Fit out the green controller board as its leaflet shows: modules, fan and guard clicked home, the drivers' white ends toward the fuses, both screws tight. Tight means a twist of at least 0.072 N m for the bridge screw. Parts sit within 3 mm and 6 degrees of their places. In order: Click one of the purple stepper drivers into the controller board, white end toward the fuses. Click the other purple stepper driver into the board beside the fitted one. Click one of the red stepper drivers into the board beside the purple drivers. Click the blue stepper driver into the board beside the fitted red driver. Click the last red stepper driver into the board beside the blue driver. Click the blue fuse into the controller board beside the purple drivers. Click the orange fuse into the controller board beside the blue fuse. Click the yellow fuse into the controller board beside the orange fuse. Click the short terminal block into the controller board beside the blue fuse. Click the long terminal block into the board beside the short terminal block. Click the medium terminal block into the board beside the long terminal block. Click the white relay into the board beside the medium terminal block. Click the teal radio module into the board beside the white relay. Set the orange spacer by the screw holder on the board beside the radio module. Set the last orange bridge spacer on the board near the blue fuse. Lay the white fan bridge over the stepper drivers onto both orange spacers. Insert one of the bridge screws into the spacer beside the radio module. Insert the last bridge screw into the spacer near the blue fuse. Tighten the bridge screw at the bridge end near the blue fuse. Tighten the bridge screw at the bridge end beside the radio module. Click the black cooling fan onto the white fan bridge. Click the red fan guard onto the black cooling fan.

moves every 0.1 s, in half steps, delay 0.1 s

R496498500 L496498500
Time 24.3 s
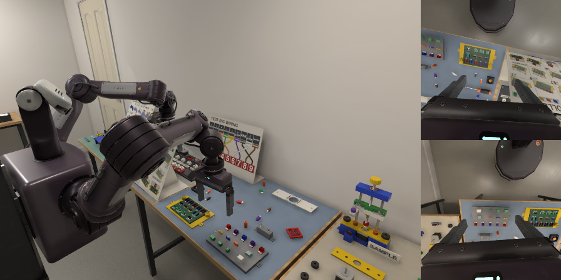C521 R498622419500600500426500568110e465540351 L452607507500600500426500568110e375536494

R496496500 L496496500
R498490499e502490505 L496490498e505494498
R498480499e503480504 L496482498e504484500
R496472498e505472504 L497474501e504476500
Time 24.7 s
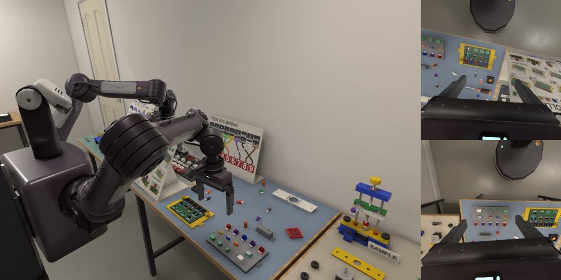C521 R498620419500600500426500568110e465537351 L452605507500600500426500568110e375533494

R496466500e505466504 L497468501e506470501
R496458500e502460505 L496460500e505464498
R496452500e499456506 L496452500e505460494
R498448499e499456506 L496446498e506458492
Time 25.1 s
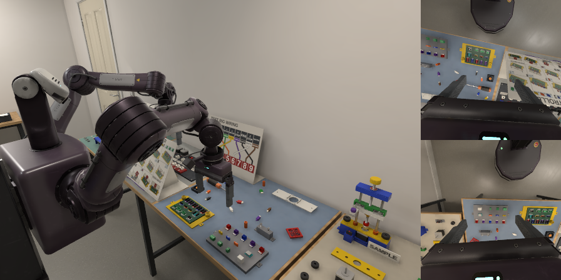C521 R498613419500600500426500568110e465531351 L452597507500600500426500568110e375528494

R498450499e500456504 L496450498e507460495
R497456501e502458505 L496458498e505462498
R497458501e502460505 L497460501e505464498
R497460501e505460504 L497462501e504464500
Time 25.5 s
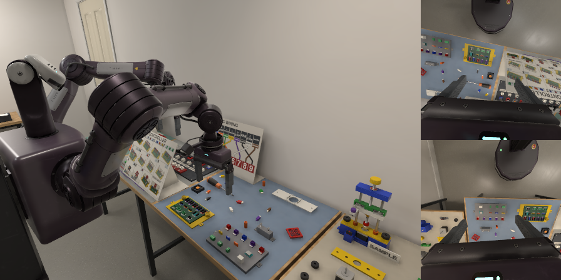C521 R498601419500600500426500568110e465520351 L452586507500600500426500568110e375516493

R496460498e503458504 L496460500e504462500
R496458498e502458505 L496458500e504462500
R496458500e504458506 L496458498e504462500
R496456500e504458506 L496458498e505462498
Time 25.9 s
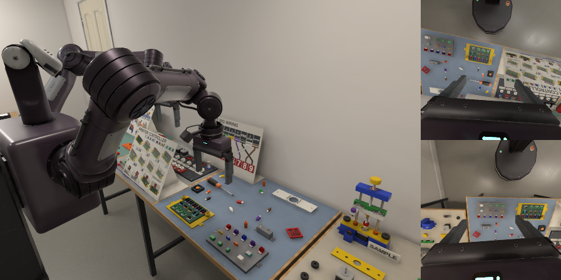C521 R498593419500600500426500568110e465513351 L452578507500600500426500568110e375509493

R496458500e504458506 L496460500e505462498
R498458499e502458505 L496458500e505462498
R498460499e504458506 L496460500e504462500
R496456500e502458505 L496458498e505462498
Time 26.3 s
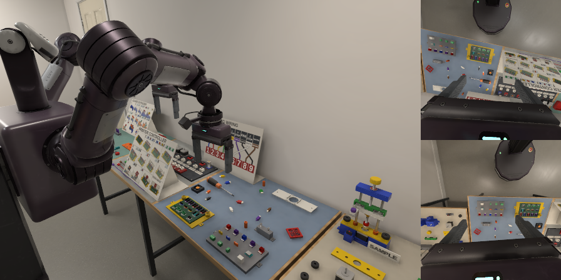C521 R498583419500600500426500568110e465501351 L452568507500600500426500568110e375498493

R496458500e505460504 L496460500e505462498
R496458498e504458506 L496458500e505462498
R496458498e502458505 L496456500e507462499
R496456500e502458505 L496456498e507462499
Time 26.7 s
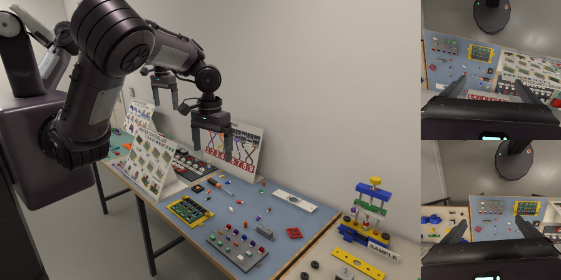C521 R498574419500600500426500568110e465492351 L452559507500600500426500568110e375488493

R496458500e504458506 L496460498e505462498
R497460501e504458506 L496462500e504462500
R497458501e504458506 L496460500e504462500
R496458498e505458504 L496458500e507462499
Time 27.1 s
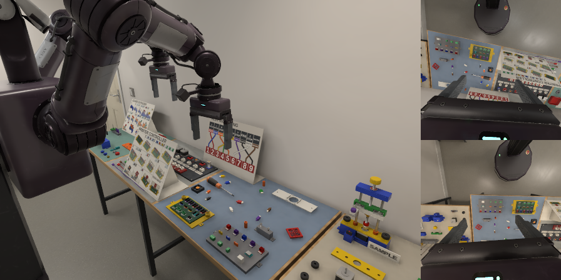C521 R498566419500600500426500568110e465486351 L452551507500600500426500568110e375482493

R496456498e503458504 L496456500e507460499
R496456500e502456505 L496458498e505460498
R496458500e504458506 L496460498e505462498
R496464500e506460505 L496464500e505464503
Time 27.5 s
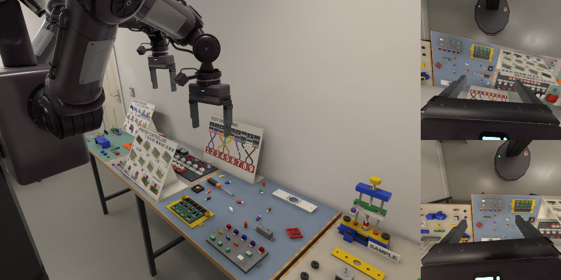C521 R498556419500600500426500568110e465474351 L452541507500600500426500568110e375470493

R496472500e508464506 L496472500e505468507
R496480500e506476505 L496482500e505480503
R496488498e502490505 L496490500e505492498
hold
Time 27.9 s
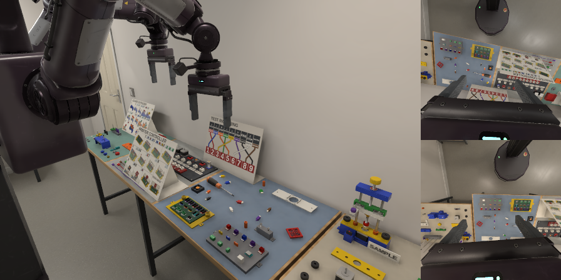C521 R498552419500600500426500568110e465469351 L452537507500600500426500568110e375465494

hold
hold
B502501499
B509503497
B518505494
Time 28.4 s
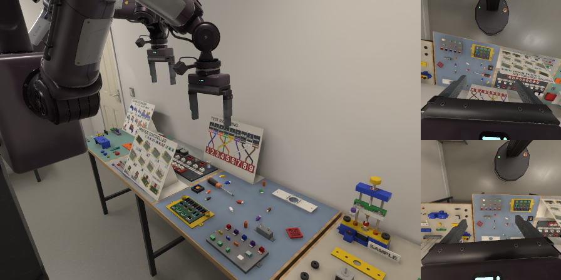C521 R498552419500600500427500568110e465469351 L452536507500600500426500568110e375465494

B527508490
B534511487
B540513486
B543513485
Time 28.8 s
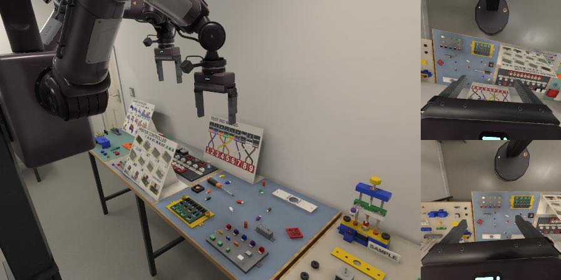C521 R504552427500600500429500570110e470469363 L461536517500600500429500570110e386465508

B544513484
B542513484
B539512485
B533510488
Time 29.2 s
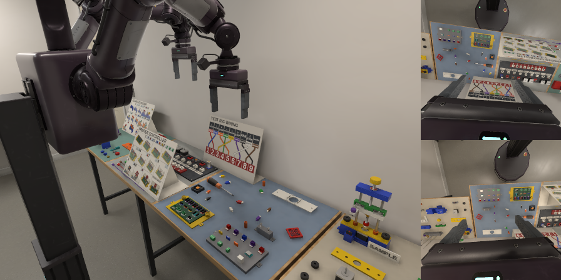C521 R513552438500600500432500573110e475469372 L474536529500600500432500573110e396465521

B527508490
B518505493
B509503497
hold
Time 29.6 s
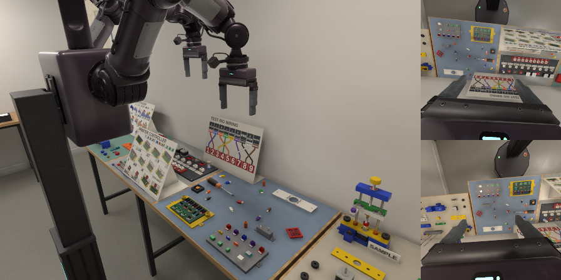C521 R520552445499600500434500575110e479469380 L484537538500600500434500575110e405464533

R491496495
hold
hold
hold
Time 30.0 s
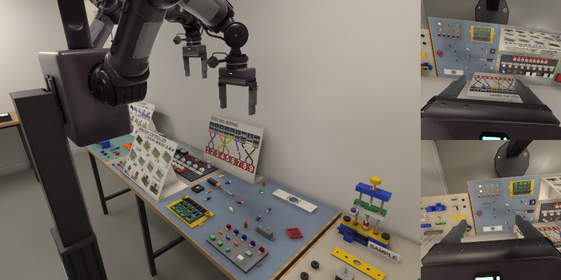C521 R519551444500600500434500575110e479469380 L483536536500600500434500575110e405465532

hold
hold
hold
hold
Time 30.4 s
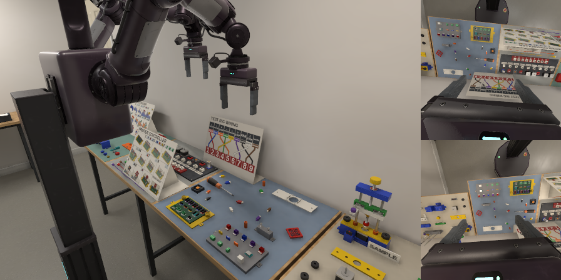C521 R520552445500600500434500575110e480469381 L484537538499600500434500575110e405465532

hold
L496500505498500499500
L503502527493500495500
L509502558486500491500
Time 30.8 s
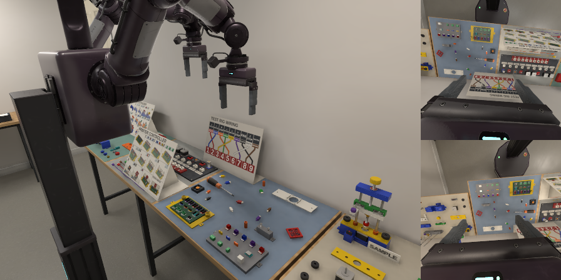C521 R519551445500600500434500575110e479469381 L483536538500600499434501575110e405465534

L506506596480498484500e492536563
L495518628479496482500e485552584
L481532648480492480500e478560586
L467544652481490481500e472562577
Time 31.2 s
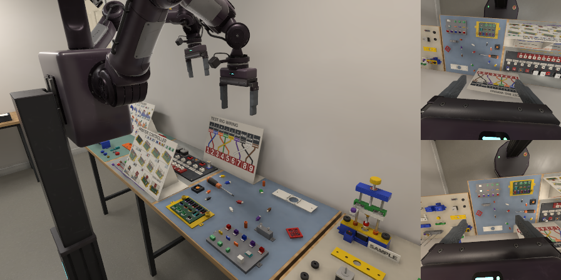C521 R520552445500600500434500575110e480469381 L485538557510599487434517573110e402472546

L456548635486490485500e473558563
L457542602493492489500e480546544
L472526556498494493500
L488508517
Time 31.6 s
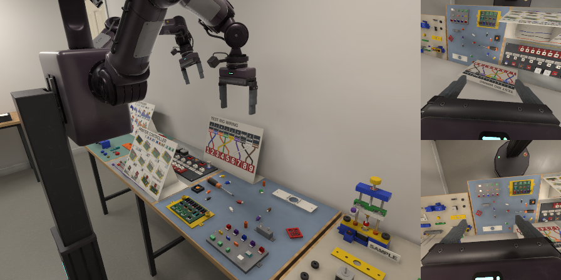C521 R519551446500600500434500575110e479469380 L477548587523595477432532566110e395483561

L496498499
hold
hold
hold
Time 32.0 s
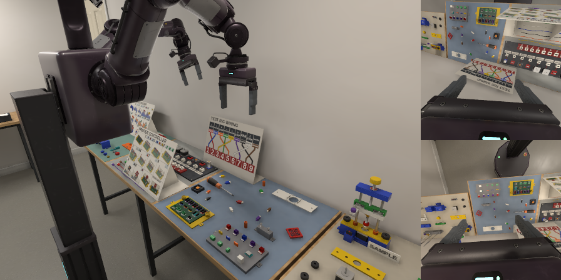C521 R519551445500600500434500575110e479469381 L476549589524594477432533565110e394485562

hold
L494500500
L490500499
L492498497
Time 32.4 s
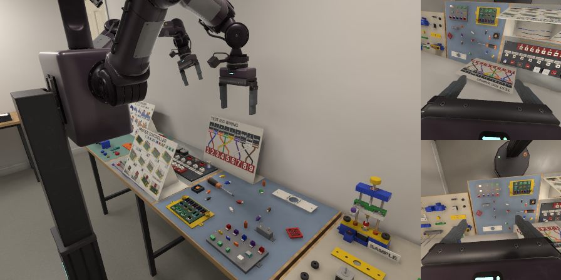C521 R519551445500600500434500575110e479469381 L476550589524594477432533565110e393485562

hold
hold
hold
R498500499
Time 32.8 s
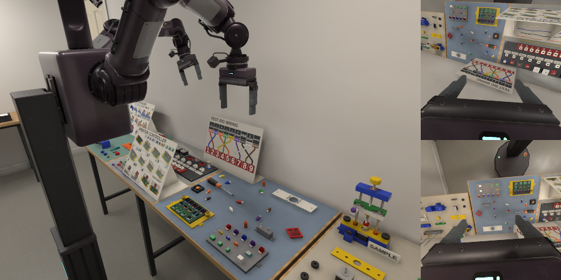C521 R519551445500600500434500575110e479469381 L475549589524594477432533565110e393485562

R499500496
R504504489500502500500
R509510480502506501500
R513516471502508501500
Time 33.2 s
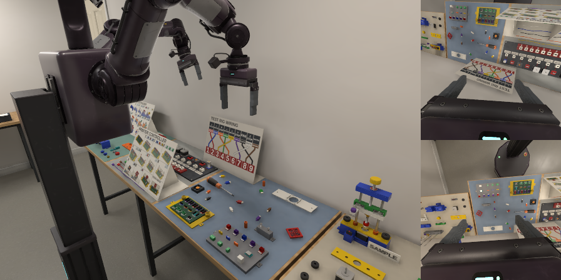C521 R520552444500600500435500576110e480469380 L475550589524594477432533565110e393485562

R515524463502508501500
R517532457504510501500
R518540451504512501500
R516548444501512503500
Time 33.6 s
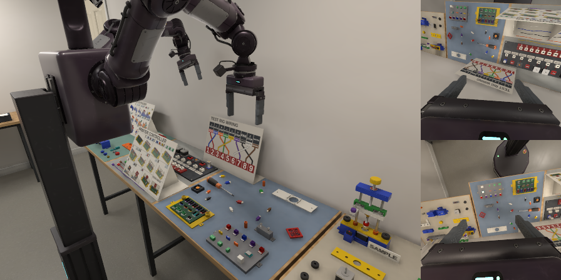C521 R524558437498600502440497580110e480474375 L475550589524594477432533565110e393485562

R510558442501512504500
R503568439500510506500
R494578440499508508500e514548473
R486586444499506510500e516558472
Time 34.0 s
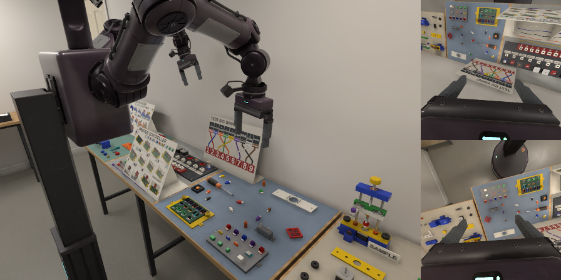C521 R527573423494600504448494585110e482485366 L475550589524594477432533565110e393485562

R480594450499502510500e518564474
R474600461500492511500e521570478
R471606479504476508500e526580482
R477608505509458503500e530592487
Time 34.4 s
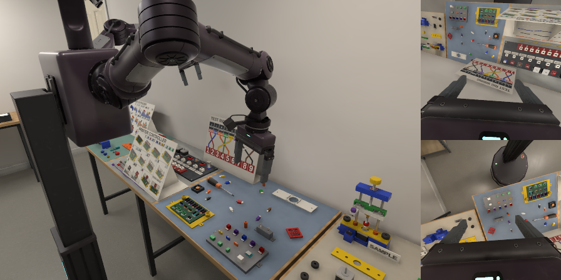C521 R523595413485599504446489583110e485500360 L476549589524594477432533565110e393485562

R484606528515442499500e534598499
R488600545517434495500e535596508
R489590555514430490500e537590522
R487582561512428490500
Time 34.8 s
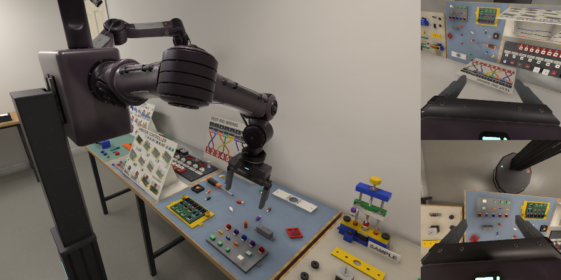C521 R520618420483598508416482550110e492520362 L476550589524594477432533565110e393485562

R487576561510430489500
R487566561507430487500e537562545
R487558559505432487500e537550551
R492548557503434486500e534542553
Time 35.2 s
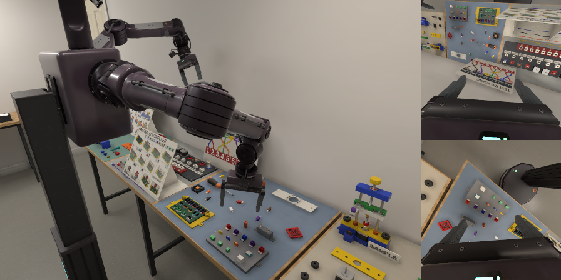C521 R518633432486599507401486505110e497531368 L476550589524594477432533565110e393485562

R489542547500440489500e529540551
R495532545500446489500e525534549
R495526538498452489500e522522544
R497520531498458489500e519516541
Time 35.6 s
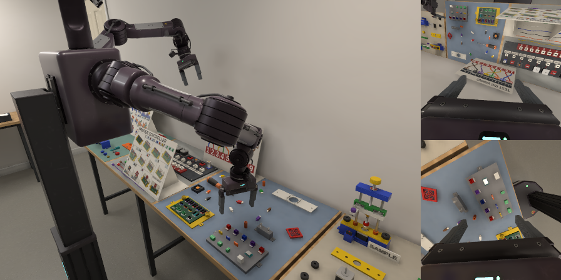C521 R517643443493600503409495459110e504538378 L476550589524594477432533565110e393485562

R499514525499466491500e516510533
R500510517498476493500
R499504510499486496500
R497502503499494497500
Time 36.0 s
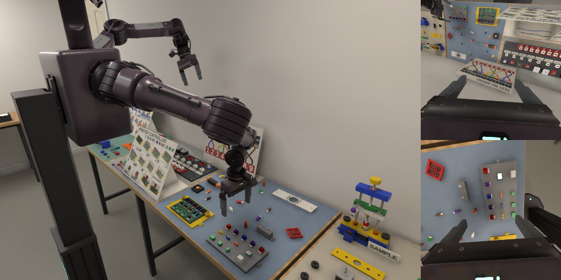C521 R517647449499600500423500437110e507541385 L475550589524594477432533565110e393485562

hold
R496498499500500500500
R498498499
hold
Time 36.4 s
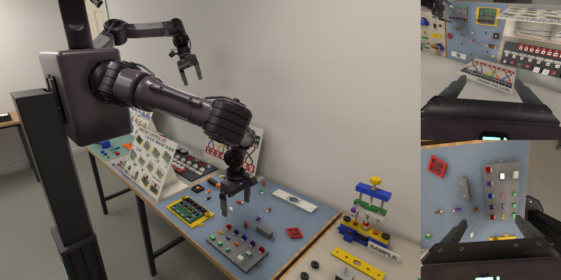C521 R517647450500600500425500434110e507541385 L475550589524594477432533565110e393485562

R498508499500500500460
R496524499500500500460
R496542501500500500460
R497556501
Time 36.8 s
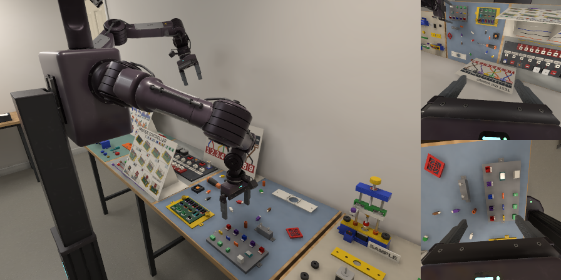C521 R517653450500600500425500434098e507543387 L475550589524594477432533565110e393485562

R498560499500500500460
R496554499500500500460
R496540501503500499460
R496528499503500499469
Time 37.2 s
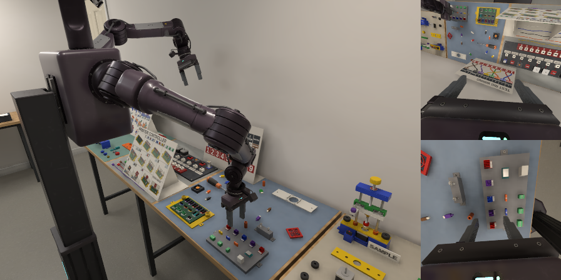C521 R517665450499600500425500434041e507549391 L476550589524594477432533565110e393485562

R498516499
hold
hold
R498498499
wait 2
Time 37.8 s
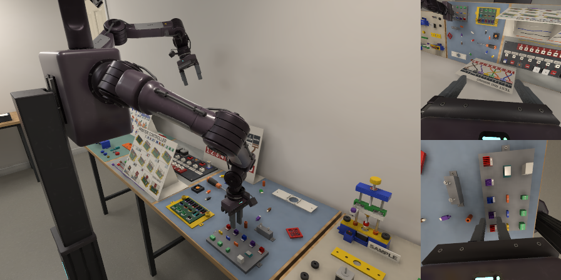C521 R517667450500600501425500434024e506550392 L475550589524594477432533565110e393485562

hold
R496496501
hold
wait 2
R497512497
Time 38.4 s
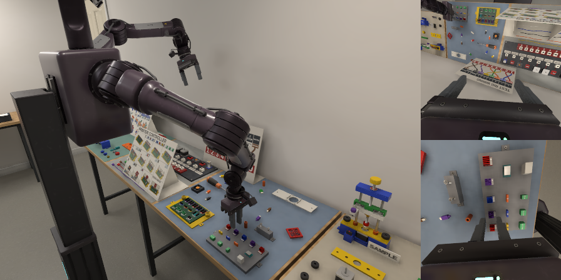C521 R517667450500600501425500434024e506550391 L475550589524594477432533565110e393485562

R497524497
R496530499
R498530499
R498524499500502500500
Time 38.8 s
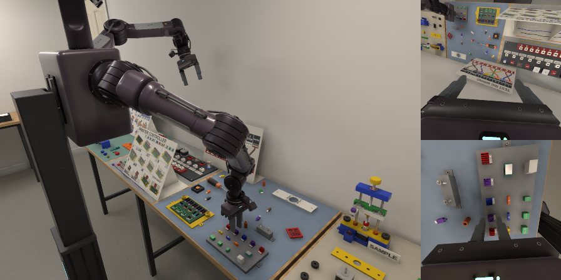C521 R517673449500600501425500434024e506553394 L475550589524594477432533565110e393485562

R496516499
R498506499
hold
R497498501
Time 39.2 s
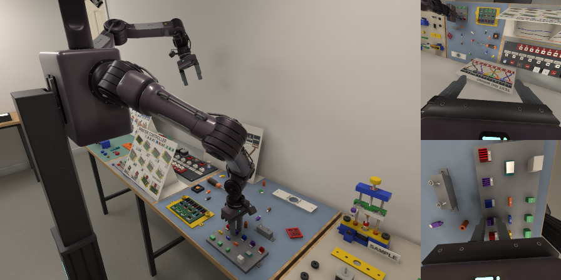C521 R517676449499600500424500435024e505555395 L475550589524594477432533565110e393485562

R497498501500500500476
hold
R498498499
hold
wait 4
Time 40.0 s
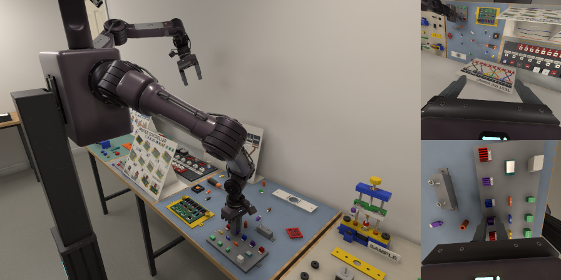C521 R517676449499600500424500435013e505555395 L475550589524594477432533565110e393485562

hold
hold
R498488499
R498468499
R487454512501500498500e510478497
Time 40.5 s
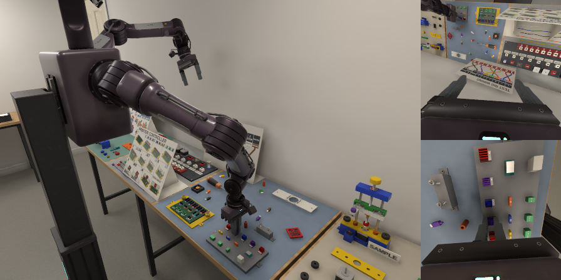C521 R517674449499600500424500435012e506553393 L476550589524594477432533565110e393485562

R469450533
R451462555501498498500
R437482569503498497500
R430496577504500495500
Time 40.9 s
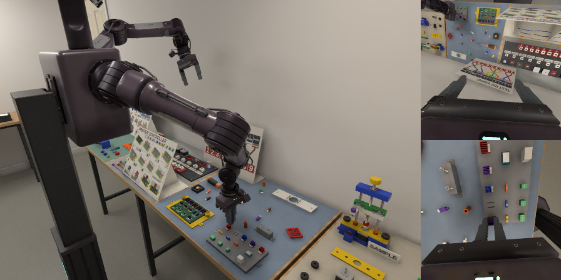C521 R509665458501600502425502434012e507553397 L475549589524594477432533565110e393485562

R430500577
R431500575503500497500
R431500575503500497500
R431498575503500497500e491530573
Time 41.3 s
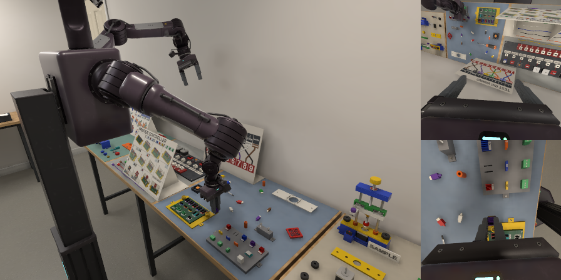C521 R494665475504600504425505435012e506561409 L475550589524594477432533565110e393485562

R433498576504500495500
R433498576504500495500
R431500575503500497500
R434500572503500497500
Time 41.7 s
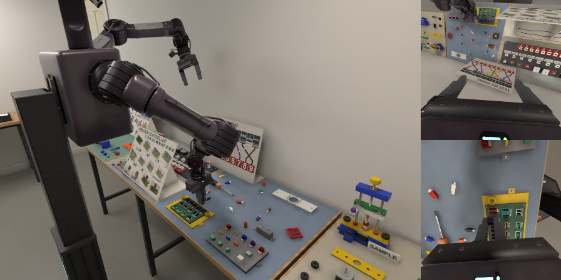C521 R479665492507600506425509435012e501567425 L475550589524594477432533565110e393485562

R438498567503500497500
R448502558503500497500
R459512545
R471520528503500499500
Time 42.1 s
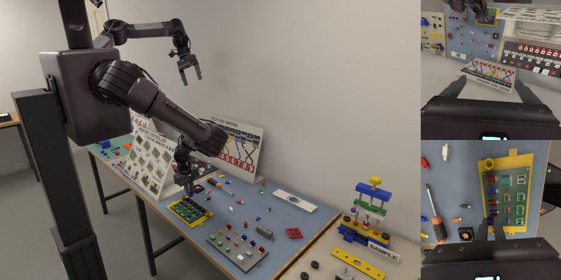C521 R468666505509599508425512435012e495571436 L475550590524594477432533565110e393485562

R488522510
R500518500
hold
hold
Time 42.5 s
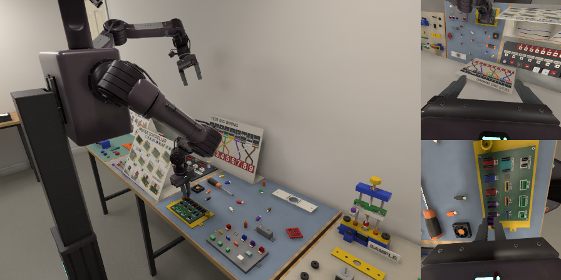C521 R464670509509599509425513435012e492574440 L475550590524594477432533565110e393485562

hold
R499498497
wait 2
R499500496
hold
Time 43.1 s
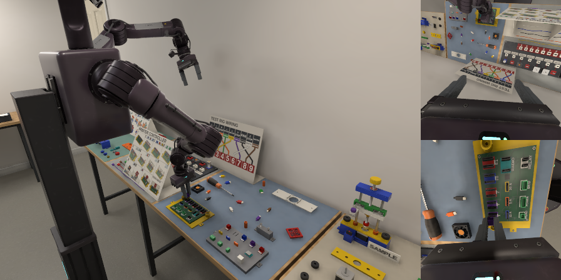C521 R464670509509599509425513435012e492574440 L475550590524594477432533565110e393485562

hold
hold
R499504497
R499508497e499496508
R496506494
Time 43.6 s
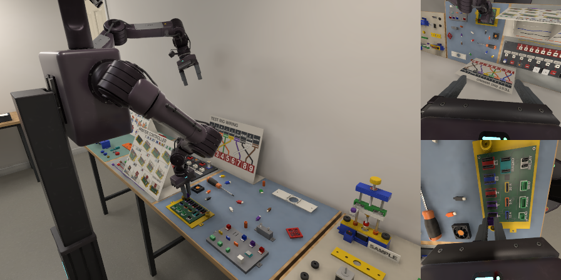C521 R464671509509599509425513435012e492573440 L475550590524594477432533565110e393485562

R494502492497500501500
R496504494490498511500
R498508495483498519500
R499512496488500515500
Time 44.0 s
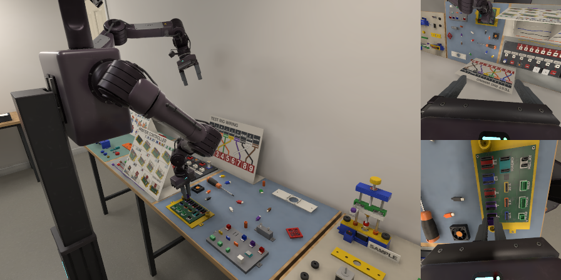C521 R464672509506600506425509435012e491573442 L475550590524594477432533565110e393484562

R499516496
R499518496499500502500
R499522496
hold
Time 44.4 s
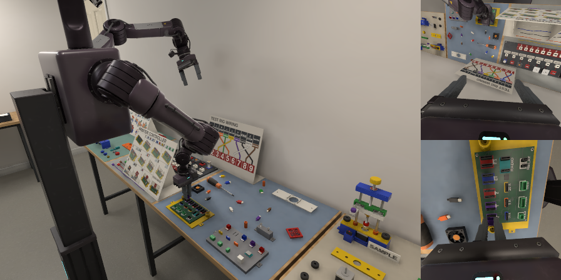C521 R464673509500600501425500434012e489573444 L475549589524594477432533565110e393485562

R499516496
R499506496
R499498496
R499496496
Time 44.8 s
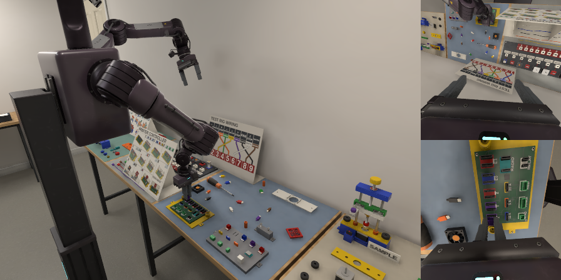C521 R464673509500600501425500434012e490573444 L475550589524594477432533565110e393485562

hold
hold
hold
R499498497
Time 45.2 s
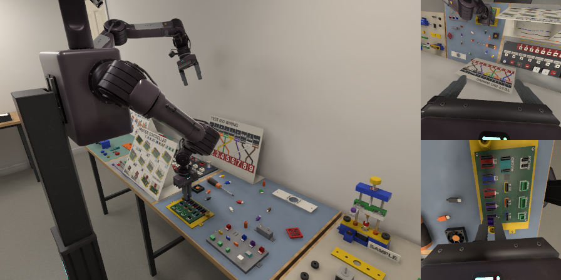C521 R464673509499600501425500434012e490574444 L475550590524594477432533565110e392484562

hold
hold
hold
R499498496500500500510
R499498496500500500506
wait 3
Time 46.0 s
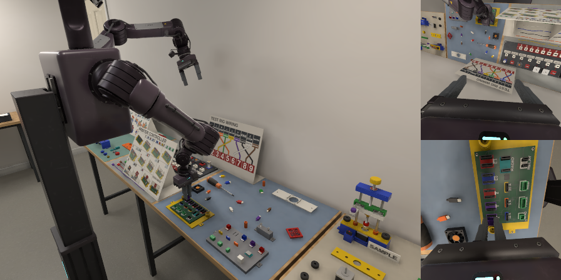C521 R464673509499600501425500434012e490573444 L475550590524594477432533565110e393484562

hold
R501498498
R501482498
R504462495500500500506
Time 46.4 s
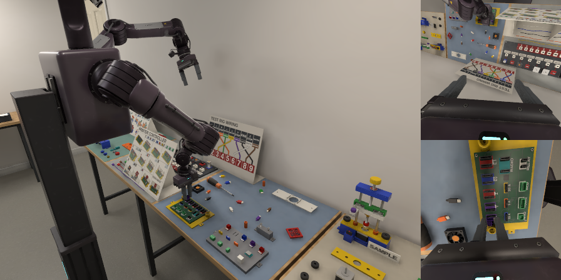C521 R464673509499600501425500434018e490573444 L475550590524594477432533565110e393484562

R523460472
R545472444
R560486428
R566494422
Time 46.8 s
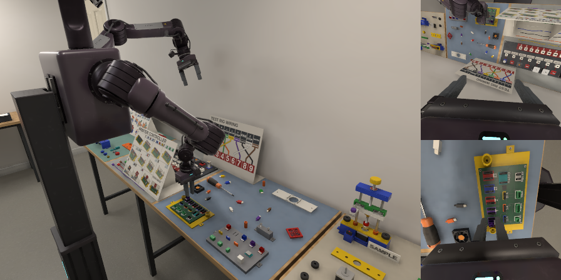C521 R469666503500600501425500434021e496571437 L475550590524594477432533565110e393484562

R567498420
R564500421
R564500423
R564498421
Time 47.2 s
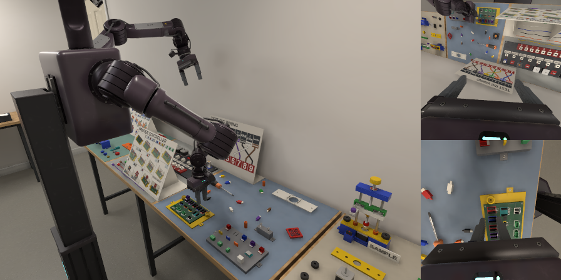C521 R484666486499600501425500434024e503566419 L475550589524594477432533565110e393484562

R564498421e515466440
R566500422e511466445
R566498424e507468445
R564498423e502470448
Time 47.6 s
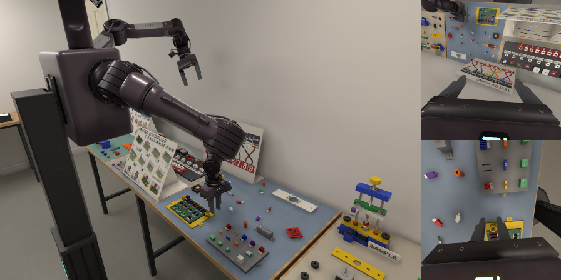C521 R501666467499600501425500434024e506557400 L475550589524594477432533565110e393485562

R564498423e500470453
R566498422499502497500
R566498422
R564498423
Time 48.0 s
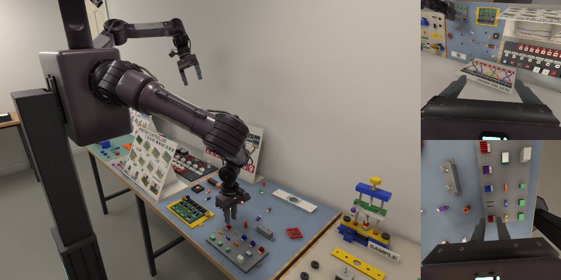C521 R516665450500600500424500435024e506550389 L475550589524594477432533565110e393485562

R560504428
R553510434
R538524454
R519540477
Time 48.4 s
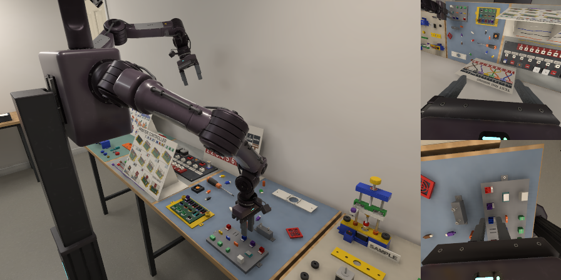C521 R528667436500600500424500435024e505547385 L475549589524594477432533565110e393485562

R505540493
R499530497
R496514501
R496504499
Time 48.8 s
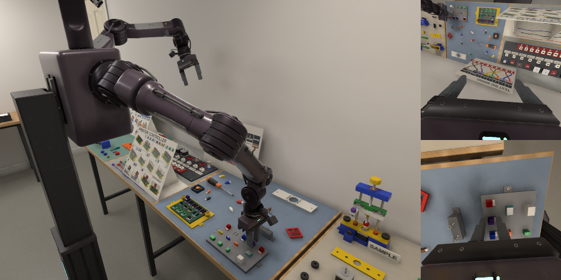C521 R531675433500600500424500435024e504551388 L476550589524594477432533565110e393485562

hold
hold
hold
hold
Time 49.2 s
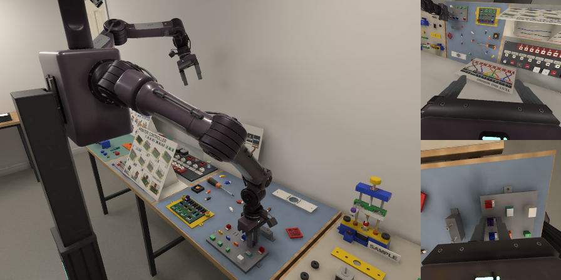C521 R531676433500600500424500435024e504551388 L475549589524594477432533565110e393485562

R497498503
R496498505
hold
hold
hold
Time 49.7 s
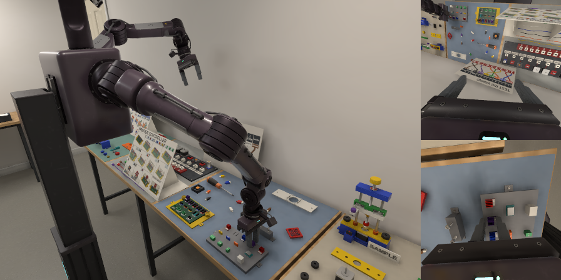C521 R530676434500600500424500435024e504552388 L476550589524594477432533565110e393485562

R498496499500500500475
hold
hold
hold
hold
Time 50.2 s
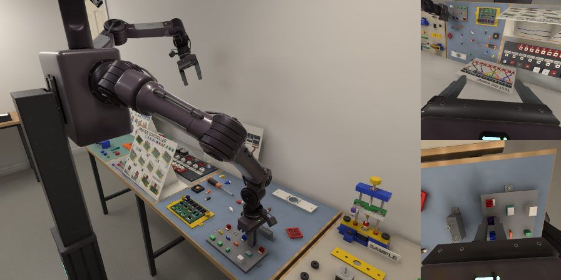C521 R531675434500600500424500435012e504552388 L476550589524594477432533565110e393485562

hold
R496492501
R496472501
R490454509
R470450530501500498500
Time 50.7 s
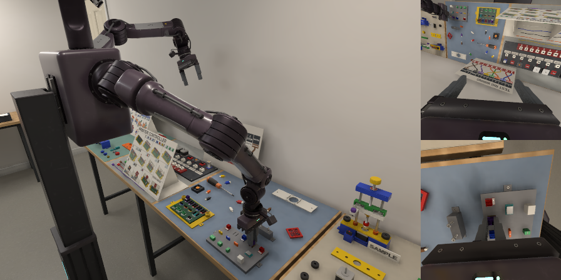C521 R530672434500600500424500435012e504549386 L476550589524594477432533565110e393485562

R451460553
R439480570501500496500e508508524
R432494578503498497500e510518538
R429498581503500497500
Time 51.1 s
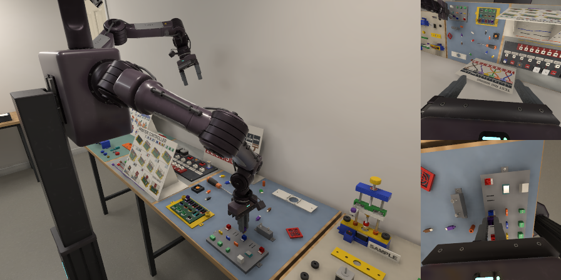C521 R521665444502600501424502435012e505548387 L475549589524594477432533565110e393485562

R427500578503500497500
R428500576
R428498576503500497500
R430498577
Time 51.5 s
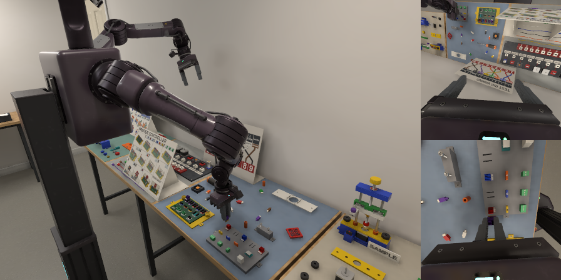C521 R506665462504600503425505435012e506555396 L476550589524594477432533565110e393485562

R430498577503500497500
R431498579503500497500e493534574
R430498577501500496500
R430498577501500496500
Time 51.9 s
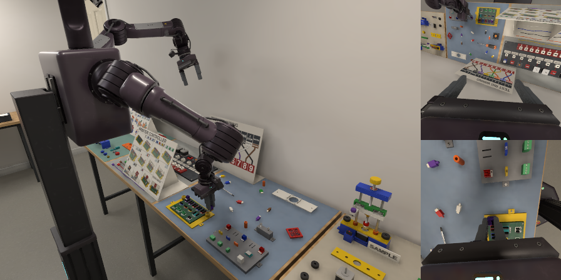C521 R489665481506600506425509435012e503564413 L475550589524594477432533565110e393485562

R431500575503500497500
R436500571503500497500
R442502562503500497500
R455512548
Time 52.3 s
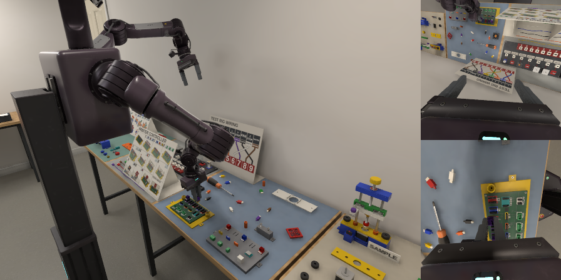C521 R476665496509599507425511435012e499570425 L475550590524594477432533565110e393484562

R470522532501500498500
R486524514
R497520501
R501512496
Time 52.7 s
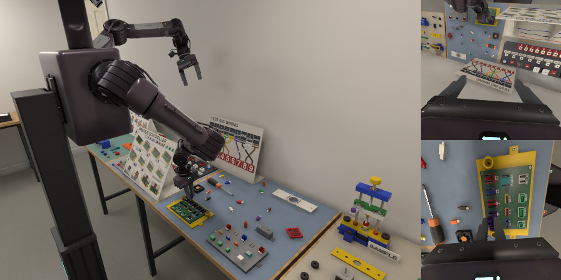C521 R469670504510599507425513435012e493574434 L475550590524594477432533565110e393484562

hold
R499498496
hold
hold
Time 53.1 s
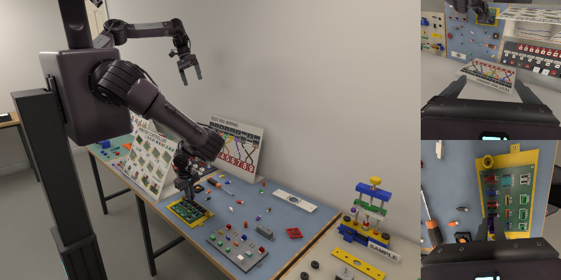C521 R469671504510599508425513435012e493574434 L475550589524594477432533565110e393484562

R499502497
R497504497
R494504494
R492502493499500504500
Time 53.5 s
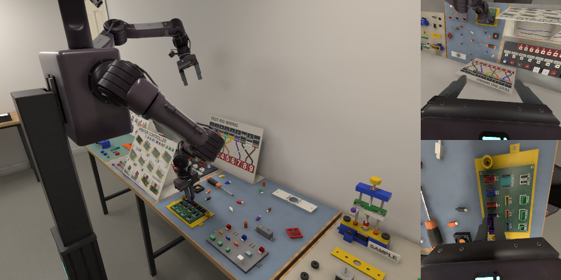C521 R469672503510599508425513435012e493574434 L475550590524594477432533565110e393484562

R496504494488498515500
R497508497482498521500
R499512497489500513500
R499516497
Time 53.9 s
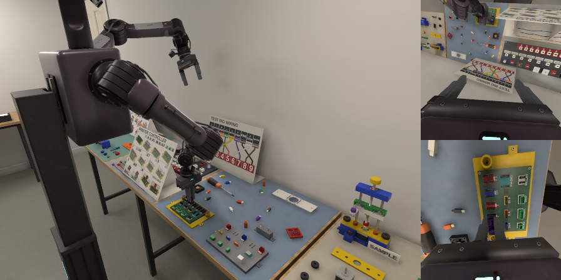C521 R469672503501600500425500434012e492574437 L475550590524594477432533565110e393484562

R499520497
R499522497
R499520497
R499514497
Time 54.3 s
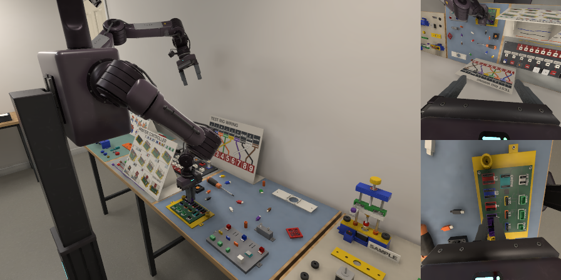C521 R469673503501600500425500434012e491575438 L475549589524594477432533565110e393485562

R499504497e502496505
R499496497
hold
hold
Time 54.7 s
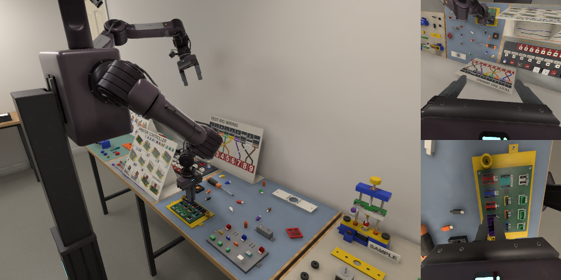C521 R469673503500600500425500434012e492574438 L475550590524594477432533565110e393485562

hold
hold
R499496497500500500510
R499496497500500500506
hold
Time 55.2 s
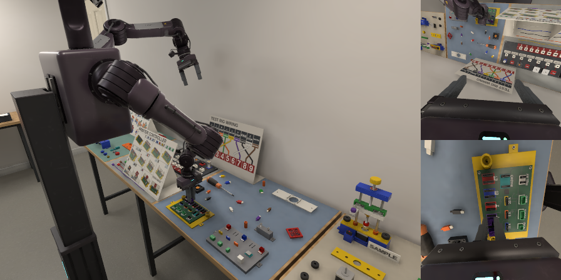C521 R469673503500600500425500434012e492574438 L475550590524594477432533565110e392484562

hold
hold
hold
R501490496
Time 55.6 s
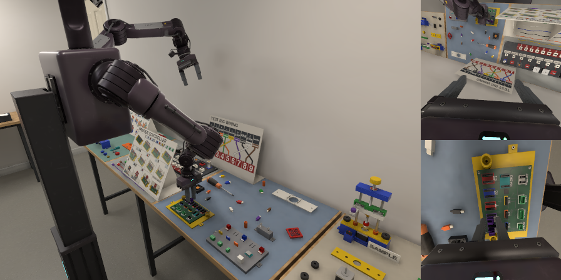C521 R469673503500600500425500434018e492574438 L475549590524594477432533565110e392484562

R502470494
R515460482500500500506
R538468452
R560482428
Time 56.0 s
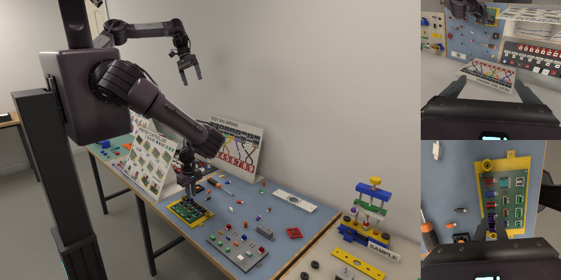C521 R470668502500600500425500434018e494572436 L475550590524594477432533565110e393484562

R568494416
R571498415
R570498417
R570498417
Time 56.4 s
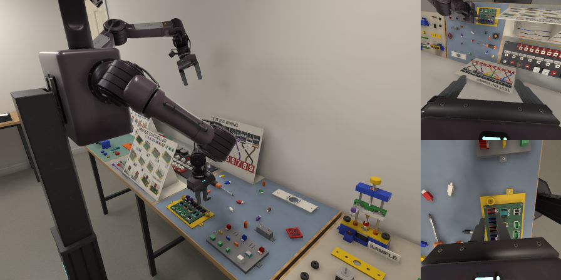C521 R487665483500600500424500434024e503565414 L475549589524594477432533565110e393484562

R569498419
R569500421e511462438
R566504424e508464448
R557514435
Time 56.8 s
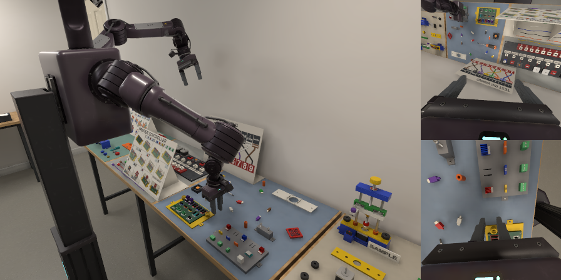C521 R501665468500600500424500434024e505559402 L475550589524594477432533565110e393484562

R535534455
R517544476
R504538495
R498526499
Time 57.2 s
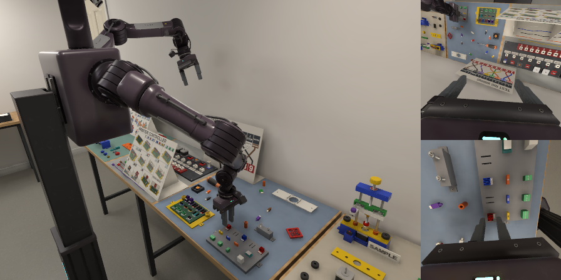C521 R510672457500600500425500434024e504558397 L476549589524594477432533565110e393484562

hold
hold
R498498499
hold
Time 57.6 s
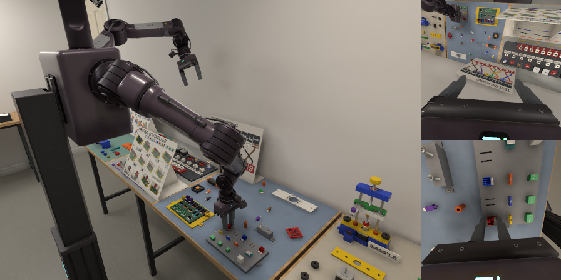C521 R510675457500600500425500434024e504559398 L475550589524594477432533565110e393484562

hold
hold
R499500497
hold
hold
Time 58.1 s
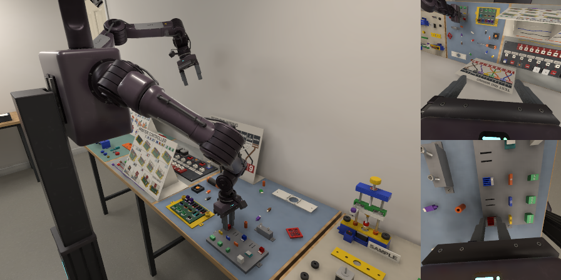C521 R510676457500600500424500434024e504559398 L475550589524594477432533565110e393484562

hold
R498498499500500500475
hold
hold
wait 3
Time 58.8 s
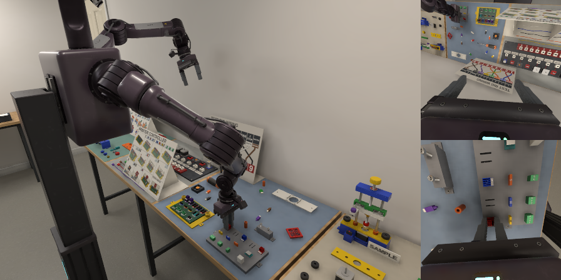C521 R510676457500600500424500434012e504559398 L475550589524594477432533565110e393484562

hold
hold
R498490499
R498474499
R491458507
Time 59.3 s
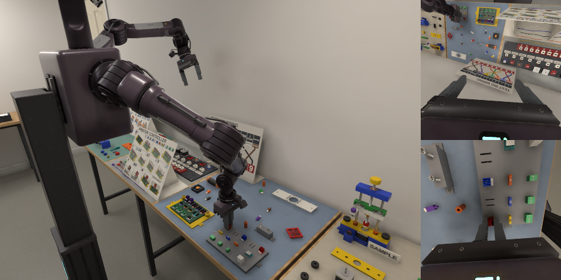C521 R510674457500600500424500435012e504559398 L475550589524594477432533565110e393484562

R473450527503500499500
R459458545503500497500
R442478562504500495500
R434492572506500496500
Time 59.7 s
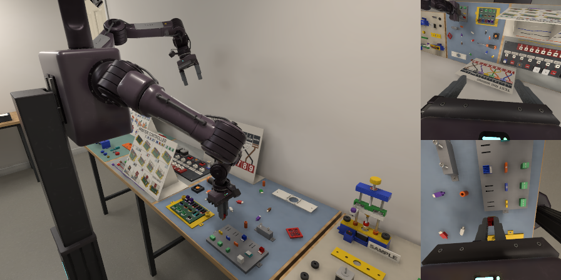C521 R504665464502600502424502435012e505557397 L475549589524594477432533565110e393484562

R431498573506500496500e497530556
R433500574506500496500
R433500574506500496500
R435498570506500496500
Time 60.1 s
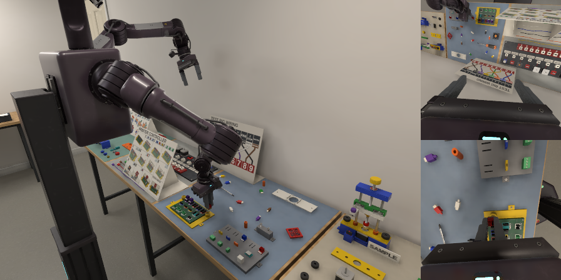C521 R489665481505600506425508435012e504564408 L475550589524594477432533565110e393485562

R438498565506500496500
R446504555504500495500
R459516543503500497500
R473522527
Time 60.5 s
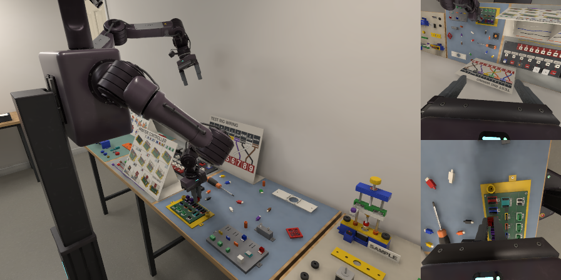C521 R476666495508599509425512435012e499571420 L475550589524594477432533565110e393485562

R490524511
R497520501
R499510497
hold
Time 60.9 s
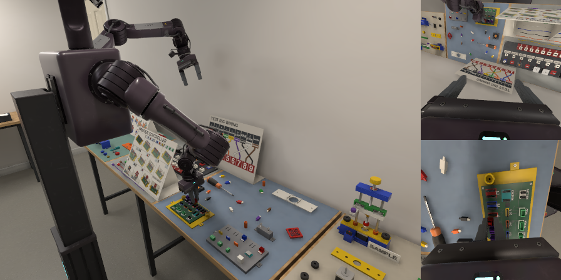C521 R474671497508599510425513435012e496573425 L475550590524594477432533565110e393485562

hold
hold
R501502498
R499504497501498498500
R493504495
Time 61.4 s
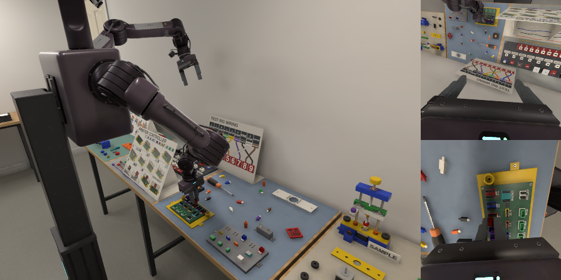C521 R474671497508599510425513435012e496573424 L475550590524594477432533565110e393485562

R492502493499500502500
R496504494490500511500
R498506495482500521500
R499510497486500516500
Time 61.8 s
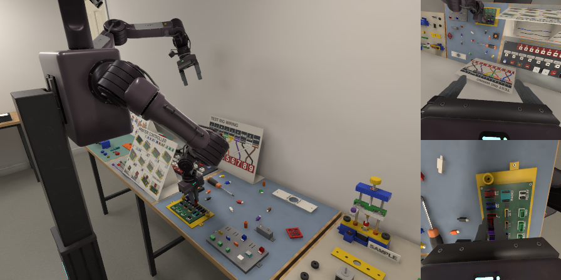C521 R474672497506600508425509435012e496574426 L475550589524594477432533565110e393485562

R501514498
R499518497
R499522497
hold
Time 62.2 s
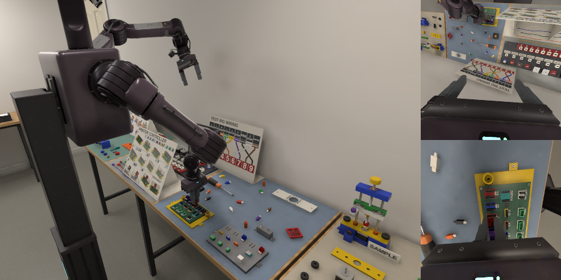C521 R474673498499600501425500434012e495574430 L475549589524594477432533565110e393485562

hold
R499504496
R499496496
R499494496
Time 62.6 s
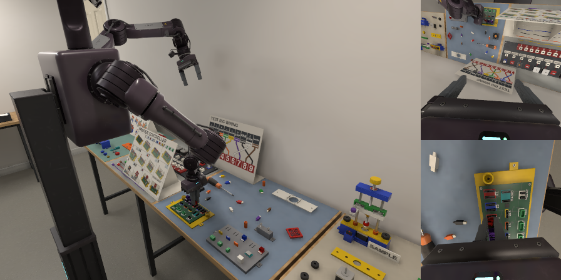C521 R474674498499600501425500434012e494574430 L475550589524594477432533565110e393485562

hold
hold
hold
R499498497
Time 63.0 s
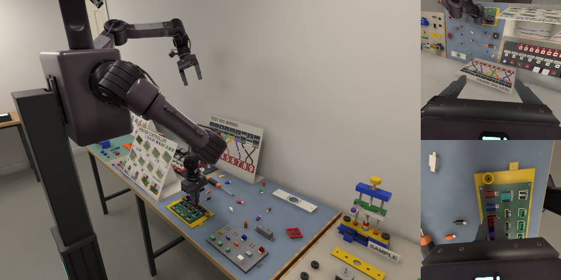C521 R474674498499600501425500434012e495574429 L475550590524594477432533565110e392485562

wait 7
R499498497500500500510
R499498497500500500506
hold
hold
hold
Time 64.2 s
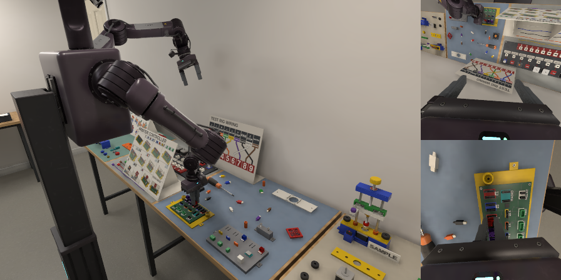C521 R474674498499600501425500434012e494574429 L475550590524594477432533565110e393485562

hold
hold
R501484496
R505460493500500500506
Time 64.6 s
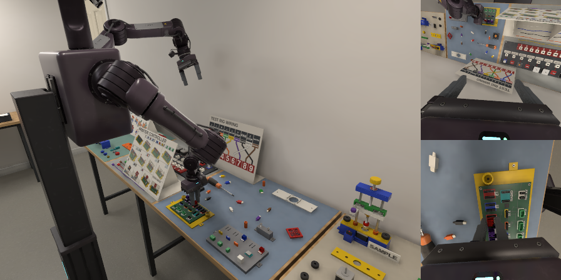C521 R474673497499600501425500434018e494574429 L475550589524594477432533565110e393485562

R523456472
R546472442
R564486423
R571494415
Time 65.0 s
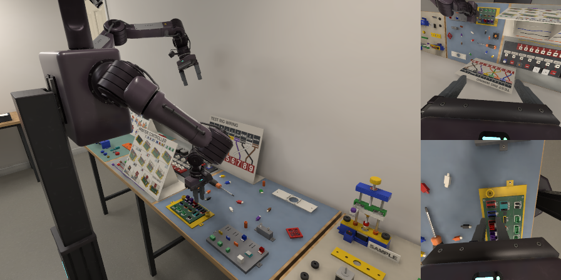C521 R481666489499600501425500434024e499571422 L475550590524594477432533565110e393485562

R571498415
R572500417
R572498417499498497500
R570498417
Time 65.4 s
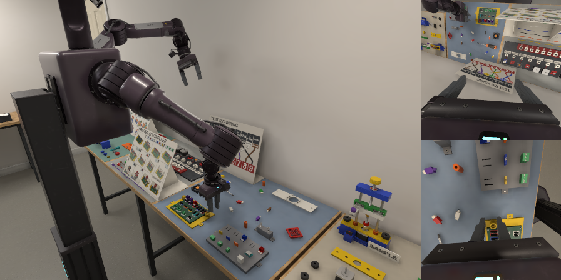C521 R498665471499600501425500434024e503564405 L475549589524594477432533565110e393485562

R568498416
R570498417e504462455
R569500419e503466463
R566504424498500499500e500474470
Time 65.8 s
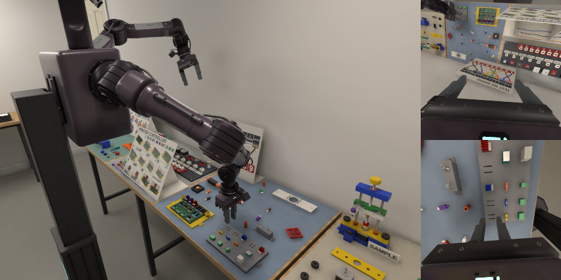C521 R514665453500600501425500434024e504555391 L475549589524594477432533565110e393485562

R549520439
R530538464
R510544483
R501536496
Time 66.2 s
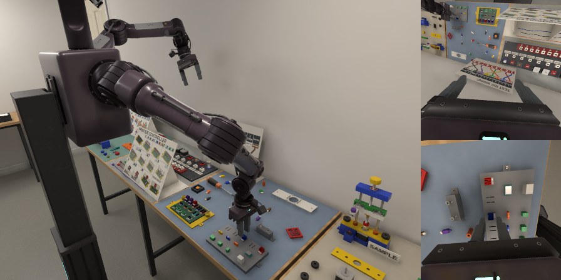C521 R524671441499600500425499434024e503553387 L476549589524594477432533565110e393485562

R497522501
hold
hold
hold
R498498499501500498475
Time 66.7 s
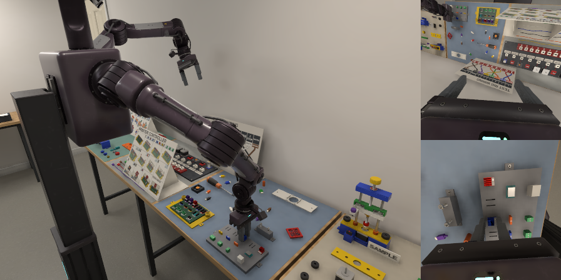C521 R524676441500600500425500434024e503555389 L475550589524594477432533565110e393485562

hold
R496498499500500500500
hold
hold
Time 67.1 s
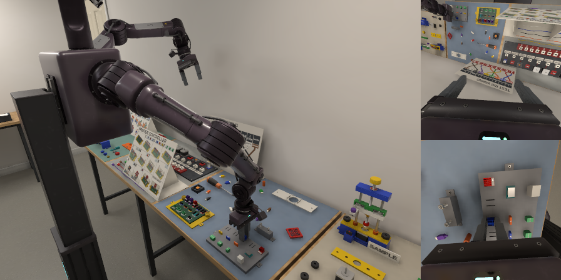C521 R524676441500600500425500434012e503555389 L476550589524594477432533565110e393485562

hold
hold
R498486499
R497466501
R486452514
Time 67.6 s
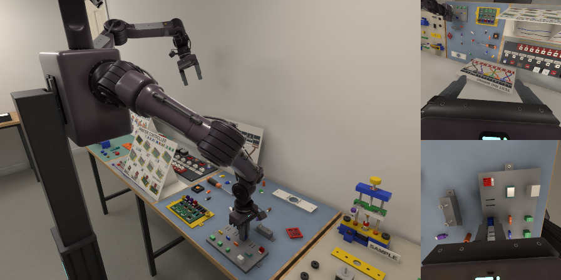C521 R524674441500600500425500434012e503554388 L476550589524594477432533565110e393485562

R466450535501500498500
R448464556503500497500
R437484569504500495500
R431496575503500497500
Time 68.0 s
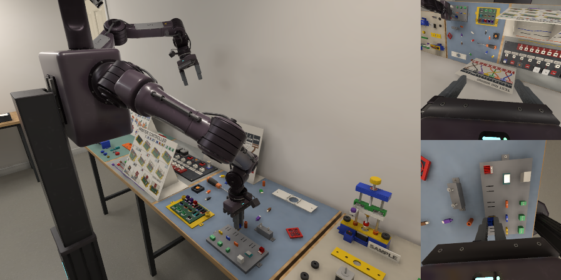C521 R516665450502600502425503434012e503554389 L475549589524594477432533565110e393485562

R430500577503502497500
R430500577504502495500e501532551
R431500575504500495500
R431498575504500495500
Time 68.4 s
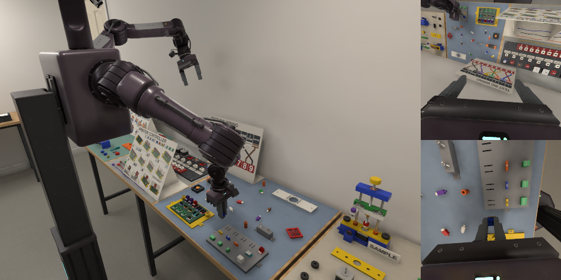C521 R501665467505600504425507434012e503561399 L476550589524594477432533565110e393485562

R429498574504500495500
R433498574504500495500
R438500567503500497500
R448506556503500497500
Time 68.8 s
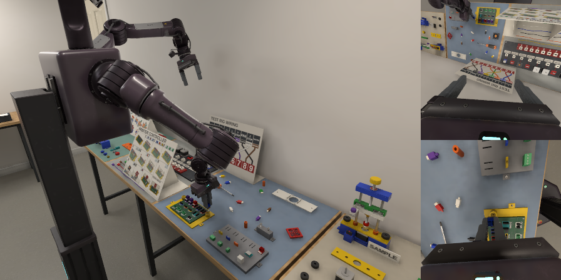C521 R488665482508599507425511435012e501567409 L475550589524594477432533565110e393485562

R462518540
R477524524503500499500
R491526507
R499518497
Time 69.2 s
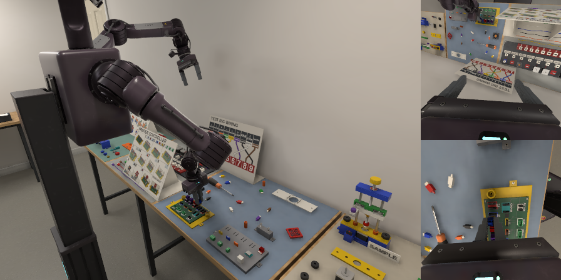C521 R479669492510599508425513435012e497573418 L475550590524594477432533565110e393485562

hold
hold
hold
R500500500
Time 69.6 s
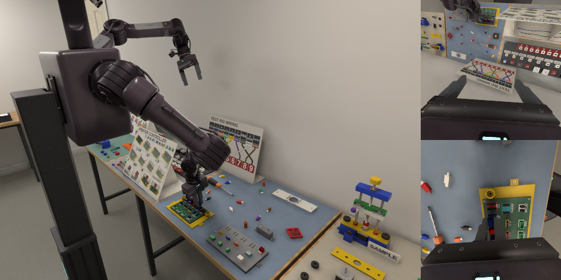C521 R479671492510599509425513435012e497573418 L475550589524594477432533565110e393485562

R500502500
R497504501
R492504497
R492502493499500502500
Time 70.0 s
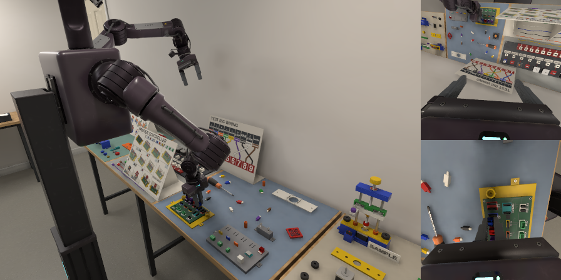C521 R479672492510599509425513435012e496574418 L475550589524594477432533565110e393485562

R493504495492500512500
R497506497483500519500
R498512499486500516500
R500516500
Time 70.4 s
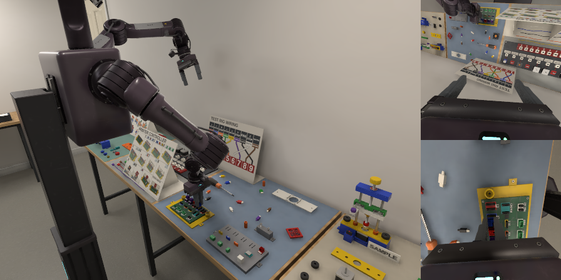C521 R479672492501600501424502434012e495574422 L475550589524594477432533565110e393485562

R500518500
R498522499
R498520499
R498516499e502500507
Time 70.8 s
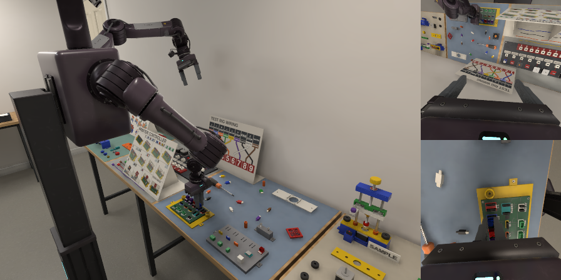C521 R479674492500600500424500435012e495575424 L475549589524594477432533565110e393485562

R499506497
R499498497
R499496497
hold
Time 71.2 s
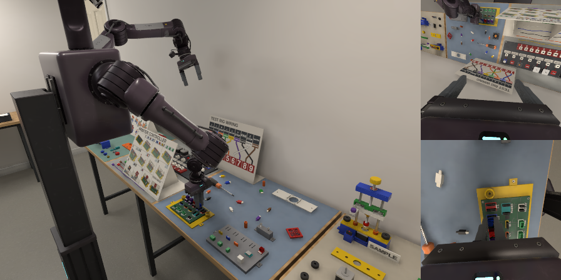C521 R479674492500600500424500434012e496574424 L476550590524594477432533565110e393485562

hold
R498496499
R499498497
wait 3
R499498497500500500510
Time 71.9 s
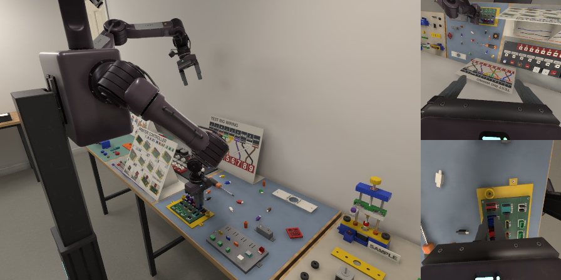C521 R479674492500600500424500435012e496574424 L475550590524594477432533565110e393485562

R499498497500500500506
hold
hold
R499498497
R501482498
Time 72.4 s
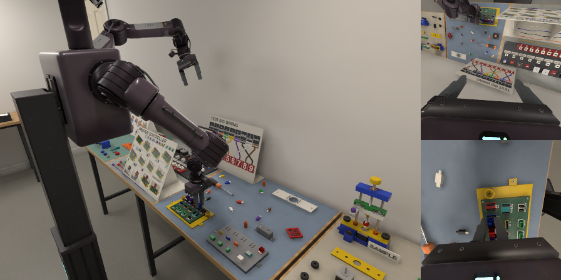C521 R479673492500600500424500434018e496574424 L475550589524594477432533565110e393485562

R504462495500500500506
R521460476
R542470449
R557484429
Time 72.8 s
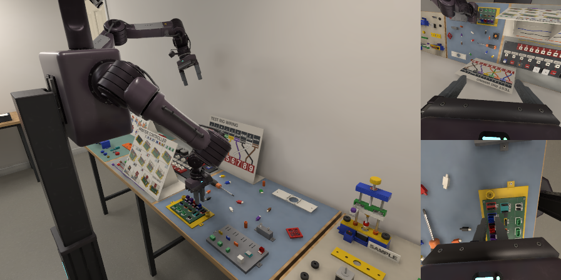C521 R481667490500600500424500435018e498572421 L475550590524594477432533565110e393485562

R564494421
R566498422
R564498423
R564500423
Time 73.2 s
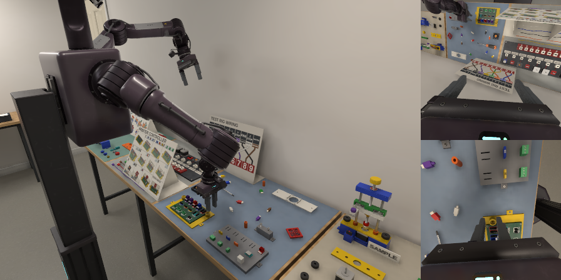C521 R497665472500600500424500435024e503563402 L475549589524594477432533565110e393485562

R564500423
R566498424
R566498424
R564498421
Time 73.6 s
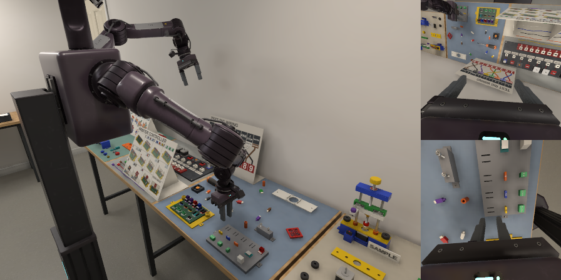C521 R512665455500600500424500434024e503556390 L475550589524594477432533565110e393485562

R564498421
R564498423
R563498425
R560502428e502480488
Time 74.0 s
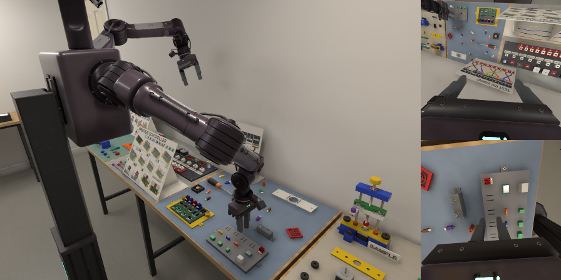C521 R525665440500600500425500434024e502551384 L475549589524594477432533565110e393485562

R555510437
R537526456
R515540476
R503540492
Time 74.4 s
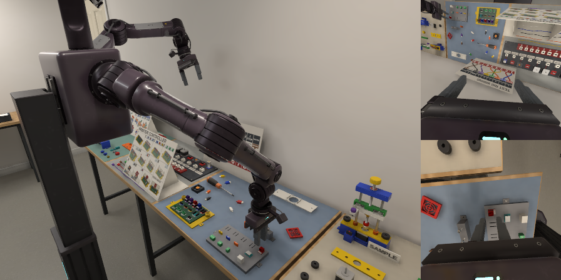C521 R537669426500600500424500435024e502549382 L476549589524594477432533565110e393485562

R499530497
R497516501
hold
hold
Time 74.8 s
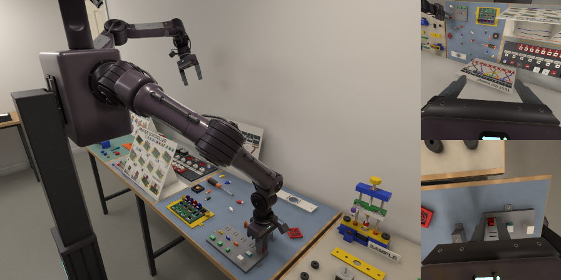C521 R538676425500600500424500434024e502553385 L476550589524594477432533565110e393485562

hold
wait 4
R496496501500500500475
hold
R497498501
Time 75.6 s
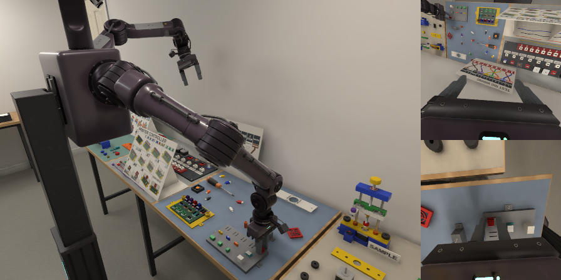C521 R537676425500600500424500435024e502553385 L476550589524594477432533565110e393485562

hold
hold
hold
R498490499
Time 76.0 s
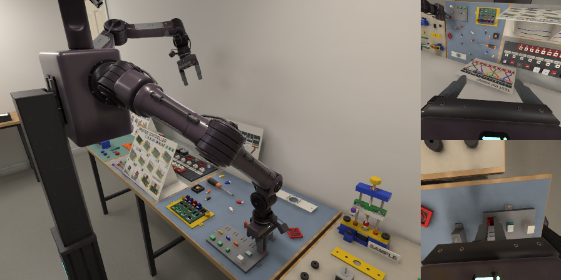C521 R537676426500600500424500435012e502553385 L476550589524594477432533565110e393485562

R498470499
R488454509501500498500
R470450532
R450460552501500498500
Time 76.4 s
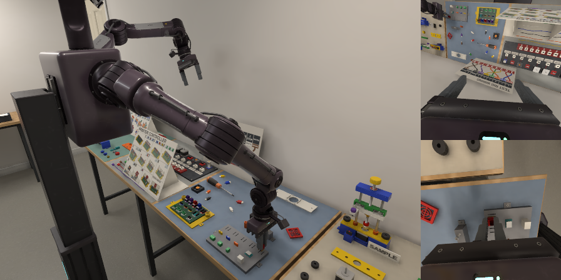C521 R536669427500600500424501435012e502549381 L476550589524594477432533565110e393485562

R438478567503500497500
R431494575503500497500
R429500579503500497500
R429498579503500497500
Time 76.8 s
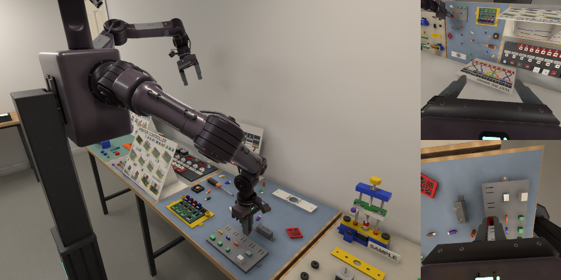C521 R524665440502600502424503435012e502550382 L475550589524594477432533565110e393485562

R429498579504500495500e506528538
R429498579504500495500
R429498579503500497500
R428500576503500497500
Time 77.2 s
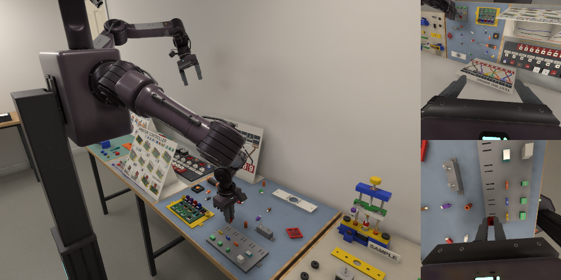C521 R509665458506600505425507435012e503556389 L476550589524594477432533565110e393485562

R430500577503500497500
R431498575503500497500
R436498571503500497500
R444504563503500497500
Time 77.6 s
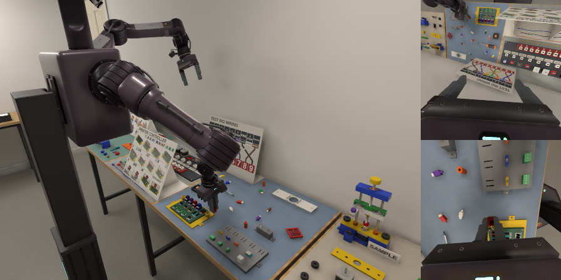C521 R492665477508599507425511435012e500567404 L475550589524594477432533565110e393485562

R455514548
R468522531501500498500
R486526514
R497522501503500499500
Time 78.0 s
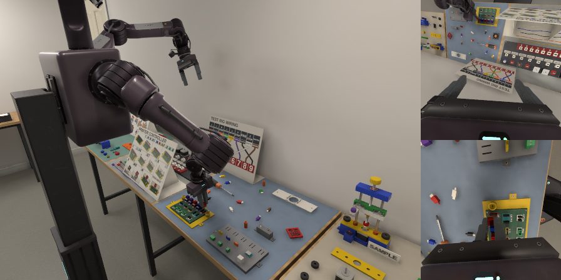C521 R484668486509599508425512435012e498572411 L475550590524594477432533565110e393485562

hold
R499502496
hold
hold
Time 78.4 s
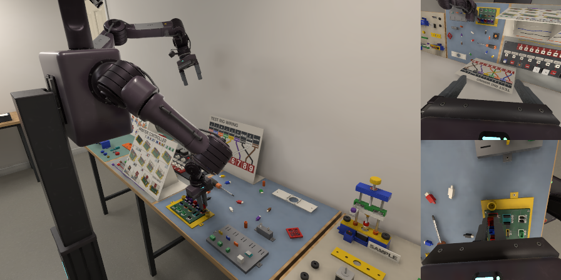C521 R484671486510599509425513435012e497573411 L475550589524594477432533565110e393485562

hold
R497502501
R497504501500498500500
R493504495
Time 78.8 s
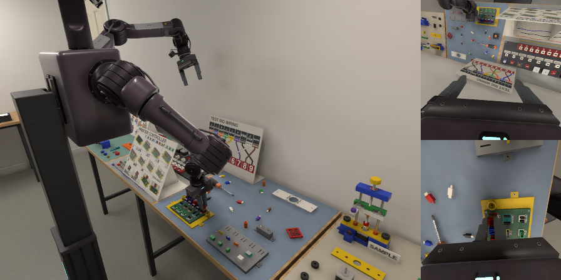C521 R484672487510599509425513435012e497573411 L475550589524594477432533565110e393485562

R492502493497500501500
R494504494490500511500e501502528
R498506499484500520500
R498510499486500514500
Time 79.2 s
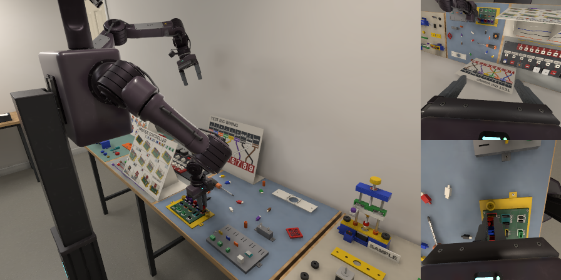C521 R484672486505600504425506434012e497573413 L475549589524594477432533565110e393485562

R500514500
R500518500
R498522499502500501500
hold
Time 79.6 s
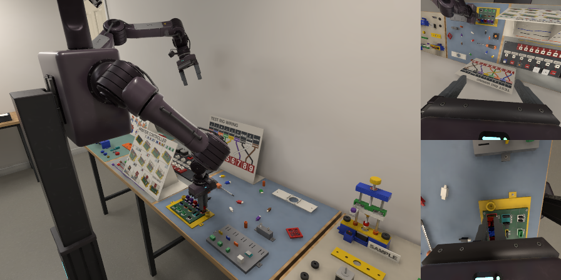C521 R484674486501600500425500434012e496574418 L475549589524594477432533565110e393485562

R498514499
R498506499
R499496497
R499494497
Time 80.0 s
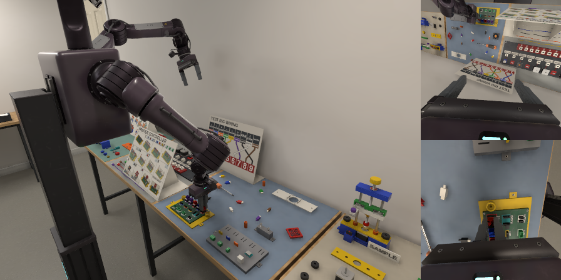C521 R484674486500600500425500434012e496574418 L475550589524594477432533565110e393485562

hold
R498494499
hold
R499498497
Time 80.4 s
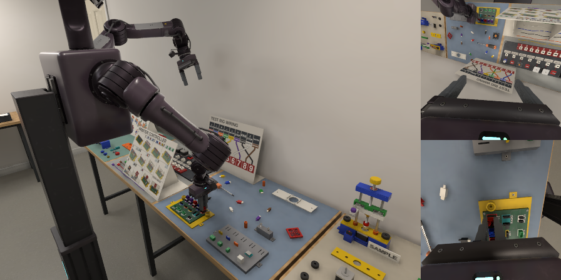C521 R484674486500600500425500434012e497574418 L475549589524594477432533565110e393485562

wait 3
R499498497500500500510
R499498497500500500506
hold
hold
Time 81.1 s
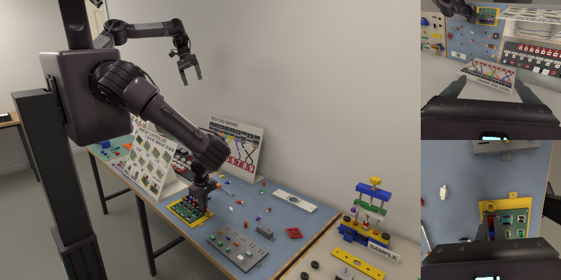C521 R484674486500600500425500434012e497574418 L475550590524594477432533565110e393485562

hold
hold
R498498499
R499482497
R501462496
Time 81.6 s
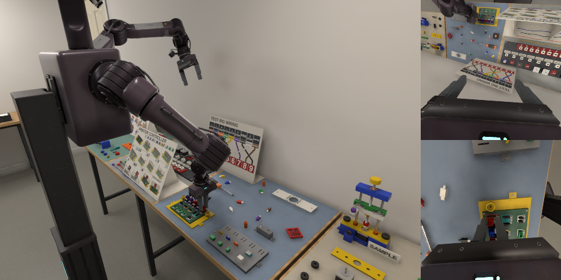C521 R484673486500600500425500434018e497574417 L475550589524594477432533565110e393485562

R514460473500500500497
R529470442
R540484423
R544494414
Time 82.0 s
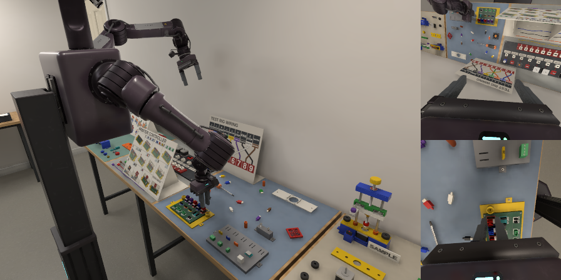C521 R487666481500600500424500435015e499570410 L475550590524594477432533565110e393485562

R544498412
R546498414
R545498414
R545498414
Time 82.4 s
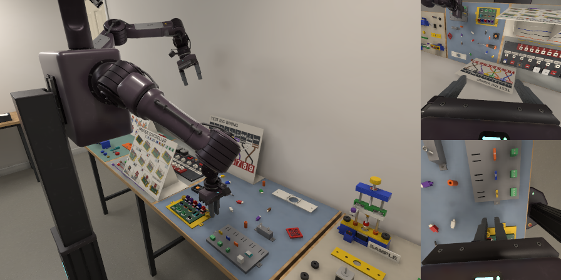C521 R497665462500600501424500434015e501562394 L475549589524594477432533565110e393485562

R541508421
R535520432
R522534457498502499500
R509544482
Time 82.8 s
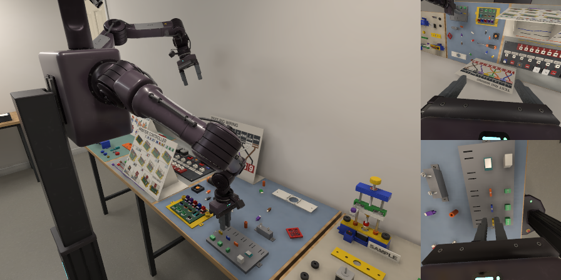C521 R507667445500600501425500434015e500554383 L475549589524594477432533565110e393485562

R499540496
R496528499
R496514501
hold
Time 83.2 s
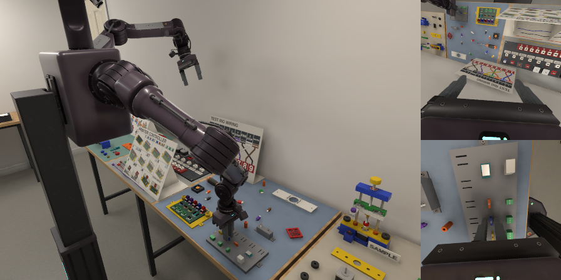C521 R508676442500600500424500435015e499558385 L476550589524594477432533565110e393485562

hold
hold
R500498500500500500484
hold
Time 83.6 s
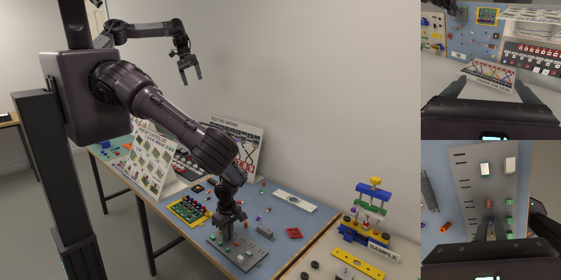C521 R508676442500600500424500435015e499558385 L475549589524594477432533565110e393485562

hold
hold
hold
hold
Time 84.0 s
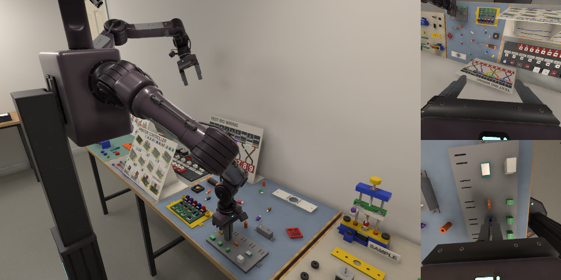C521 R508676442500600500424500435004e499558385 L476550589524594477432533565110e393485562

hold
R498482499
R496462501
R483448517
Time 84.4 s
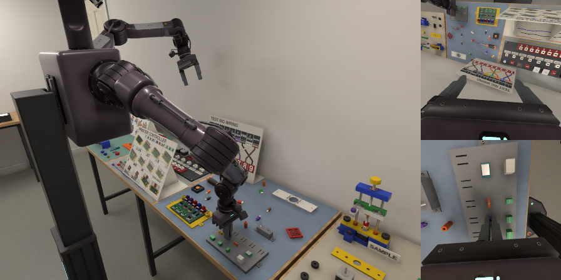C521 R508674442500600500424500435003e499557384 L476550589524594477432533565110e393485562

R465446538502500501500e510490508
R450464556504500501500e510508525
R436486573503498503500
R429498579503498503500
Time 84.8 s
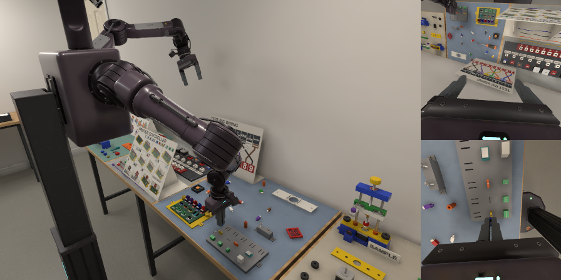C521 R498665454499600502424500435003e501558387 L475550589524594477432533565110e393485562

R431498579503500503500
R432498578503500503500
R432498578505500504500
R430500577505500504500
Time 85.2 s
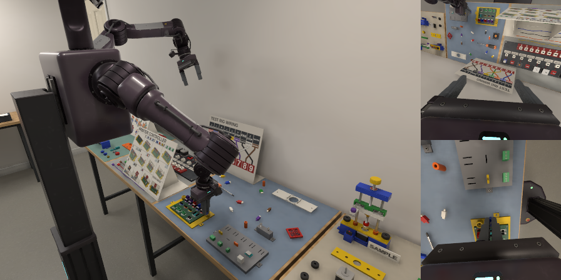C521 R485665470496600504424500435003e500565396 L475550589524594477432533565110e393485562

R430500577503500503500
R431498579504500501500
R432498578504500501500
R436500573503500503500e478524573
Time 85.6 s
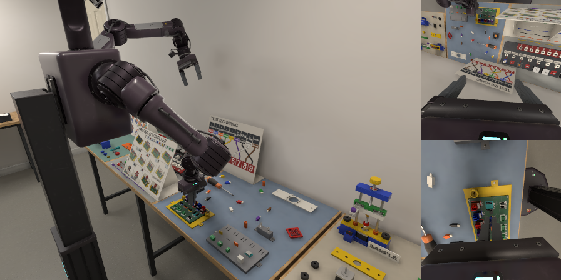C521 R468665489494600507424500435003e495576415 L475550589524594477432533565110e393485562

R440500568503500503500e478518568
R453508555504500501500e478516556
R465522538504500501500
R481526519
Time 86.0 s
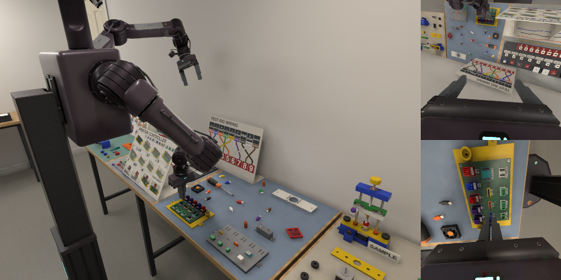C521 R458667501492599509424500434003e491579425 L475550590524594477432533565110e393485562

R492524504
R501516498
hold
hold
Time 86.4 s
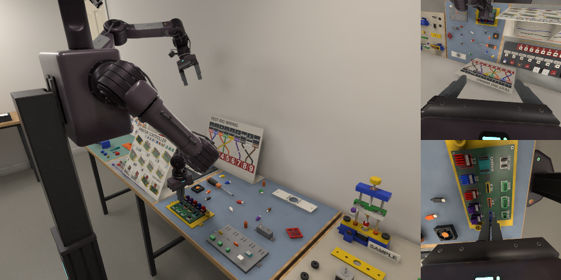C521 R457671503492599510424500435003e489580428 L475550589524594477432533565110e393485562

hold
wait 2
R499500496
hold
R499500496
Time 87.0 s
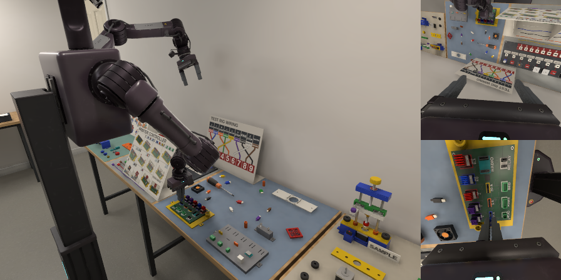C521 R457671502492599510424500435003e489580427 L475550590524594477432533565110e393485562

hold
hold
R499504497
R501508496
R503506492
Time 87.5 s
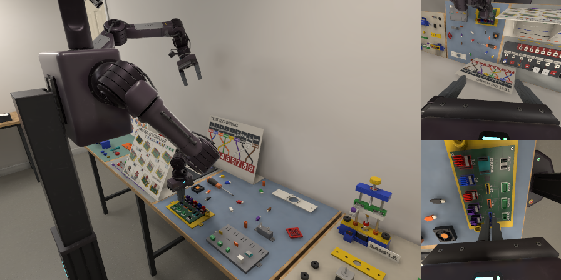C521 R457672502492599510424500435003e489580427 L475550590524594477432533565110e393485562

R504502489498500499500
R503504491488500492500
R500506494478500484500
R499510496484500486500
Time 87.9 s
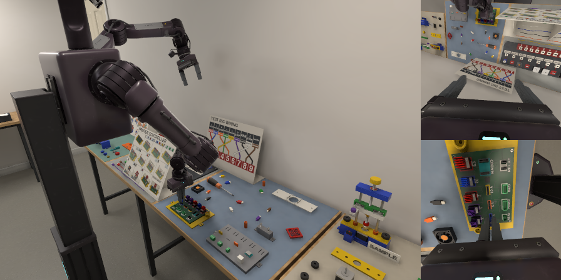C521 R457673502496600505424500435003e488581429 L475550590524594477432533565110e393485562

R499516497
R499520497
R499522497500500500500
R499522496
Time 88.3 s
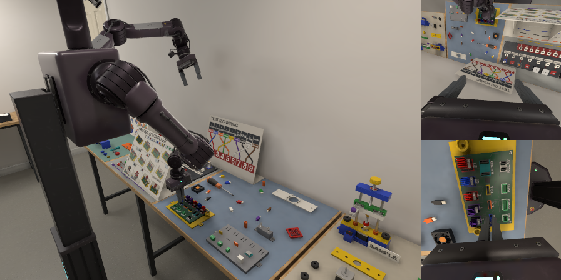C521 R457674502501600500424501434003e485581435 L475549589524594477432533565110e393485562

R499516496
R499506496
R499498496
R499496496
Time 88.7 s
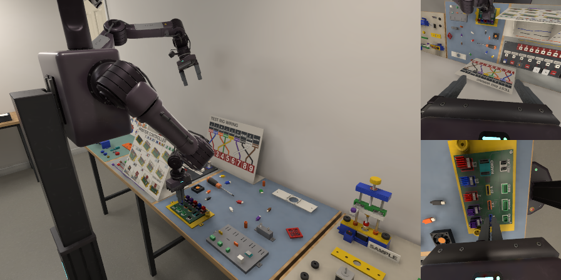C521 R457674502500600500424500435003e485582435 L475550590524594477432533565110e393485562

hold
hold
hold
R499498497
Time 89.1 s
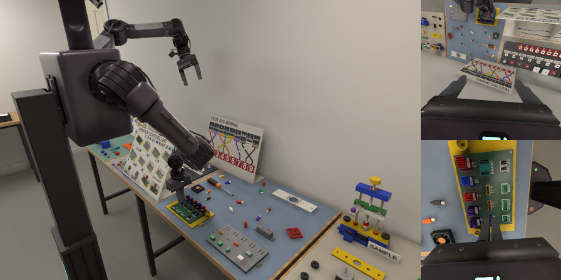C521 R457674502500600500424500435003e485582435 L475550590524594477432533565110e393485562

hold
hold
hold
R499498496500500500510
R499498496500500500509
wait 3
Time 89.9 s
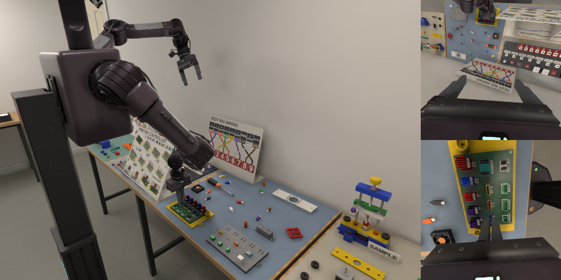C521 R457674502500600500424500435009e485582435 L475550590524594477432533565110e393485562

hold
R500498500
R501482498
R502462494500500500503
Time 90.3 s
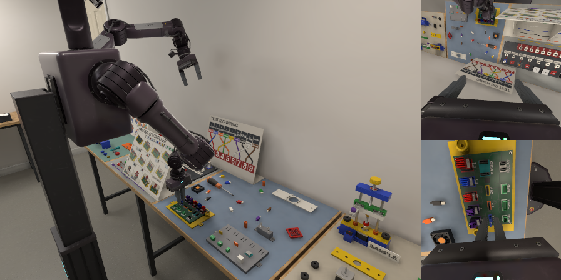C521 R457672502500600500424500435012e485581434 L475550590524594477432533565110e393485562

R521458471
R544470443
R560484426
R565494419
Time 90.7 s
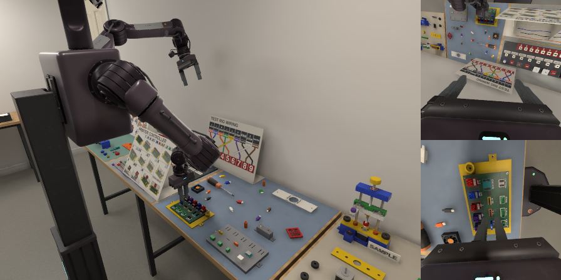C521 R466666492501600500424500435015e492578424 L475550590524594477432533565110e393485562

R565498419
R567500420
R566500422
R564498421
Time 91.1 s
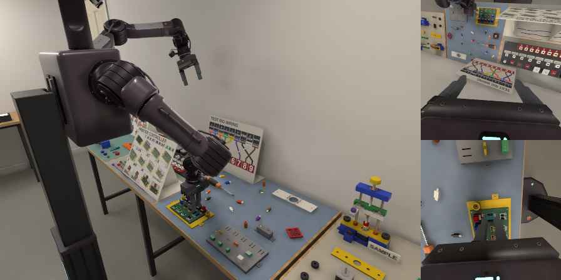C521 R479666477500600500424500435015e497573410 L475550589524594477432533565110e393485562

R565498419
R567498420
R565498419
R564498421
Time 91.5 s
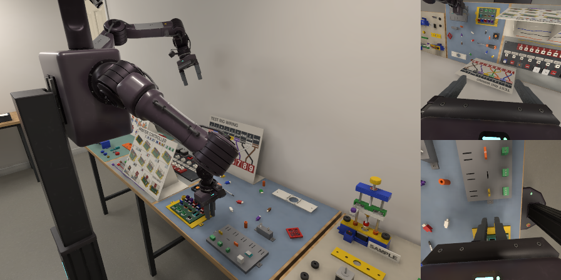C521 R494665459500600500424500434015e500564393 L475550589524594477432533565110e393485562

R566500422
R566500422
R559504425
R553514434
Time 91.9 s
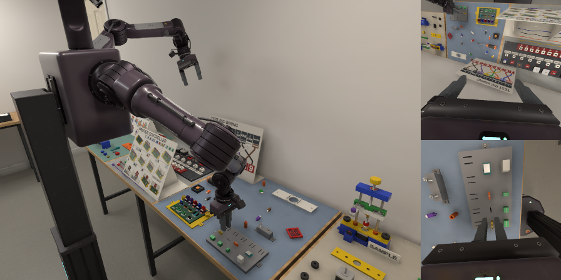C521 R510666440500600500424500434015e499552380 L475550589524594477432533565110e393485562

R537530456
R516544478
R503542492e503520520
R498532499
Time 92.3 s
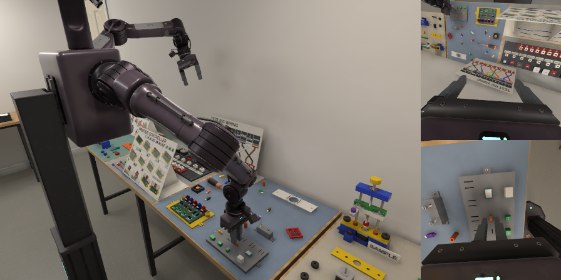C521 R515674434500600500425500434015e499554380 L476550589524594477432533565110e393485562

R497516501
hold
hold
hold
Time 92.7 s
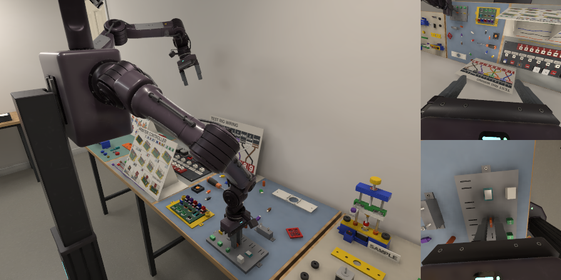C521 R515677434500600500424500435015e499555381 L475550589524594477432533565110e393485562

hold
hold
R499498504
hold
R497498501
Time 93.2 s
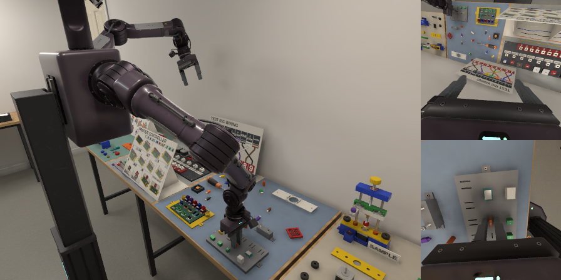C521 R516677434500600500424500435015e499555382 L476550589524594477432533565110e393485562

hold
hold
R498498499500500500484
hold
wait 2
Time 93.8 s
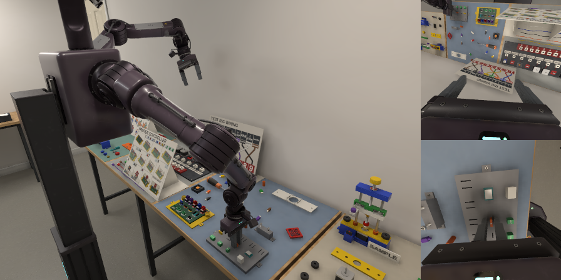C521 R516677434500600500424500435015e499555382 L475550589524594477432533565110e393485562

hold
hold
R496490499
R496470499
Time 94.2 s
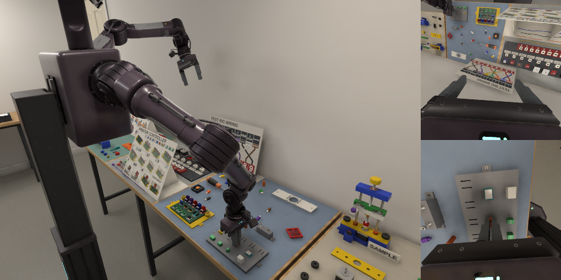C521 R515676434500600500424500435003e499555382 L475550589524594477432533565110e393485562

R491454507
R473448529502500501500
R456454552503500503500
R440476568
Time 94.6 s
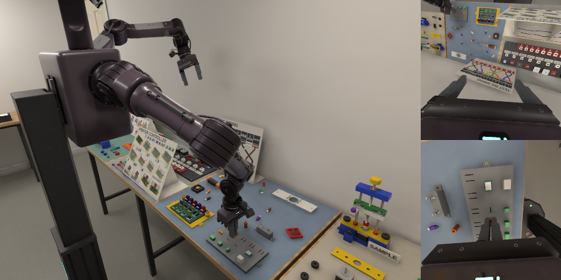C521 R510666440499600501424500435003e500551380 L475549589524594477432533565110e393485562

R432494578503500503500
R431498581503500503500
R431498581503500503500
R429498581503500503500
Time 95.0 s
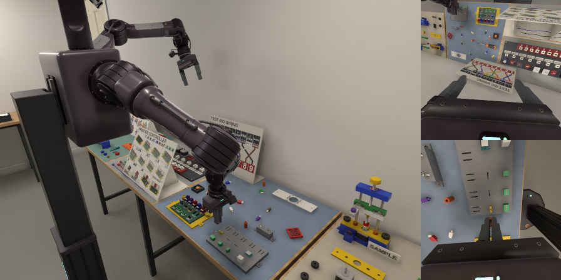C521 R497665455497600503424500434003e500558386 L475550589524594477432533565110e393485562

R429498579505500504500
R429498579
R430500577504500501500e493538568
R431500579503500503500
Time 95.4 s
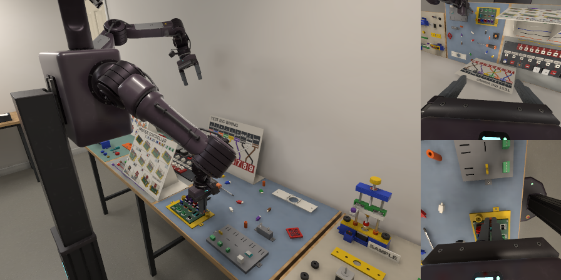C521 R482665473495600506424500435003e499567398 L475550589524594477432533565110e393485562

R432500578503500503500
R436498573506500502500
R444504563504500501500
R455516548503500503500
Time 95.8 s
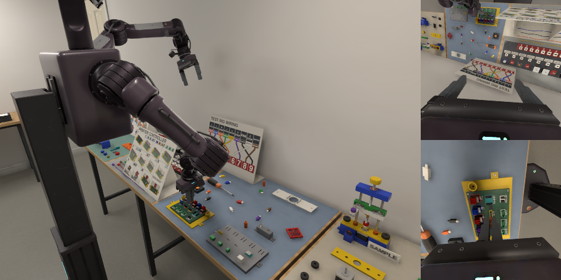C521 R466666491493599509424500435003e494577416 L475550590524594477432533565110e393485562

R472524530
R488528510
R497522501
R501510498
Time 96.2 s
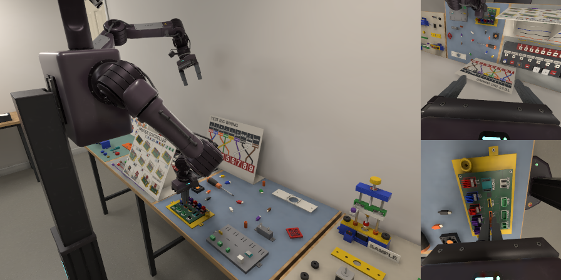C521 R463671496492599509424500435003e491579420 L475550590524594477432533565110e393485562

hold
hold
R499498497
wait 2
R499500496
hold
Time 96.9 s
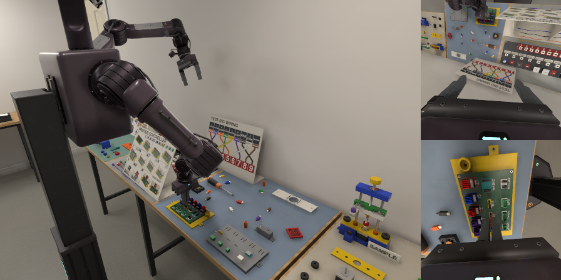C521 R463672496492599510424500434003e491579420 L475550590524594477432533565110e393485562

hold
hold
R498502499
R498506499
R502506494
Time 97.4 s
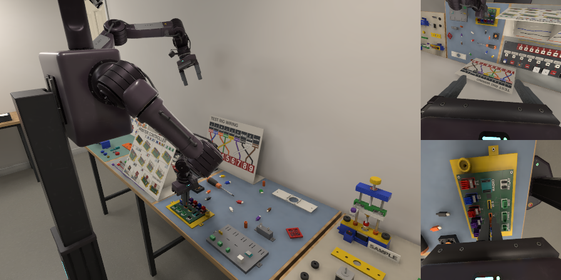C521 R463672496492599510424500435003e491579420 L475550589524594477432533565110e393485562

R503504491499500497500
R503504491489500490500
R500506494478500484500
R499510496483500488500
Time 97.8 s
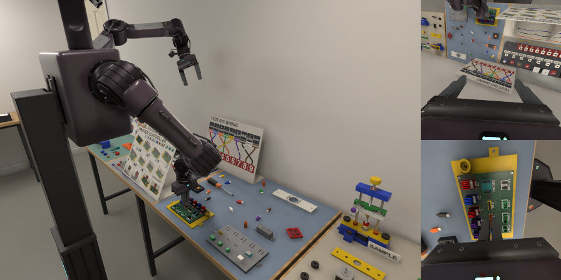C521 R463673496496600505424501435003e490580421 L475550590524594477432533565110e393485562

R499514497
R499518497
R499520497500500500500
hold
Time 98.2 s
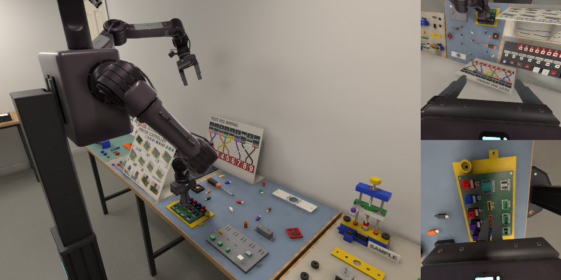C521 R463674496500600500424500434003e487581428 L475549589524594477432533565110e393485562

R499516496
R499506496
R499498496
R499496496
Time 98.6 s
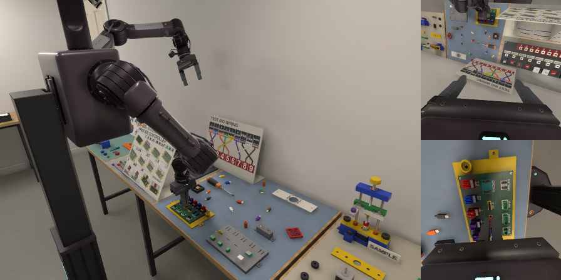C521 R463674496500600500424500434003e487581428 L475550590524594477432533565110e393485562

hold
hold
hold
R499498497
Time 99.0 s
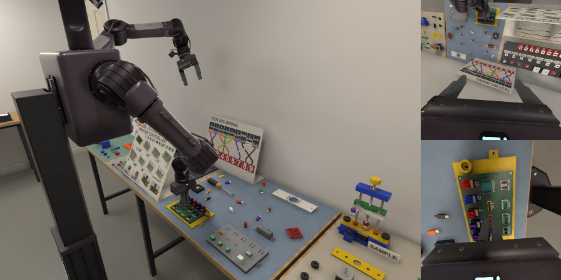C521 R463674496500600500424500435003e488581427 L475550590524594477432533565110e393485562

hold
hold
hold
R499498497500500500510
R499498497500500500509
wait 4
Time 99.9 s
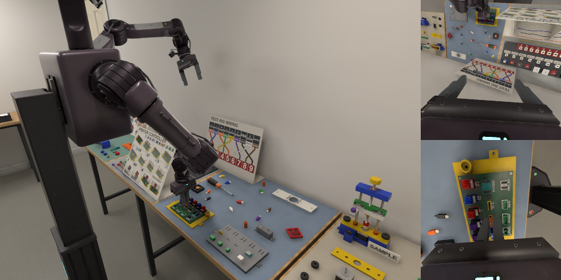C521 R463674496500600500425500434012e488581427 L475550590524594477432533565110e393485562

R499498497
R501480496
R505458493500500500503
R523458470
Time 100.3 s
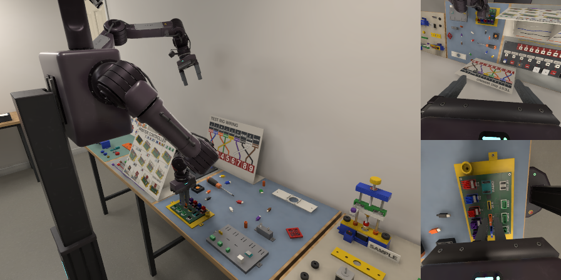C521 R463671495500600500425500434012e488581427 L475550590524594477432533565110e393485562

R549472439
R564486421
R569494414
R569498414
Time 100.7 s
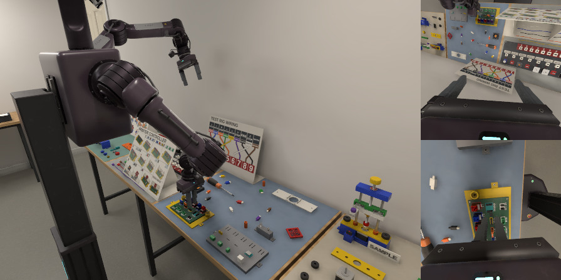C521 R474666483500600500425500434015e494577415 L475550590524594477432533565110e393485562

R568498416
R568498416
R568498416
R564504421
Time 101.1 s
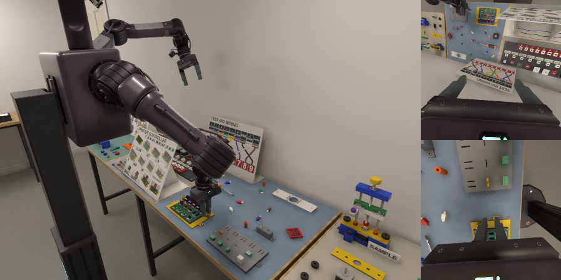C521 R490665464500600500425500434015e498567397 L475550589524594477432533565110e393485562

R559510425
R542528447
R522546474
R506546489
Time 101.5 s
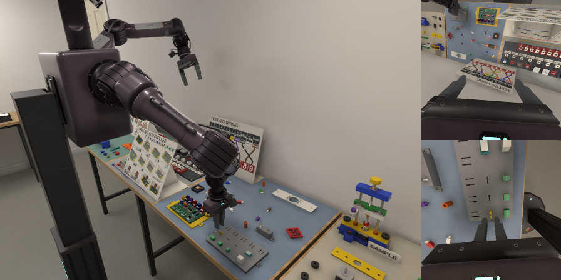C521 R501672450500600500425500434015e498561387 L475549589524594477432533565110e393485562

R501534498
R497518501
R496506501
hold
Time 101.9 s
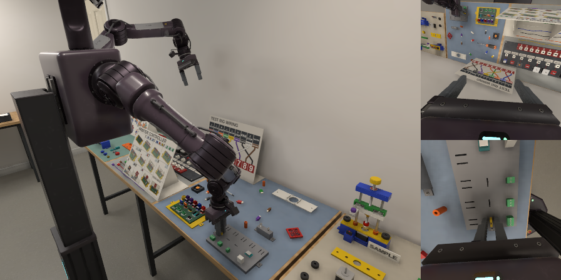C521 R502677450500600500425500434015e498563388 L475550589524594477432533565110e393485562

hold
R498498499500500500484
R498498499
hold
hold
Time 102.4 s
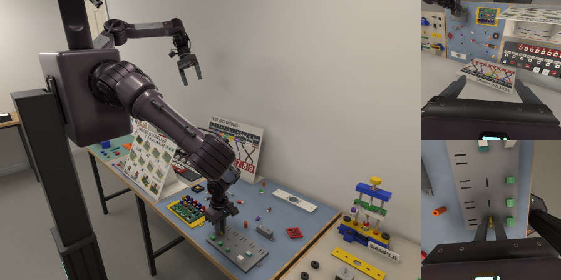C521 R502677450500600500424500434015e498563388 L475550589524594477432533565110e393485562

hold
hold
R498496499
R498480499
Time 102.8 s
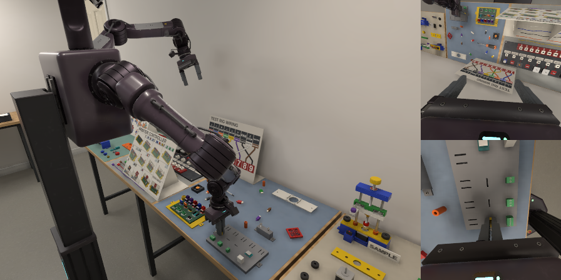C521 R502677450500600500425500434003e498563388 L475550589524594477432533565110e393485562

R497458501
R480448520502500501500
R458450547503500503500e511498517
R439466570505500504500
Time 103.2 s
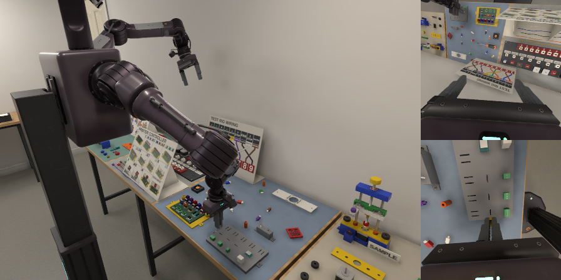C521 R497667455499600501425500434003e499561388 L475549589524594477432533565110e393485562

R431486581507500505500
R427498586507500505500
R425500586506500506500
R426498582506500506500
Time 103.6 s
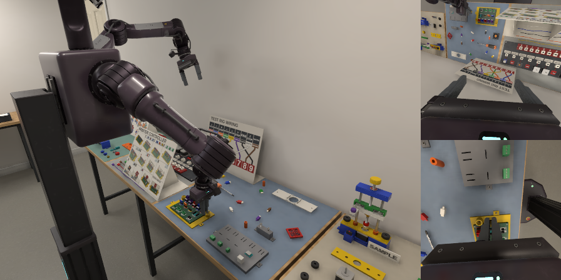C521 R484665471496600506425500434003e498567396 L475550589524594477432533565110e393485562

R432500578505500504500
R444510563505500504500
R458520547
R476526525504500501500
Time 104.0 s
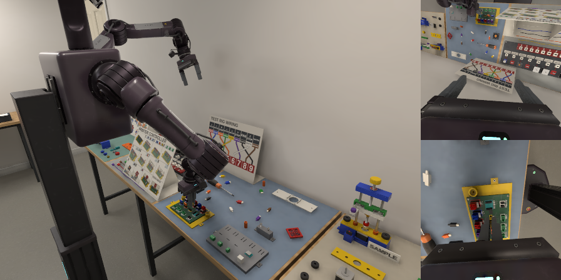C521 R469668488492599509425500434003e493577411 L475550590524594477432533565110e393485562

R490528509
R498520499
hold
hold
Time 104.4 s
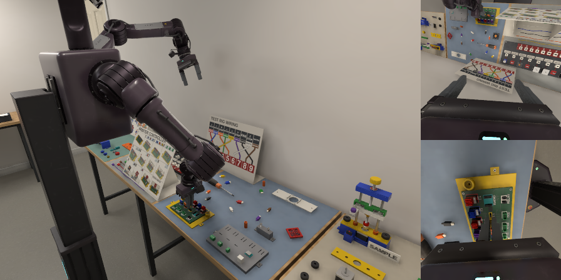C521 R468672489492599510425500434003e492578412 L475550589524594477432533565110e393485562

hold
R499502497
R499504497
R502504494
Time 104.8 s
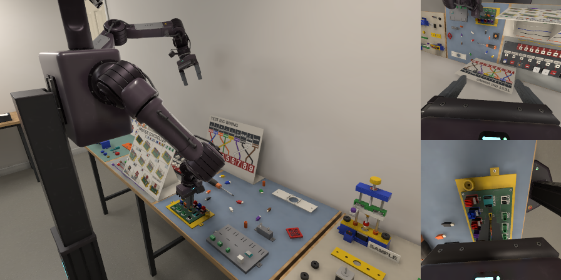C521 R468672489492599510424500434003e492578412 L475550589524594477432533565110e393485562

R503504491498500499500
R503504492488500492500
R500506494479500482500
R499510496484500486500
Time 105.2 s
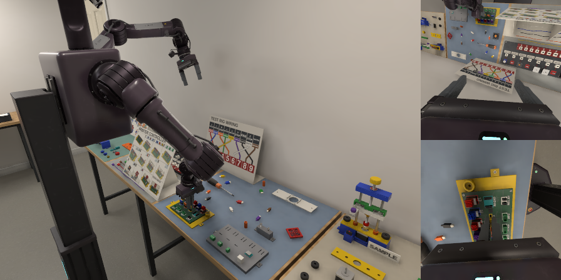C521 R468673489498600503425501434003e491580417 L475550590524594477432533565110e393485562

R499514497
R499518497
R499522496
R499522496
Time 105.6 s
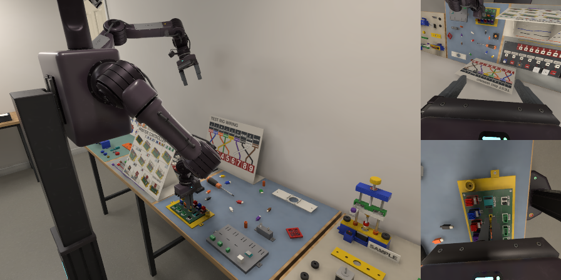C521 R468674489500600501425501434003e490580419 L475549589524594477432533565110e393485562

R499516496
R499504496
R499496496
R499494496
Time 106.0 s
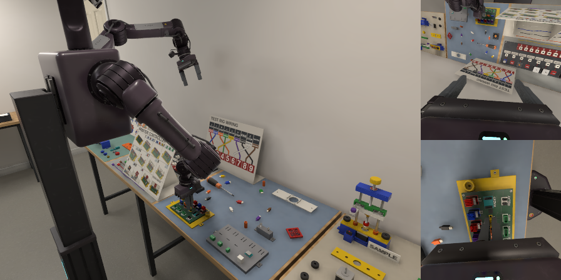C521 R468674489500600500425500434003e490580420 L475550590524594477432533565110e393485562

hold
hold
hold
R499498497
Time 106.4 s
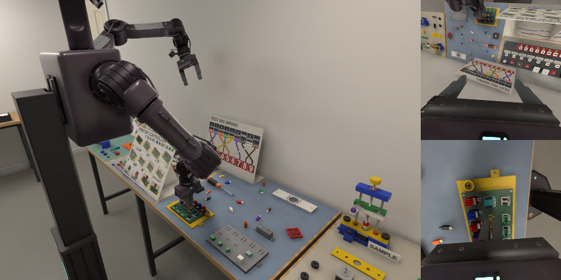C521 R468674489500600501424500434003e490581419 L475550590524594477432533565110e393485562

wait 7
R499498497500500500510
R499498497500500500509
hold
hold
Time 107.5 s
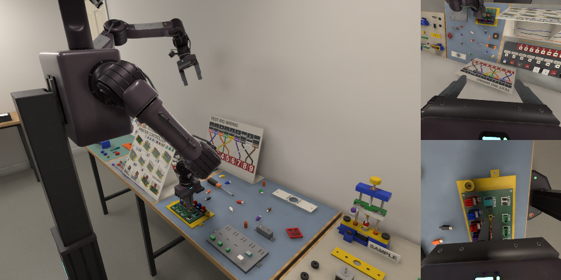C521 R468674489500600500424500435003e489580419 L475550590524594477432533565110e393485562

hold
hold
hold
R501484498
R502460494500500500512
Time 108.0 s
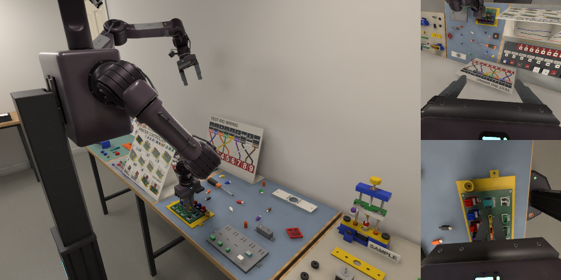C521 R468674489500600500424500434012e490580419 L475550589524594477432533565110e393485562

R516454472
R535466438
R550482414
R557494406
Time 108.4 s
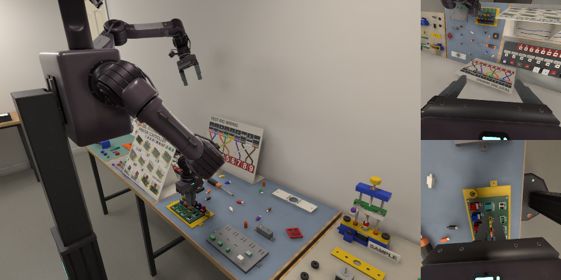C521 R474666480500600500425500434013e494575407 L475550590524594477432533565110e393485562

R558498404
R557498406
R557500406
R557500406
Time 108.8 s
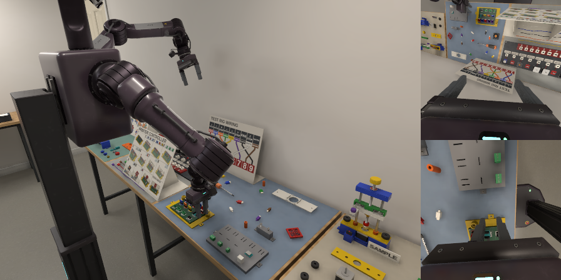C521 R485665462500600500424500434024e497567393 L475549589524594477432533565110e393485562

R555498407
R556498408
R554502409
R552508414
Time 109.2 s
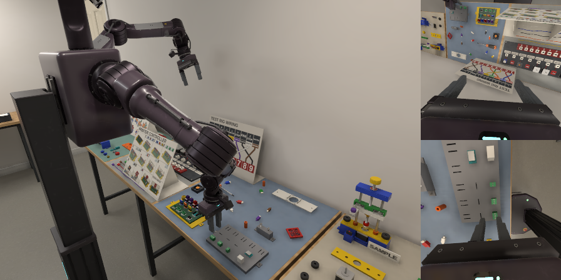C521 R498665442500600500425500434024e497554378 L475550589524594477432533565110e393485562

R538524435
R519544464
R505548485
R501536496
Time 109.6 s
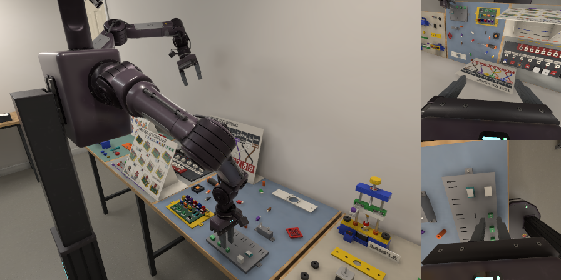C521 R507671427500600500424500434024e496549373 L475549589524594477432533565110e393485562

R497522501
R496508501
hold
hold
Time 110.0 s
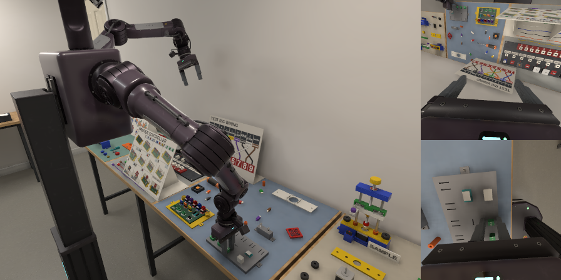C521 R507677427500600500425500434024e495553375 L476550589524594477432533565110e393485562

R498498499500500500475
hold
hold
hold
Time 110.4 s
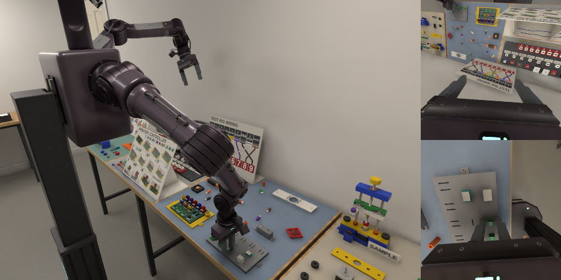C521 R507677427500600500425500434017e495553375 L476550589524594477432533565110e393485562

hold
hold
hold
R498486499
R498466499
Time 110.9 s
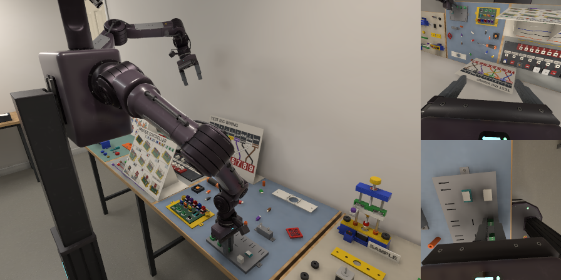C521 R507677427500600500425500434012e495553375 L475550589524594477432533565110e393485562

R487450512
R470444532
R453456555501500503500
R441480570503500503500e509528529
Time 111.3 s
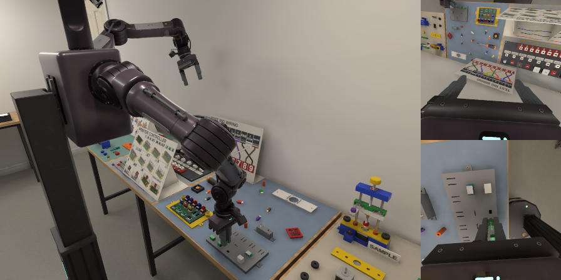C521 R505667430500600501424500434012e496548373 L476550589524594477432533565110e393485562

R436496579e509544541
R433500580503500503500
R431500579503500503500
R433498580504500501500
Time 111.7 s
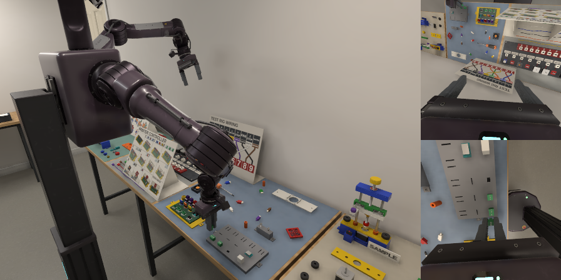C521 R491665447497600503424500435012e497556380 L475550589524594477432533565110e393485562

R431498579503500503500
R432500578503500503500
R434500578503500503500
R434498578503500503500
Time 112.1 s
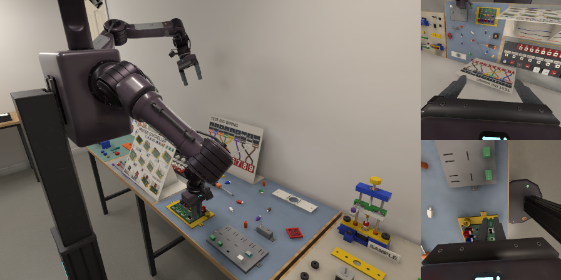C521 R477665464496600505424500435012e496568392 L475549589524594477432533565110e393485562

R433498580504500501500
R434500578504500501500
R437500575503500503500
R441498570503500503500
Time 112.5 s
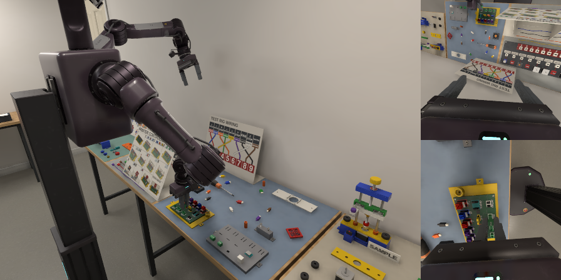C521 R460665484493599508424500435012e489580411 L475550589524594477432533565110e393485562

R450506556504500501500
R464520542e484512545
R479526524502500501500
R493524508
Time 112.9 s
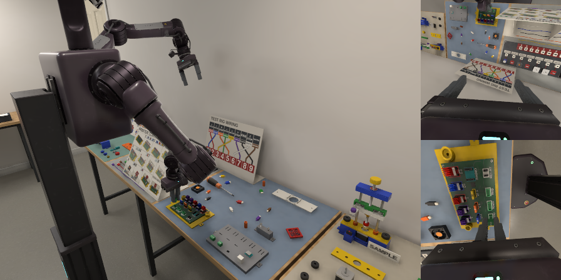C521 R451667495492599509424500434012e486584420 L475550590524594477432533565110e393485562

R499518497
hold
hold
hold
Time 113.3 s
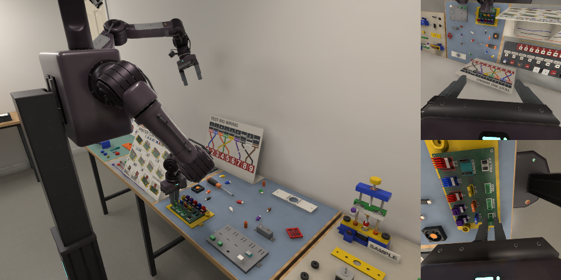C521 R450671497492599510424500435012e485584421 L475550589524594477432533565110e393485562

R499500497
R499504497
R499508497
R502504494
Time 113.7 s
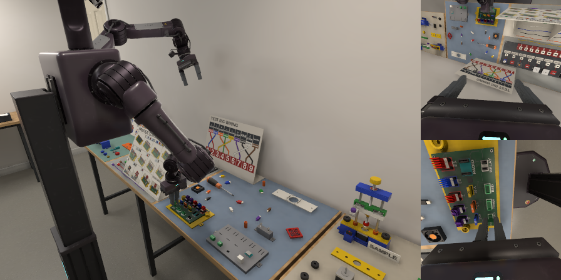C521 R450672496492599509424500435012e485584421 L475550590524594477432533565110e393485562

R503502492500500500500
R503504492488500492500
R500506494478500484500
R499508497484500486500
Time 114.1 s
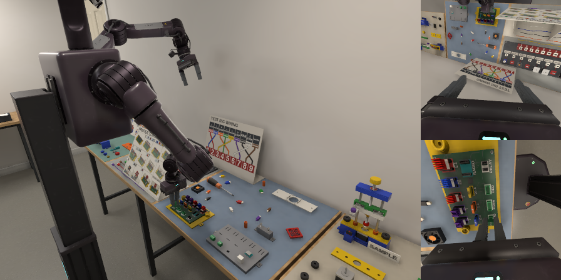C521 R450673497496600505424500435012e484585423 L475550589524594477432533565110e393485562

R499510497
R499514497
R499518497
R499520497
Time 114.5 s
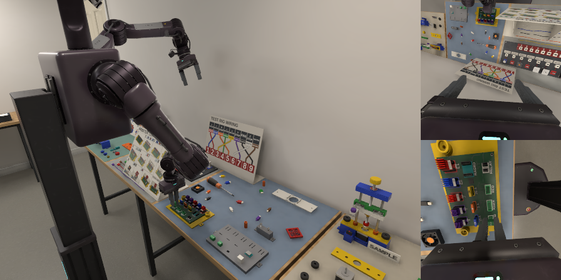C521 R450673497500600500424500435012e481586428 L475549589524594477432533565110e393485562

R499522497
R499518497
R499514497
R499506497
R499496497
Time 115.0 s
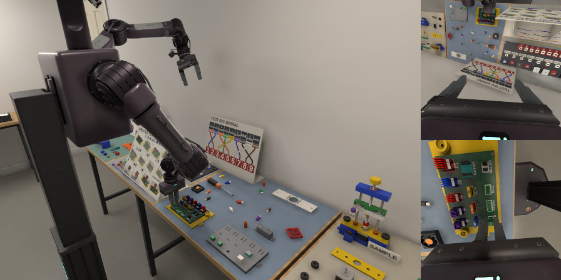C521 R450674497500600500424500435012e481586429 L475550589524594477432533565110e393485562

R499494497
hold
R499494497
hold
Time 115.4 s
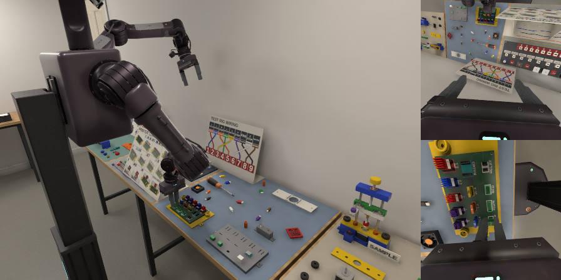C521 R450674497500600500424500435012e481586428 L475550590524594477432533565110e393485562

R499498497
hold
hold
hold
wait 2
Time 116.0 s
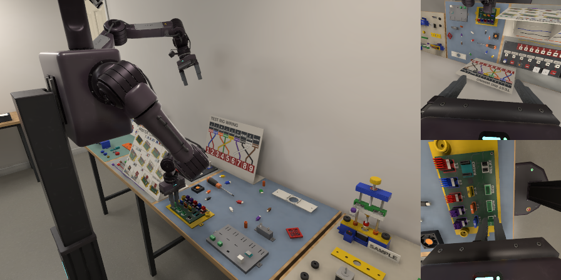C521 R450674497500600500424500435012e481586428 L475550590524594477432533565110e393485562

hold
hold
R499498497500500500510
R499498497500500500506
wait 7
R501486496
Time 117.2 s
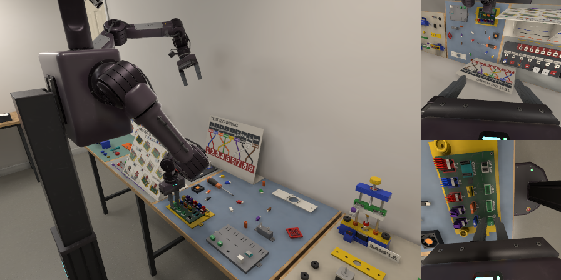C521 R450674497500600500424500435018e481586428 L475550590524594477432533565110e393485562

R502462494500500500506
R517456476
R540466448
R557480425
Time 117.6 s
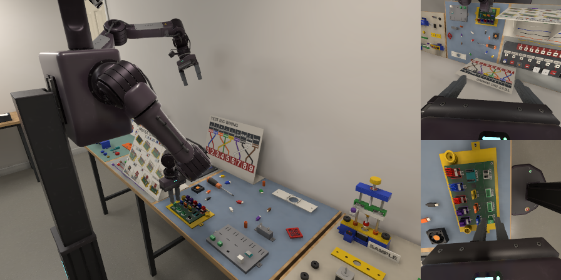C521 R453667493500600500424500435018e482585426 L475550590524594477432533565110e393485562

R564492415
R566498415
R566500415
R566500417
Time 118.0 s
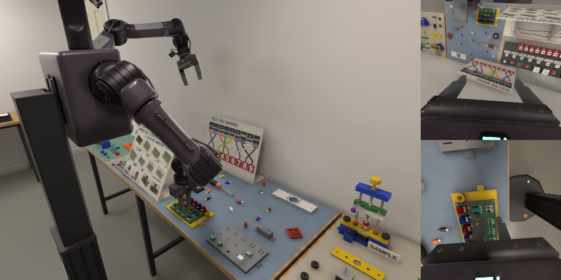C521 R467665475500600500424500435024e490579408 L475550589524594477432533565110e393485562

R565498419
R564498417
R564498417
R561504420
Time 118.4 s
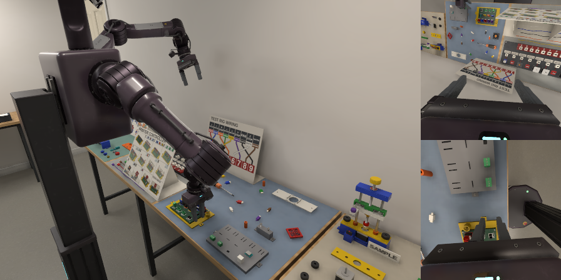C521 R482665457500600500424500435024e495568390 L475550589524594477432533565110e393485562

R556512427
R543526445
R521544471
R506546489
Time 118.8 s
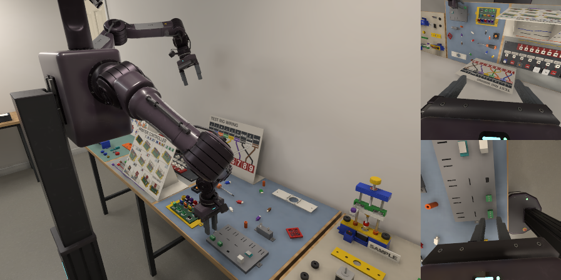C521 R493670443500600500424500435024e496559379 L475549589524594477432533565110e393485562

R499536497
R498520499
R498506499
hold
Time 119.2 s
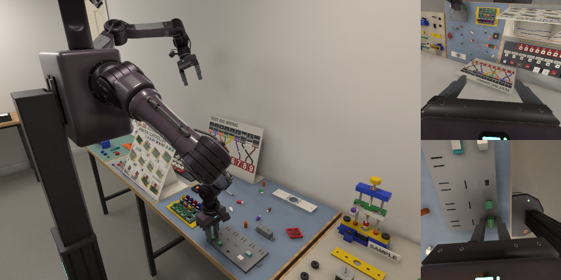C521 R494677443500600500424500435024e494562381 L475550589524594477432533565110e393485562

hold
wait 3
R497500501
hold
R497498501
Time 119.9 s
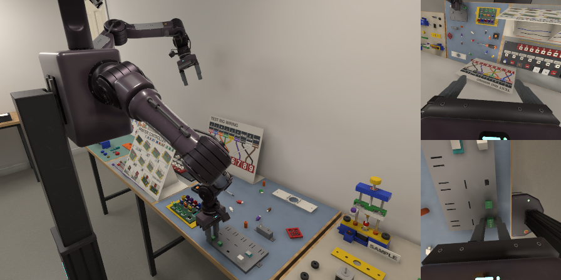C521 R494677443500600500424500435024e494562381 L475550589524594477432533565110e393485562

hold
hold
R498498499500500500475
hold
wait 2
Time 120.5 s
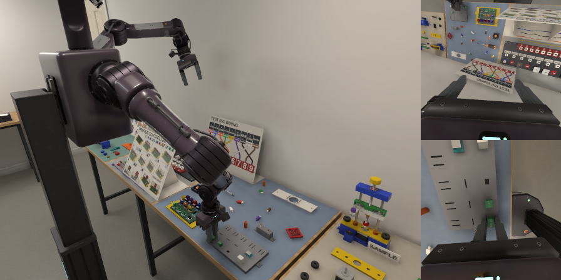C521 R493677443500600500424500435013e494562381 L475550589524594477432533565110e393485562

hold
hold
R498494499
R498476499
R494456504
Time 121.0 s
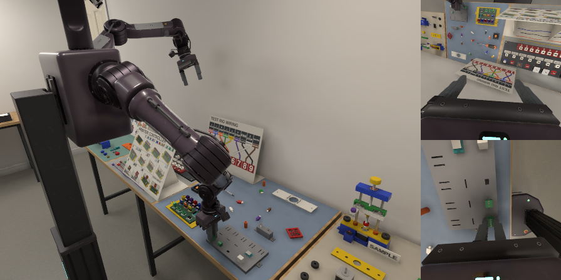C521 R493676443500600500424500435012e494562381 L475550589524594477432533565110e393485562

R478448526502500501500
R457452550503500503500
R441470570503500503500e506532543
R435490581503500503500
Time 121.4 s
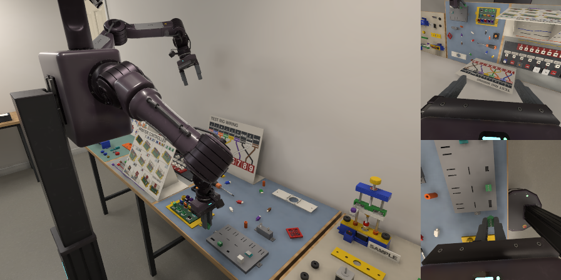C521 R487666451499600502424500435012e495560381 L475549589524594477432533565110e393485562

R431498586505500504500
R429500585505500504500
R430500583505500504500
R432498582505500504500
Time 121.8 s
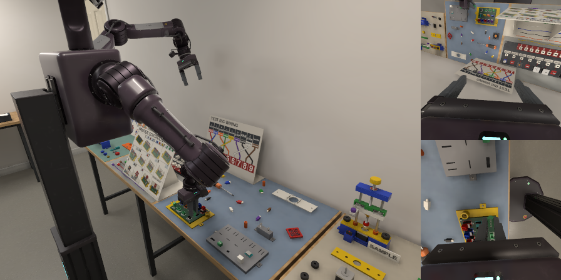C521 R472665470496600505424500435012e494571394 L475550589524594477432533565110e393485562

R436498579505500504500
R440502572505500504500
R452512557505500504500
R467522539
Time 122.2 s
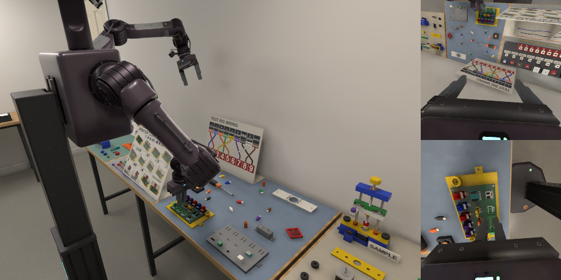C521 R459666487493599509424500435012e489581409 L475550590524594477432533565110e393485562

R483526519
R494524504
R499514497
hold
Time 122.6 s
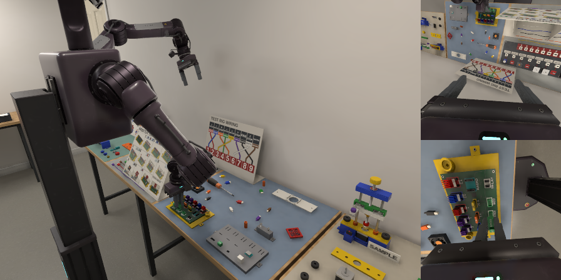C521 R456671491492599509424500435012e486583414 L475550589524594477432533565110e393485562

hold
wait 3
R499498496
hold
R501500496
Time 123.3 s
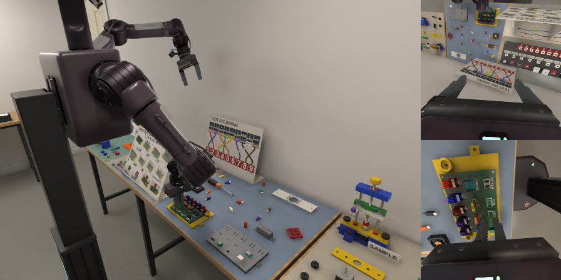C521 R456671491492599509424500435012e486583413 L475550590524594477432533565110e393485562

hold
hold
hold
R498502499500498500500
R498506499
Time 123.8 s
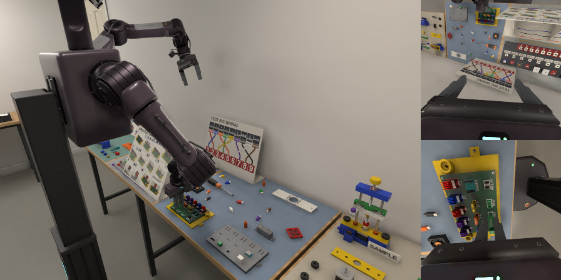C521 R456671490492599509424500435012e486583413 L475550589524594477432533565110e393485562

R501504496
R503502492499500497500
R503504492489500490500
R502506494481500483500
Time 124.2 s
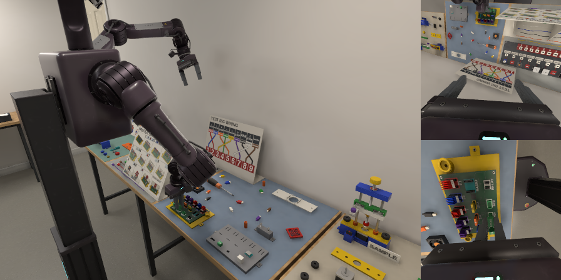C521 R456672490493599508425500434012e485584415 L475550590524594477432533565110e393485562

R501508496485500488500
R499512497493500495500
R499516497
R499518497
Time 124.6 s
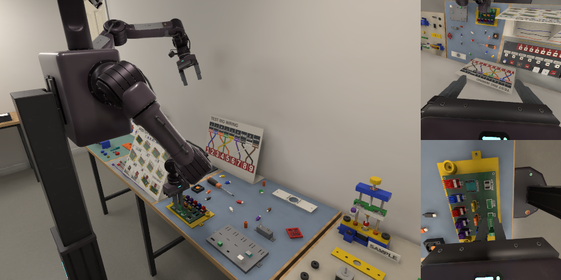C521 R456673491500600499425500434012e482586421 L475550590524594477432533565110e393485562

R501520496
R501520496
hold
R501516496
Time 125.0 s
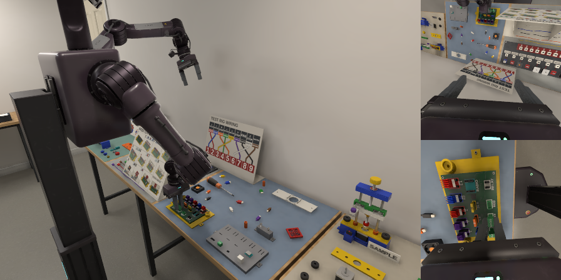C521 R456674491500600500425500434012e482586421 L475549589524594477432533565110e393485562

R501506496
R501498496
R501496496
hold
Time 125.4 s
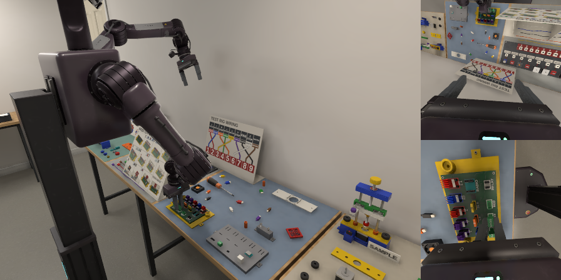C521 R456674491500600500425499434012e482586421 L475550590524594477432533565110e393485562

hold
hold
R499498497500500500500
hold
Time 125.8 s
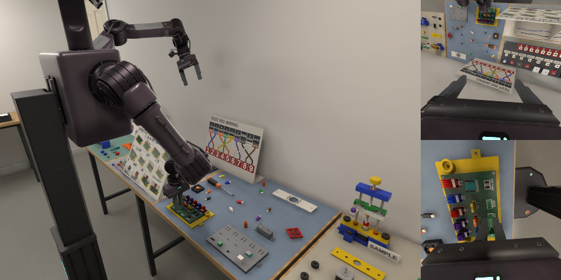C521 R456674491500600500425500434012e482586421 L475549590524594477432533565110e393485562

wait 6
R499498497500500500510
R499498497500500500506
hold
hold
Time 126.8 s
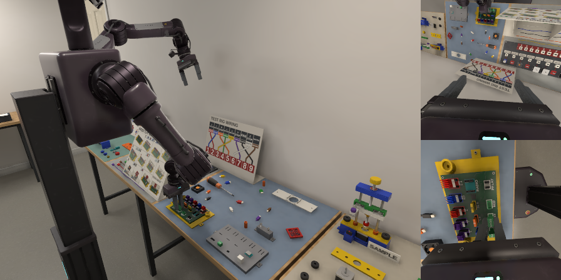C521 R456674491500600500425500434012e482586421 L475550590524594477432533565110e393485562

hold
R501486496
R504462495501500498506
R520456475
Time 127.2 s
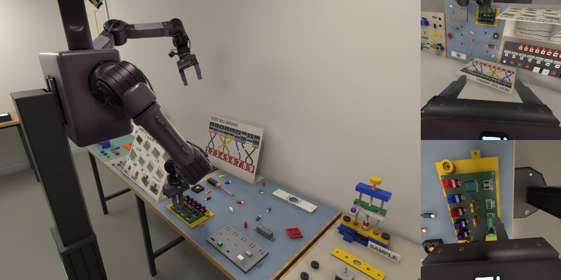C521 R456673490500600500425500434018e482586421 L475550589524594477432533565110e393485562

R543468445
R557484423
R564494415
R567498414
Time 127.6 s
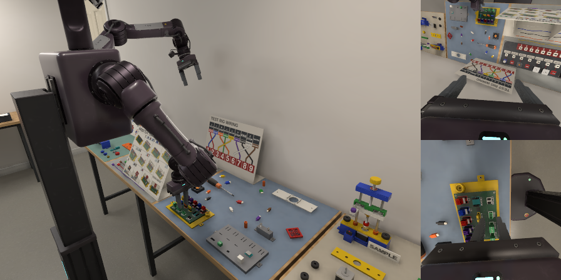C521 R465666478501600500425500434024e489580405 L475550590524594477432533565110e393485562

R567498414
R564498415
R566498415
R566498415500502500500
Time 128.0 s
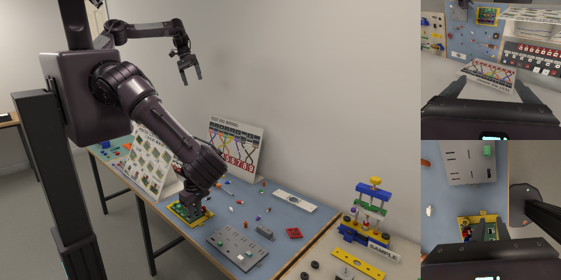C521 R481665459501600500425500434024e494567387 L475550589524594477432533565110e393485562

R564500415
R563504419
R559508423
R545524444
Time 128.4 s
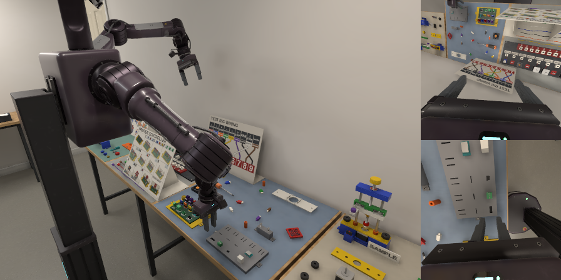C521 R494666443500600500424500435024e495558378 L475550589524594477432533565110e393485562

R524544468
R507546487
R499536497500500500500
R496522499
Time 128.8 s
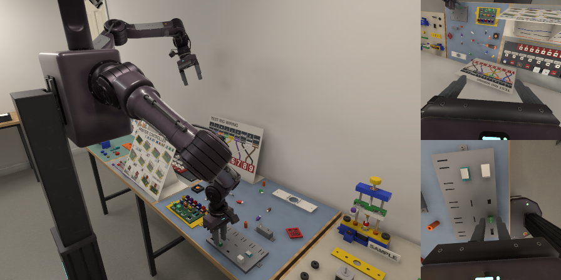C521 R501674435500600500424500435024e494557376 L476550589524594477432533565110e393485562

hold
hold
hold
hold
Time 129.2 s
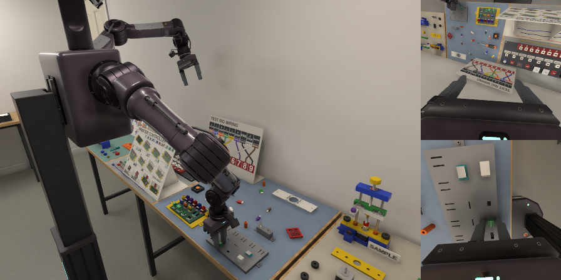C521 R500677435500600500424500435024e494558377 L475550589524594477432533565110e393485562

hold
R497498501
R497498503
hold
hold
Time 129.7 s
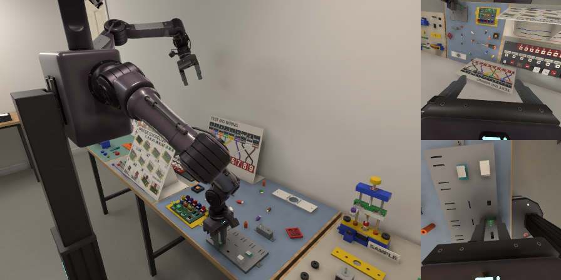C521 R500677435500600500424500435024e494558377 L475550589524594477432533565110e393485562

R498498499500500500475
hold
hold
hold
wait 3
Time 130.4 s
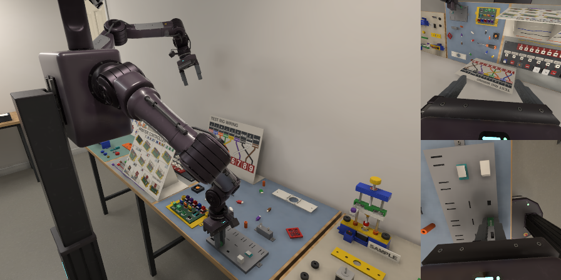C521 R500677435500600500424500435012e494558377 L475550589524594477432533565110e393485562

R498484499
R498462499
R486450516
R464448540502500501500
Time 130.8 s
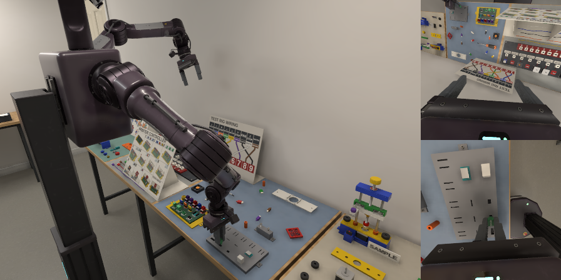C521 R499670437500600500424500435012e494555375 L476550589524594477432533565110e393485562

R447462564503500503500
R436484579505500504500
R431496586505500504500e501552551
R429500587505500504500
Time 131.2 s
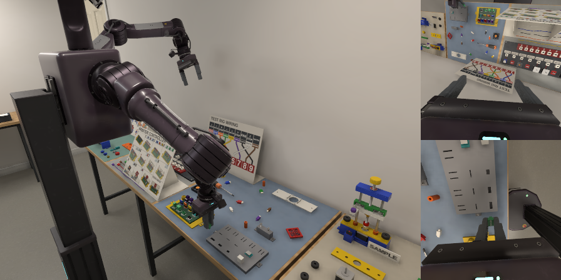C521 R486665453497600503424500435012e495563382 L475550589524594477432533565110e393485562

R431498586505500504500
R430498583505500504500
R431500581505500504500
R434500578505498504500
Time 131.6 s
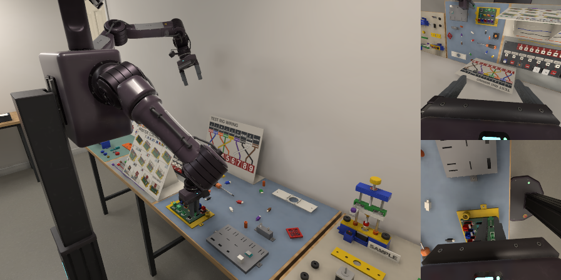C521 R473665469495600507424500435012e493572392 L475550589524594477432533565110e393485562

R444506567505500504500
R458516553503500503500
R474524531
R490528511
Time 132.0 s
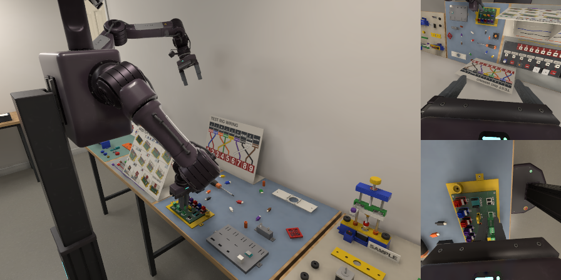C521 R462668483492599509425500434012e488580404 L475550590524594477432533565110e393485562

R496520499
hold
hold
R501500498
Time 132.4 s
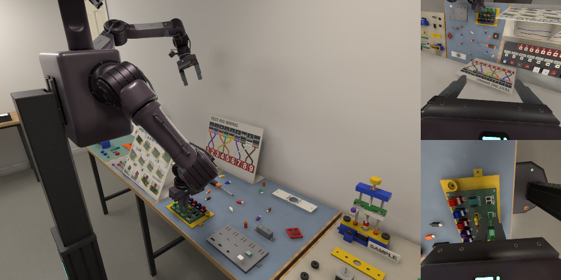C521 R462671484492599509425500434012e487582406 L475550589524594477432533565110e393485562

hold
R498502499
R498504499
R501504496
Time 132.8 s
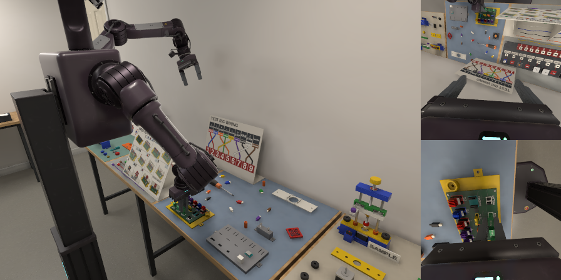C521 R462672484492599509425500434012e487582406 L475550589524594477432533565110e393485562

R503502491
R505502491494502494500
R502504494482500485500
R501508498482500485500
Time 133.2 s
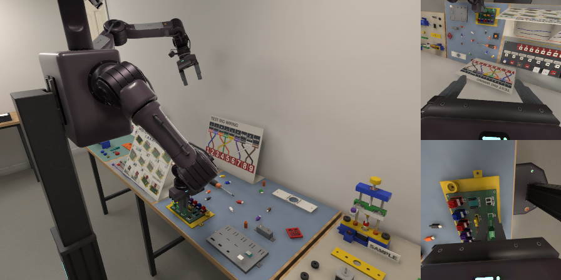C521 R462672483495600506424500435012e487582406 L475550589524594477432533565110e393485562

R498510499491500490500
R498512499
R501516498
R501518498
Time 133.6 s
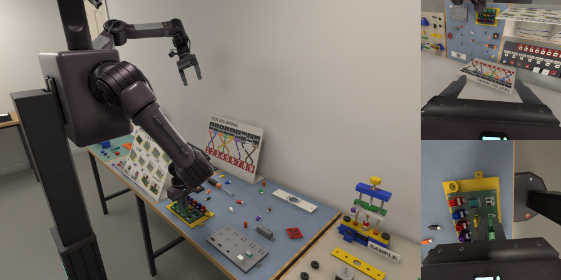C521 R462673484501600499424500435012e484585413 L475550589524594477432533565110e393485562

R501520498
R501516498
hold
R501510498
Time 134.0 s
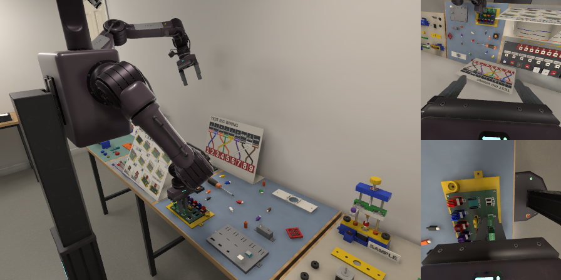C521 R462674484501600500425500434012e484585414 L475549589524594477432533565110e393485562

R501500498
R501496498
R501494498
hold
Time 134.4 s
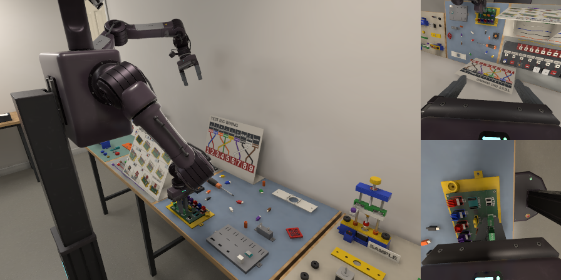C521 R462674484500600499424500434012e484585413 L475550590524594477432533565110e393485562

hold
R499498497500500500500
hold
hold
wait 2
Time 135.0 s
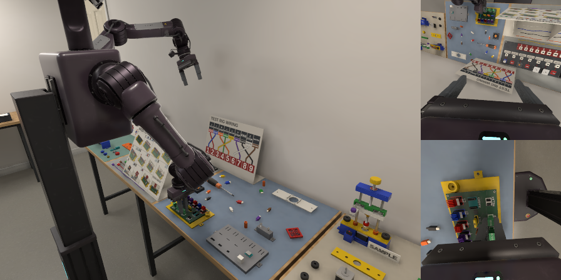C521 R462674484500600499424500435012e484585413 L475550590524594477432533565110e393485562

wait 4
R499498497500500500510
R499498497500500500506
hold
hold
R501492498
R501474498
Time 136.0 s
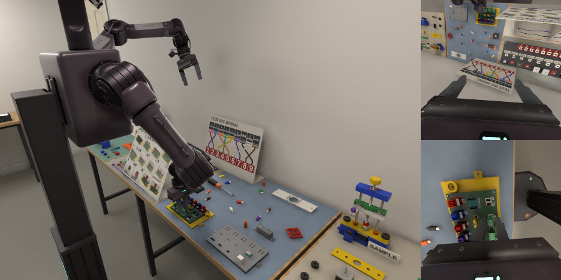C521 R461674484500600499424500435018e484585413 L475550589524594477432533565110e393485562

R508458488500500500507
R529462461
R548474438
R559488425
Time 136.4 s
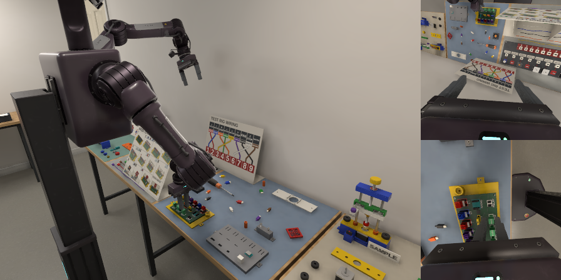C521 R465667480500600499424500435018e486583409 L475550590524594477432533565110e393485562

R563496418
R563498418
R562498420
R562500420
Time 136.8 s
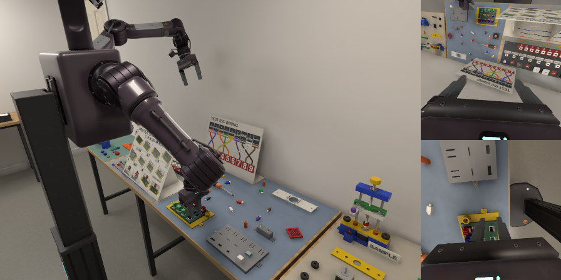C521 R480665461500600499424500435025e493570389 L475549589524594477432533565110e393485562

R562500420
R562498422
R562498420
R562498420
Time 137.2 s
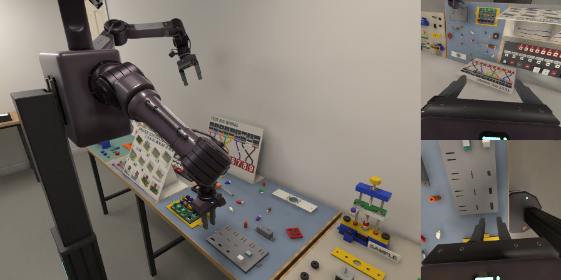C521 R493665446500600499424500434025e494560379 L475550589524594477432533565110e393485562

R562498420502500501500
R561498420
R560500422
R555508428
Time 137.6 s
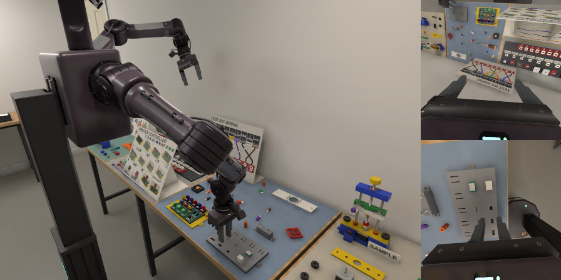C521 R509665426500600500424500434025e494546369 L475550589524594477432533565110e393485562

R546518442
R525534464
R507544486
R499538497
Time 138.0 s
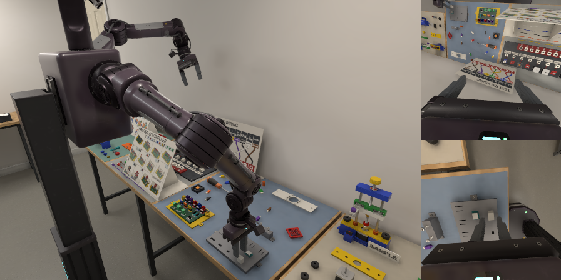C521 R517670416500600500424500435025e494546369 L476550589524594477432533565110e393485562

R497524501
R498510499
R496502499
hold
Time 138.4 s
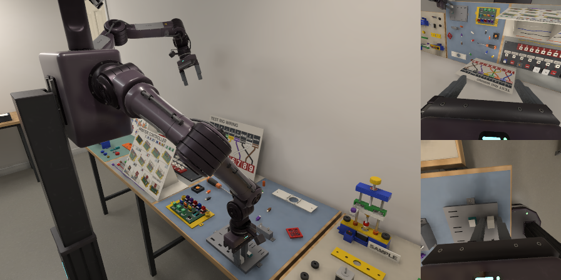C521 R518676416500600500424500434025e494550371 L475550589524594477432533565110e393485562

hold
R499498502501500498474
hold
R498498499
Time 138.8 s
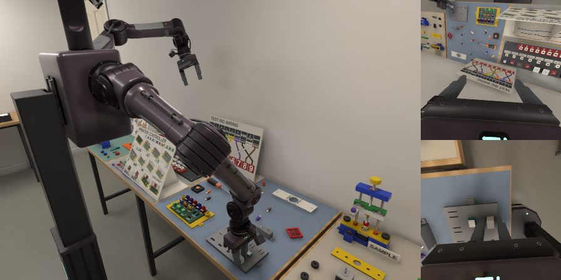C521 R517676416500600500424500435025e493550371 L476549589524594477432533565110e393485562

hold
hold
hold
R498492499
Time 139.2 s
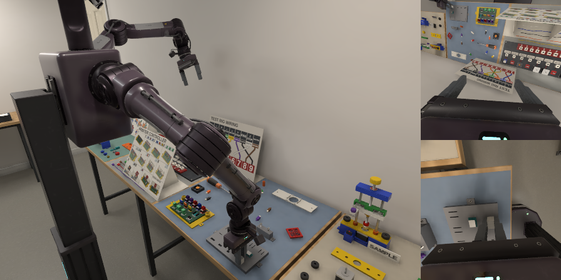C521 R518676416500600500424500434013e493550371 L476550589524594477432533565110e393485562

R498472499
R491456507
R476448525
R460452547501500498500
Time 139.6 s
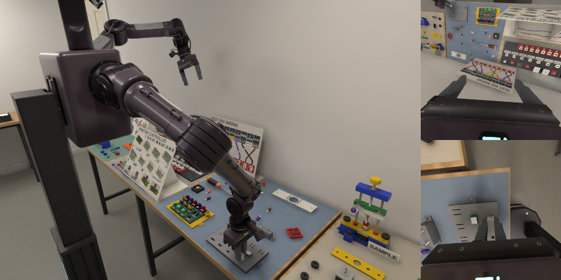C521 R517671416500600500424501434013e494547369 L476550589524594477432533565110e393485562

R447472566503500497500
R437492575503500497500
R436500579503500497500
R436500579503500497500e502546530
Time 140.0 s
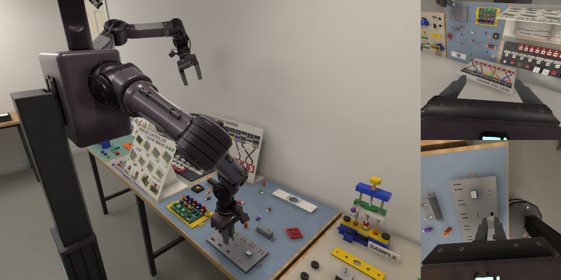C521 R506665429502600502424503435013e494548370 L475550589524594477432533565110e393485562

R433498580503500497500
R434498578504500495500
R433500576504500495500
R434498578503500497500
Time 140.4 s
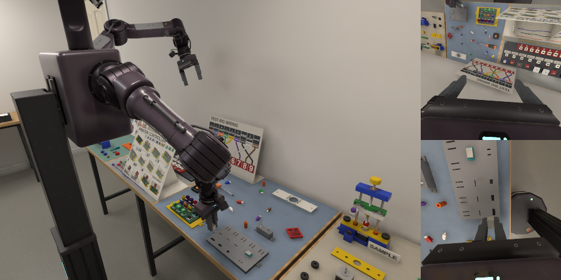C521 R493665447505600504425507435013e493558376 L476550589524594477432533565110e393485562

R436498579503500497500
R438500578504500495500
R440500572
R445502563503500497500
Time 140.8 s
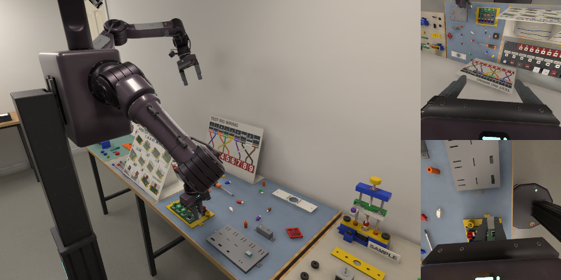C521 R477665466508599507425511435013e489574390 L475550589524594477432533565110e393485562

R458514547
R471524532
R486526514
R497522503
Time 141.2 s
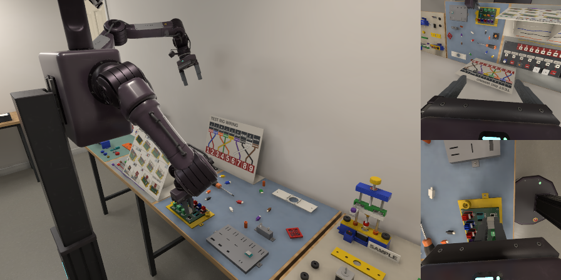C521 R469668475509599508425512435013e486579396 L475550590524594477432533565110e393485562

hold
hold
hold
R499500497501500498500
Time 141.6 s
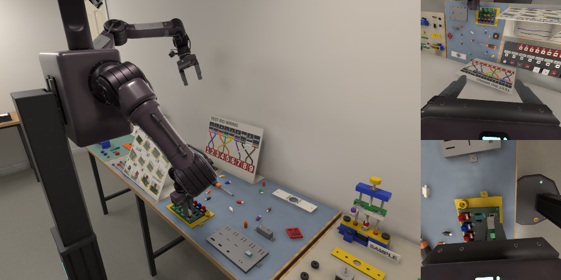C521 R469671476509599509425513435013e486580397 L475550589524594477432533565110e393485562

hold
hold
R498504499
R497508497
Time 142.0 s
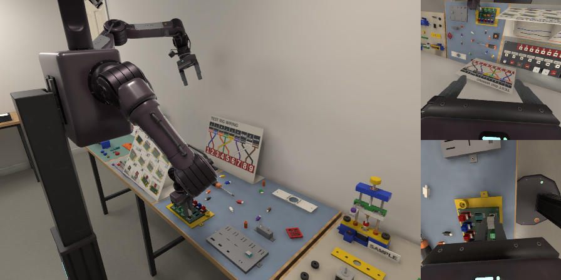C521 R469671476510599509425513435013e486580397 L475550589524594477432533565110e393485562

R493506495500498500500
R492504493499498502500
R496504494490500511500
R497506497483500519500
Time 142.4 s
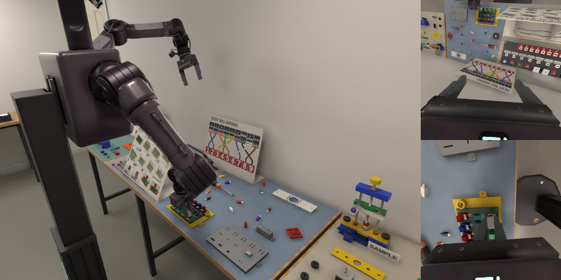C521 R468672476509599508425512435013e485581398 L475550589524594477432533565110e393485562

R499510497486500514500
R499514497
R499520497499500502500
R499524497
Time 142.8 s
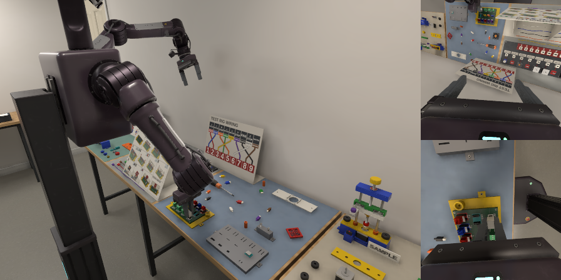C521 R469673476501600500425501434013e484583402 L475550590524594477432533565110e393485562

hold
hold
R499506497
R499496496
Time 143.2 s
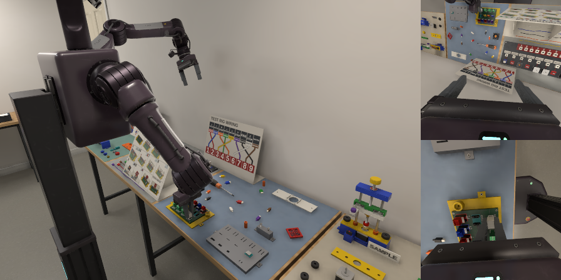C521 R469674476500600500425500434013e484583403 L475550589524594477432533565110e394485562

R499494497
hold
R499492497
hold
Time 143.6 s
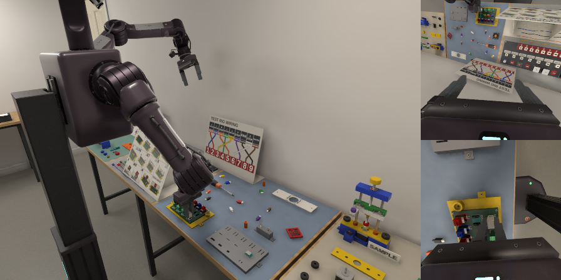C521 R469674476500600500425500434013e484583402 L475550590524594477432533565110e393485562

R499498497
hold
hold
hold
hold
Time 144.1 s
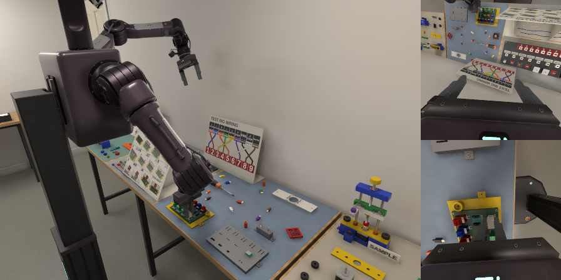C521 R469674476500600500425500434013e484583402 L475550590524594477432533565110e393485562

hold
hold
hold
R499498497500500500510
R499498497500500500506
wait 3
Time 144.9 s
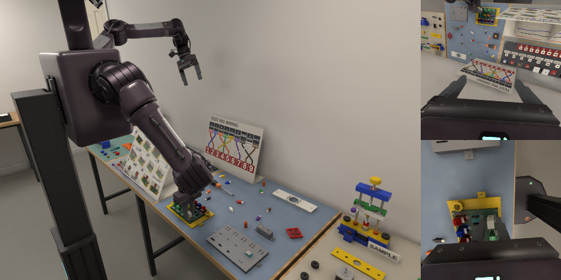C521 R469674476500600500425500434023e484583402 L475550589524594477432533565110e393485562

R500486500
R501464496500500500505
R518458479
R543468456
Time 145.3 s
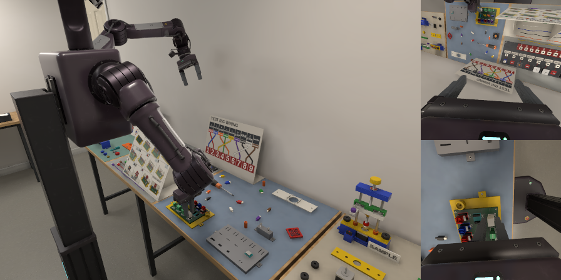C521 R469670476500600500425500434019e484583402 L475550589524594477432533565110e393485562

R561480437
R570492429
R572498428
R572498428
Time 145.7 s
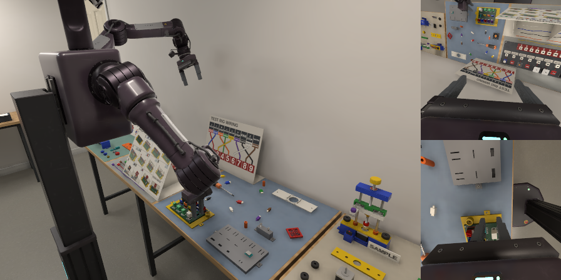C521 R484666462500600500425500434024e490572387 L475550589524594477432533565110e393485562

R574498431
R574498431500502500500
R572498430
R570498429
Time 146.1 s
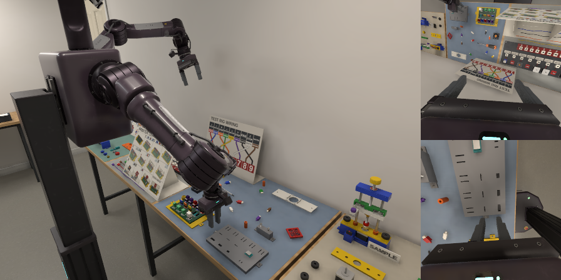C521 R498665448500600500424500435024e492563380 L475550589524594477432533565110e393485562

R572498428
R572498428
R567502432
R562510439
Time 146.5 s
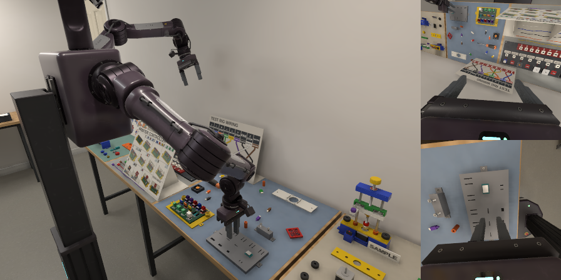C521 R515665433499600500424500435024e494554373 L475550589524594477432533565110e393485562

R545524457
R523538476
R505542491499500497500
R499534497
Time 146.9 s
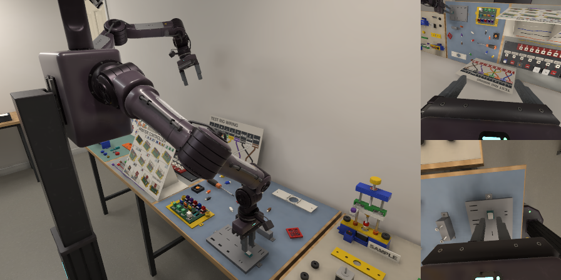C521 R525671423499600500424500435024e494554373 L476550589524594477432533565110e393485562

R496520501
hold
R498498499
hold
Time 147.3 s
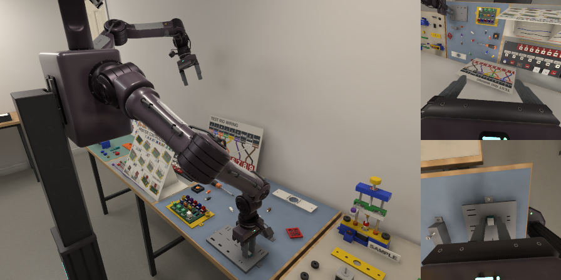C521 R525676423500600500424500435024e493557375 L475550589524594477432533565110e393485562

R498498499500500500475
hold
hold
hold
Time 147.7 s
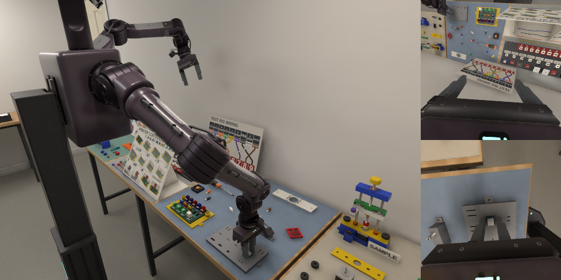C521 R525676422500600500424500435024e493557375 L476550589524594477432533565110e393485562

hold
hold
hold
R498484499
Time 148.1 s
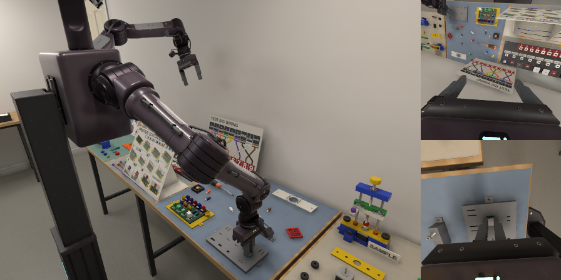C521 R525676422500600500424500435012e493557375 L476550589524594477432533565110e393485562

R497466501
R485452514
R467448533501500498500
R451462555503500497500
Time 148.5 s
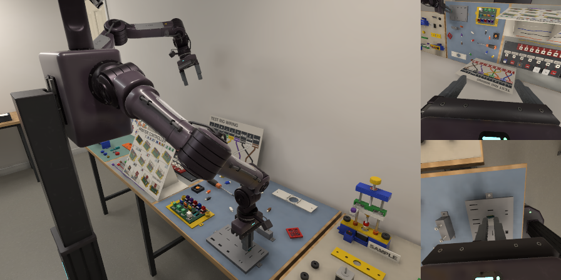C521 R523669425500600500424500435012e494554373 L476550589524594477432533565110e393485562

R441482570503500497500
R434496578503500497500
R433500580503500497500
R434500578503500497500
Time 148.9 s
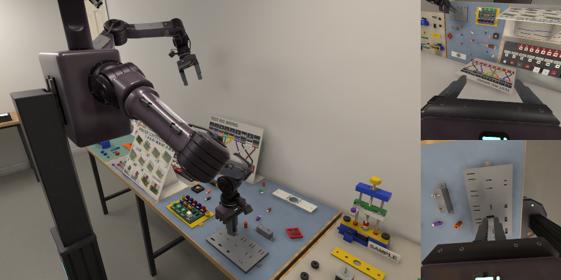C521 R509665442503600503424504435012e493558376 L475550589524594477432533565110e393485562

R433498576504500495500
R431498575504500495500
R432498578503500497500
R434498578503500497500
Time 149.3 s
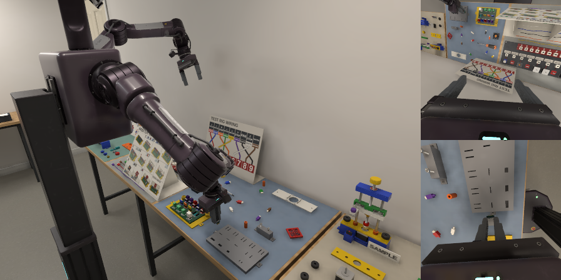C521 R494665459506600505424508435012e490569384 L475550589524594477432533565110e393485562

R434500578503498497500
R438500573503500497500
R440500568503500497500
R450508556503500497500
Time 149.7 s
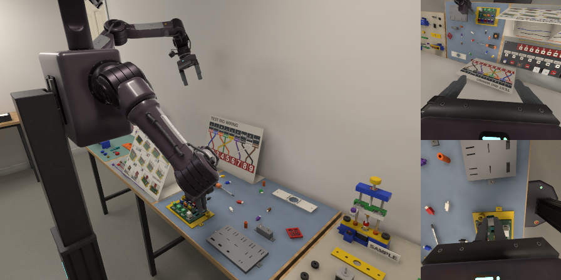C521 R482665474508599507425511435012e487577392 L475550589524594477432533565110e393485562

R462520540501500496500
R477526522
R491526507
R498518499502500501500
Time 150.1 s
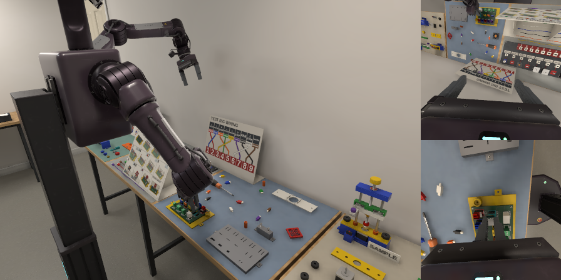C521 R475670482510599508425513435012e484583400 L475550590524594477432533565110e393485562

hold
hold
hold
hold
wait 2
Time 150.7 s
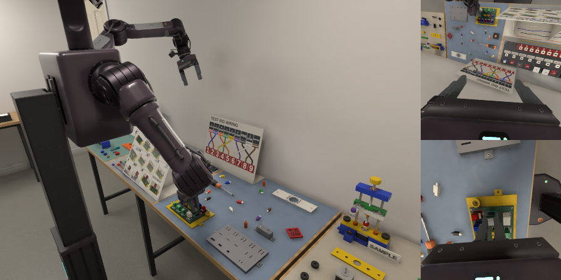C521 R475672482510599509425513435012e484583400 L475550589524594477432533565110e393485562

R501500498
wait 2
R499500497
R499504497
R499506497
R496504494
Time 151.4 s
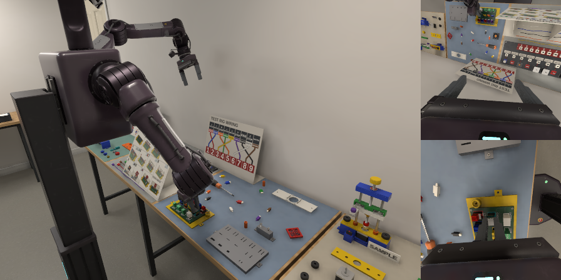C521 R476672482510599509425513435012e484582400 L475550589524594477432533565110e393485562

R494504492497500501500
R496504494490500511500
R499506497483500519500e493516549
R499510497486500514500
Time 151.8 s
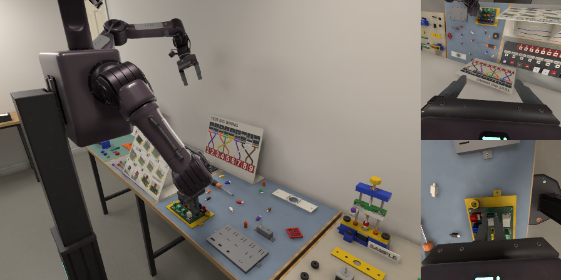C521 R475673482507600506425509435012e483584402 L475550589524594477432533565110e393485562

R501514498
R501518498
R501520498
R501516498
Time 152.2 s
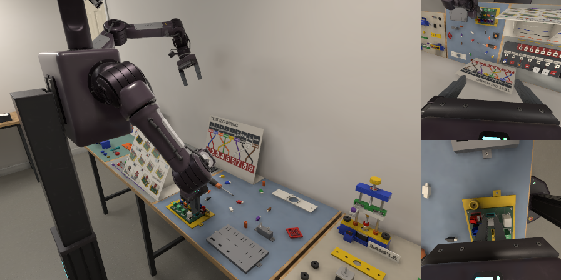C521 R476674482500600500425500434012e483585407 L475550589524594477432533565110e393485562

hold
R499506497
R501498496
R501496496
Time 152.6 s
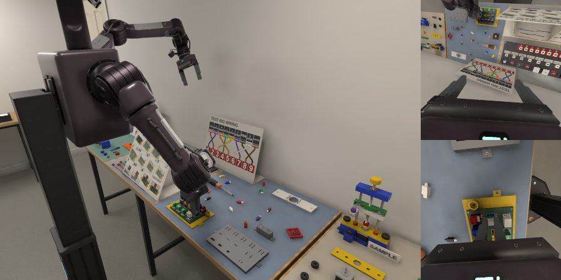C521 R476674482500600500425500434012e483585408 L475550589524594477432533565110e393485562

hold
hold
hold
R499498497
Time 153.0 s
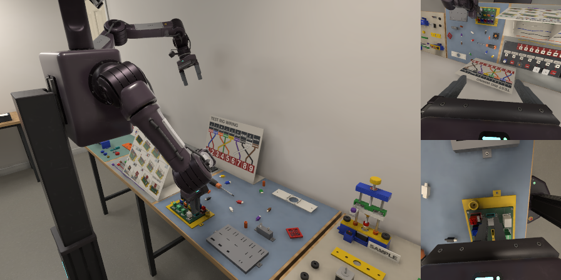C521 R476674482500600500425500434012e483585407 L475550590524594477432533565110e393485562

hold
hold
hold
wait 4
R499498497500500500510
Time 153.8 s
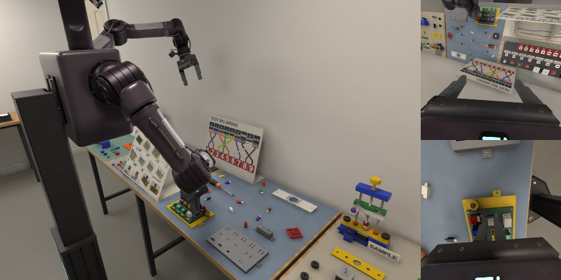C521 R476674482500600500424500434012e483585407 L475550590524594477432533565110e393485562

R499498497500500500506
hold
hold
hold
R500486500
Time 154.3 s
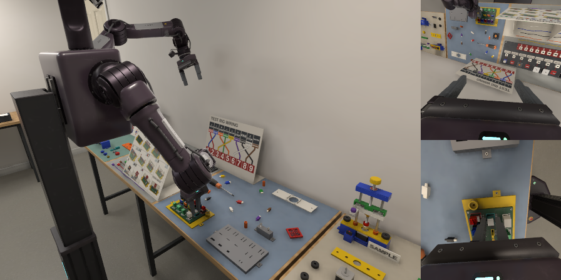C521 R475674481500600500424500434018e483585407 L475549589524594477432533565110e393485562

R503466499500500500517
R520460490500508500500
R550466478500522500500
R573478467500532500500
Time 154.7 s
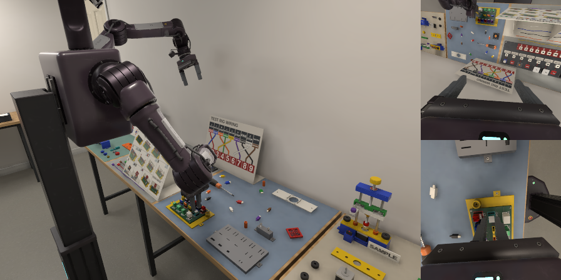C521 R478668481500600500423500436018e483584406 L475550590524594477432533565110e393485562

R584490462500538500500
R588498461500540500500
R590498462500538500500
R589498464500538500500
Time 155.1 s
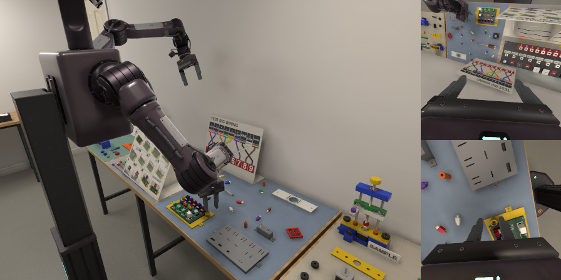C521 R496666474500600500408500460035e487580400 L475550589524594477432533565110e393485562

R587498463500540500500
R582496466500538500500
R577496468501532498500
R568500471501528498500
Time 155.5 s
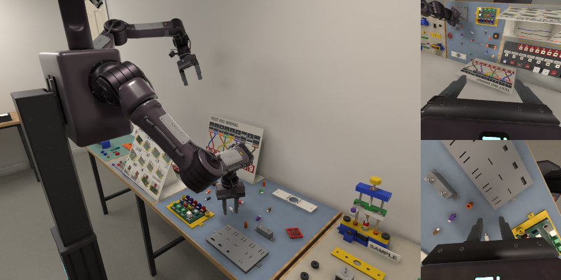C521 R515665466500600500401500488035e490577398 L475550589524594477432533565110e393485562

R553506476500524500500
R533510484500516500500
R515516493501508498500
R501514498
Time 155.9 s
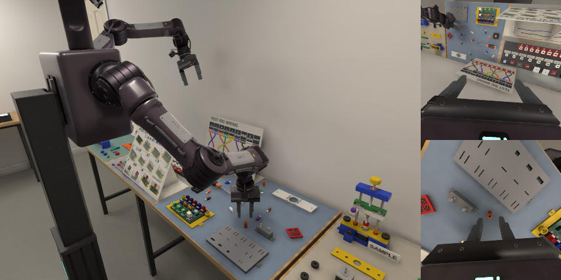C521 R528667461500600500400500507035e492575399 L476550589524594477432533565110e393485562

hold
hold
R498498499
hold
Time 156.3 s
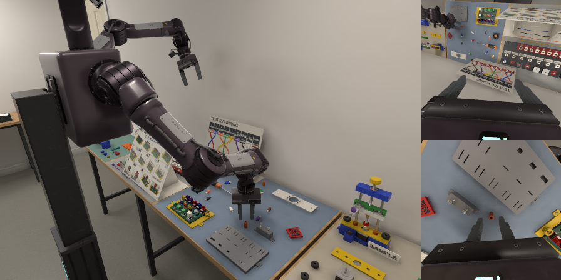C521 R528669461500600500400500507035e491576399 L475549589524594477432533565110e393485562

R497510501
R495530502
R495536502
R498530499
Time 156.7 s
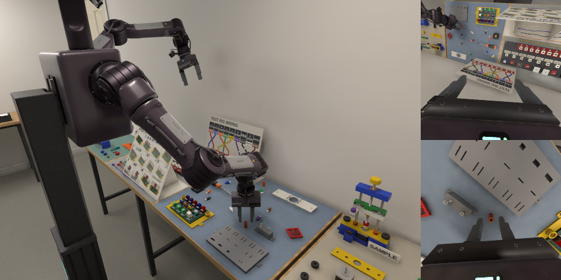C521 R528674461500600500400500507035e491577401 L475550589524594477432533565110e393485562

R498518499
R496508499
hold
R499498497500500500464
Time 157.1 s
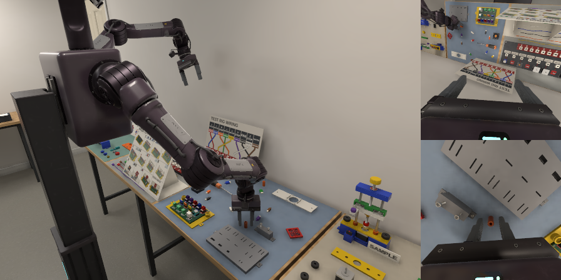C521 R528677461500600500400500507035e490578401 L475550589524594477432533565110e393485562

hold
hold
hold
hold
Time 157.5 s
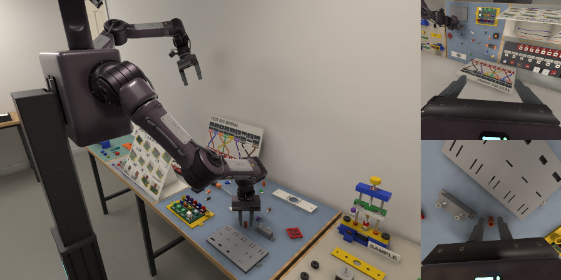C521 R528677461500600500400500507022e490578402 L475550589524594477432533565110e393485562

hold
hold
R496484499
R496462499
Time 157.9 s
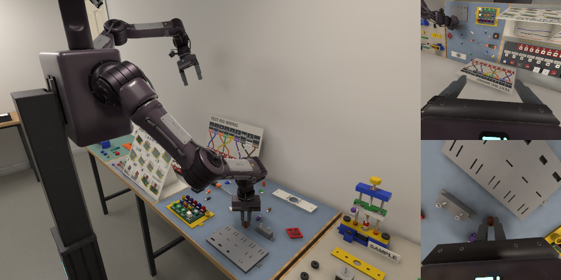C521 R528677461500600500400500507012e490578402 L475550589524594477432533565110e393485562

R488440504
R472424513501500503500
R446436525503500503500
R418468539505500504500
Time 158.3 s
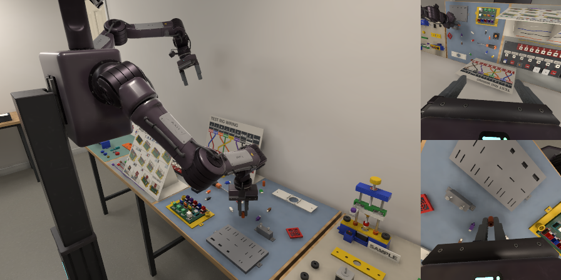C521 R524663463500600501400500507012e491576398 L476550589524594477432533565110e393485562

R400492547504500506500
R396500548504500506500
R400502547506500506500
R405502545507500505500
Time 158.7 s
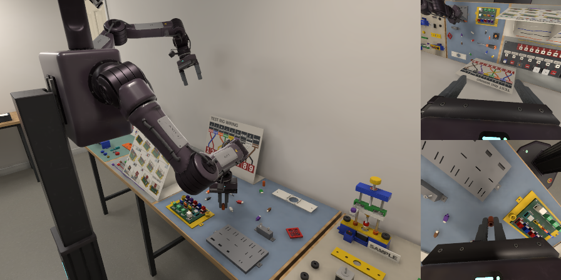C521 R500661474495600505400495507012e485581399 L475550589524594477432533565110e393485562

R426514535505500504500
R452534521503500503500
R476542508
R490536503
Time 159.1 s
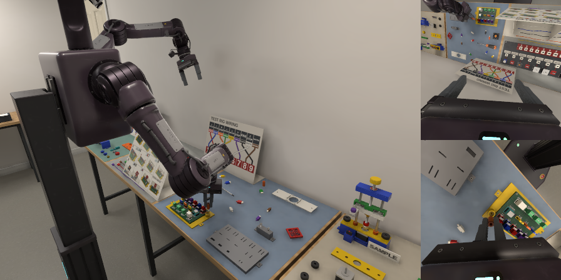C521 R489667480493599508401493507012e482584401 L475550589524594477432533565110e393485562

R498522499
R499508497
hold
hold
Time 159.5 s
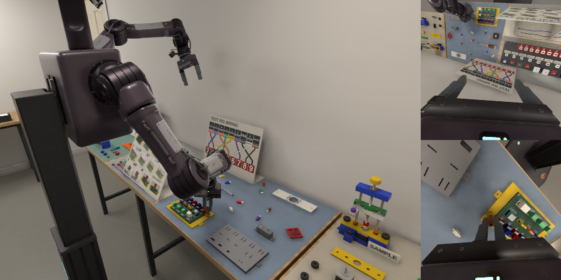C521 R489671480493599508401493507012e480585401 L475550589524594477432533565110e393485562

hold
R499502497
R499504496
R502504494
R504504495498500499500
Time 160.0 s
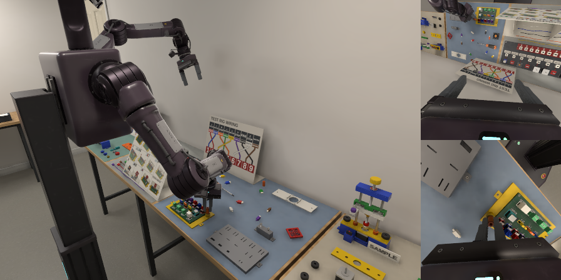C521 R489671480493599508401493507012e480585401 L475550589524594477432533565110e393485562

R501504496492500493500
R498506499486500486500
R497506501487500489500
R498508499
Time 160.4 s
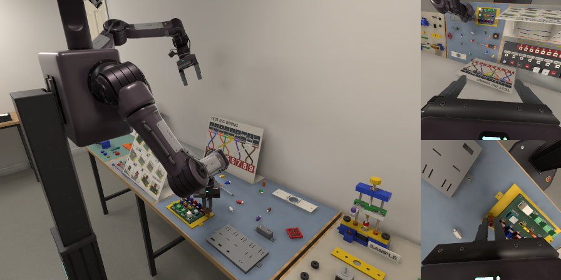C521 R489672480500600500400500507012e480586405 L475550589524594477432533565110e393485562

hold
hold
hold
hold
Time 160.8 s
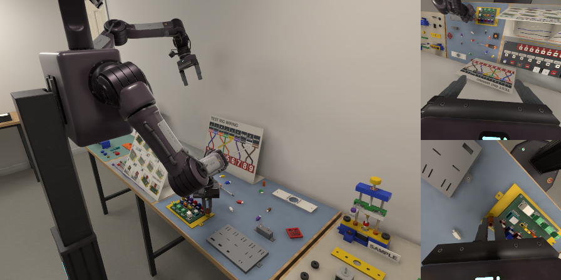C521 R489673480499600500400499507012e480586406 L475550589524594477432533565110e393485562

R499500497501500498510
R499500497500500500509
R499500497500500500500
hold
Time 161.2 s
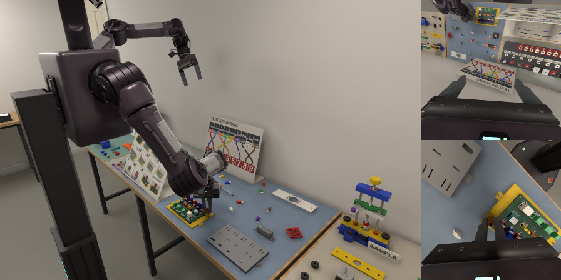C521 R489673480500600500400500507020e480586405 L475550589524594477432533565110e393485562

R499494497 L496500494
R501478498 L482498485
R507464498 L465498473
R534464493 L449498458
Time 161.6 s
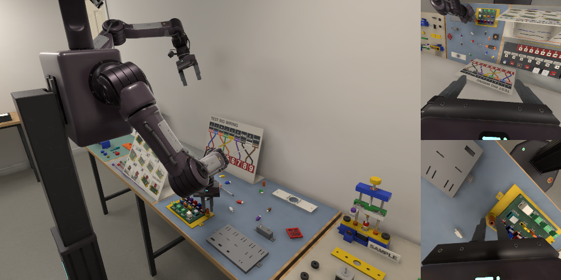C521 R490669480500600500400500507021e480586405 L472550587524594478432533565110e387485564

R566472488 L440498449
R586484484 L444498450
R590496481 L450500455e446504508
R583500483 L460500462
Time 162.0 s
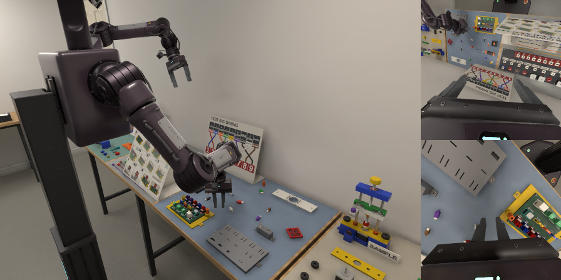C521 R504665477500600500400500507021e485583405 L461550578525594478432533565110e374486568

R571498485 L470498470
R553498489 L483498483
R537498492
R519498494
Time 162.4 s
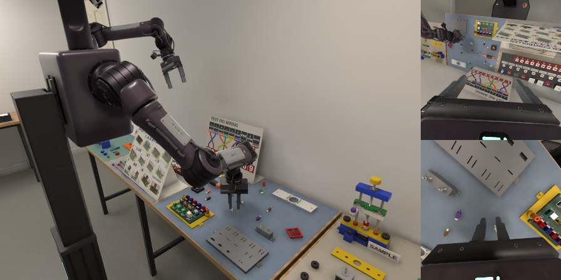C521 R519666475500600500400500507021e489580407 L456550573524594478432533565110e366487568

hold
hold
hold
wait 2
L499498496
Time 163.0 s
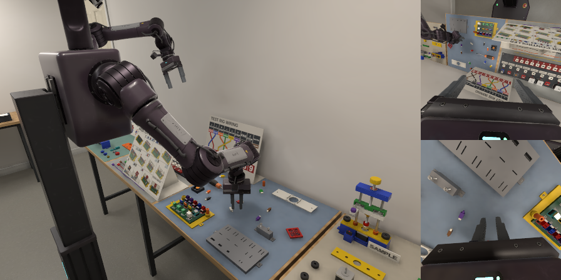C521 R520665474500600500400500507021e490579407 L456550573524594477432533565110e366487568

hold
hold
hold
B502501500
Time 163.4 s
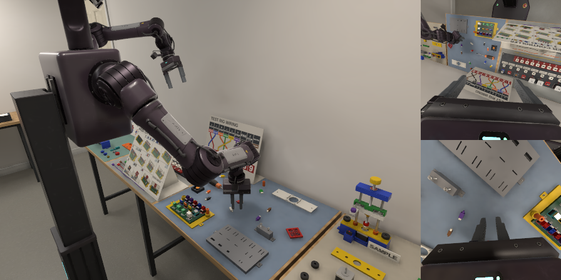C521 R520666474500600500400500507021e490579407 L457549573524594477432533565110e366487568

B507502500
B515504500
R501500503 B523506500
B530508500
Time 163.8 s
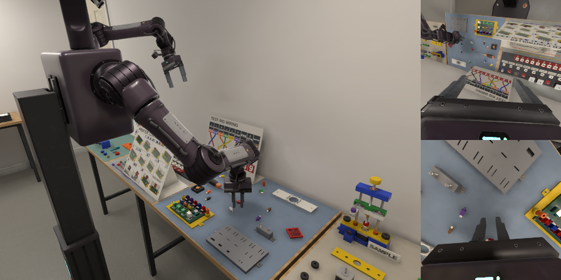C521 R522665477500600500400500507021e492579410 L458549575524594478432533565110e368487571

B536510500
B540511500
B543512500
B545512500
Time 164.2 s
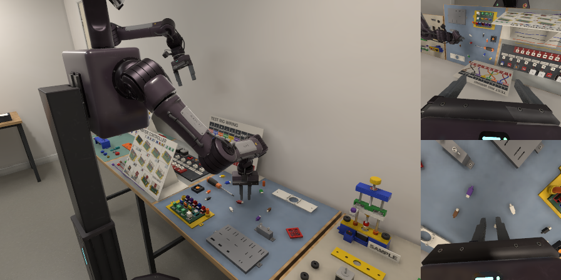C521 R532666492500600500400500507021e501579423 L469550591524594477432533565110e377487584

B545513500
B544512500
B541511500
B537510500
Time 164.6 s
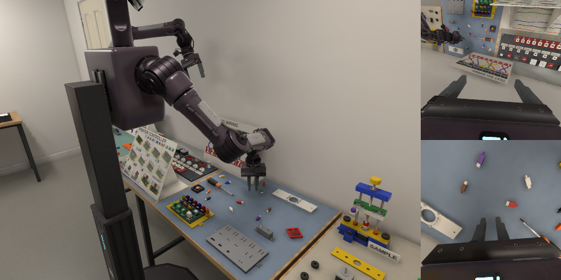C521 R544666509500600500400500507021e512579440 L480550608524594477432533565110e388487601

B532509500
B527508500
B519506500
B511503500
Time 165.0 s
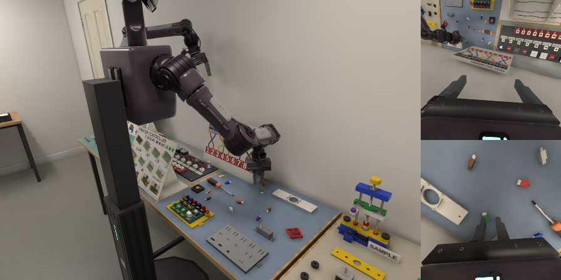C521 R551666521500600500400500507021e520579452 L488550620524594477432533565110e396487614

B504501500
hold
hold
hold
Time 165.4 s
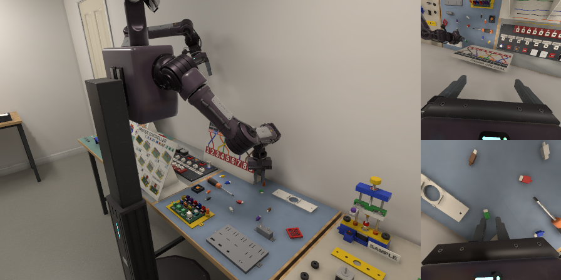C521 R552665522500600500400500507021e522579455 L488549621524594477432533565110e397487617

hold
hold
hold
L497498497
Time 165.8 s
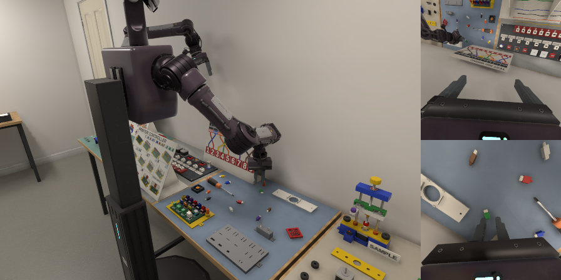C521 R552666523500600500400500507021e522579455 L489550621524594477432533565110e398487617

hold
hold
R510498512507500498515
R526498528515500499500
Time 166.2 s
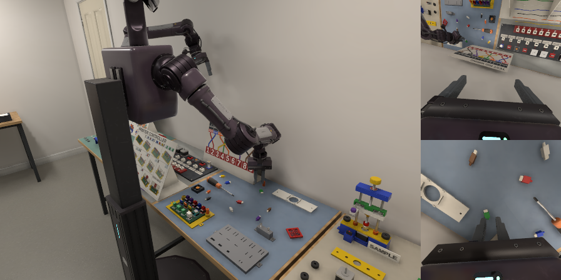C521 R553665524500600502400500507021e522579455 L488549621524594477432533565110e398487617

R533496544522500499500
R532494554526500499500
R524498553522500497500
R514502543513500498500
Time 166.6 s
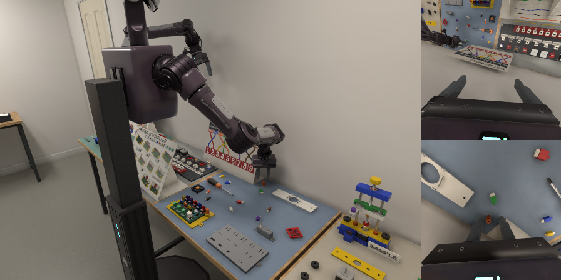C521 R559665533501599517400500507036e523578456 L489550621524594477432533565110e398487617

R506510525
R502514507
R499510497
hold
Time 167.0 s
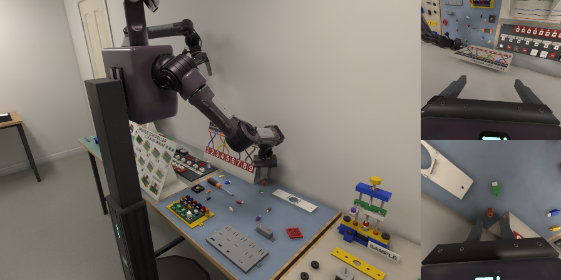C521 R561668538501598521400500507036e523579460 L488550621524594477432533565110e398487617

R499500497
hold
R496502499
R498516499
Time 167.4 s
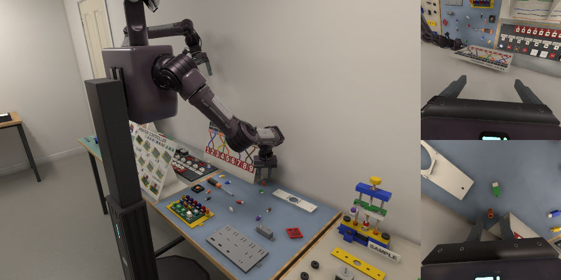C521 R561668538501598521400500507036e523579460 L488549621524594477432533565110e398487617

R499534497
R499536497
R499528497
R499514497
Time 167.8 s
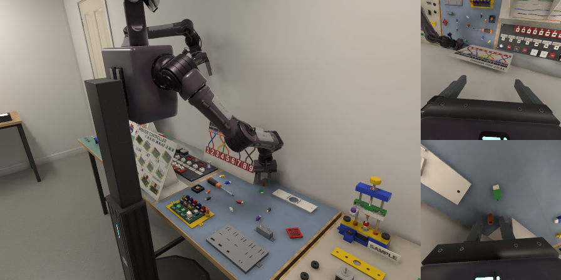C521 R561676538501598521400500507036e522580463 L489549621524594477432533565110e398487617

R498502499
hold
R498498499501500498464
hold
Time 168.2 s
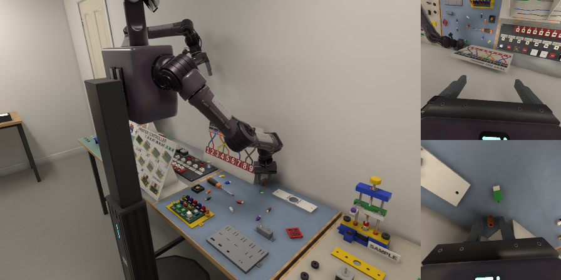C521 R561676538502598521400500507036e522580463 L488549621524594477432533565110e398487617

R499498497
hold
hold
hold
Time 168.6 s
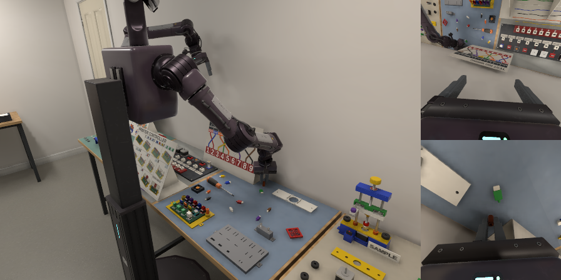C521 R561676538502598521400500507011e522580463 L489549621524594477432533565110e398487617

R499494497
R499474497
R495452496
R479434488
R459428477501500503500
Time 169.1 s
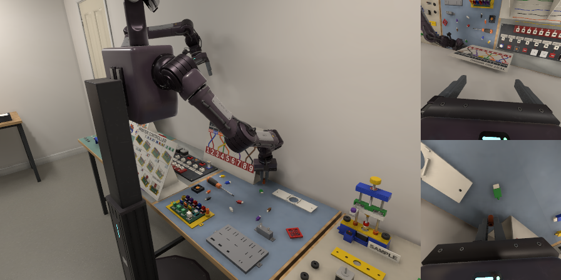C521 R560669537502598521400501507011e522579458 L489550621524594477432533565110e398487617

R433452461
R409482451501500503500
R397498455503500503500
R394500464
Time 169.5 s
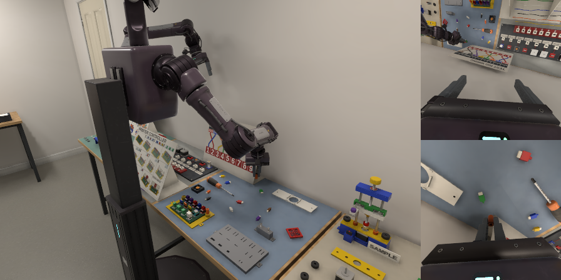C521 R548661530501598522400500507011e519579446 L489549621524594477432533565110e398487617

R390502475501500503500
R390502488
R388500498502500501500
R388500505
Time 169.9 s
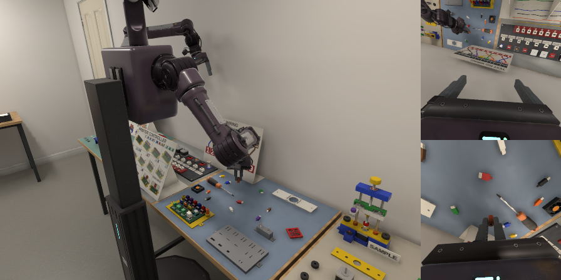C521 R521661525500597523400498507011e509580433 L488549621524594477432533565110e398487617

R387500502501500503500
R388498498
R388500492504500501500
R389500484504500501500
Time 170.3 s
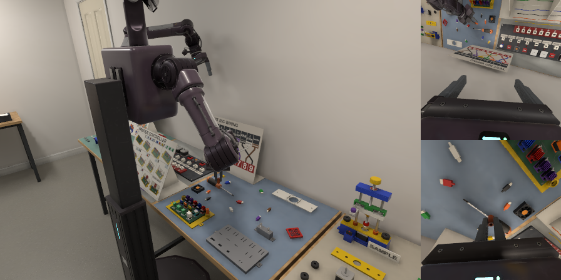C521 R496661525499597524400497507011e502581429 L488550621524594477432533565110e398487617

R392500474505498504500
R394500471505498504500
R397500467505500504500
R408504467e508492496
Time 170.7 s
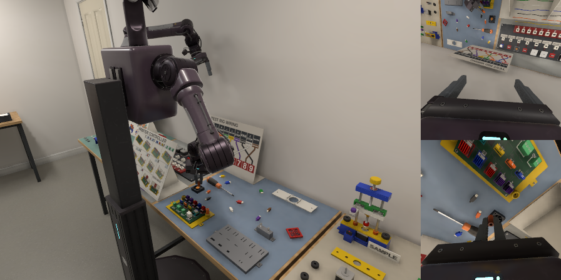C521 R475661520496596526400494506011e501579424 L488549621524594477432533565110e398487617

R431518473504502501500
R455534484
R476536491502500501500
R491528497
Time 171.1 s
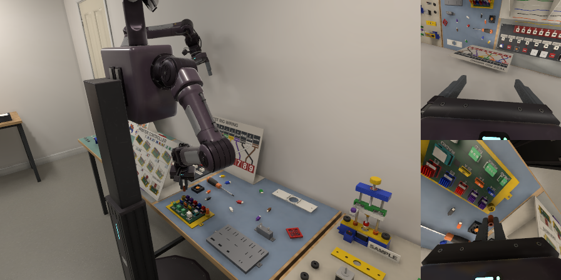C521 R459666515495596529401493507011e500580425 L488550621524594477432533565110e398487617

R499516497
hold
hold
hold
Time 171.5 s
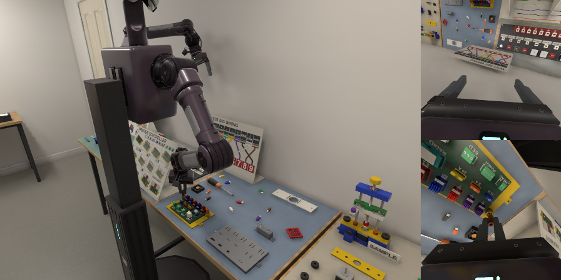C521 R459669514495596529400493507011e500580425 L488550621524594477432533565110e398487617

R501504498
R501508498
R501510498
R501508498
R501504496
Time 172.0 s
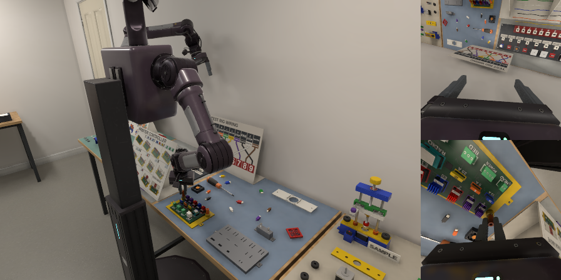C521 R459671514495596529400493507011e500580426 L488549621524594477432533565110e398487617

R502504494498500499500
R501504496490500492500
R498506499484500486500
R498506499489500490500
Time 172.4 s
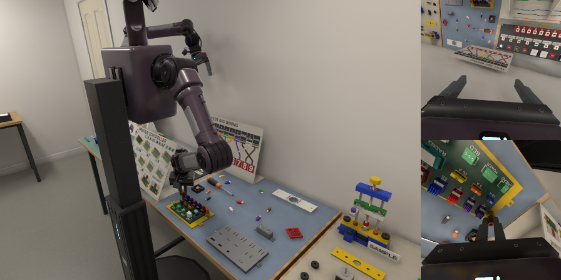C521 R459672514497597526400495507011e499582427 L488549621524594477432533565110e398487617

R498506499
hold
hold
hold
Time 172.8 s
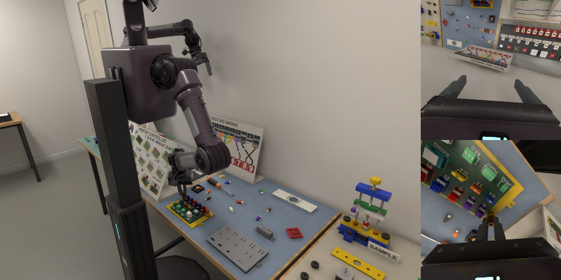C521 R459672515502598521400500507011e498584430 L488549621524594477432533565110e398487617

hold
R498500499
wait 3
R499500497500500500500
hold
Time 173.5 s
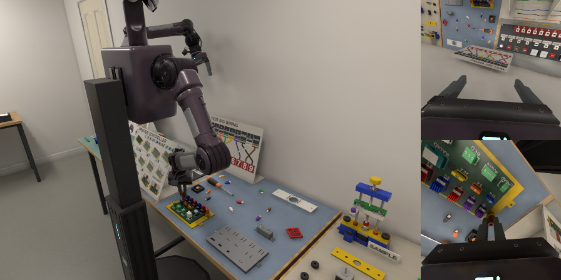C521 R459672515502598521400500507011e498584430 L488549621524594477432533565110e398487617

hold
hold
R499500497500500500510
R499500497500500500509
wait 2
R498498499
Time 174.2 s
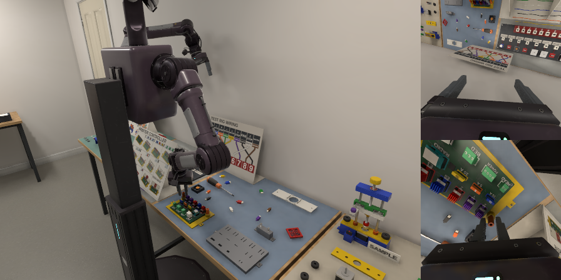C521 R459672514502598521400500507021e498584430 L488549621524594477432533565110e398487617

R500488500
R501470498500500500540
R527466495498490499540
R567476492496476501540
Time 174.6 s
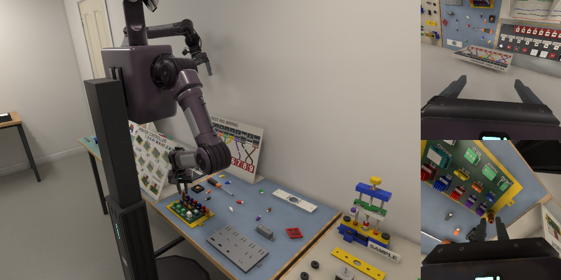C521 R459668514501598520400500506020e499582428 L488549621524594477432533565110e398487617

R594488487492468499540
R602496481490466499535
R604500482492472499500
R603500484494480500500e514502509
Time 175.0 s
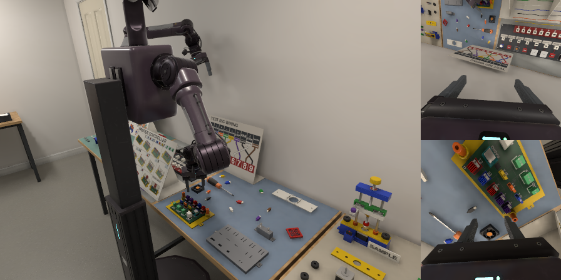C521 R477666513498599515401501486060e497580423 L488549621524594477432533565110e398487617

R605500486496486499500
R604500488496488499500
R602500488496490499500
R604498488496490499500
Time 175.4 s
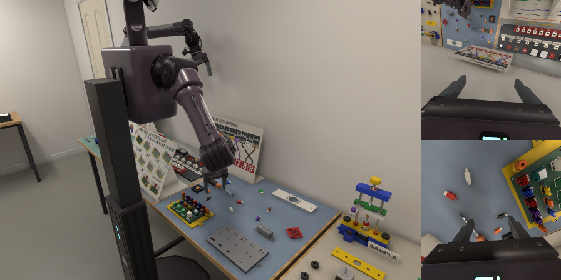C521 R501666510497599512404500473075e502579425 L488550621524594477432533565110e398487617

R604498488496488499500
R603500490498488499500
R603500490498488499500
R602498488496488499500
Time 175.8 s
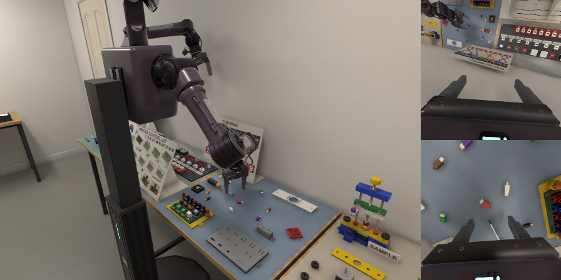C521 R524666508497600509406500465075e510577429 L489549621524594477432533565110e398487617

R602498488496486499500
R604498488497484497500
R604498488495482496500
R602498488495482496500
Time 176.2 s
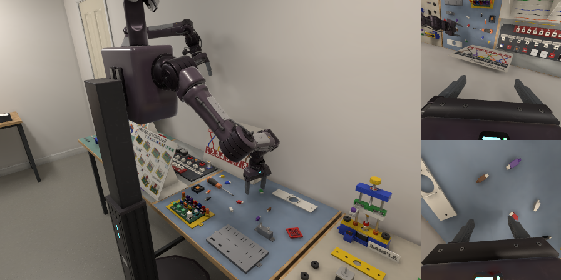C521 R547666506497600507411500455075e518575436 L489549621524594477432533565110e398487617

R601498490495482496500
R603498490495482496500
R600498489497484497500
R595500489497484497500
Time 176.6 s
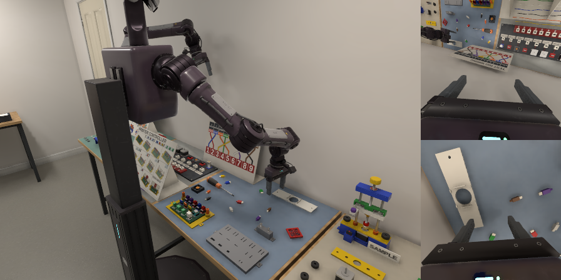C521 R571666503498600502418500443075e527572447 L489549621524594477432533565110e398487617

R575510491497486497500
R551524495497492497500
R527532495499496497500
R508530496499498497500
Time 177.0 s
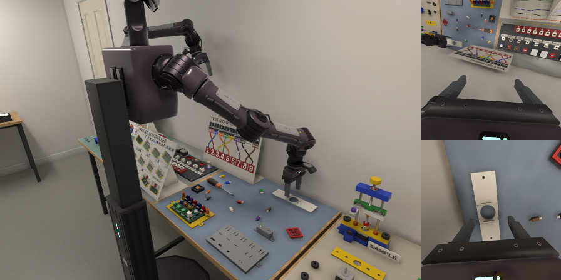C521 R588669502499600500424500435075e533568461 L489549621524594477432533565110e398487617

R497520497
hold
hold
hold
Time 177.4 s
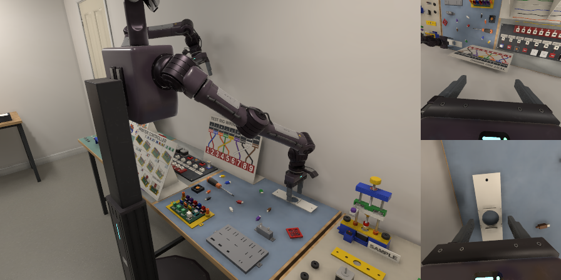C521 R589674502500600500424500435075e533568466 L489549621524594477432533565110e398487617

hold
hold
hold
R494496500
hold
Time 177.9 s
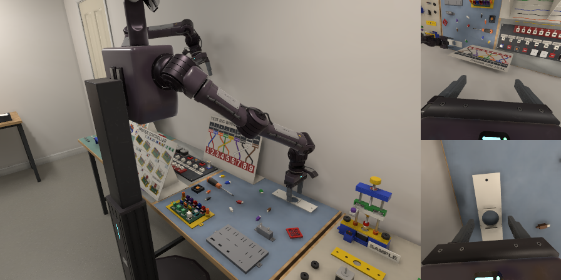C521 R589674502500600500424500435075e533569466 L489549621524594477432533565110e398487617

hold
R496498499
R496510501
R497524503
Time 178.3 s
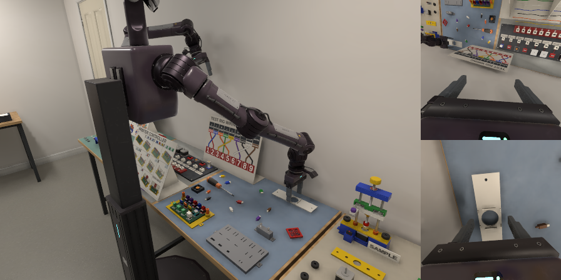C521 R589674502500600500424500435075e533569466 L489549621524594477432533565110e398487617

R497526503
R496518501
R496508499
R494500498
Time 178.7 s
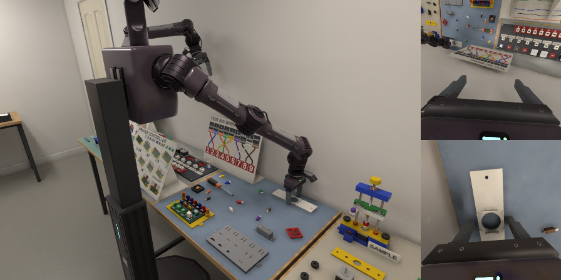C521 R589680502500600500424500435075e532569473 L489550621524594477432533565110e398487617

hold
R495494496500500500460
R495496496500500500460
R496496501500500500460
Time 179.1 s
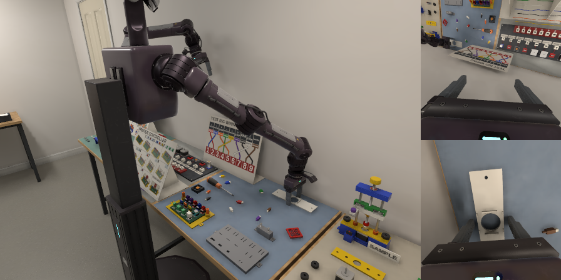C521 R589680502500600500424500435075e532568475 L489549621524594477432533565110e398487617

hold
R494494498501500498460
R492496497501500498490
R495492496500500500490
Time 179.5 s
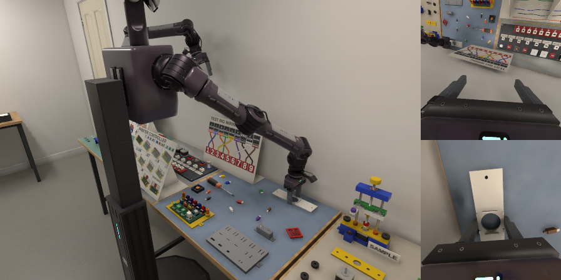C521 R589680503500600500424500435056e532568474 L489550621524594477432533565110e398487617

R496476499500500500490
R496458501
R493444495
R495436496
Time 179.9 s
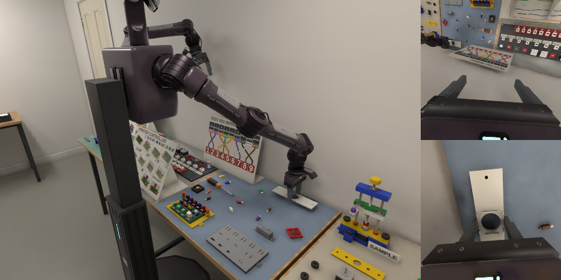C521 R589672503501600500424500435056e533568464 L489550621524594477432533565110e398487617

R496442499
R496456501
R496476501
hold
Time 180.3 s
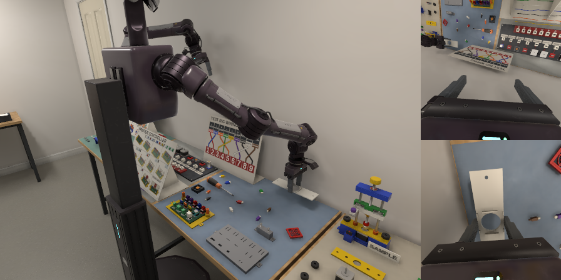C521 R589663502500600500424500435056e534567459 L489549621524594477432533565110e398487617

hold
hold
R496496499 B499500500
B493498500
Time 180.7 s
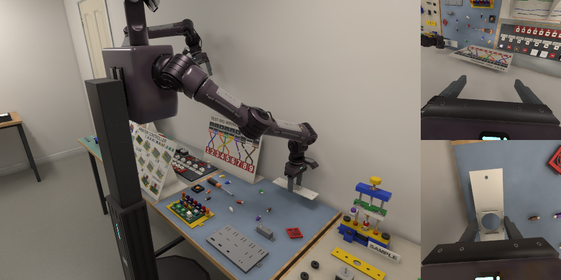C521 R589663502500600500424500435056e534566459 L489550621524594477432533565110e398487617

B482495500
B469492500
B457489500
B448487500
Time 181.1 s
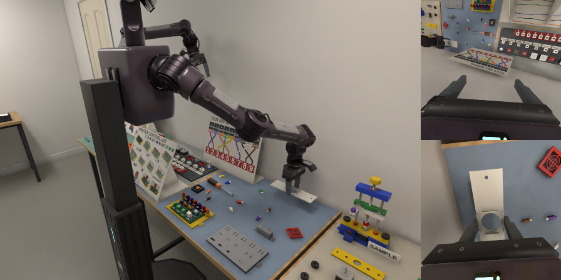C521 R584664495500600499424499435056e530567452 L484550614524594477432533565110e393487610

B443486499
L499500497 B441485499
B442485500
B446486500
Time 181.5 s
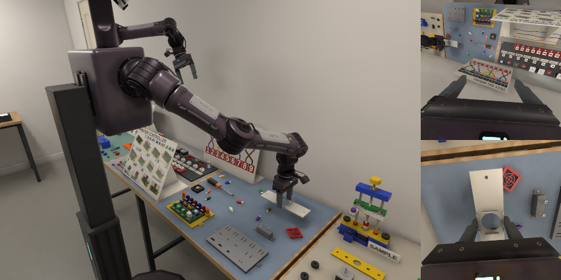C521 R566663469500600500424500435056e511566426 L466549587524594478432533565110e375487584

B452488500
B461490500
R497498501 B472493500
B485496500
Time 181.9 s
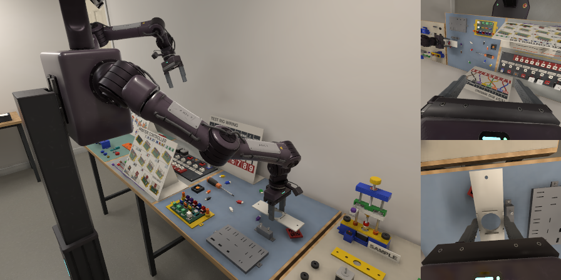C521 R557663455500600500424500435056e503566413 L456549573524594478432533565110e367487571

hold
hold
hold
hold
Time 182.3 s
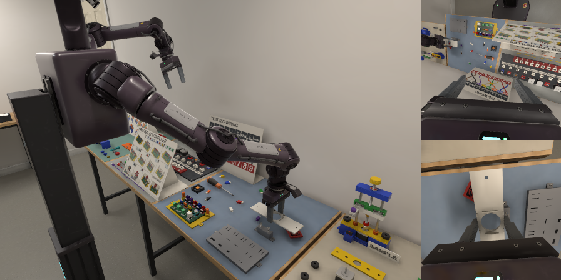C521 R556664455500600500424500435056e501566411 L456550573524594477432533565110e365487568

hold
hold
hold
hold
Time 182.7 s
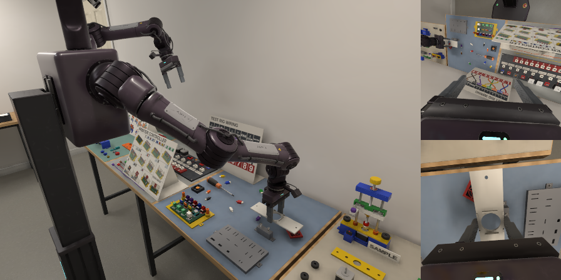C521 R555663453500600500424500435056e500566409 L455549571524594478432533565110e364487568

hold
hold
R478496509
R453496519
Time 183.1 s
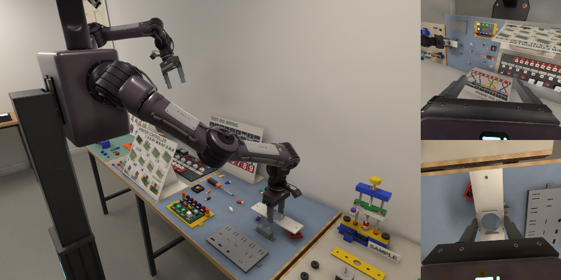C521 R554663455500600500424500435056e500567409 L456550572524594477432533565110e365487568

R432498531
R418498541
R409498548
R407498552
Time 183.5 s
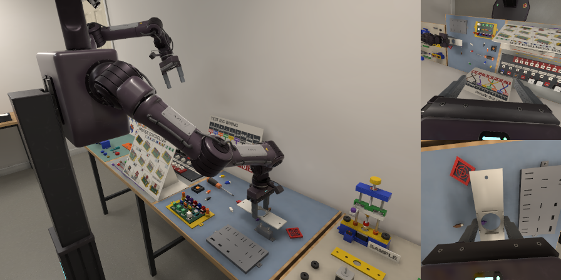C521 R537663463501600500424500435056e495572404 L455549572524594477432533565110e364487568

R405498551
R405498551
R406500549
R404500549
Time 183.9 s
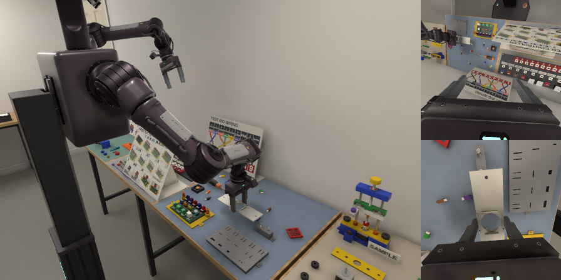C521 R519663473501600500424500435056e492575405 L455550572524594477432533565110e365487568

R406498549
R406498549
R406500549
R408500550
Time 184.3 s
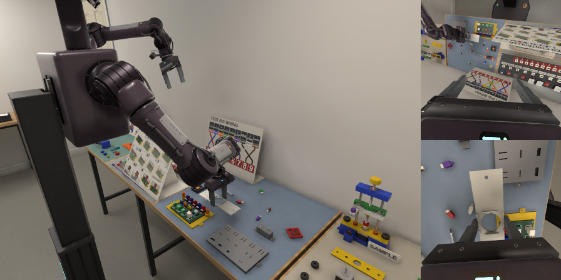C521 R496663486500600500424500435056e485582412 L455550572524594477432533565110e365487568

R411500547
R417498543
R430502537
R446506527
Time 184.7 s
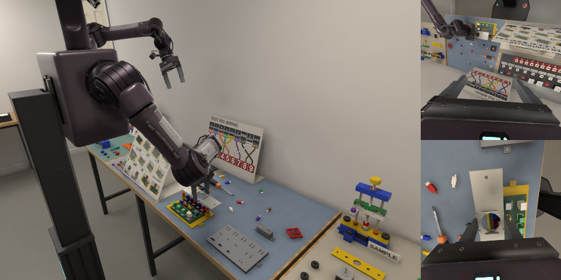C521 R478664495500600500424500435056e479587420 L455550572524594477432533565110e365487568

R467512514
R485518505 L499498496
R496512499
hold
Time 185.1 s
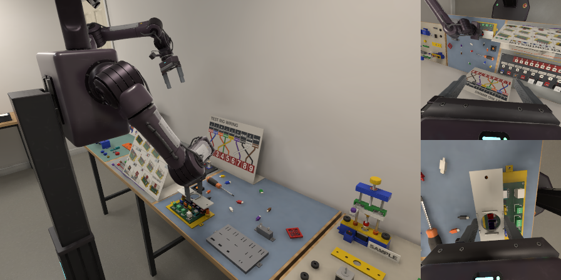C521 R474667498500600500424500435056e477588423 L455550573524594477432533565110e365487568

hold
hold
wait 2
R501500498
R501500496
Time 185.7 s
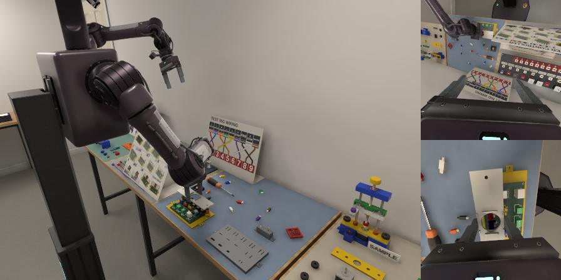C521 R474667498500600500424500435056e477588422 L455550572524594477432533565110e365487568

hold
hold
hold
R499504497
R498508495
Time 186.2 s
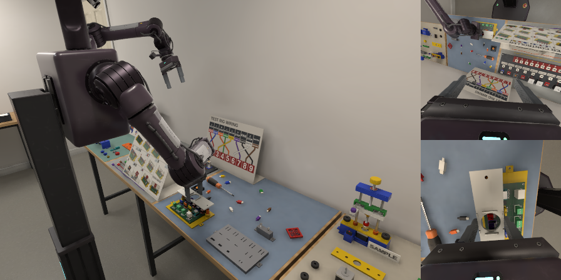C521 R474667498500600500424500435056e477588422 L455550572524594477432533565110e365487568

R498506495
R499504497
R501504498
R501504498
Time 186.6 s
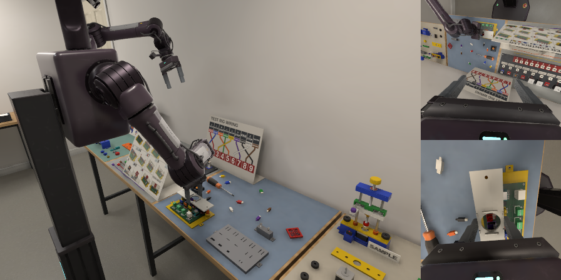C521 R474669497500600500424500435056e477588422 L455550572524594477432533565110e365487568

R499506497
R499506497
hold
hold
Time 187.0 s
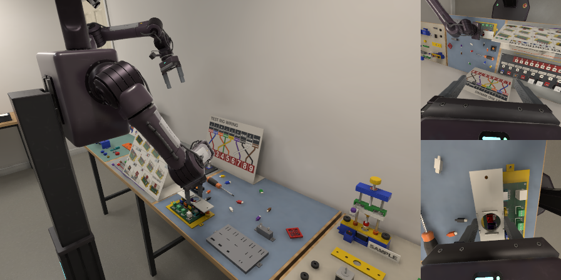C521 R474670497500600500424500435056e477588422 L455549572524594477432533565110e365487568

hold
R501502498500500500510
hold
hold
hold
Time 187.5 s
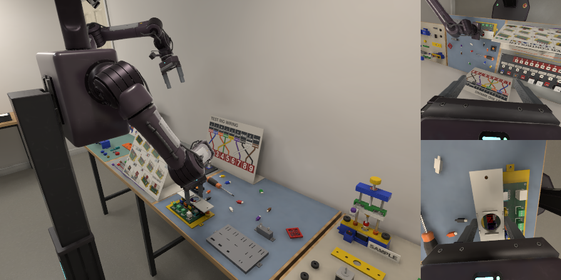C521 R474670497500600500424500435066e477588422 L455550572524594477432533565110e365487568

R499496497
R499478496
R507462492500500500460
R534464476500500500460
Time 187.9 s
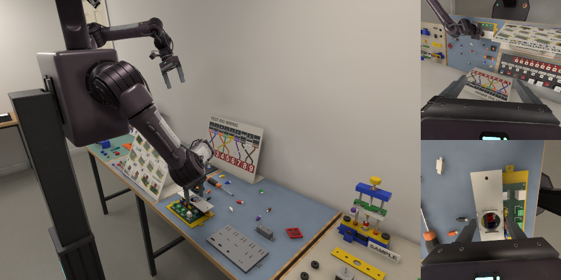C521 R474666497500600500424500435066e478588421 L455550572524594477432533565110e365487568

R562474456500500500460
R579486445
R584494443500500500463e526482458
R586496444
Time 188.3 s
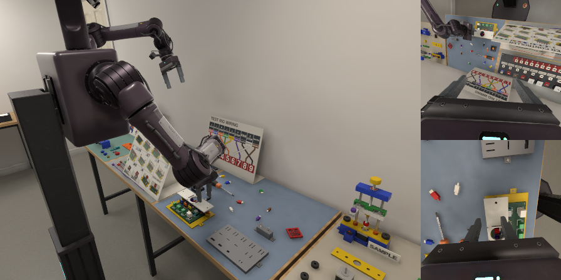C521 R488663488500600500424500435036e482585415 L455550572524594477432533565110e365487568

R584498443
R583496445
R583496445
R583496445
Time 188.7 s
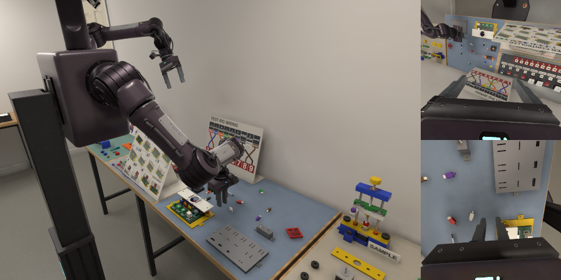C521 R507662476500600500424500435021e487580406 L455549572524594477432533565110e365487568

R583496445
R582496442
R581496444
R578496447
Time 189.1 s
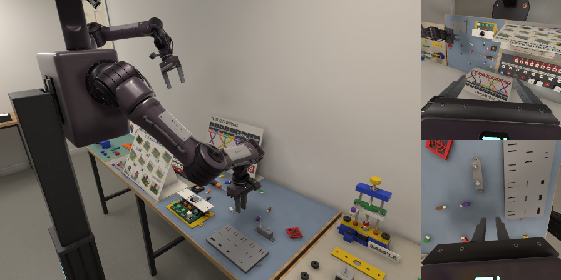C521 R528662463500600500424500435021e493573399 L455549572524594477432533565110e365487568

R570498453500498500500
R556506463
R540516470
R521520484
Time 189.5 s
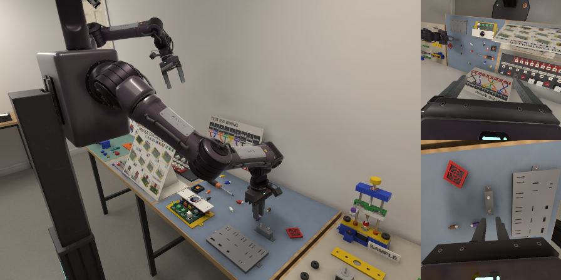C521 R541663455500600500425500434021e496570399 L455549572524594477432533565110e365487568

R504520495
R498512499
hold
hold
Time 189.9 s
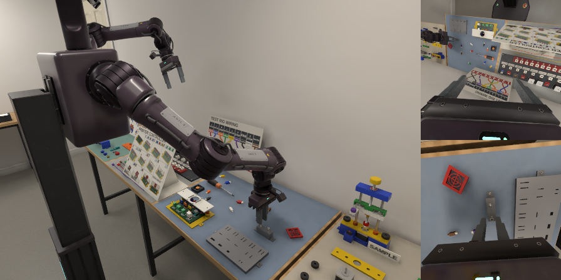C521 R543667453500600500425500434021e496570401 L455549572524594477432533565110e364487568

R496498499
R496500499
R494508498
R492514499
R494516500
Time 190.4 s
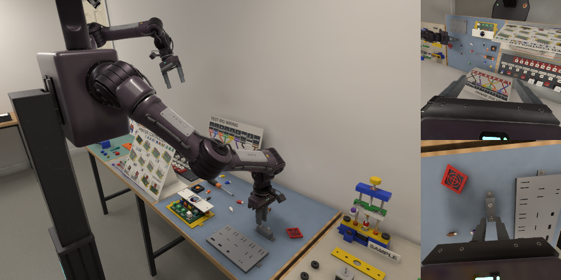C521 R542669453500600500425500434021e495571401 L455549572524594477432533565110e364487568

R496512499
R498506499
hold
hold
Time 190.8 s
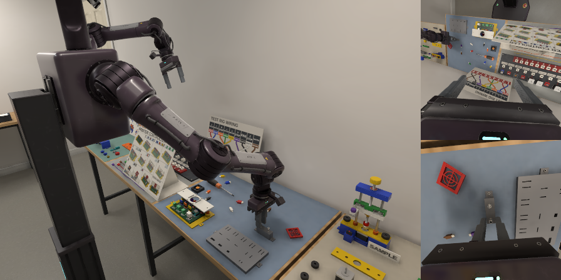C521 R542671453500600500425500434021e495571402 L455549572524594477432533565110e365487568

R496498499500500500479
hold
hold
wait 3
R498494499
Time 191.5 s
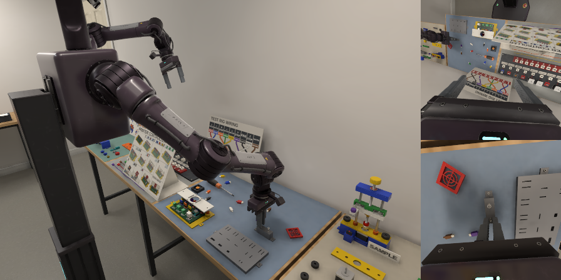C521 R542671453500600500425500434007e495571402 L455549572524594477432533565110e365487568

R498478499
R496456499
R490434499
R476424502
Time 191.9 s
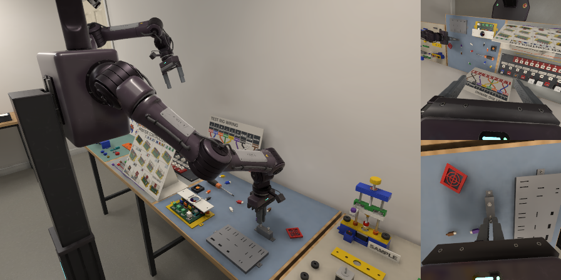C521 R542666454500600500425500434007e496570400 L455550572524594477432533565110e364487568

R445444506
R418472511
R403490521e495494479
R403496529e505488491
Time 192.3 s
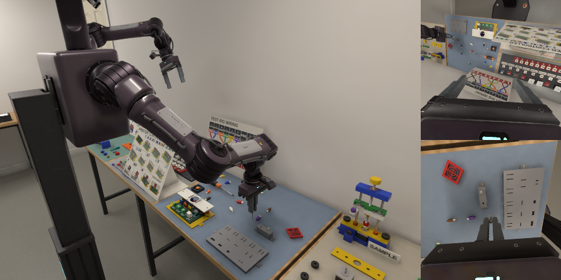C521 R531654455500600500425500434007e494568392 L455549572524594477432533565110e364487568

R405500534e507494505
R407500541e508500518
R411498547e510504531
R414498552e512506543
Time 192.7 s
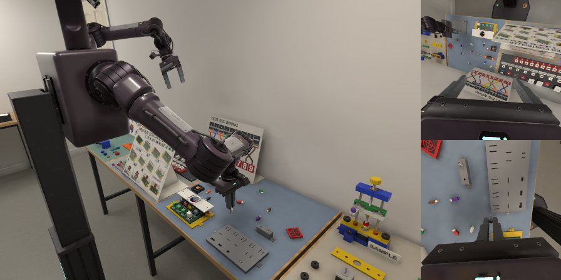C521 R510654462500600500425500434007e496566392 L455549572524594477432533565110e365487568

R423498555e515506552
R436500556e515504559
R451504548e511504557
R465510539e503510546
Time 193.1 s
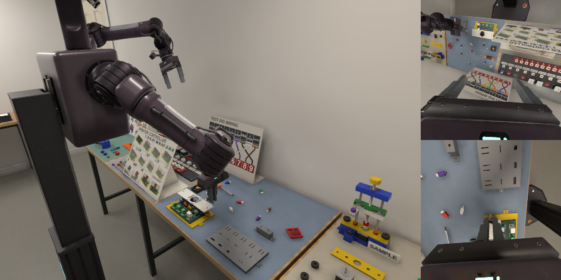C521 R492654476500600500425500434007e499568405 L455549572524594477432533565110e365487568

R479518522502502501500e496512528
R491520507
R497512497
hold
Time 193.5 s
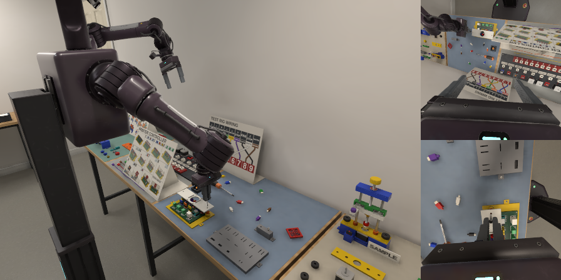C521 R488658480500600500424500435007e498569408 L455550572524594477432533565110e364487568

hold
hold
R500502500
R499504502
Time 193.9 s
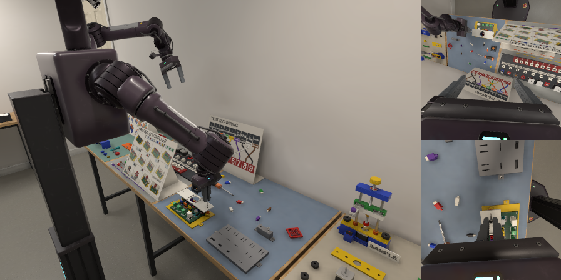C521 R489658480500600500424500435007e498569408 L455549572524594477432533565110e365487568

R497506501
R498508499
R499506497
hold
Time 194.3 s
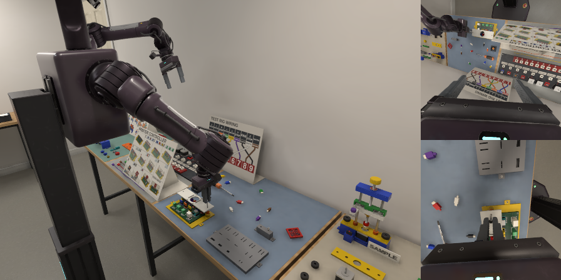C521 R488660480500600500424500435007e498570409 L455550572524594477432533565110e365487568

hold
R500506500500454500500
R500512500500406500500
R498516499501390498500
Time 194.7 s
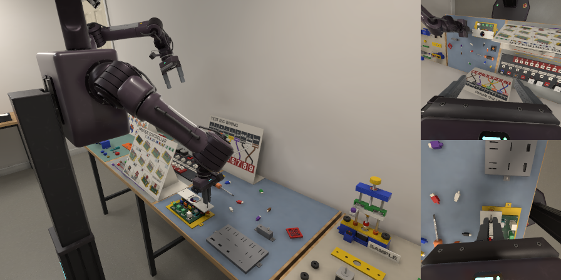C521 R489661480499600500442500418007e498570409 L455549572524594477432533565110e365487568

R499518497501390498500
R499518497500392500500
R499516497500390500500
R498512499500390500500
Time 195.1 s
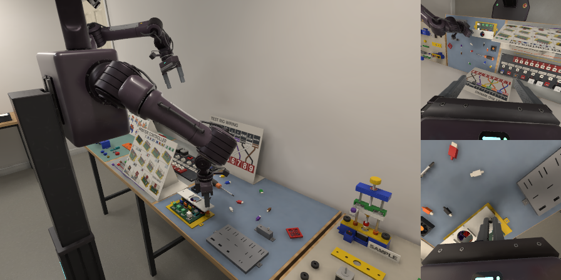C521 R489665480500600500522500402007e501566412 L455550572524594477432533565110e365487568

R500508500502390501500
R500506500502390501500
R499506497501406498500
R499504497501478498500
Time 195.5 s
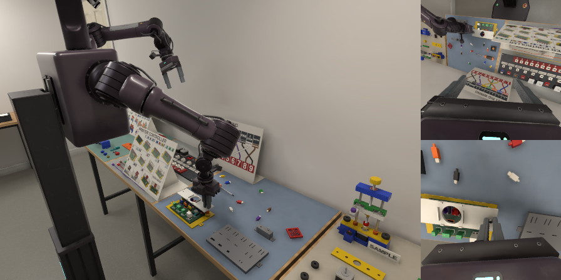C521 R489668480500600500590500456007e504562416 L455550572524594477432533565110e365487568

R499502497500558500500
R499502497499594502500e489518494
R499502497500602500500
R497502497500602500500
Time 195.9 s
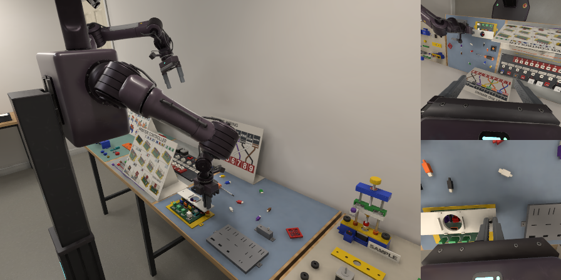C521 R489668481500600500552500415007e502565415 L455550572524594477432533565110e365487568

R497502497500602500500
R499502497502602501500
R499500497502602501500
R499500497500602500500
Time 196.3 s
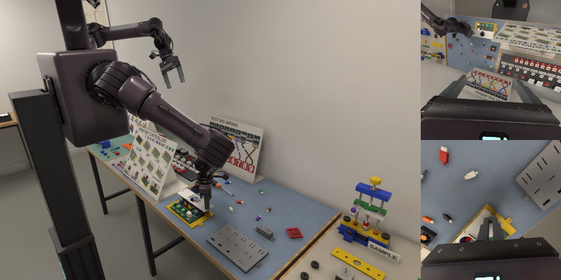C521 R489668481500600501479501402007e498570411 L455550572524594477432533565110e365487568

R499500497500602500500
R502500501500602500500
R500500500500602500500
R500500500500600500500
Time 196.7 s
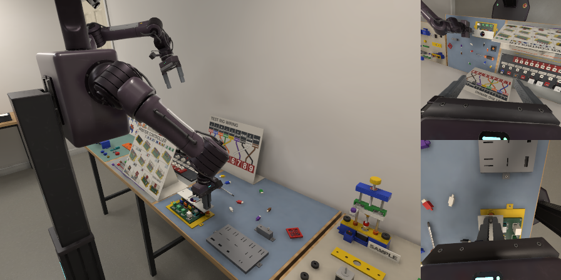C521 R488668480500600500423500436007e495573410 L455549572524594477432533565110e365487568

R500500500500600500500
R500500500502600501500e480516497
R500500500502602501500
R498500499500600500500
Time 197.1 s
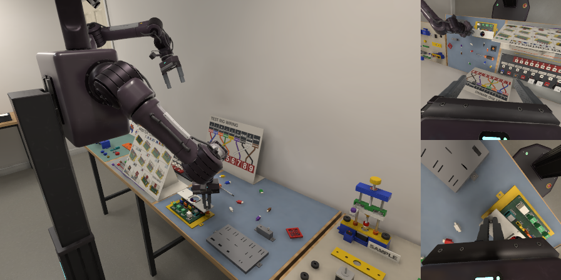C521 R489668480500600500400500507007e490577408 L455549572524594477432533565110e365487568

R498500499500600500500
R498500499500600500500
R498500499500600500500
R498500499502600501500
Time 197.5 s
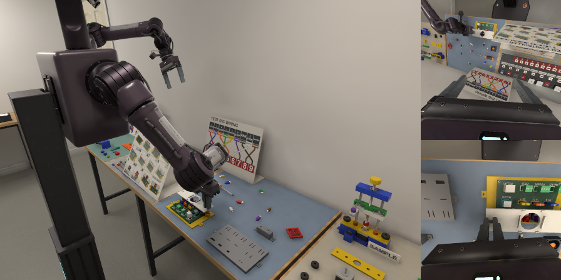C521 R489668480500600500433500574007e484582406 L455550572524594477432533565110e365487568

R497500501502592501500
R496500501500556500500
R496500501500520500500
hold
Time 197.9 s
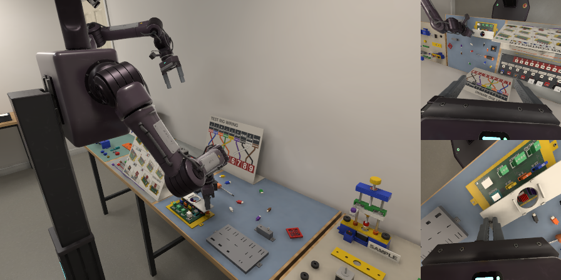C521 R489668480500600500481500598007e478586406 L455549572524594477432533565110e365487568

hold
R498498499500500500500
hold
hold
hold
R499498497500500500500
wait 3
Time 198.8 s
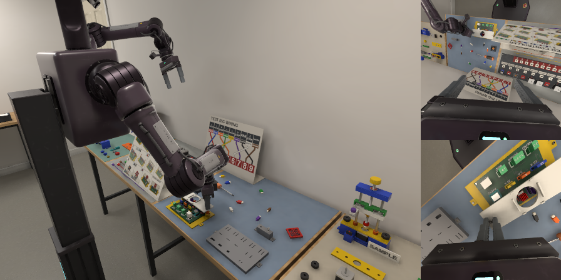C521 R489668480500600500482500598007e477587406 L455550572524594477432533565110e365487568

R498498499500500500510
R498498499500500500508
hold
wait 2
R503490499500494500500
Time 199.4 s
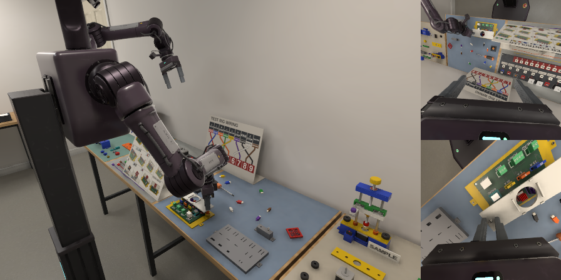C521 R489668480500600500482500598015e477587406 L455549572524594477432533565110e365487568

R505474498500486500505
R524472485500470500500
R553482466500448500500
R567490456500434500500
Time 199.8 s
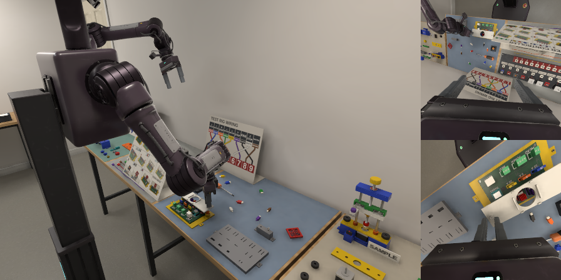C521 R491664479500600500470500595020e480585405 L455550572524594477432533565110e365487568

R569494455500432500500
R568496458502432501500
R565496460500430500500
R563496459500430500500
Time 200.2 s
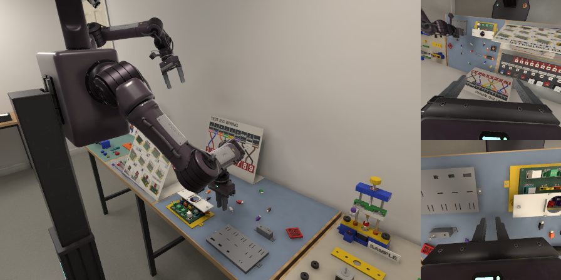C521 R506663470500600500427500569020e488577399 L455550572524594477432533565110e365487568

R565496461500432500500
R565496460500432500500
R565496460501430498500
R567496460501430498500
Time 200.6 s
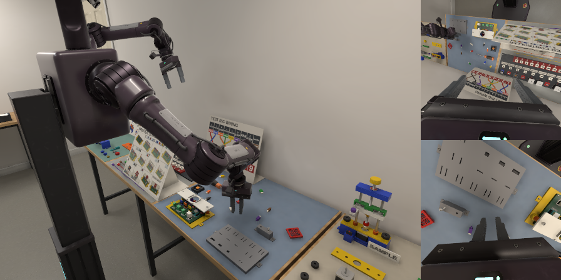C521 R521662462499600500403499523020e494570396 L455550572524594477432533565110e365487568

R565496460500432500500
R565496460500432500500
R565496460500432500500
R558502463501438498500
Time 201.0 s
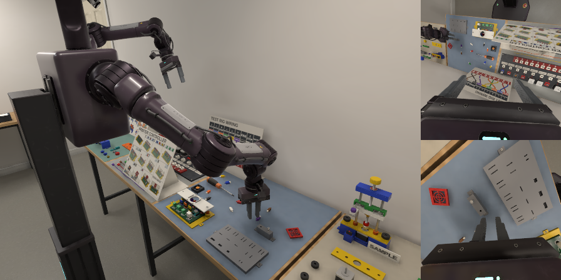C521 R538662452499600500406499465020e500563396 L455549572524594477432533565110e365487568

R549510471501444498500
R531518479498462499500
R512522491498484499500
R498518499501496498500
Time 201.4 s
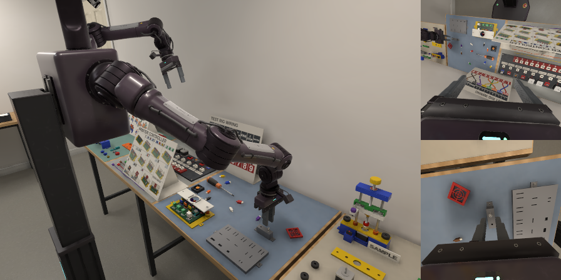C521 R548665446499600500424499435020e501562399 L455549572524594477432533565110e364487568

hold
R496500499
hold
hold
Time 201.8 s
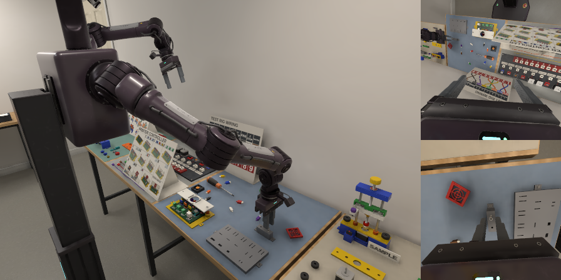C521 R548667446500600500424500435020e501562399 L455549572524594477432533565110e364487568

hold
hold
R495496502
hold
hold
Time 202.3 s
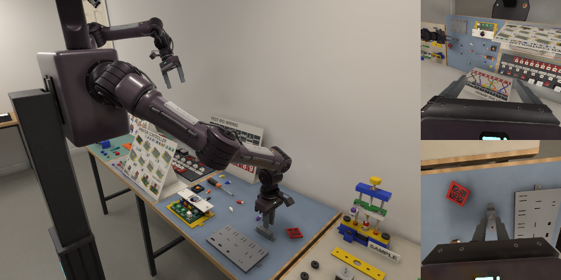C521 R548667447500600500424500435020e501562399 L455549572524594477432533565110e364487568

R498500499
R498508499
R496514499
R496516499
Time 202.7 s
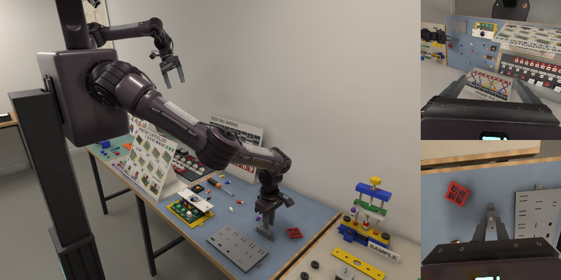C521 R548668447500600500424500435020e501563400 L455549572524594477432533565110e364487568

R496512499
R498506499
R498500499
hold
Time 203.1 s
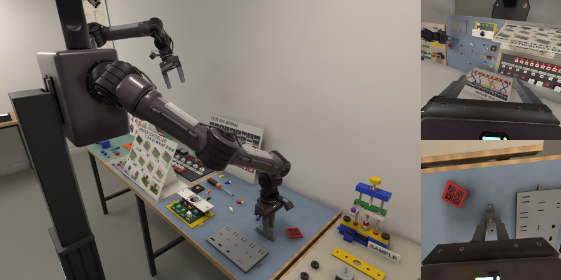C521 R548671447500600500424500435020e500564401 L455549572524594477432533565110e364487568

R498496499500500500479
R496498499
hold
hold
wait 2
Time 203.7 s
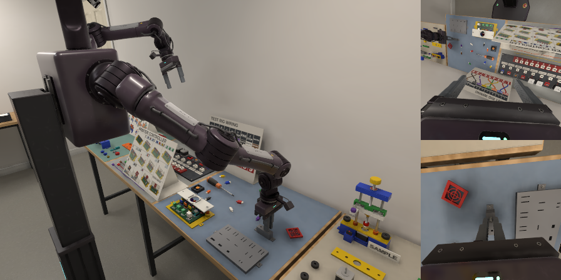C521 R547671447500600500424500435008e500564401 L455549572524594477432533565110e364487568

R498494499
R498476499
R497454501
R490430505
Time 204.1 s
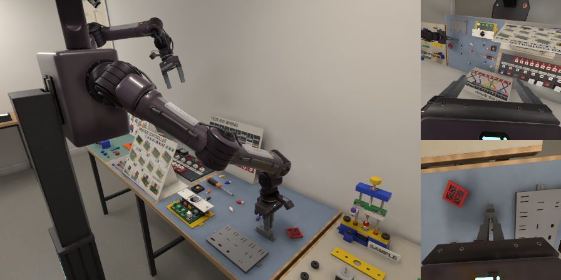C521 R548667447500600500424500435007e501562399 L455550572524594477432533565110e364487568

R476418515
R452434534
R428460553
R416478563
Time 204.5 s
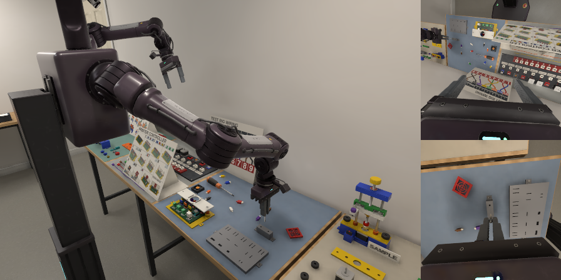C521 R543654451501600500424501435007e501558394 L455549572524594477432533565110e364487568

R415488565
R414498563
R413502560e502516537
R413506560e506510543
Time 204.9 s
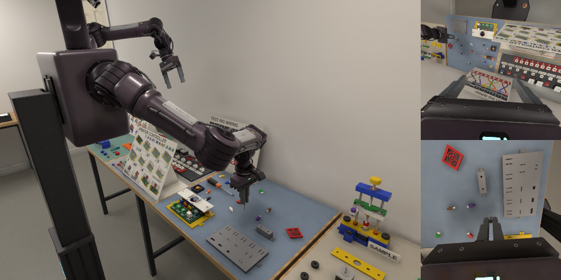C521 R522651466500600500424500435007e501563399 L455550572524594477432533565110e365487568

R415508561e505510551
R415508561e503512556
R415506561e506508561
R415506561e505504570
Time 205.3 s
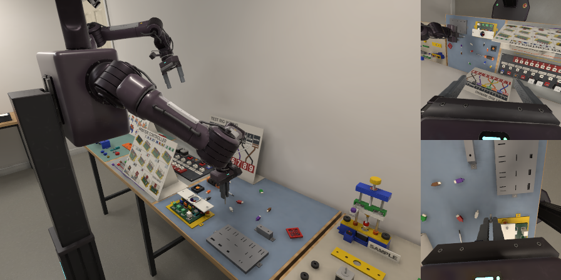C521 R505653478500600500424500435007e501564407 L455549572524594477432533565110e365487568

R417504562e501504575
R416502563e496502582
R416500563e494496587
R418500562e486498588
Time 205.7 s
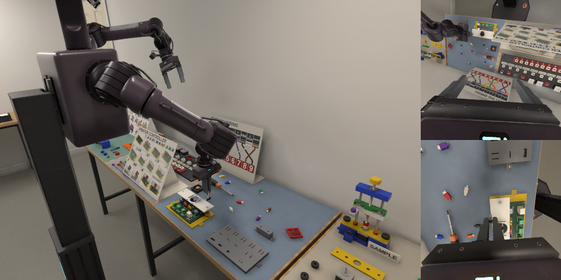C521 R487654492500600500424500435007e501565422 L455550572524594477432533565110e365487568

R418500562e479498588
R422498559e474496586
R429498556e469500576
R440502544
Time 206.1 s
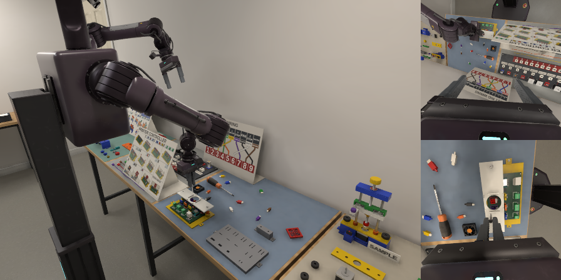C521 R469654506500600500424500435007e497565441 L455550572524594477432533565110e364487568

R452508534
R472516518
R490520505
R499514497
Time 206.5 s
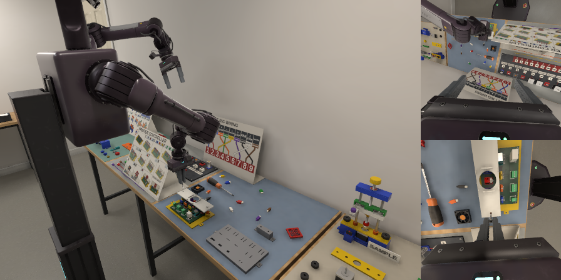C521 R458657515500600500424500435007e490567451 L455550573524594477432533565110e365487568

hold
hold
hold
hold
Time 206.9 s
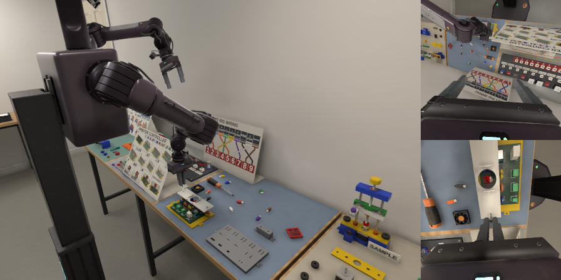C521 R458658515500600500424500435007e490567451 L455550572524594477432533565110e365487568

hold
R501498496
R502498494
hold
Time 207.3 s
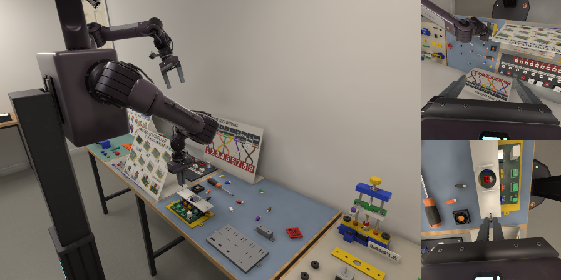C521 R458658515500600500424500435007e490567451 L455550573524594477432533565110e364487568

hold
hold
R498500499
hold
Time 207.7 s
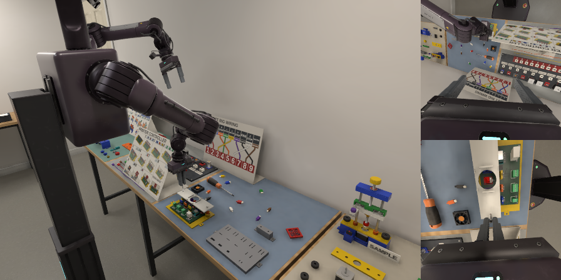C521 R459658515500600500424500435007e490567451 L455550572524594477432533565110e365487568

R498502499
R499504497
R499506497
R501508498
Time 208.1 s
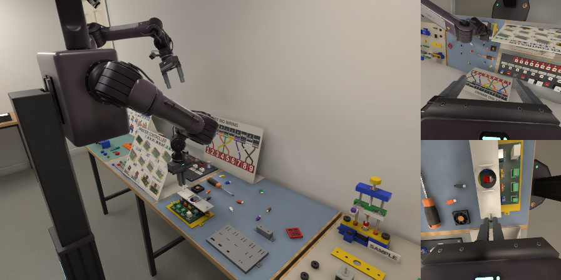C521 R458660515500600500424500435007e489568451 L455550572524594477432533565110e364487568

hold
R499500497
hold
hold
R499506496500454500500
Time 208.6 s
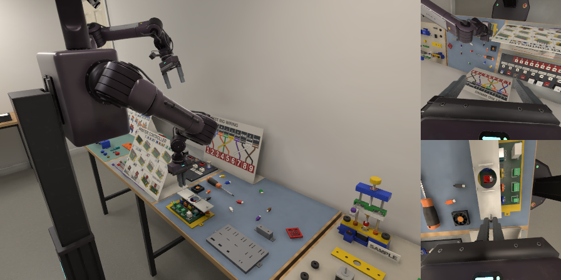C521 R458660515500600500424500435007e489568451 L455550572524594477432533565110e364487568

R499512496500406500500
R501516498500390500500
R501518498500390500500
R501518498500390500500
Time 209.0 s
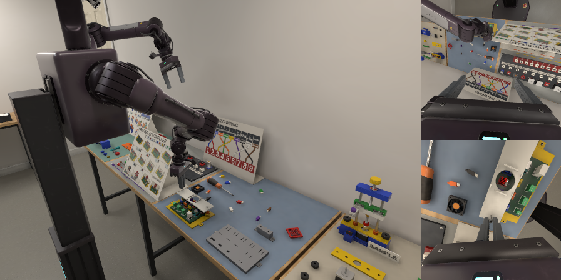C521 R458664515500600500481500402007e490563456 L455550572524594477432533565110e365487568

R499516497500392500500e500468530
R501512498502392501500
R501508498502390501500
R501506498500390500500
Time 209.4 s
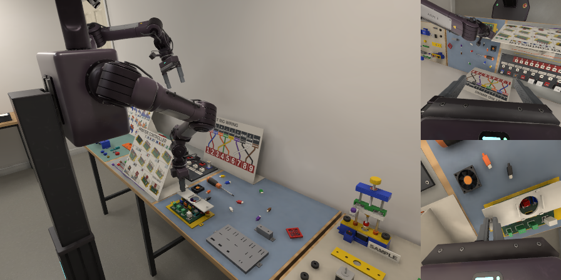C521 R458667515500600500551500414007e490558460 L455550572524594477432533565110e365487568

R498504499500404500500
R499504497502480501500
R496504499502558501500
R499504497502594501500
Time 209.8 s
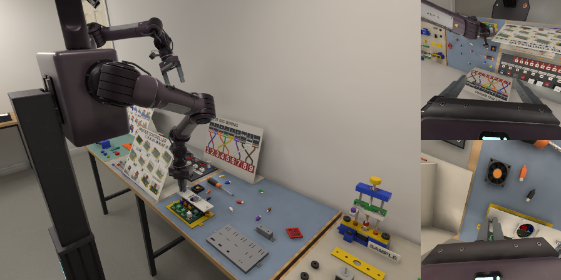C521 R459668515500600500585500448007e490555463 L455550572524594477432533565110e365487568

R499504497502602501500
R499504497500604500500e492532480
R498504495499604502500
R498504495501602503500
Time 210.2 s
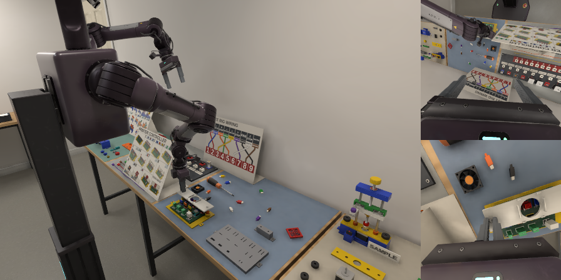C521 R459668515501600500536500407007e490560459 L455550572524594477432533565110e365487568

R498504495502602501500
R499502496500604500500
R499502496499604502500
R500502500499602502500e486526485
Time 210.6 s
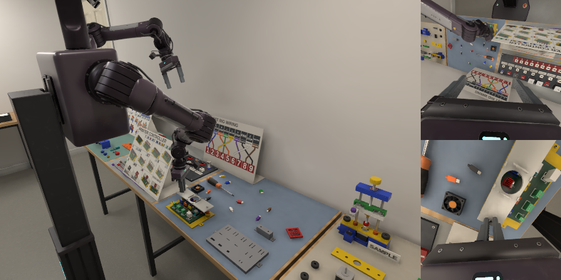C521 R458668515501600500461500408007e488568453 L455550572524594477432533565110e365487568

R500502500500602500500
R499502497502604501500
R499502497502604501500
R499502497500602500500
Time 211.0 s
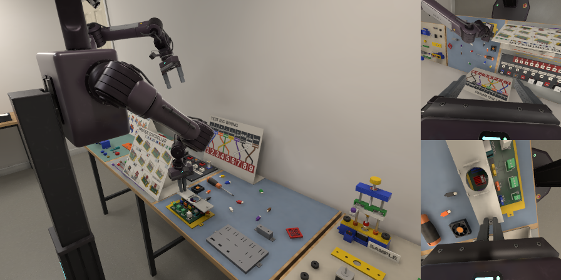C521 R459668515500600500405500469007e484575448 L455550572524594477432533565110e365487568

R497502497500602500500
R497502497502602501500
R497502497502602501500e478522484
R496502499502604501500
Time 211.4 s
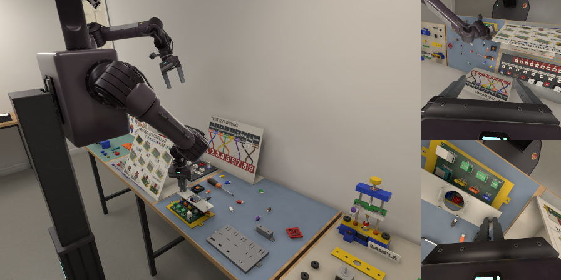C521 R459668515501600500406501534007e480580445 L455550572524594477432533565110e365487568

R494502498501604503510
R494502498501602503506
R494502498502588501500
R494502500502518501500
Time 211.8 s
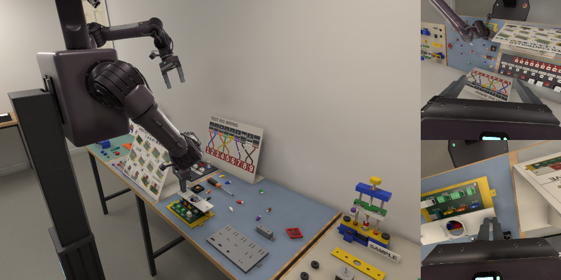C521 R459668515501600500463500593007e472586440 L455549572524594477432533565110e365487568

R494502498499442502500e524482517
R501500498500408500500
R503500499500400500500
R501500498499400502500
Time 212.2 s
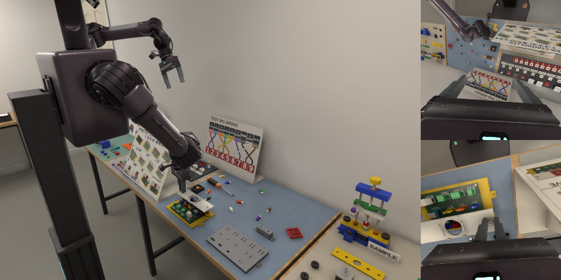C521 R458668515501600500429500570014e478582443 L455549572524594477432533565110e365487568

R499500497500400500500
R499500496500398500500
R499500496500398500500e524468523
R500500494500400500500
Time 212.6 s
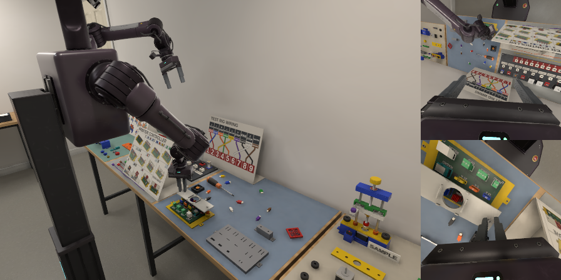C521 R458668515500600500400500510013e482578446 L455550573524594477432533565110e365487568

R501500496500400500500
R501500496500400500500
R501500496500400500500
R501500496500400500500
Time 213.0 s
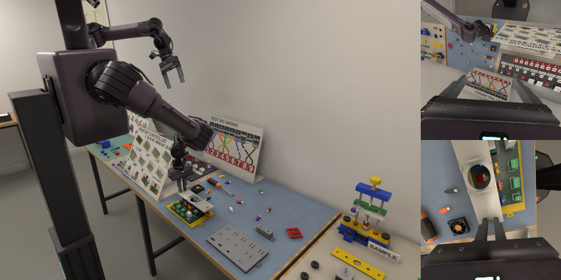C521 R458668515500600500421500438013e486571451 L455550572524594477432533565110e365487568

R501500498500400500500
R499500497500400500500e509466529
R499500497500406500500
R499500497500442500500
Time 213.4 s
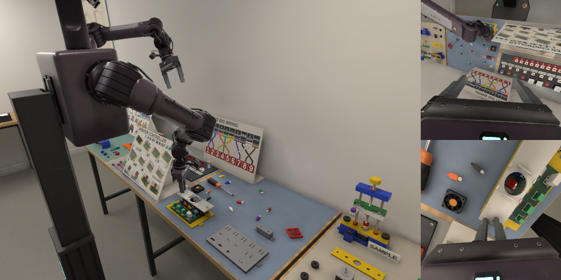C521 R458668515500600500486500401013e489565456 L455550572524594477432533565110e365487568

R499500497500480500500
hold
hold
R497500497500458500500
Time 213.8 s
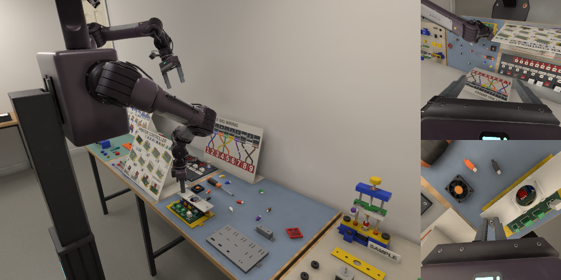C521 R459668515500600500512500401013e489562457 L455550572524594477432533565110e365487568

R497500497500416500500
R497500497500402500500
R497500497500400500500
R499500497500398500500
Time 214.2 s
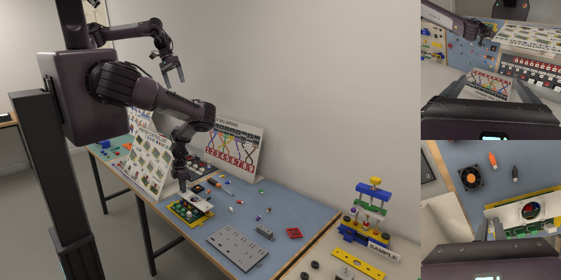C521 R458668515500600500566500425013e490556462 L455550573524594477432533565110e364487568

R499500497500398500493e496462528
R499500496500400500500
R499500496500406500500e495484515
R499500496500442500500
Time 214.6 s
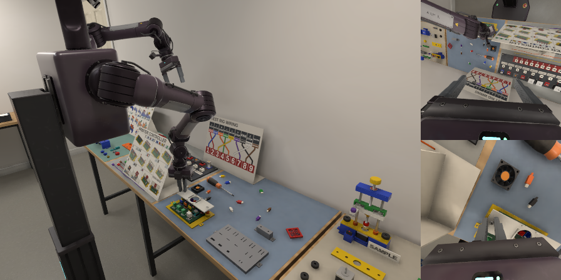C521 R459668515501600500600499492008e489550467 L455550573524594477432533565110e364487568

hold
hold
R497500497500500500497
hold
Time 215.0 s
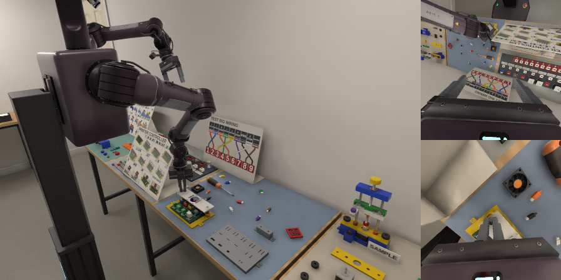C521 R459668515500600500600500509008e489550467 L455550572524594477432533565110e364487568

hold
R497500497499544502500
R497500497499588502500
R497500497502602501500
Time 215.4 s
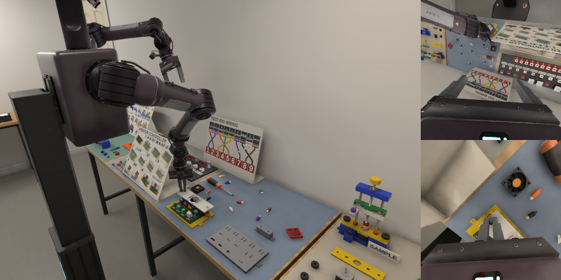C521 R459668515500600500599500488007e490553465 L455550573524594477432533565110e364487568

R497500497502604501500
R495500496500604500500
R494500498499604502500
R494500498501604503500
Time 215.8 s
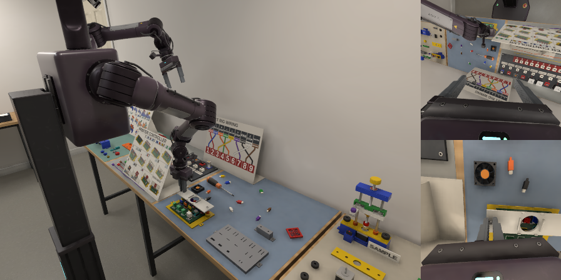C521 R459668515501600500563499423007e490560459 L455550572524594477432533565110e364487568

R494500498502604501500
R494500500502604501500
R494500500501604503500
R493500502501604503500
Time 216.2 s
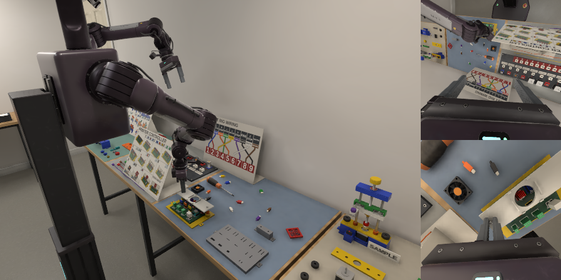C521 R459668514501600500501500400007e489566455 L455549572524594477432533565110e364487568

R493500502502604501500e484526486
R493500502502604501500
R492500504502604501500
R494500504502604501500
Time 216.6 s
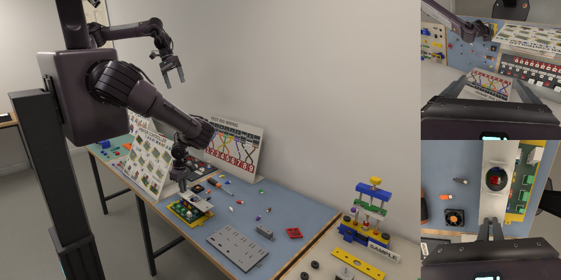C521 R459668514501600500432500427007e486572450 L455549572524594477432533565110e364487568

R494500504502604501500
R496500505502604501500
R496500505504606501500
R496500505504606501500e478524484
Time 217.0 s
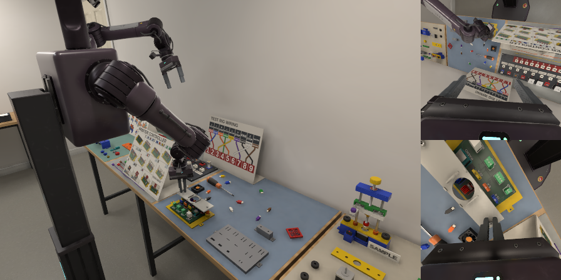C521 R459668514501600499400501495007e481578446 L455549572524594477432533565110e365487568

R498500506502604501500
R498500506502604501500
R499500504503606499506
R499500504503606499500
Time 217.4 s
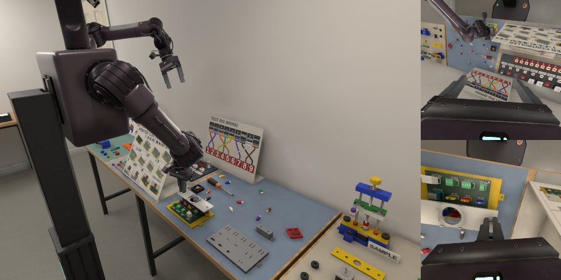C521 R458668514500600499425501566007e475584442 L455549572524594477432533565110e365487568

R501500504502590501500
R501500503502520501500e499500502
R501500503502444501500
R503502499500408500500
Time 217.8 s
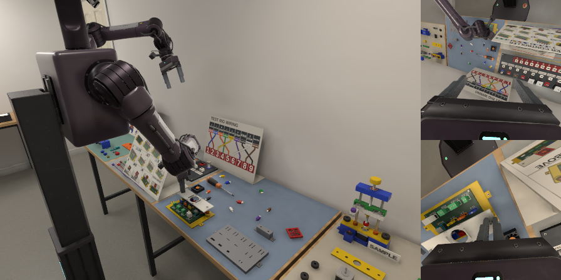C521 R458668515500600500465500594013e470587440 L455549572524594477432533565110e365487568

R503500499500400500500
R501500498500400500500
R499500497500400500500
R499500496500400500500
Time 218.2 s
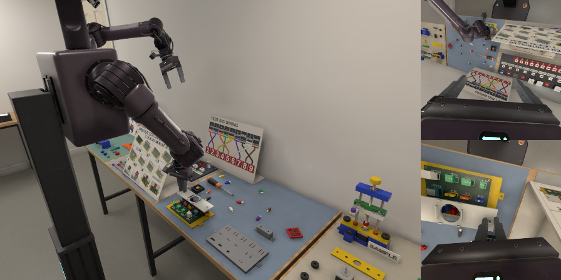C521 R458668515500600500411500547013e477582443 L455550573524594477432533565110e365487568

R499500496500400500500e528470523
R499500496500400500500
R501500496500400500500
R501500496500400500500
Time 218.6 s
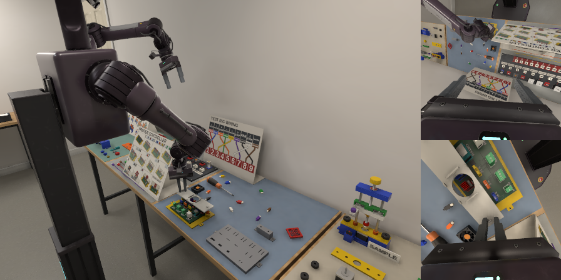C521 R458668515500600500404500472013e483576448 L455550572524594477432533565110e364487568

R501500496500400500500
R501500496500400500500
R501500498500400500500
R501500498500400500500
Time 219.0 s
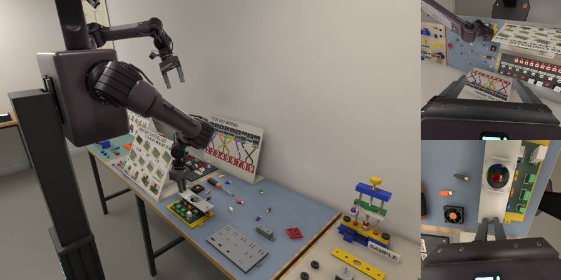C521 R458668515500600500459500409013e487569453 L455549572524594477432533565110e365487568

R501500498500400500500e509466529
R501500498500398500500
R499500497500400500500
R499500497500400500500
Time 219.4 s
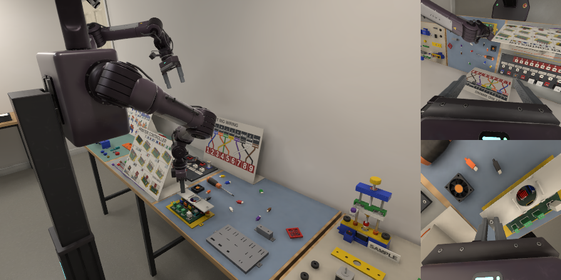C521 R459668515500600500524500403013e489563457 L455550572524594477432533565110e365487568

R499500497500398500500
R497500497500398500500
R497500497502400501493
R498500495500400500500e496464528
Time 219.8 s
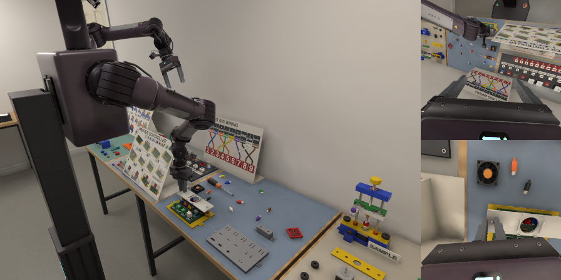C521 R458668515500600500590500456013e490555463 L455550572524594477432533565110e365487568

R499500496500406500500
R501500498500442500500
hold
hold
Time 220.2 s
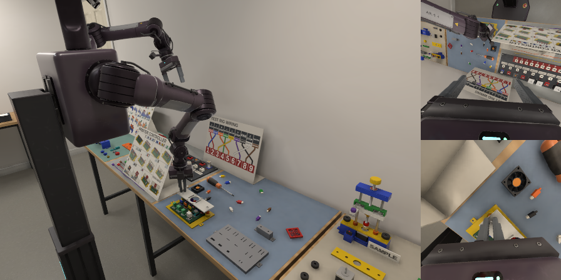C521 R459668515500600500600500509008e489550467 L455549572524594477432533565110e365487568

R498500499500500500497
hold
R498500499502502501500
hold
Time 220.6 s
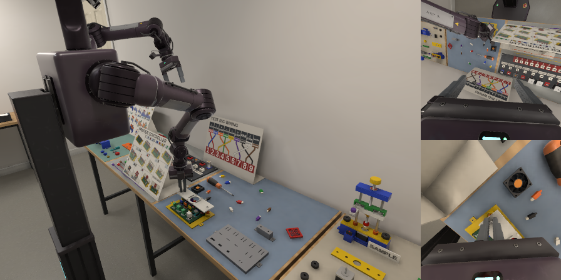C521 R459668515500600499600500510007e489550467 L455550572524594477432533565110e365487568

hold
R498500499500544500500
R498500499500588500500
R496500499502602501500
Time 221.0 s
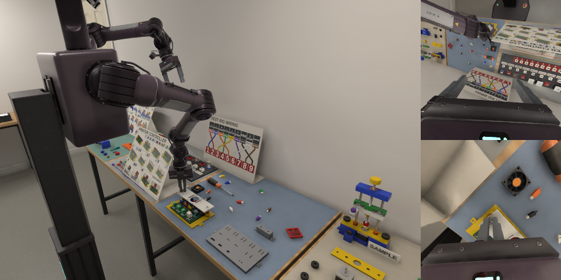C521 R459668515500600499599499488007e490553465 L455550572524594477432533565110e365487568

R496500499502604501500
R496500499502604501500
R496500499502604501500
R496500501502604501500
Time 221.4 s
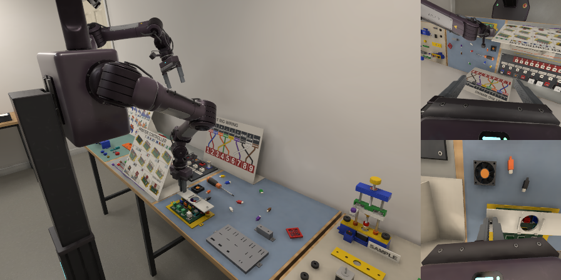C521 R459668515501600500563500422007e490561458 L455550572524594477432533565110e364487568

R496500501502604501500e489528483
R496500501502604501500
R496500501502604501500
R496500501501604503500
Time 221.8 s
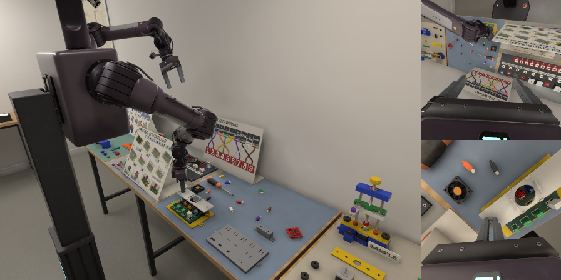C521 R459668514501600500501500400007e489565455 L455549572524594477432533565110e364487568

R495500502501604503500
R495500502502604501500
R495500502502604501500
R495500502502604501500
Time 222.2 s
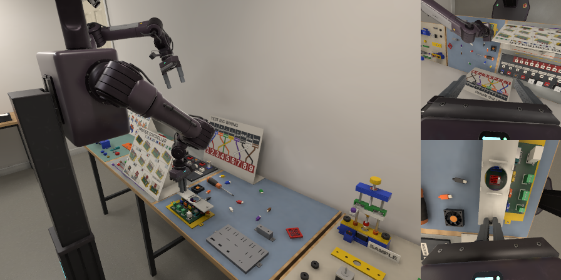C521 R459668514500600500425500434007e485574449 L455549572524594477432533565110e364487568

R495500502502604501500e481524487
R497500503502604501500
R497500503502604501500
R497500503502604501500
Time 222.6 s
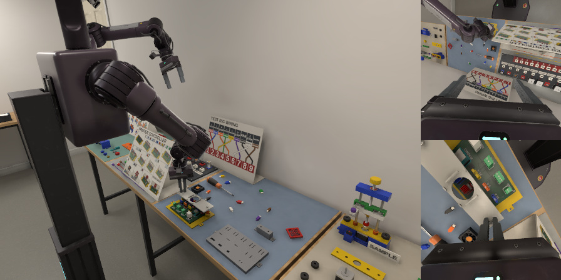C521 R459668514500600499400500505007e480579445 L455550572524594477432533565110e365487568

R497500503502604501500
R497500503502604501500
R497500503502604501506
R499500504502604501500e469522485
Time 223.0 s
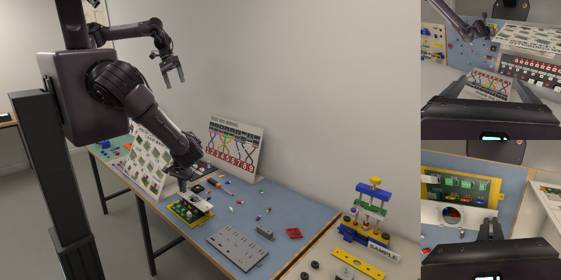C521 R459668514500600499425501566007e475584442 L455549572524594477432533565110e365487568

R499500502502592501500
R499500502502520501500
R499500502502444501500
R503500499501408498500
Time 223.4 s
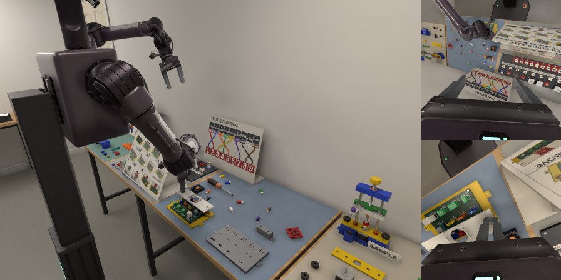C521 R458668515500600500458500591014e472586440 L455549572524594477432533565110e365487568

R503500499500400500500
R501500498500400500500e536470524
R501500498500400500500
R501500498500400500500
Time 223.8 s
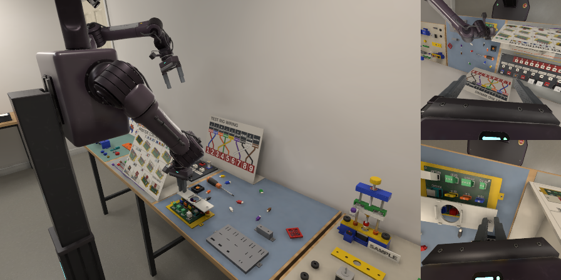C521 R458668515500600500412500547013e478582444 L455550572524594477432533565110e365487568

R499500496500400500500
R500500494500400500500
R501500496500400500500
R501500496500400500500
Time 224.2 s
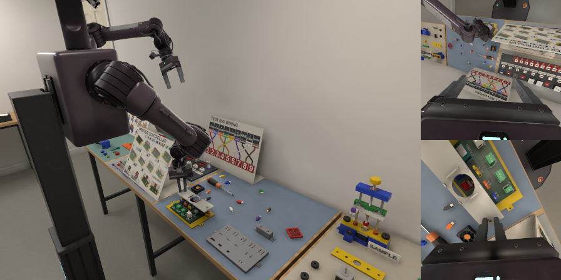C521 R458668515500600500404500472013e483576447 L455550573524594477432533565110e364487568

R501500496500400500500
R501500496500400500500e516466527
R501500498500398500500
R501500498500400500500
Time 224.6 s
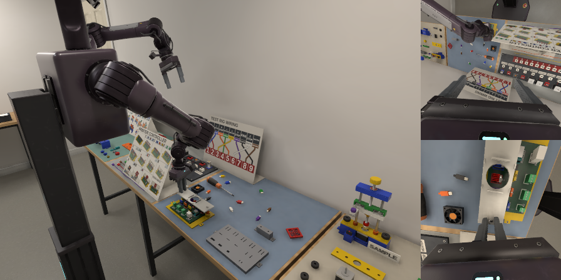C521 R458668515500600500450500413013e487570452 L455549572524594477432533565110e365487568

R501500498500400500500
R499500497500398500500
R499500497500400500500
R497500497500400500500
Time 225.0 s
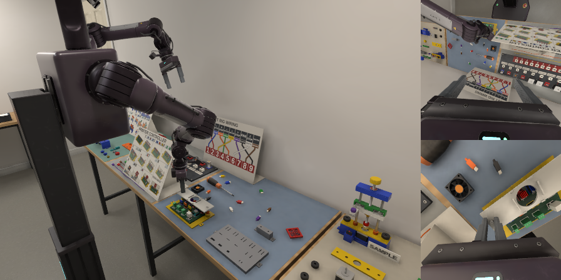C521 R459668515500600500534500406013e489562458 L455550572524594477432533565110e365487568

R499500497500400500500
R499500497500398500500
R499500497500398500493e499462527
R498500495500400500500
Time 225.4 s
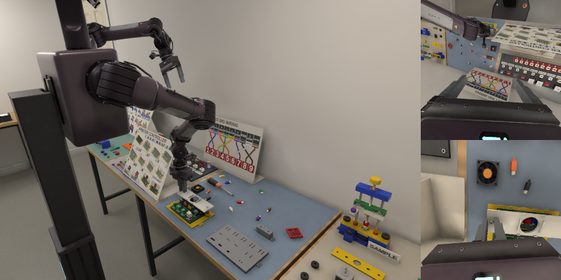C521 R459668515500600500590500456013e490554464 L455550572524594477432533565110e365487568

R498500495500408500500
R499500496500442500500
R497500497
hold
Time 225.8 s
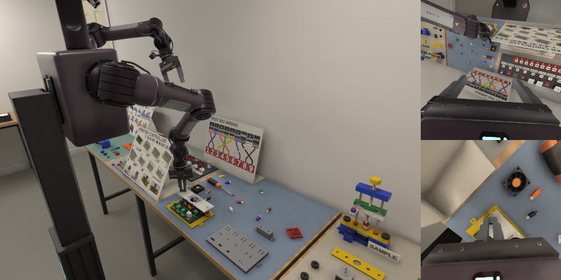C521 R459668515500600500600500509008e489550467 L455550573524594477432533565110e364487568

R497500497500500500497
hold
hold
R497502497
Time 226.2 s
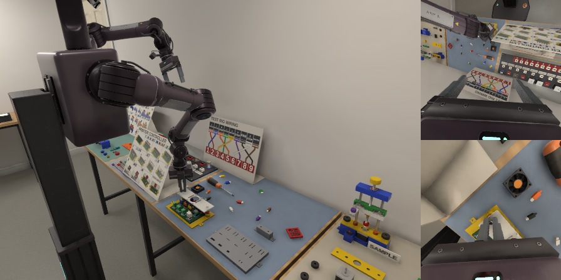C521 R459668515501600500600499509007e489550467 L455550572524594477432533565110e364487568

R497502497500510500500
R497502497502544501500
R497502497501582503500
R497502497499600502500
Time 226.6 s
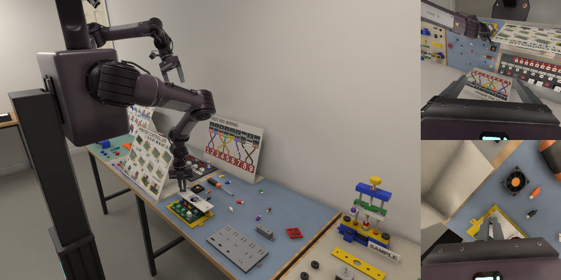C521 R459668515501600500599499488007e490553464 L455550573524594477432533565110e364487568

R497502497500604500500
R494502498502604501500
R494502498502604501500
R494502498501604503500e492530482
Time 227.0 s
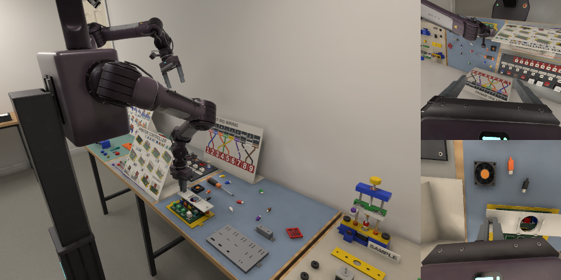C521 R459668515501600500563500422007e490561458 L455550572524594477432533565110e364487568

R494502498501604503500
R494502500500604500500
R494502500500604500500
R493502502502604501500
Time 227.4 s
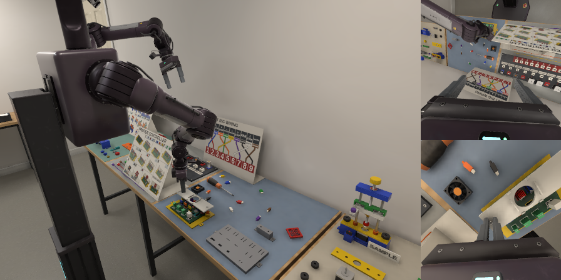C521 R459668514501600499501499400007e489565455 L455550572524594477432533565110e364487568

R493502502504604501500
R493502502504604501500
R492502504501604503500
R494502504501604503500
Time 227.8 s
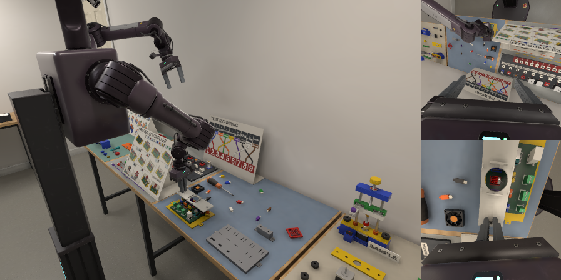C521 R459668514501600500431500427007e486572450 L455549572524594477432533565110e364487568

R494502504502604501500e482526485
R496502505502604501500
R496502505502604501500
R496502505503606499500
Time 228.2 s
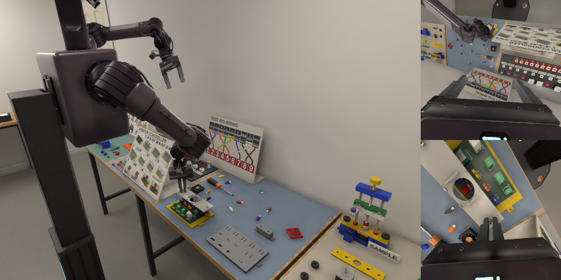C521 R459668514500600499400500504007e480580445 L455549572524594477432533565110e365487568

R498502506503604499500
R498502506504604501500
R499502504504606501506e472522484
R499502504502604501500
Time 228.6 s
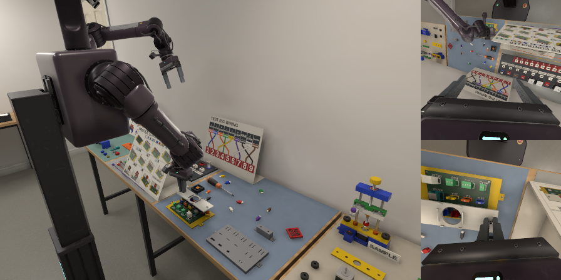C521 R458668514500600499431500573007e474585441 L455549572524594477432533565110e365487568

R499502504502590501500
R501502503502520501500
R501502503502444501500
R503502499501408498500
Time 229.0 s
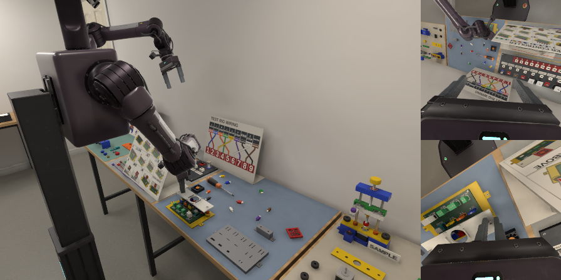C521 R458668515500600500465500594014e471587440 L455549572524594477432533565110e365487568

R503502499500400500500
R501502498500400500500e534470523
R499502497500400500500
R499502496500400500500
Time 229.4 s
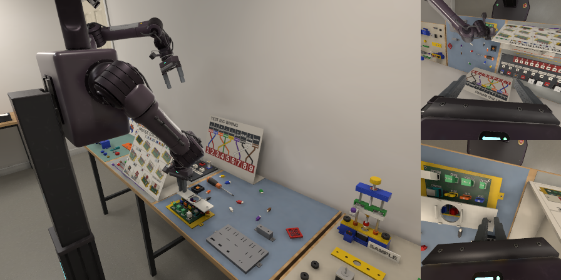C521 R458668515500600500408500538013e479580445 L455550572524594477432533565110e365487568

R499502496500400500500
R501502496500400500500
R502502494500398500500
R504502495500400500500
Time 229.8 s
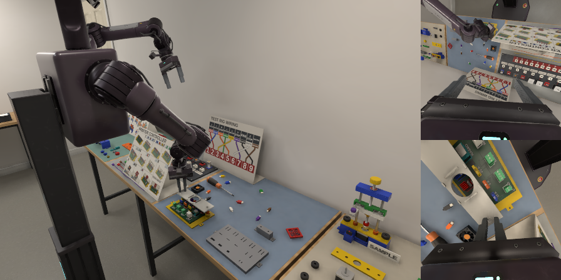C521 R458668515500600500404500472013e483576447 L455549572524594477432533565110e365487568

R503502497500400500500
R503502497500400500500e515466529
R505502498501400498500
R504502499501398498500
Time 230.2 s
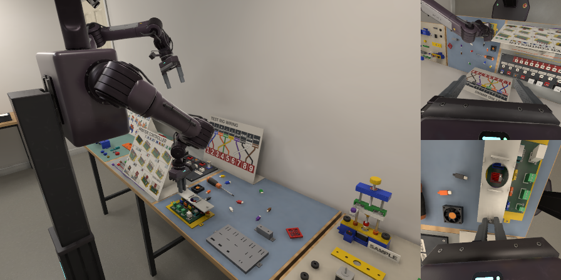C521 R458668515499600500450500413013e487570452 L455549572524594477432533565110e365487568

R503502499500400500500
R501502496500400500500
R501502496500400500500
R499502497500398500500
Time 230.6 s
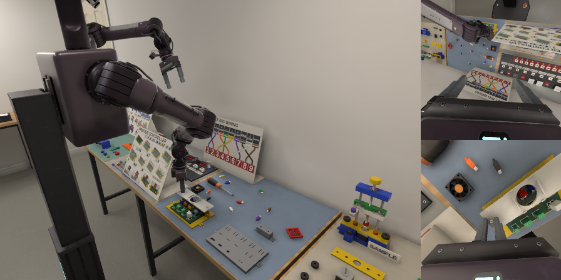C521 R459668515500600500533500406013e489562458 L455550572524594477432533565110e365487568

R497502497500398500500
R499502497500400500500
R497502497502406501500e496468528
R497502497502442501500
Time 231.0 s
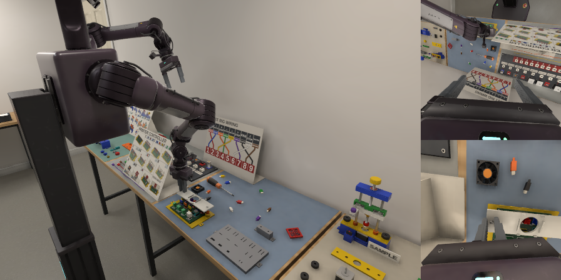C521 R459668515500600500585500447013e490557462 L455550572524594477432533565110e365487568

R499502497500480500500
hold
hold
R499502497500458500493
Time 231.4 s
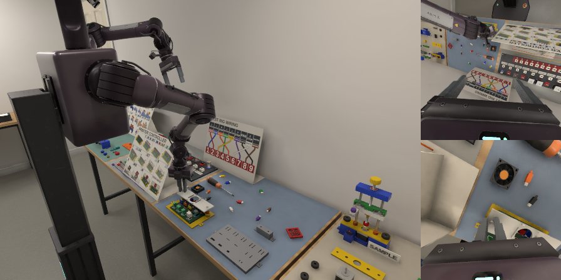C521 R458668515500600500596500471013e490553464 L455550572524594477432533565110e365487568

R499502497500422500500
R499502497500444500500
R499502497500480500500
hold
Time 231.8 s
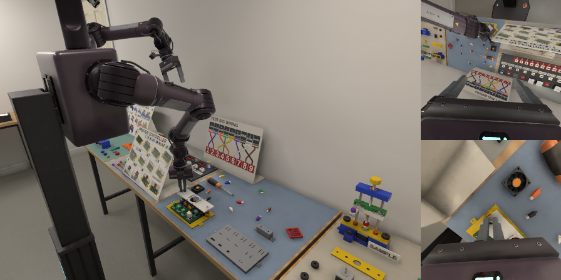C521 R459668515500600500600500509008e489550467 L455550573524594477432533565110e365487568

R497502497502502501497
hold
hold
hold
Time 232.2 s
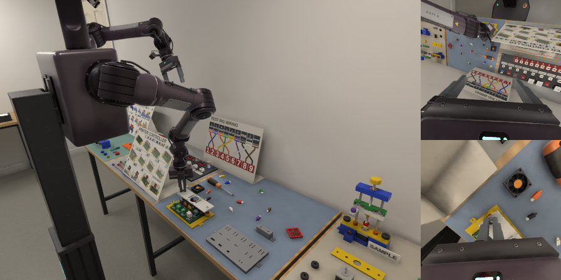C521 R459668515500600500600500509007e489550467 L455550572524594477432533565110e365487568

R497502497500544500500
R497502497500586500500
R497502497500602500500
R497502497501604503500
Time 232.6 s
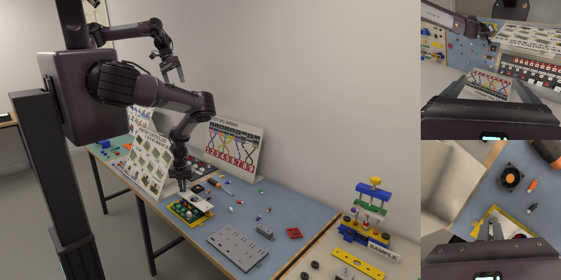C521 R459668515501600500598499479007e490553465 L455550573524594477432533565110e364487568

R494502498502604501500
R494502498500604500500
R494502498499604502500
R494502500501604503500e492530482
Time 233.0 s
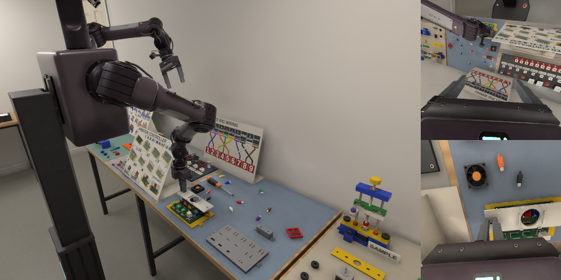C521 R459668515501600500556499417007e490560459 L455549572524594477432533565110e364487568

R494502500502604501500
R494502500502604501500
R493502502502604501500
R493502502502604501500
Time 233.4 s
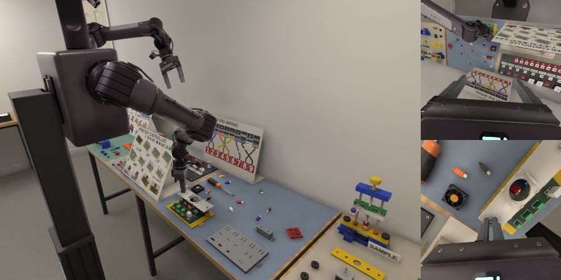C521 R459668514501600500473500404007e488568453 L455549572524594477432533565110e364487568

R493502502502604501500
R495502502501604503500
R494502504503604503500
R494502504502604501500e480526484
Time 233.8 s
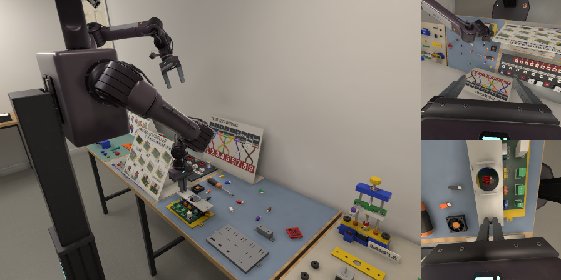C521 R459668514500600499414500449007e484575448 L455549572524594477432533565110e365487568

R496502505502606501500
R496502505502606501500
R496502505502604501500
R498502506503604499500
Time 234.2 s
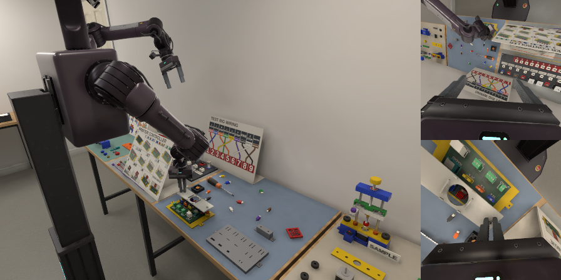C521 R459668514500600499403500524007e479581444 L455549572524594477432533565110e365487568

R498502506503604499500
R499502504502606501506e472522484
R499502504502606501500
R499502504503590499500
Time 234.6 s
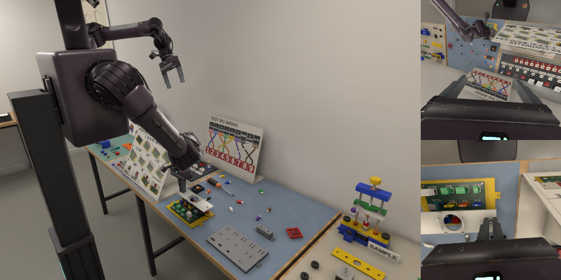C521 R458668514500600499439501579007e474585441 L455549572524594477432533565110e365487568

R499502502503520499500
R501502498502444501500
R501502498502408501500
R503502499500400500500
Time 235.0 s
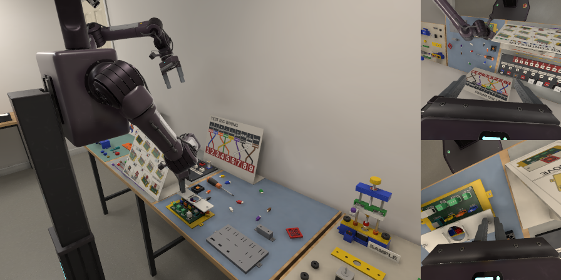C521 R458668515500600500451500587014e472586440 L455550572524594477432533565110e365487568

R503502499500398500500e536470525
R501502498500400500500
R501502498500400500500
R501502498500400500500
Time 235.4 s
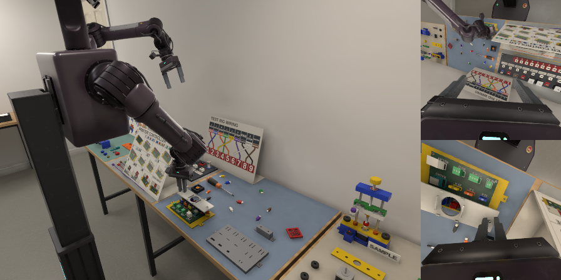C521 R458668515500600500404500529014e480580444 L455550572524594477432533565110e365487568

R501502496500398500500
R502502494500400500500
R503502497500400500500
R503502497500400500500e517466525
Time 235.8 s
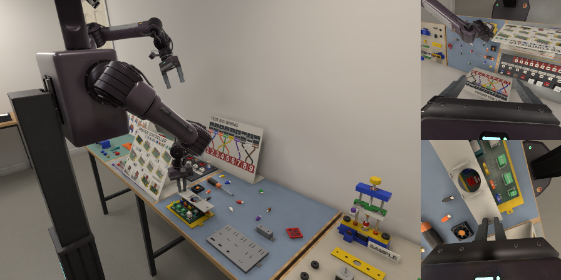C521 R458668515500600500416500446013e485573449 L455549572524594477432533565110e365487568

R503502497501400498500
R503502497501398498500
R501502498500398500500
R501502498500400500500
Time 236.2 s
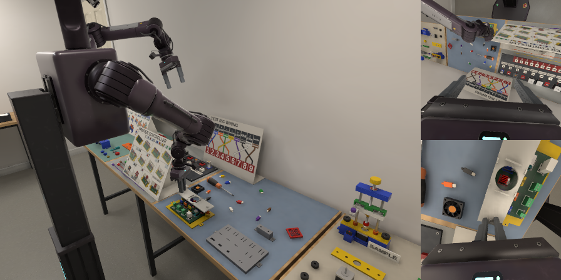C521 R458668515500600500468500405013e488568453 L455550573524594477432533565110e365487568

R499502496500400500500
R499502497500398500500
R499502497500398500500
R501502498500400500500e500468530
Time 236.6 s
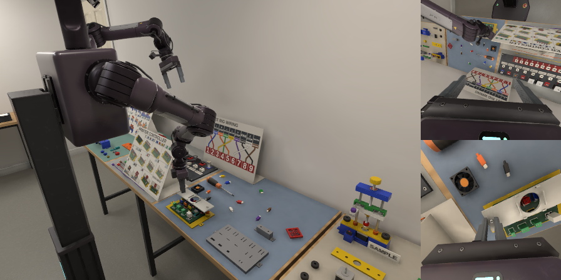C521 R458668515500600500542500409013e489562458 L455549572524594477432533565110e365487568

R499502497500400500500
R499502497500398500493
R498502495500400500500
R497502497500406500500
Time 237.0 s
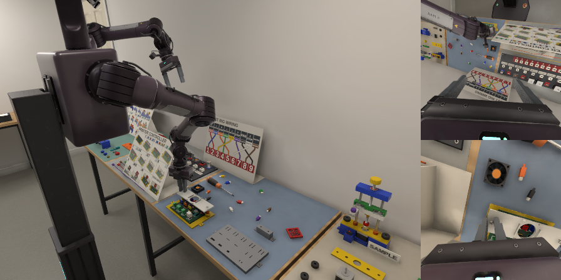C521 R459668515500600500593500464013e490554464 L455550573524594477432533565110e365487568

R498502495500440500500
R498502495
hold
hold
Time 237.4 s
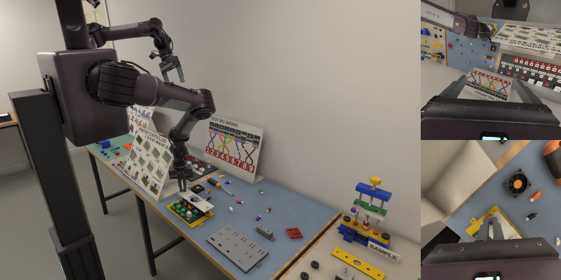C521 R459668515500600500600500509008e489550467 L455550573524594477432533565110e365487568

R498502495500502500497
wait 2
R498502495500544500500
R498502495500586500500
R498502495499602502500e499534478
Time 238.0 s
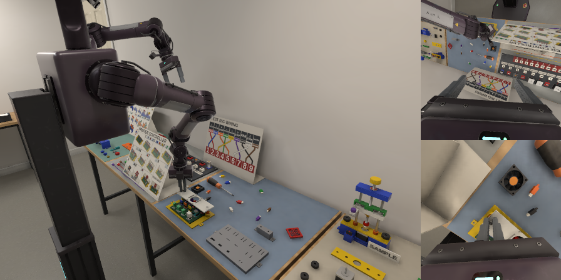C521 R459668515501600500599499487007e489551466 L455550573524594477432533565110e365487568

R496502494501604503500
R495502496500604500500
R493502495500602500500
R492502497502604501500
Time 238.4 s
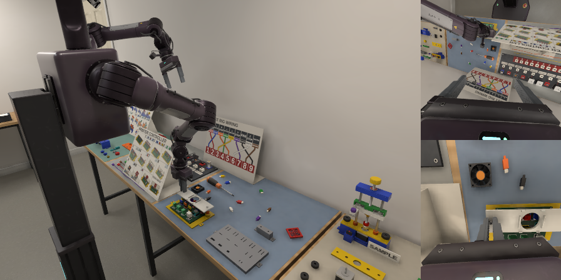C521 R459668515501600500563499422007e490558460 L455550572524594477432533565110e364487568

R492502497501604503500
R492502499501604503500
R492502499501604503500e486530485
R491502501501604503500
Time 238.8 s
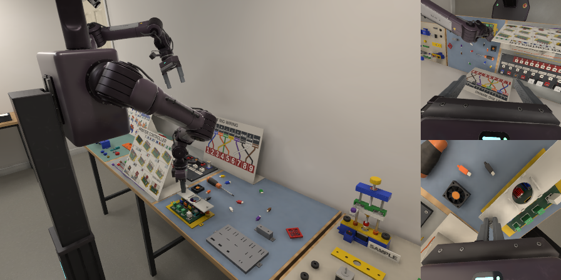C521 R460668514501600500491500400007e489565455 L455549572524594477432533565110e364487568

R491502501502604501500
R490502503502604501500
R492502504501604503500
R492502506504604501500
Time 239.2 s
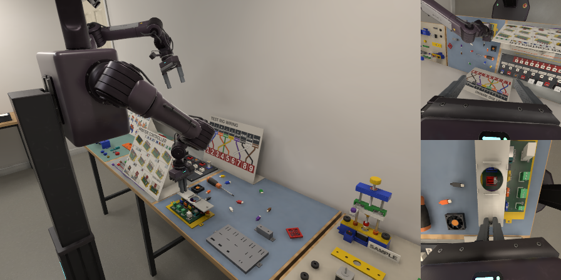C521 R459668514501600499425500434007e486572450 L455549572524594477432533565110e365487568

R494502506504604501500
R494502506504604501500
R495502507502604501500e477524488
R497502508502604501500e476522489
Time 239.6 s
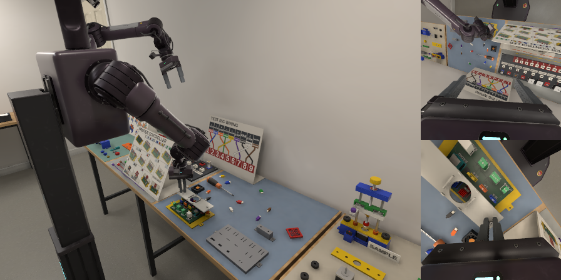C521 R459668514501600499400501505007e481578446 L455549572524594477432533565110e365487568

R497502508502606501500e474524484
R498502506504606501500e472526484
R500502506503604499506
R500502506503604499500
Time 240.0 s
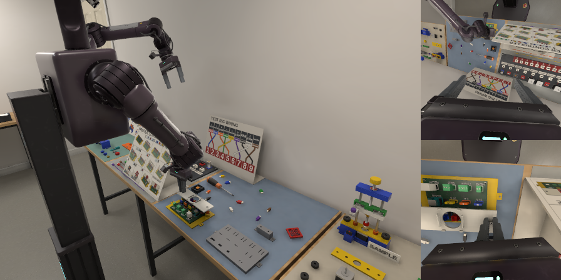C521 R458668514500600499431501573007e476583442 L455549572524594477432533565110e365487568

R501502504503590499500
R501502503502520501500
R503502499502444501500
R503502499502408501500
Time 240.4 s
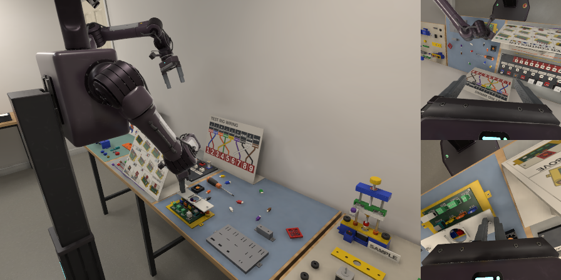C521 R458668515500600499459500591014e471587440 L455550573524594477432533565110e365487568

R501502498500400500500e536470524
R501502498500398500500
R501502498500398500500
R499502497500400500500
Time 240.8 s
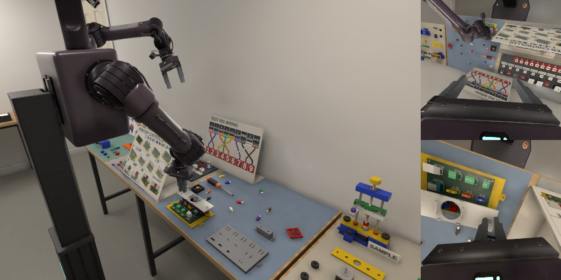C521 R458668515500600500407500538013e478582444 L455550572524594477432533565110e365487568

R499502496500400500500
R499502496500400500500
R502502494500398500500
R503502497500398500500e521468524
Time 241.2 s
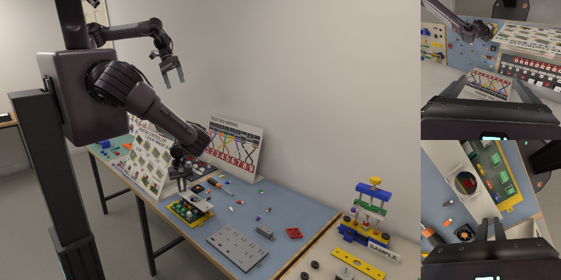C521 R458668515500600500407500464013e483576448 L455549572524594477432533565110e365487568

R503502497500400500500
R503502497500400500500
R501502496500398500500
R499502496500398500500
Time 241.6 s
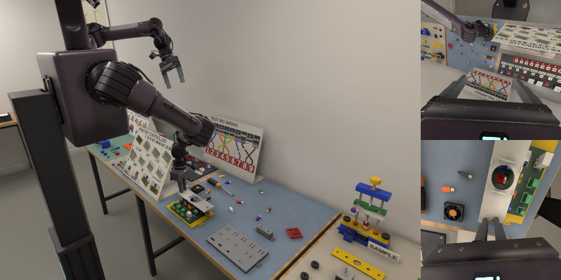C521 R459668515500600500458500409013e487570452 L455550573524594477432533565110e365487568

R497502497500400500500
R497502497500400500500e505468527
R497502497500398500500
R497502497500398500500
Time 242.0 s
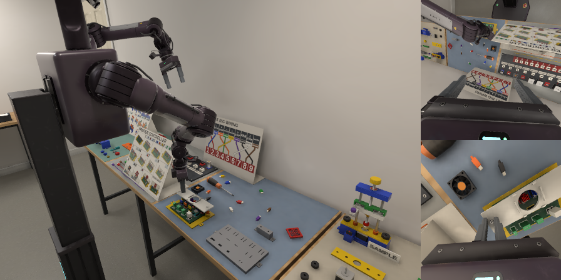C521 R459668515500600500533500406013e489563457 L455549572524594477432533565110e365487568

R497502497500400500500
R498502495500400500500
R498502495500398500493
R498502495500398500500
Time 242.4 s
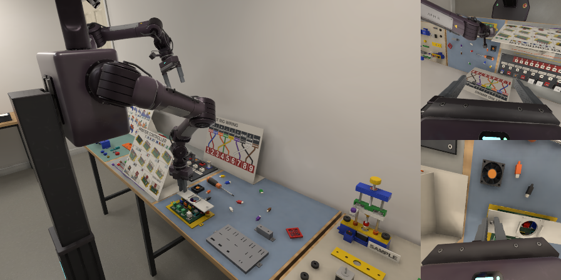C521 R459668515500600500589500455013e490556462 L455550573524594477432533565110e365487568

R499502497500406500500e489468530
R501502498500442500500
hold
R497502497500498500500
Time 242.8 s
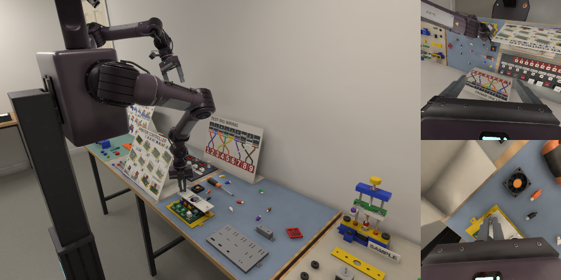C521 R459668515500600500600500509008e489549467 L455549572524594477432533565110e365487568

R497502497500500500497
hold
hold
R497502497500544500500
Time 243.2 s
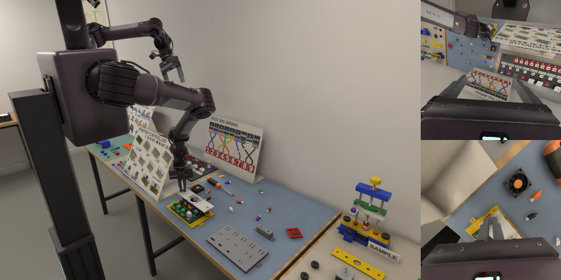C521 R459668515500600500600500510007e489549467 L455550572524594477432533565110e365487568

R497502497500588500500
R497502497502602501500
R497502497502604501500
R494502498500604500500
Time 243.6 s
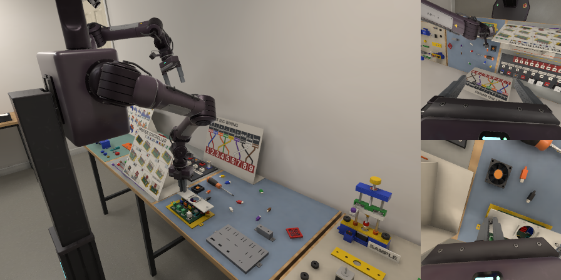C521 R459668515500600500588500452007e490554463 L455550572524594477432533565110e365487568

R494502498499604502500
R494502498501604503500
R494502500502604501500e492530482
R494502500502604501500
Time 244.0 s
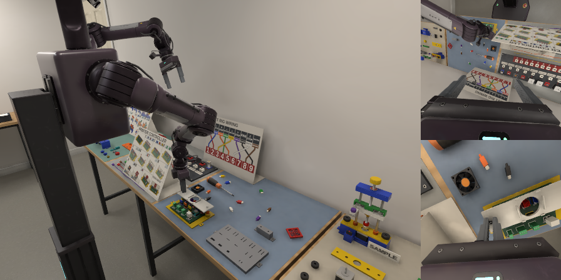C521 R459668515500600500529500404007e490562457 L455549572524594477432533565110e364487568

R494502500502604501500
R493502502501604503500
R493502502501604503500
R493502502502604501500
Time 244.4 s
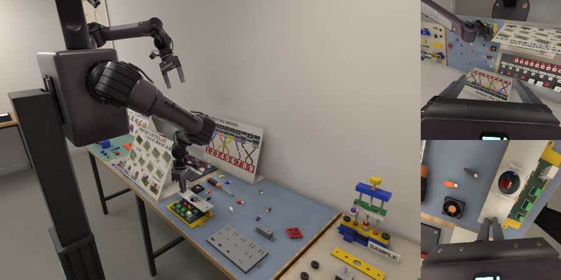C521 R459668514500600499455500411007e488568453 L455549572524594477432533565110e364487568

R495502502502604501500
R494502504502604501500
R494502504502604501500e479526486
R496502505502604501500
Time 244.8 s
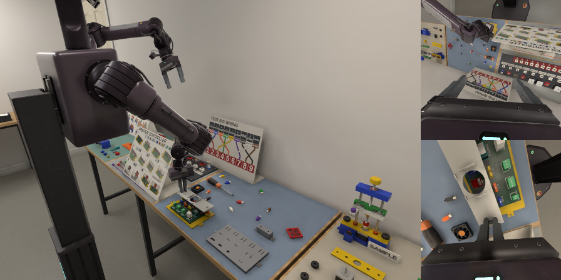C521 R459668514501600499406500467007e484575448 L455549572524594477432533565110e365487568

R496502505502604501500
R496502505504606501500
R498502506504604499500
R498502506503604499500
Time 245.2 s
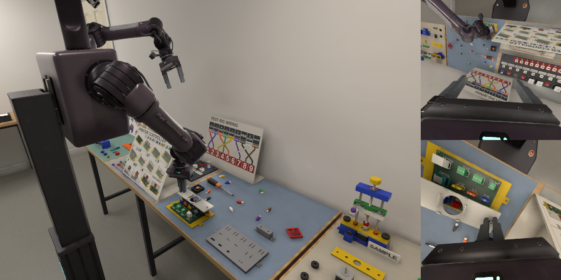C521 R459668514500600499409500542007e479581444 L455549572524594477432533565110e365487568

R499502504502606501506e471522487
R499502504502606501500
R499502504502590501500
R499502502502520501500
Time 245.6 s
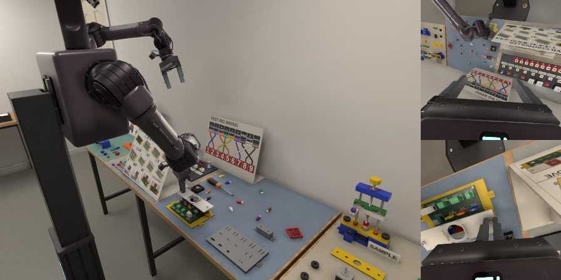C521 R458668515500600499463500593013e472586440 L455550572524594477432533565110e365487568

R501502498502444501500
R503502499502408501500
R501502498500398500500
R503502499500398500500e534468525
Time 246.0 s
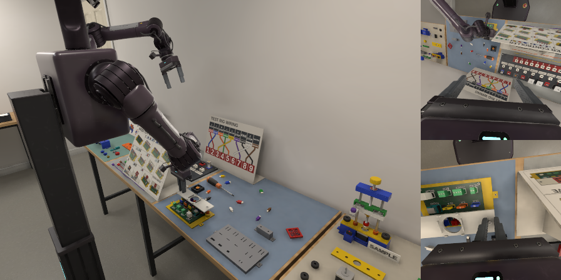C521 R458668515500600500429500570013e474585441 L455549572524594477432533565110e365487568

R501502498500400500500
R501502498500400500500
R501502496500400500500
R501502496500400500500
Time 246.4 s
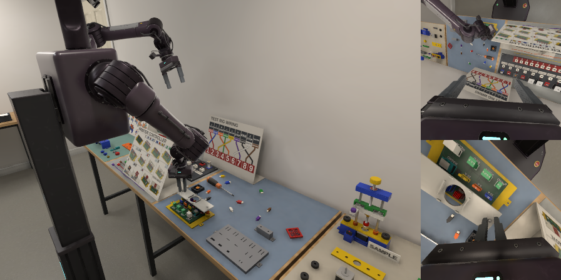C521 R458668515500600500400500491013e482577447 L455550573524594477432533565110e365487568

R501502496500400500500
R503502497500398500500
R501502496500398500500e518468526
R501502496500400500500
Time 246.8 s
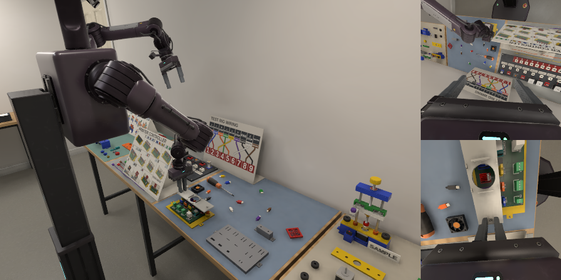C521 R458668515500600500434500424013e486571451 L455550572524594477432533565110e365487568

R503502497500400500500
R499502496500398500500
R497502497500398500500
R497502497500398500500
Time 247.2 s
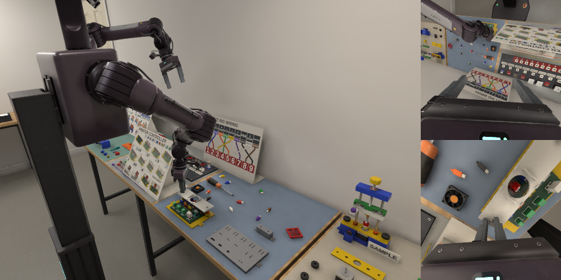C521 R459668515500600500496500400013e488566455 L455550572524594477432533565110e365487568

R499502497500400500500
R499502497500400500500e503466529
R497502497500398500500
R497502497500398500500
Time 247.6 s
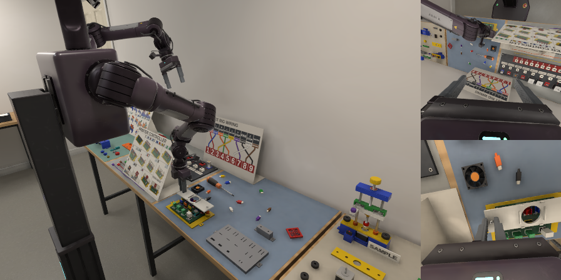C521 R459668515501600500566500425013e490559460 L455550572524594477432533565110e365487568

R497502497499400502493
R497502497499400502500
R497502497500406500500
R497502497500440500500
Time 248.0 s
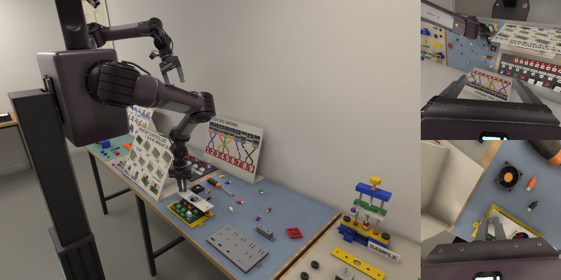C521 R459668515500600500600500499013e489550467 L455550572524594477432533565110e365487568

hold
hold
hold
R497502497502500501497
hold
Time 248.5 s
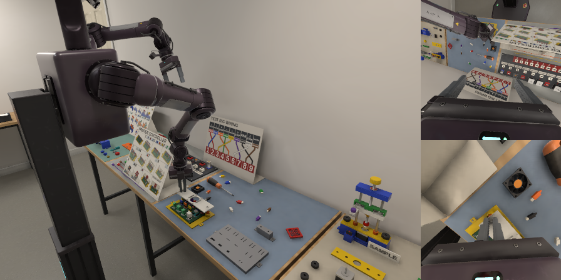C521 R459668515500600500600500509008e489550467 L455550572524594477432533565110e365487568

hold
R497502497500546500500
R497502497500588500500
R497502497499602502500
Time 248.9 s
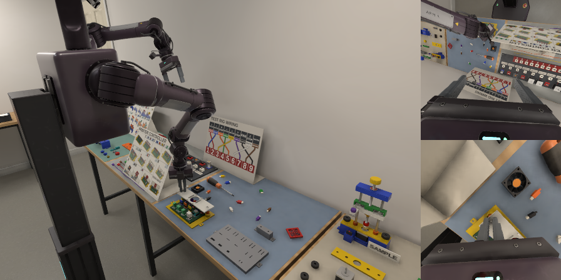C521 R459668515501600500600499497007e489551466 L455550573524594477432533565110e365487568

R497502497501604503500
R495502496502604501500
R494502498500604500500
R494502498500604500500
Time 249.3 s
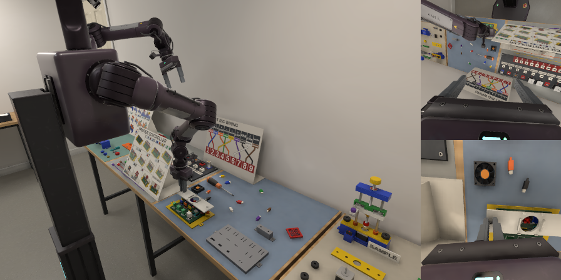C521 R459668515501600500563500422007e490560459 L455549572524594477432533565110e364487568

R494502498502604501500
R494502500502604501500
R494502500501604503500
R493502502501604503500
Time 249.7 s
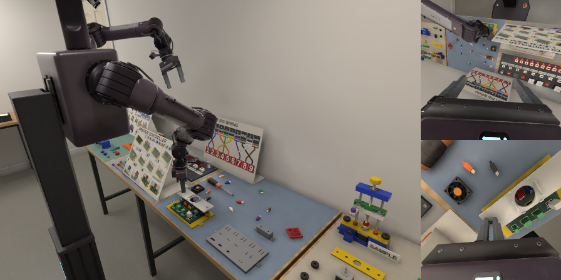C521 R459668514501600500491500400007e488568453 L455549572524594477432533565110e364487568

R493502502502604501500
R493502502502604501500
R492502504502604501500e482526485
R494502504502604501500
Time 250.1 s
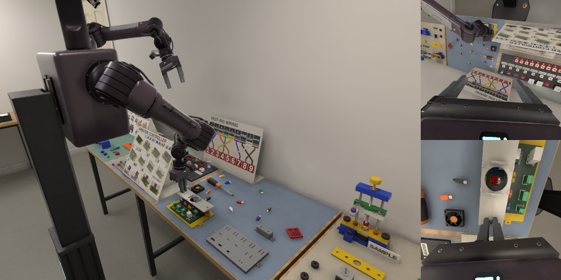C521 R459668514501600499425500434007e485574449 L455549572524594477432533565110e365487568

R494502504504604501500
R496502505504604501500
R496502505502604501500
R496502505502606501500
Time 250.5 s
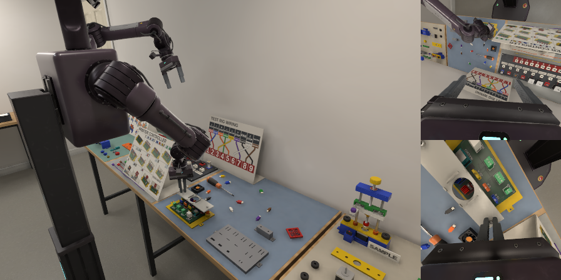C521 R459668514501600499400501495007e481579446 L455549572524594477432533565110e365487568

R498502506504606501500
R498502506504604501500e474522484
R499502504502604501506
R499502504502604501500
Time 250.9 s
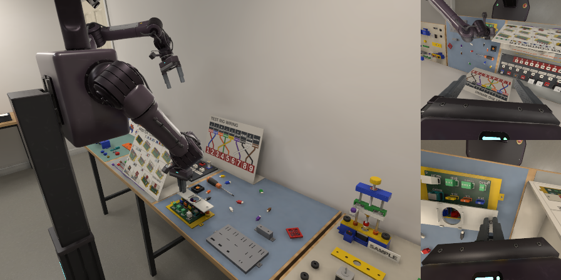C521 R458668514500600499425500566007e475584442 L455549572524594477432533565110e365487568

R501502504503590499500
R501502503502520501500
R501502503502446501500
R503502499500410500500
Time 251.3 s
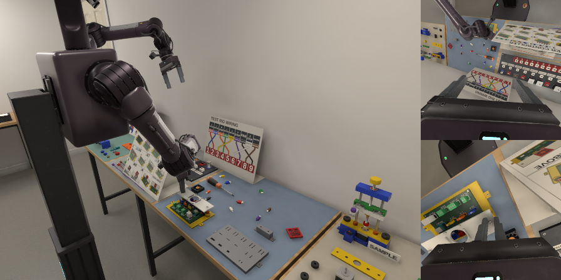C521 R458668515500600500465500594013e470588439 L455549572524594477432533565110e365487568

R503502499500402500500e539470522
R501502498502402501500
R499502497500402500500
R501502498500400500500
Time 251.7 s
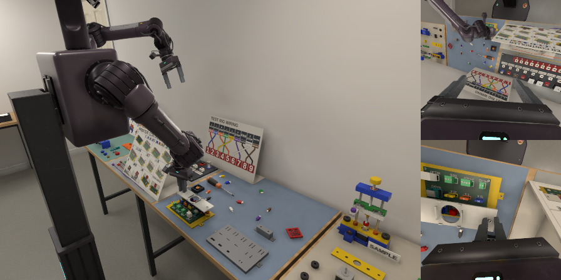C521 R458668515500600500412500548013e477582443 L455550572524594477432533565110e365487568

R501502498500400500500
R501502496500400500500
R501502496500402500500
R502502494500402500500
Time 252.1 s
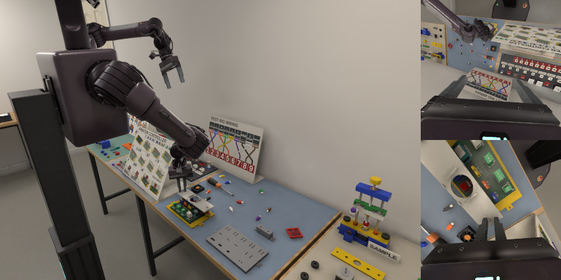C521 R458668515500600500403500474013e482577447 L455550573524594477432533565110e365487568

R502502494500400500500e519468524
R501502496500400500500
R501502498500400500500
R499502497500400500500
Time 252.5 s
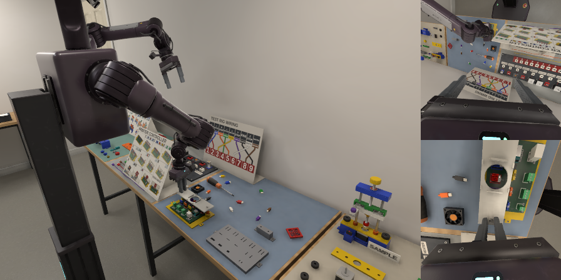C521 R458668515500600500447500415013e487570452 L455549572524594477432533565110e365487568

R499502497500400500493
R499502497500400500500
R499502497500408500500
R497502497500444500500
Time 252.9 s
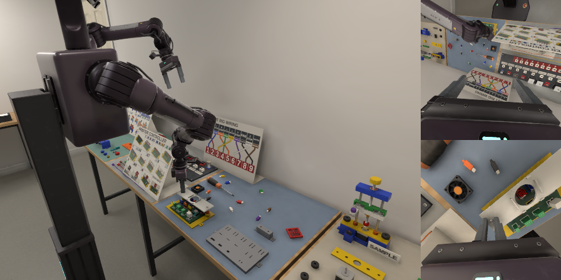C521 R459668515500600500520500402012e489564456 L455550572524594477432533565110e365487568

R496502501502480501500
hold
R496502501502500501497
hold
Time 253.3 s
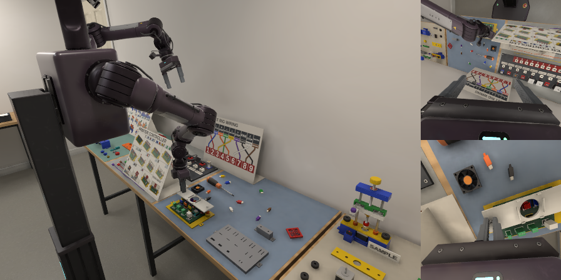C521 R459668515501600500545500410008e490562457 L455550572524594477432533565110e365487568

hold
R496502501499544502500
R496502501501586503500e489524488
R496502501502600501500
R496502501502602501500
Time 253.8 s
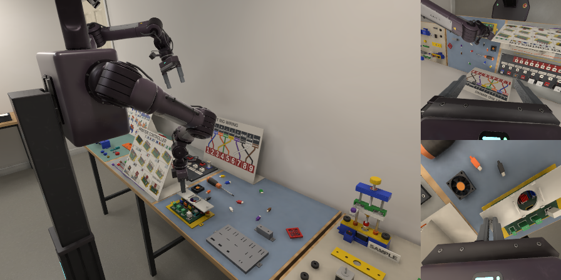C521 R459668514500600499506499400007e488566455 L455549572524594477432533565110e365487568

R496502501502604501500
R495502502502604501500
R495502502502602501500
R495502502502602501500
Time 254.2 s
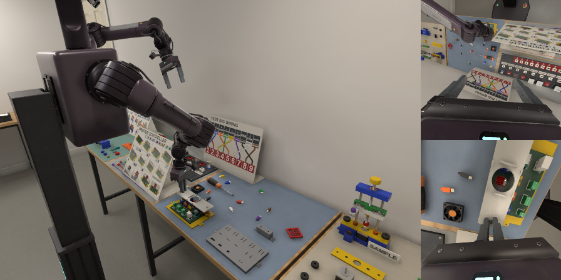C521 R459668514500600499443500418007e486571451 L455549572524594477432533565110e365487568

R495502502502602501500
R495502502502604501500e481524487
R497502503502602501500
R497502503502602501500
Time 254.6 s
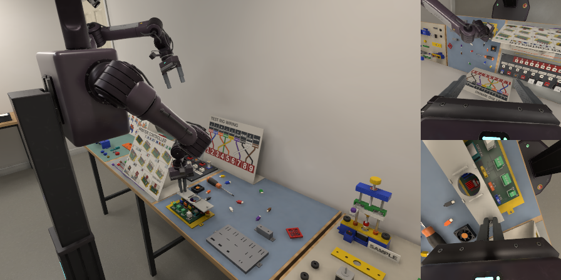C521 R459668514500600499401500488007e482578446 L455550572524594477432533565110e365487568

R497502503502604501500
R497502503502604501500
R497502503503602499500
R497502503503602499506
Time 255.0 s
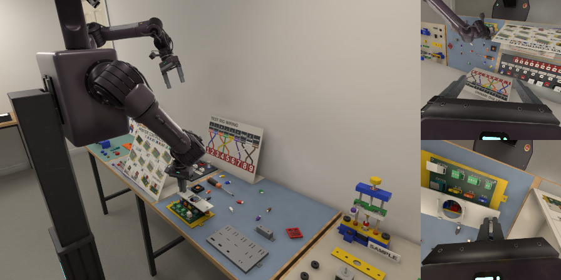C521 R459668514500600499414500552007e477583443 L455549572524594477432533565110e365487568

R497502503502602501500
R499502502502590501500e472518488
R499502502502524501500
R499502502502450501500
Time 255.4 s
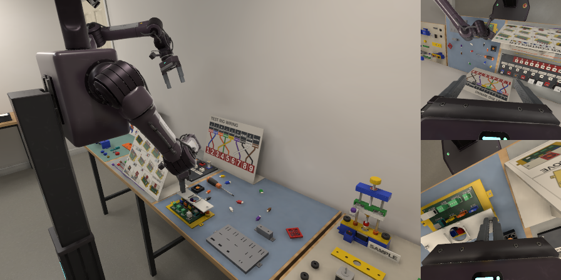C521 R459668514500600500469501595007e470588439 L455549572524594477432533565110e365487568

R501502498500416500500
R503502499500410500500
R501502498500410500500
R499502497500410500500
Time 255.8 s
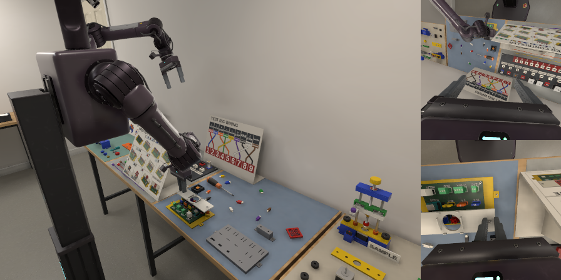C521 R458668515500600500426500567013e475584442 L455550573524594477432533565110e365487568

R498502495500408500500e529472521
R499502496500408500500
R499502496500408500500
R502502494500408500493
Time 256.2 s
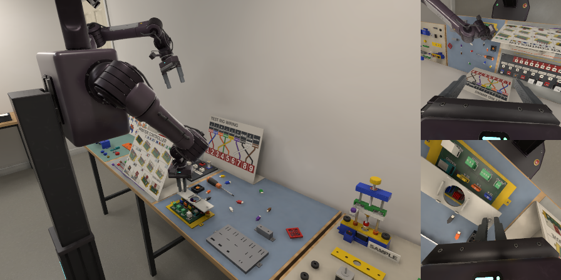C521 R458668515500600500400500504013e481579446 L455550572524594477432533565110e364487568

R502502494500410500500
R503502497500416500500
R503502499500448500500
R499502497500482500500
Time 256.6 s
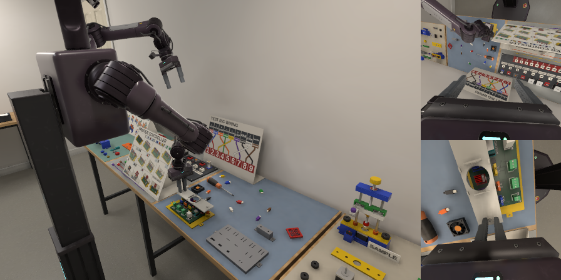C521 R458668515500600500419500441008e485574449 L455549572524594477432533565110e365487568

hold
R501502498500500500497
hold
hold
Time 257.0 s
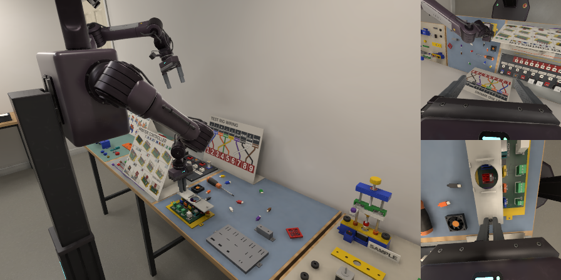C521 R458668515500600500425500434007e485573450 L455550572524594477432533565110e365487568

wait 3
R501500496
R499498496
hold
hold
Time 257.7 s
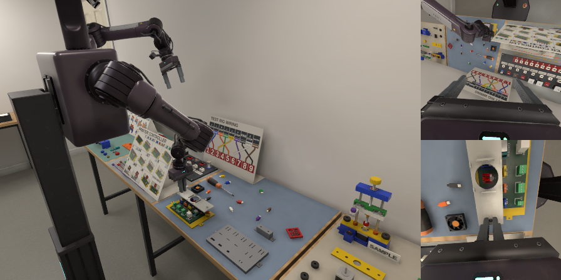C521 R458668515500600500425500434007e485573449 L455550573524594477432533565110e365487568

hold
R499498496500508500500
R501498498500520500500
R501498498500528500500
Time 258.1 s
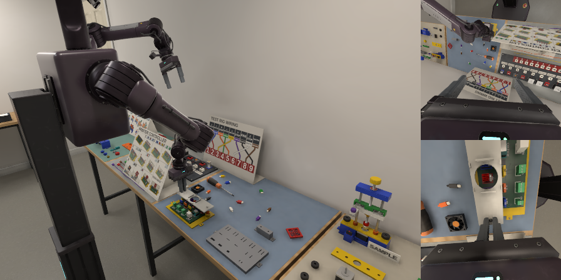C521 R458668515500600500422500437007e485574449 L455550573524594477432533565110e364487568

R499498497500528500500
R499498497500520500500
R499498497500512500500
R499498497500510500500
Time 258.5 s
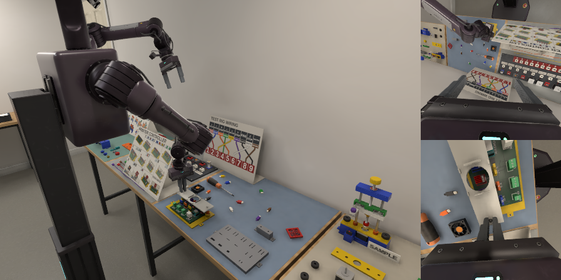C521 R458668515500600500413500451007e484575448 L455550573524594477432533565110e365487568

R499498497500512500500
R499498497500518500500
R499498497500526500500
R499498497500530500500
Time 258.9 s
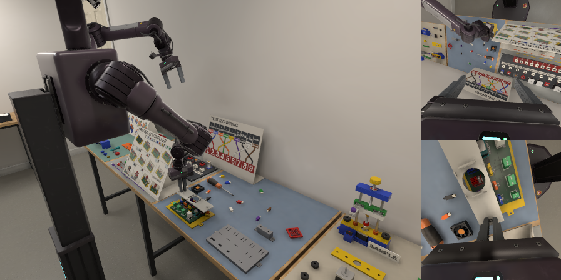C521 R459668515500600500408500462007e483576447 L455550572524594477432533565110e364487568

R499498497500522500500
R499498497500514500500
R499498497500512500500
R499498497500510500500
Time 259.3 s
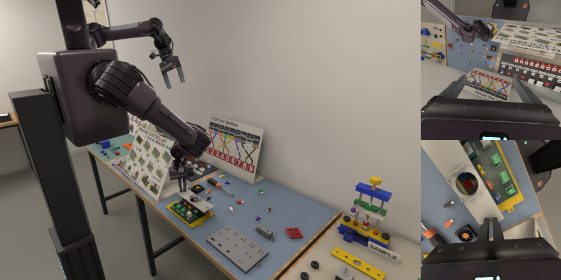C521 R459668515500600500403500476007e482577447 L455550572524594477432533565110e364487568

R501498498500514500500
R501500498500524500500
R501500498500530500500
R499500496500530500500
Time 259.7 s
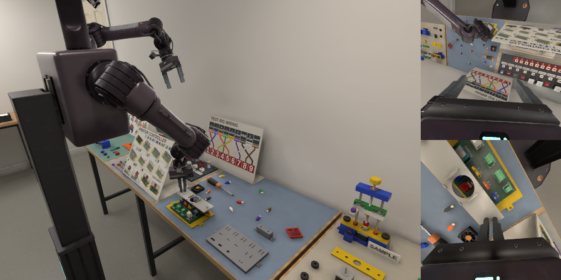C521 R459668515500600500400500491007e481578446 L455549572524594477432533565110e364487568

R499500496500530500500
R499498496500530500500
R499498496500532500500
R499498496500530500500
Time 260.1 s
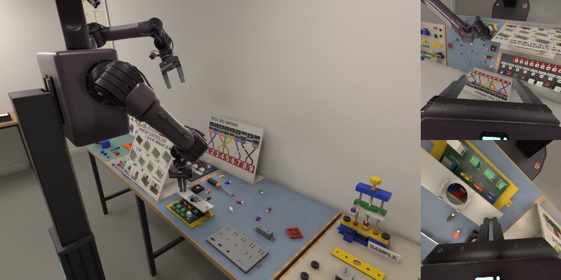C521 R459668515500600500401500511007e480580445 L455550573524594477432533565110e365487568

R499498496500522500500
R501498498500514500500
R501498498500510500500
R501498498500510500500
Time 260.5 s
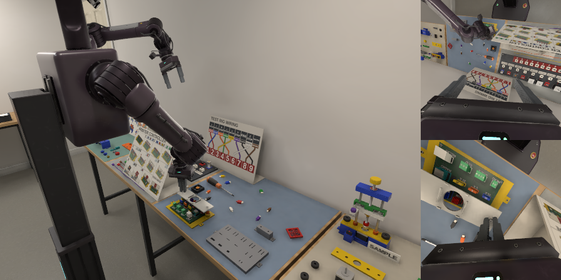C521 R459668515500600500404500527007e479581444 L455549572524594477432533565110e364487568

R501498498500508500500
hold
hold
R501498498500506500500
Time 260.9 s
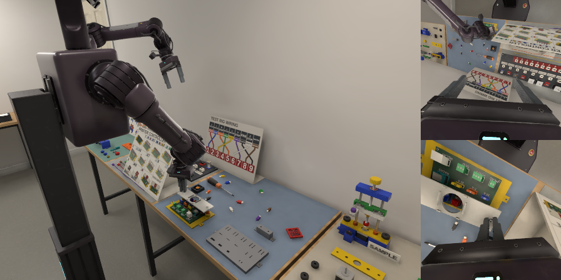C521 R459668515500600500405500532007e478581444 L455550572524594477432533565110e365487568

R501498496500534500500
R501498496500564500500
R501500496500572500500
R501500496501556498500
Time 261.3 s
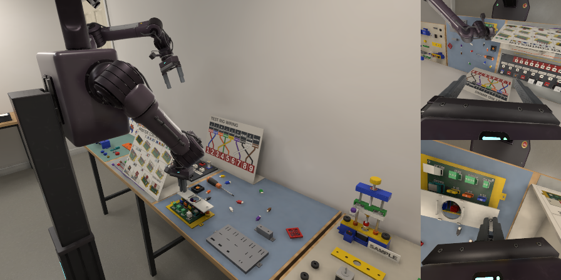C521 R459668515500600500420500561007e475584441 L455550573524594477432533565110e365487568

R499500496501536498500
R499498496500528500500
R499498496500526500500
R499498496502538501500
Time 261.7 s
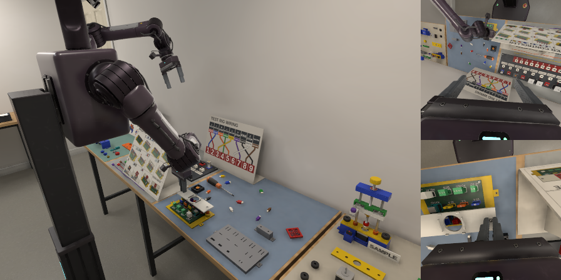C521 R459668515500600500441500581007e472586440 L455550572524594477432533565110e365487568

R499498496502556501500
R499498496500552500500
R499498497500492500500
hold
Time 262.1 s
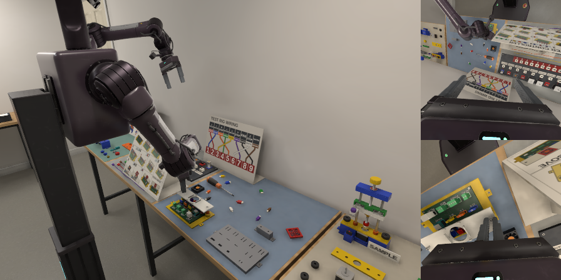C521 R459668515500600500469500595007e469589438 L455550572524594477432533565110e365487568

hold
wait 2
R499498497500500500507
hold
hold
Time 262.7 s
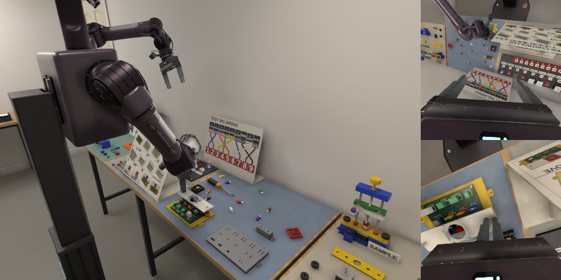C521 R459668515500600500458500591007e470588438 L455550572524594477432533565110e365487568

hold
hold
hold
hold
R501500496500478500500
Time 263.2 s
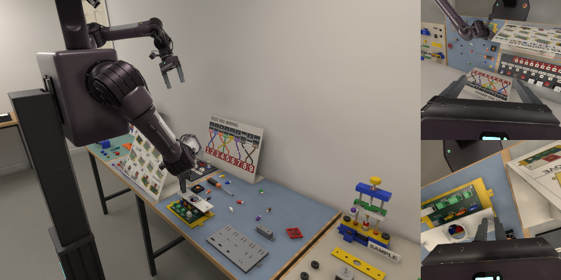C521 R459668515500600500458500591014e470588438 L455550572524594477432533565110e365487568

R499500496500436500500
R499498496500404500500
R501498498500392500500
R501498498500390500500
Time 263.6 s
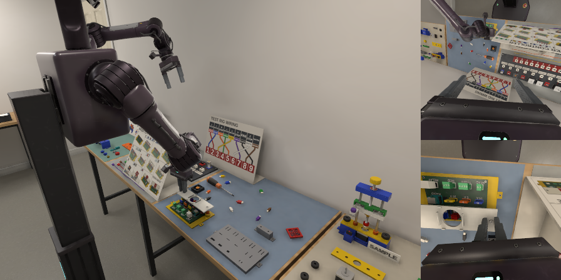C521 R459668514500600500418500557014e474585440 L455550572524594477432533565110e365487568

R501498496500412500500
R499498496500456500500
hold
hold
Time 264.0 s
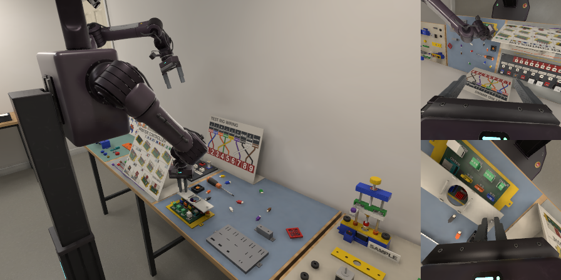C521 R459668514500600500400500509014e479581443 L455550573524594477432533565110e365487568

hold
hold
R499498497500500500494
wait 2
R499500497500500500497
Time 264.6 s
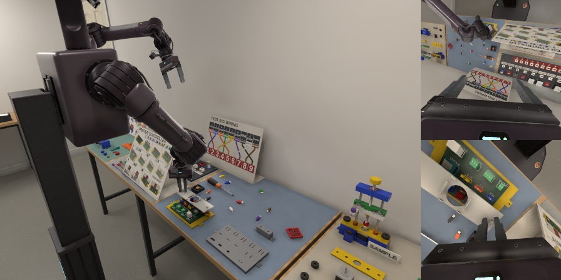C521 R459668514500600500400500509008e479581443 L455550573524594477432533565110e365487568

R501500498500500500497
hold
hold
R501498498
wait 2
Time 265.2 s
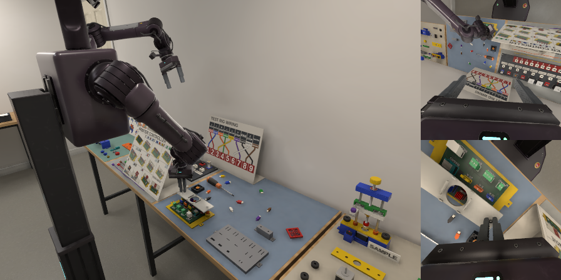C521 R459668514500600499400500509007e479581444 L455550572524594477432533565110e365487568

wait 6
R501498496502504501500
R501498496502512501500
R501498496500518500500
R499498497500520500497
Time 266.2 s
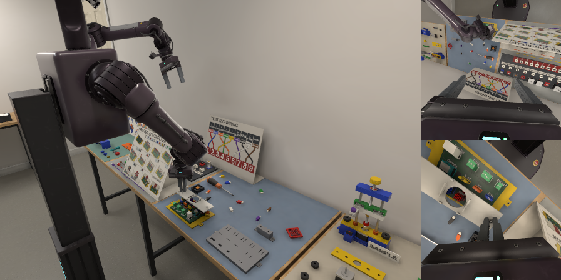C521 R459668514499600500401499517007e479581443 L455550573524594477432533565110e365487568

R499500497500520500504
R499500497500516500500
R499498497500498500500
hold
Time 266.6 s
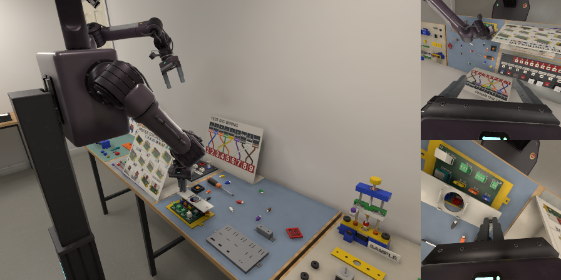C521 R459668514500600500403500525007e478582443 L455550572524594477432533565110e365487568

hold
hold
hold
R501498498500500500510
R501498498500500500508
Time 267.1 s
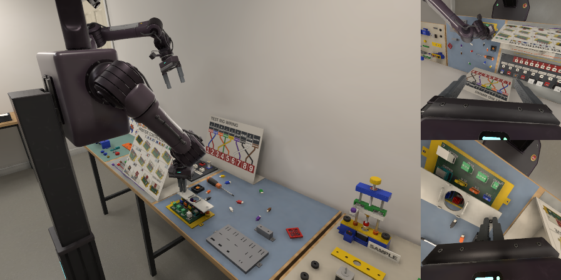C521 R459668514500600500403500524007e478582443 L455550572524594477432533565110e365487568

hold
R499500496
hold
hold
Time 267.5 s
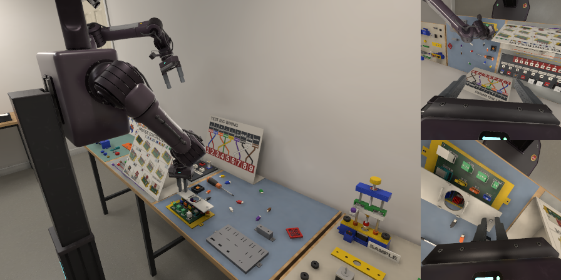C521 R459668514500600500403500524015e478582443 L455550573524594477432533565110e365487568

hold
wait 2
R499498497503454499500
R501500498503408499500
R501500498501392498500
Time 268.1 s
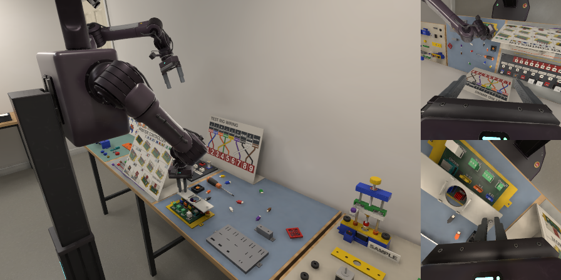C521 R459668514500600500400500500015e479581443 L455550572524594477432533565110e365487568

R501502498500392500500
R499502496500392500500
R502502494501392498491
R504502495501392498500
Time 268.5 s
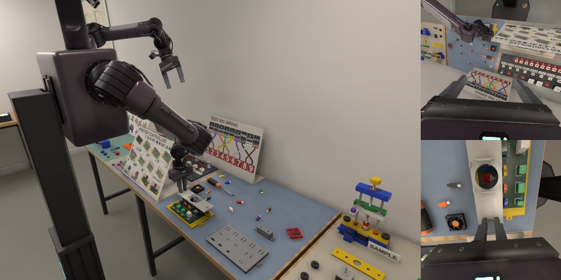C521 R458668515500600501440501420015e485574448 L455550573524594477432533565110e365487568

R506502496499400497500
R506502496501438498500e510476520
R506502496500486500500
R506502496500540500500
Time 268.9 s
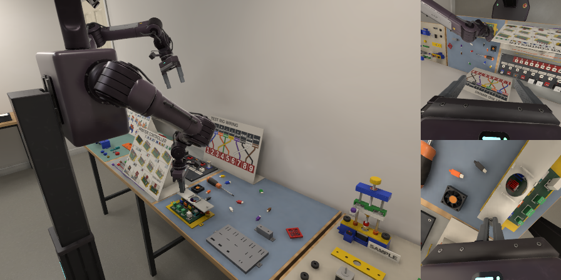C521 R458668515500600501484501401007e488569452 L455549572524594477432533565110e365487568

R506502496500584500500
R504502495500604500500
R504502495501610498500
R501502496500610500500
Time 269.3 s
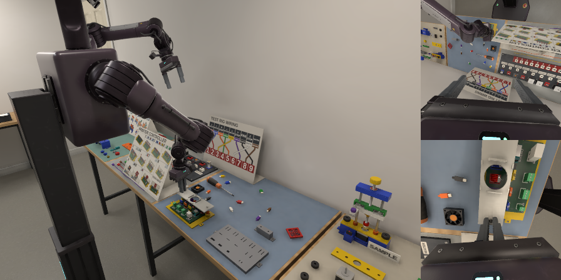C521 R459668515500600501424500435008e484575447 L455550572524594477432533565110e365487568

R501502496500608500500
R501502496500608500500
R499502497500608500500
R501502498500608500500e473524486
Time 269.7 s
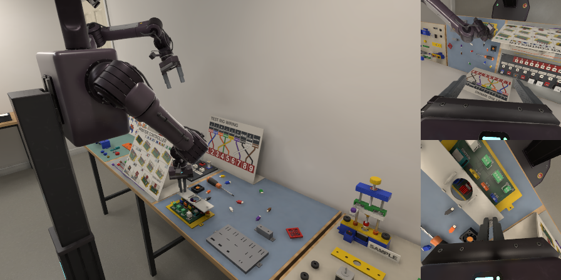C521 R459668514500600500400500509008e479581443 L455549572524594477432533565110e365487568

R501502498502610501500
R501502498502610501500
R499502497502608501500
R499502496500608500500
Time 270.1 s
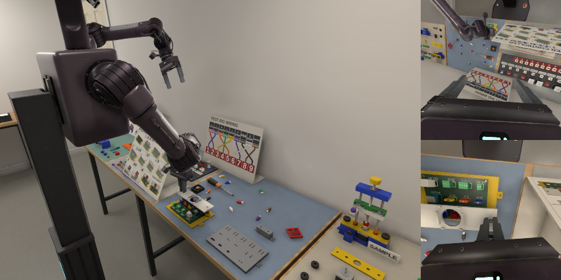C521 R459668515501600501437500578008e472587439 L455550572524594477432533565110e365487568

R499502496501602503500e463522485
R499502496502566501500
hold
hold
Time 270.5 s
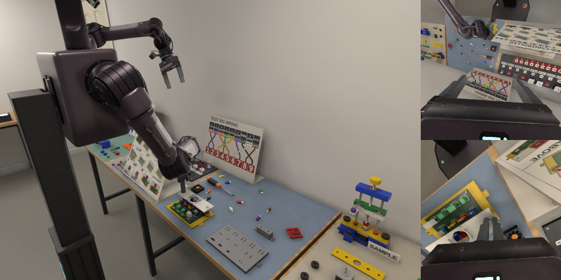C521 R459668515501600501479500598007e466590436 L455550572524594477432533565110e365487568

R501498498500500500500
hold
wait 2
R501498498500502500508
hold
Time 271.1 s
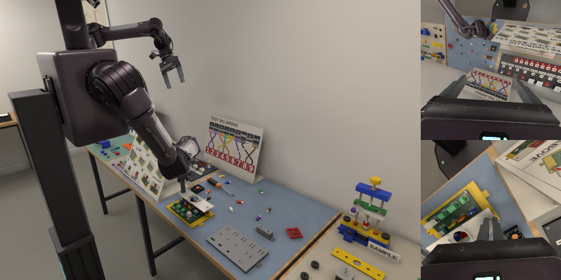C521 R459668515501600500479500598007e466590436 L455550572524594477432533565110e365487568

hold
hold
R499498496502498501500
R498490495502466501500
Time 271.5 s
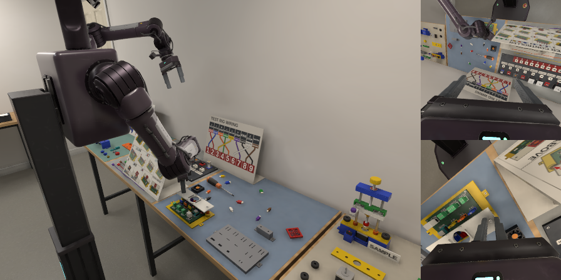C521 R459668515501600500480500598015e466590436 L455550573524594477432533565110e365487568

R498480495500424500500
R503474492500400500500
R509476486500394500500
R520484473498394499500
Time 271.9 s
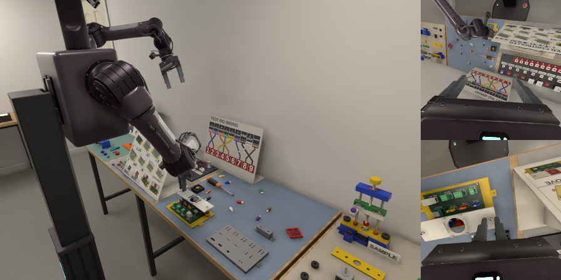C521 R459664514500600501429499570015e474586438 L455550572524594477432533565110e365487568

R534492459498392499500
R539498450500392500500
R539500450500394500500
R534498459500392500500e550464478
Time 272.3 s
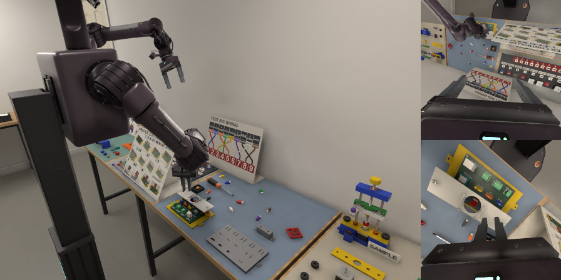C521 R466663507500600501400500506015e483582434 L455550573524594477432533565110e365487568

R527498467500392500500e545464486
R523498472500394500500
R523500472501392498500
R523498472501392498500
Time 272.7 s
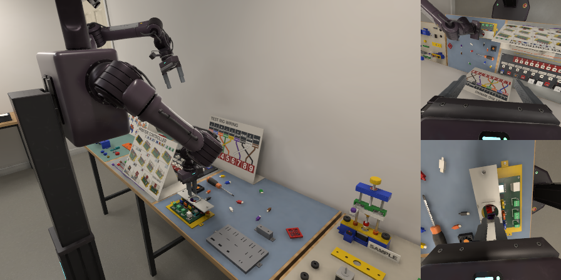C521 R472663499500600501427500431015e493575429 L455550572524594477432533565110e364487568

R523500472500392500500
R523500472500392500500
R523498472501392498500
R521498471501392498500
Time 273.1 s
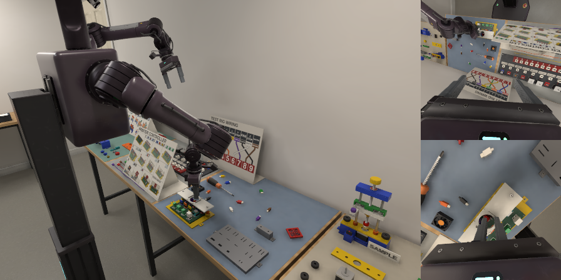C521 R478663493500600501512501401015e501566425 L455550572524594477432533565110e364487568

R521500471500392500500
R523500472500392500500
R523498472500392500500
R523498472501392498500e520462497
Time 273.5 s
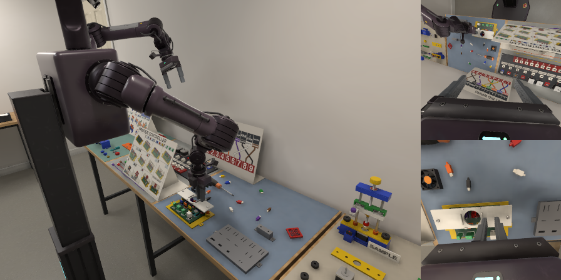C521 R482663488500600501574501433015e504561423 L455550572524594477432533565110e364487568

R523500472501394498500
R519506475500406500500
R514516478500422500500
R509522486500452500500
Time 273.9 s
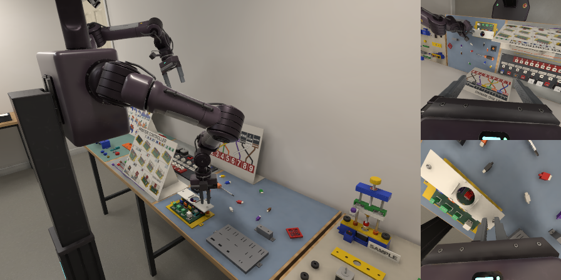C521 R487663482500600501600500505015e508553422 L455550572524594477432533565110e364487568

R502524494500482500491
R499516497
hold
hold
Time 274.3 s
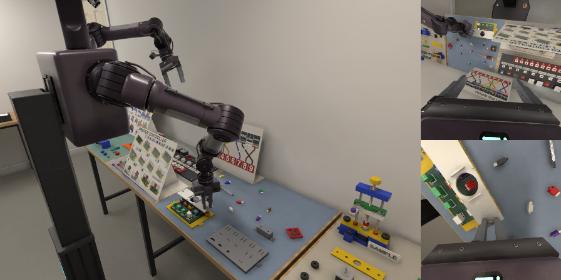C521 R489668480500600501596500527015e508554422 L455550572524594477432533565110e364487568

hold
hold
hold
hold
R500500500500546500497
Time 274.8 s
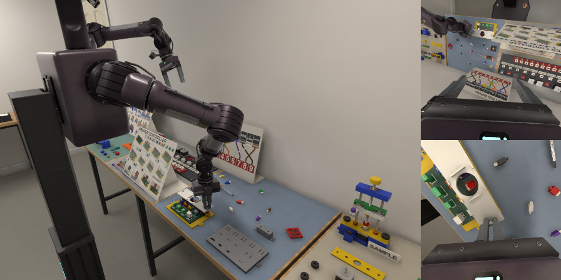C521 R488668480500600501596500526008e508554422 L455549572524594477432533565110e364487568

R500500500500592500500
R500500500500608500500
R500500500500610500500
R500500500502610501500
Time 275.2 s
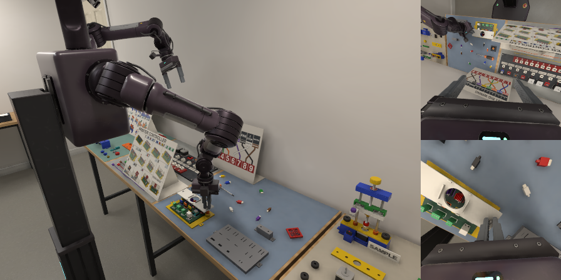C521 R489668480500600500596500472007e506558419 L455550572524594477432533565110e365487568

R500500500502610501500
R500500500500610500500
R498500499500610500500e488520492
R498500499502608501500
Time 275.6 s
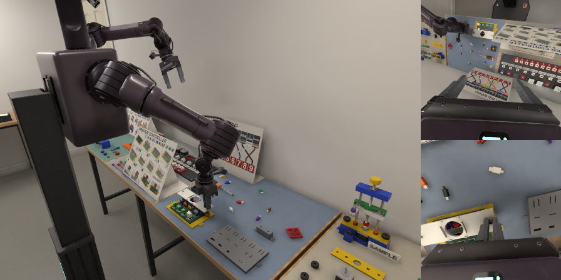C521 R489668480500600500544500410007e503563415 L455549572524594477432533565110e365487568

R497500501502608501500
R497500501502610501500
R499500502502610501500
R499500502502610501500
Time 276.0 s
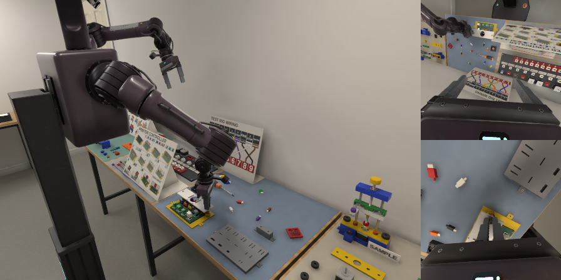C521 R489668480500600500454500411007e498569411 L455549572524594477432533565110e365487568

R499500502502610501500
R499500502502608501500
R499500502502610501500
R499500502502610501500
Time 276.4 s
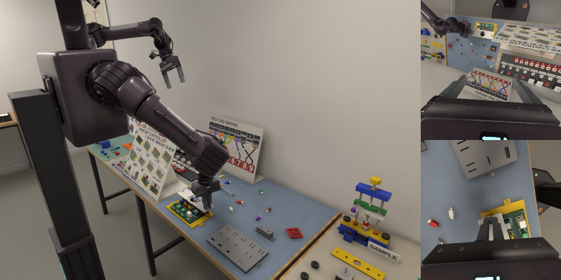C521 R489668480500600500403500474007e493575408 L455549572524594477432533565110e365487568

R499500502502610501500e480518497
R499500502502610501500
R499500502502610501500
R501500503502610501500
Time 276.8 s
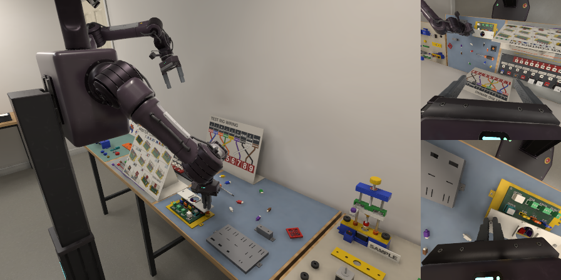C521 R488668480500600500411500545007e490578407 L455549572524594477432533565110e365487568

R501500503502608501506
R501500503502608501500
R501500503502596501500
R498500499502518501500
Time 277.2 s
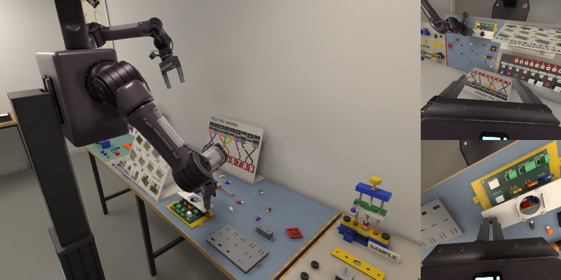C521 R489668480500600500473500596013e483583406 L455549572524594477432533565110e365487568

R496500499500434500500
R499500497501396498500
R501500496501390498500e540472508
R501500498500390500500
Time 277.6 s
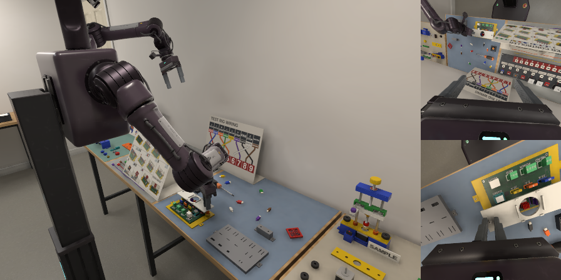C521 R489668481500600501449500586013e485582406 L455550572524594477432533565110e365487568

R501500498500390500500
R499500497500390500500
R498500499500392500500
R498500499500392500500
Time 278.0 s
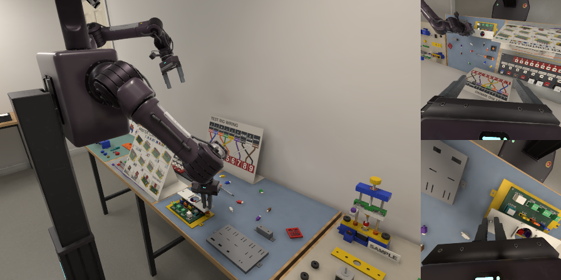C521 R489668480500600500400500510013e493575408 L455550572524594477432533565110e365487568

R499500497501390498500
R500500500501390498500
R500500500500390500500
R501500496500392500500e524474517
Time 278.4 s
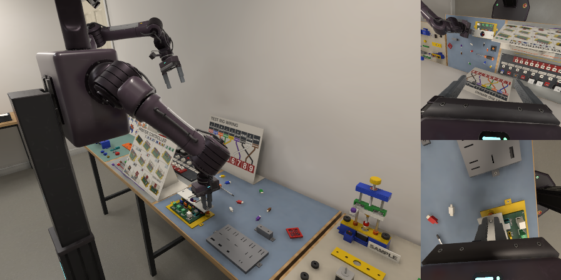C521 R488668481500600500426501433013e497570411 L455549572524594477432533565110e365487568

R501500496500392500500
R501500496501390498500
R501500498501390498500
R501500496500392500500
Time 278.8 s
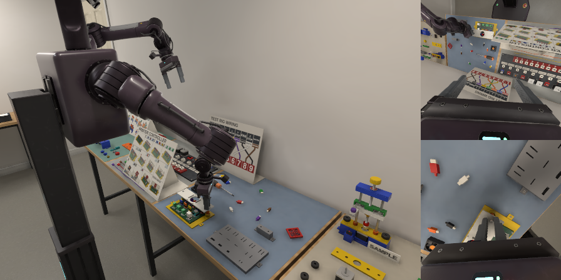C521 R488668481500600501489501401013e501566413 L455550572524594477432533565110e365487568

R501500498500392500500
R501500498500390500500
R498500499500390500500
R498500499500390500500e515472524
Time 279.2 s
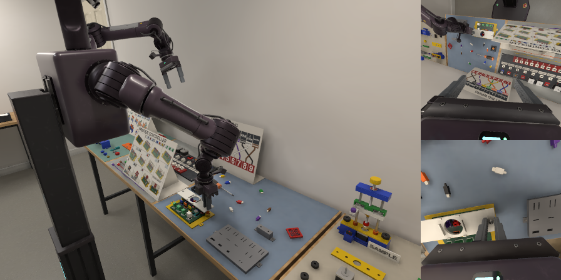C521 R489668480500600500566500425013e504561416 L455550572524594477432533565110e365487568

R499500497500392500493
R499500497500392500500
R497500497500398500500
R499500497503436499500
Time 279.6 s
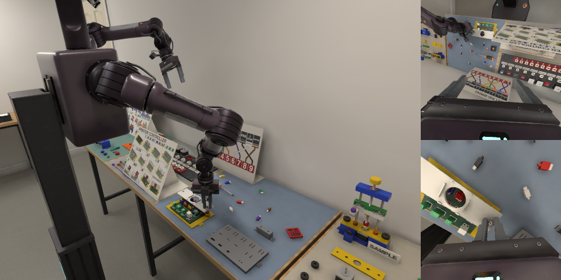C521 R489668481500600500600500508013e508555422 L455550572524594477432533565110e364487568

R499500496500478500500
R501500496500498500500
hold
R501500496500502500497
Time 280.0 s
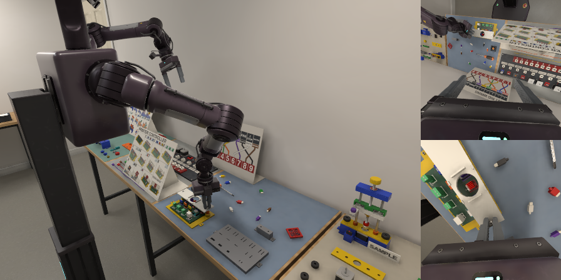C521 R488668481500600501596500527008e508554423 L455550572524594477432533565110e364487568

hold
hold
R501502496500548500500
R501502496500594500500
R501502496500610500500
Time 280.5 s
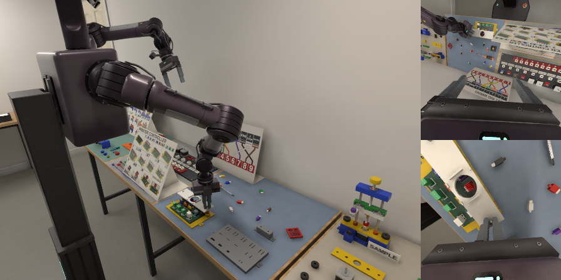C521 R488668481500600501600500503007e507556420 L455550572524594477432533565110e365487568

R499502496500610500500
R499502497500612500500
R499502497502612501500
R497502497502612501500e488522487
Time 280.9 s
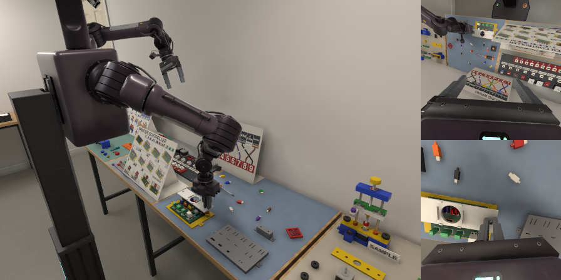C521 R489668480500600500570500429007e504562416 L455550572524594477432533565110e365487568

R496502499501612503500
R496502499501612503500
R496502501502614501500
R496502501502612501500
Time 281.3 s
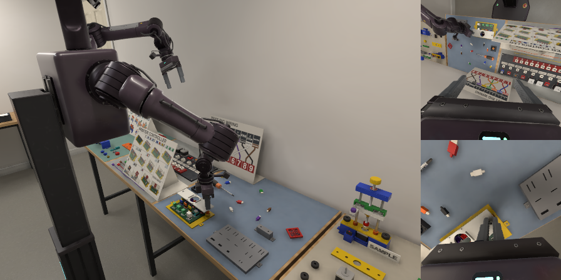C521 R489668480500600500495500400007e501567413 L455549572524594477432533565110e365487568

R496502501502612501500
R495502502502612501500
R497502503502612501500
R497502503502614501500
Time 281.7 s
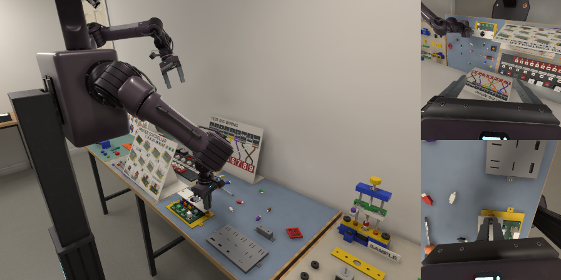C521 R489668480500600500423500436007e496572410 L455549572524594477432533565110e365487568

R499502504502614501500
R498502506502612501500e478520496
R498502506502612501500
R501502504502612501500
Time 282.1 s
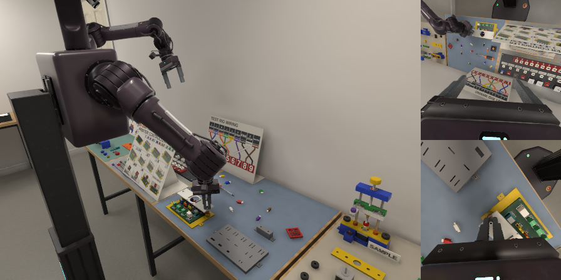C521 R488668479500600500400500504007e493575408 L455549572524594477432533565110e365487568

R501502504502614501500
R502502505502614501500
R502502505502614501506
R503502503502614501500
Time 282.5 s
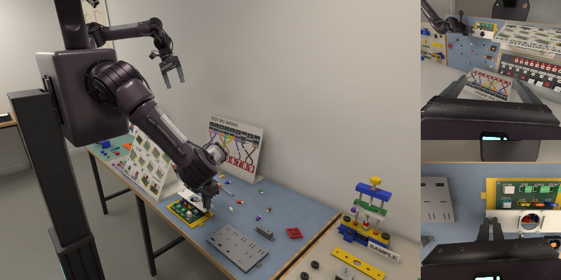C521 R488668480500600500444500583007e484582406 L455549572524594477432533565110e365487568

R503502503502598501500
R504502501502520501500e499502502
R498502499500436500500
R500502500501400498500
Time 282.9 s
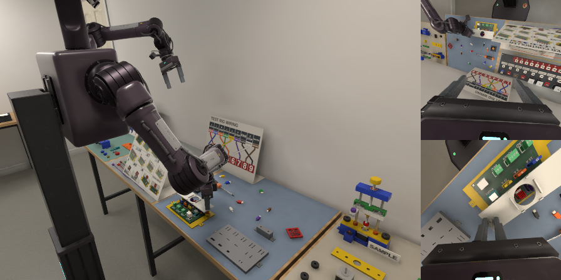C521 R489668480500600500476500597014e483583406 L455550572524594477432533565110e365487568

R500502500503392499500
R503502497502390501500
R503502497500392500500
R504502499501392498500
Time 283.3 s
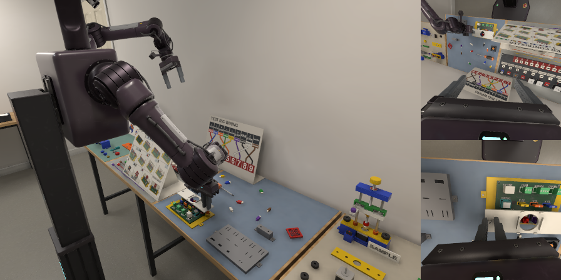C521 R488668480500600500413499549013e490578407 L455549572524594477432533565110e365487568

R501502503503390499500e529474513
R501502503503390499500
R502502501500390500500
R502502494498392499500
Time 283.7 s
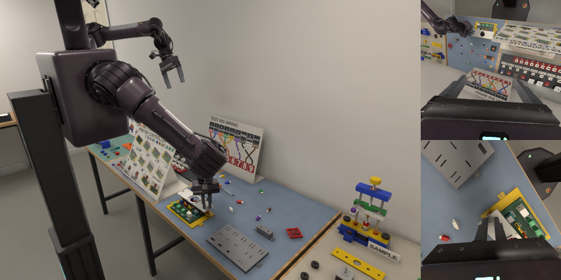C521 R488668481500600501402500479014e494574409 L455549572524594477432533565110e365487568

R502502494501392498500
R499502497503390499500
R501502496501390498500
R504502495499390497500
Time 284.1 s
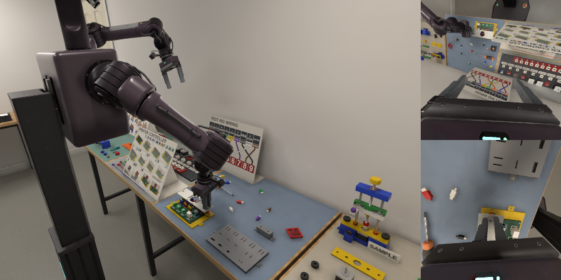C521 R488668481500600501450501414013e499569411 L455550572524594477432533565110e365487568

R505502498501392498500e520474522
R505502498500392500500
R505502498501390498500
R503502497501390498500
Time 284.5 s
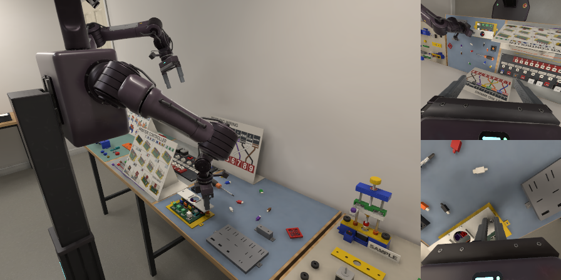C521 R488668480500600500530500405013e503564415 L455549572524594477432533565110e365487568

R503502499501392498500
R503502499500390500500
R502502501500390500493
R499502497500390500500
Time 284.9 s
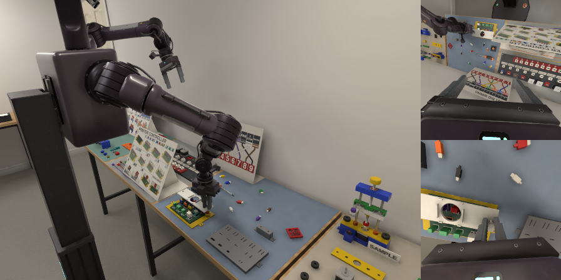C521 R489668480500600500591500458013e506559419 L455550572524594477432533565110e365487568

R499502497502398501500
R501502498503438499500
R499502497501478498500
hold
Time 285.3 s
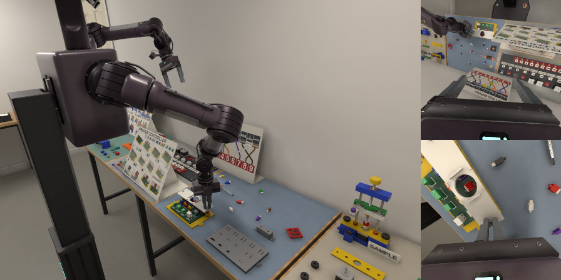C521 R488668480500600501597500525008e508554422 L455549572524594477432533565110e365487568

hold
R501502498500502500497
hold
hold
R501502498500548500500e496508499
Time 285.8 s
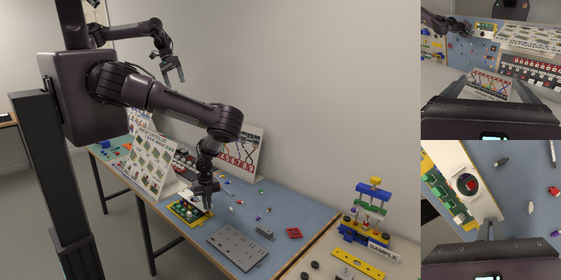C521 R488668480500600501596500527007e508554422 L455549572524594477432533565110e365487568

R501502498500594500500
R501502498500610500500
R501502498502612501500
R499502497502612501500
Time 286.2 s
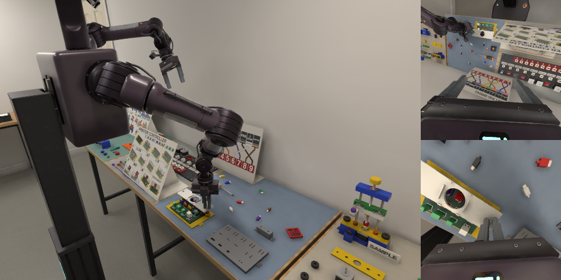C521 R489668480500600500596500473007e506557420 L455550572524594477432533565110e365487568

R498502499500612500500
R498502499499612502500
R498502499502612501500
R498502499502612501500
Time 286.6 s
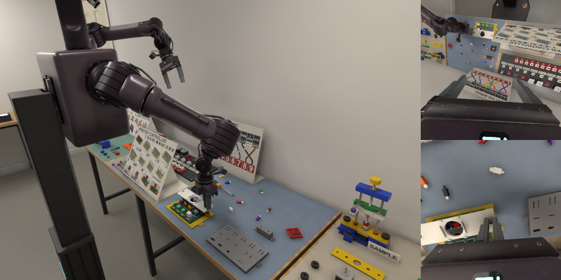C521 R489668480500600500545500411007e503563416 L455549572524594477432533565110e365487568

R498502499502612501500
R497502501502614501500e484522492
R497502501502614501500
R497502501502612501500
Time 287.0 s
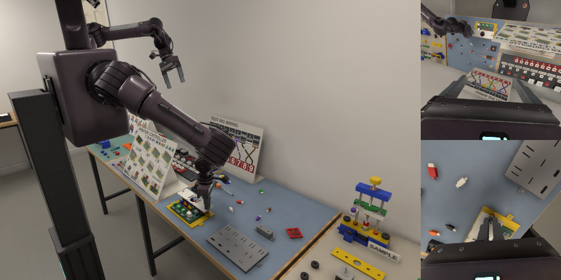C521 R489668480500600500464500407007e500568412 L455549572524594477432533565110e365487568

R497502501502612501500
R499502504502614501500
R499502504502614501500
R499502504502612501500
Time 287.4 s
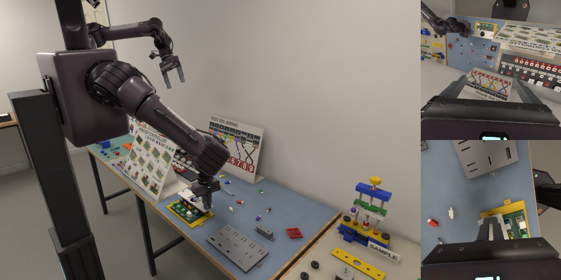C521 R489668480500600500407500463007e495573409 L455549572524594477432533565110e365487568

R499502504502612501500
R501502504502612501500
R501502503502614501500e474522495
R501502503502614501500
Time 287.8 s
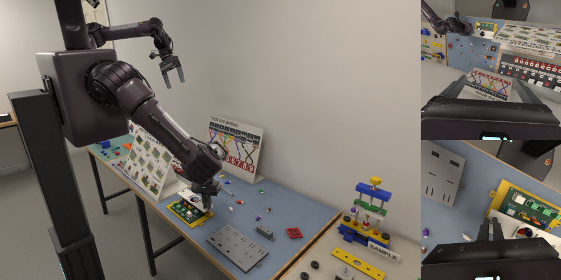C521 R488668480500600500410500544007e489578407 L455549572524594477432533565110e365487568

R501502503502612501506
R501502503502612501500
R501502503502598501500
R502502501502522501500
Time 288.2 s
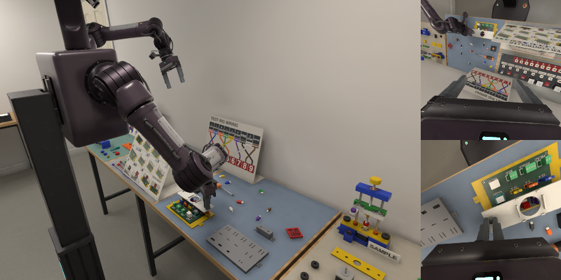C521 R488668480500600500480500598007e481584406 L455549572524594477432533565110e365487568

R502502501502440501500
R503502499501400498500
R503502497501392498500e538472507
R503502497500392500500
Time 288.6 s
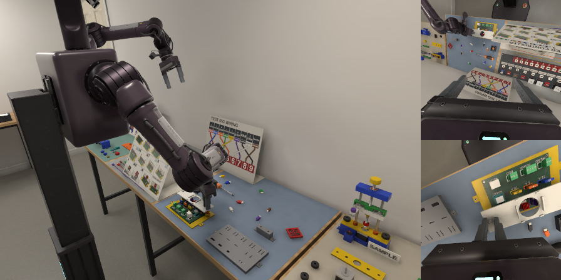C521 R488668481500600500449500586013e485582406 L455550572524594477432533565110e365487568

R503502499500390500500
R503502499503390499500
R501502498502390501500
R500502500500390500500
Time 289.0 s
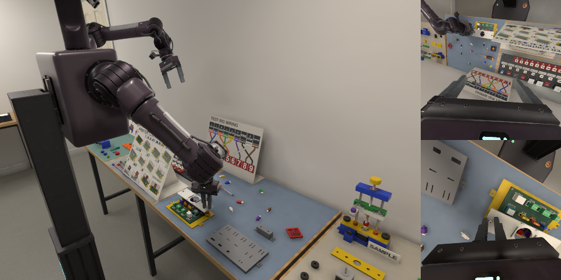C521 R488668480500600500402500520013e492576408 L455550572524594477432533565110e365487568

R502502501501392498500
R500502500503392499500
R501502498500390500500e524474517
R502502494499390497500
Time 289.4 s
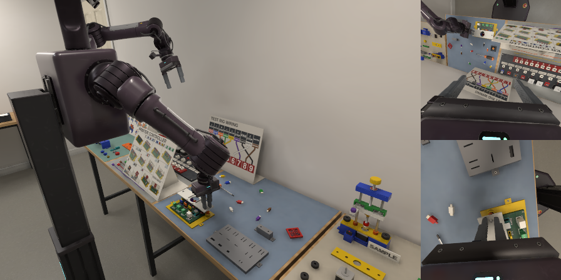C521 R488668481500600501425500433013e498570411 L455550572524594477432533565110e365487568

R502502494501390498500
R502502494500390500500
R504502495501392498500
R503502497501392498500
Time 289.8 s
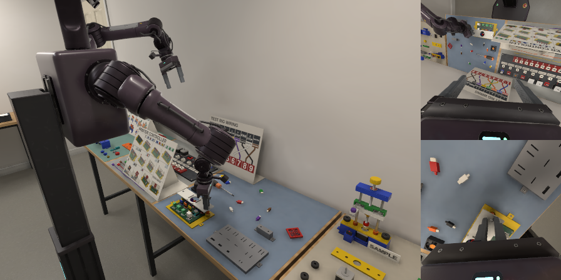C521 R488668481500600500489500401013e501566413 L455549572524594477432533565110e365487568

R503502497501390498500
R503502497500390500500
R503502499501390498500e517474525
R503502499501390498500
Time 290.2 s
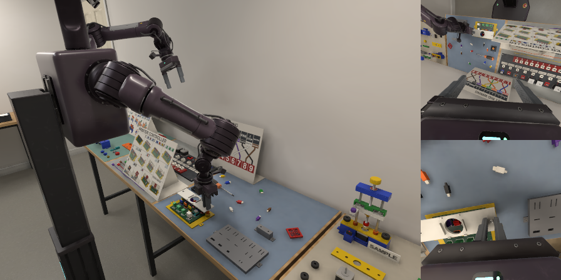C521 R488668480500600500566500425013e504561417 L455549572524594477432533565110e365487568

R502502501500390500493
R502502501500392500500
R501502498503398499500
R499502496501436498500
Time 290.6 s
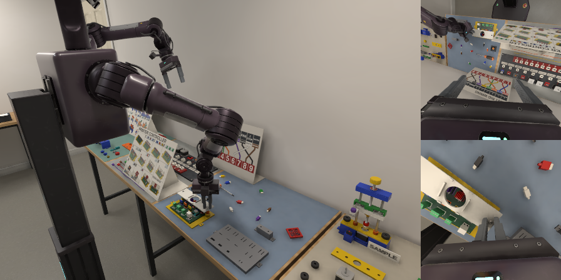C521 R489668481500600500600500498009e507556422 L455550572524594477432533565110e365487568

R501502496500478500500
hold
R501502496500500500497
hold
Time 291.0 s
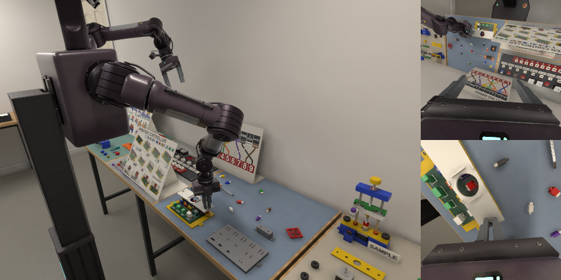C521 R488668481500600501596500527007e508554423 L455550572524594477432533565110e365487568

hold
R501502496500548500500
R501502496500594500500
R501502496500610500500
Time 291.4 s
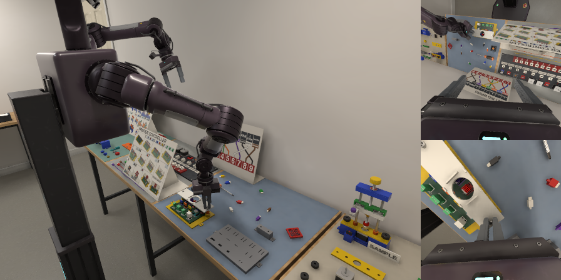C521 R488668481500600501600500504007e508555422 L455550573524594477432533565110e365487568

R499502497500612500500
R499502497500614500500
R499502497502612501500
R497502497502612501500e486522486
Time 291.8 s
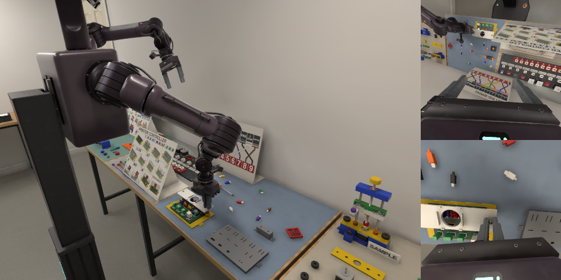C521 R489668480500600500570500429007e505560417 L455549572524594477432533565110e365487568

R496502499502612501500
R496502499502612501500
R496502501501612503500
R496502501502612501500
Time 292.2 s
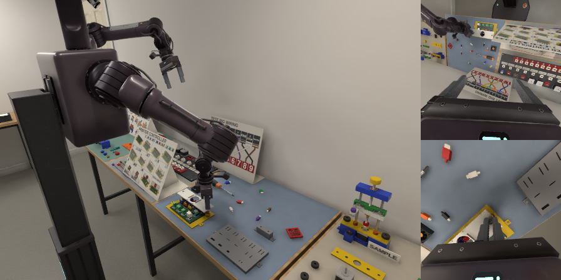C521 R489668480500600500495500400007e502565414 L455549572524594477432533565110e365487568

R496502501502614501500
R497502503502614501500
R497502503502612501500
R497502503502612501500
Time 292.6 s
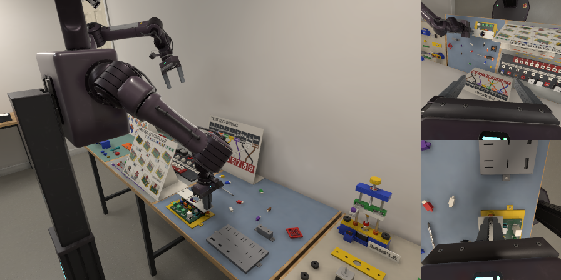C521 R489668480500600500423500437007e497570410 L455549572524594477432533565110e365487568

R499502504502612501500e479522495
R499502504502612501500
R499502504502614501500
R501502504502614501500
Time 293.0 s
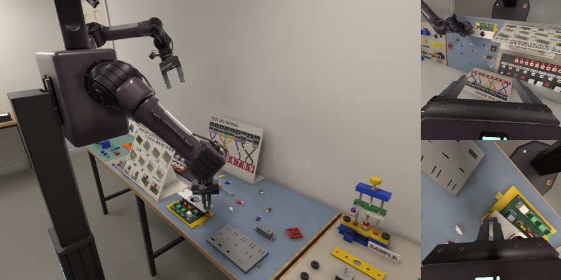C521 R488668480500600500403500524007e491576408 L455549572524594477432533565110e365487568

R501502504502612501500
R501502504502614501500
R502502505502614501506e471522498
R503502503502612501500
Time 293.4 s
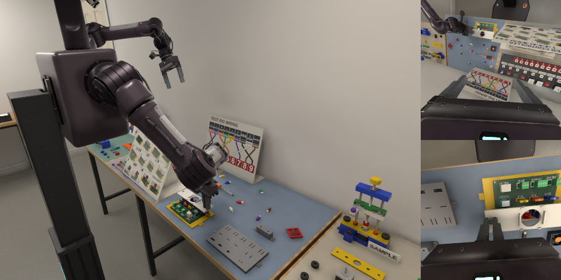C521 R488668480500600500453500588007e485582406 L455549572524594477432533565110e365487568

R503502503502598501500
R504502501502522501500
R504502501503438499500
R503502497501400498500
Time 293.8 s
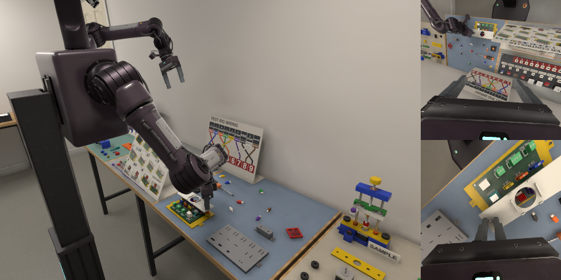C521 R488668481500600500476500597013e482584406 L455549572524594477432533565110e365487568

R503502497501392498500
R505502498500392500500
R503502499500390500500
R503502499500390500500e532474511
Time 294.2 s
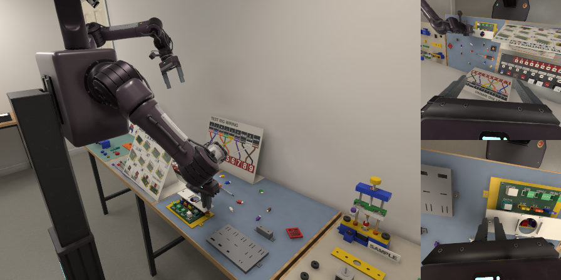C521 R488668480500600500413500549013e488579407 L455549572524594477432533565110e365487568

R503502499503392499500
R501502498502392501500
R501502498500390500500
R501502498501390498500
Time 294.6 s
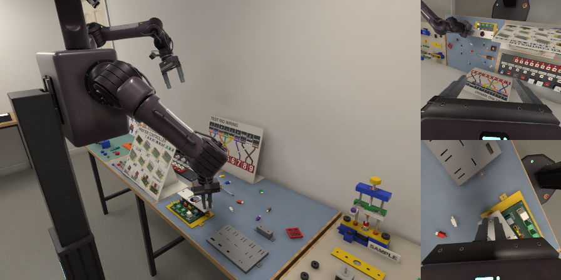C521 R488668480500600500405500469013e494574409 L455549572524594477432533565110e365487568

R500502500501390498500
R501502498500390500500
R501502496500392500500e521474518
R502502494501392498500
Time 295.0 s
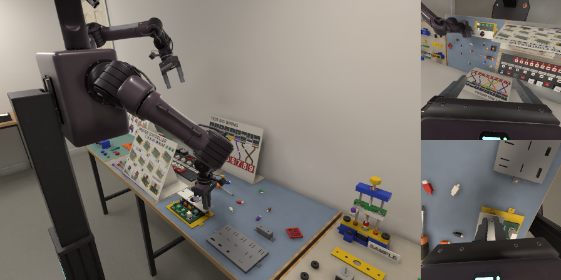C521 R488668481500600500469500405013e500567413 L455550573524594477432533565110e365487568

R504502495501390498500
R503502497501390498500
R503502497501390498500
R501502496500390500500
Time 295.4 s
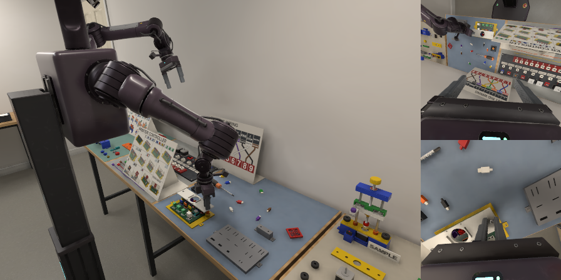C521 R488668480500600500549500413013e504562416 L455549572524594477432533565110e365487568

R503502499501392498500
R503502499501390498500
R502502501500390500493
R499502496500392500500e513474524
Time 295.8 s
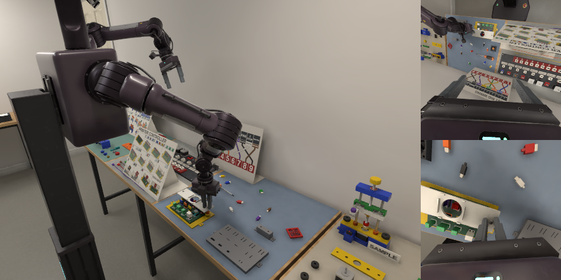C521 R489668481500600500598500478013e506557420 L455550572524594477432533565110e365487568

R499502496500398500500
R501502498500436500500
R499502496500478500500
hold
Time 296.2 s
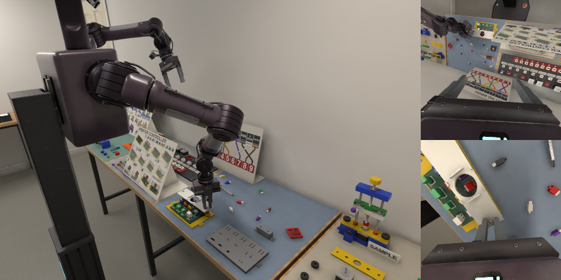C521 R489668481500600500597500526013e508554423 L455550572524594477432533565110e365487568

hold
hold
hold
hold
R501502498500548500497
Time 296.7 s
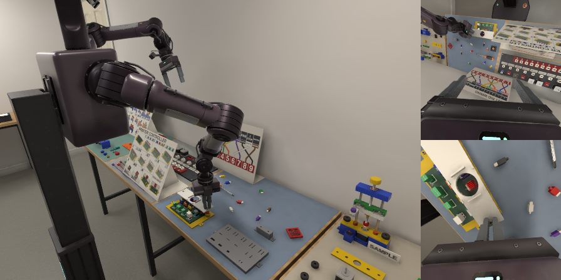C521 R488668480500600500596500527008e508554423 L455549572524594477432533565110e365487568

R501502498500594500500
R501502498500610500500
R501502498500612500500
R500502500500612500500
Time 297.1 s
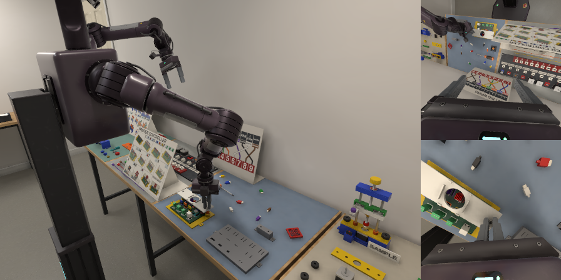C521 R489668480500600500596500473007e506557420 L455550572524594477432533565110e365487568

R498502499500612500500
R498502499502612501500
R498502499502612501500e485522488
R498502499502612501500
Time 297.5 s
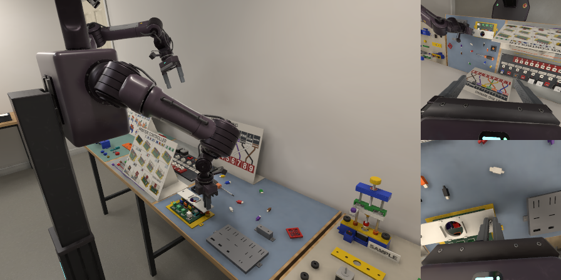C521 R489668480500600500545500411007e503563415 L455549572524594477432533565110e365487568

R497502501502612501500
R497502501502612501500
R497502501502614501500
R497502501502614501500
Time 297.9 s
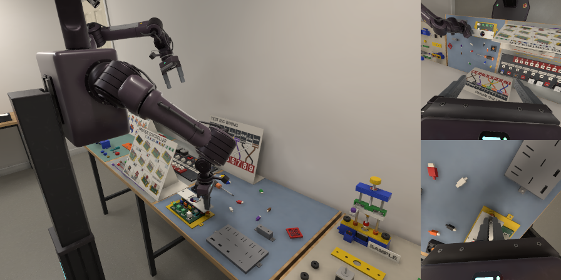C521 R489668480500600500465500406007e500568412 L455549572524594477432533565110e365487568

R497502501502612501500
R499502502502612501500
R499502504502612501500e480522495
R499502504502612501500
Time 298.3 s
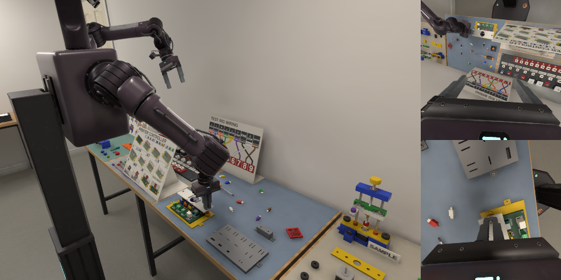C521 R489668480500600500407500463007e495573409 L455549572524594477432533565110e365487568

R499502504502614501500
R499502502502614501500
R501502503502612501500
R501502503502612501500
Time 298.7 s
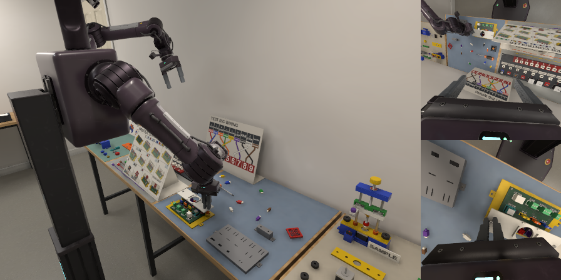C521 R488668480500600500415500553007e488579407 L455549572524594477432533565110e365487568

R501502503502614501506
R501502503502614501500e469522497
R501502503502598501500
R502502501502520501500
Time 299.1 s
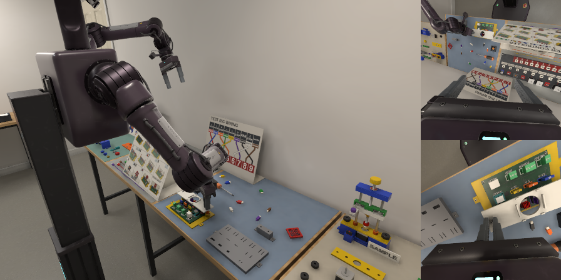C521 R488668480500600500481500598007e482584406 L455549572524594477432533565110e365487568

R500502500502438501500
R501502498501400498500
R501502496501392498500
R501502496500392500500
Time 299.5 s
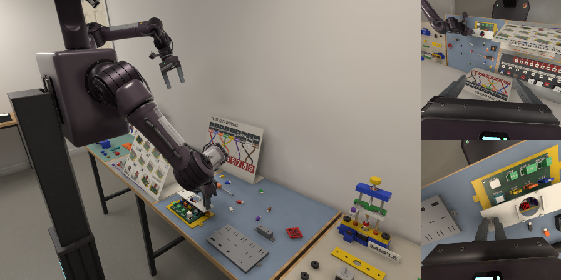C521 R488668481500600500440500580013e487580407 L455550572524594477432533565110e365487568

R501502496500390500500
R503502499503390499500
R500502500500390500500e529474513
R502502501500390500500
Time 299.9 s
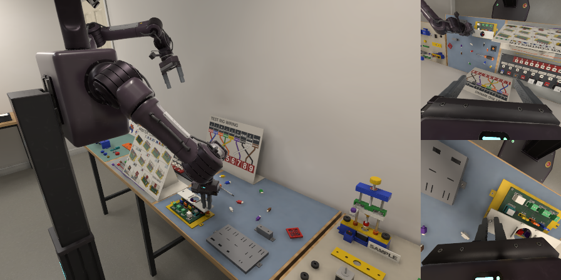C521 R488668480500600501402500520013e491576408 L455549572524594477432533565110e365487568

R502502501500392500500
R503502499501392498500
R500502500503390499500
R501502496500390500500
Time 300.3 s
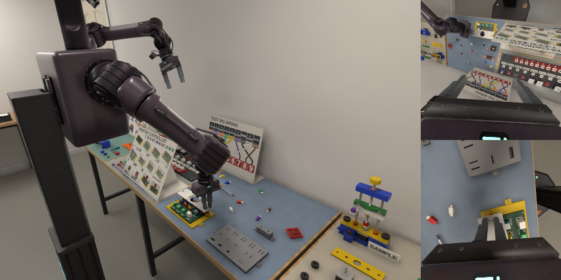C521 R488668481500600501425500433013e498570411 L455550572524594477432533565110e365487568

R502502494500390500500
R501502496501390498500
R501502496501390498500e520474520
R501502496501392498500
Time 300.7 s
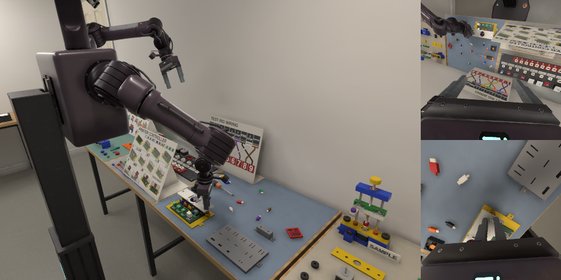C521 R488668481500600500489500401013e501566413 L455549572524594477432533565110e365487568

R503502497501392498500
R503502497500390500500
R504502499500390500500
R504502499501390498500
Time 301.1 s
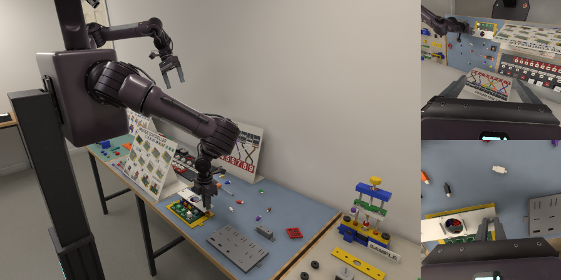C521 R488668480500600500573500432013e505560418 L455549572524594477432533565110e365487568

R500502500503390499493
R500502500502390501500
R497502497500398500500
R501502498501438498500e505484521
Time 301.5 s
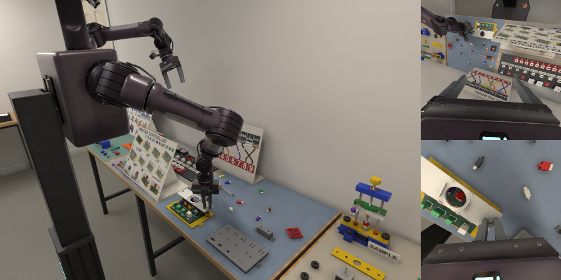C521 R489668480500600501600500508013e508555422 L455550572524594477432533565110e365487568

R501502498501478498500
hold
hold
R501502498500502500497
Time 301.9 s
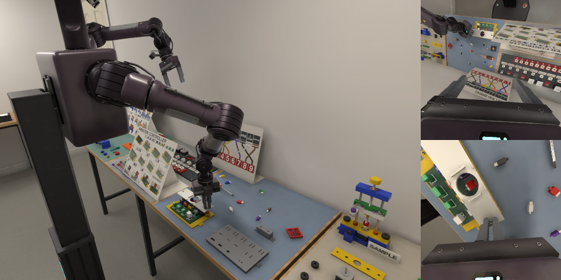C521 R488668480500600501596500527007e508553423 L455550572524594477432533565110e365487568

hold
hold
R500502500500546500500
R500502500500594500500
R500502500500610500500
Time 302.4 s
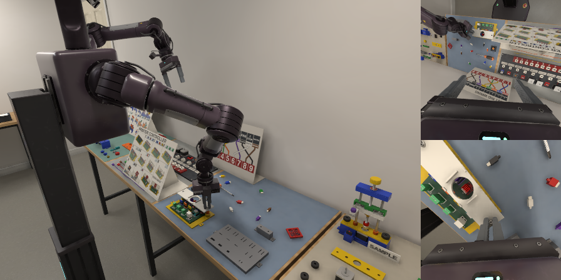C521 R488668480500600500600500504007e508554422 L455550572524594477432533565110e365487568

R500502500502612501500
R500502500502612501500
R500502500500612500500
R498502499500612500500
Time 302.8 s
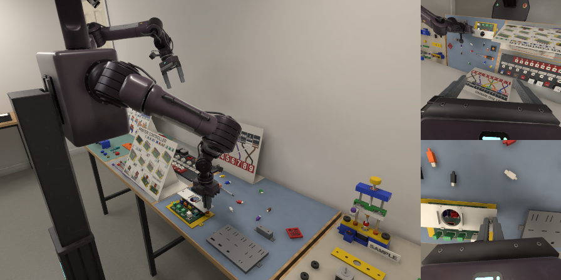C521 R489668480500600500570500429007e505560417 L455549572524594477432533565110e365487568

R498502499502612501500
R498502499502614501500e485522488
R497502501502612501500
R497502501502612501500
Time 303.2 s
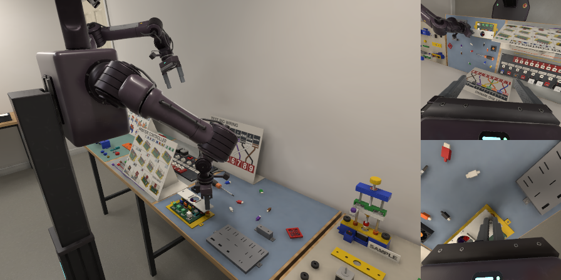C521 R489668480500600500495500400007e502565414 L455549572524594477432533565110e365487568

R497502501502614501500
R497502501502614501500
R499502502502612501500
R499502502502612501500
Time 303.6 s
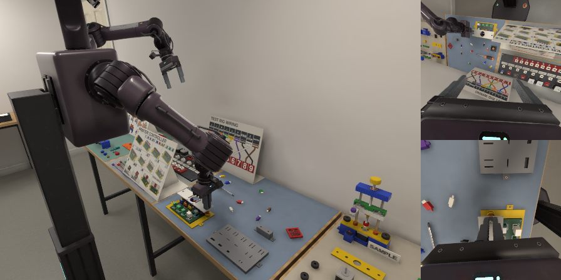C521 R489668480500600500423500437007e498570411 L455549572524594477432533565110e365487568

R499502502502612501500
R499502502502612501500e479522495
R499502502502614501500
R499502502502614501500
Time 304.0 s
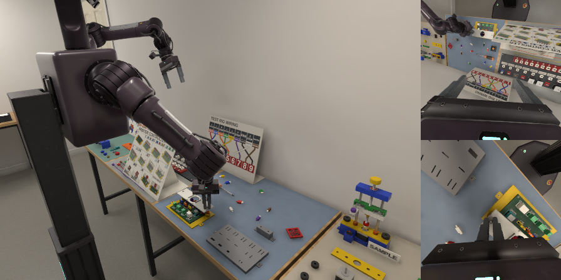C521 R488668480500600500403500525007e492576408 L455549572524594477432533565110e365487568

R501502503502612501500
R501502503502612501500
R501502503502614501506
R501502503502614501500
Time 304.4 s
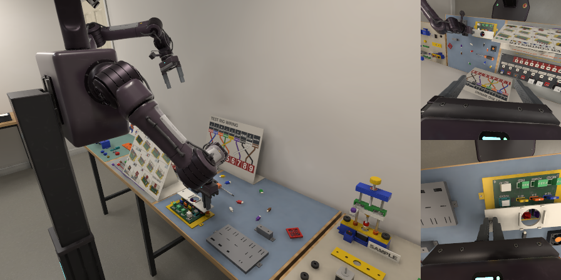C521 R488668480500600500444500583007e487580406 L455549572524594477432533565110e365487568

R501502503502598501500e473518499
R500502500502520501500
R496502499500436500500
R499502497501400498500
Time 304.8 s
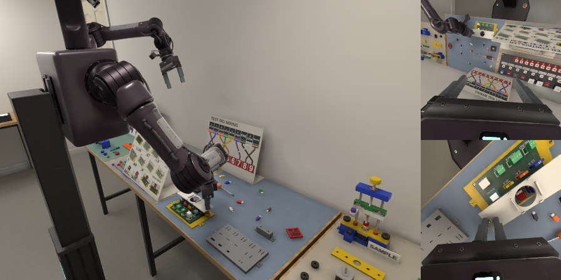C521 R488668481500600500467500595013e484582406 L455550572524594477432533565110e365487568

R501502496503392499500
R499502496500390500500
R501502496500390500500
R503502497500390500500
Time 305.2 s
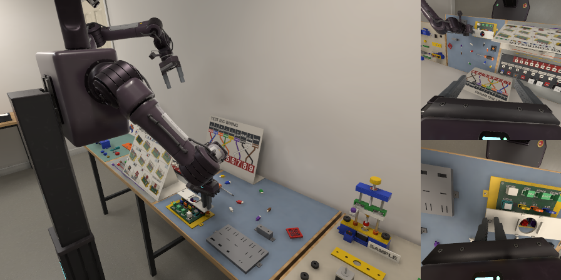C521 R488668480500600500413500549013e489579407 L455549572524594477432533565110e365487568

R503502499501392498500
R502502501501392498500
R503502499500390500500e528474516
R502502494500390500500
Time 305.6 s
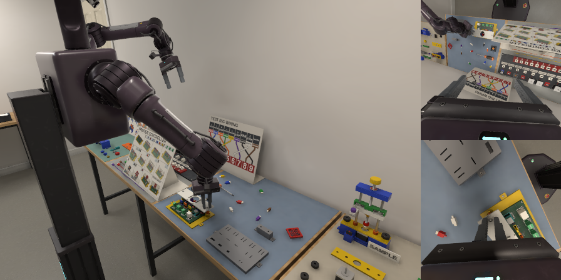C521 R488668481500600501405500469013e494574409 L455550572524594477432533565110e365487568

R502502494501390498500
R501502498501390498500
R501502496501390498500
R503502497501392498500
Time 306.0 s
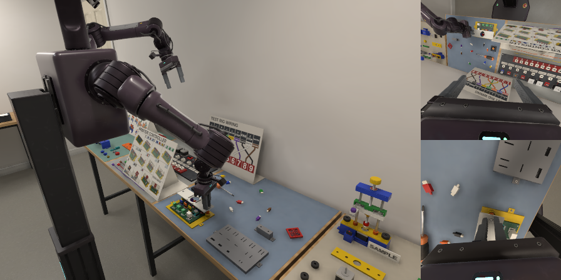C521 R488668481500600501469501405013e500567412 L455549572524594477432533565110e365487568

R503502497501392498500
R503502497501390498500
R503502497501390498500
R503502499500390500500e517474525
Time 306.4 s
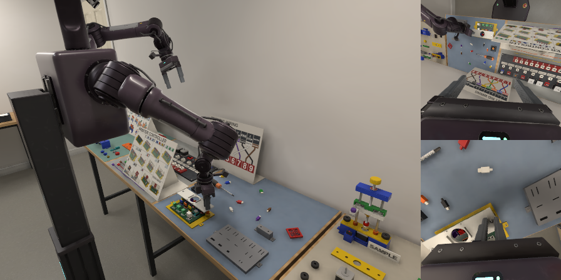C521 R488668480500600501549501413013e503563415 L455549572524594477432533565110e365487568

R503502499500390500500
R503502499501390498500
R499502502503390499493
R499502502501390498500
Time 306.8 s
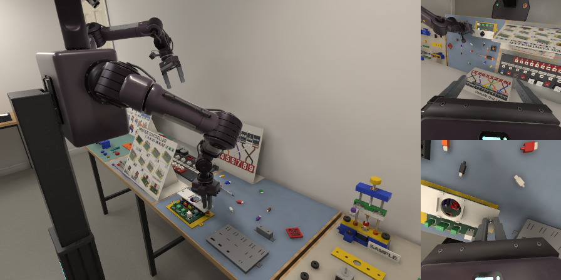C521 R489668480500600500595500468013e506558419 L455549572524594477432533565110e365487568

R500502500500398500500
R500502500500438500500
R501502496500478500500
hold
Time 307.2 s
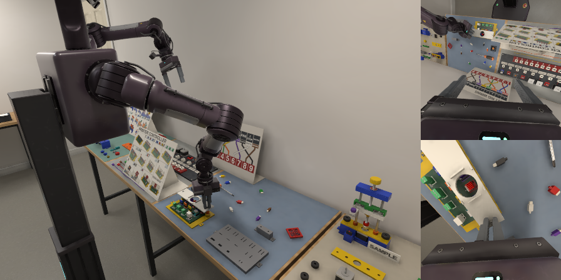C521 R488668481500600500597500526007e508554423 L455550573524594477432533565110e365487568

hold
R501502496501502498497
R501502496501502498504
hold
hold
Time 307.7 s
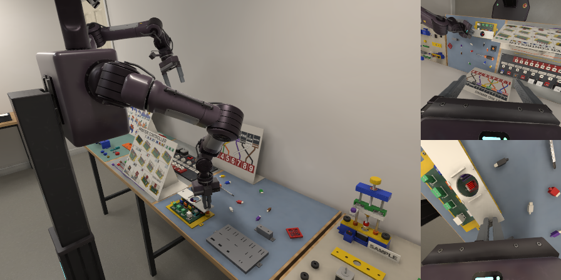C521 R488668481500600501596500527007e508554423 L455550572524594477432533565110e365487568

R501502496500548500500
R501502496500594500500
R501502496500610500500
R499502496500612500500e488522485
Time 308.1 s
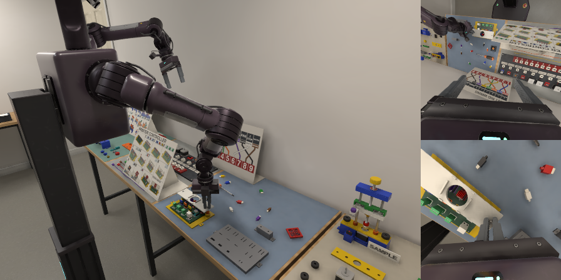C521 R489668481500600500599500483007e507556421 L455550572524594477432533565110e365487568

R499502497502612501500
R497502497502612501500
R497502497502612501500
R496502499501612503500
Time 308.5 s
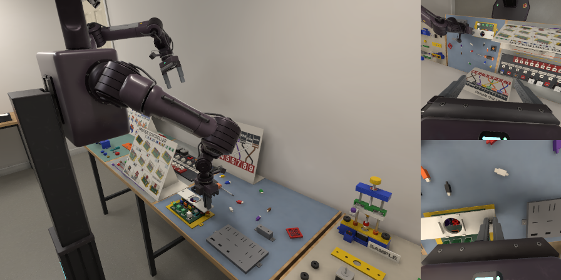C521 R489668480501600501554500416007e504561417 L455549572524594477432533565110e365487568

R496502499501612503500
R496502501502612501500
R496502501502612501500
R496502501502612501500e484522492
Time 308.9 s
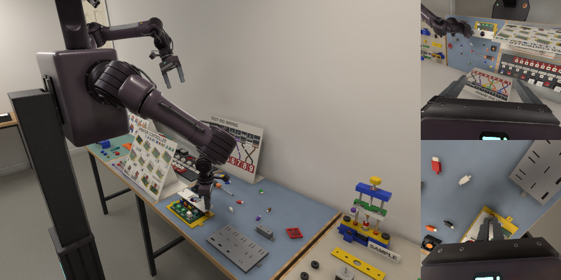C521 R489668480500600500464500407007e500568412 L455549572524594477432533565110e365487568

R495502502502612501500
R497502503502612501500
R497502503502614501500
R499502504502614501500
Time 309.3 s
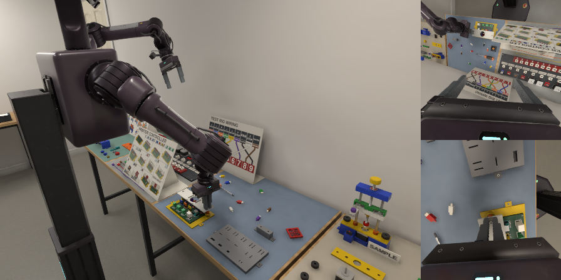C521 R489668480500600500407500463007e496572409 L455549572524594477432533565110e365487568

R499502504502612501500
R499502504502614501500
R501502504502614501500
R501502503502612501500
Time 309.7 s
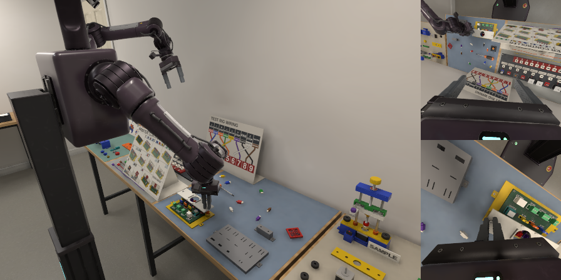C521 R488668480500600500410500544008e490578407 L455549572524594477432533565110e365487568

R499502502502612501500e473522497
R500502500502614501510
R500502500502614501506
R498502499502600501500
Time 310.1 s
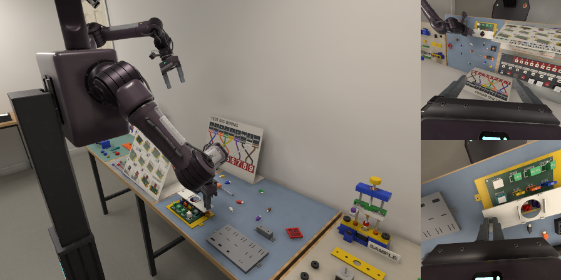C521 R489668480500600500472500596008e483583406 L455550572524594477432533565110e365487568

R498502499502528501500
R496502499500452500500
R499502497501416498500
R501502498503410499500
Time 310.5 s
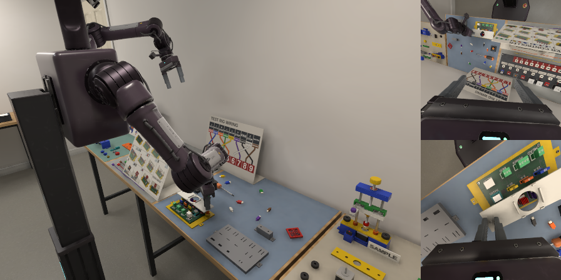C521 R488668481500600500465500594014e483583406 L455549572524594477432533565110e365487568

R503502497500410500500
R505502498500408500500e530476511
R504502499501408498500
R502502501503408499500
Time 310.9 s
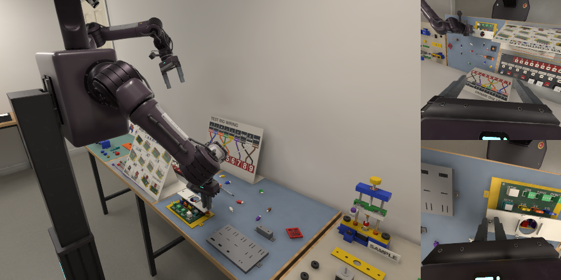C521 R488668480500600500413500549014e489578407 L455549572524594477432533565110e365487568

R501502498500408500500
R499502496500408500493
R501502498501408498500
R503502499501414498500
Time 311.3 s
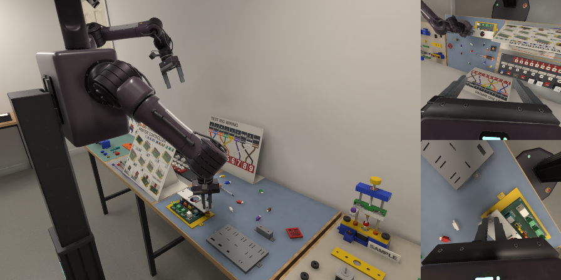C521 R488668480500600500402500482013e494574409 L455549572524594477432533565110e365487568

R503502499500448500500
R501502498500482500500
hold
R503502499501500498497
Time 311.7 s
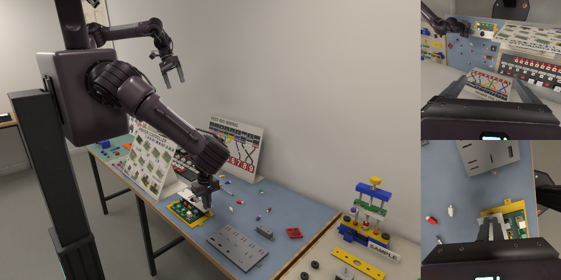C521 R488668480500600500413500451007e496572410 L455550572524594477432533565110e365487568

hold
hold
R501502498500540500500
R501502498500580500500
R501502498502592501500e485516495
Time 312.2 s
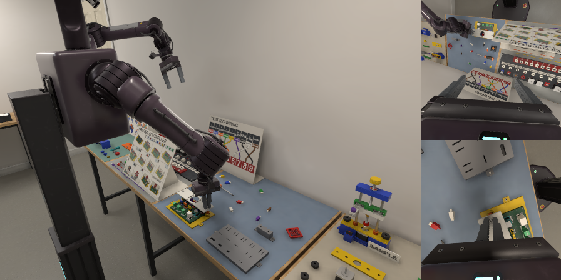C521 R488668480500600500405500469007e495573410 L455550572524594477432533565110e365487568

R501502498502594501500
R501502498500594500500
R499502497500594500500
R499502497500596500500
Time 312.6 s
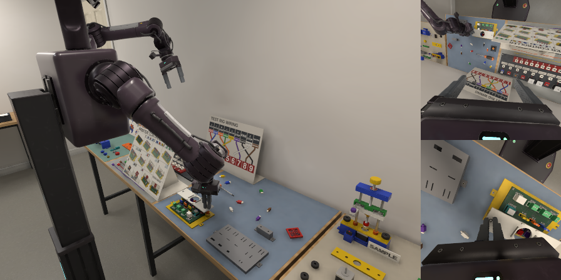C521 R489668481500600500407500536007e492576408 L455549572524594477432533565110e365487568

R499502497502594501500
R499502497502594501500
R496502499500594500506
R496502499500594500500
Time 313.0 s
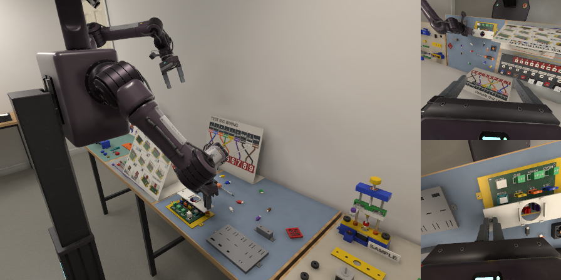C521 R489668480500600500453500588007e486581406 L455549572524594477432533565110e365487568

R496502499502582501500e478516501
R496502501502518501500
R496502501500448500500
R499502497500414500500
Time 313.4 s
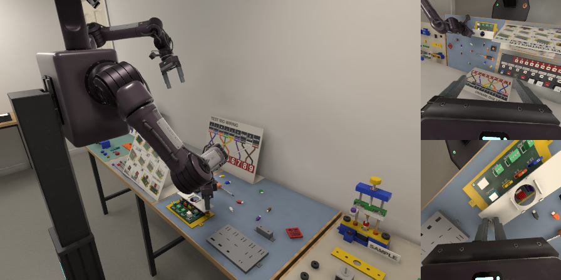C521 R488668481500600501481499598013e482584406 L455549572524594477432533565110e365487568

R501502496500408500500
R503502497500408500500
R504502499500408500500
R503502499503408499500
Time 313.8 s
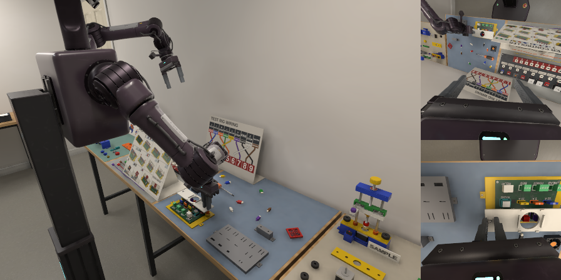C521 R488668480500600500423500564013e488580407 L455549572524594477432533565110e365487568

R499502497503408499500
R499502497501408498500
R503502499500408500493e524476515
R501502496500408500500
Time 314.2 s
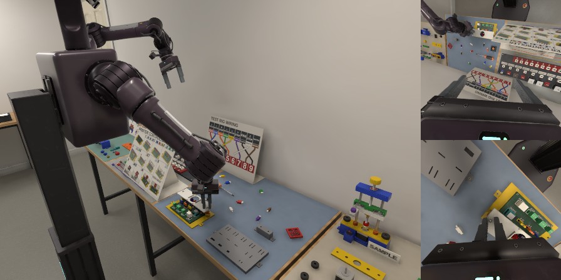C521 R488668481500600501400500499013e492576408 L455549572524594477432533565110e365487568

R501502496501416498500
R501502498501448498500
R501502498500482500500
hold
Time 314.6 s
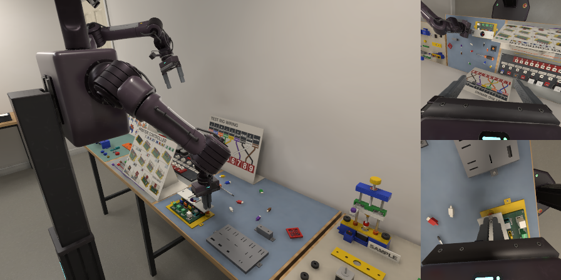C521 R488668480500600501412500452007e496571410 L455550572524594477432533565110e365487568

hold
R501502498501500498500
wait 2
R501502498500502500497
R501500498
hold
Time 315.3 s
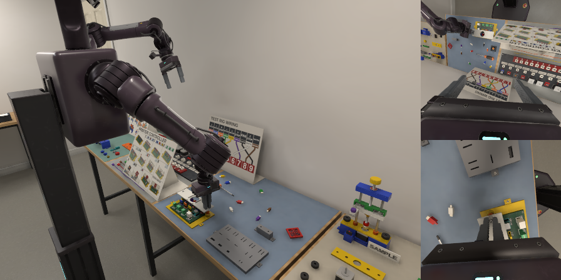C521 R488668480500600500413500451007e496571410 L455549572524594477432533565110e365487568

R501498498
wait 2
R499498497500508500500
R499498497500520500500
R498498499500528500500
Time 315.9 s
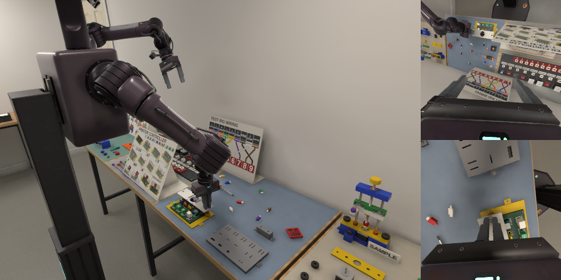C521 R488668480500600500411500455007e496572410 L455550572524594477432533565110e365487568

R499498497500490500500
hold
hold
hold
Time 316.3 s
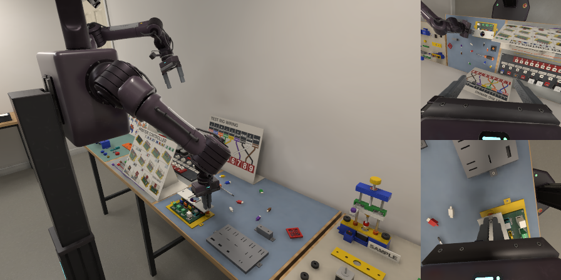C521 R488668480500600500412500453007e496572410 L455550572524594477432533565110e365487568

hold
R499498497500500500507
hold
hold
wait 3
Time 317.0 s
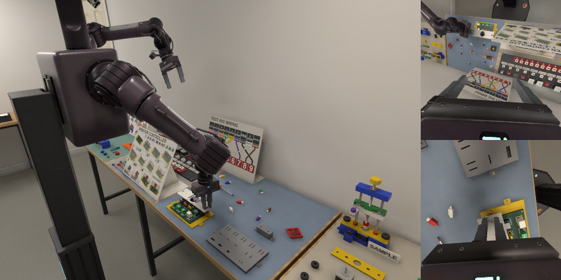C521 R488668480500600500412500453014e496572410 L455549572524594477432533565110e364487568

hold
R498500499500498500500
R498500499500496500500
hold
hold
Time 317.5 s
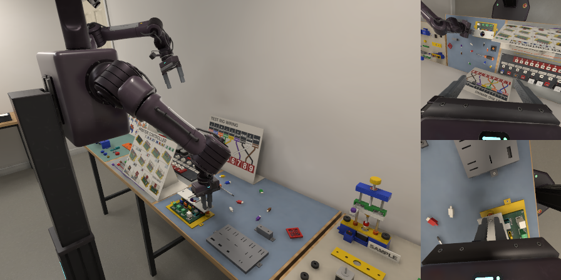C521 R488668480500600500412500452014e496572410 L455550572524594477432533565110e365487568

hold
hold
hold
R498498499500500500494
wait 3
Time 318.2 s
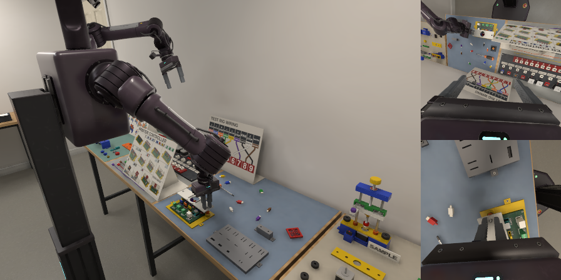C521 R488668480500600500412500452008e496572410 L455550572524594477432533565110e365487568

R499500497500500500497
hold
hold
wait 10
R499498497500504500500
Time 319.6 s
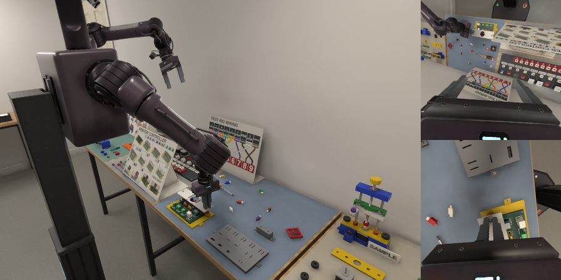C521 R488668480500600500412500452007e496572410 L455550572524594477432533565110e365487568

R499498497500514500500
R498498499500520500500
R498498499500518500500
R499498497500492500500
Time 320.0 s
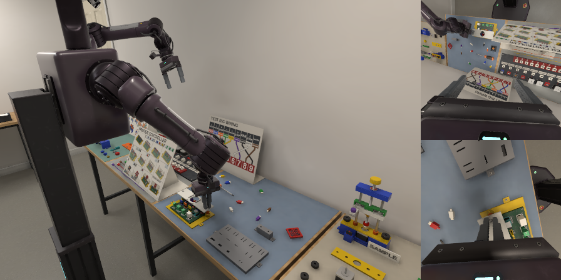C521 R488668480500600500408500461007e496572410 L455550572524594477432533565110e364487568

hold
hold
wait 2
R499498497500500500507
hold
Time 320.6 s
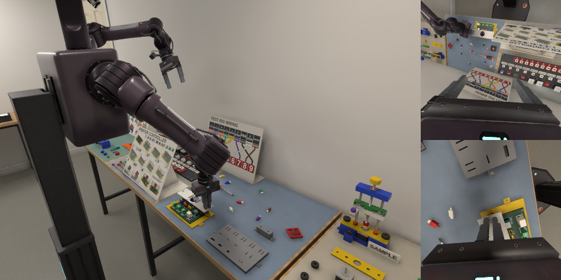C521 R488668480500600500410500456007e496572410 L455550572524594477432533565110e364487568

hold
hold
hold
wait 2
R498500499503458499500
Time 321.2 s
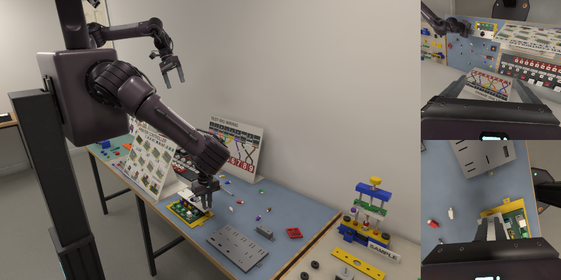C521 R488668480500600500410499456014e496572410 L455550572524594477432533565110e365487568

R498502499503416499492
R499502497501404498500
R501502496499410497500
R503504497500442500500
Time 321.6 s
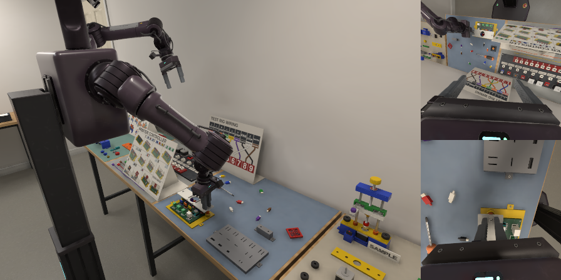C521 R488668481500600501449501414014e499568412 L455549572524594477432533565110e365487568

R504504495500488500500
R505502498501542498500
R505502498500584500500
R503502497500604500497
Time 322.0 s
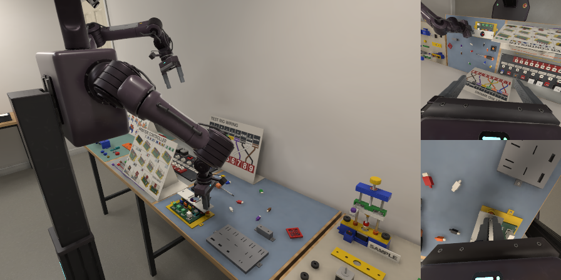C521 R488668480500600500452500412008e499569412 L455550572524594477432533565110e365487568

R501502496501608498504
R501502496500608500500e481520493
R499502497502608501500
R499502497500610500500
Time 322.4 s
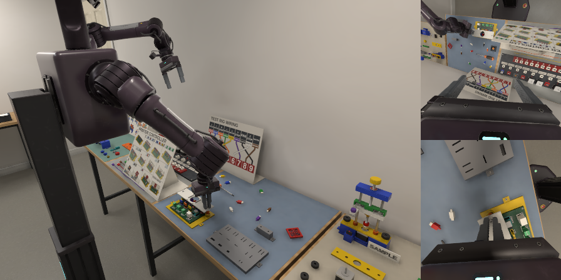C521 R488668480500600500402500481008e494574409 L455550572524594477432533565110e365487568

R499502497500608500500
R496502499502608501500
R496502499502608501500
R496502499500608500500e473522499
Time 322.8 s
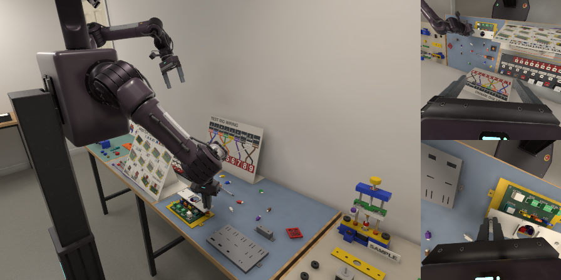C521 R489668480500600500418500557008e487580406 L455549572524594477432533565110e365487568

R496502499500606500500
R497502501502606501500
R497504501502600501500
R498504499502564501500
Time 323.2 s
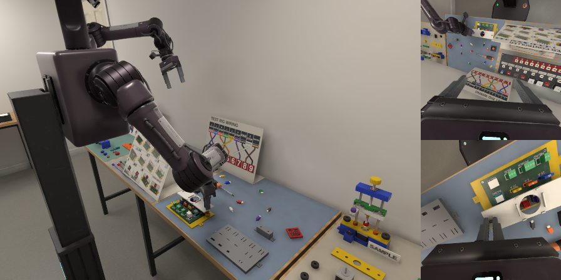C521 R489668480500600500474500597008e483583406 L455549572524594477432533565110e365487568

hold
R498504499500506500500
hold
hold
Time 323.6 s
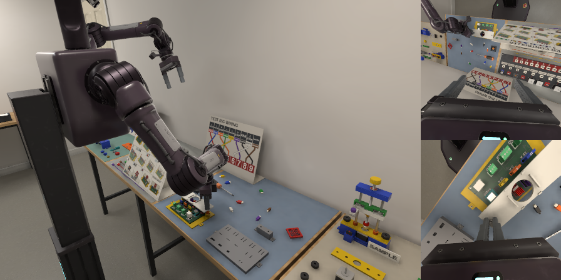C521 R489668480500600500502500600007e480585405 L455549572524594477432533565110e365487568

R499500497500500500500
hold
hold
hold
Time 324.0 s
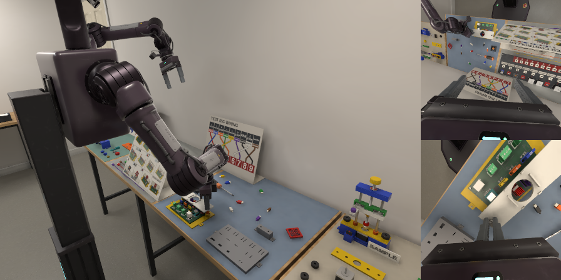C521 R489668480500600500502500600007e480585405 L455550572524594477432533565110e365487568

R499498497
hold
hold
hold
R499498497500500500510
R499498497500500500508
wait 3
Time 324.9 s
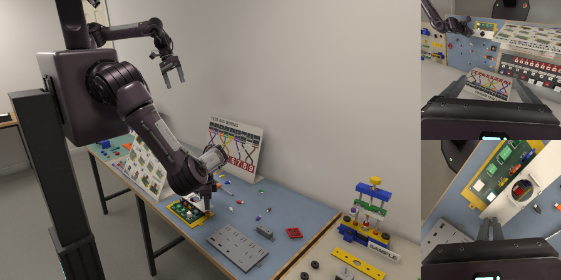C521 R489668480500600500502500600007e479585405 L455550572524594477432533565110e365487568

hold
hold
R503490499
R507474498
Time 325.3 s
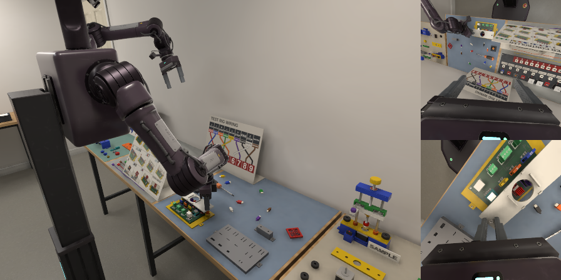C521 R489668480500600500502500600015e480585405 L455550572524594477432533565110e365487568

R526472473
R551482435
R563494412
R570498410
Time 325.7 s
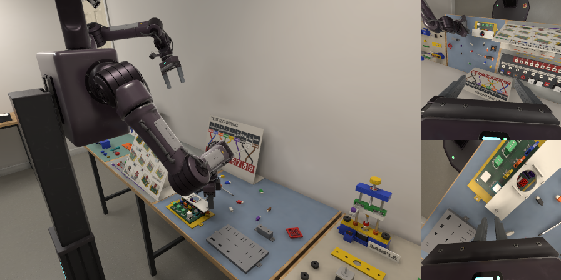C521 R495663474500600500502500600015e482582400 L455550573524594477432533565110e365487568

R567500420
R558498432
R545498446
R534500457
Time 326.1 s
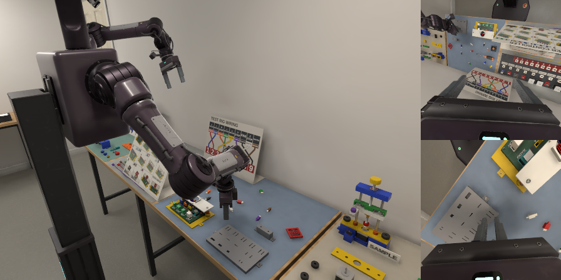C521 R509663456500600500502500600015e485575388 L455549572524594477432533565110e365487568

R520500473
R507498487
hold
hold
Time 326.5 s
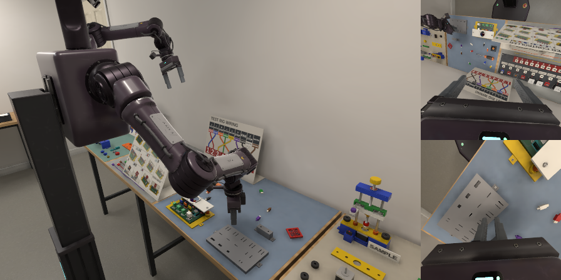C521 R515663450500600500502500600015e485572384 L455549572524594477432533565110e365487568

hold
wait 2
R497500501
hold
hold
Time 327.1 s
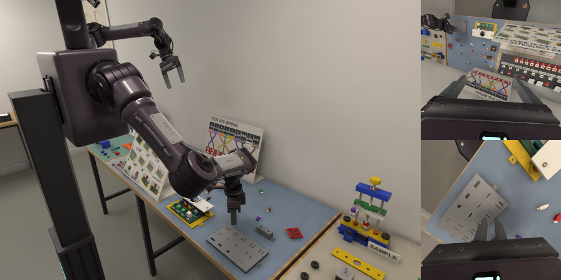C521 R515663450500600500502500600015e485572384 L455549572524594477432533565110e365487568

hold
B500495500
B501484500
B501471501
R505502493502500501500 B501465501
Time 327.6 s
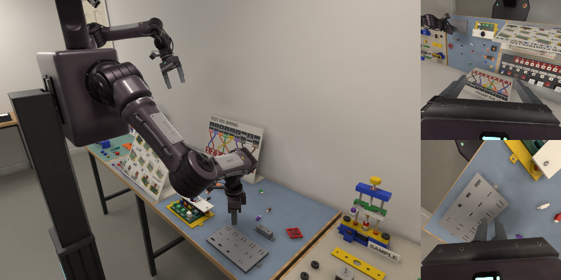C521 R517663448500600499502501600015e490572380 L457550571525594477432534565110e369487563

B501469501
B501482500
hold
hold
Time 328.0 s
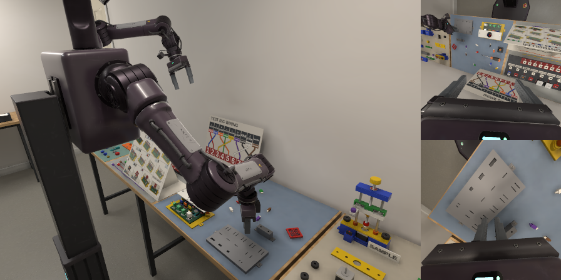C521 R527664437499600501502499600015e496572373 L468549558523595478432532566110e375487557

hold
hold
hold
hold
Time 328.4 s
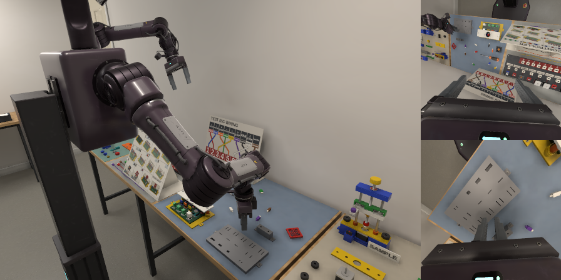C521 R523663442500600500501500600015e496572374 L463550564525594477432534564110e374487557

R503502491
hold
hold
L492504504500502500460
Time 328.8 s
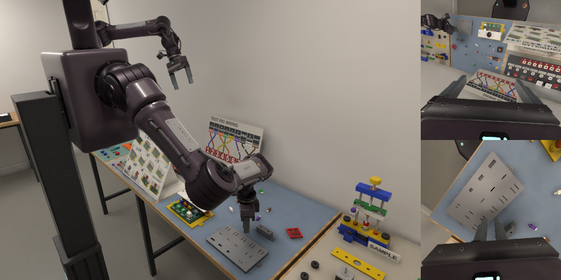C521 R525664439500600501502499600015e496572373 L466549561524594478432533565110e375487557

L495520496502508501460
L500540487504518501460
L503564480506528502500
L504584476505536504500
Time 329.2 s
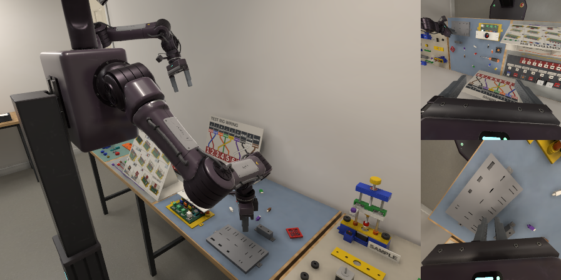C521 R524663440500600500502500600015e496572374 L465554560522595477436532570110e376488558

L504596476507538505500e543516505
L502598477508540503500e548516502
L501598475508540503500e550520503
L502596475508540503460e554528503
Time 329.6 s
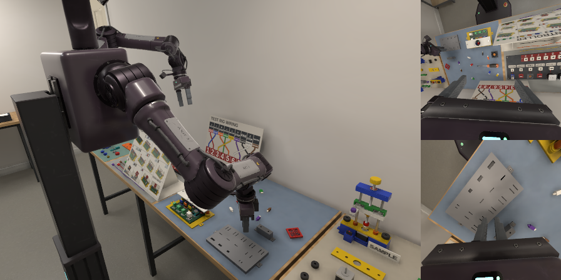C521 R525663440500600500502500600015e496572373 L467574555512597477458526587109e384491559

L504596478508542501474e556542505
L504598478508542501500e552544504
L504598478509542499500e554542498
L504598478509542499500e552552497
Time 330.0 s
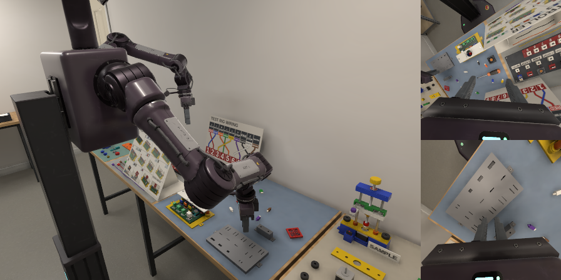C521 R525663440500600500502500600015e496572373 L468596550503598480488520597068e395499560

L504596478509542499500e553552494
L504596478509542499500e552558491
L504596478510540497500e549564488
L506598477510540497500e545566486
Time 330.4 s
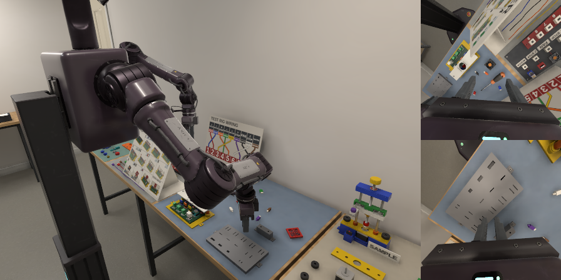C521 R525663440500600500502500600015e496572373 L470621545497599487524513596068e408514558

L506598479508542494500e540568484
L506598479508542494500
L507596479508540494500e537564473
L508594477506540494500e532570471
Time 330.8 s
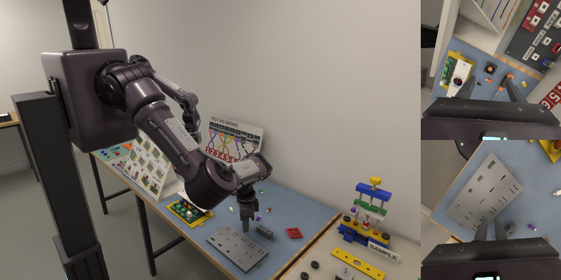C521 R525664440500600500502500600015e496572373 L471641541497600494550507586068e415525555

L505590481506538494500e525572471
L504584484506532496500e520568469
L501572490503520497500
L500558494503510497500
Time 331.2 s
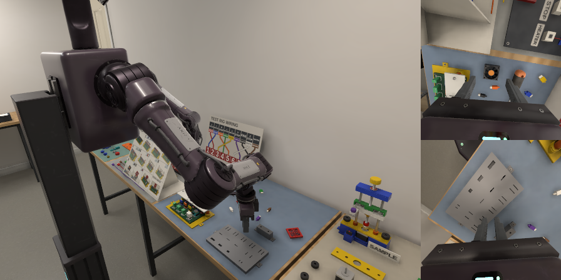C521 R525664440500600500502500600015e496572373 L473661536499600499572502569068e421540549

L499540497e500542481
L496526499e496536488
L495514502
hold
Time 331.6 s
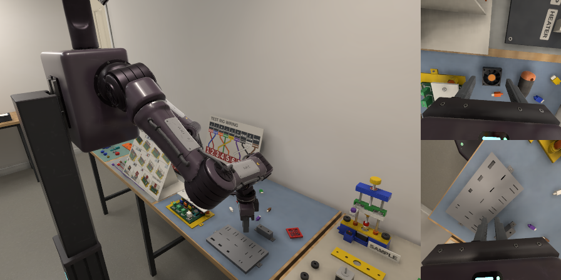C521 R525663440500600500502500600015e496572373 L474671536500600500575500566068e421549545

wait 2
L498498499
L498500499
L501514498500498500500
L505528498500496500500
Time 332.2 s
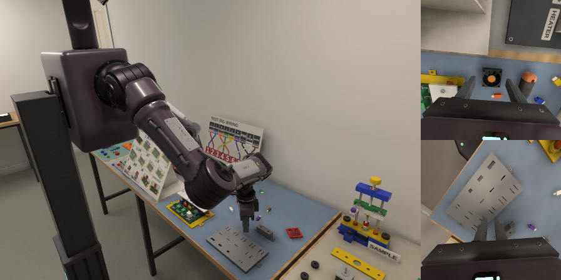C521 R525663440500600500502500600015e496572373 L474672536500600500575500566068e422550544

L503530497
L500524500
hold
L496502501
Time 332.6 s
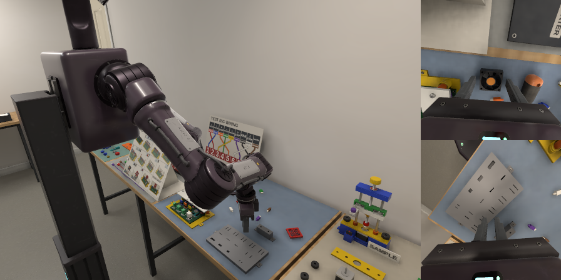C521 R525664440500600500502500600015e496572373 L475679535500600500574500567068e423555540

hold
L496498501500500500460
L498498499500500500460
L498498499500500500460
hold
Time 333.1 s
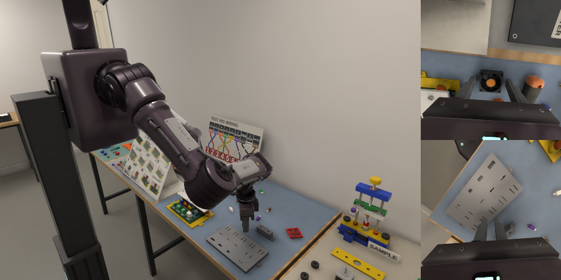C521 R525663440500600500502500600015e496572373 L475679535500600500574500567066e423555540

L496498501500500500460
L496498501500500500490
L498496499500500500490
L498478499501500498490
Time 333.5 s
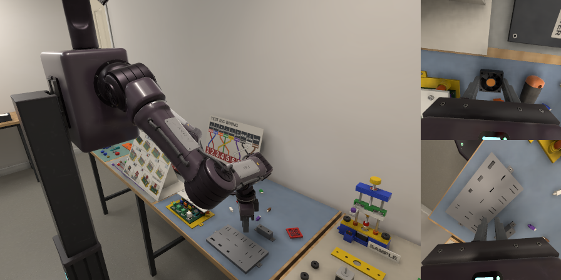C521 R525663440500600500502500600015e496572373 L475679535500600500574500567048e423555540

L498456499
L499430497
L505418487
L519436458e516464502
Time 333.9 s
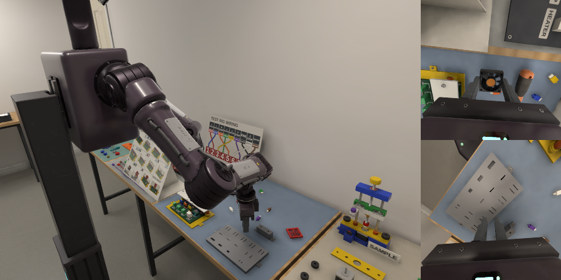C521 R525663440500600500502500600015e496572373 L476667535501600501574499567048e421549545

L531464426498500499500e537488475
L521484406499500497500e529502472
L504494401498502493500
L483498407497502490500
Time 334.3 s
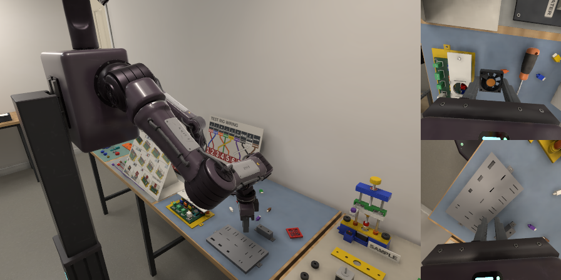C521 R525664439500600500502500600015e496572373 L481660518502600500574499567048e425544544

L470498419497502490500
L467498431497502490500
L475500444497502490500
L485508465
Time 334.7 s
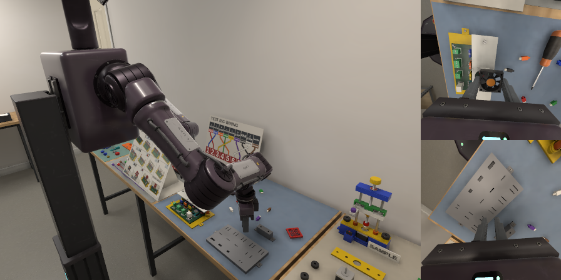C521 R525663440500600500502500600015e496572374 L475660500510599498575494566048e424548544

L491516484499500497500e505508491
L496512494
L498502499
hold
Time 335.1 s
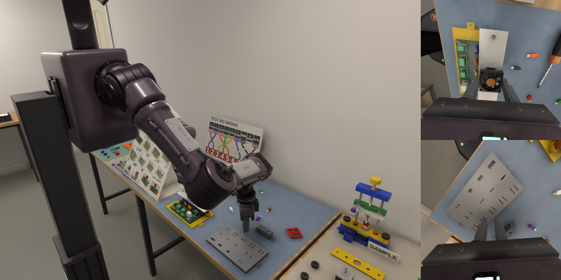C521 R525664440500600500502500600015e496572374 L474663497511599497575493566048e424549543

hold
hold
L498502499500502500500
L500506500
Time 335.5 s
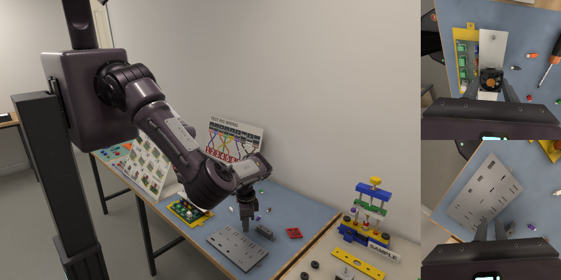C521 R525663440500600500502500600015e496572374 L474663497511599497575493565048e424549542

L498508499
L497506501
L494504504
L492502506502500501500
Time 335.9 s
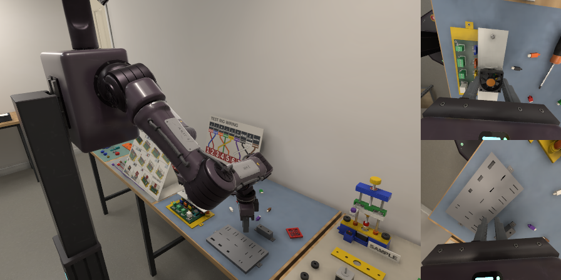C521 R525664440500600500502500600015e496572374 L475664498511599497576493565048e424549542

L492502504509500505500
L495504502513500511500
L492504499509500510500
L489502496
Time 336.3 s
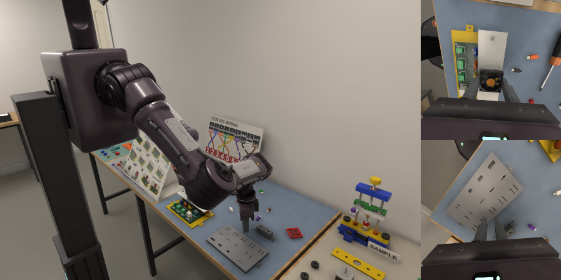C521 R525664439500600500502500600015e496572373 L474665498506600503576493565048e427550539

L492502497496500505500
L496504499492500510500
L496504499495500509500
hold
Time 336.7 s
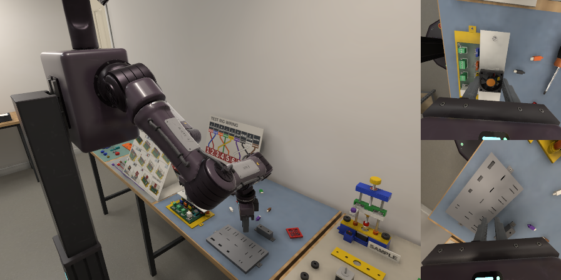C521 R525663440500600500502500600015e496572374 L474666497501600500576499565048e428551537

hold
hold
L497506501
L497512501
L497518501
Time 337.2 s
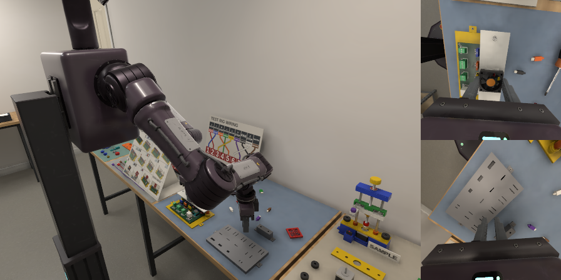C521 R525663440500600500502500600015e496572374 L474666497500600500576500565048e429551536

L497522501
hold
hold
L497508501
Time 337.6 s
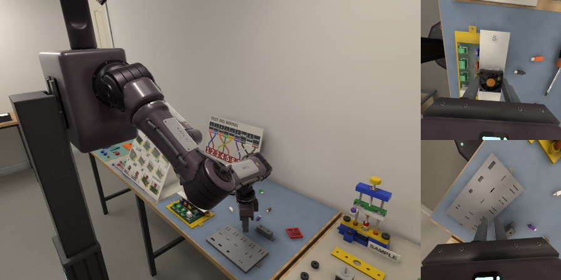C521 R525663439500600500502500600015e496572374 L474666497500600500576500565048e429552536

L497496501
L497494501
R496496499
hold
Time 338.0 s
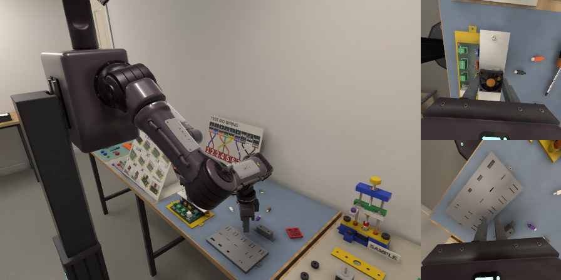C521 R525664440500600500502500600015e496572374 L474666497500600500576500565048e429552536

hold
L496498501
hold
hold
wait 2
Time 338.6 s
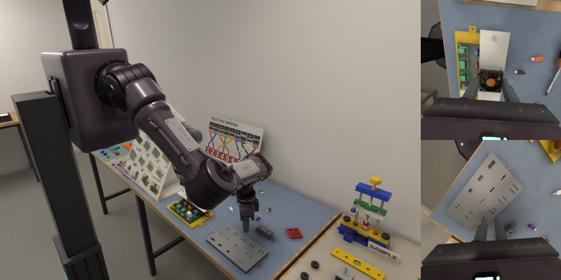C521 R525664439500600500502500600015e496572373 L474666497500600500576500565048e428552536

hold
hold
hold
L496498501500500500513
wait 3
R498498499500500500540
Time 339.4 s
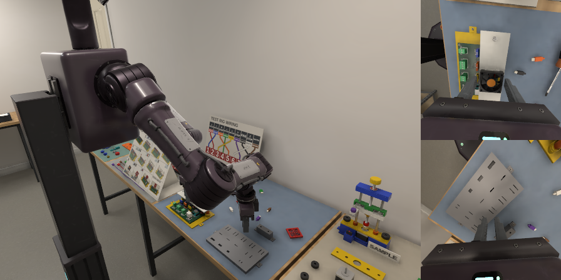C521 R525663440500600500502500600015e496572373 L473666498500600500576500565061e428552537

R500490500500494500540 L500484500
R504480501500482500540 L500460500
R512478502497464501540 L500434500
R520484503497446503540 L498412499
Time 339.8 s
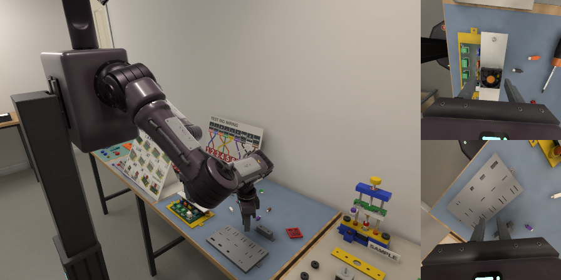C521 R526661440500600500491500600033e497572373 L474661497500600500576500565061e428550538

R528490504497434503528 L497400501e496444528
R534494506497430503500 L496396501e498440525
R536496507496430505500 L496394501e494440523
R534498506498430506500 L496392501e493442519
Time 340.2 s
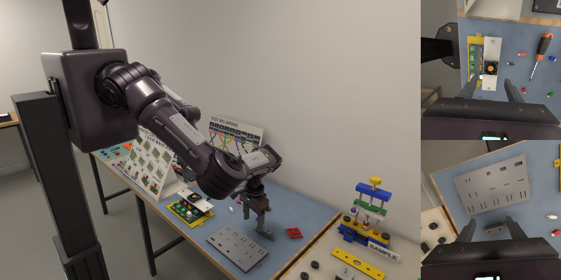C521 R534659441497600496439501580068e503569380 L474636498501600500576499565061e426535546

R532498505499430504500 L493394508e491426518
R530498504497432501500 L486398521e488412517
R530496506496432501500 L478406537501500498500e468406525
R532496505494430500500 L470418555505500493500e447432534
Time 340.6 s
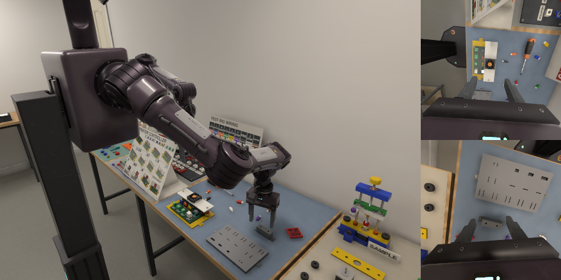C521 R541659442497600493410500544068e506567385 L472615501501600500576499565061e424522549

R531498507494430500500 L461436573508500490500
R533496508496430499500 L458454587510500489500
R532496505496430499500 L455470595513500488500
R535496504496432499500 L454480594511500487500
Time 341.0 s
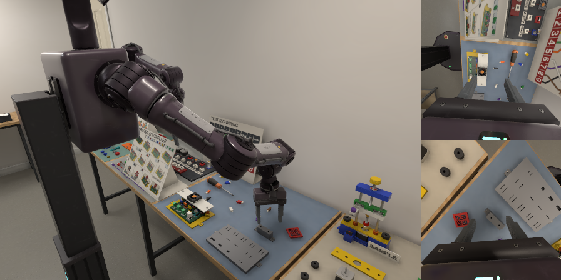C521 R549659444502599489400501492068e510565391 L464603518509599507575489565061e409510558

R534498506496432499500 L453486596510500489500
R533498508494430498500 L453488596510500489500e394498522
R533496508495430496500 L453486596511500487500e389500513
R533496508497430497500 L453486596511500487500
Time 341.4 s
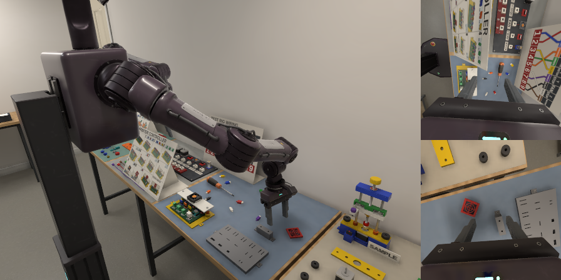C521 R558659445510599488422500437068e514561395 L453599542520597516573475563061e378509565

R533498508499430496500 L451486595510500489500
R533498508499430496500 L454486594510500489500
R532498505498432495500 L457486589510500489500
R531500507498432495500 L462488576510500491500
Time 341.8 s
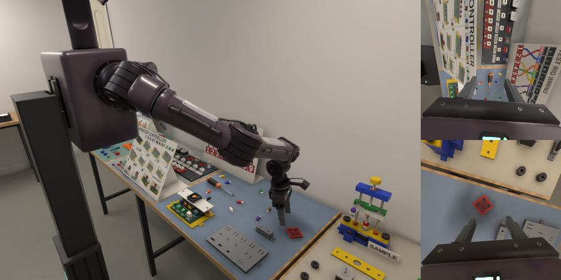C521 R566659447517598494464501407068e515558395 L443596562528593523571464561061e354514562

R530508506498434495500 L469490561509500493500
R527516508499438496500 L477492547506500494500
R519530505499456497500 L485494529
R512546502 L494496511
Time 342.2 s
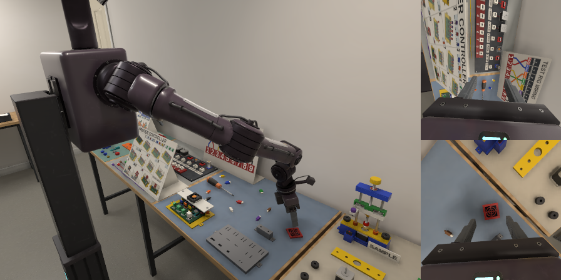C521 R571662449521598501505500400068e516557396 L438595573532591527569458559061e344518559

R504548499
R501536498 L499500497501498498500
R499520497
R494506498
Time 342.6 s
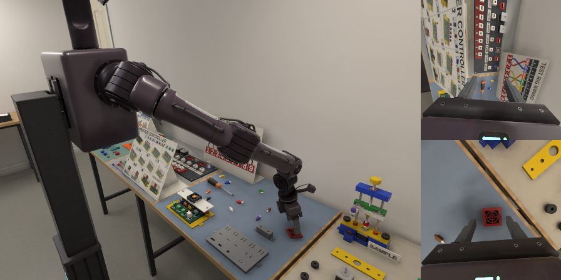C521 R573671449521598501508500400068e515561402 L438595574532591527569458559061e343518558

hold
hold
hold
hold
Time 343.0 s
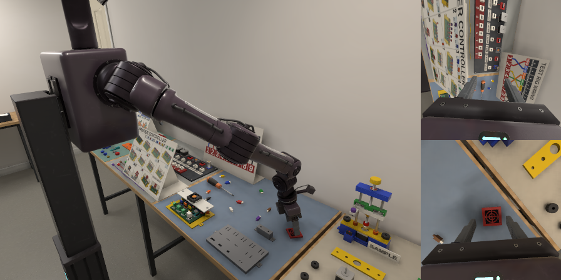C521 R572672449521598501508500400068e514561403 L438595573533591527568458559061e342518558

R498498499500498500500
L500498500
hold
hold
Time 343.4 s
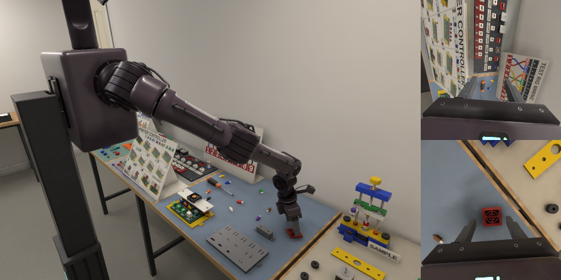C521 R572672449521598502509500400068e514561403 L438595574533591527569458559061e343518558

R499500497
R502512494500502500500
R505526493500504500500
R504526495 L499500497
R501520498500502500460
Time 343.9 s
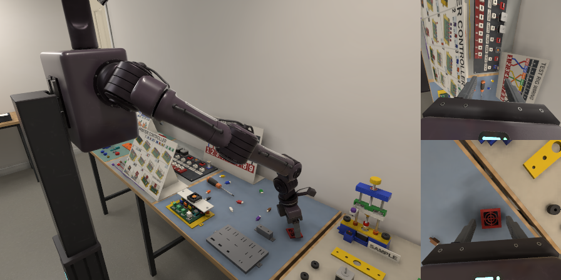C521 R573675448521598501508500400068e514563406 L438595573533591527569458559061e343518558

R498510499501500498460
R496502499501500498460
R498496495500500500500
hold
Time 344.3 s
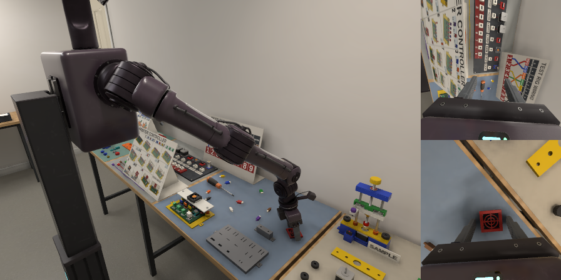C521 R574678448521598501507500400062e512564409 L438595573532591527569458559061e343518558

R498496499500500500460
R498498499500500500490
R498498499500500500490
R496494499500500500490
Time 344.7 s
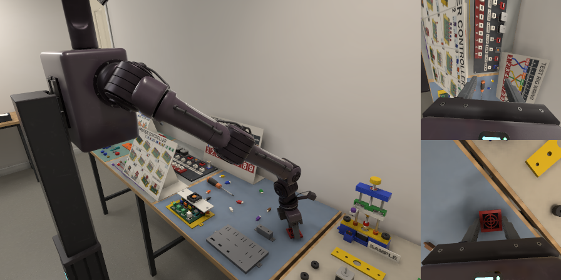C521 R574678448521598501507500400048e512564409 L439595573533591527569458559061e343518558

R496476499
R497454497
R496428499
R491412501500496500500
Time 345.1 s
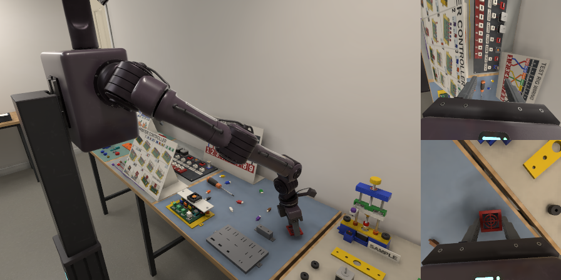C521 R573671448521598501507499400048e515560401 L439595573532591527569458559061e343518558

R467424516500480500500
R437450533499460502500
R417476542499446502500
R407492547499442502500
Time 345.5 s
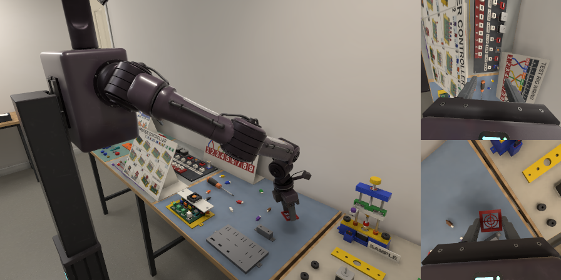C521 R564657453521598505528499404048e517554391 L439595573533591527568458559061e343518558

R401500550499440504500
R401500550499438502500
R403500550499438502500
R402500548499438502500
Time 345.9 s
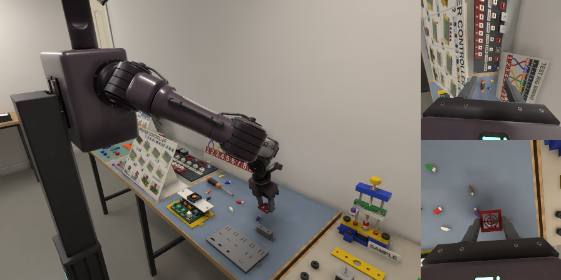C521 R546657463516598512564499423048e516554390 L438595573532591527569458559061e343518558

R402498548499438502500
R403498546499440502500
R402498548499440502500e504506542
R402500548499438502500
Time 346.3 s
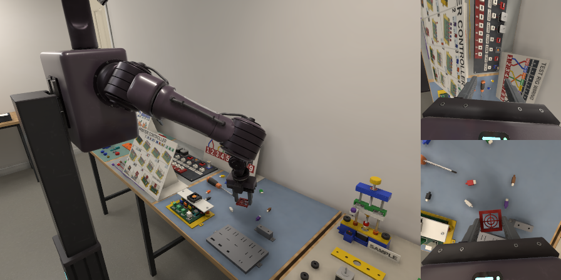C521 R522657475507598517594499466048e517555396 L438595573532591527568458559061e343518558

R403500546497438501500
R403498544498440499500
R403498544500440500500
R405500545499440502500
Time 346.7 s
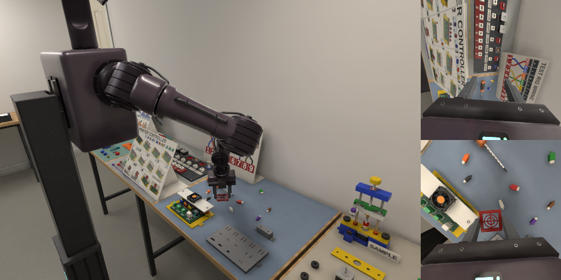C521 R500657485498599517599499513048e516558408 L438595574532591527568458559061e343518558

R410498542497442501500
R416498538498446499500
R429502532500456500500
R443504524500468500500
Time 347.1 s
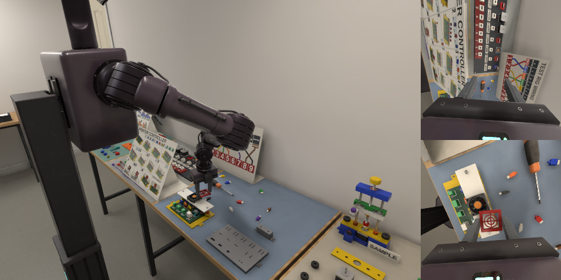C521 R481657495492599513585500553048e513560423 L438595574533591527568458559061e343518558

R464510512500480500500
R483516505500488500500
R494512498500494500500
hold
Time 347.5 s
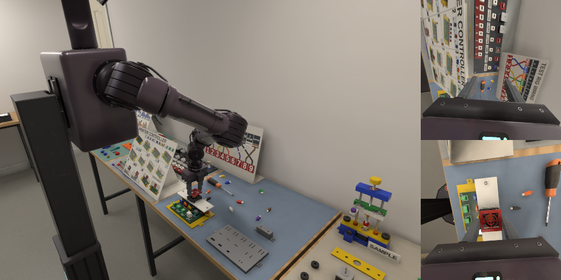C521 R474660498490599512576500565048e511561428 L438595574533591527568458559061e343518558

R501498498
hold
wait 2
R501498496
hold
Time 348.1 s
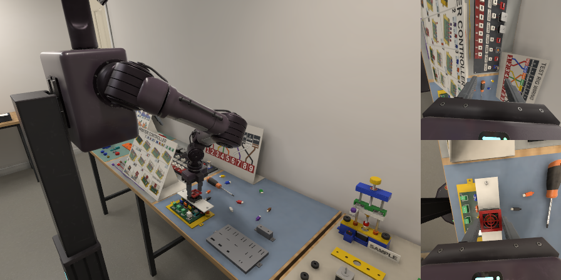C521 R474660498490599512576500565048e511561428 L438595574533591527568458559061e343518558

hold
hold
R500504494
R500510489
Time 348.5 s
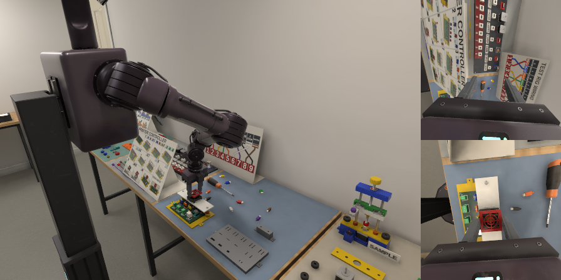C521 R474660498490599512576500565048e511561428 L438595574533591527568458559061e343518558

R500510489
R499506496
R497504501
R494504504500498500500
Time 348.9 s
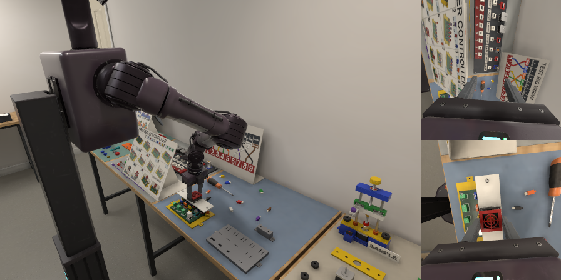C521 R474662497490599512576500565048e511562427 L438595573533591527568458559061e343518558

R492504504
hold
R498504495
R501504492
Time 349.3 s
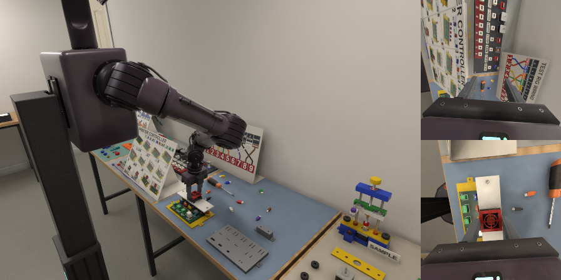C521 R474662497490599512576500565048e511562427 L438595574533591527569458559061e343518559

R503508492503500503500
R502510494506500506500
R501510496505500504500
hold
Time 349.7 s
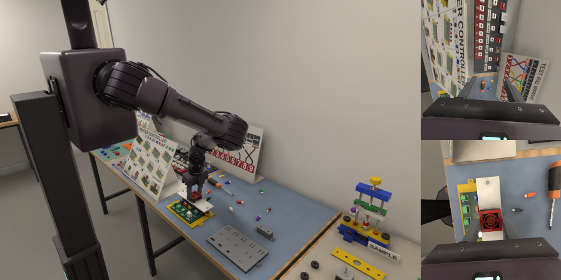C521 R474662497486598516575500566048e512562424 L438595573533591527568458559061e343518559

hold
hold
R501500496
R501492496
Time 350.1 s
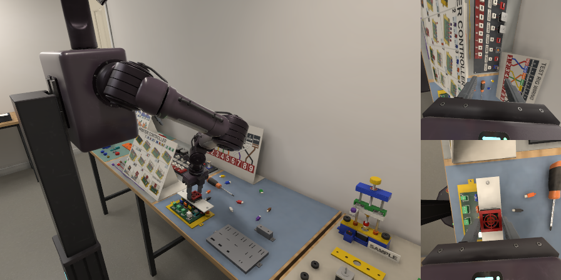C521 R474662497486598516575500566048e512562424 L438595574533591527568458559061e343518559

R501488496497500497500
R501490496493500495500
R501496496
R501502496
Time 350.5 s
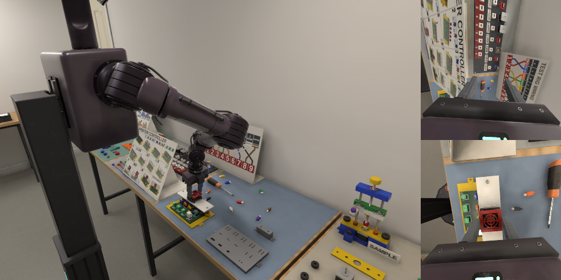C521 R474661497489599513576500566048e511561426 L438595574533591527568458559061e343518558

R499502497
hold
hold
hold
R499504497
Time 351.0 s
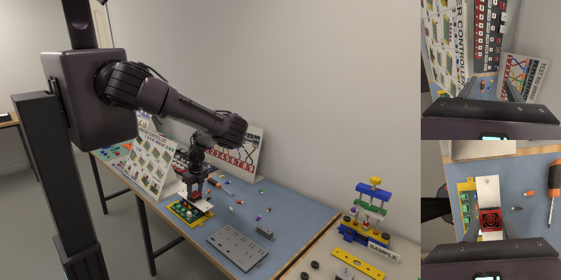C521 R474661497489599513576500566048e511561426 L438595574533591527568458559061e343518558

R496506499
R493504502
R492504504
hold
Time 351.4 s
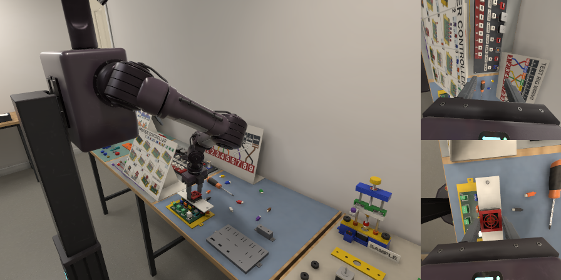C521 R473662498489599513576500566048e511562427 L438595574533591527568458559061e343518558

R496502499
R500502494500500500500
R501502492
R503504492505500504500
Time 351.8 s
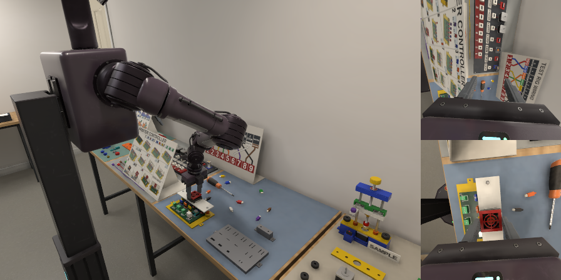C521 R474662497489599513576500565048e511562427 L438595574533591527568458559061e343518558

R501506496508500507500
hold
R499500496502500501500
hold
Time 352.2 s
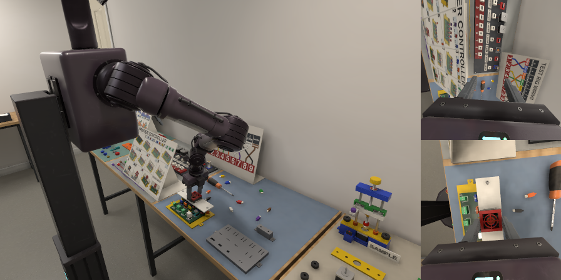C521 R474663497486598517576500565048e511562424 L438595573533591527568458559061e343518558

hold
R501504498 L499498497
R501508498
R501514498
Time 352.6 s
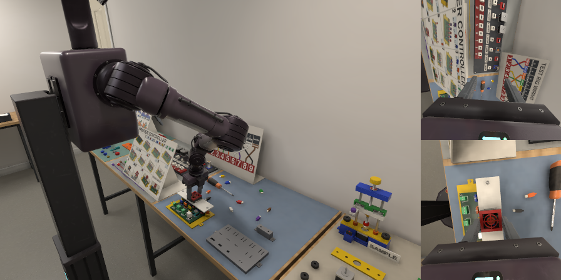C521 R474663497486598517576500565048e511562424 L438595574533591527568458559061e343518558

R501518498
R499522497
R499526496
hold
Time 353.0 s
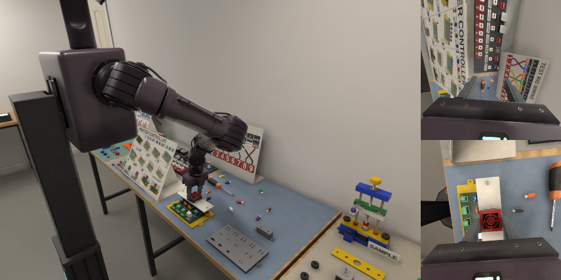C521 R474663497486597517576499565048e511563424 L438595573533591527568458559061e343518559

R499522496
R499510496
R499498496
R499496496
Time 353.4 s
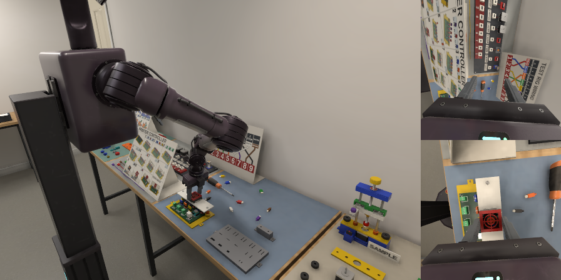C521 R474663497486598517576500565048e511563424 L438595574532591527569458559061e343518559

hold
hold
hold
R499498496500500500500
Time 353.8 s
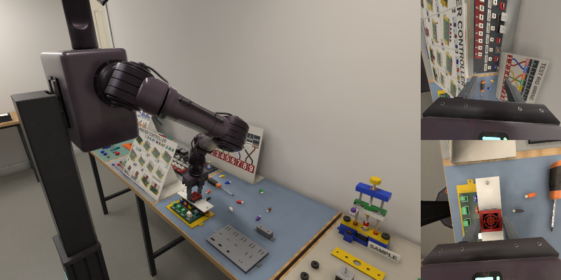C521 R474663497486598517576500565048e511563424 L438595574533591527568458559061e343518558

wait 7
R499498496500500500510
hold
hold
hold
hold
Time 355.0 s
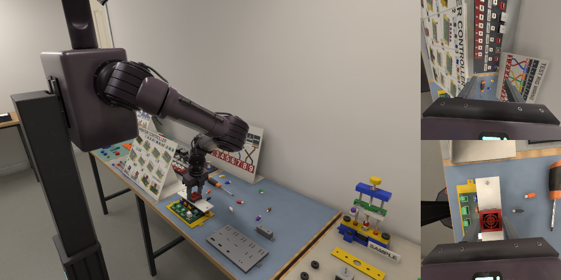C521 R474663497486598517576500565052e511562423 L438595574533591527568458559061e343518558

R501498498
hold
R500486500
R501468498500500500521
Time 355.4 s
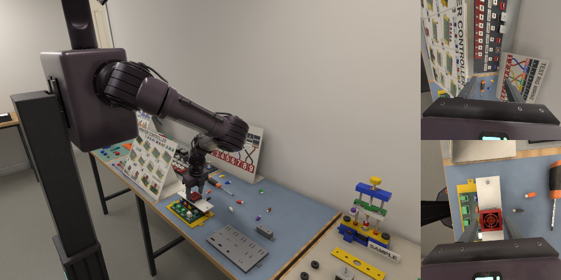C521 R474663497486598517576500565058e511562424 L438595574533591527568458559061e343518558

R508452484
R518442462
R527444442
R535452427
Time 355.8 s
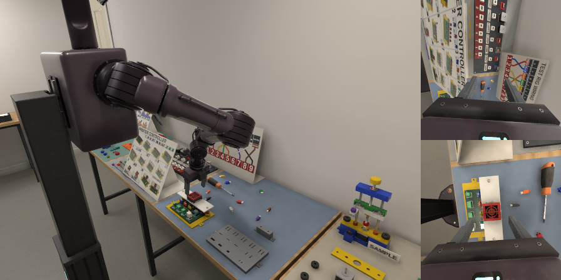C521 R476652492486598517576499565079e515558419 L438595574533591527568458559061e343518558

R537456426
R536460428
R531464437
R526470446
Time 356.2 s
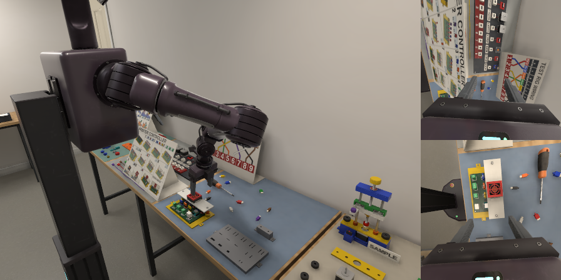C521 R485643477486598517576499565079e520550402 L438595573533591527569458559061e343518558

R523476455
R517480466
R510488478
hold
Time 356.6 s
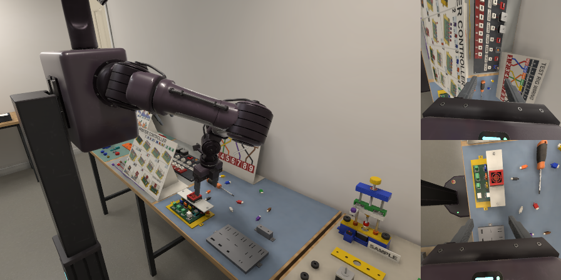C521 R489638468486598517576500565079e520544389 L438595573533591527568458559061e343518558

hold
hold
hold
hold
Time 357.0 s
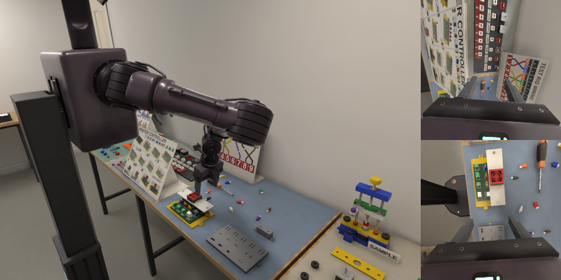C521 R489638468486598517576500565079e520544389 L438595574532591527569458559061e343518558

hold
R496500499
hold
hold
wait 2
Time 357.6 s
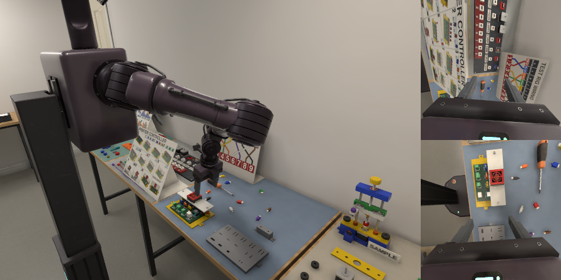C521 R489638468486598517576500565079e520544390 L438595574533591527568458559061e343518558

hold
hold
hold
hold
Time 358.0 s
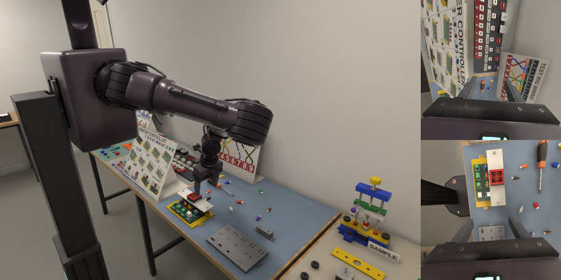C521 R489638468486598517576500565079e520544390 L438595574533591527568458559061e343518558

hold
hold
hold
hold
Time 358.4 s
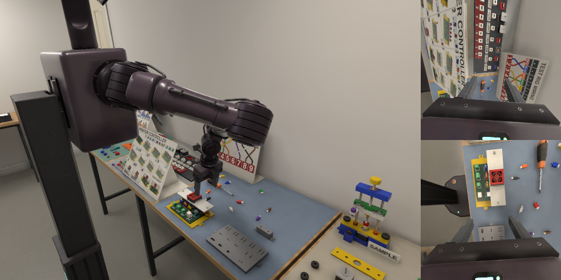C521 R489638468486598517576500565079e520544390 L438595574533591527568458559061e343518558

done
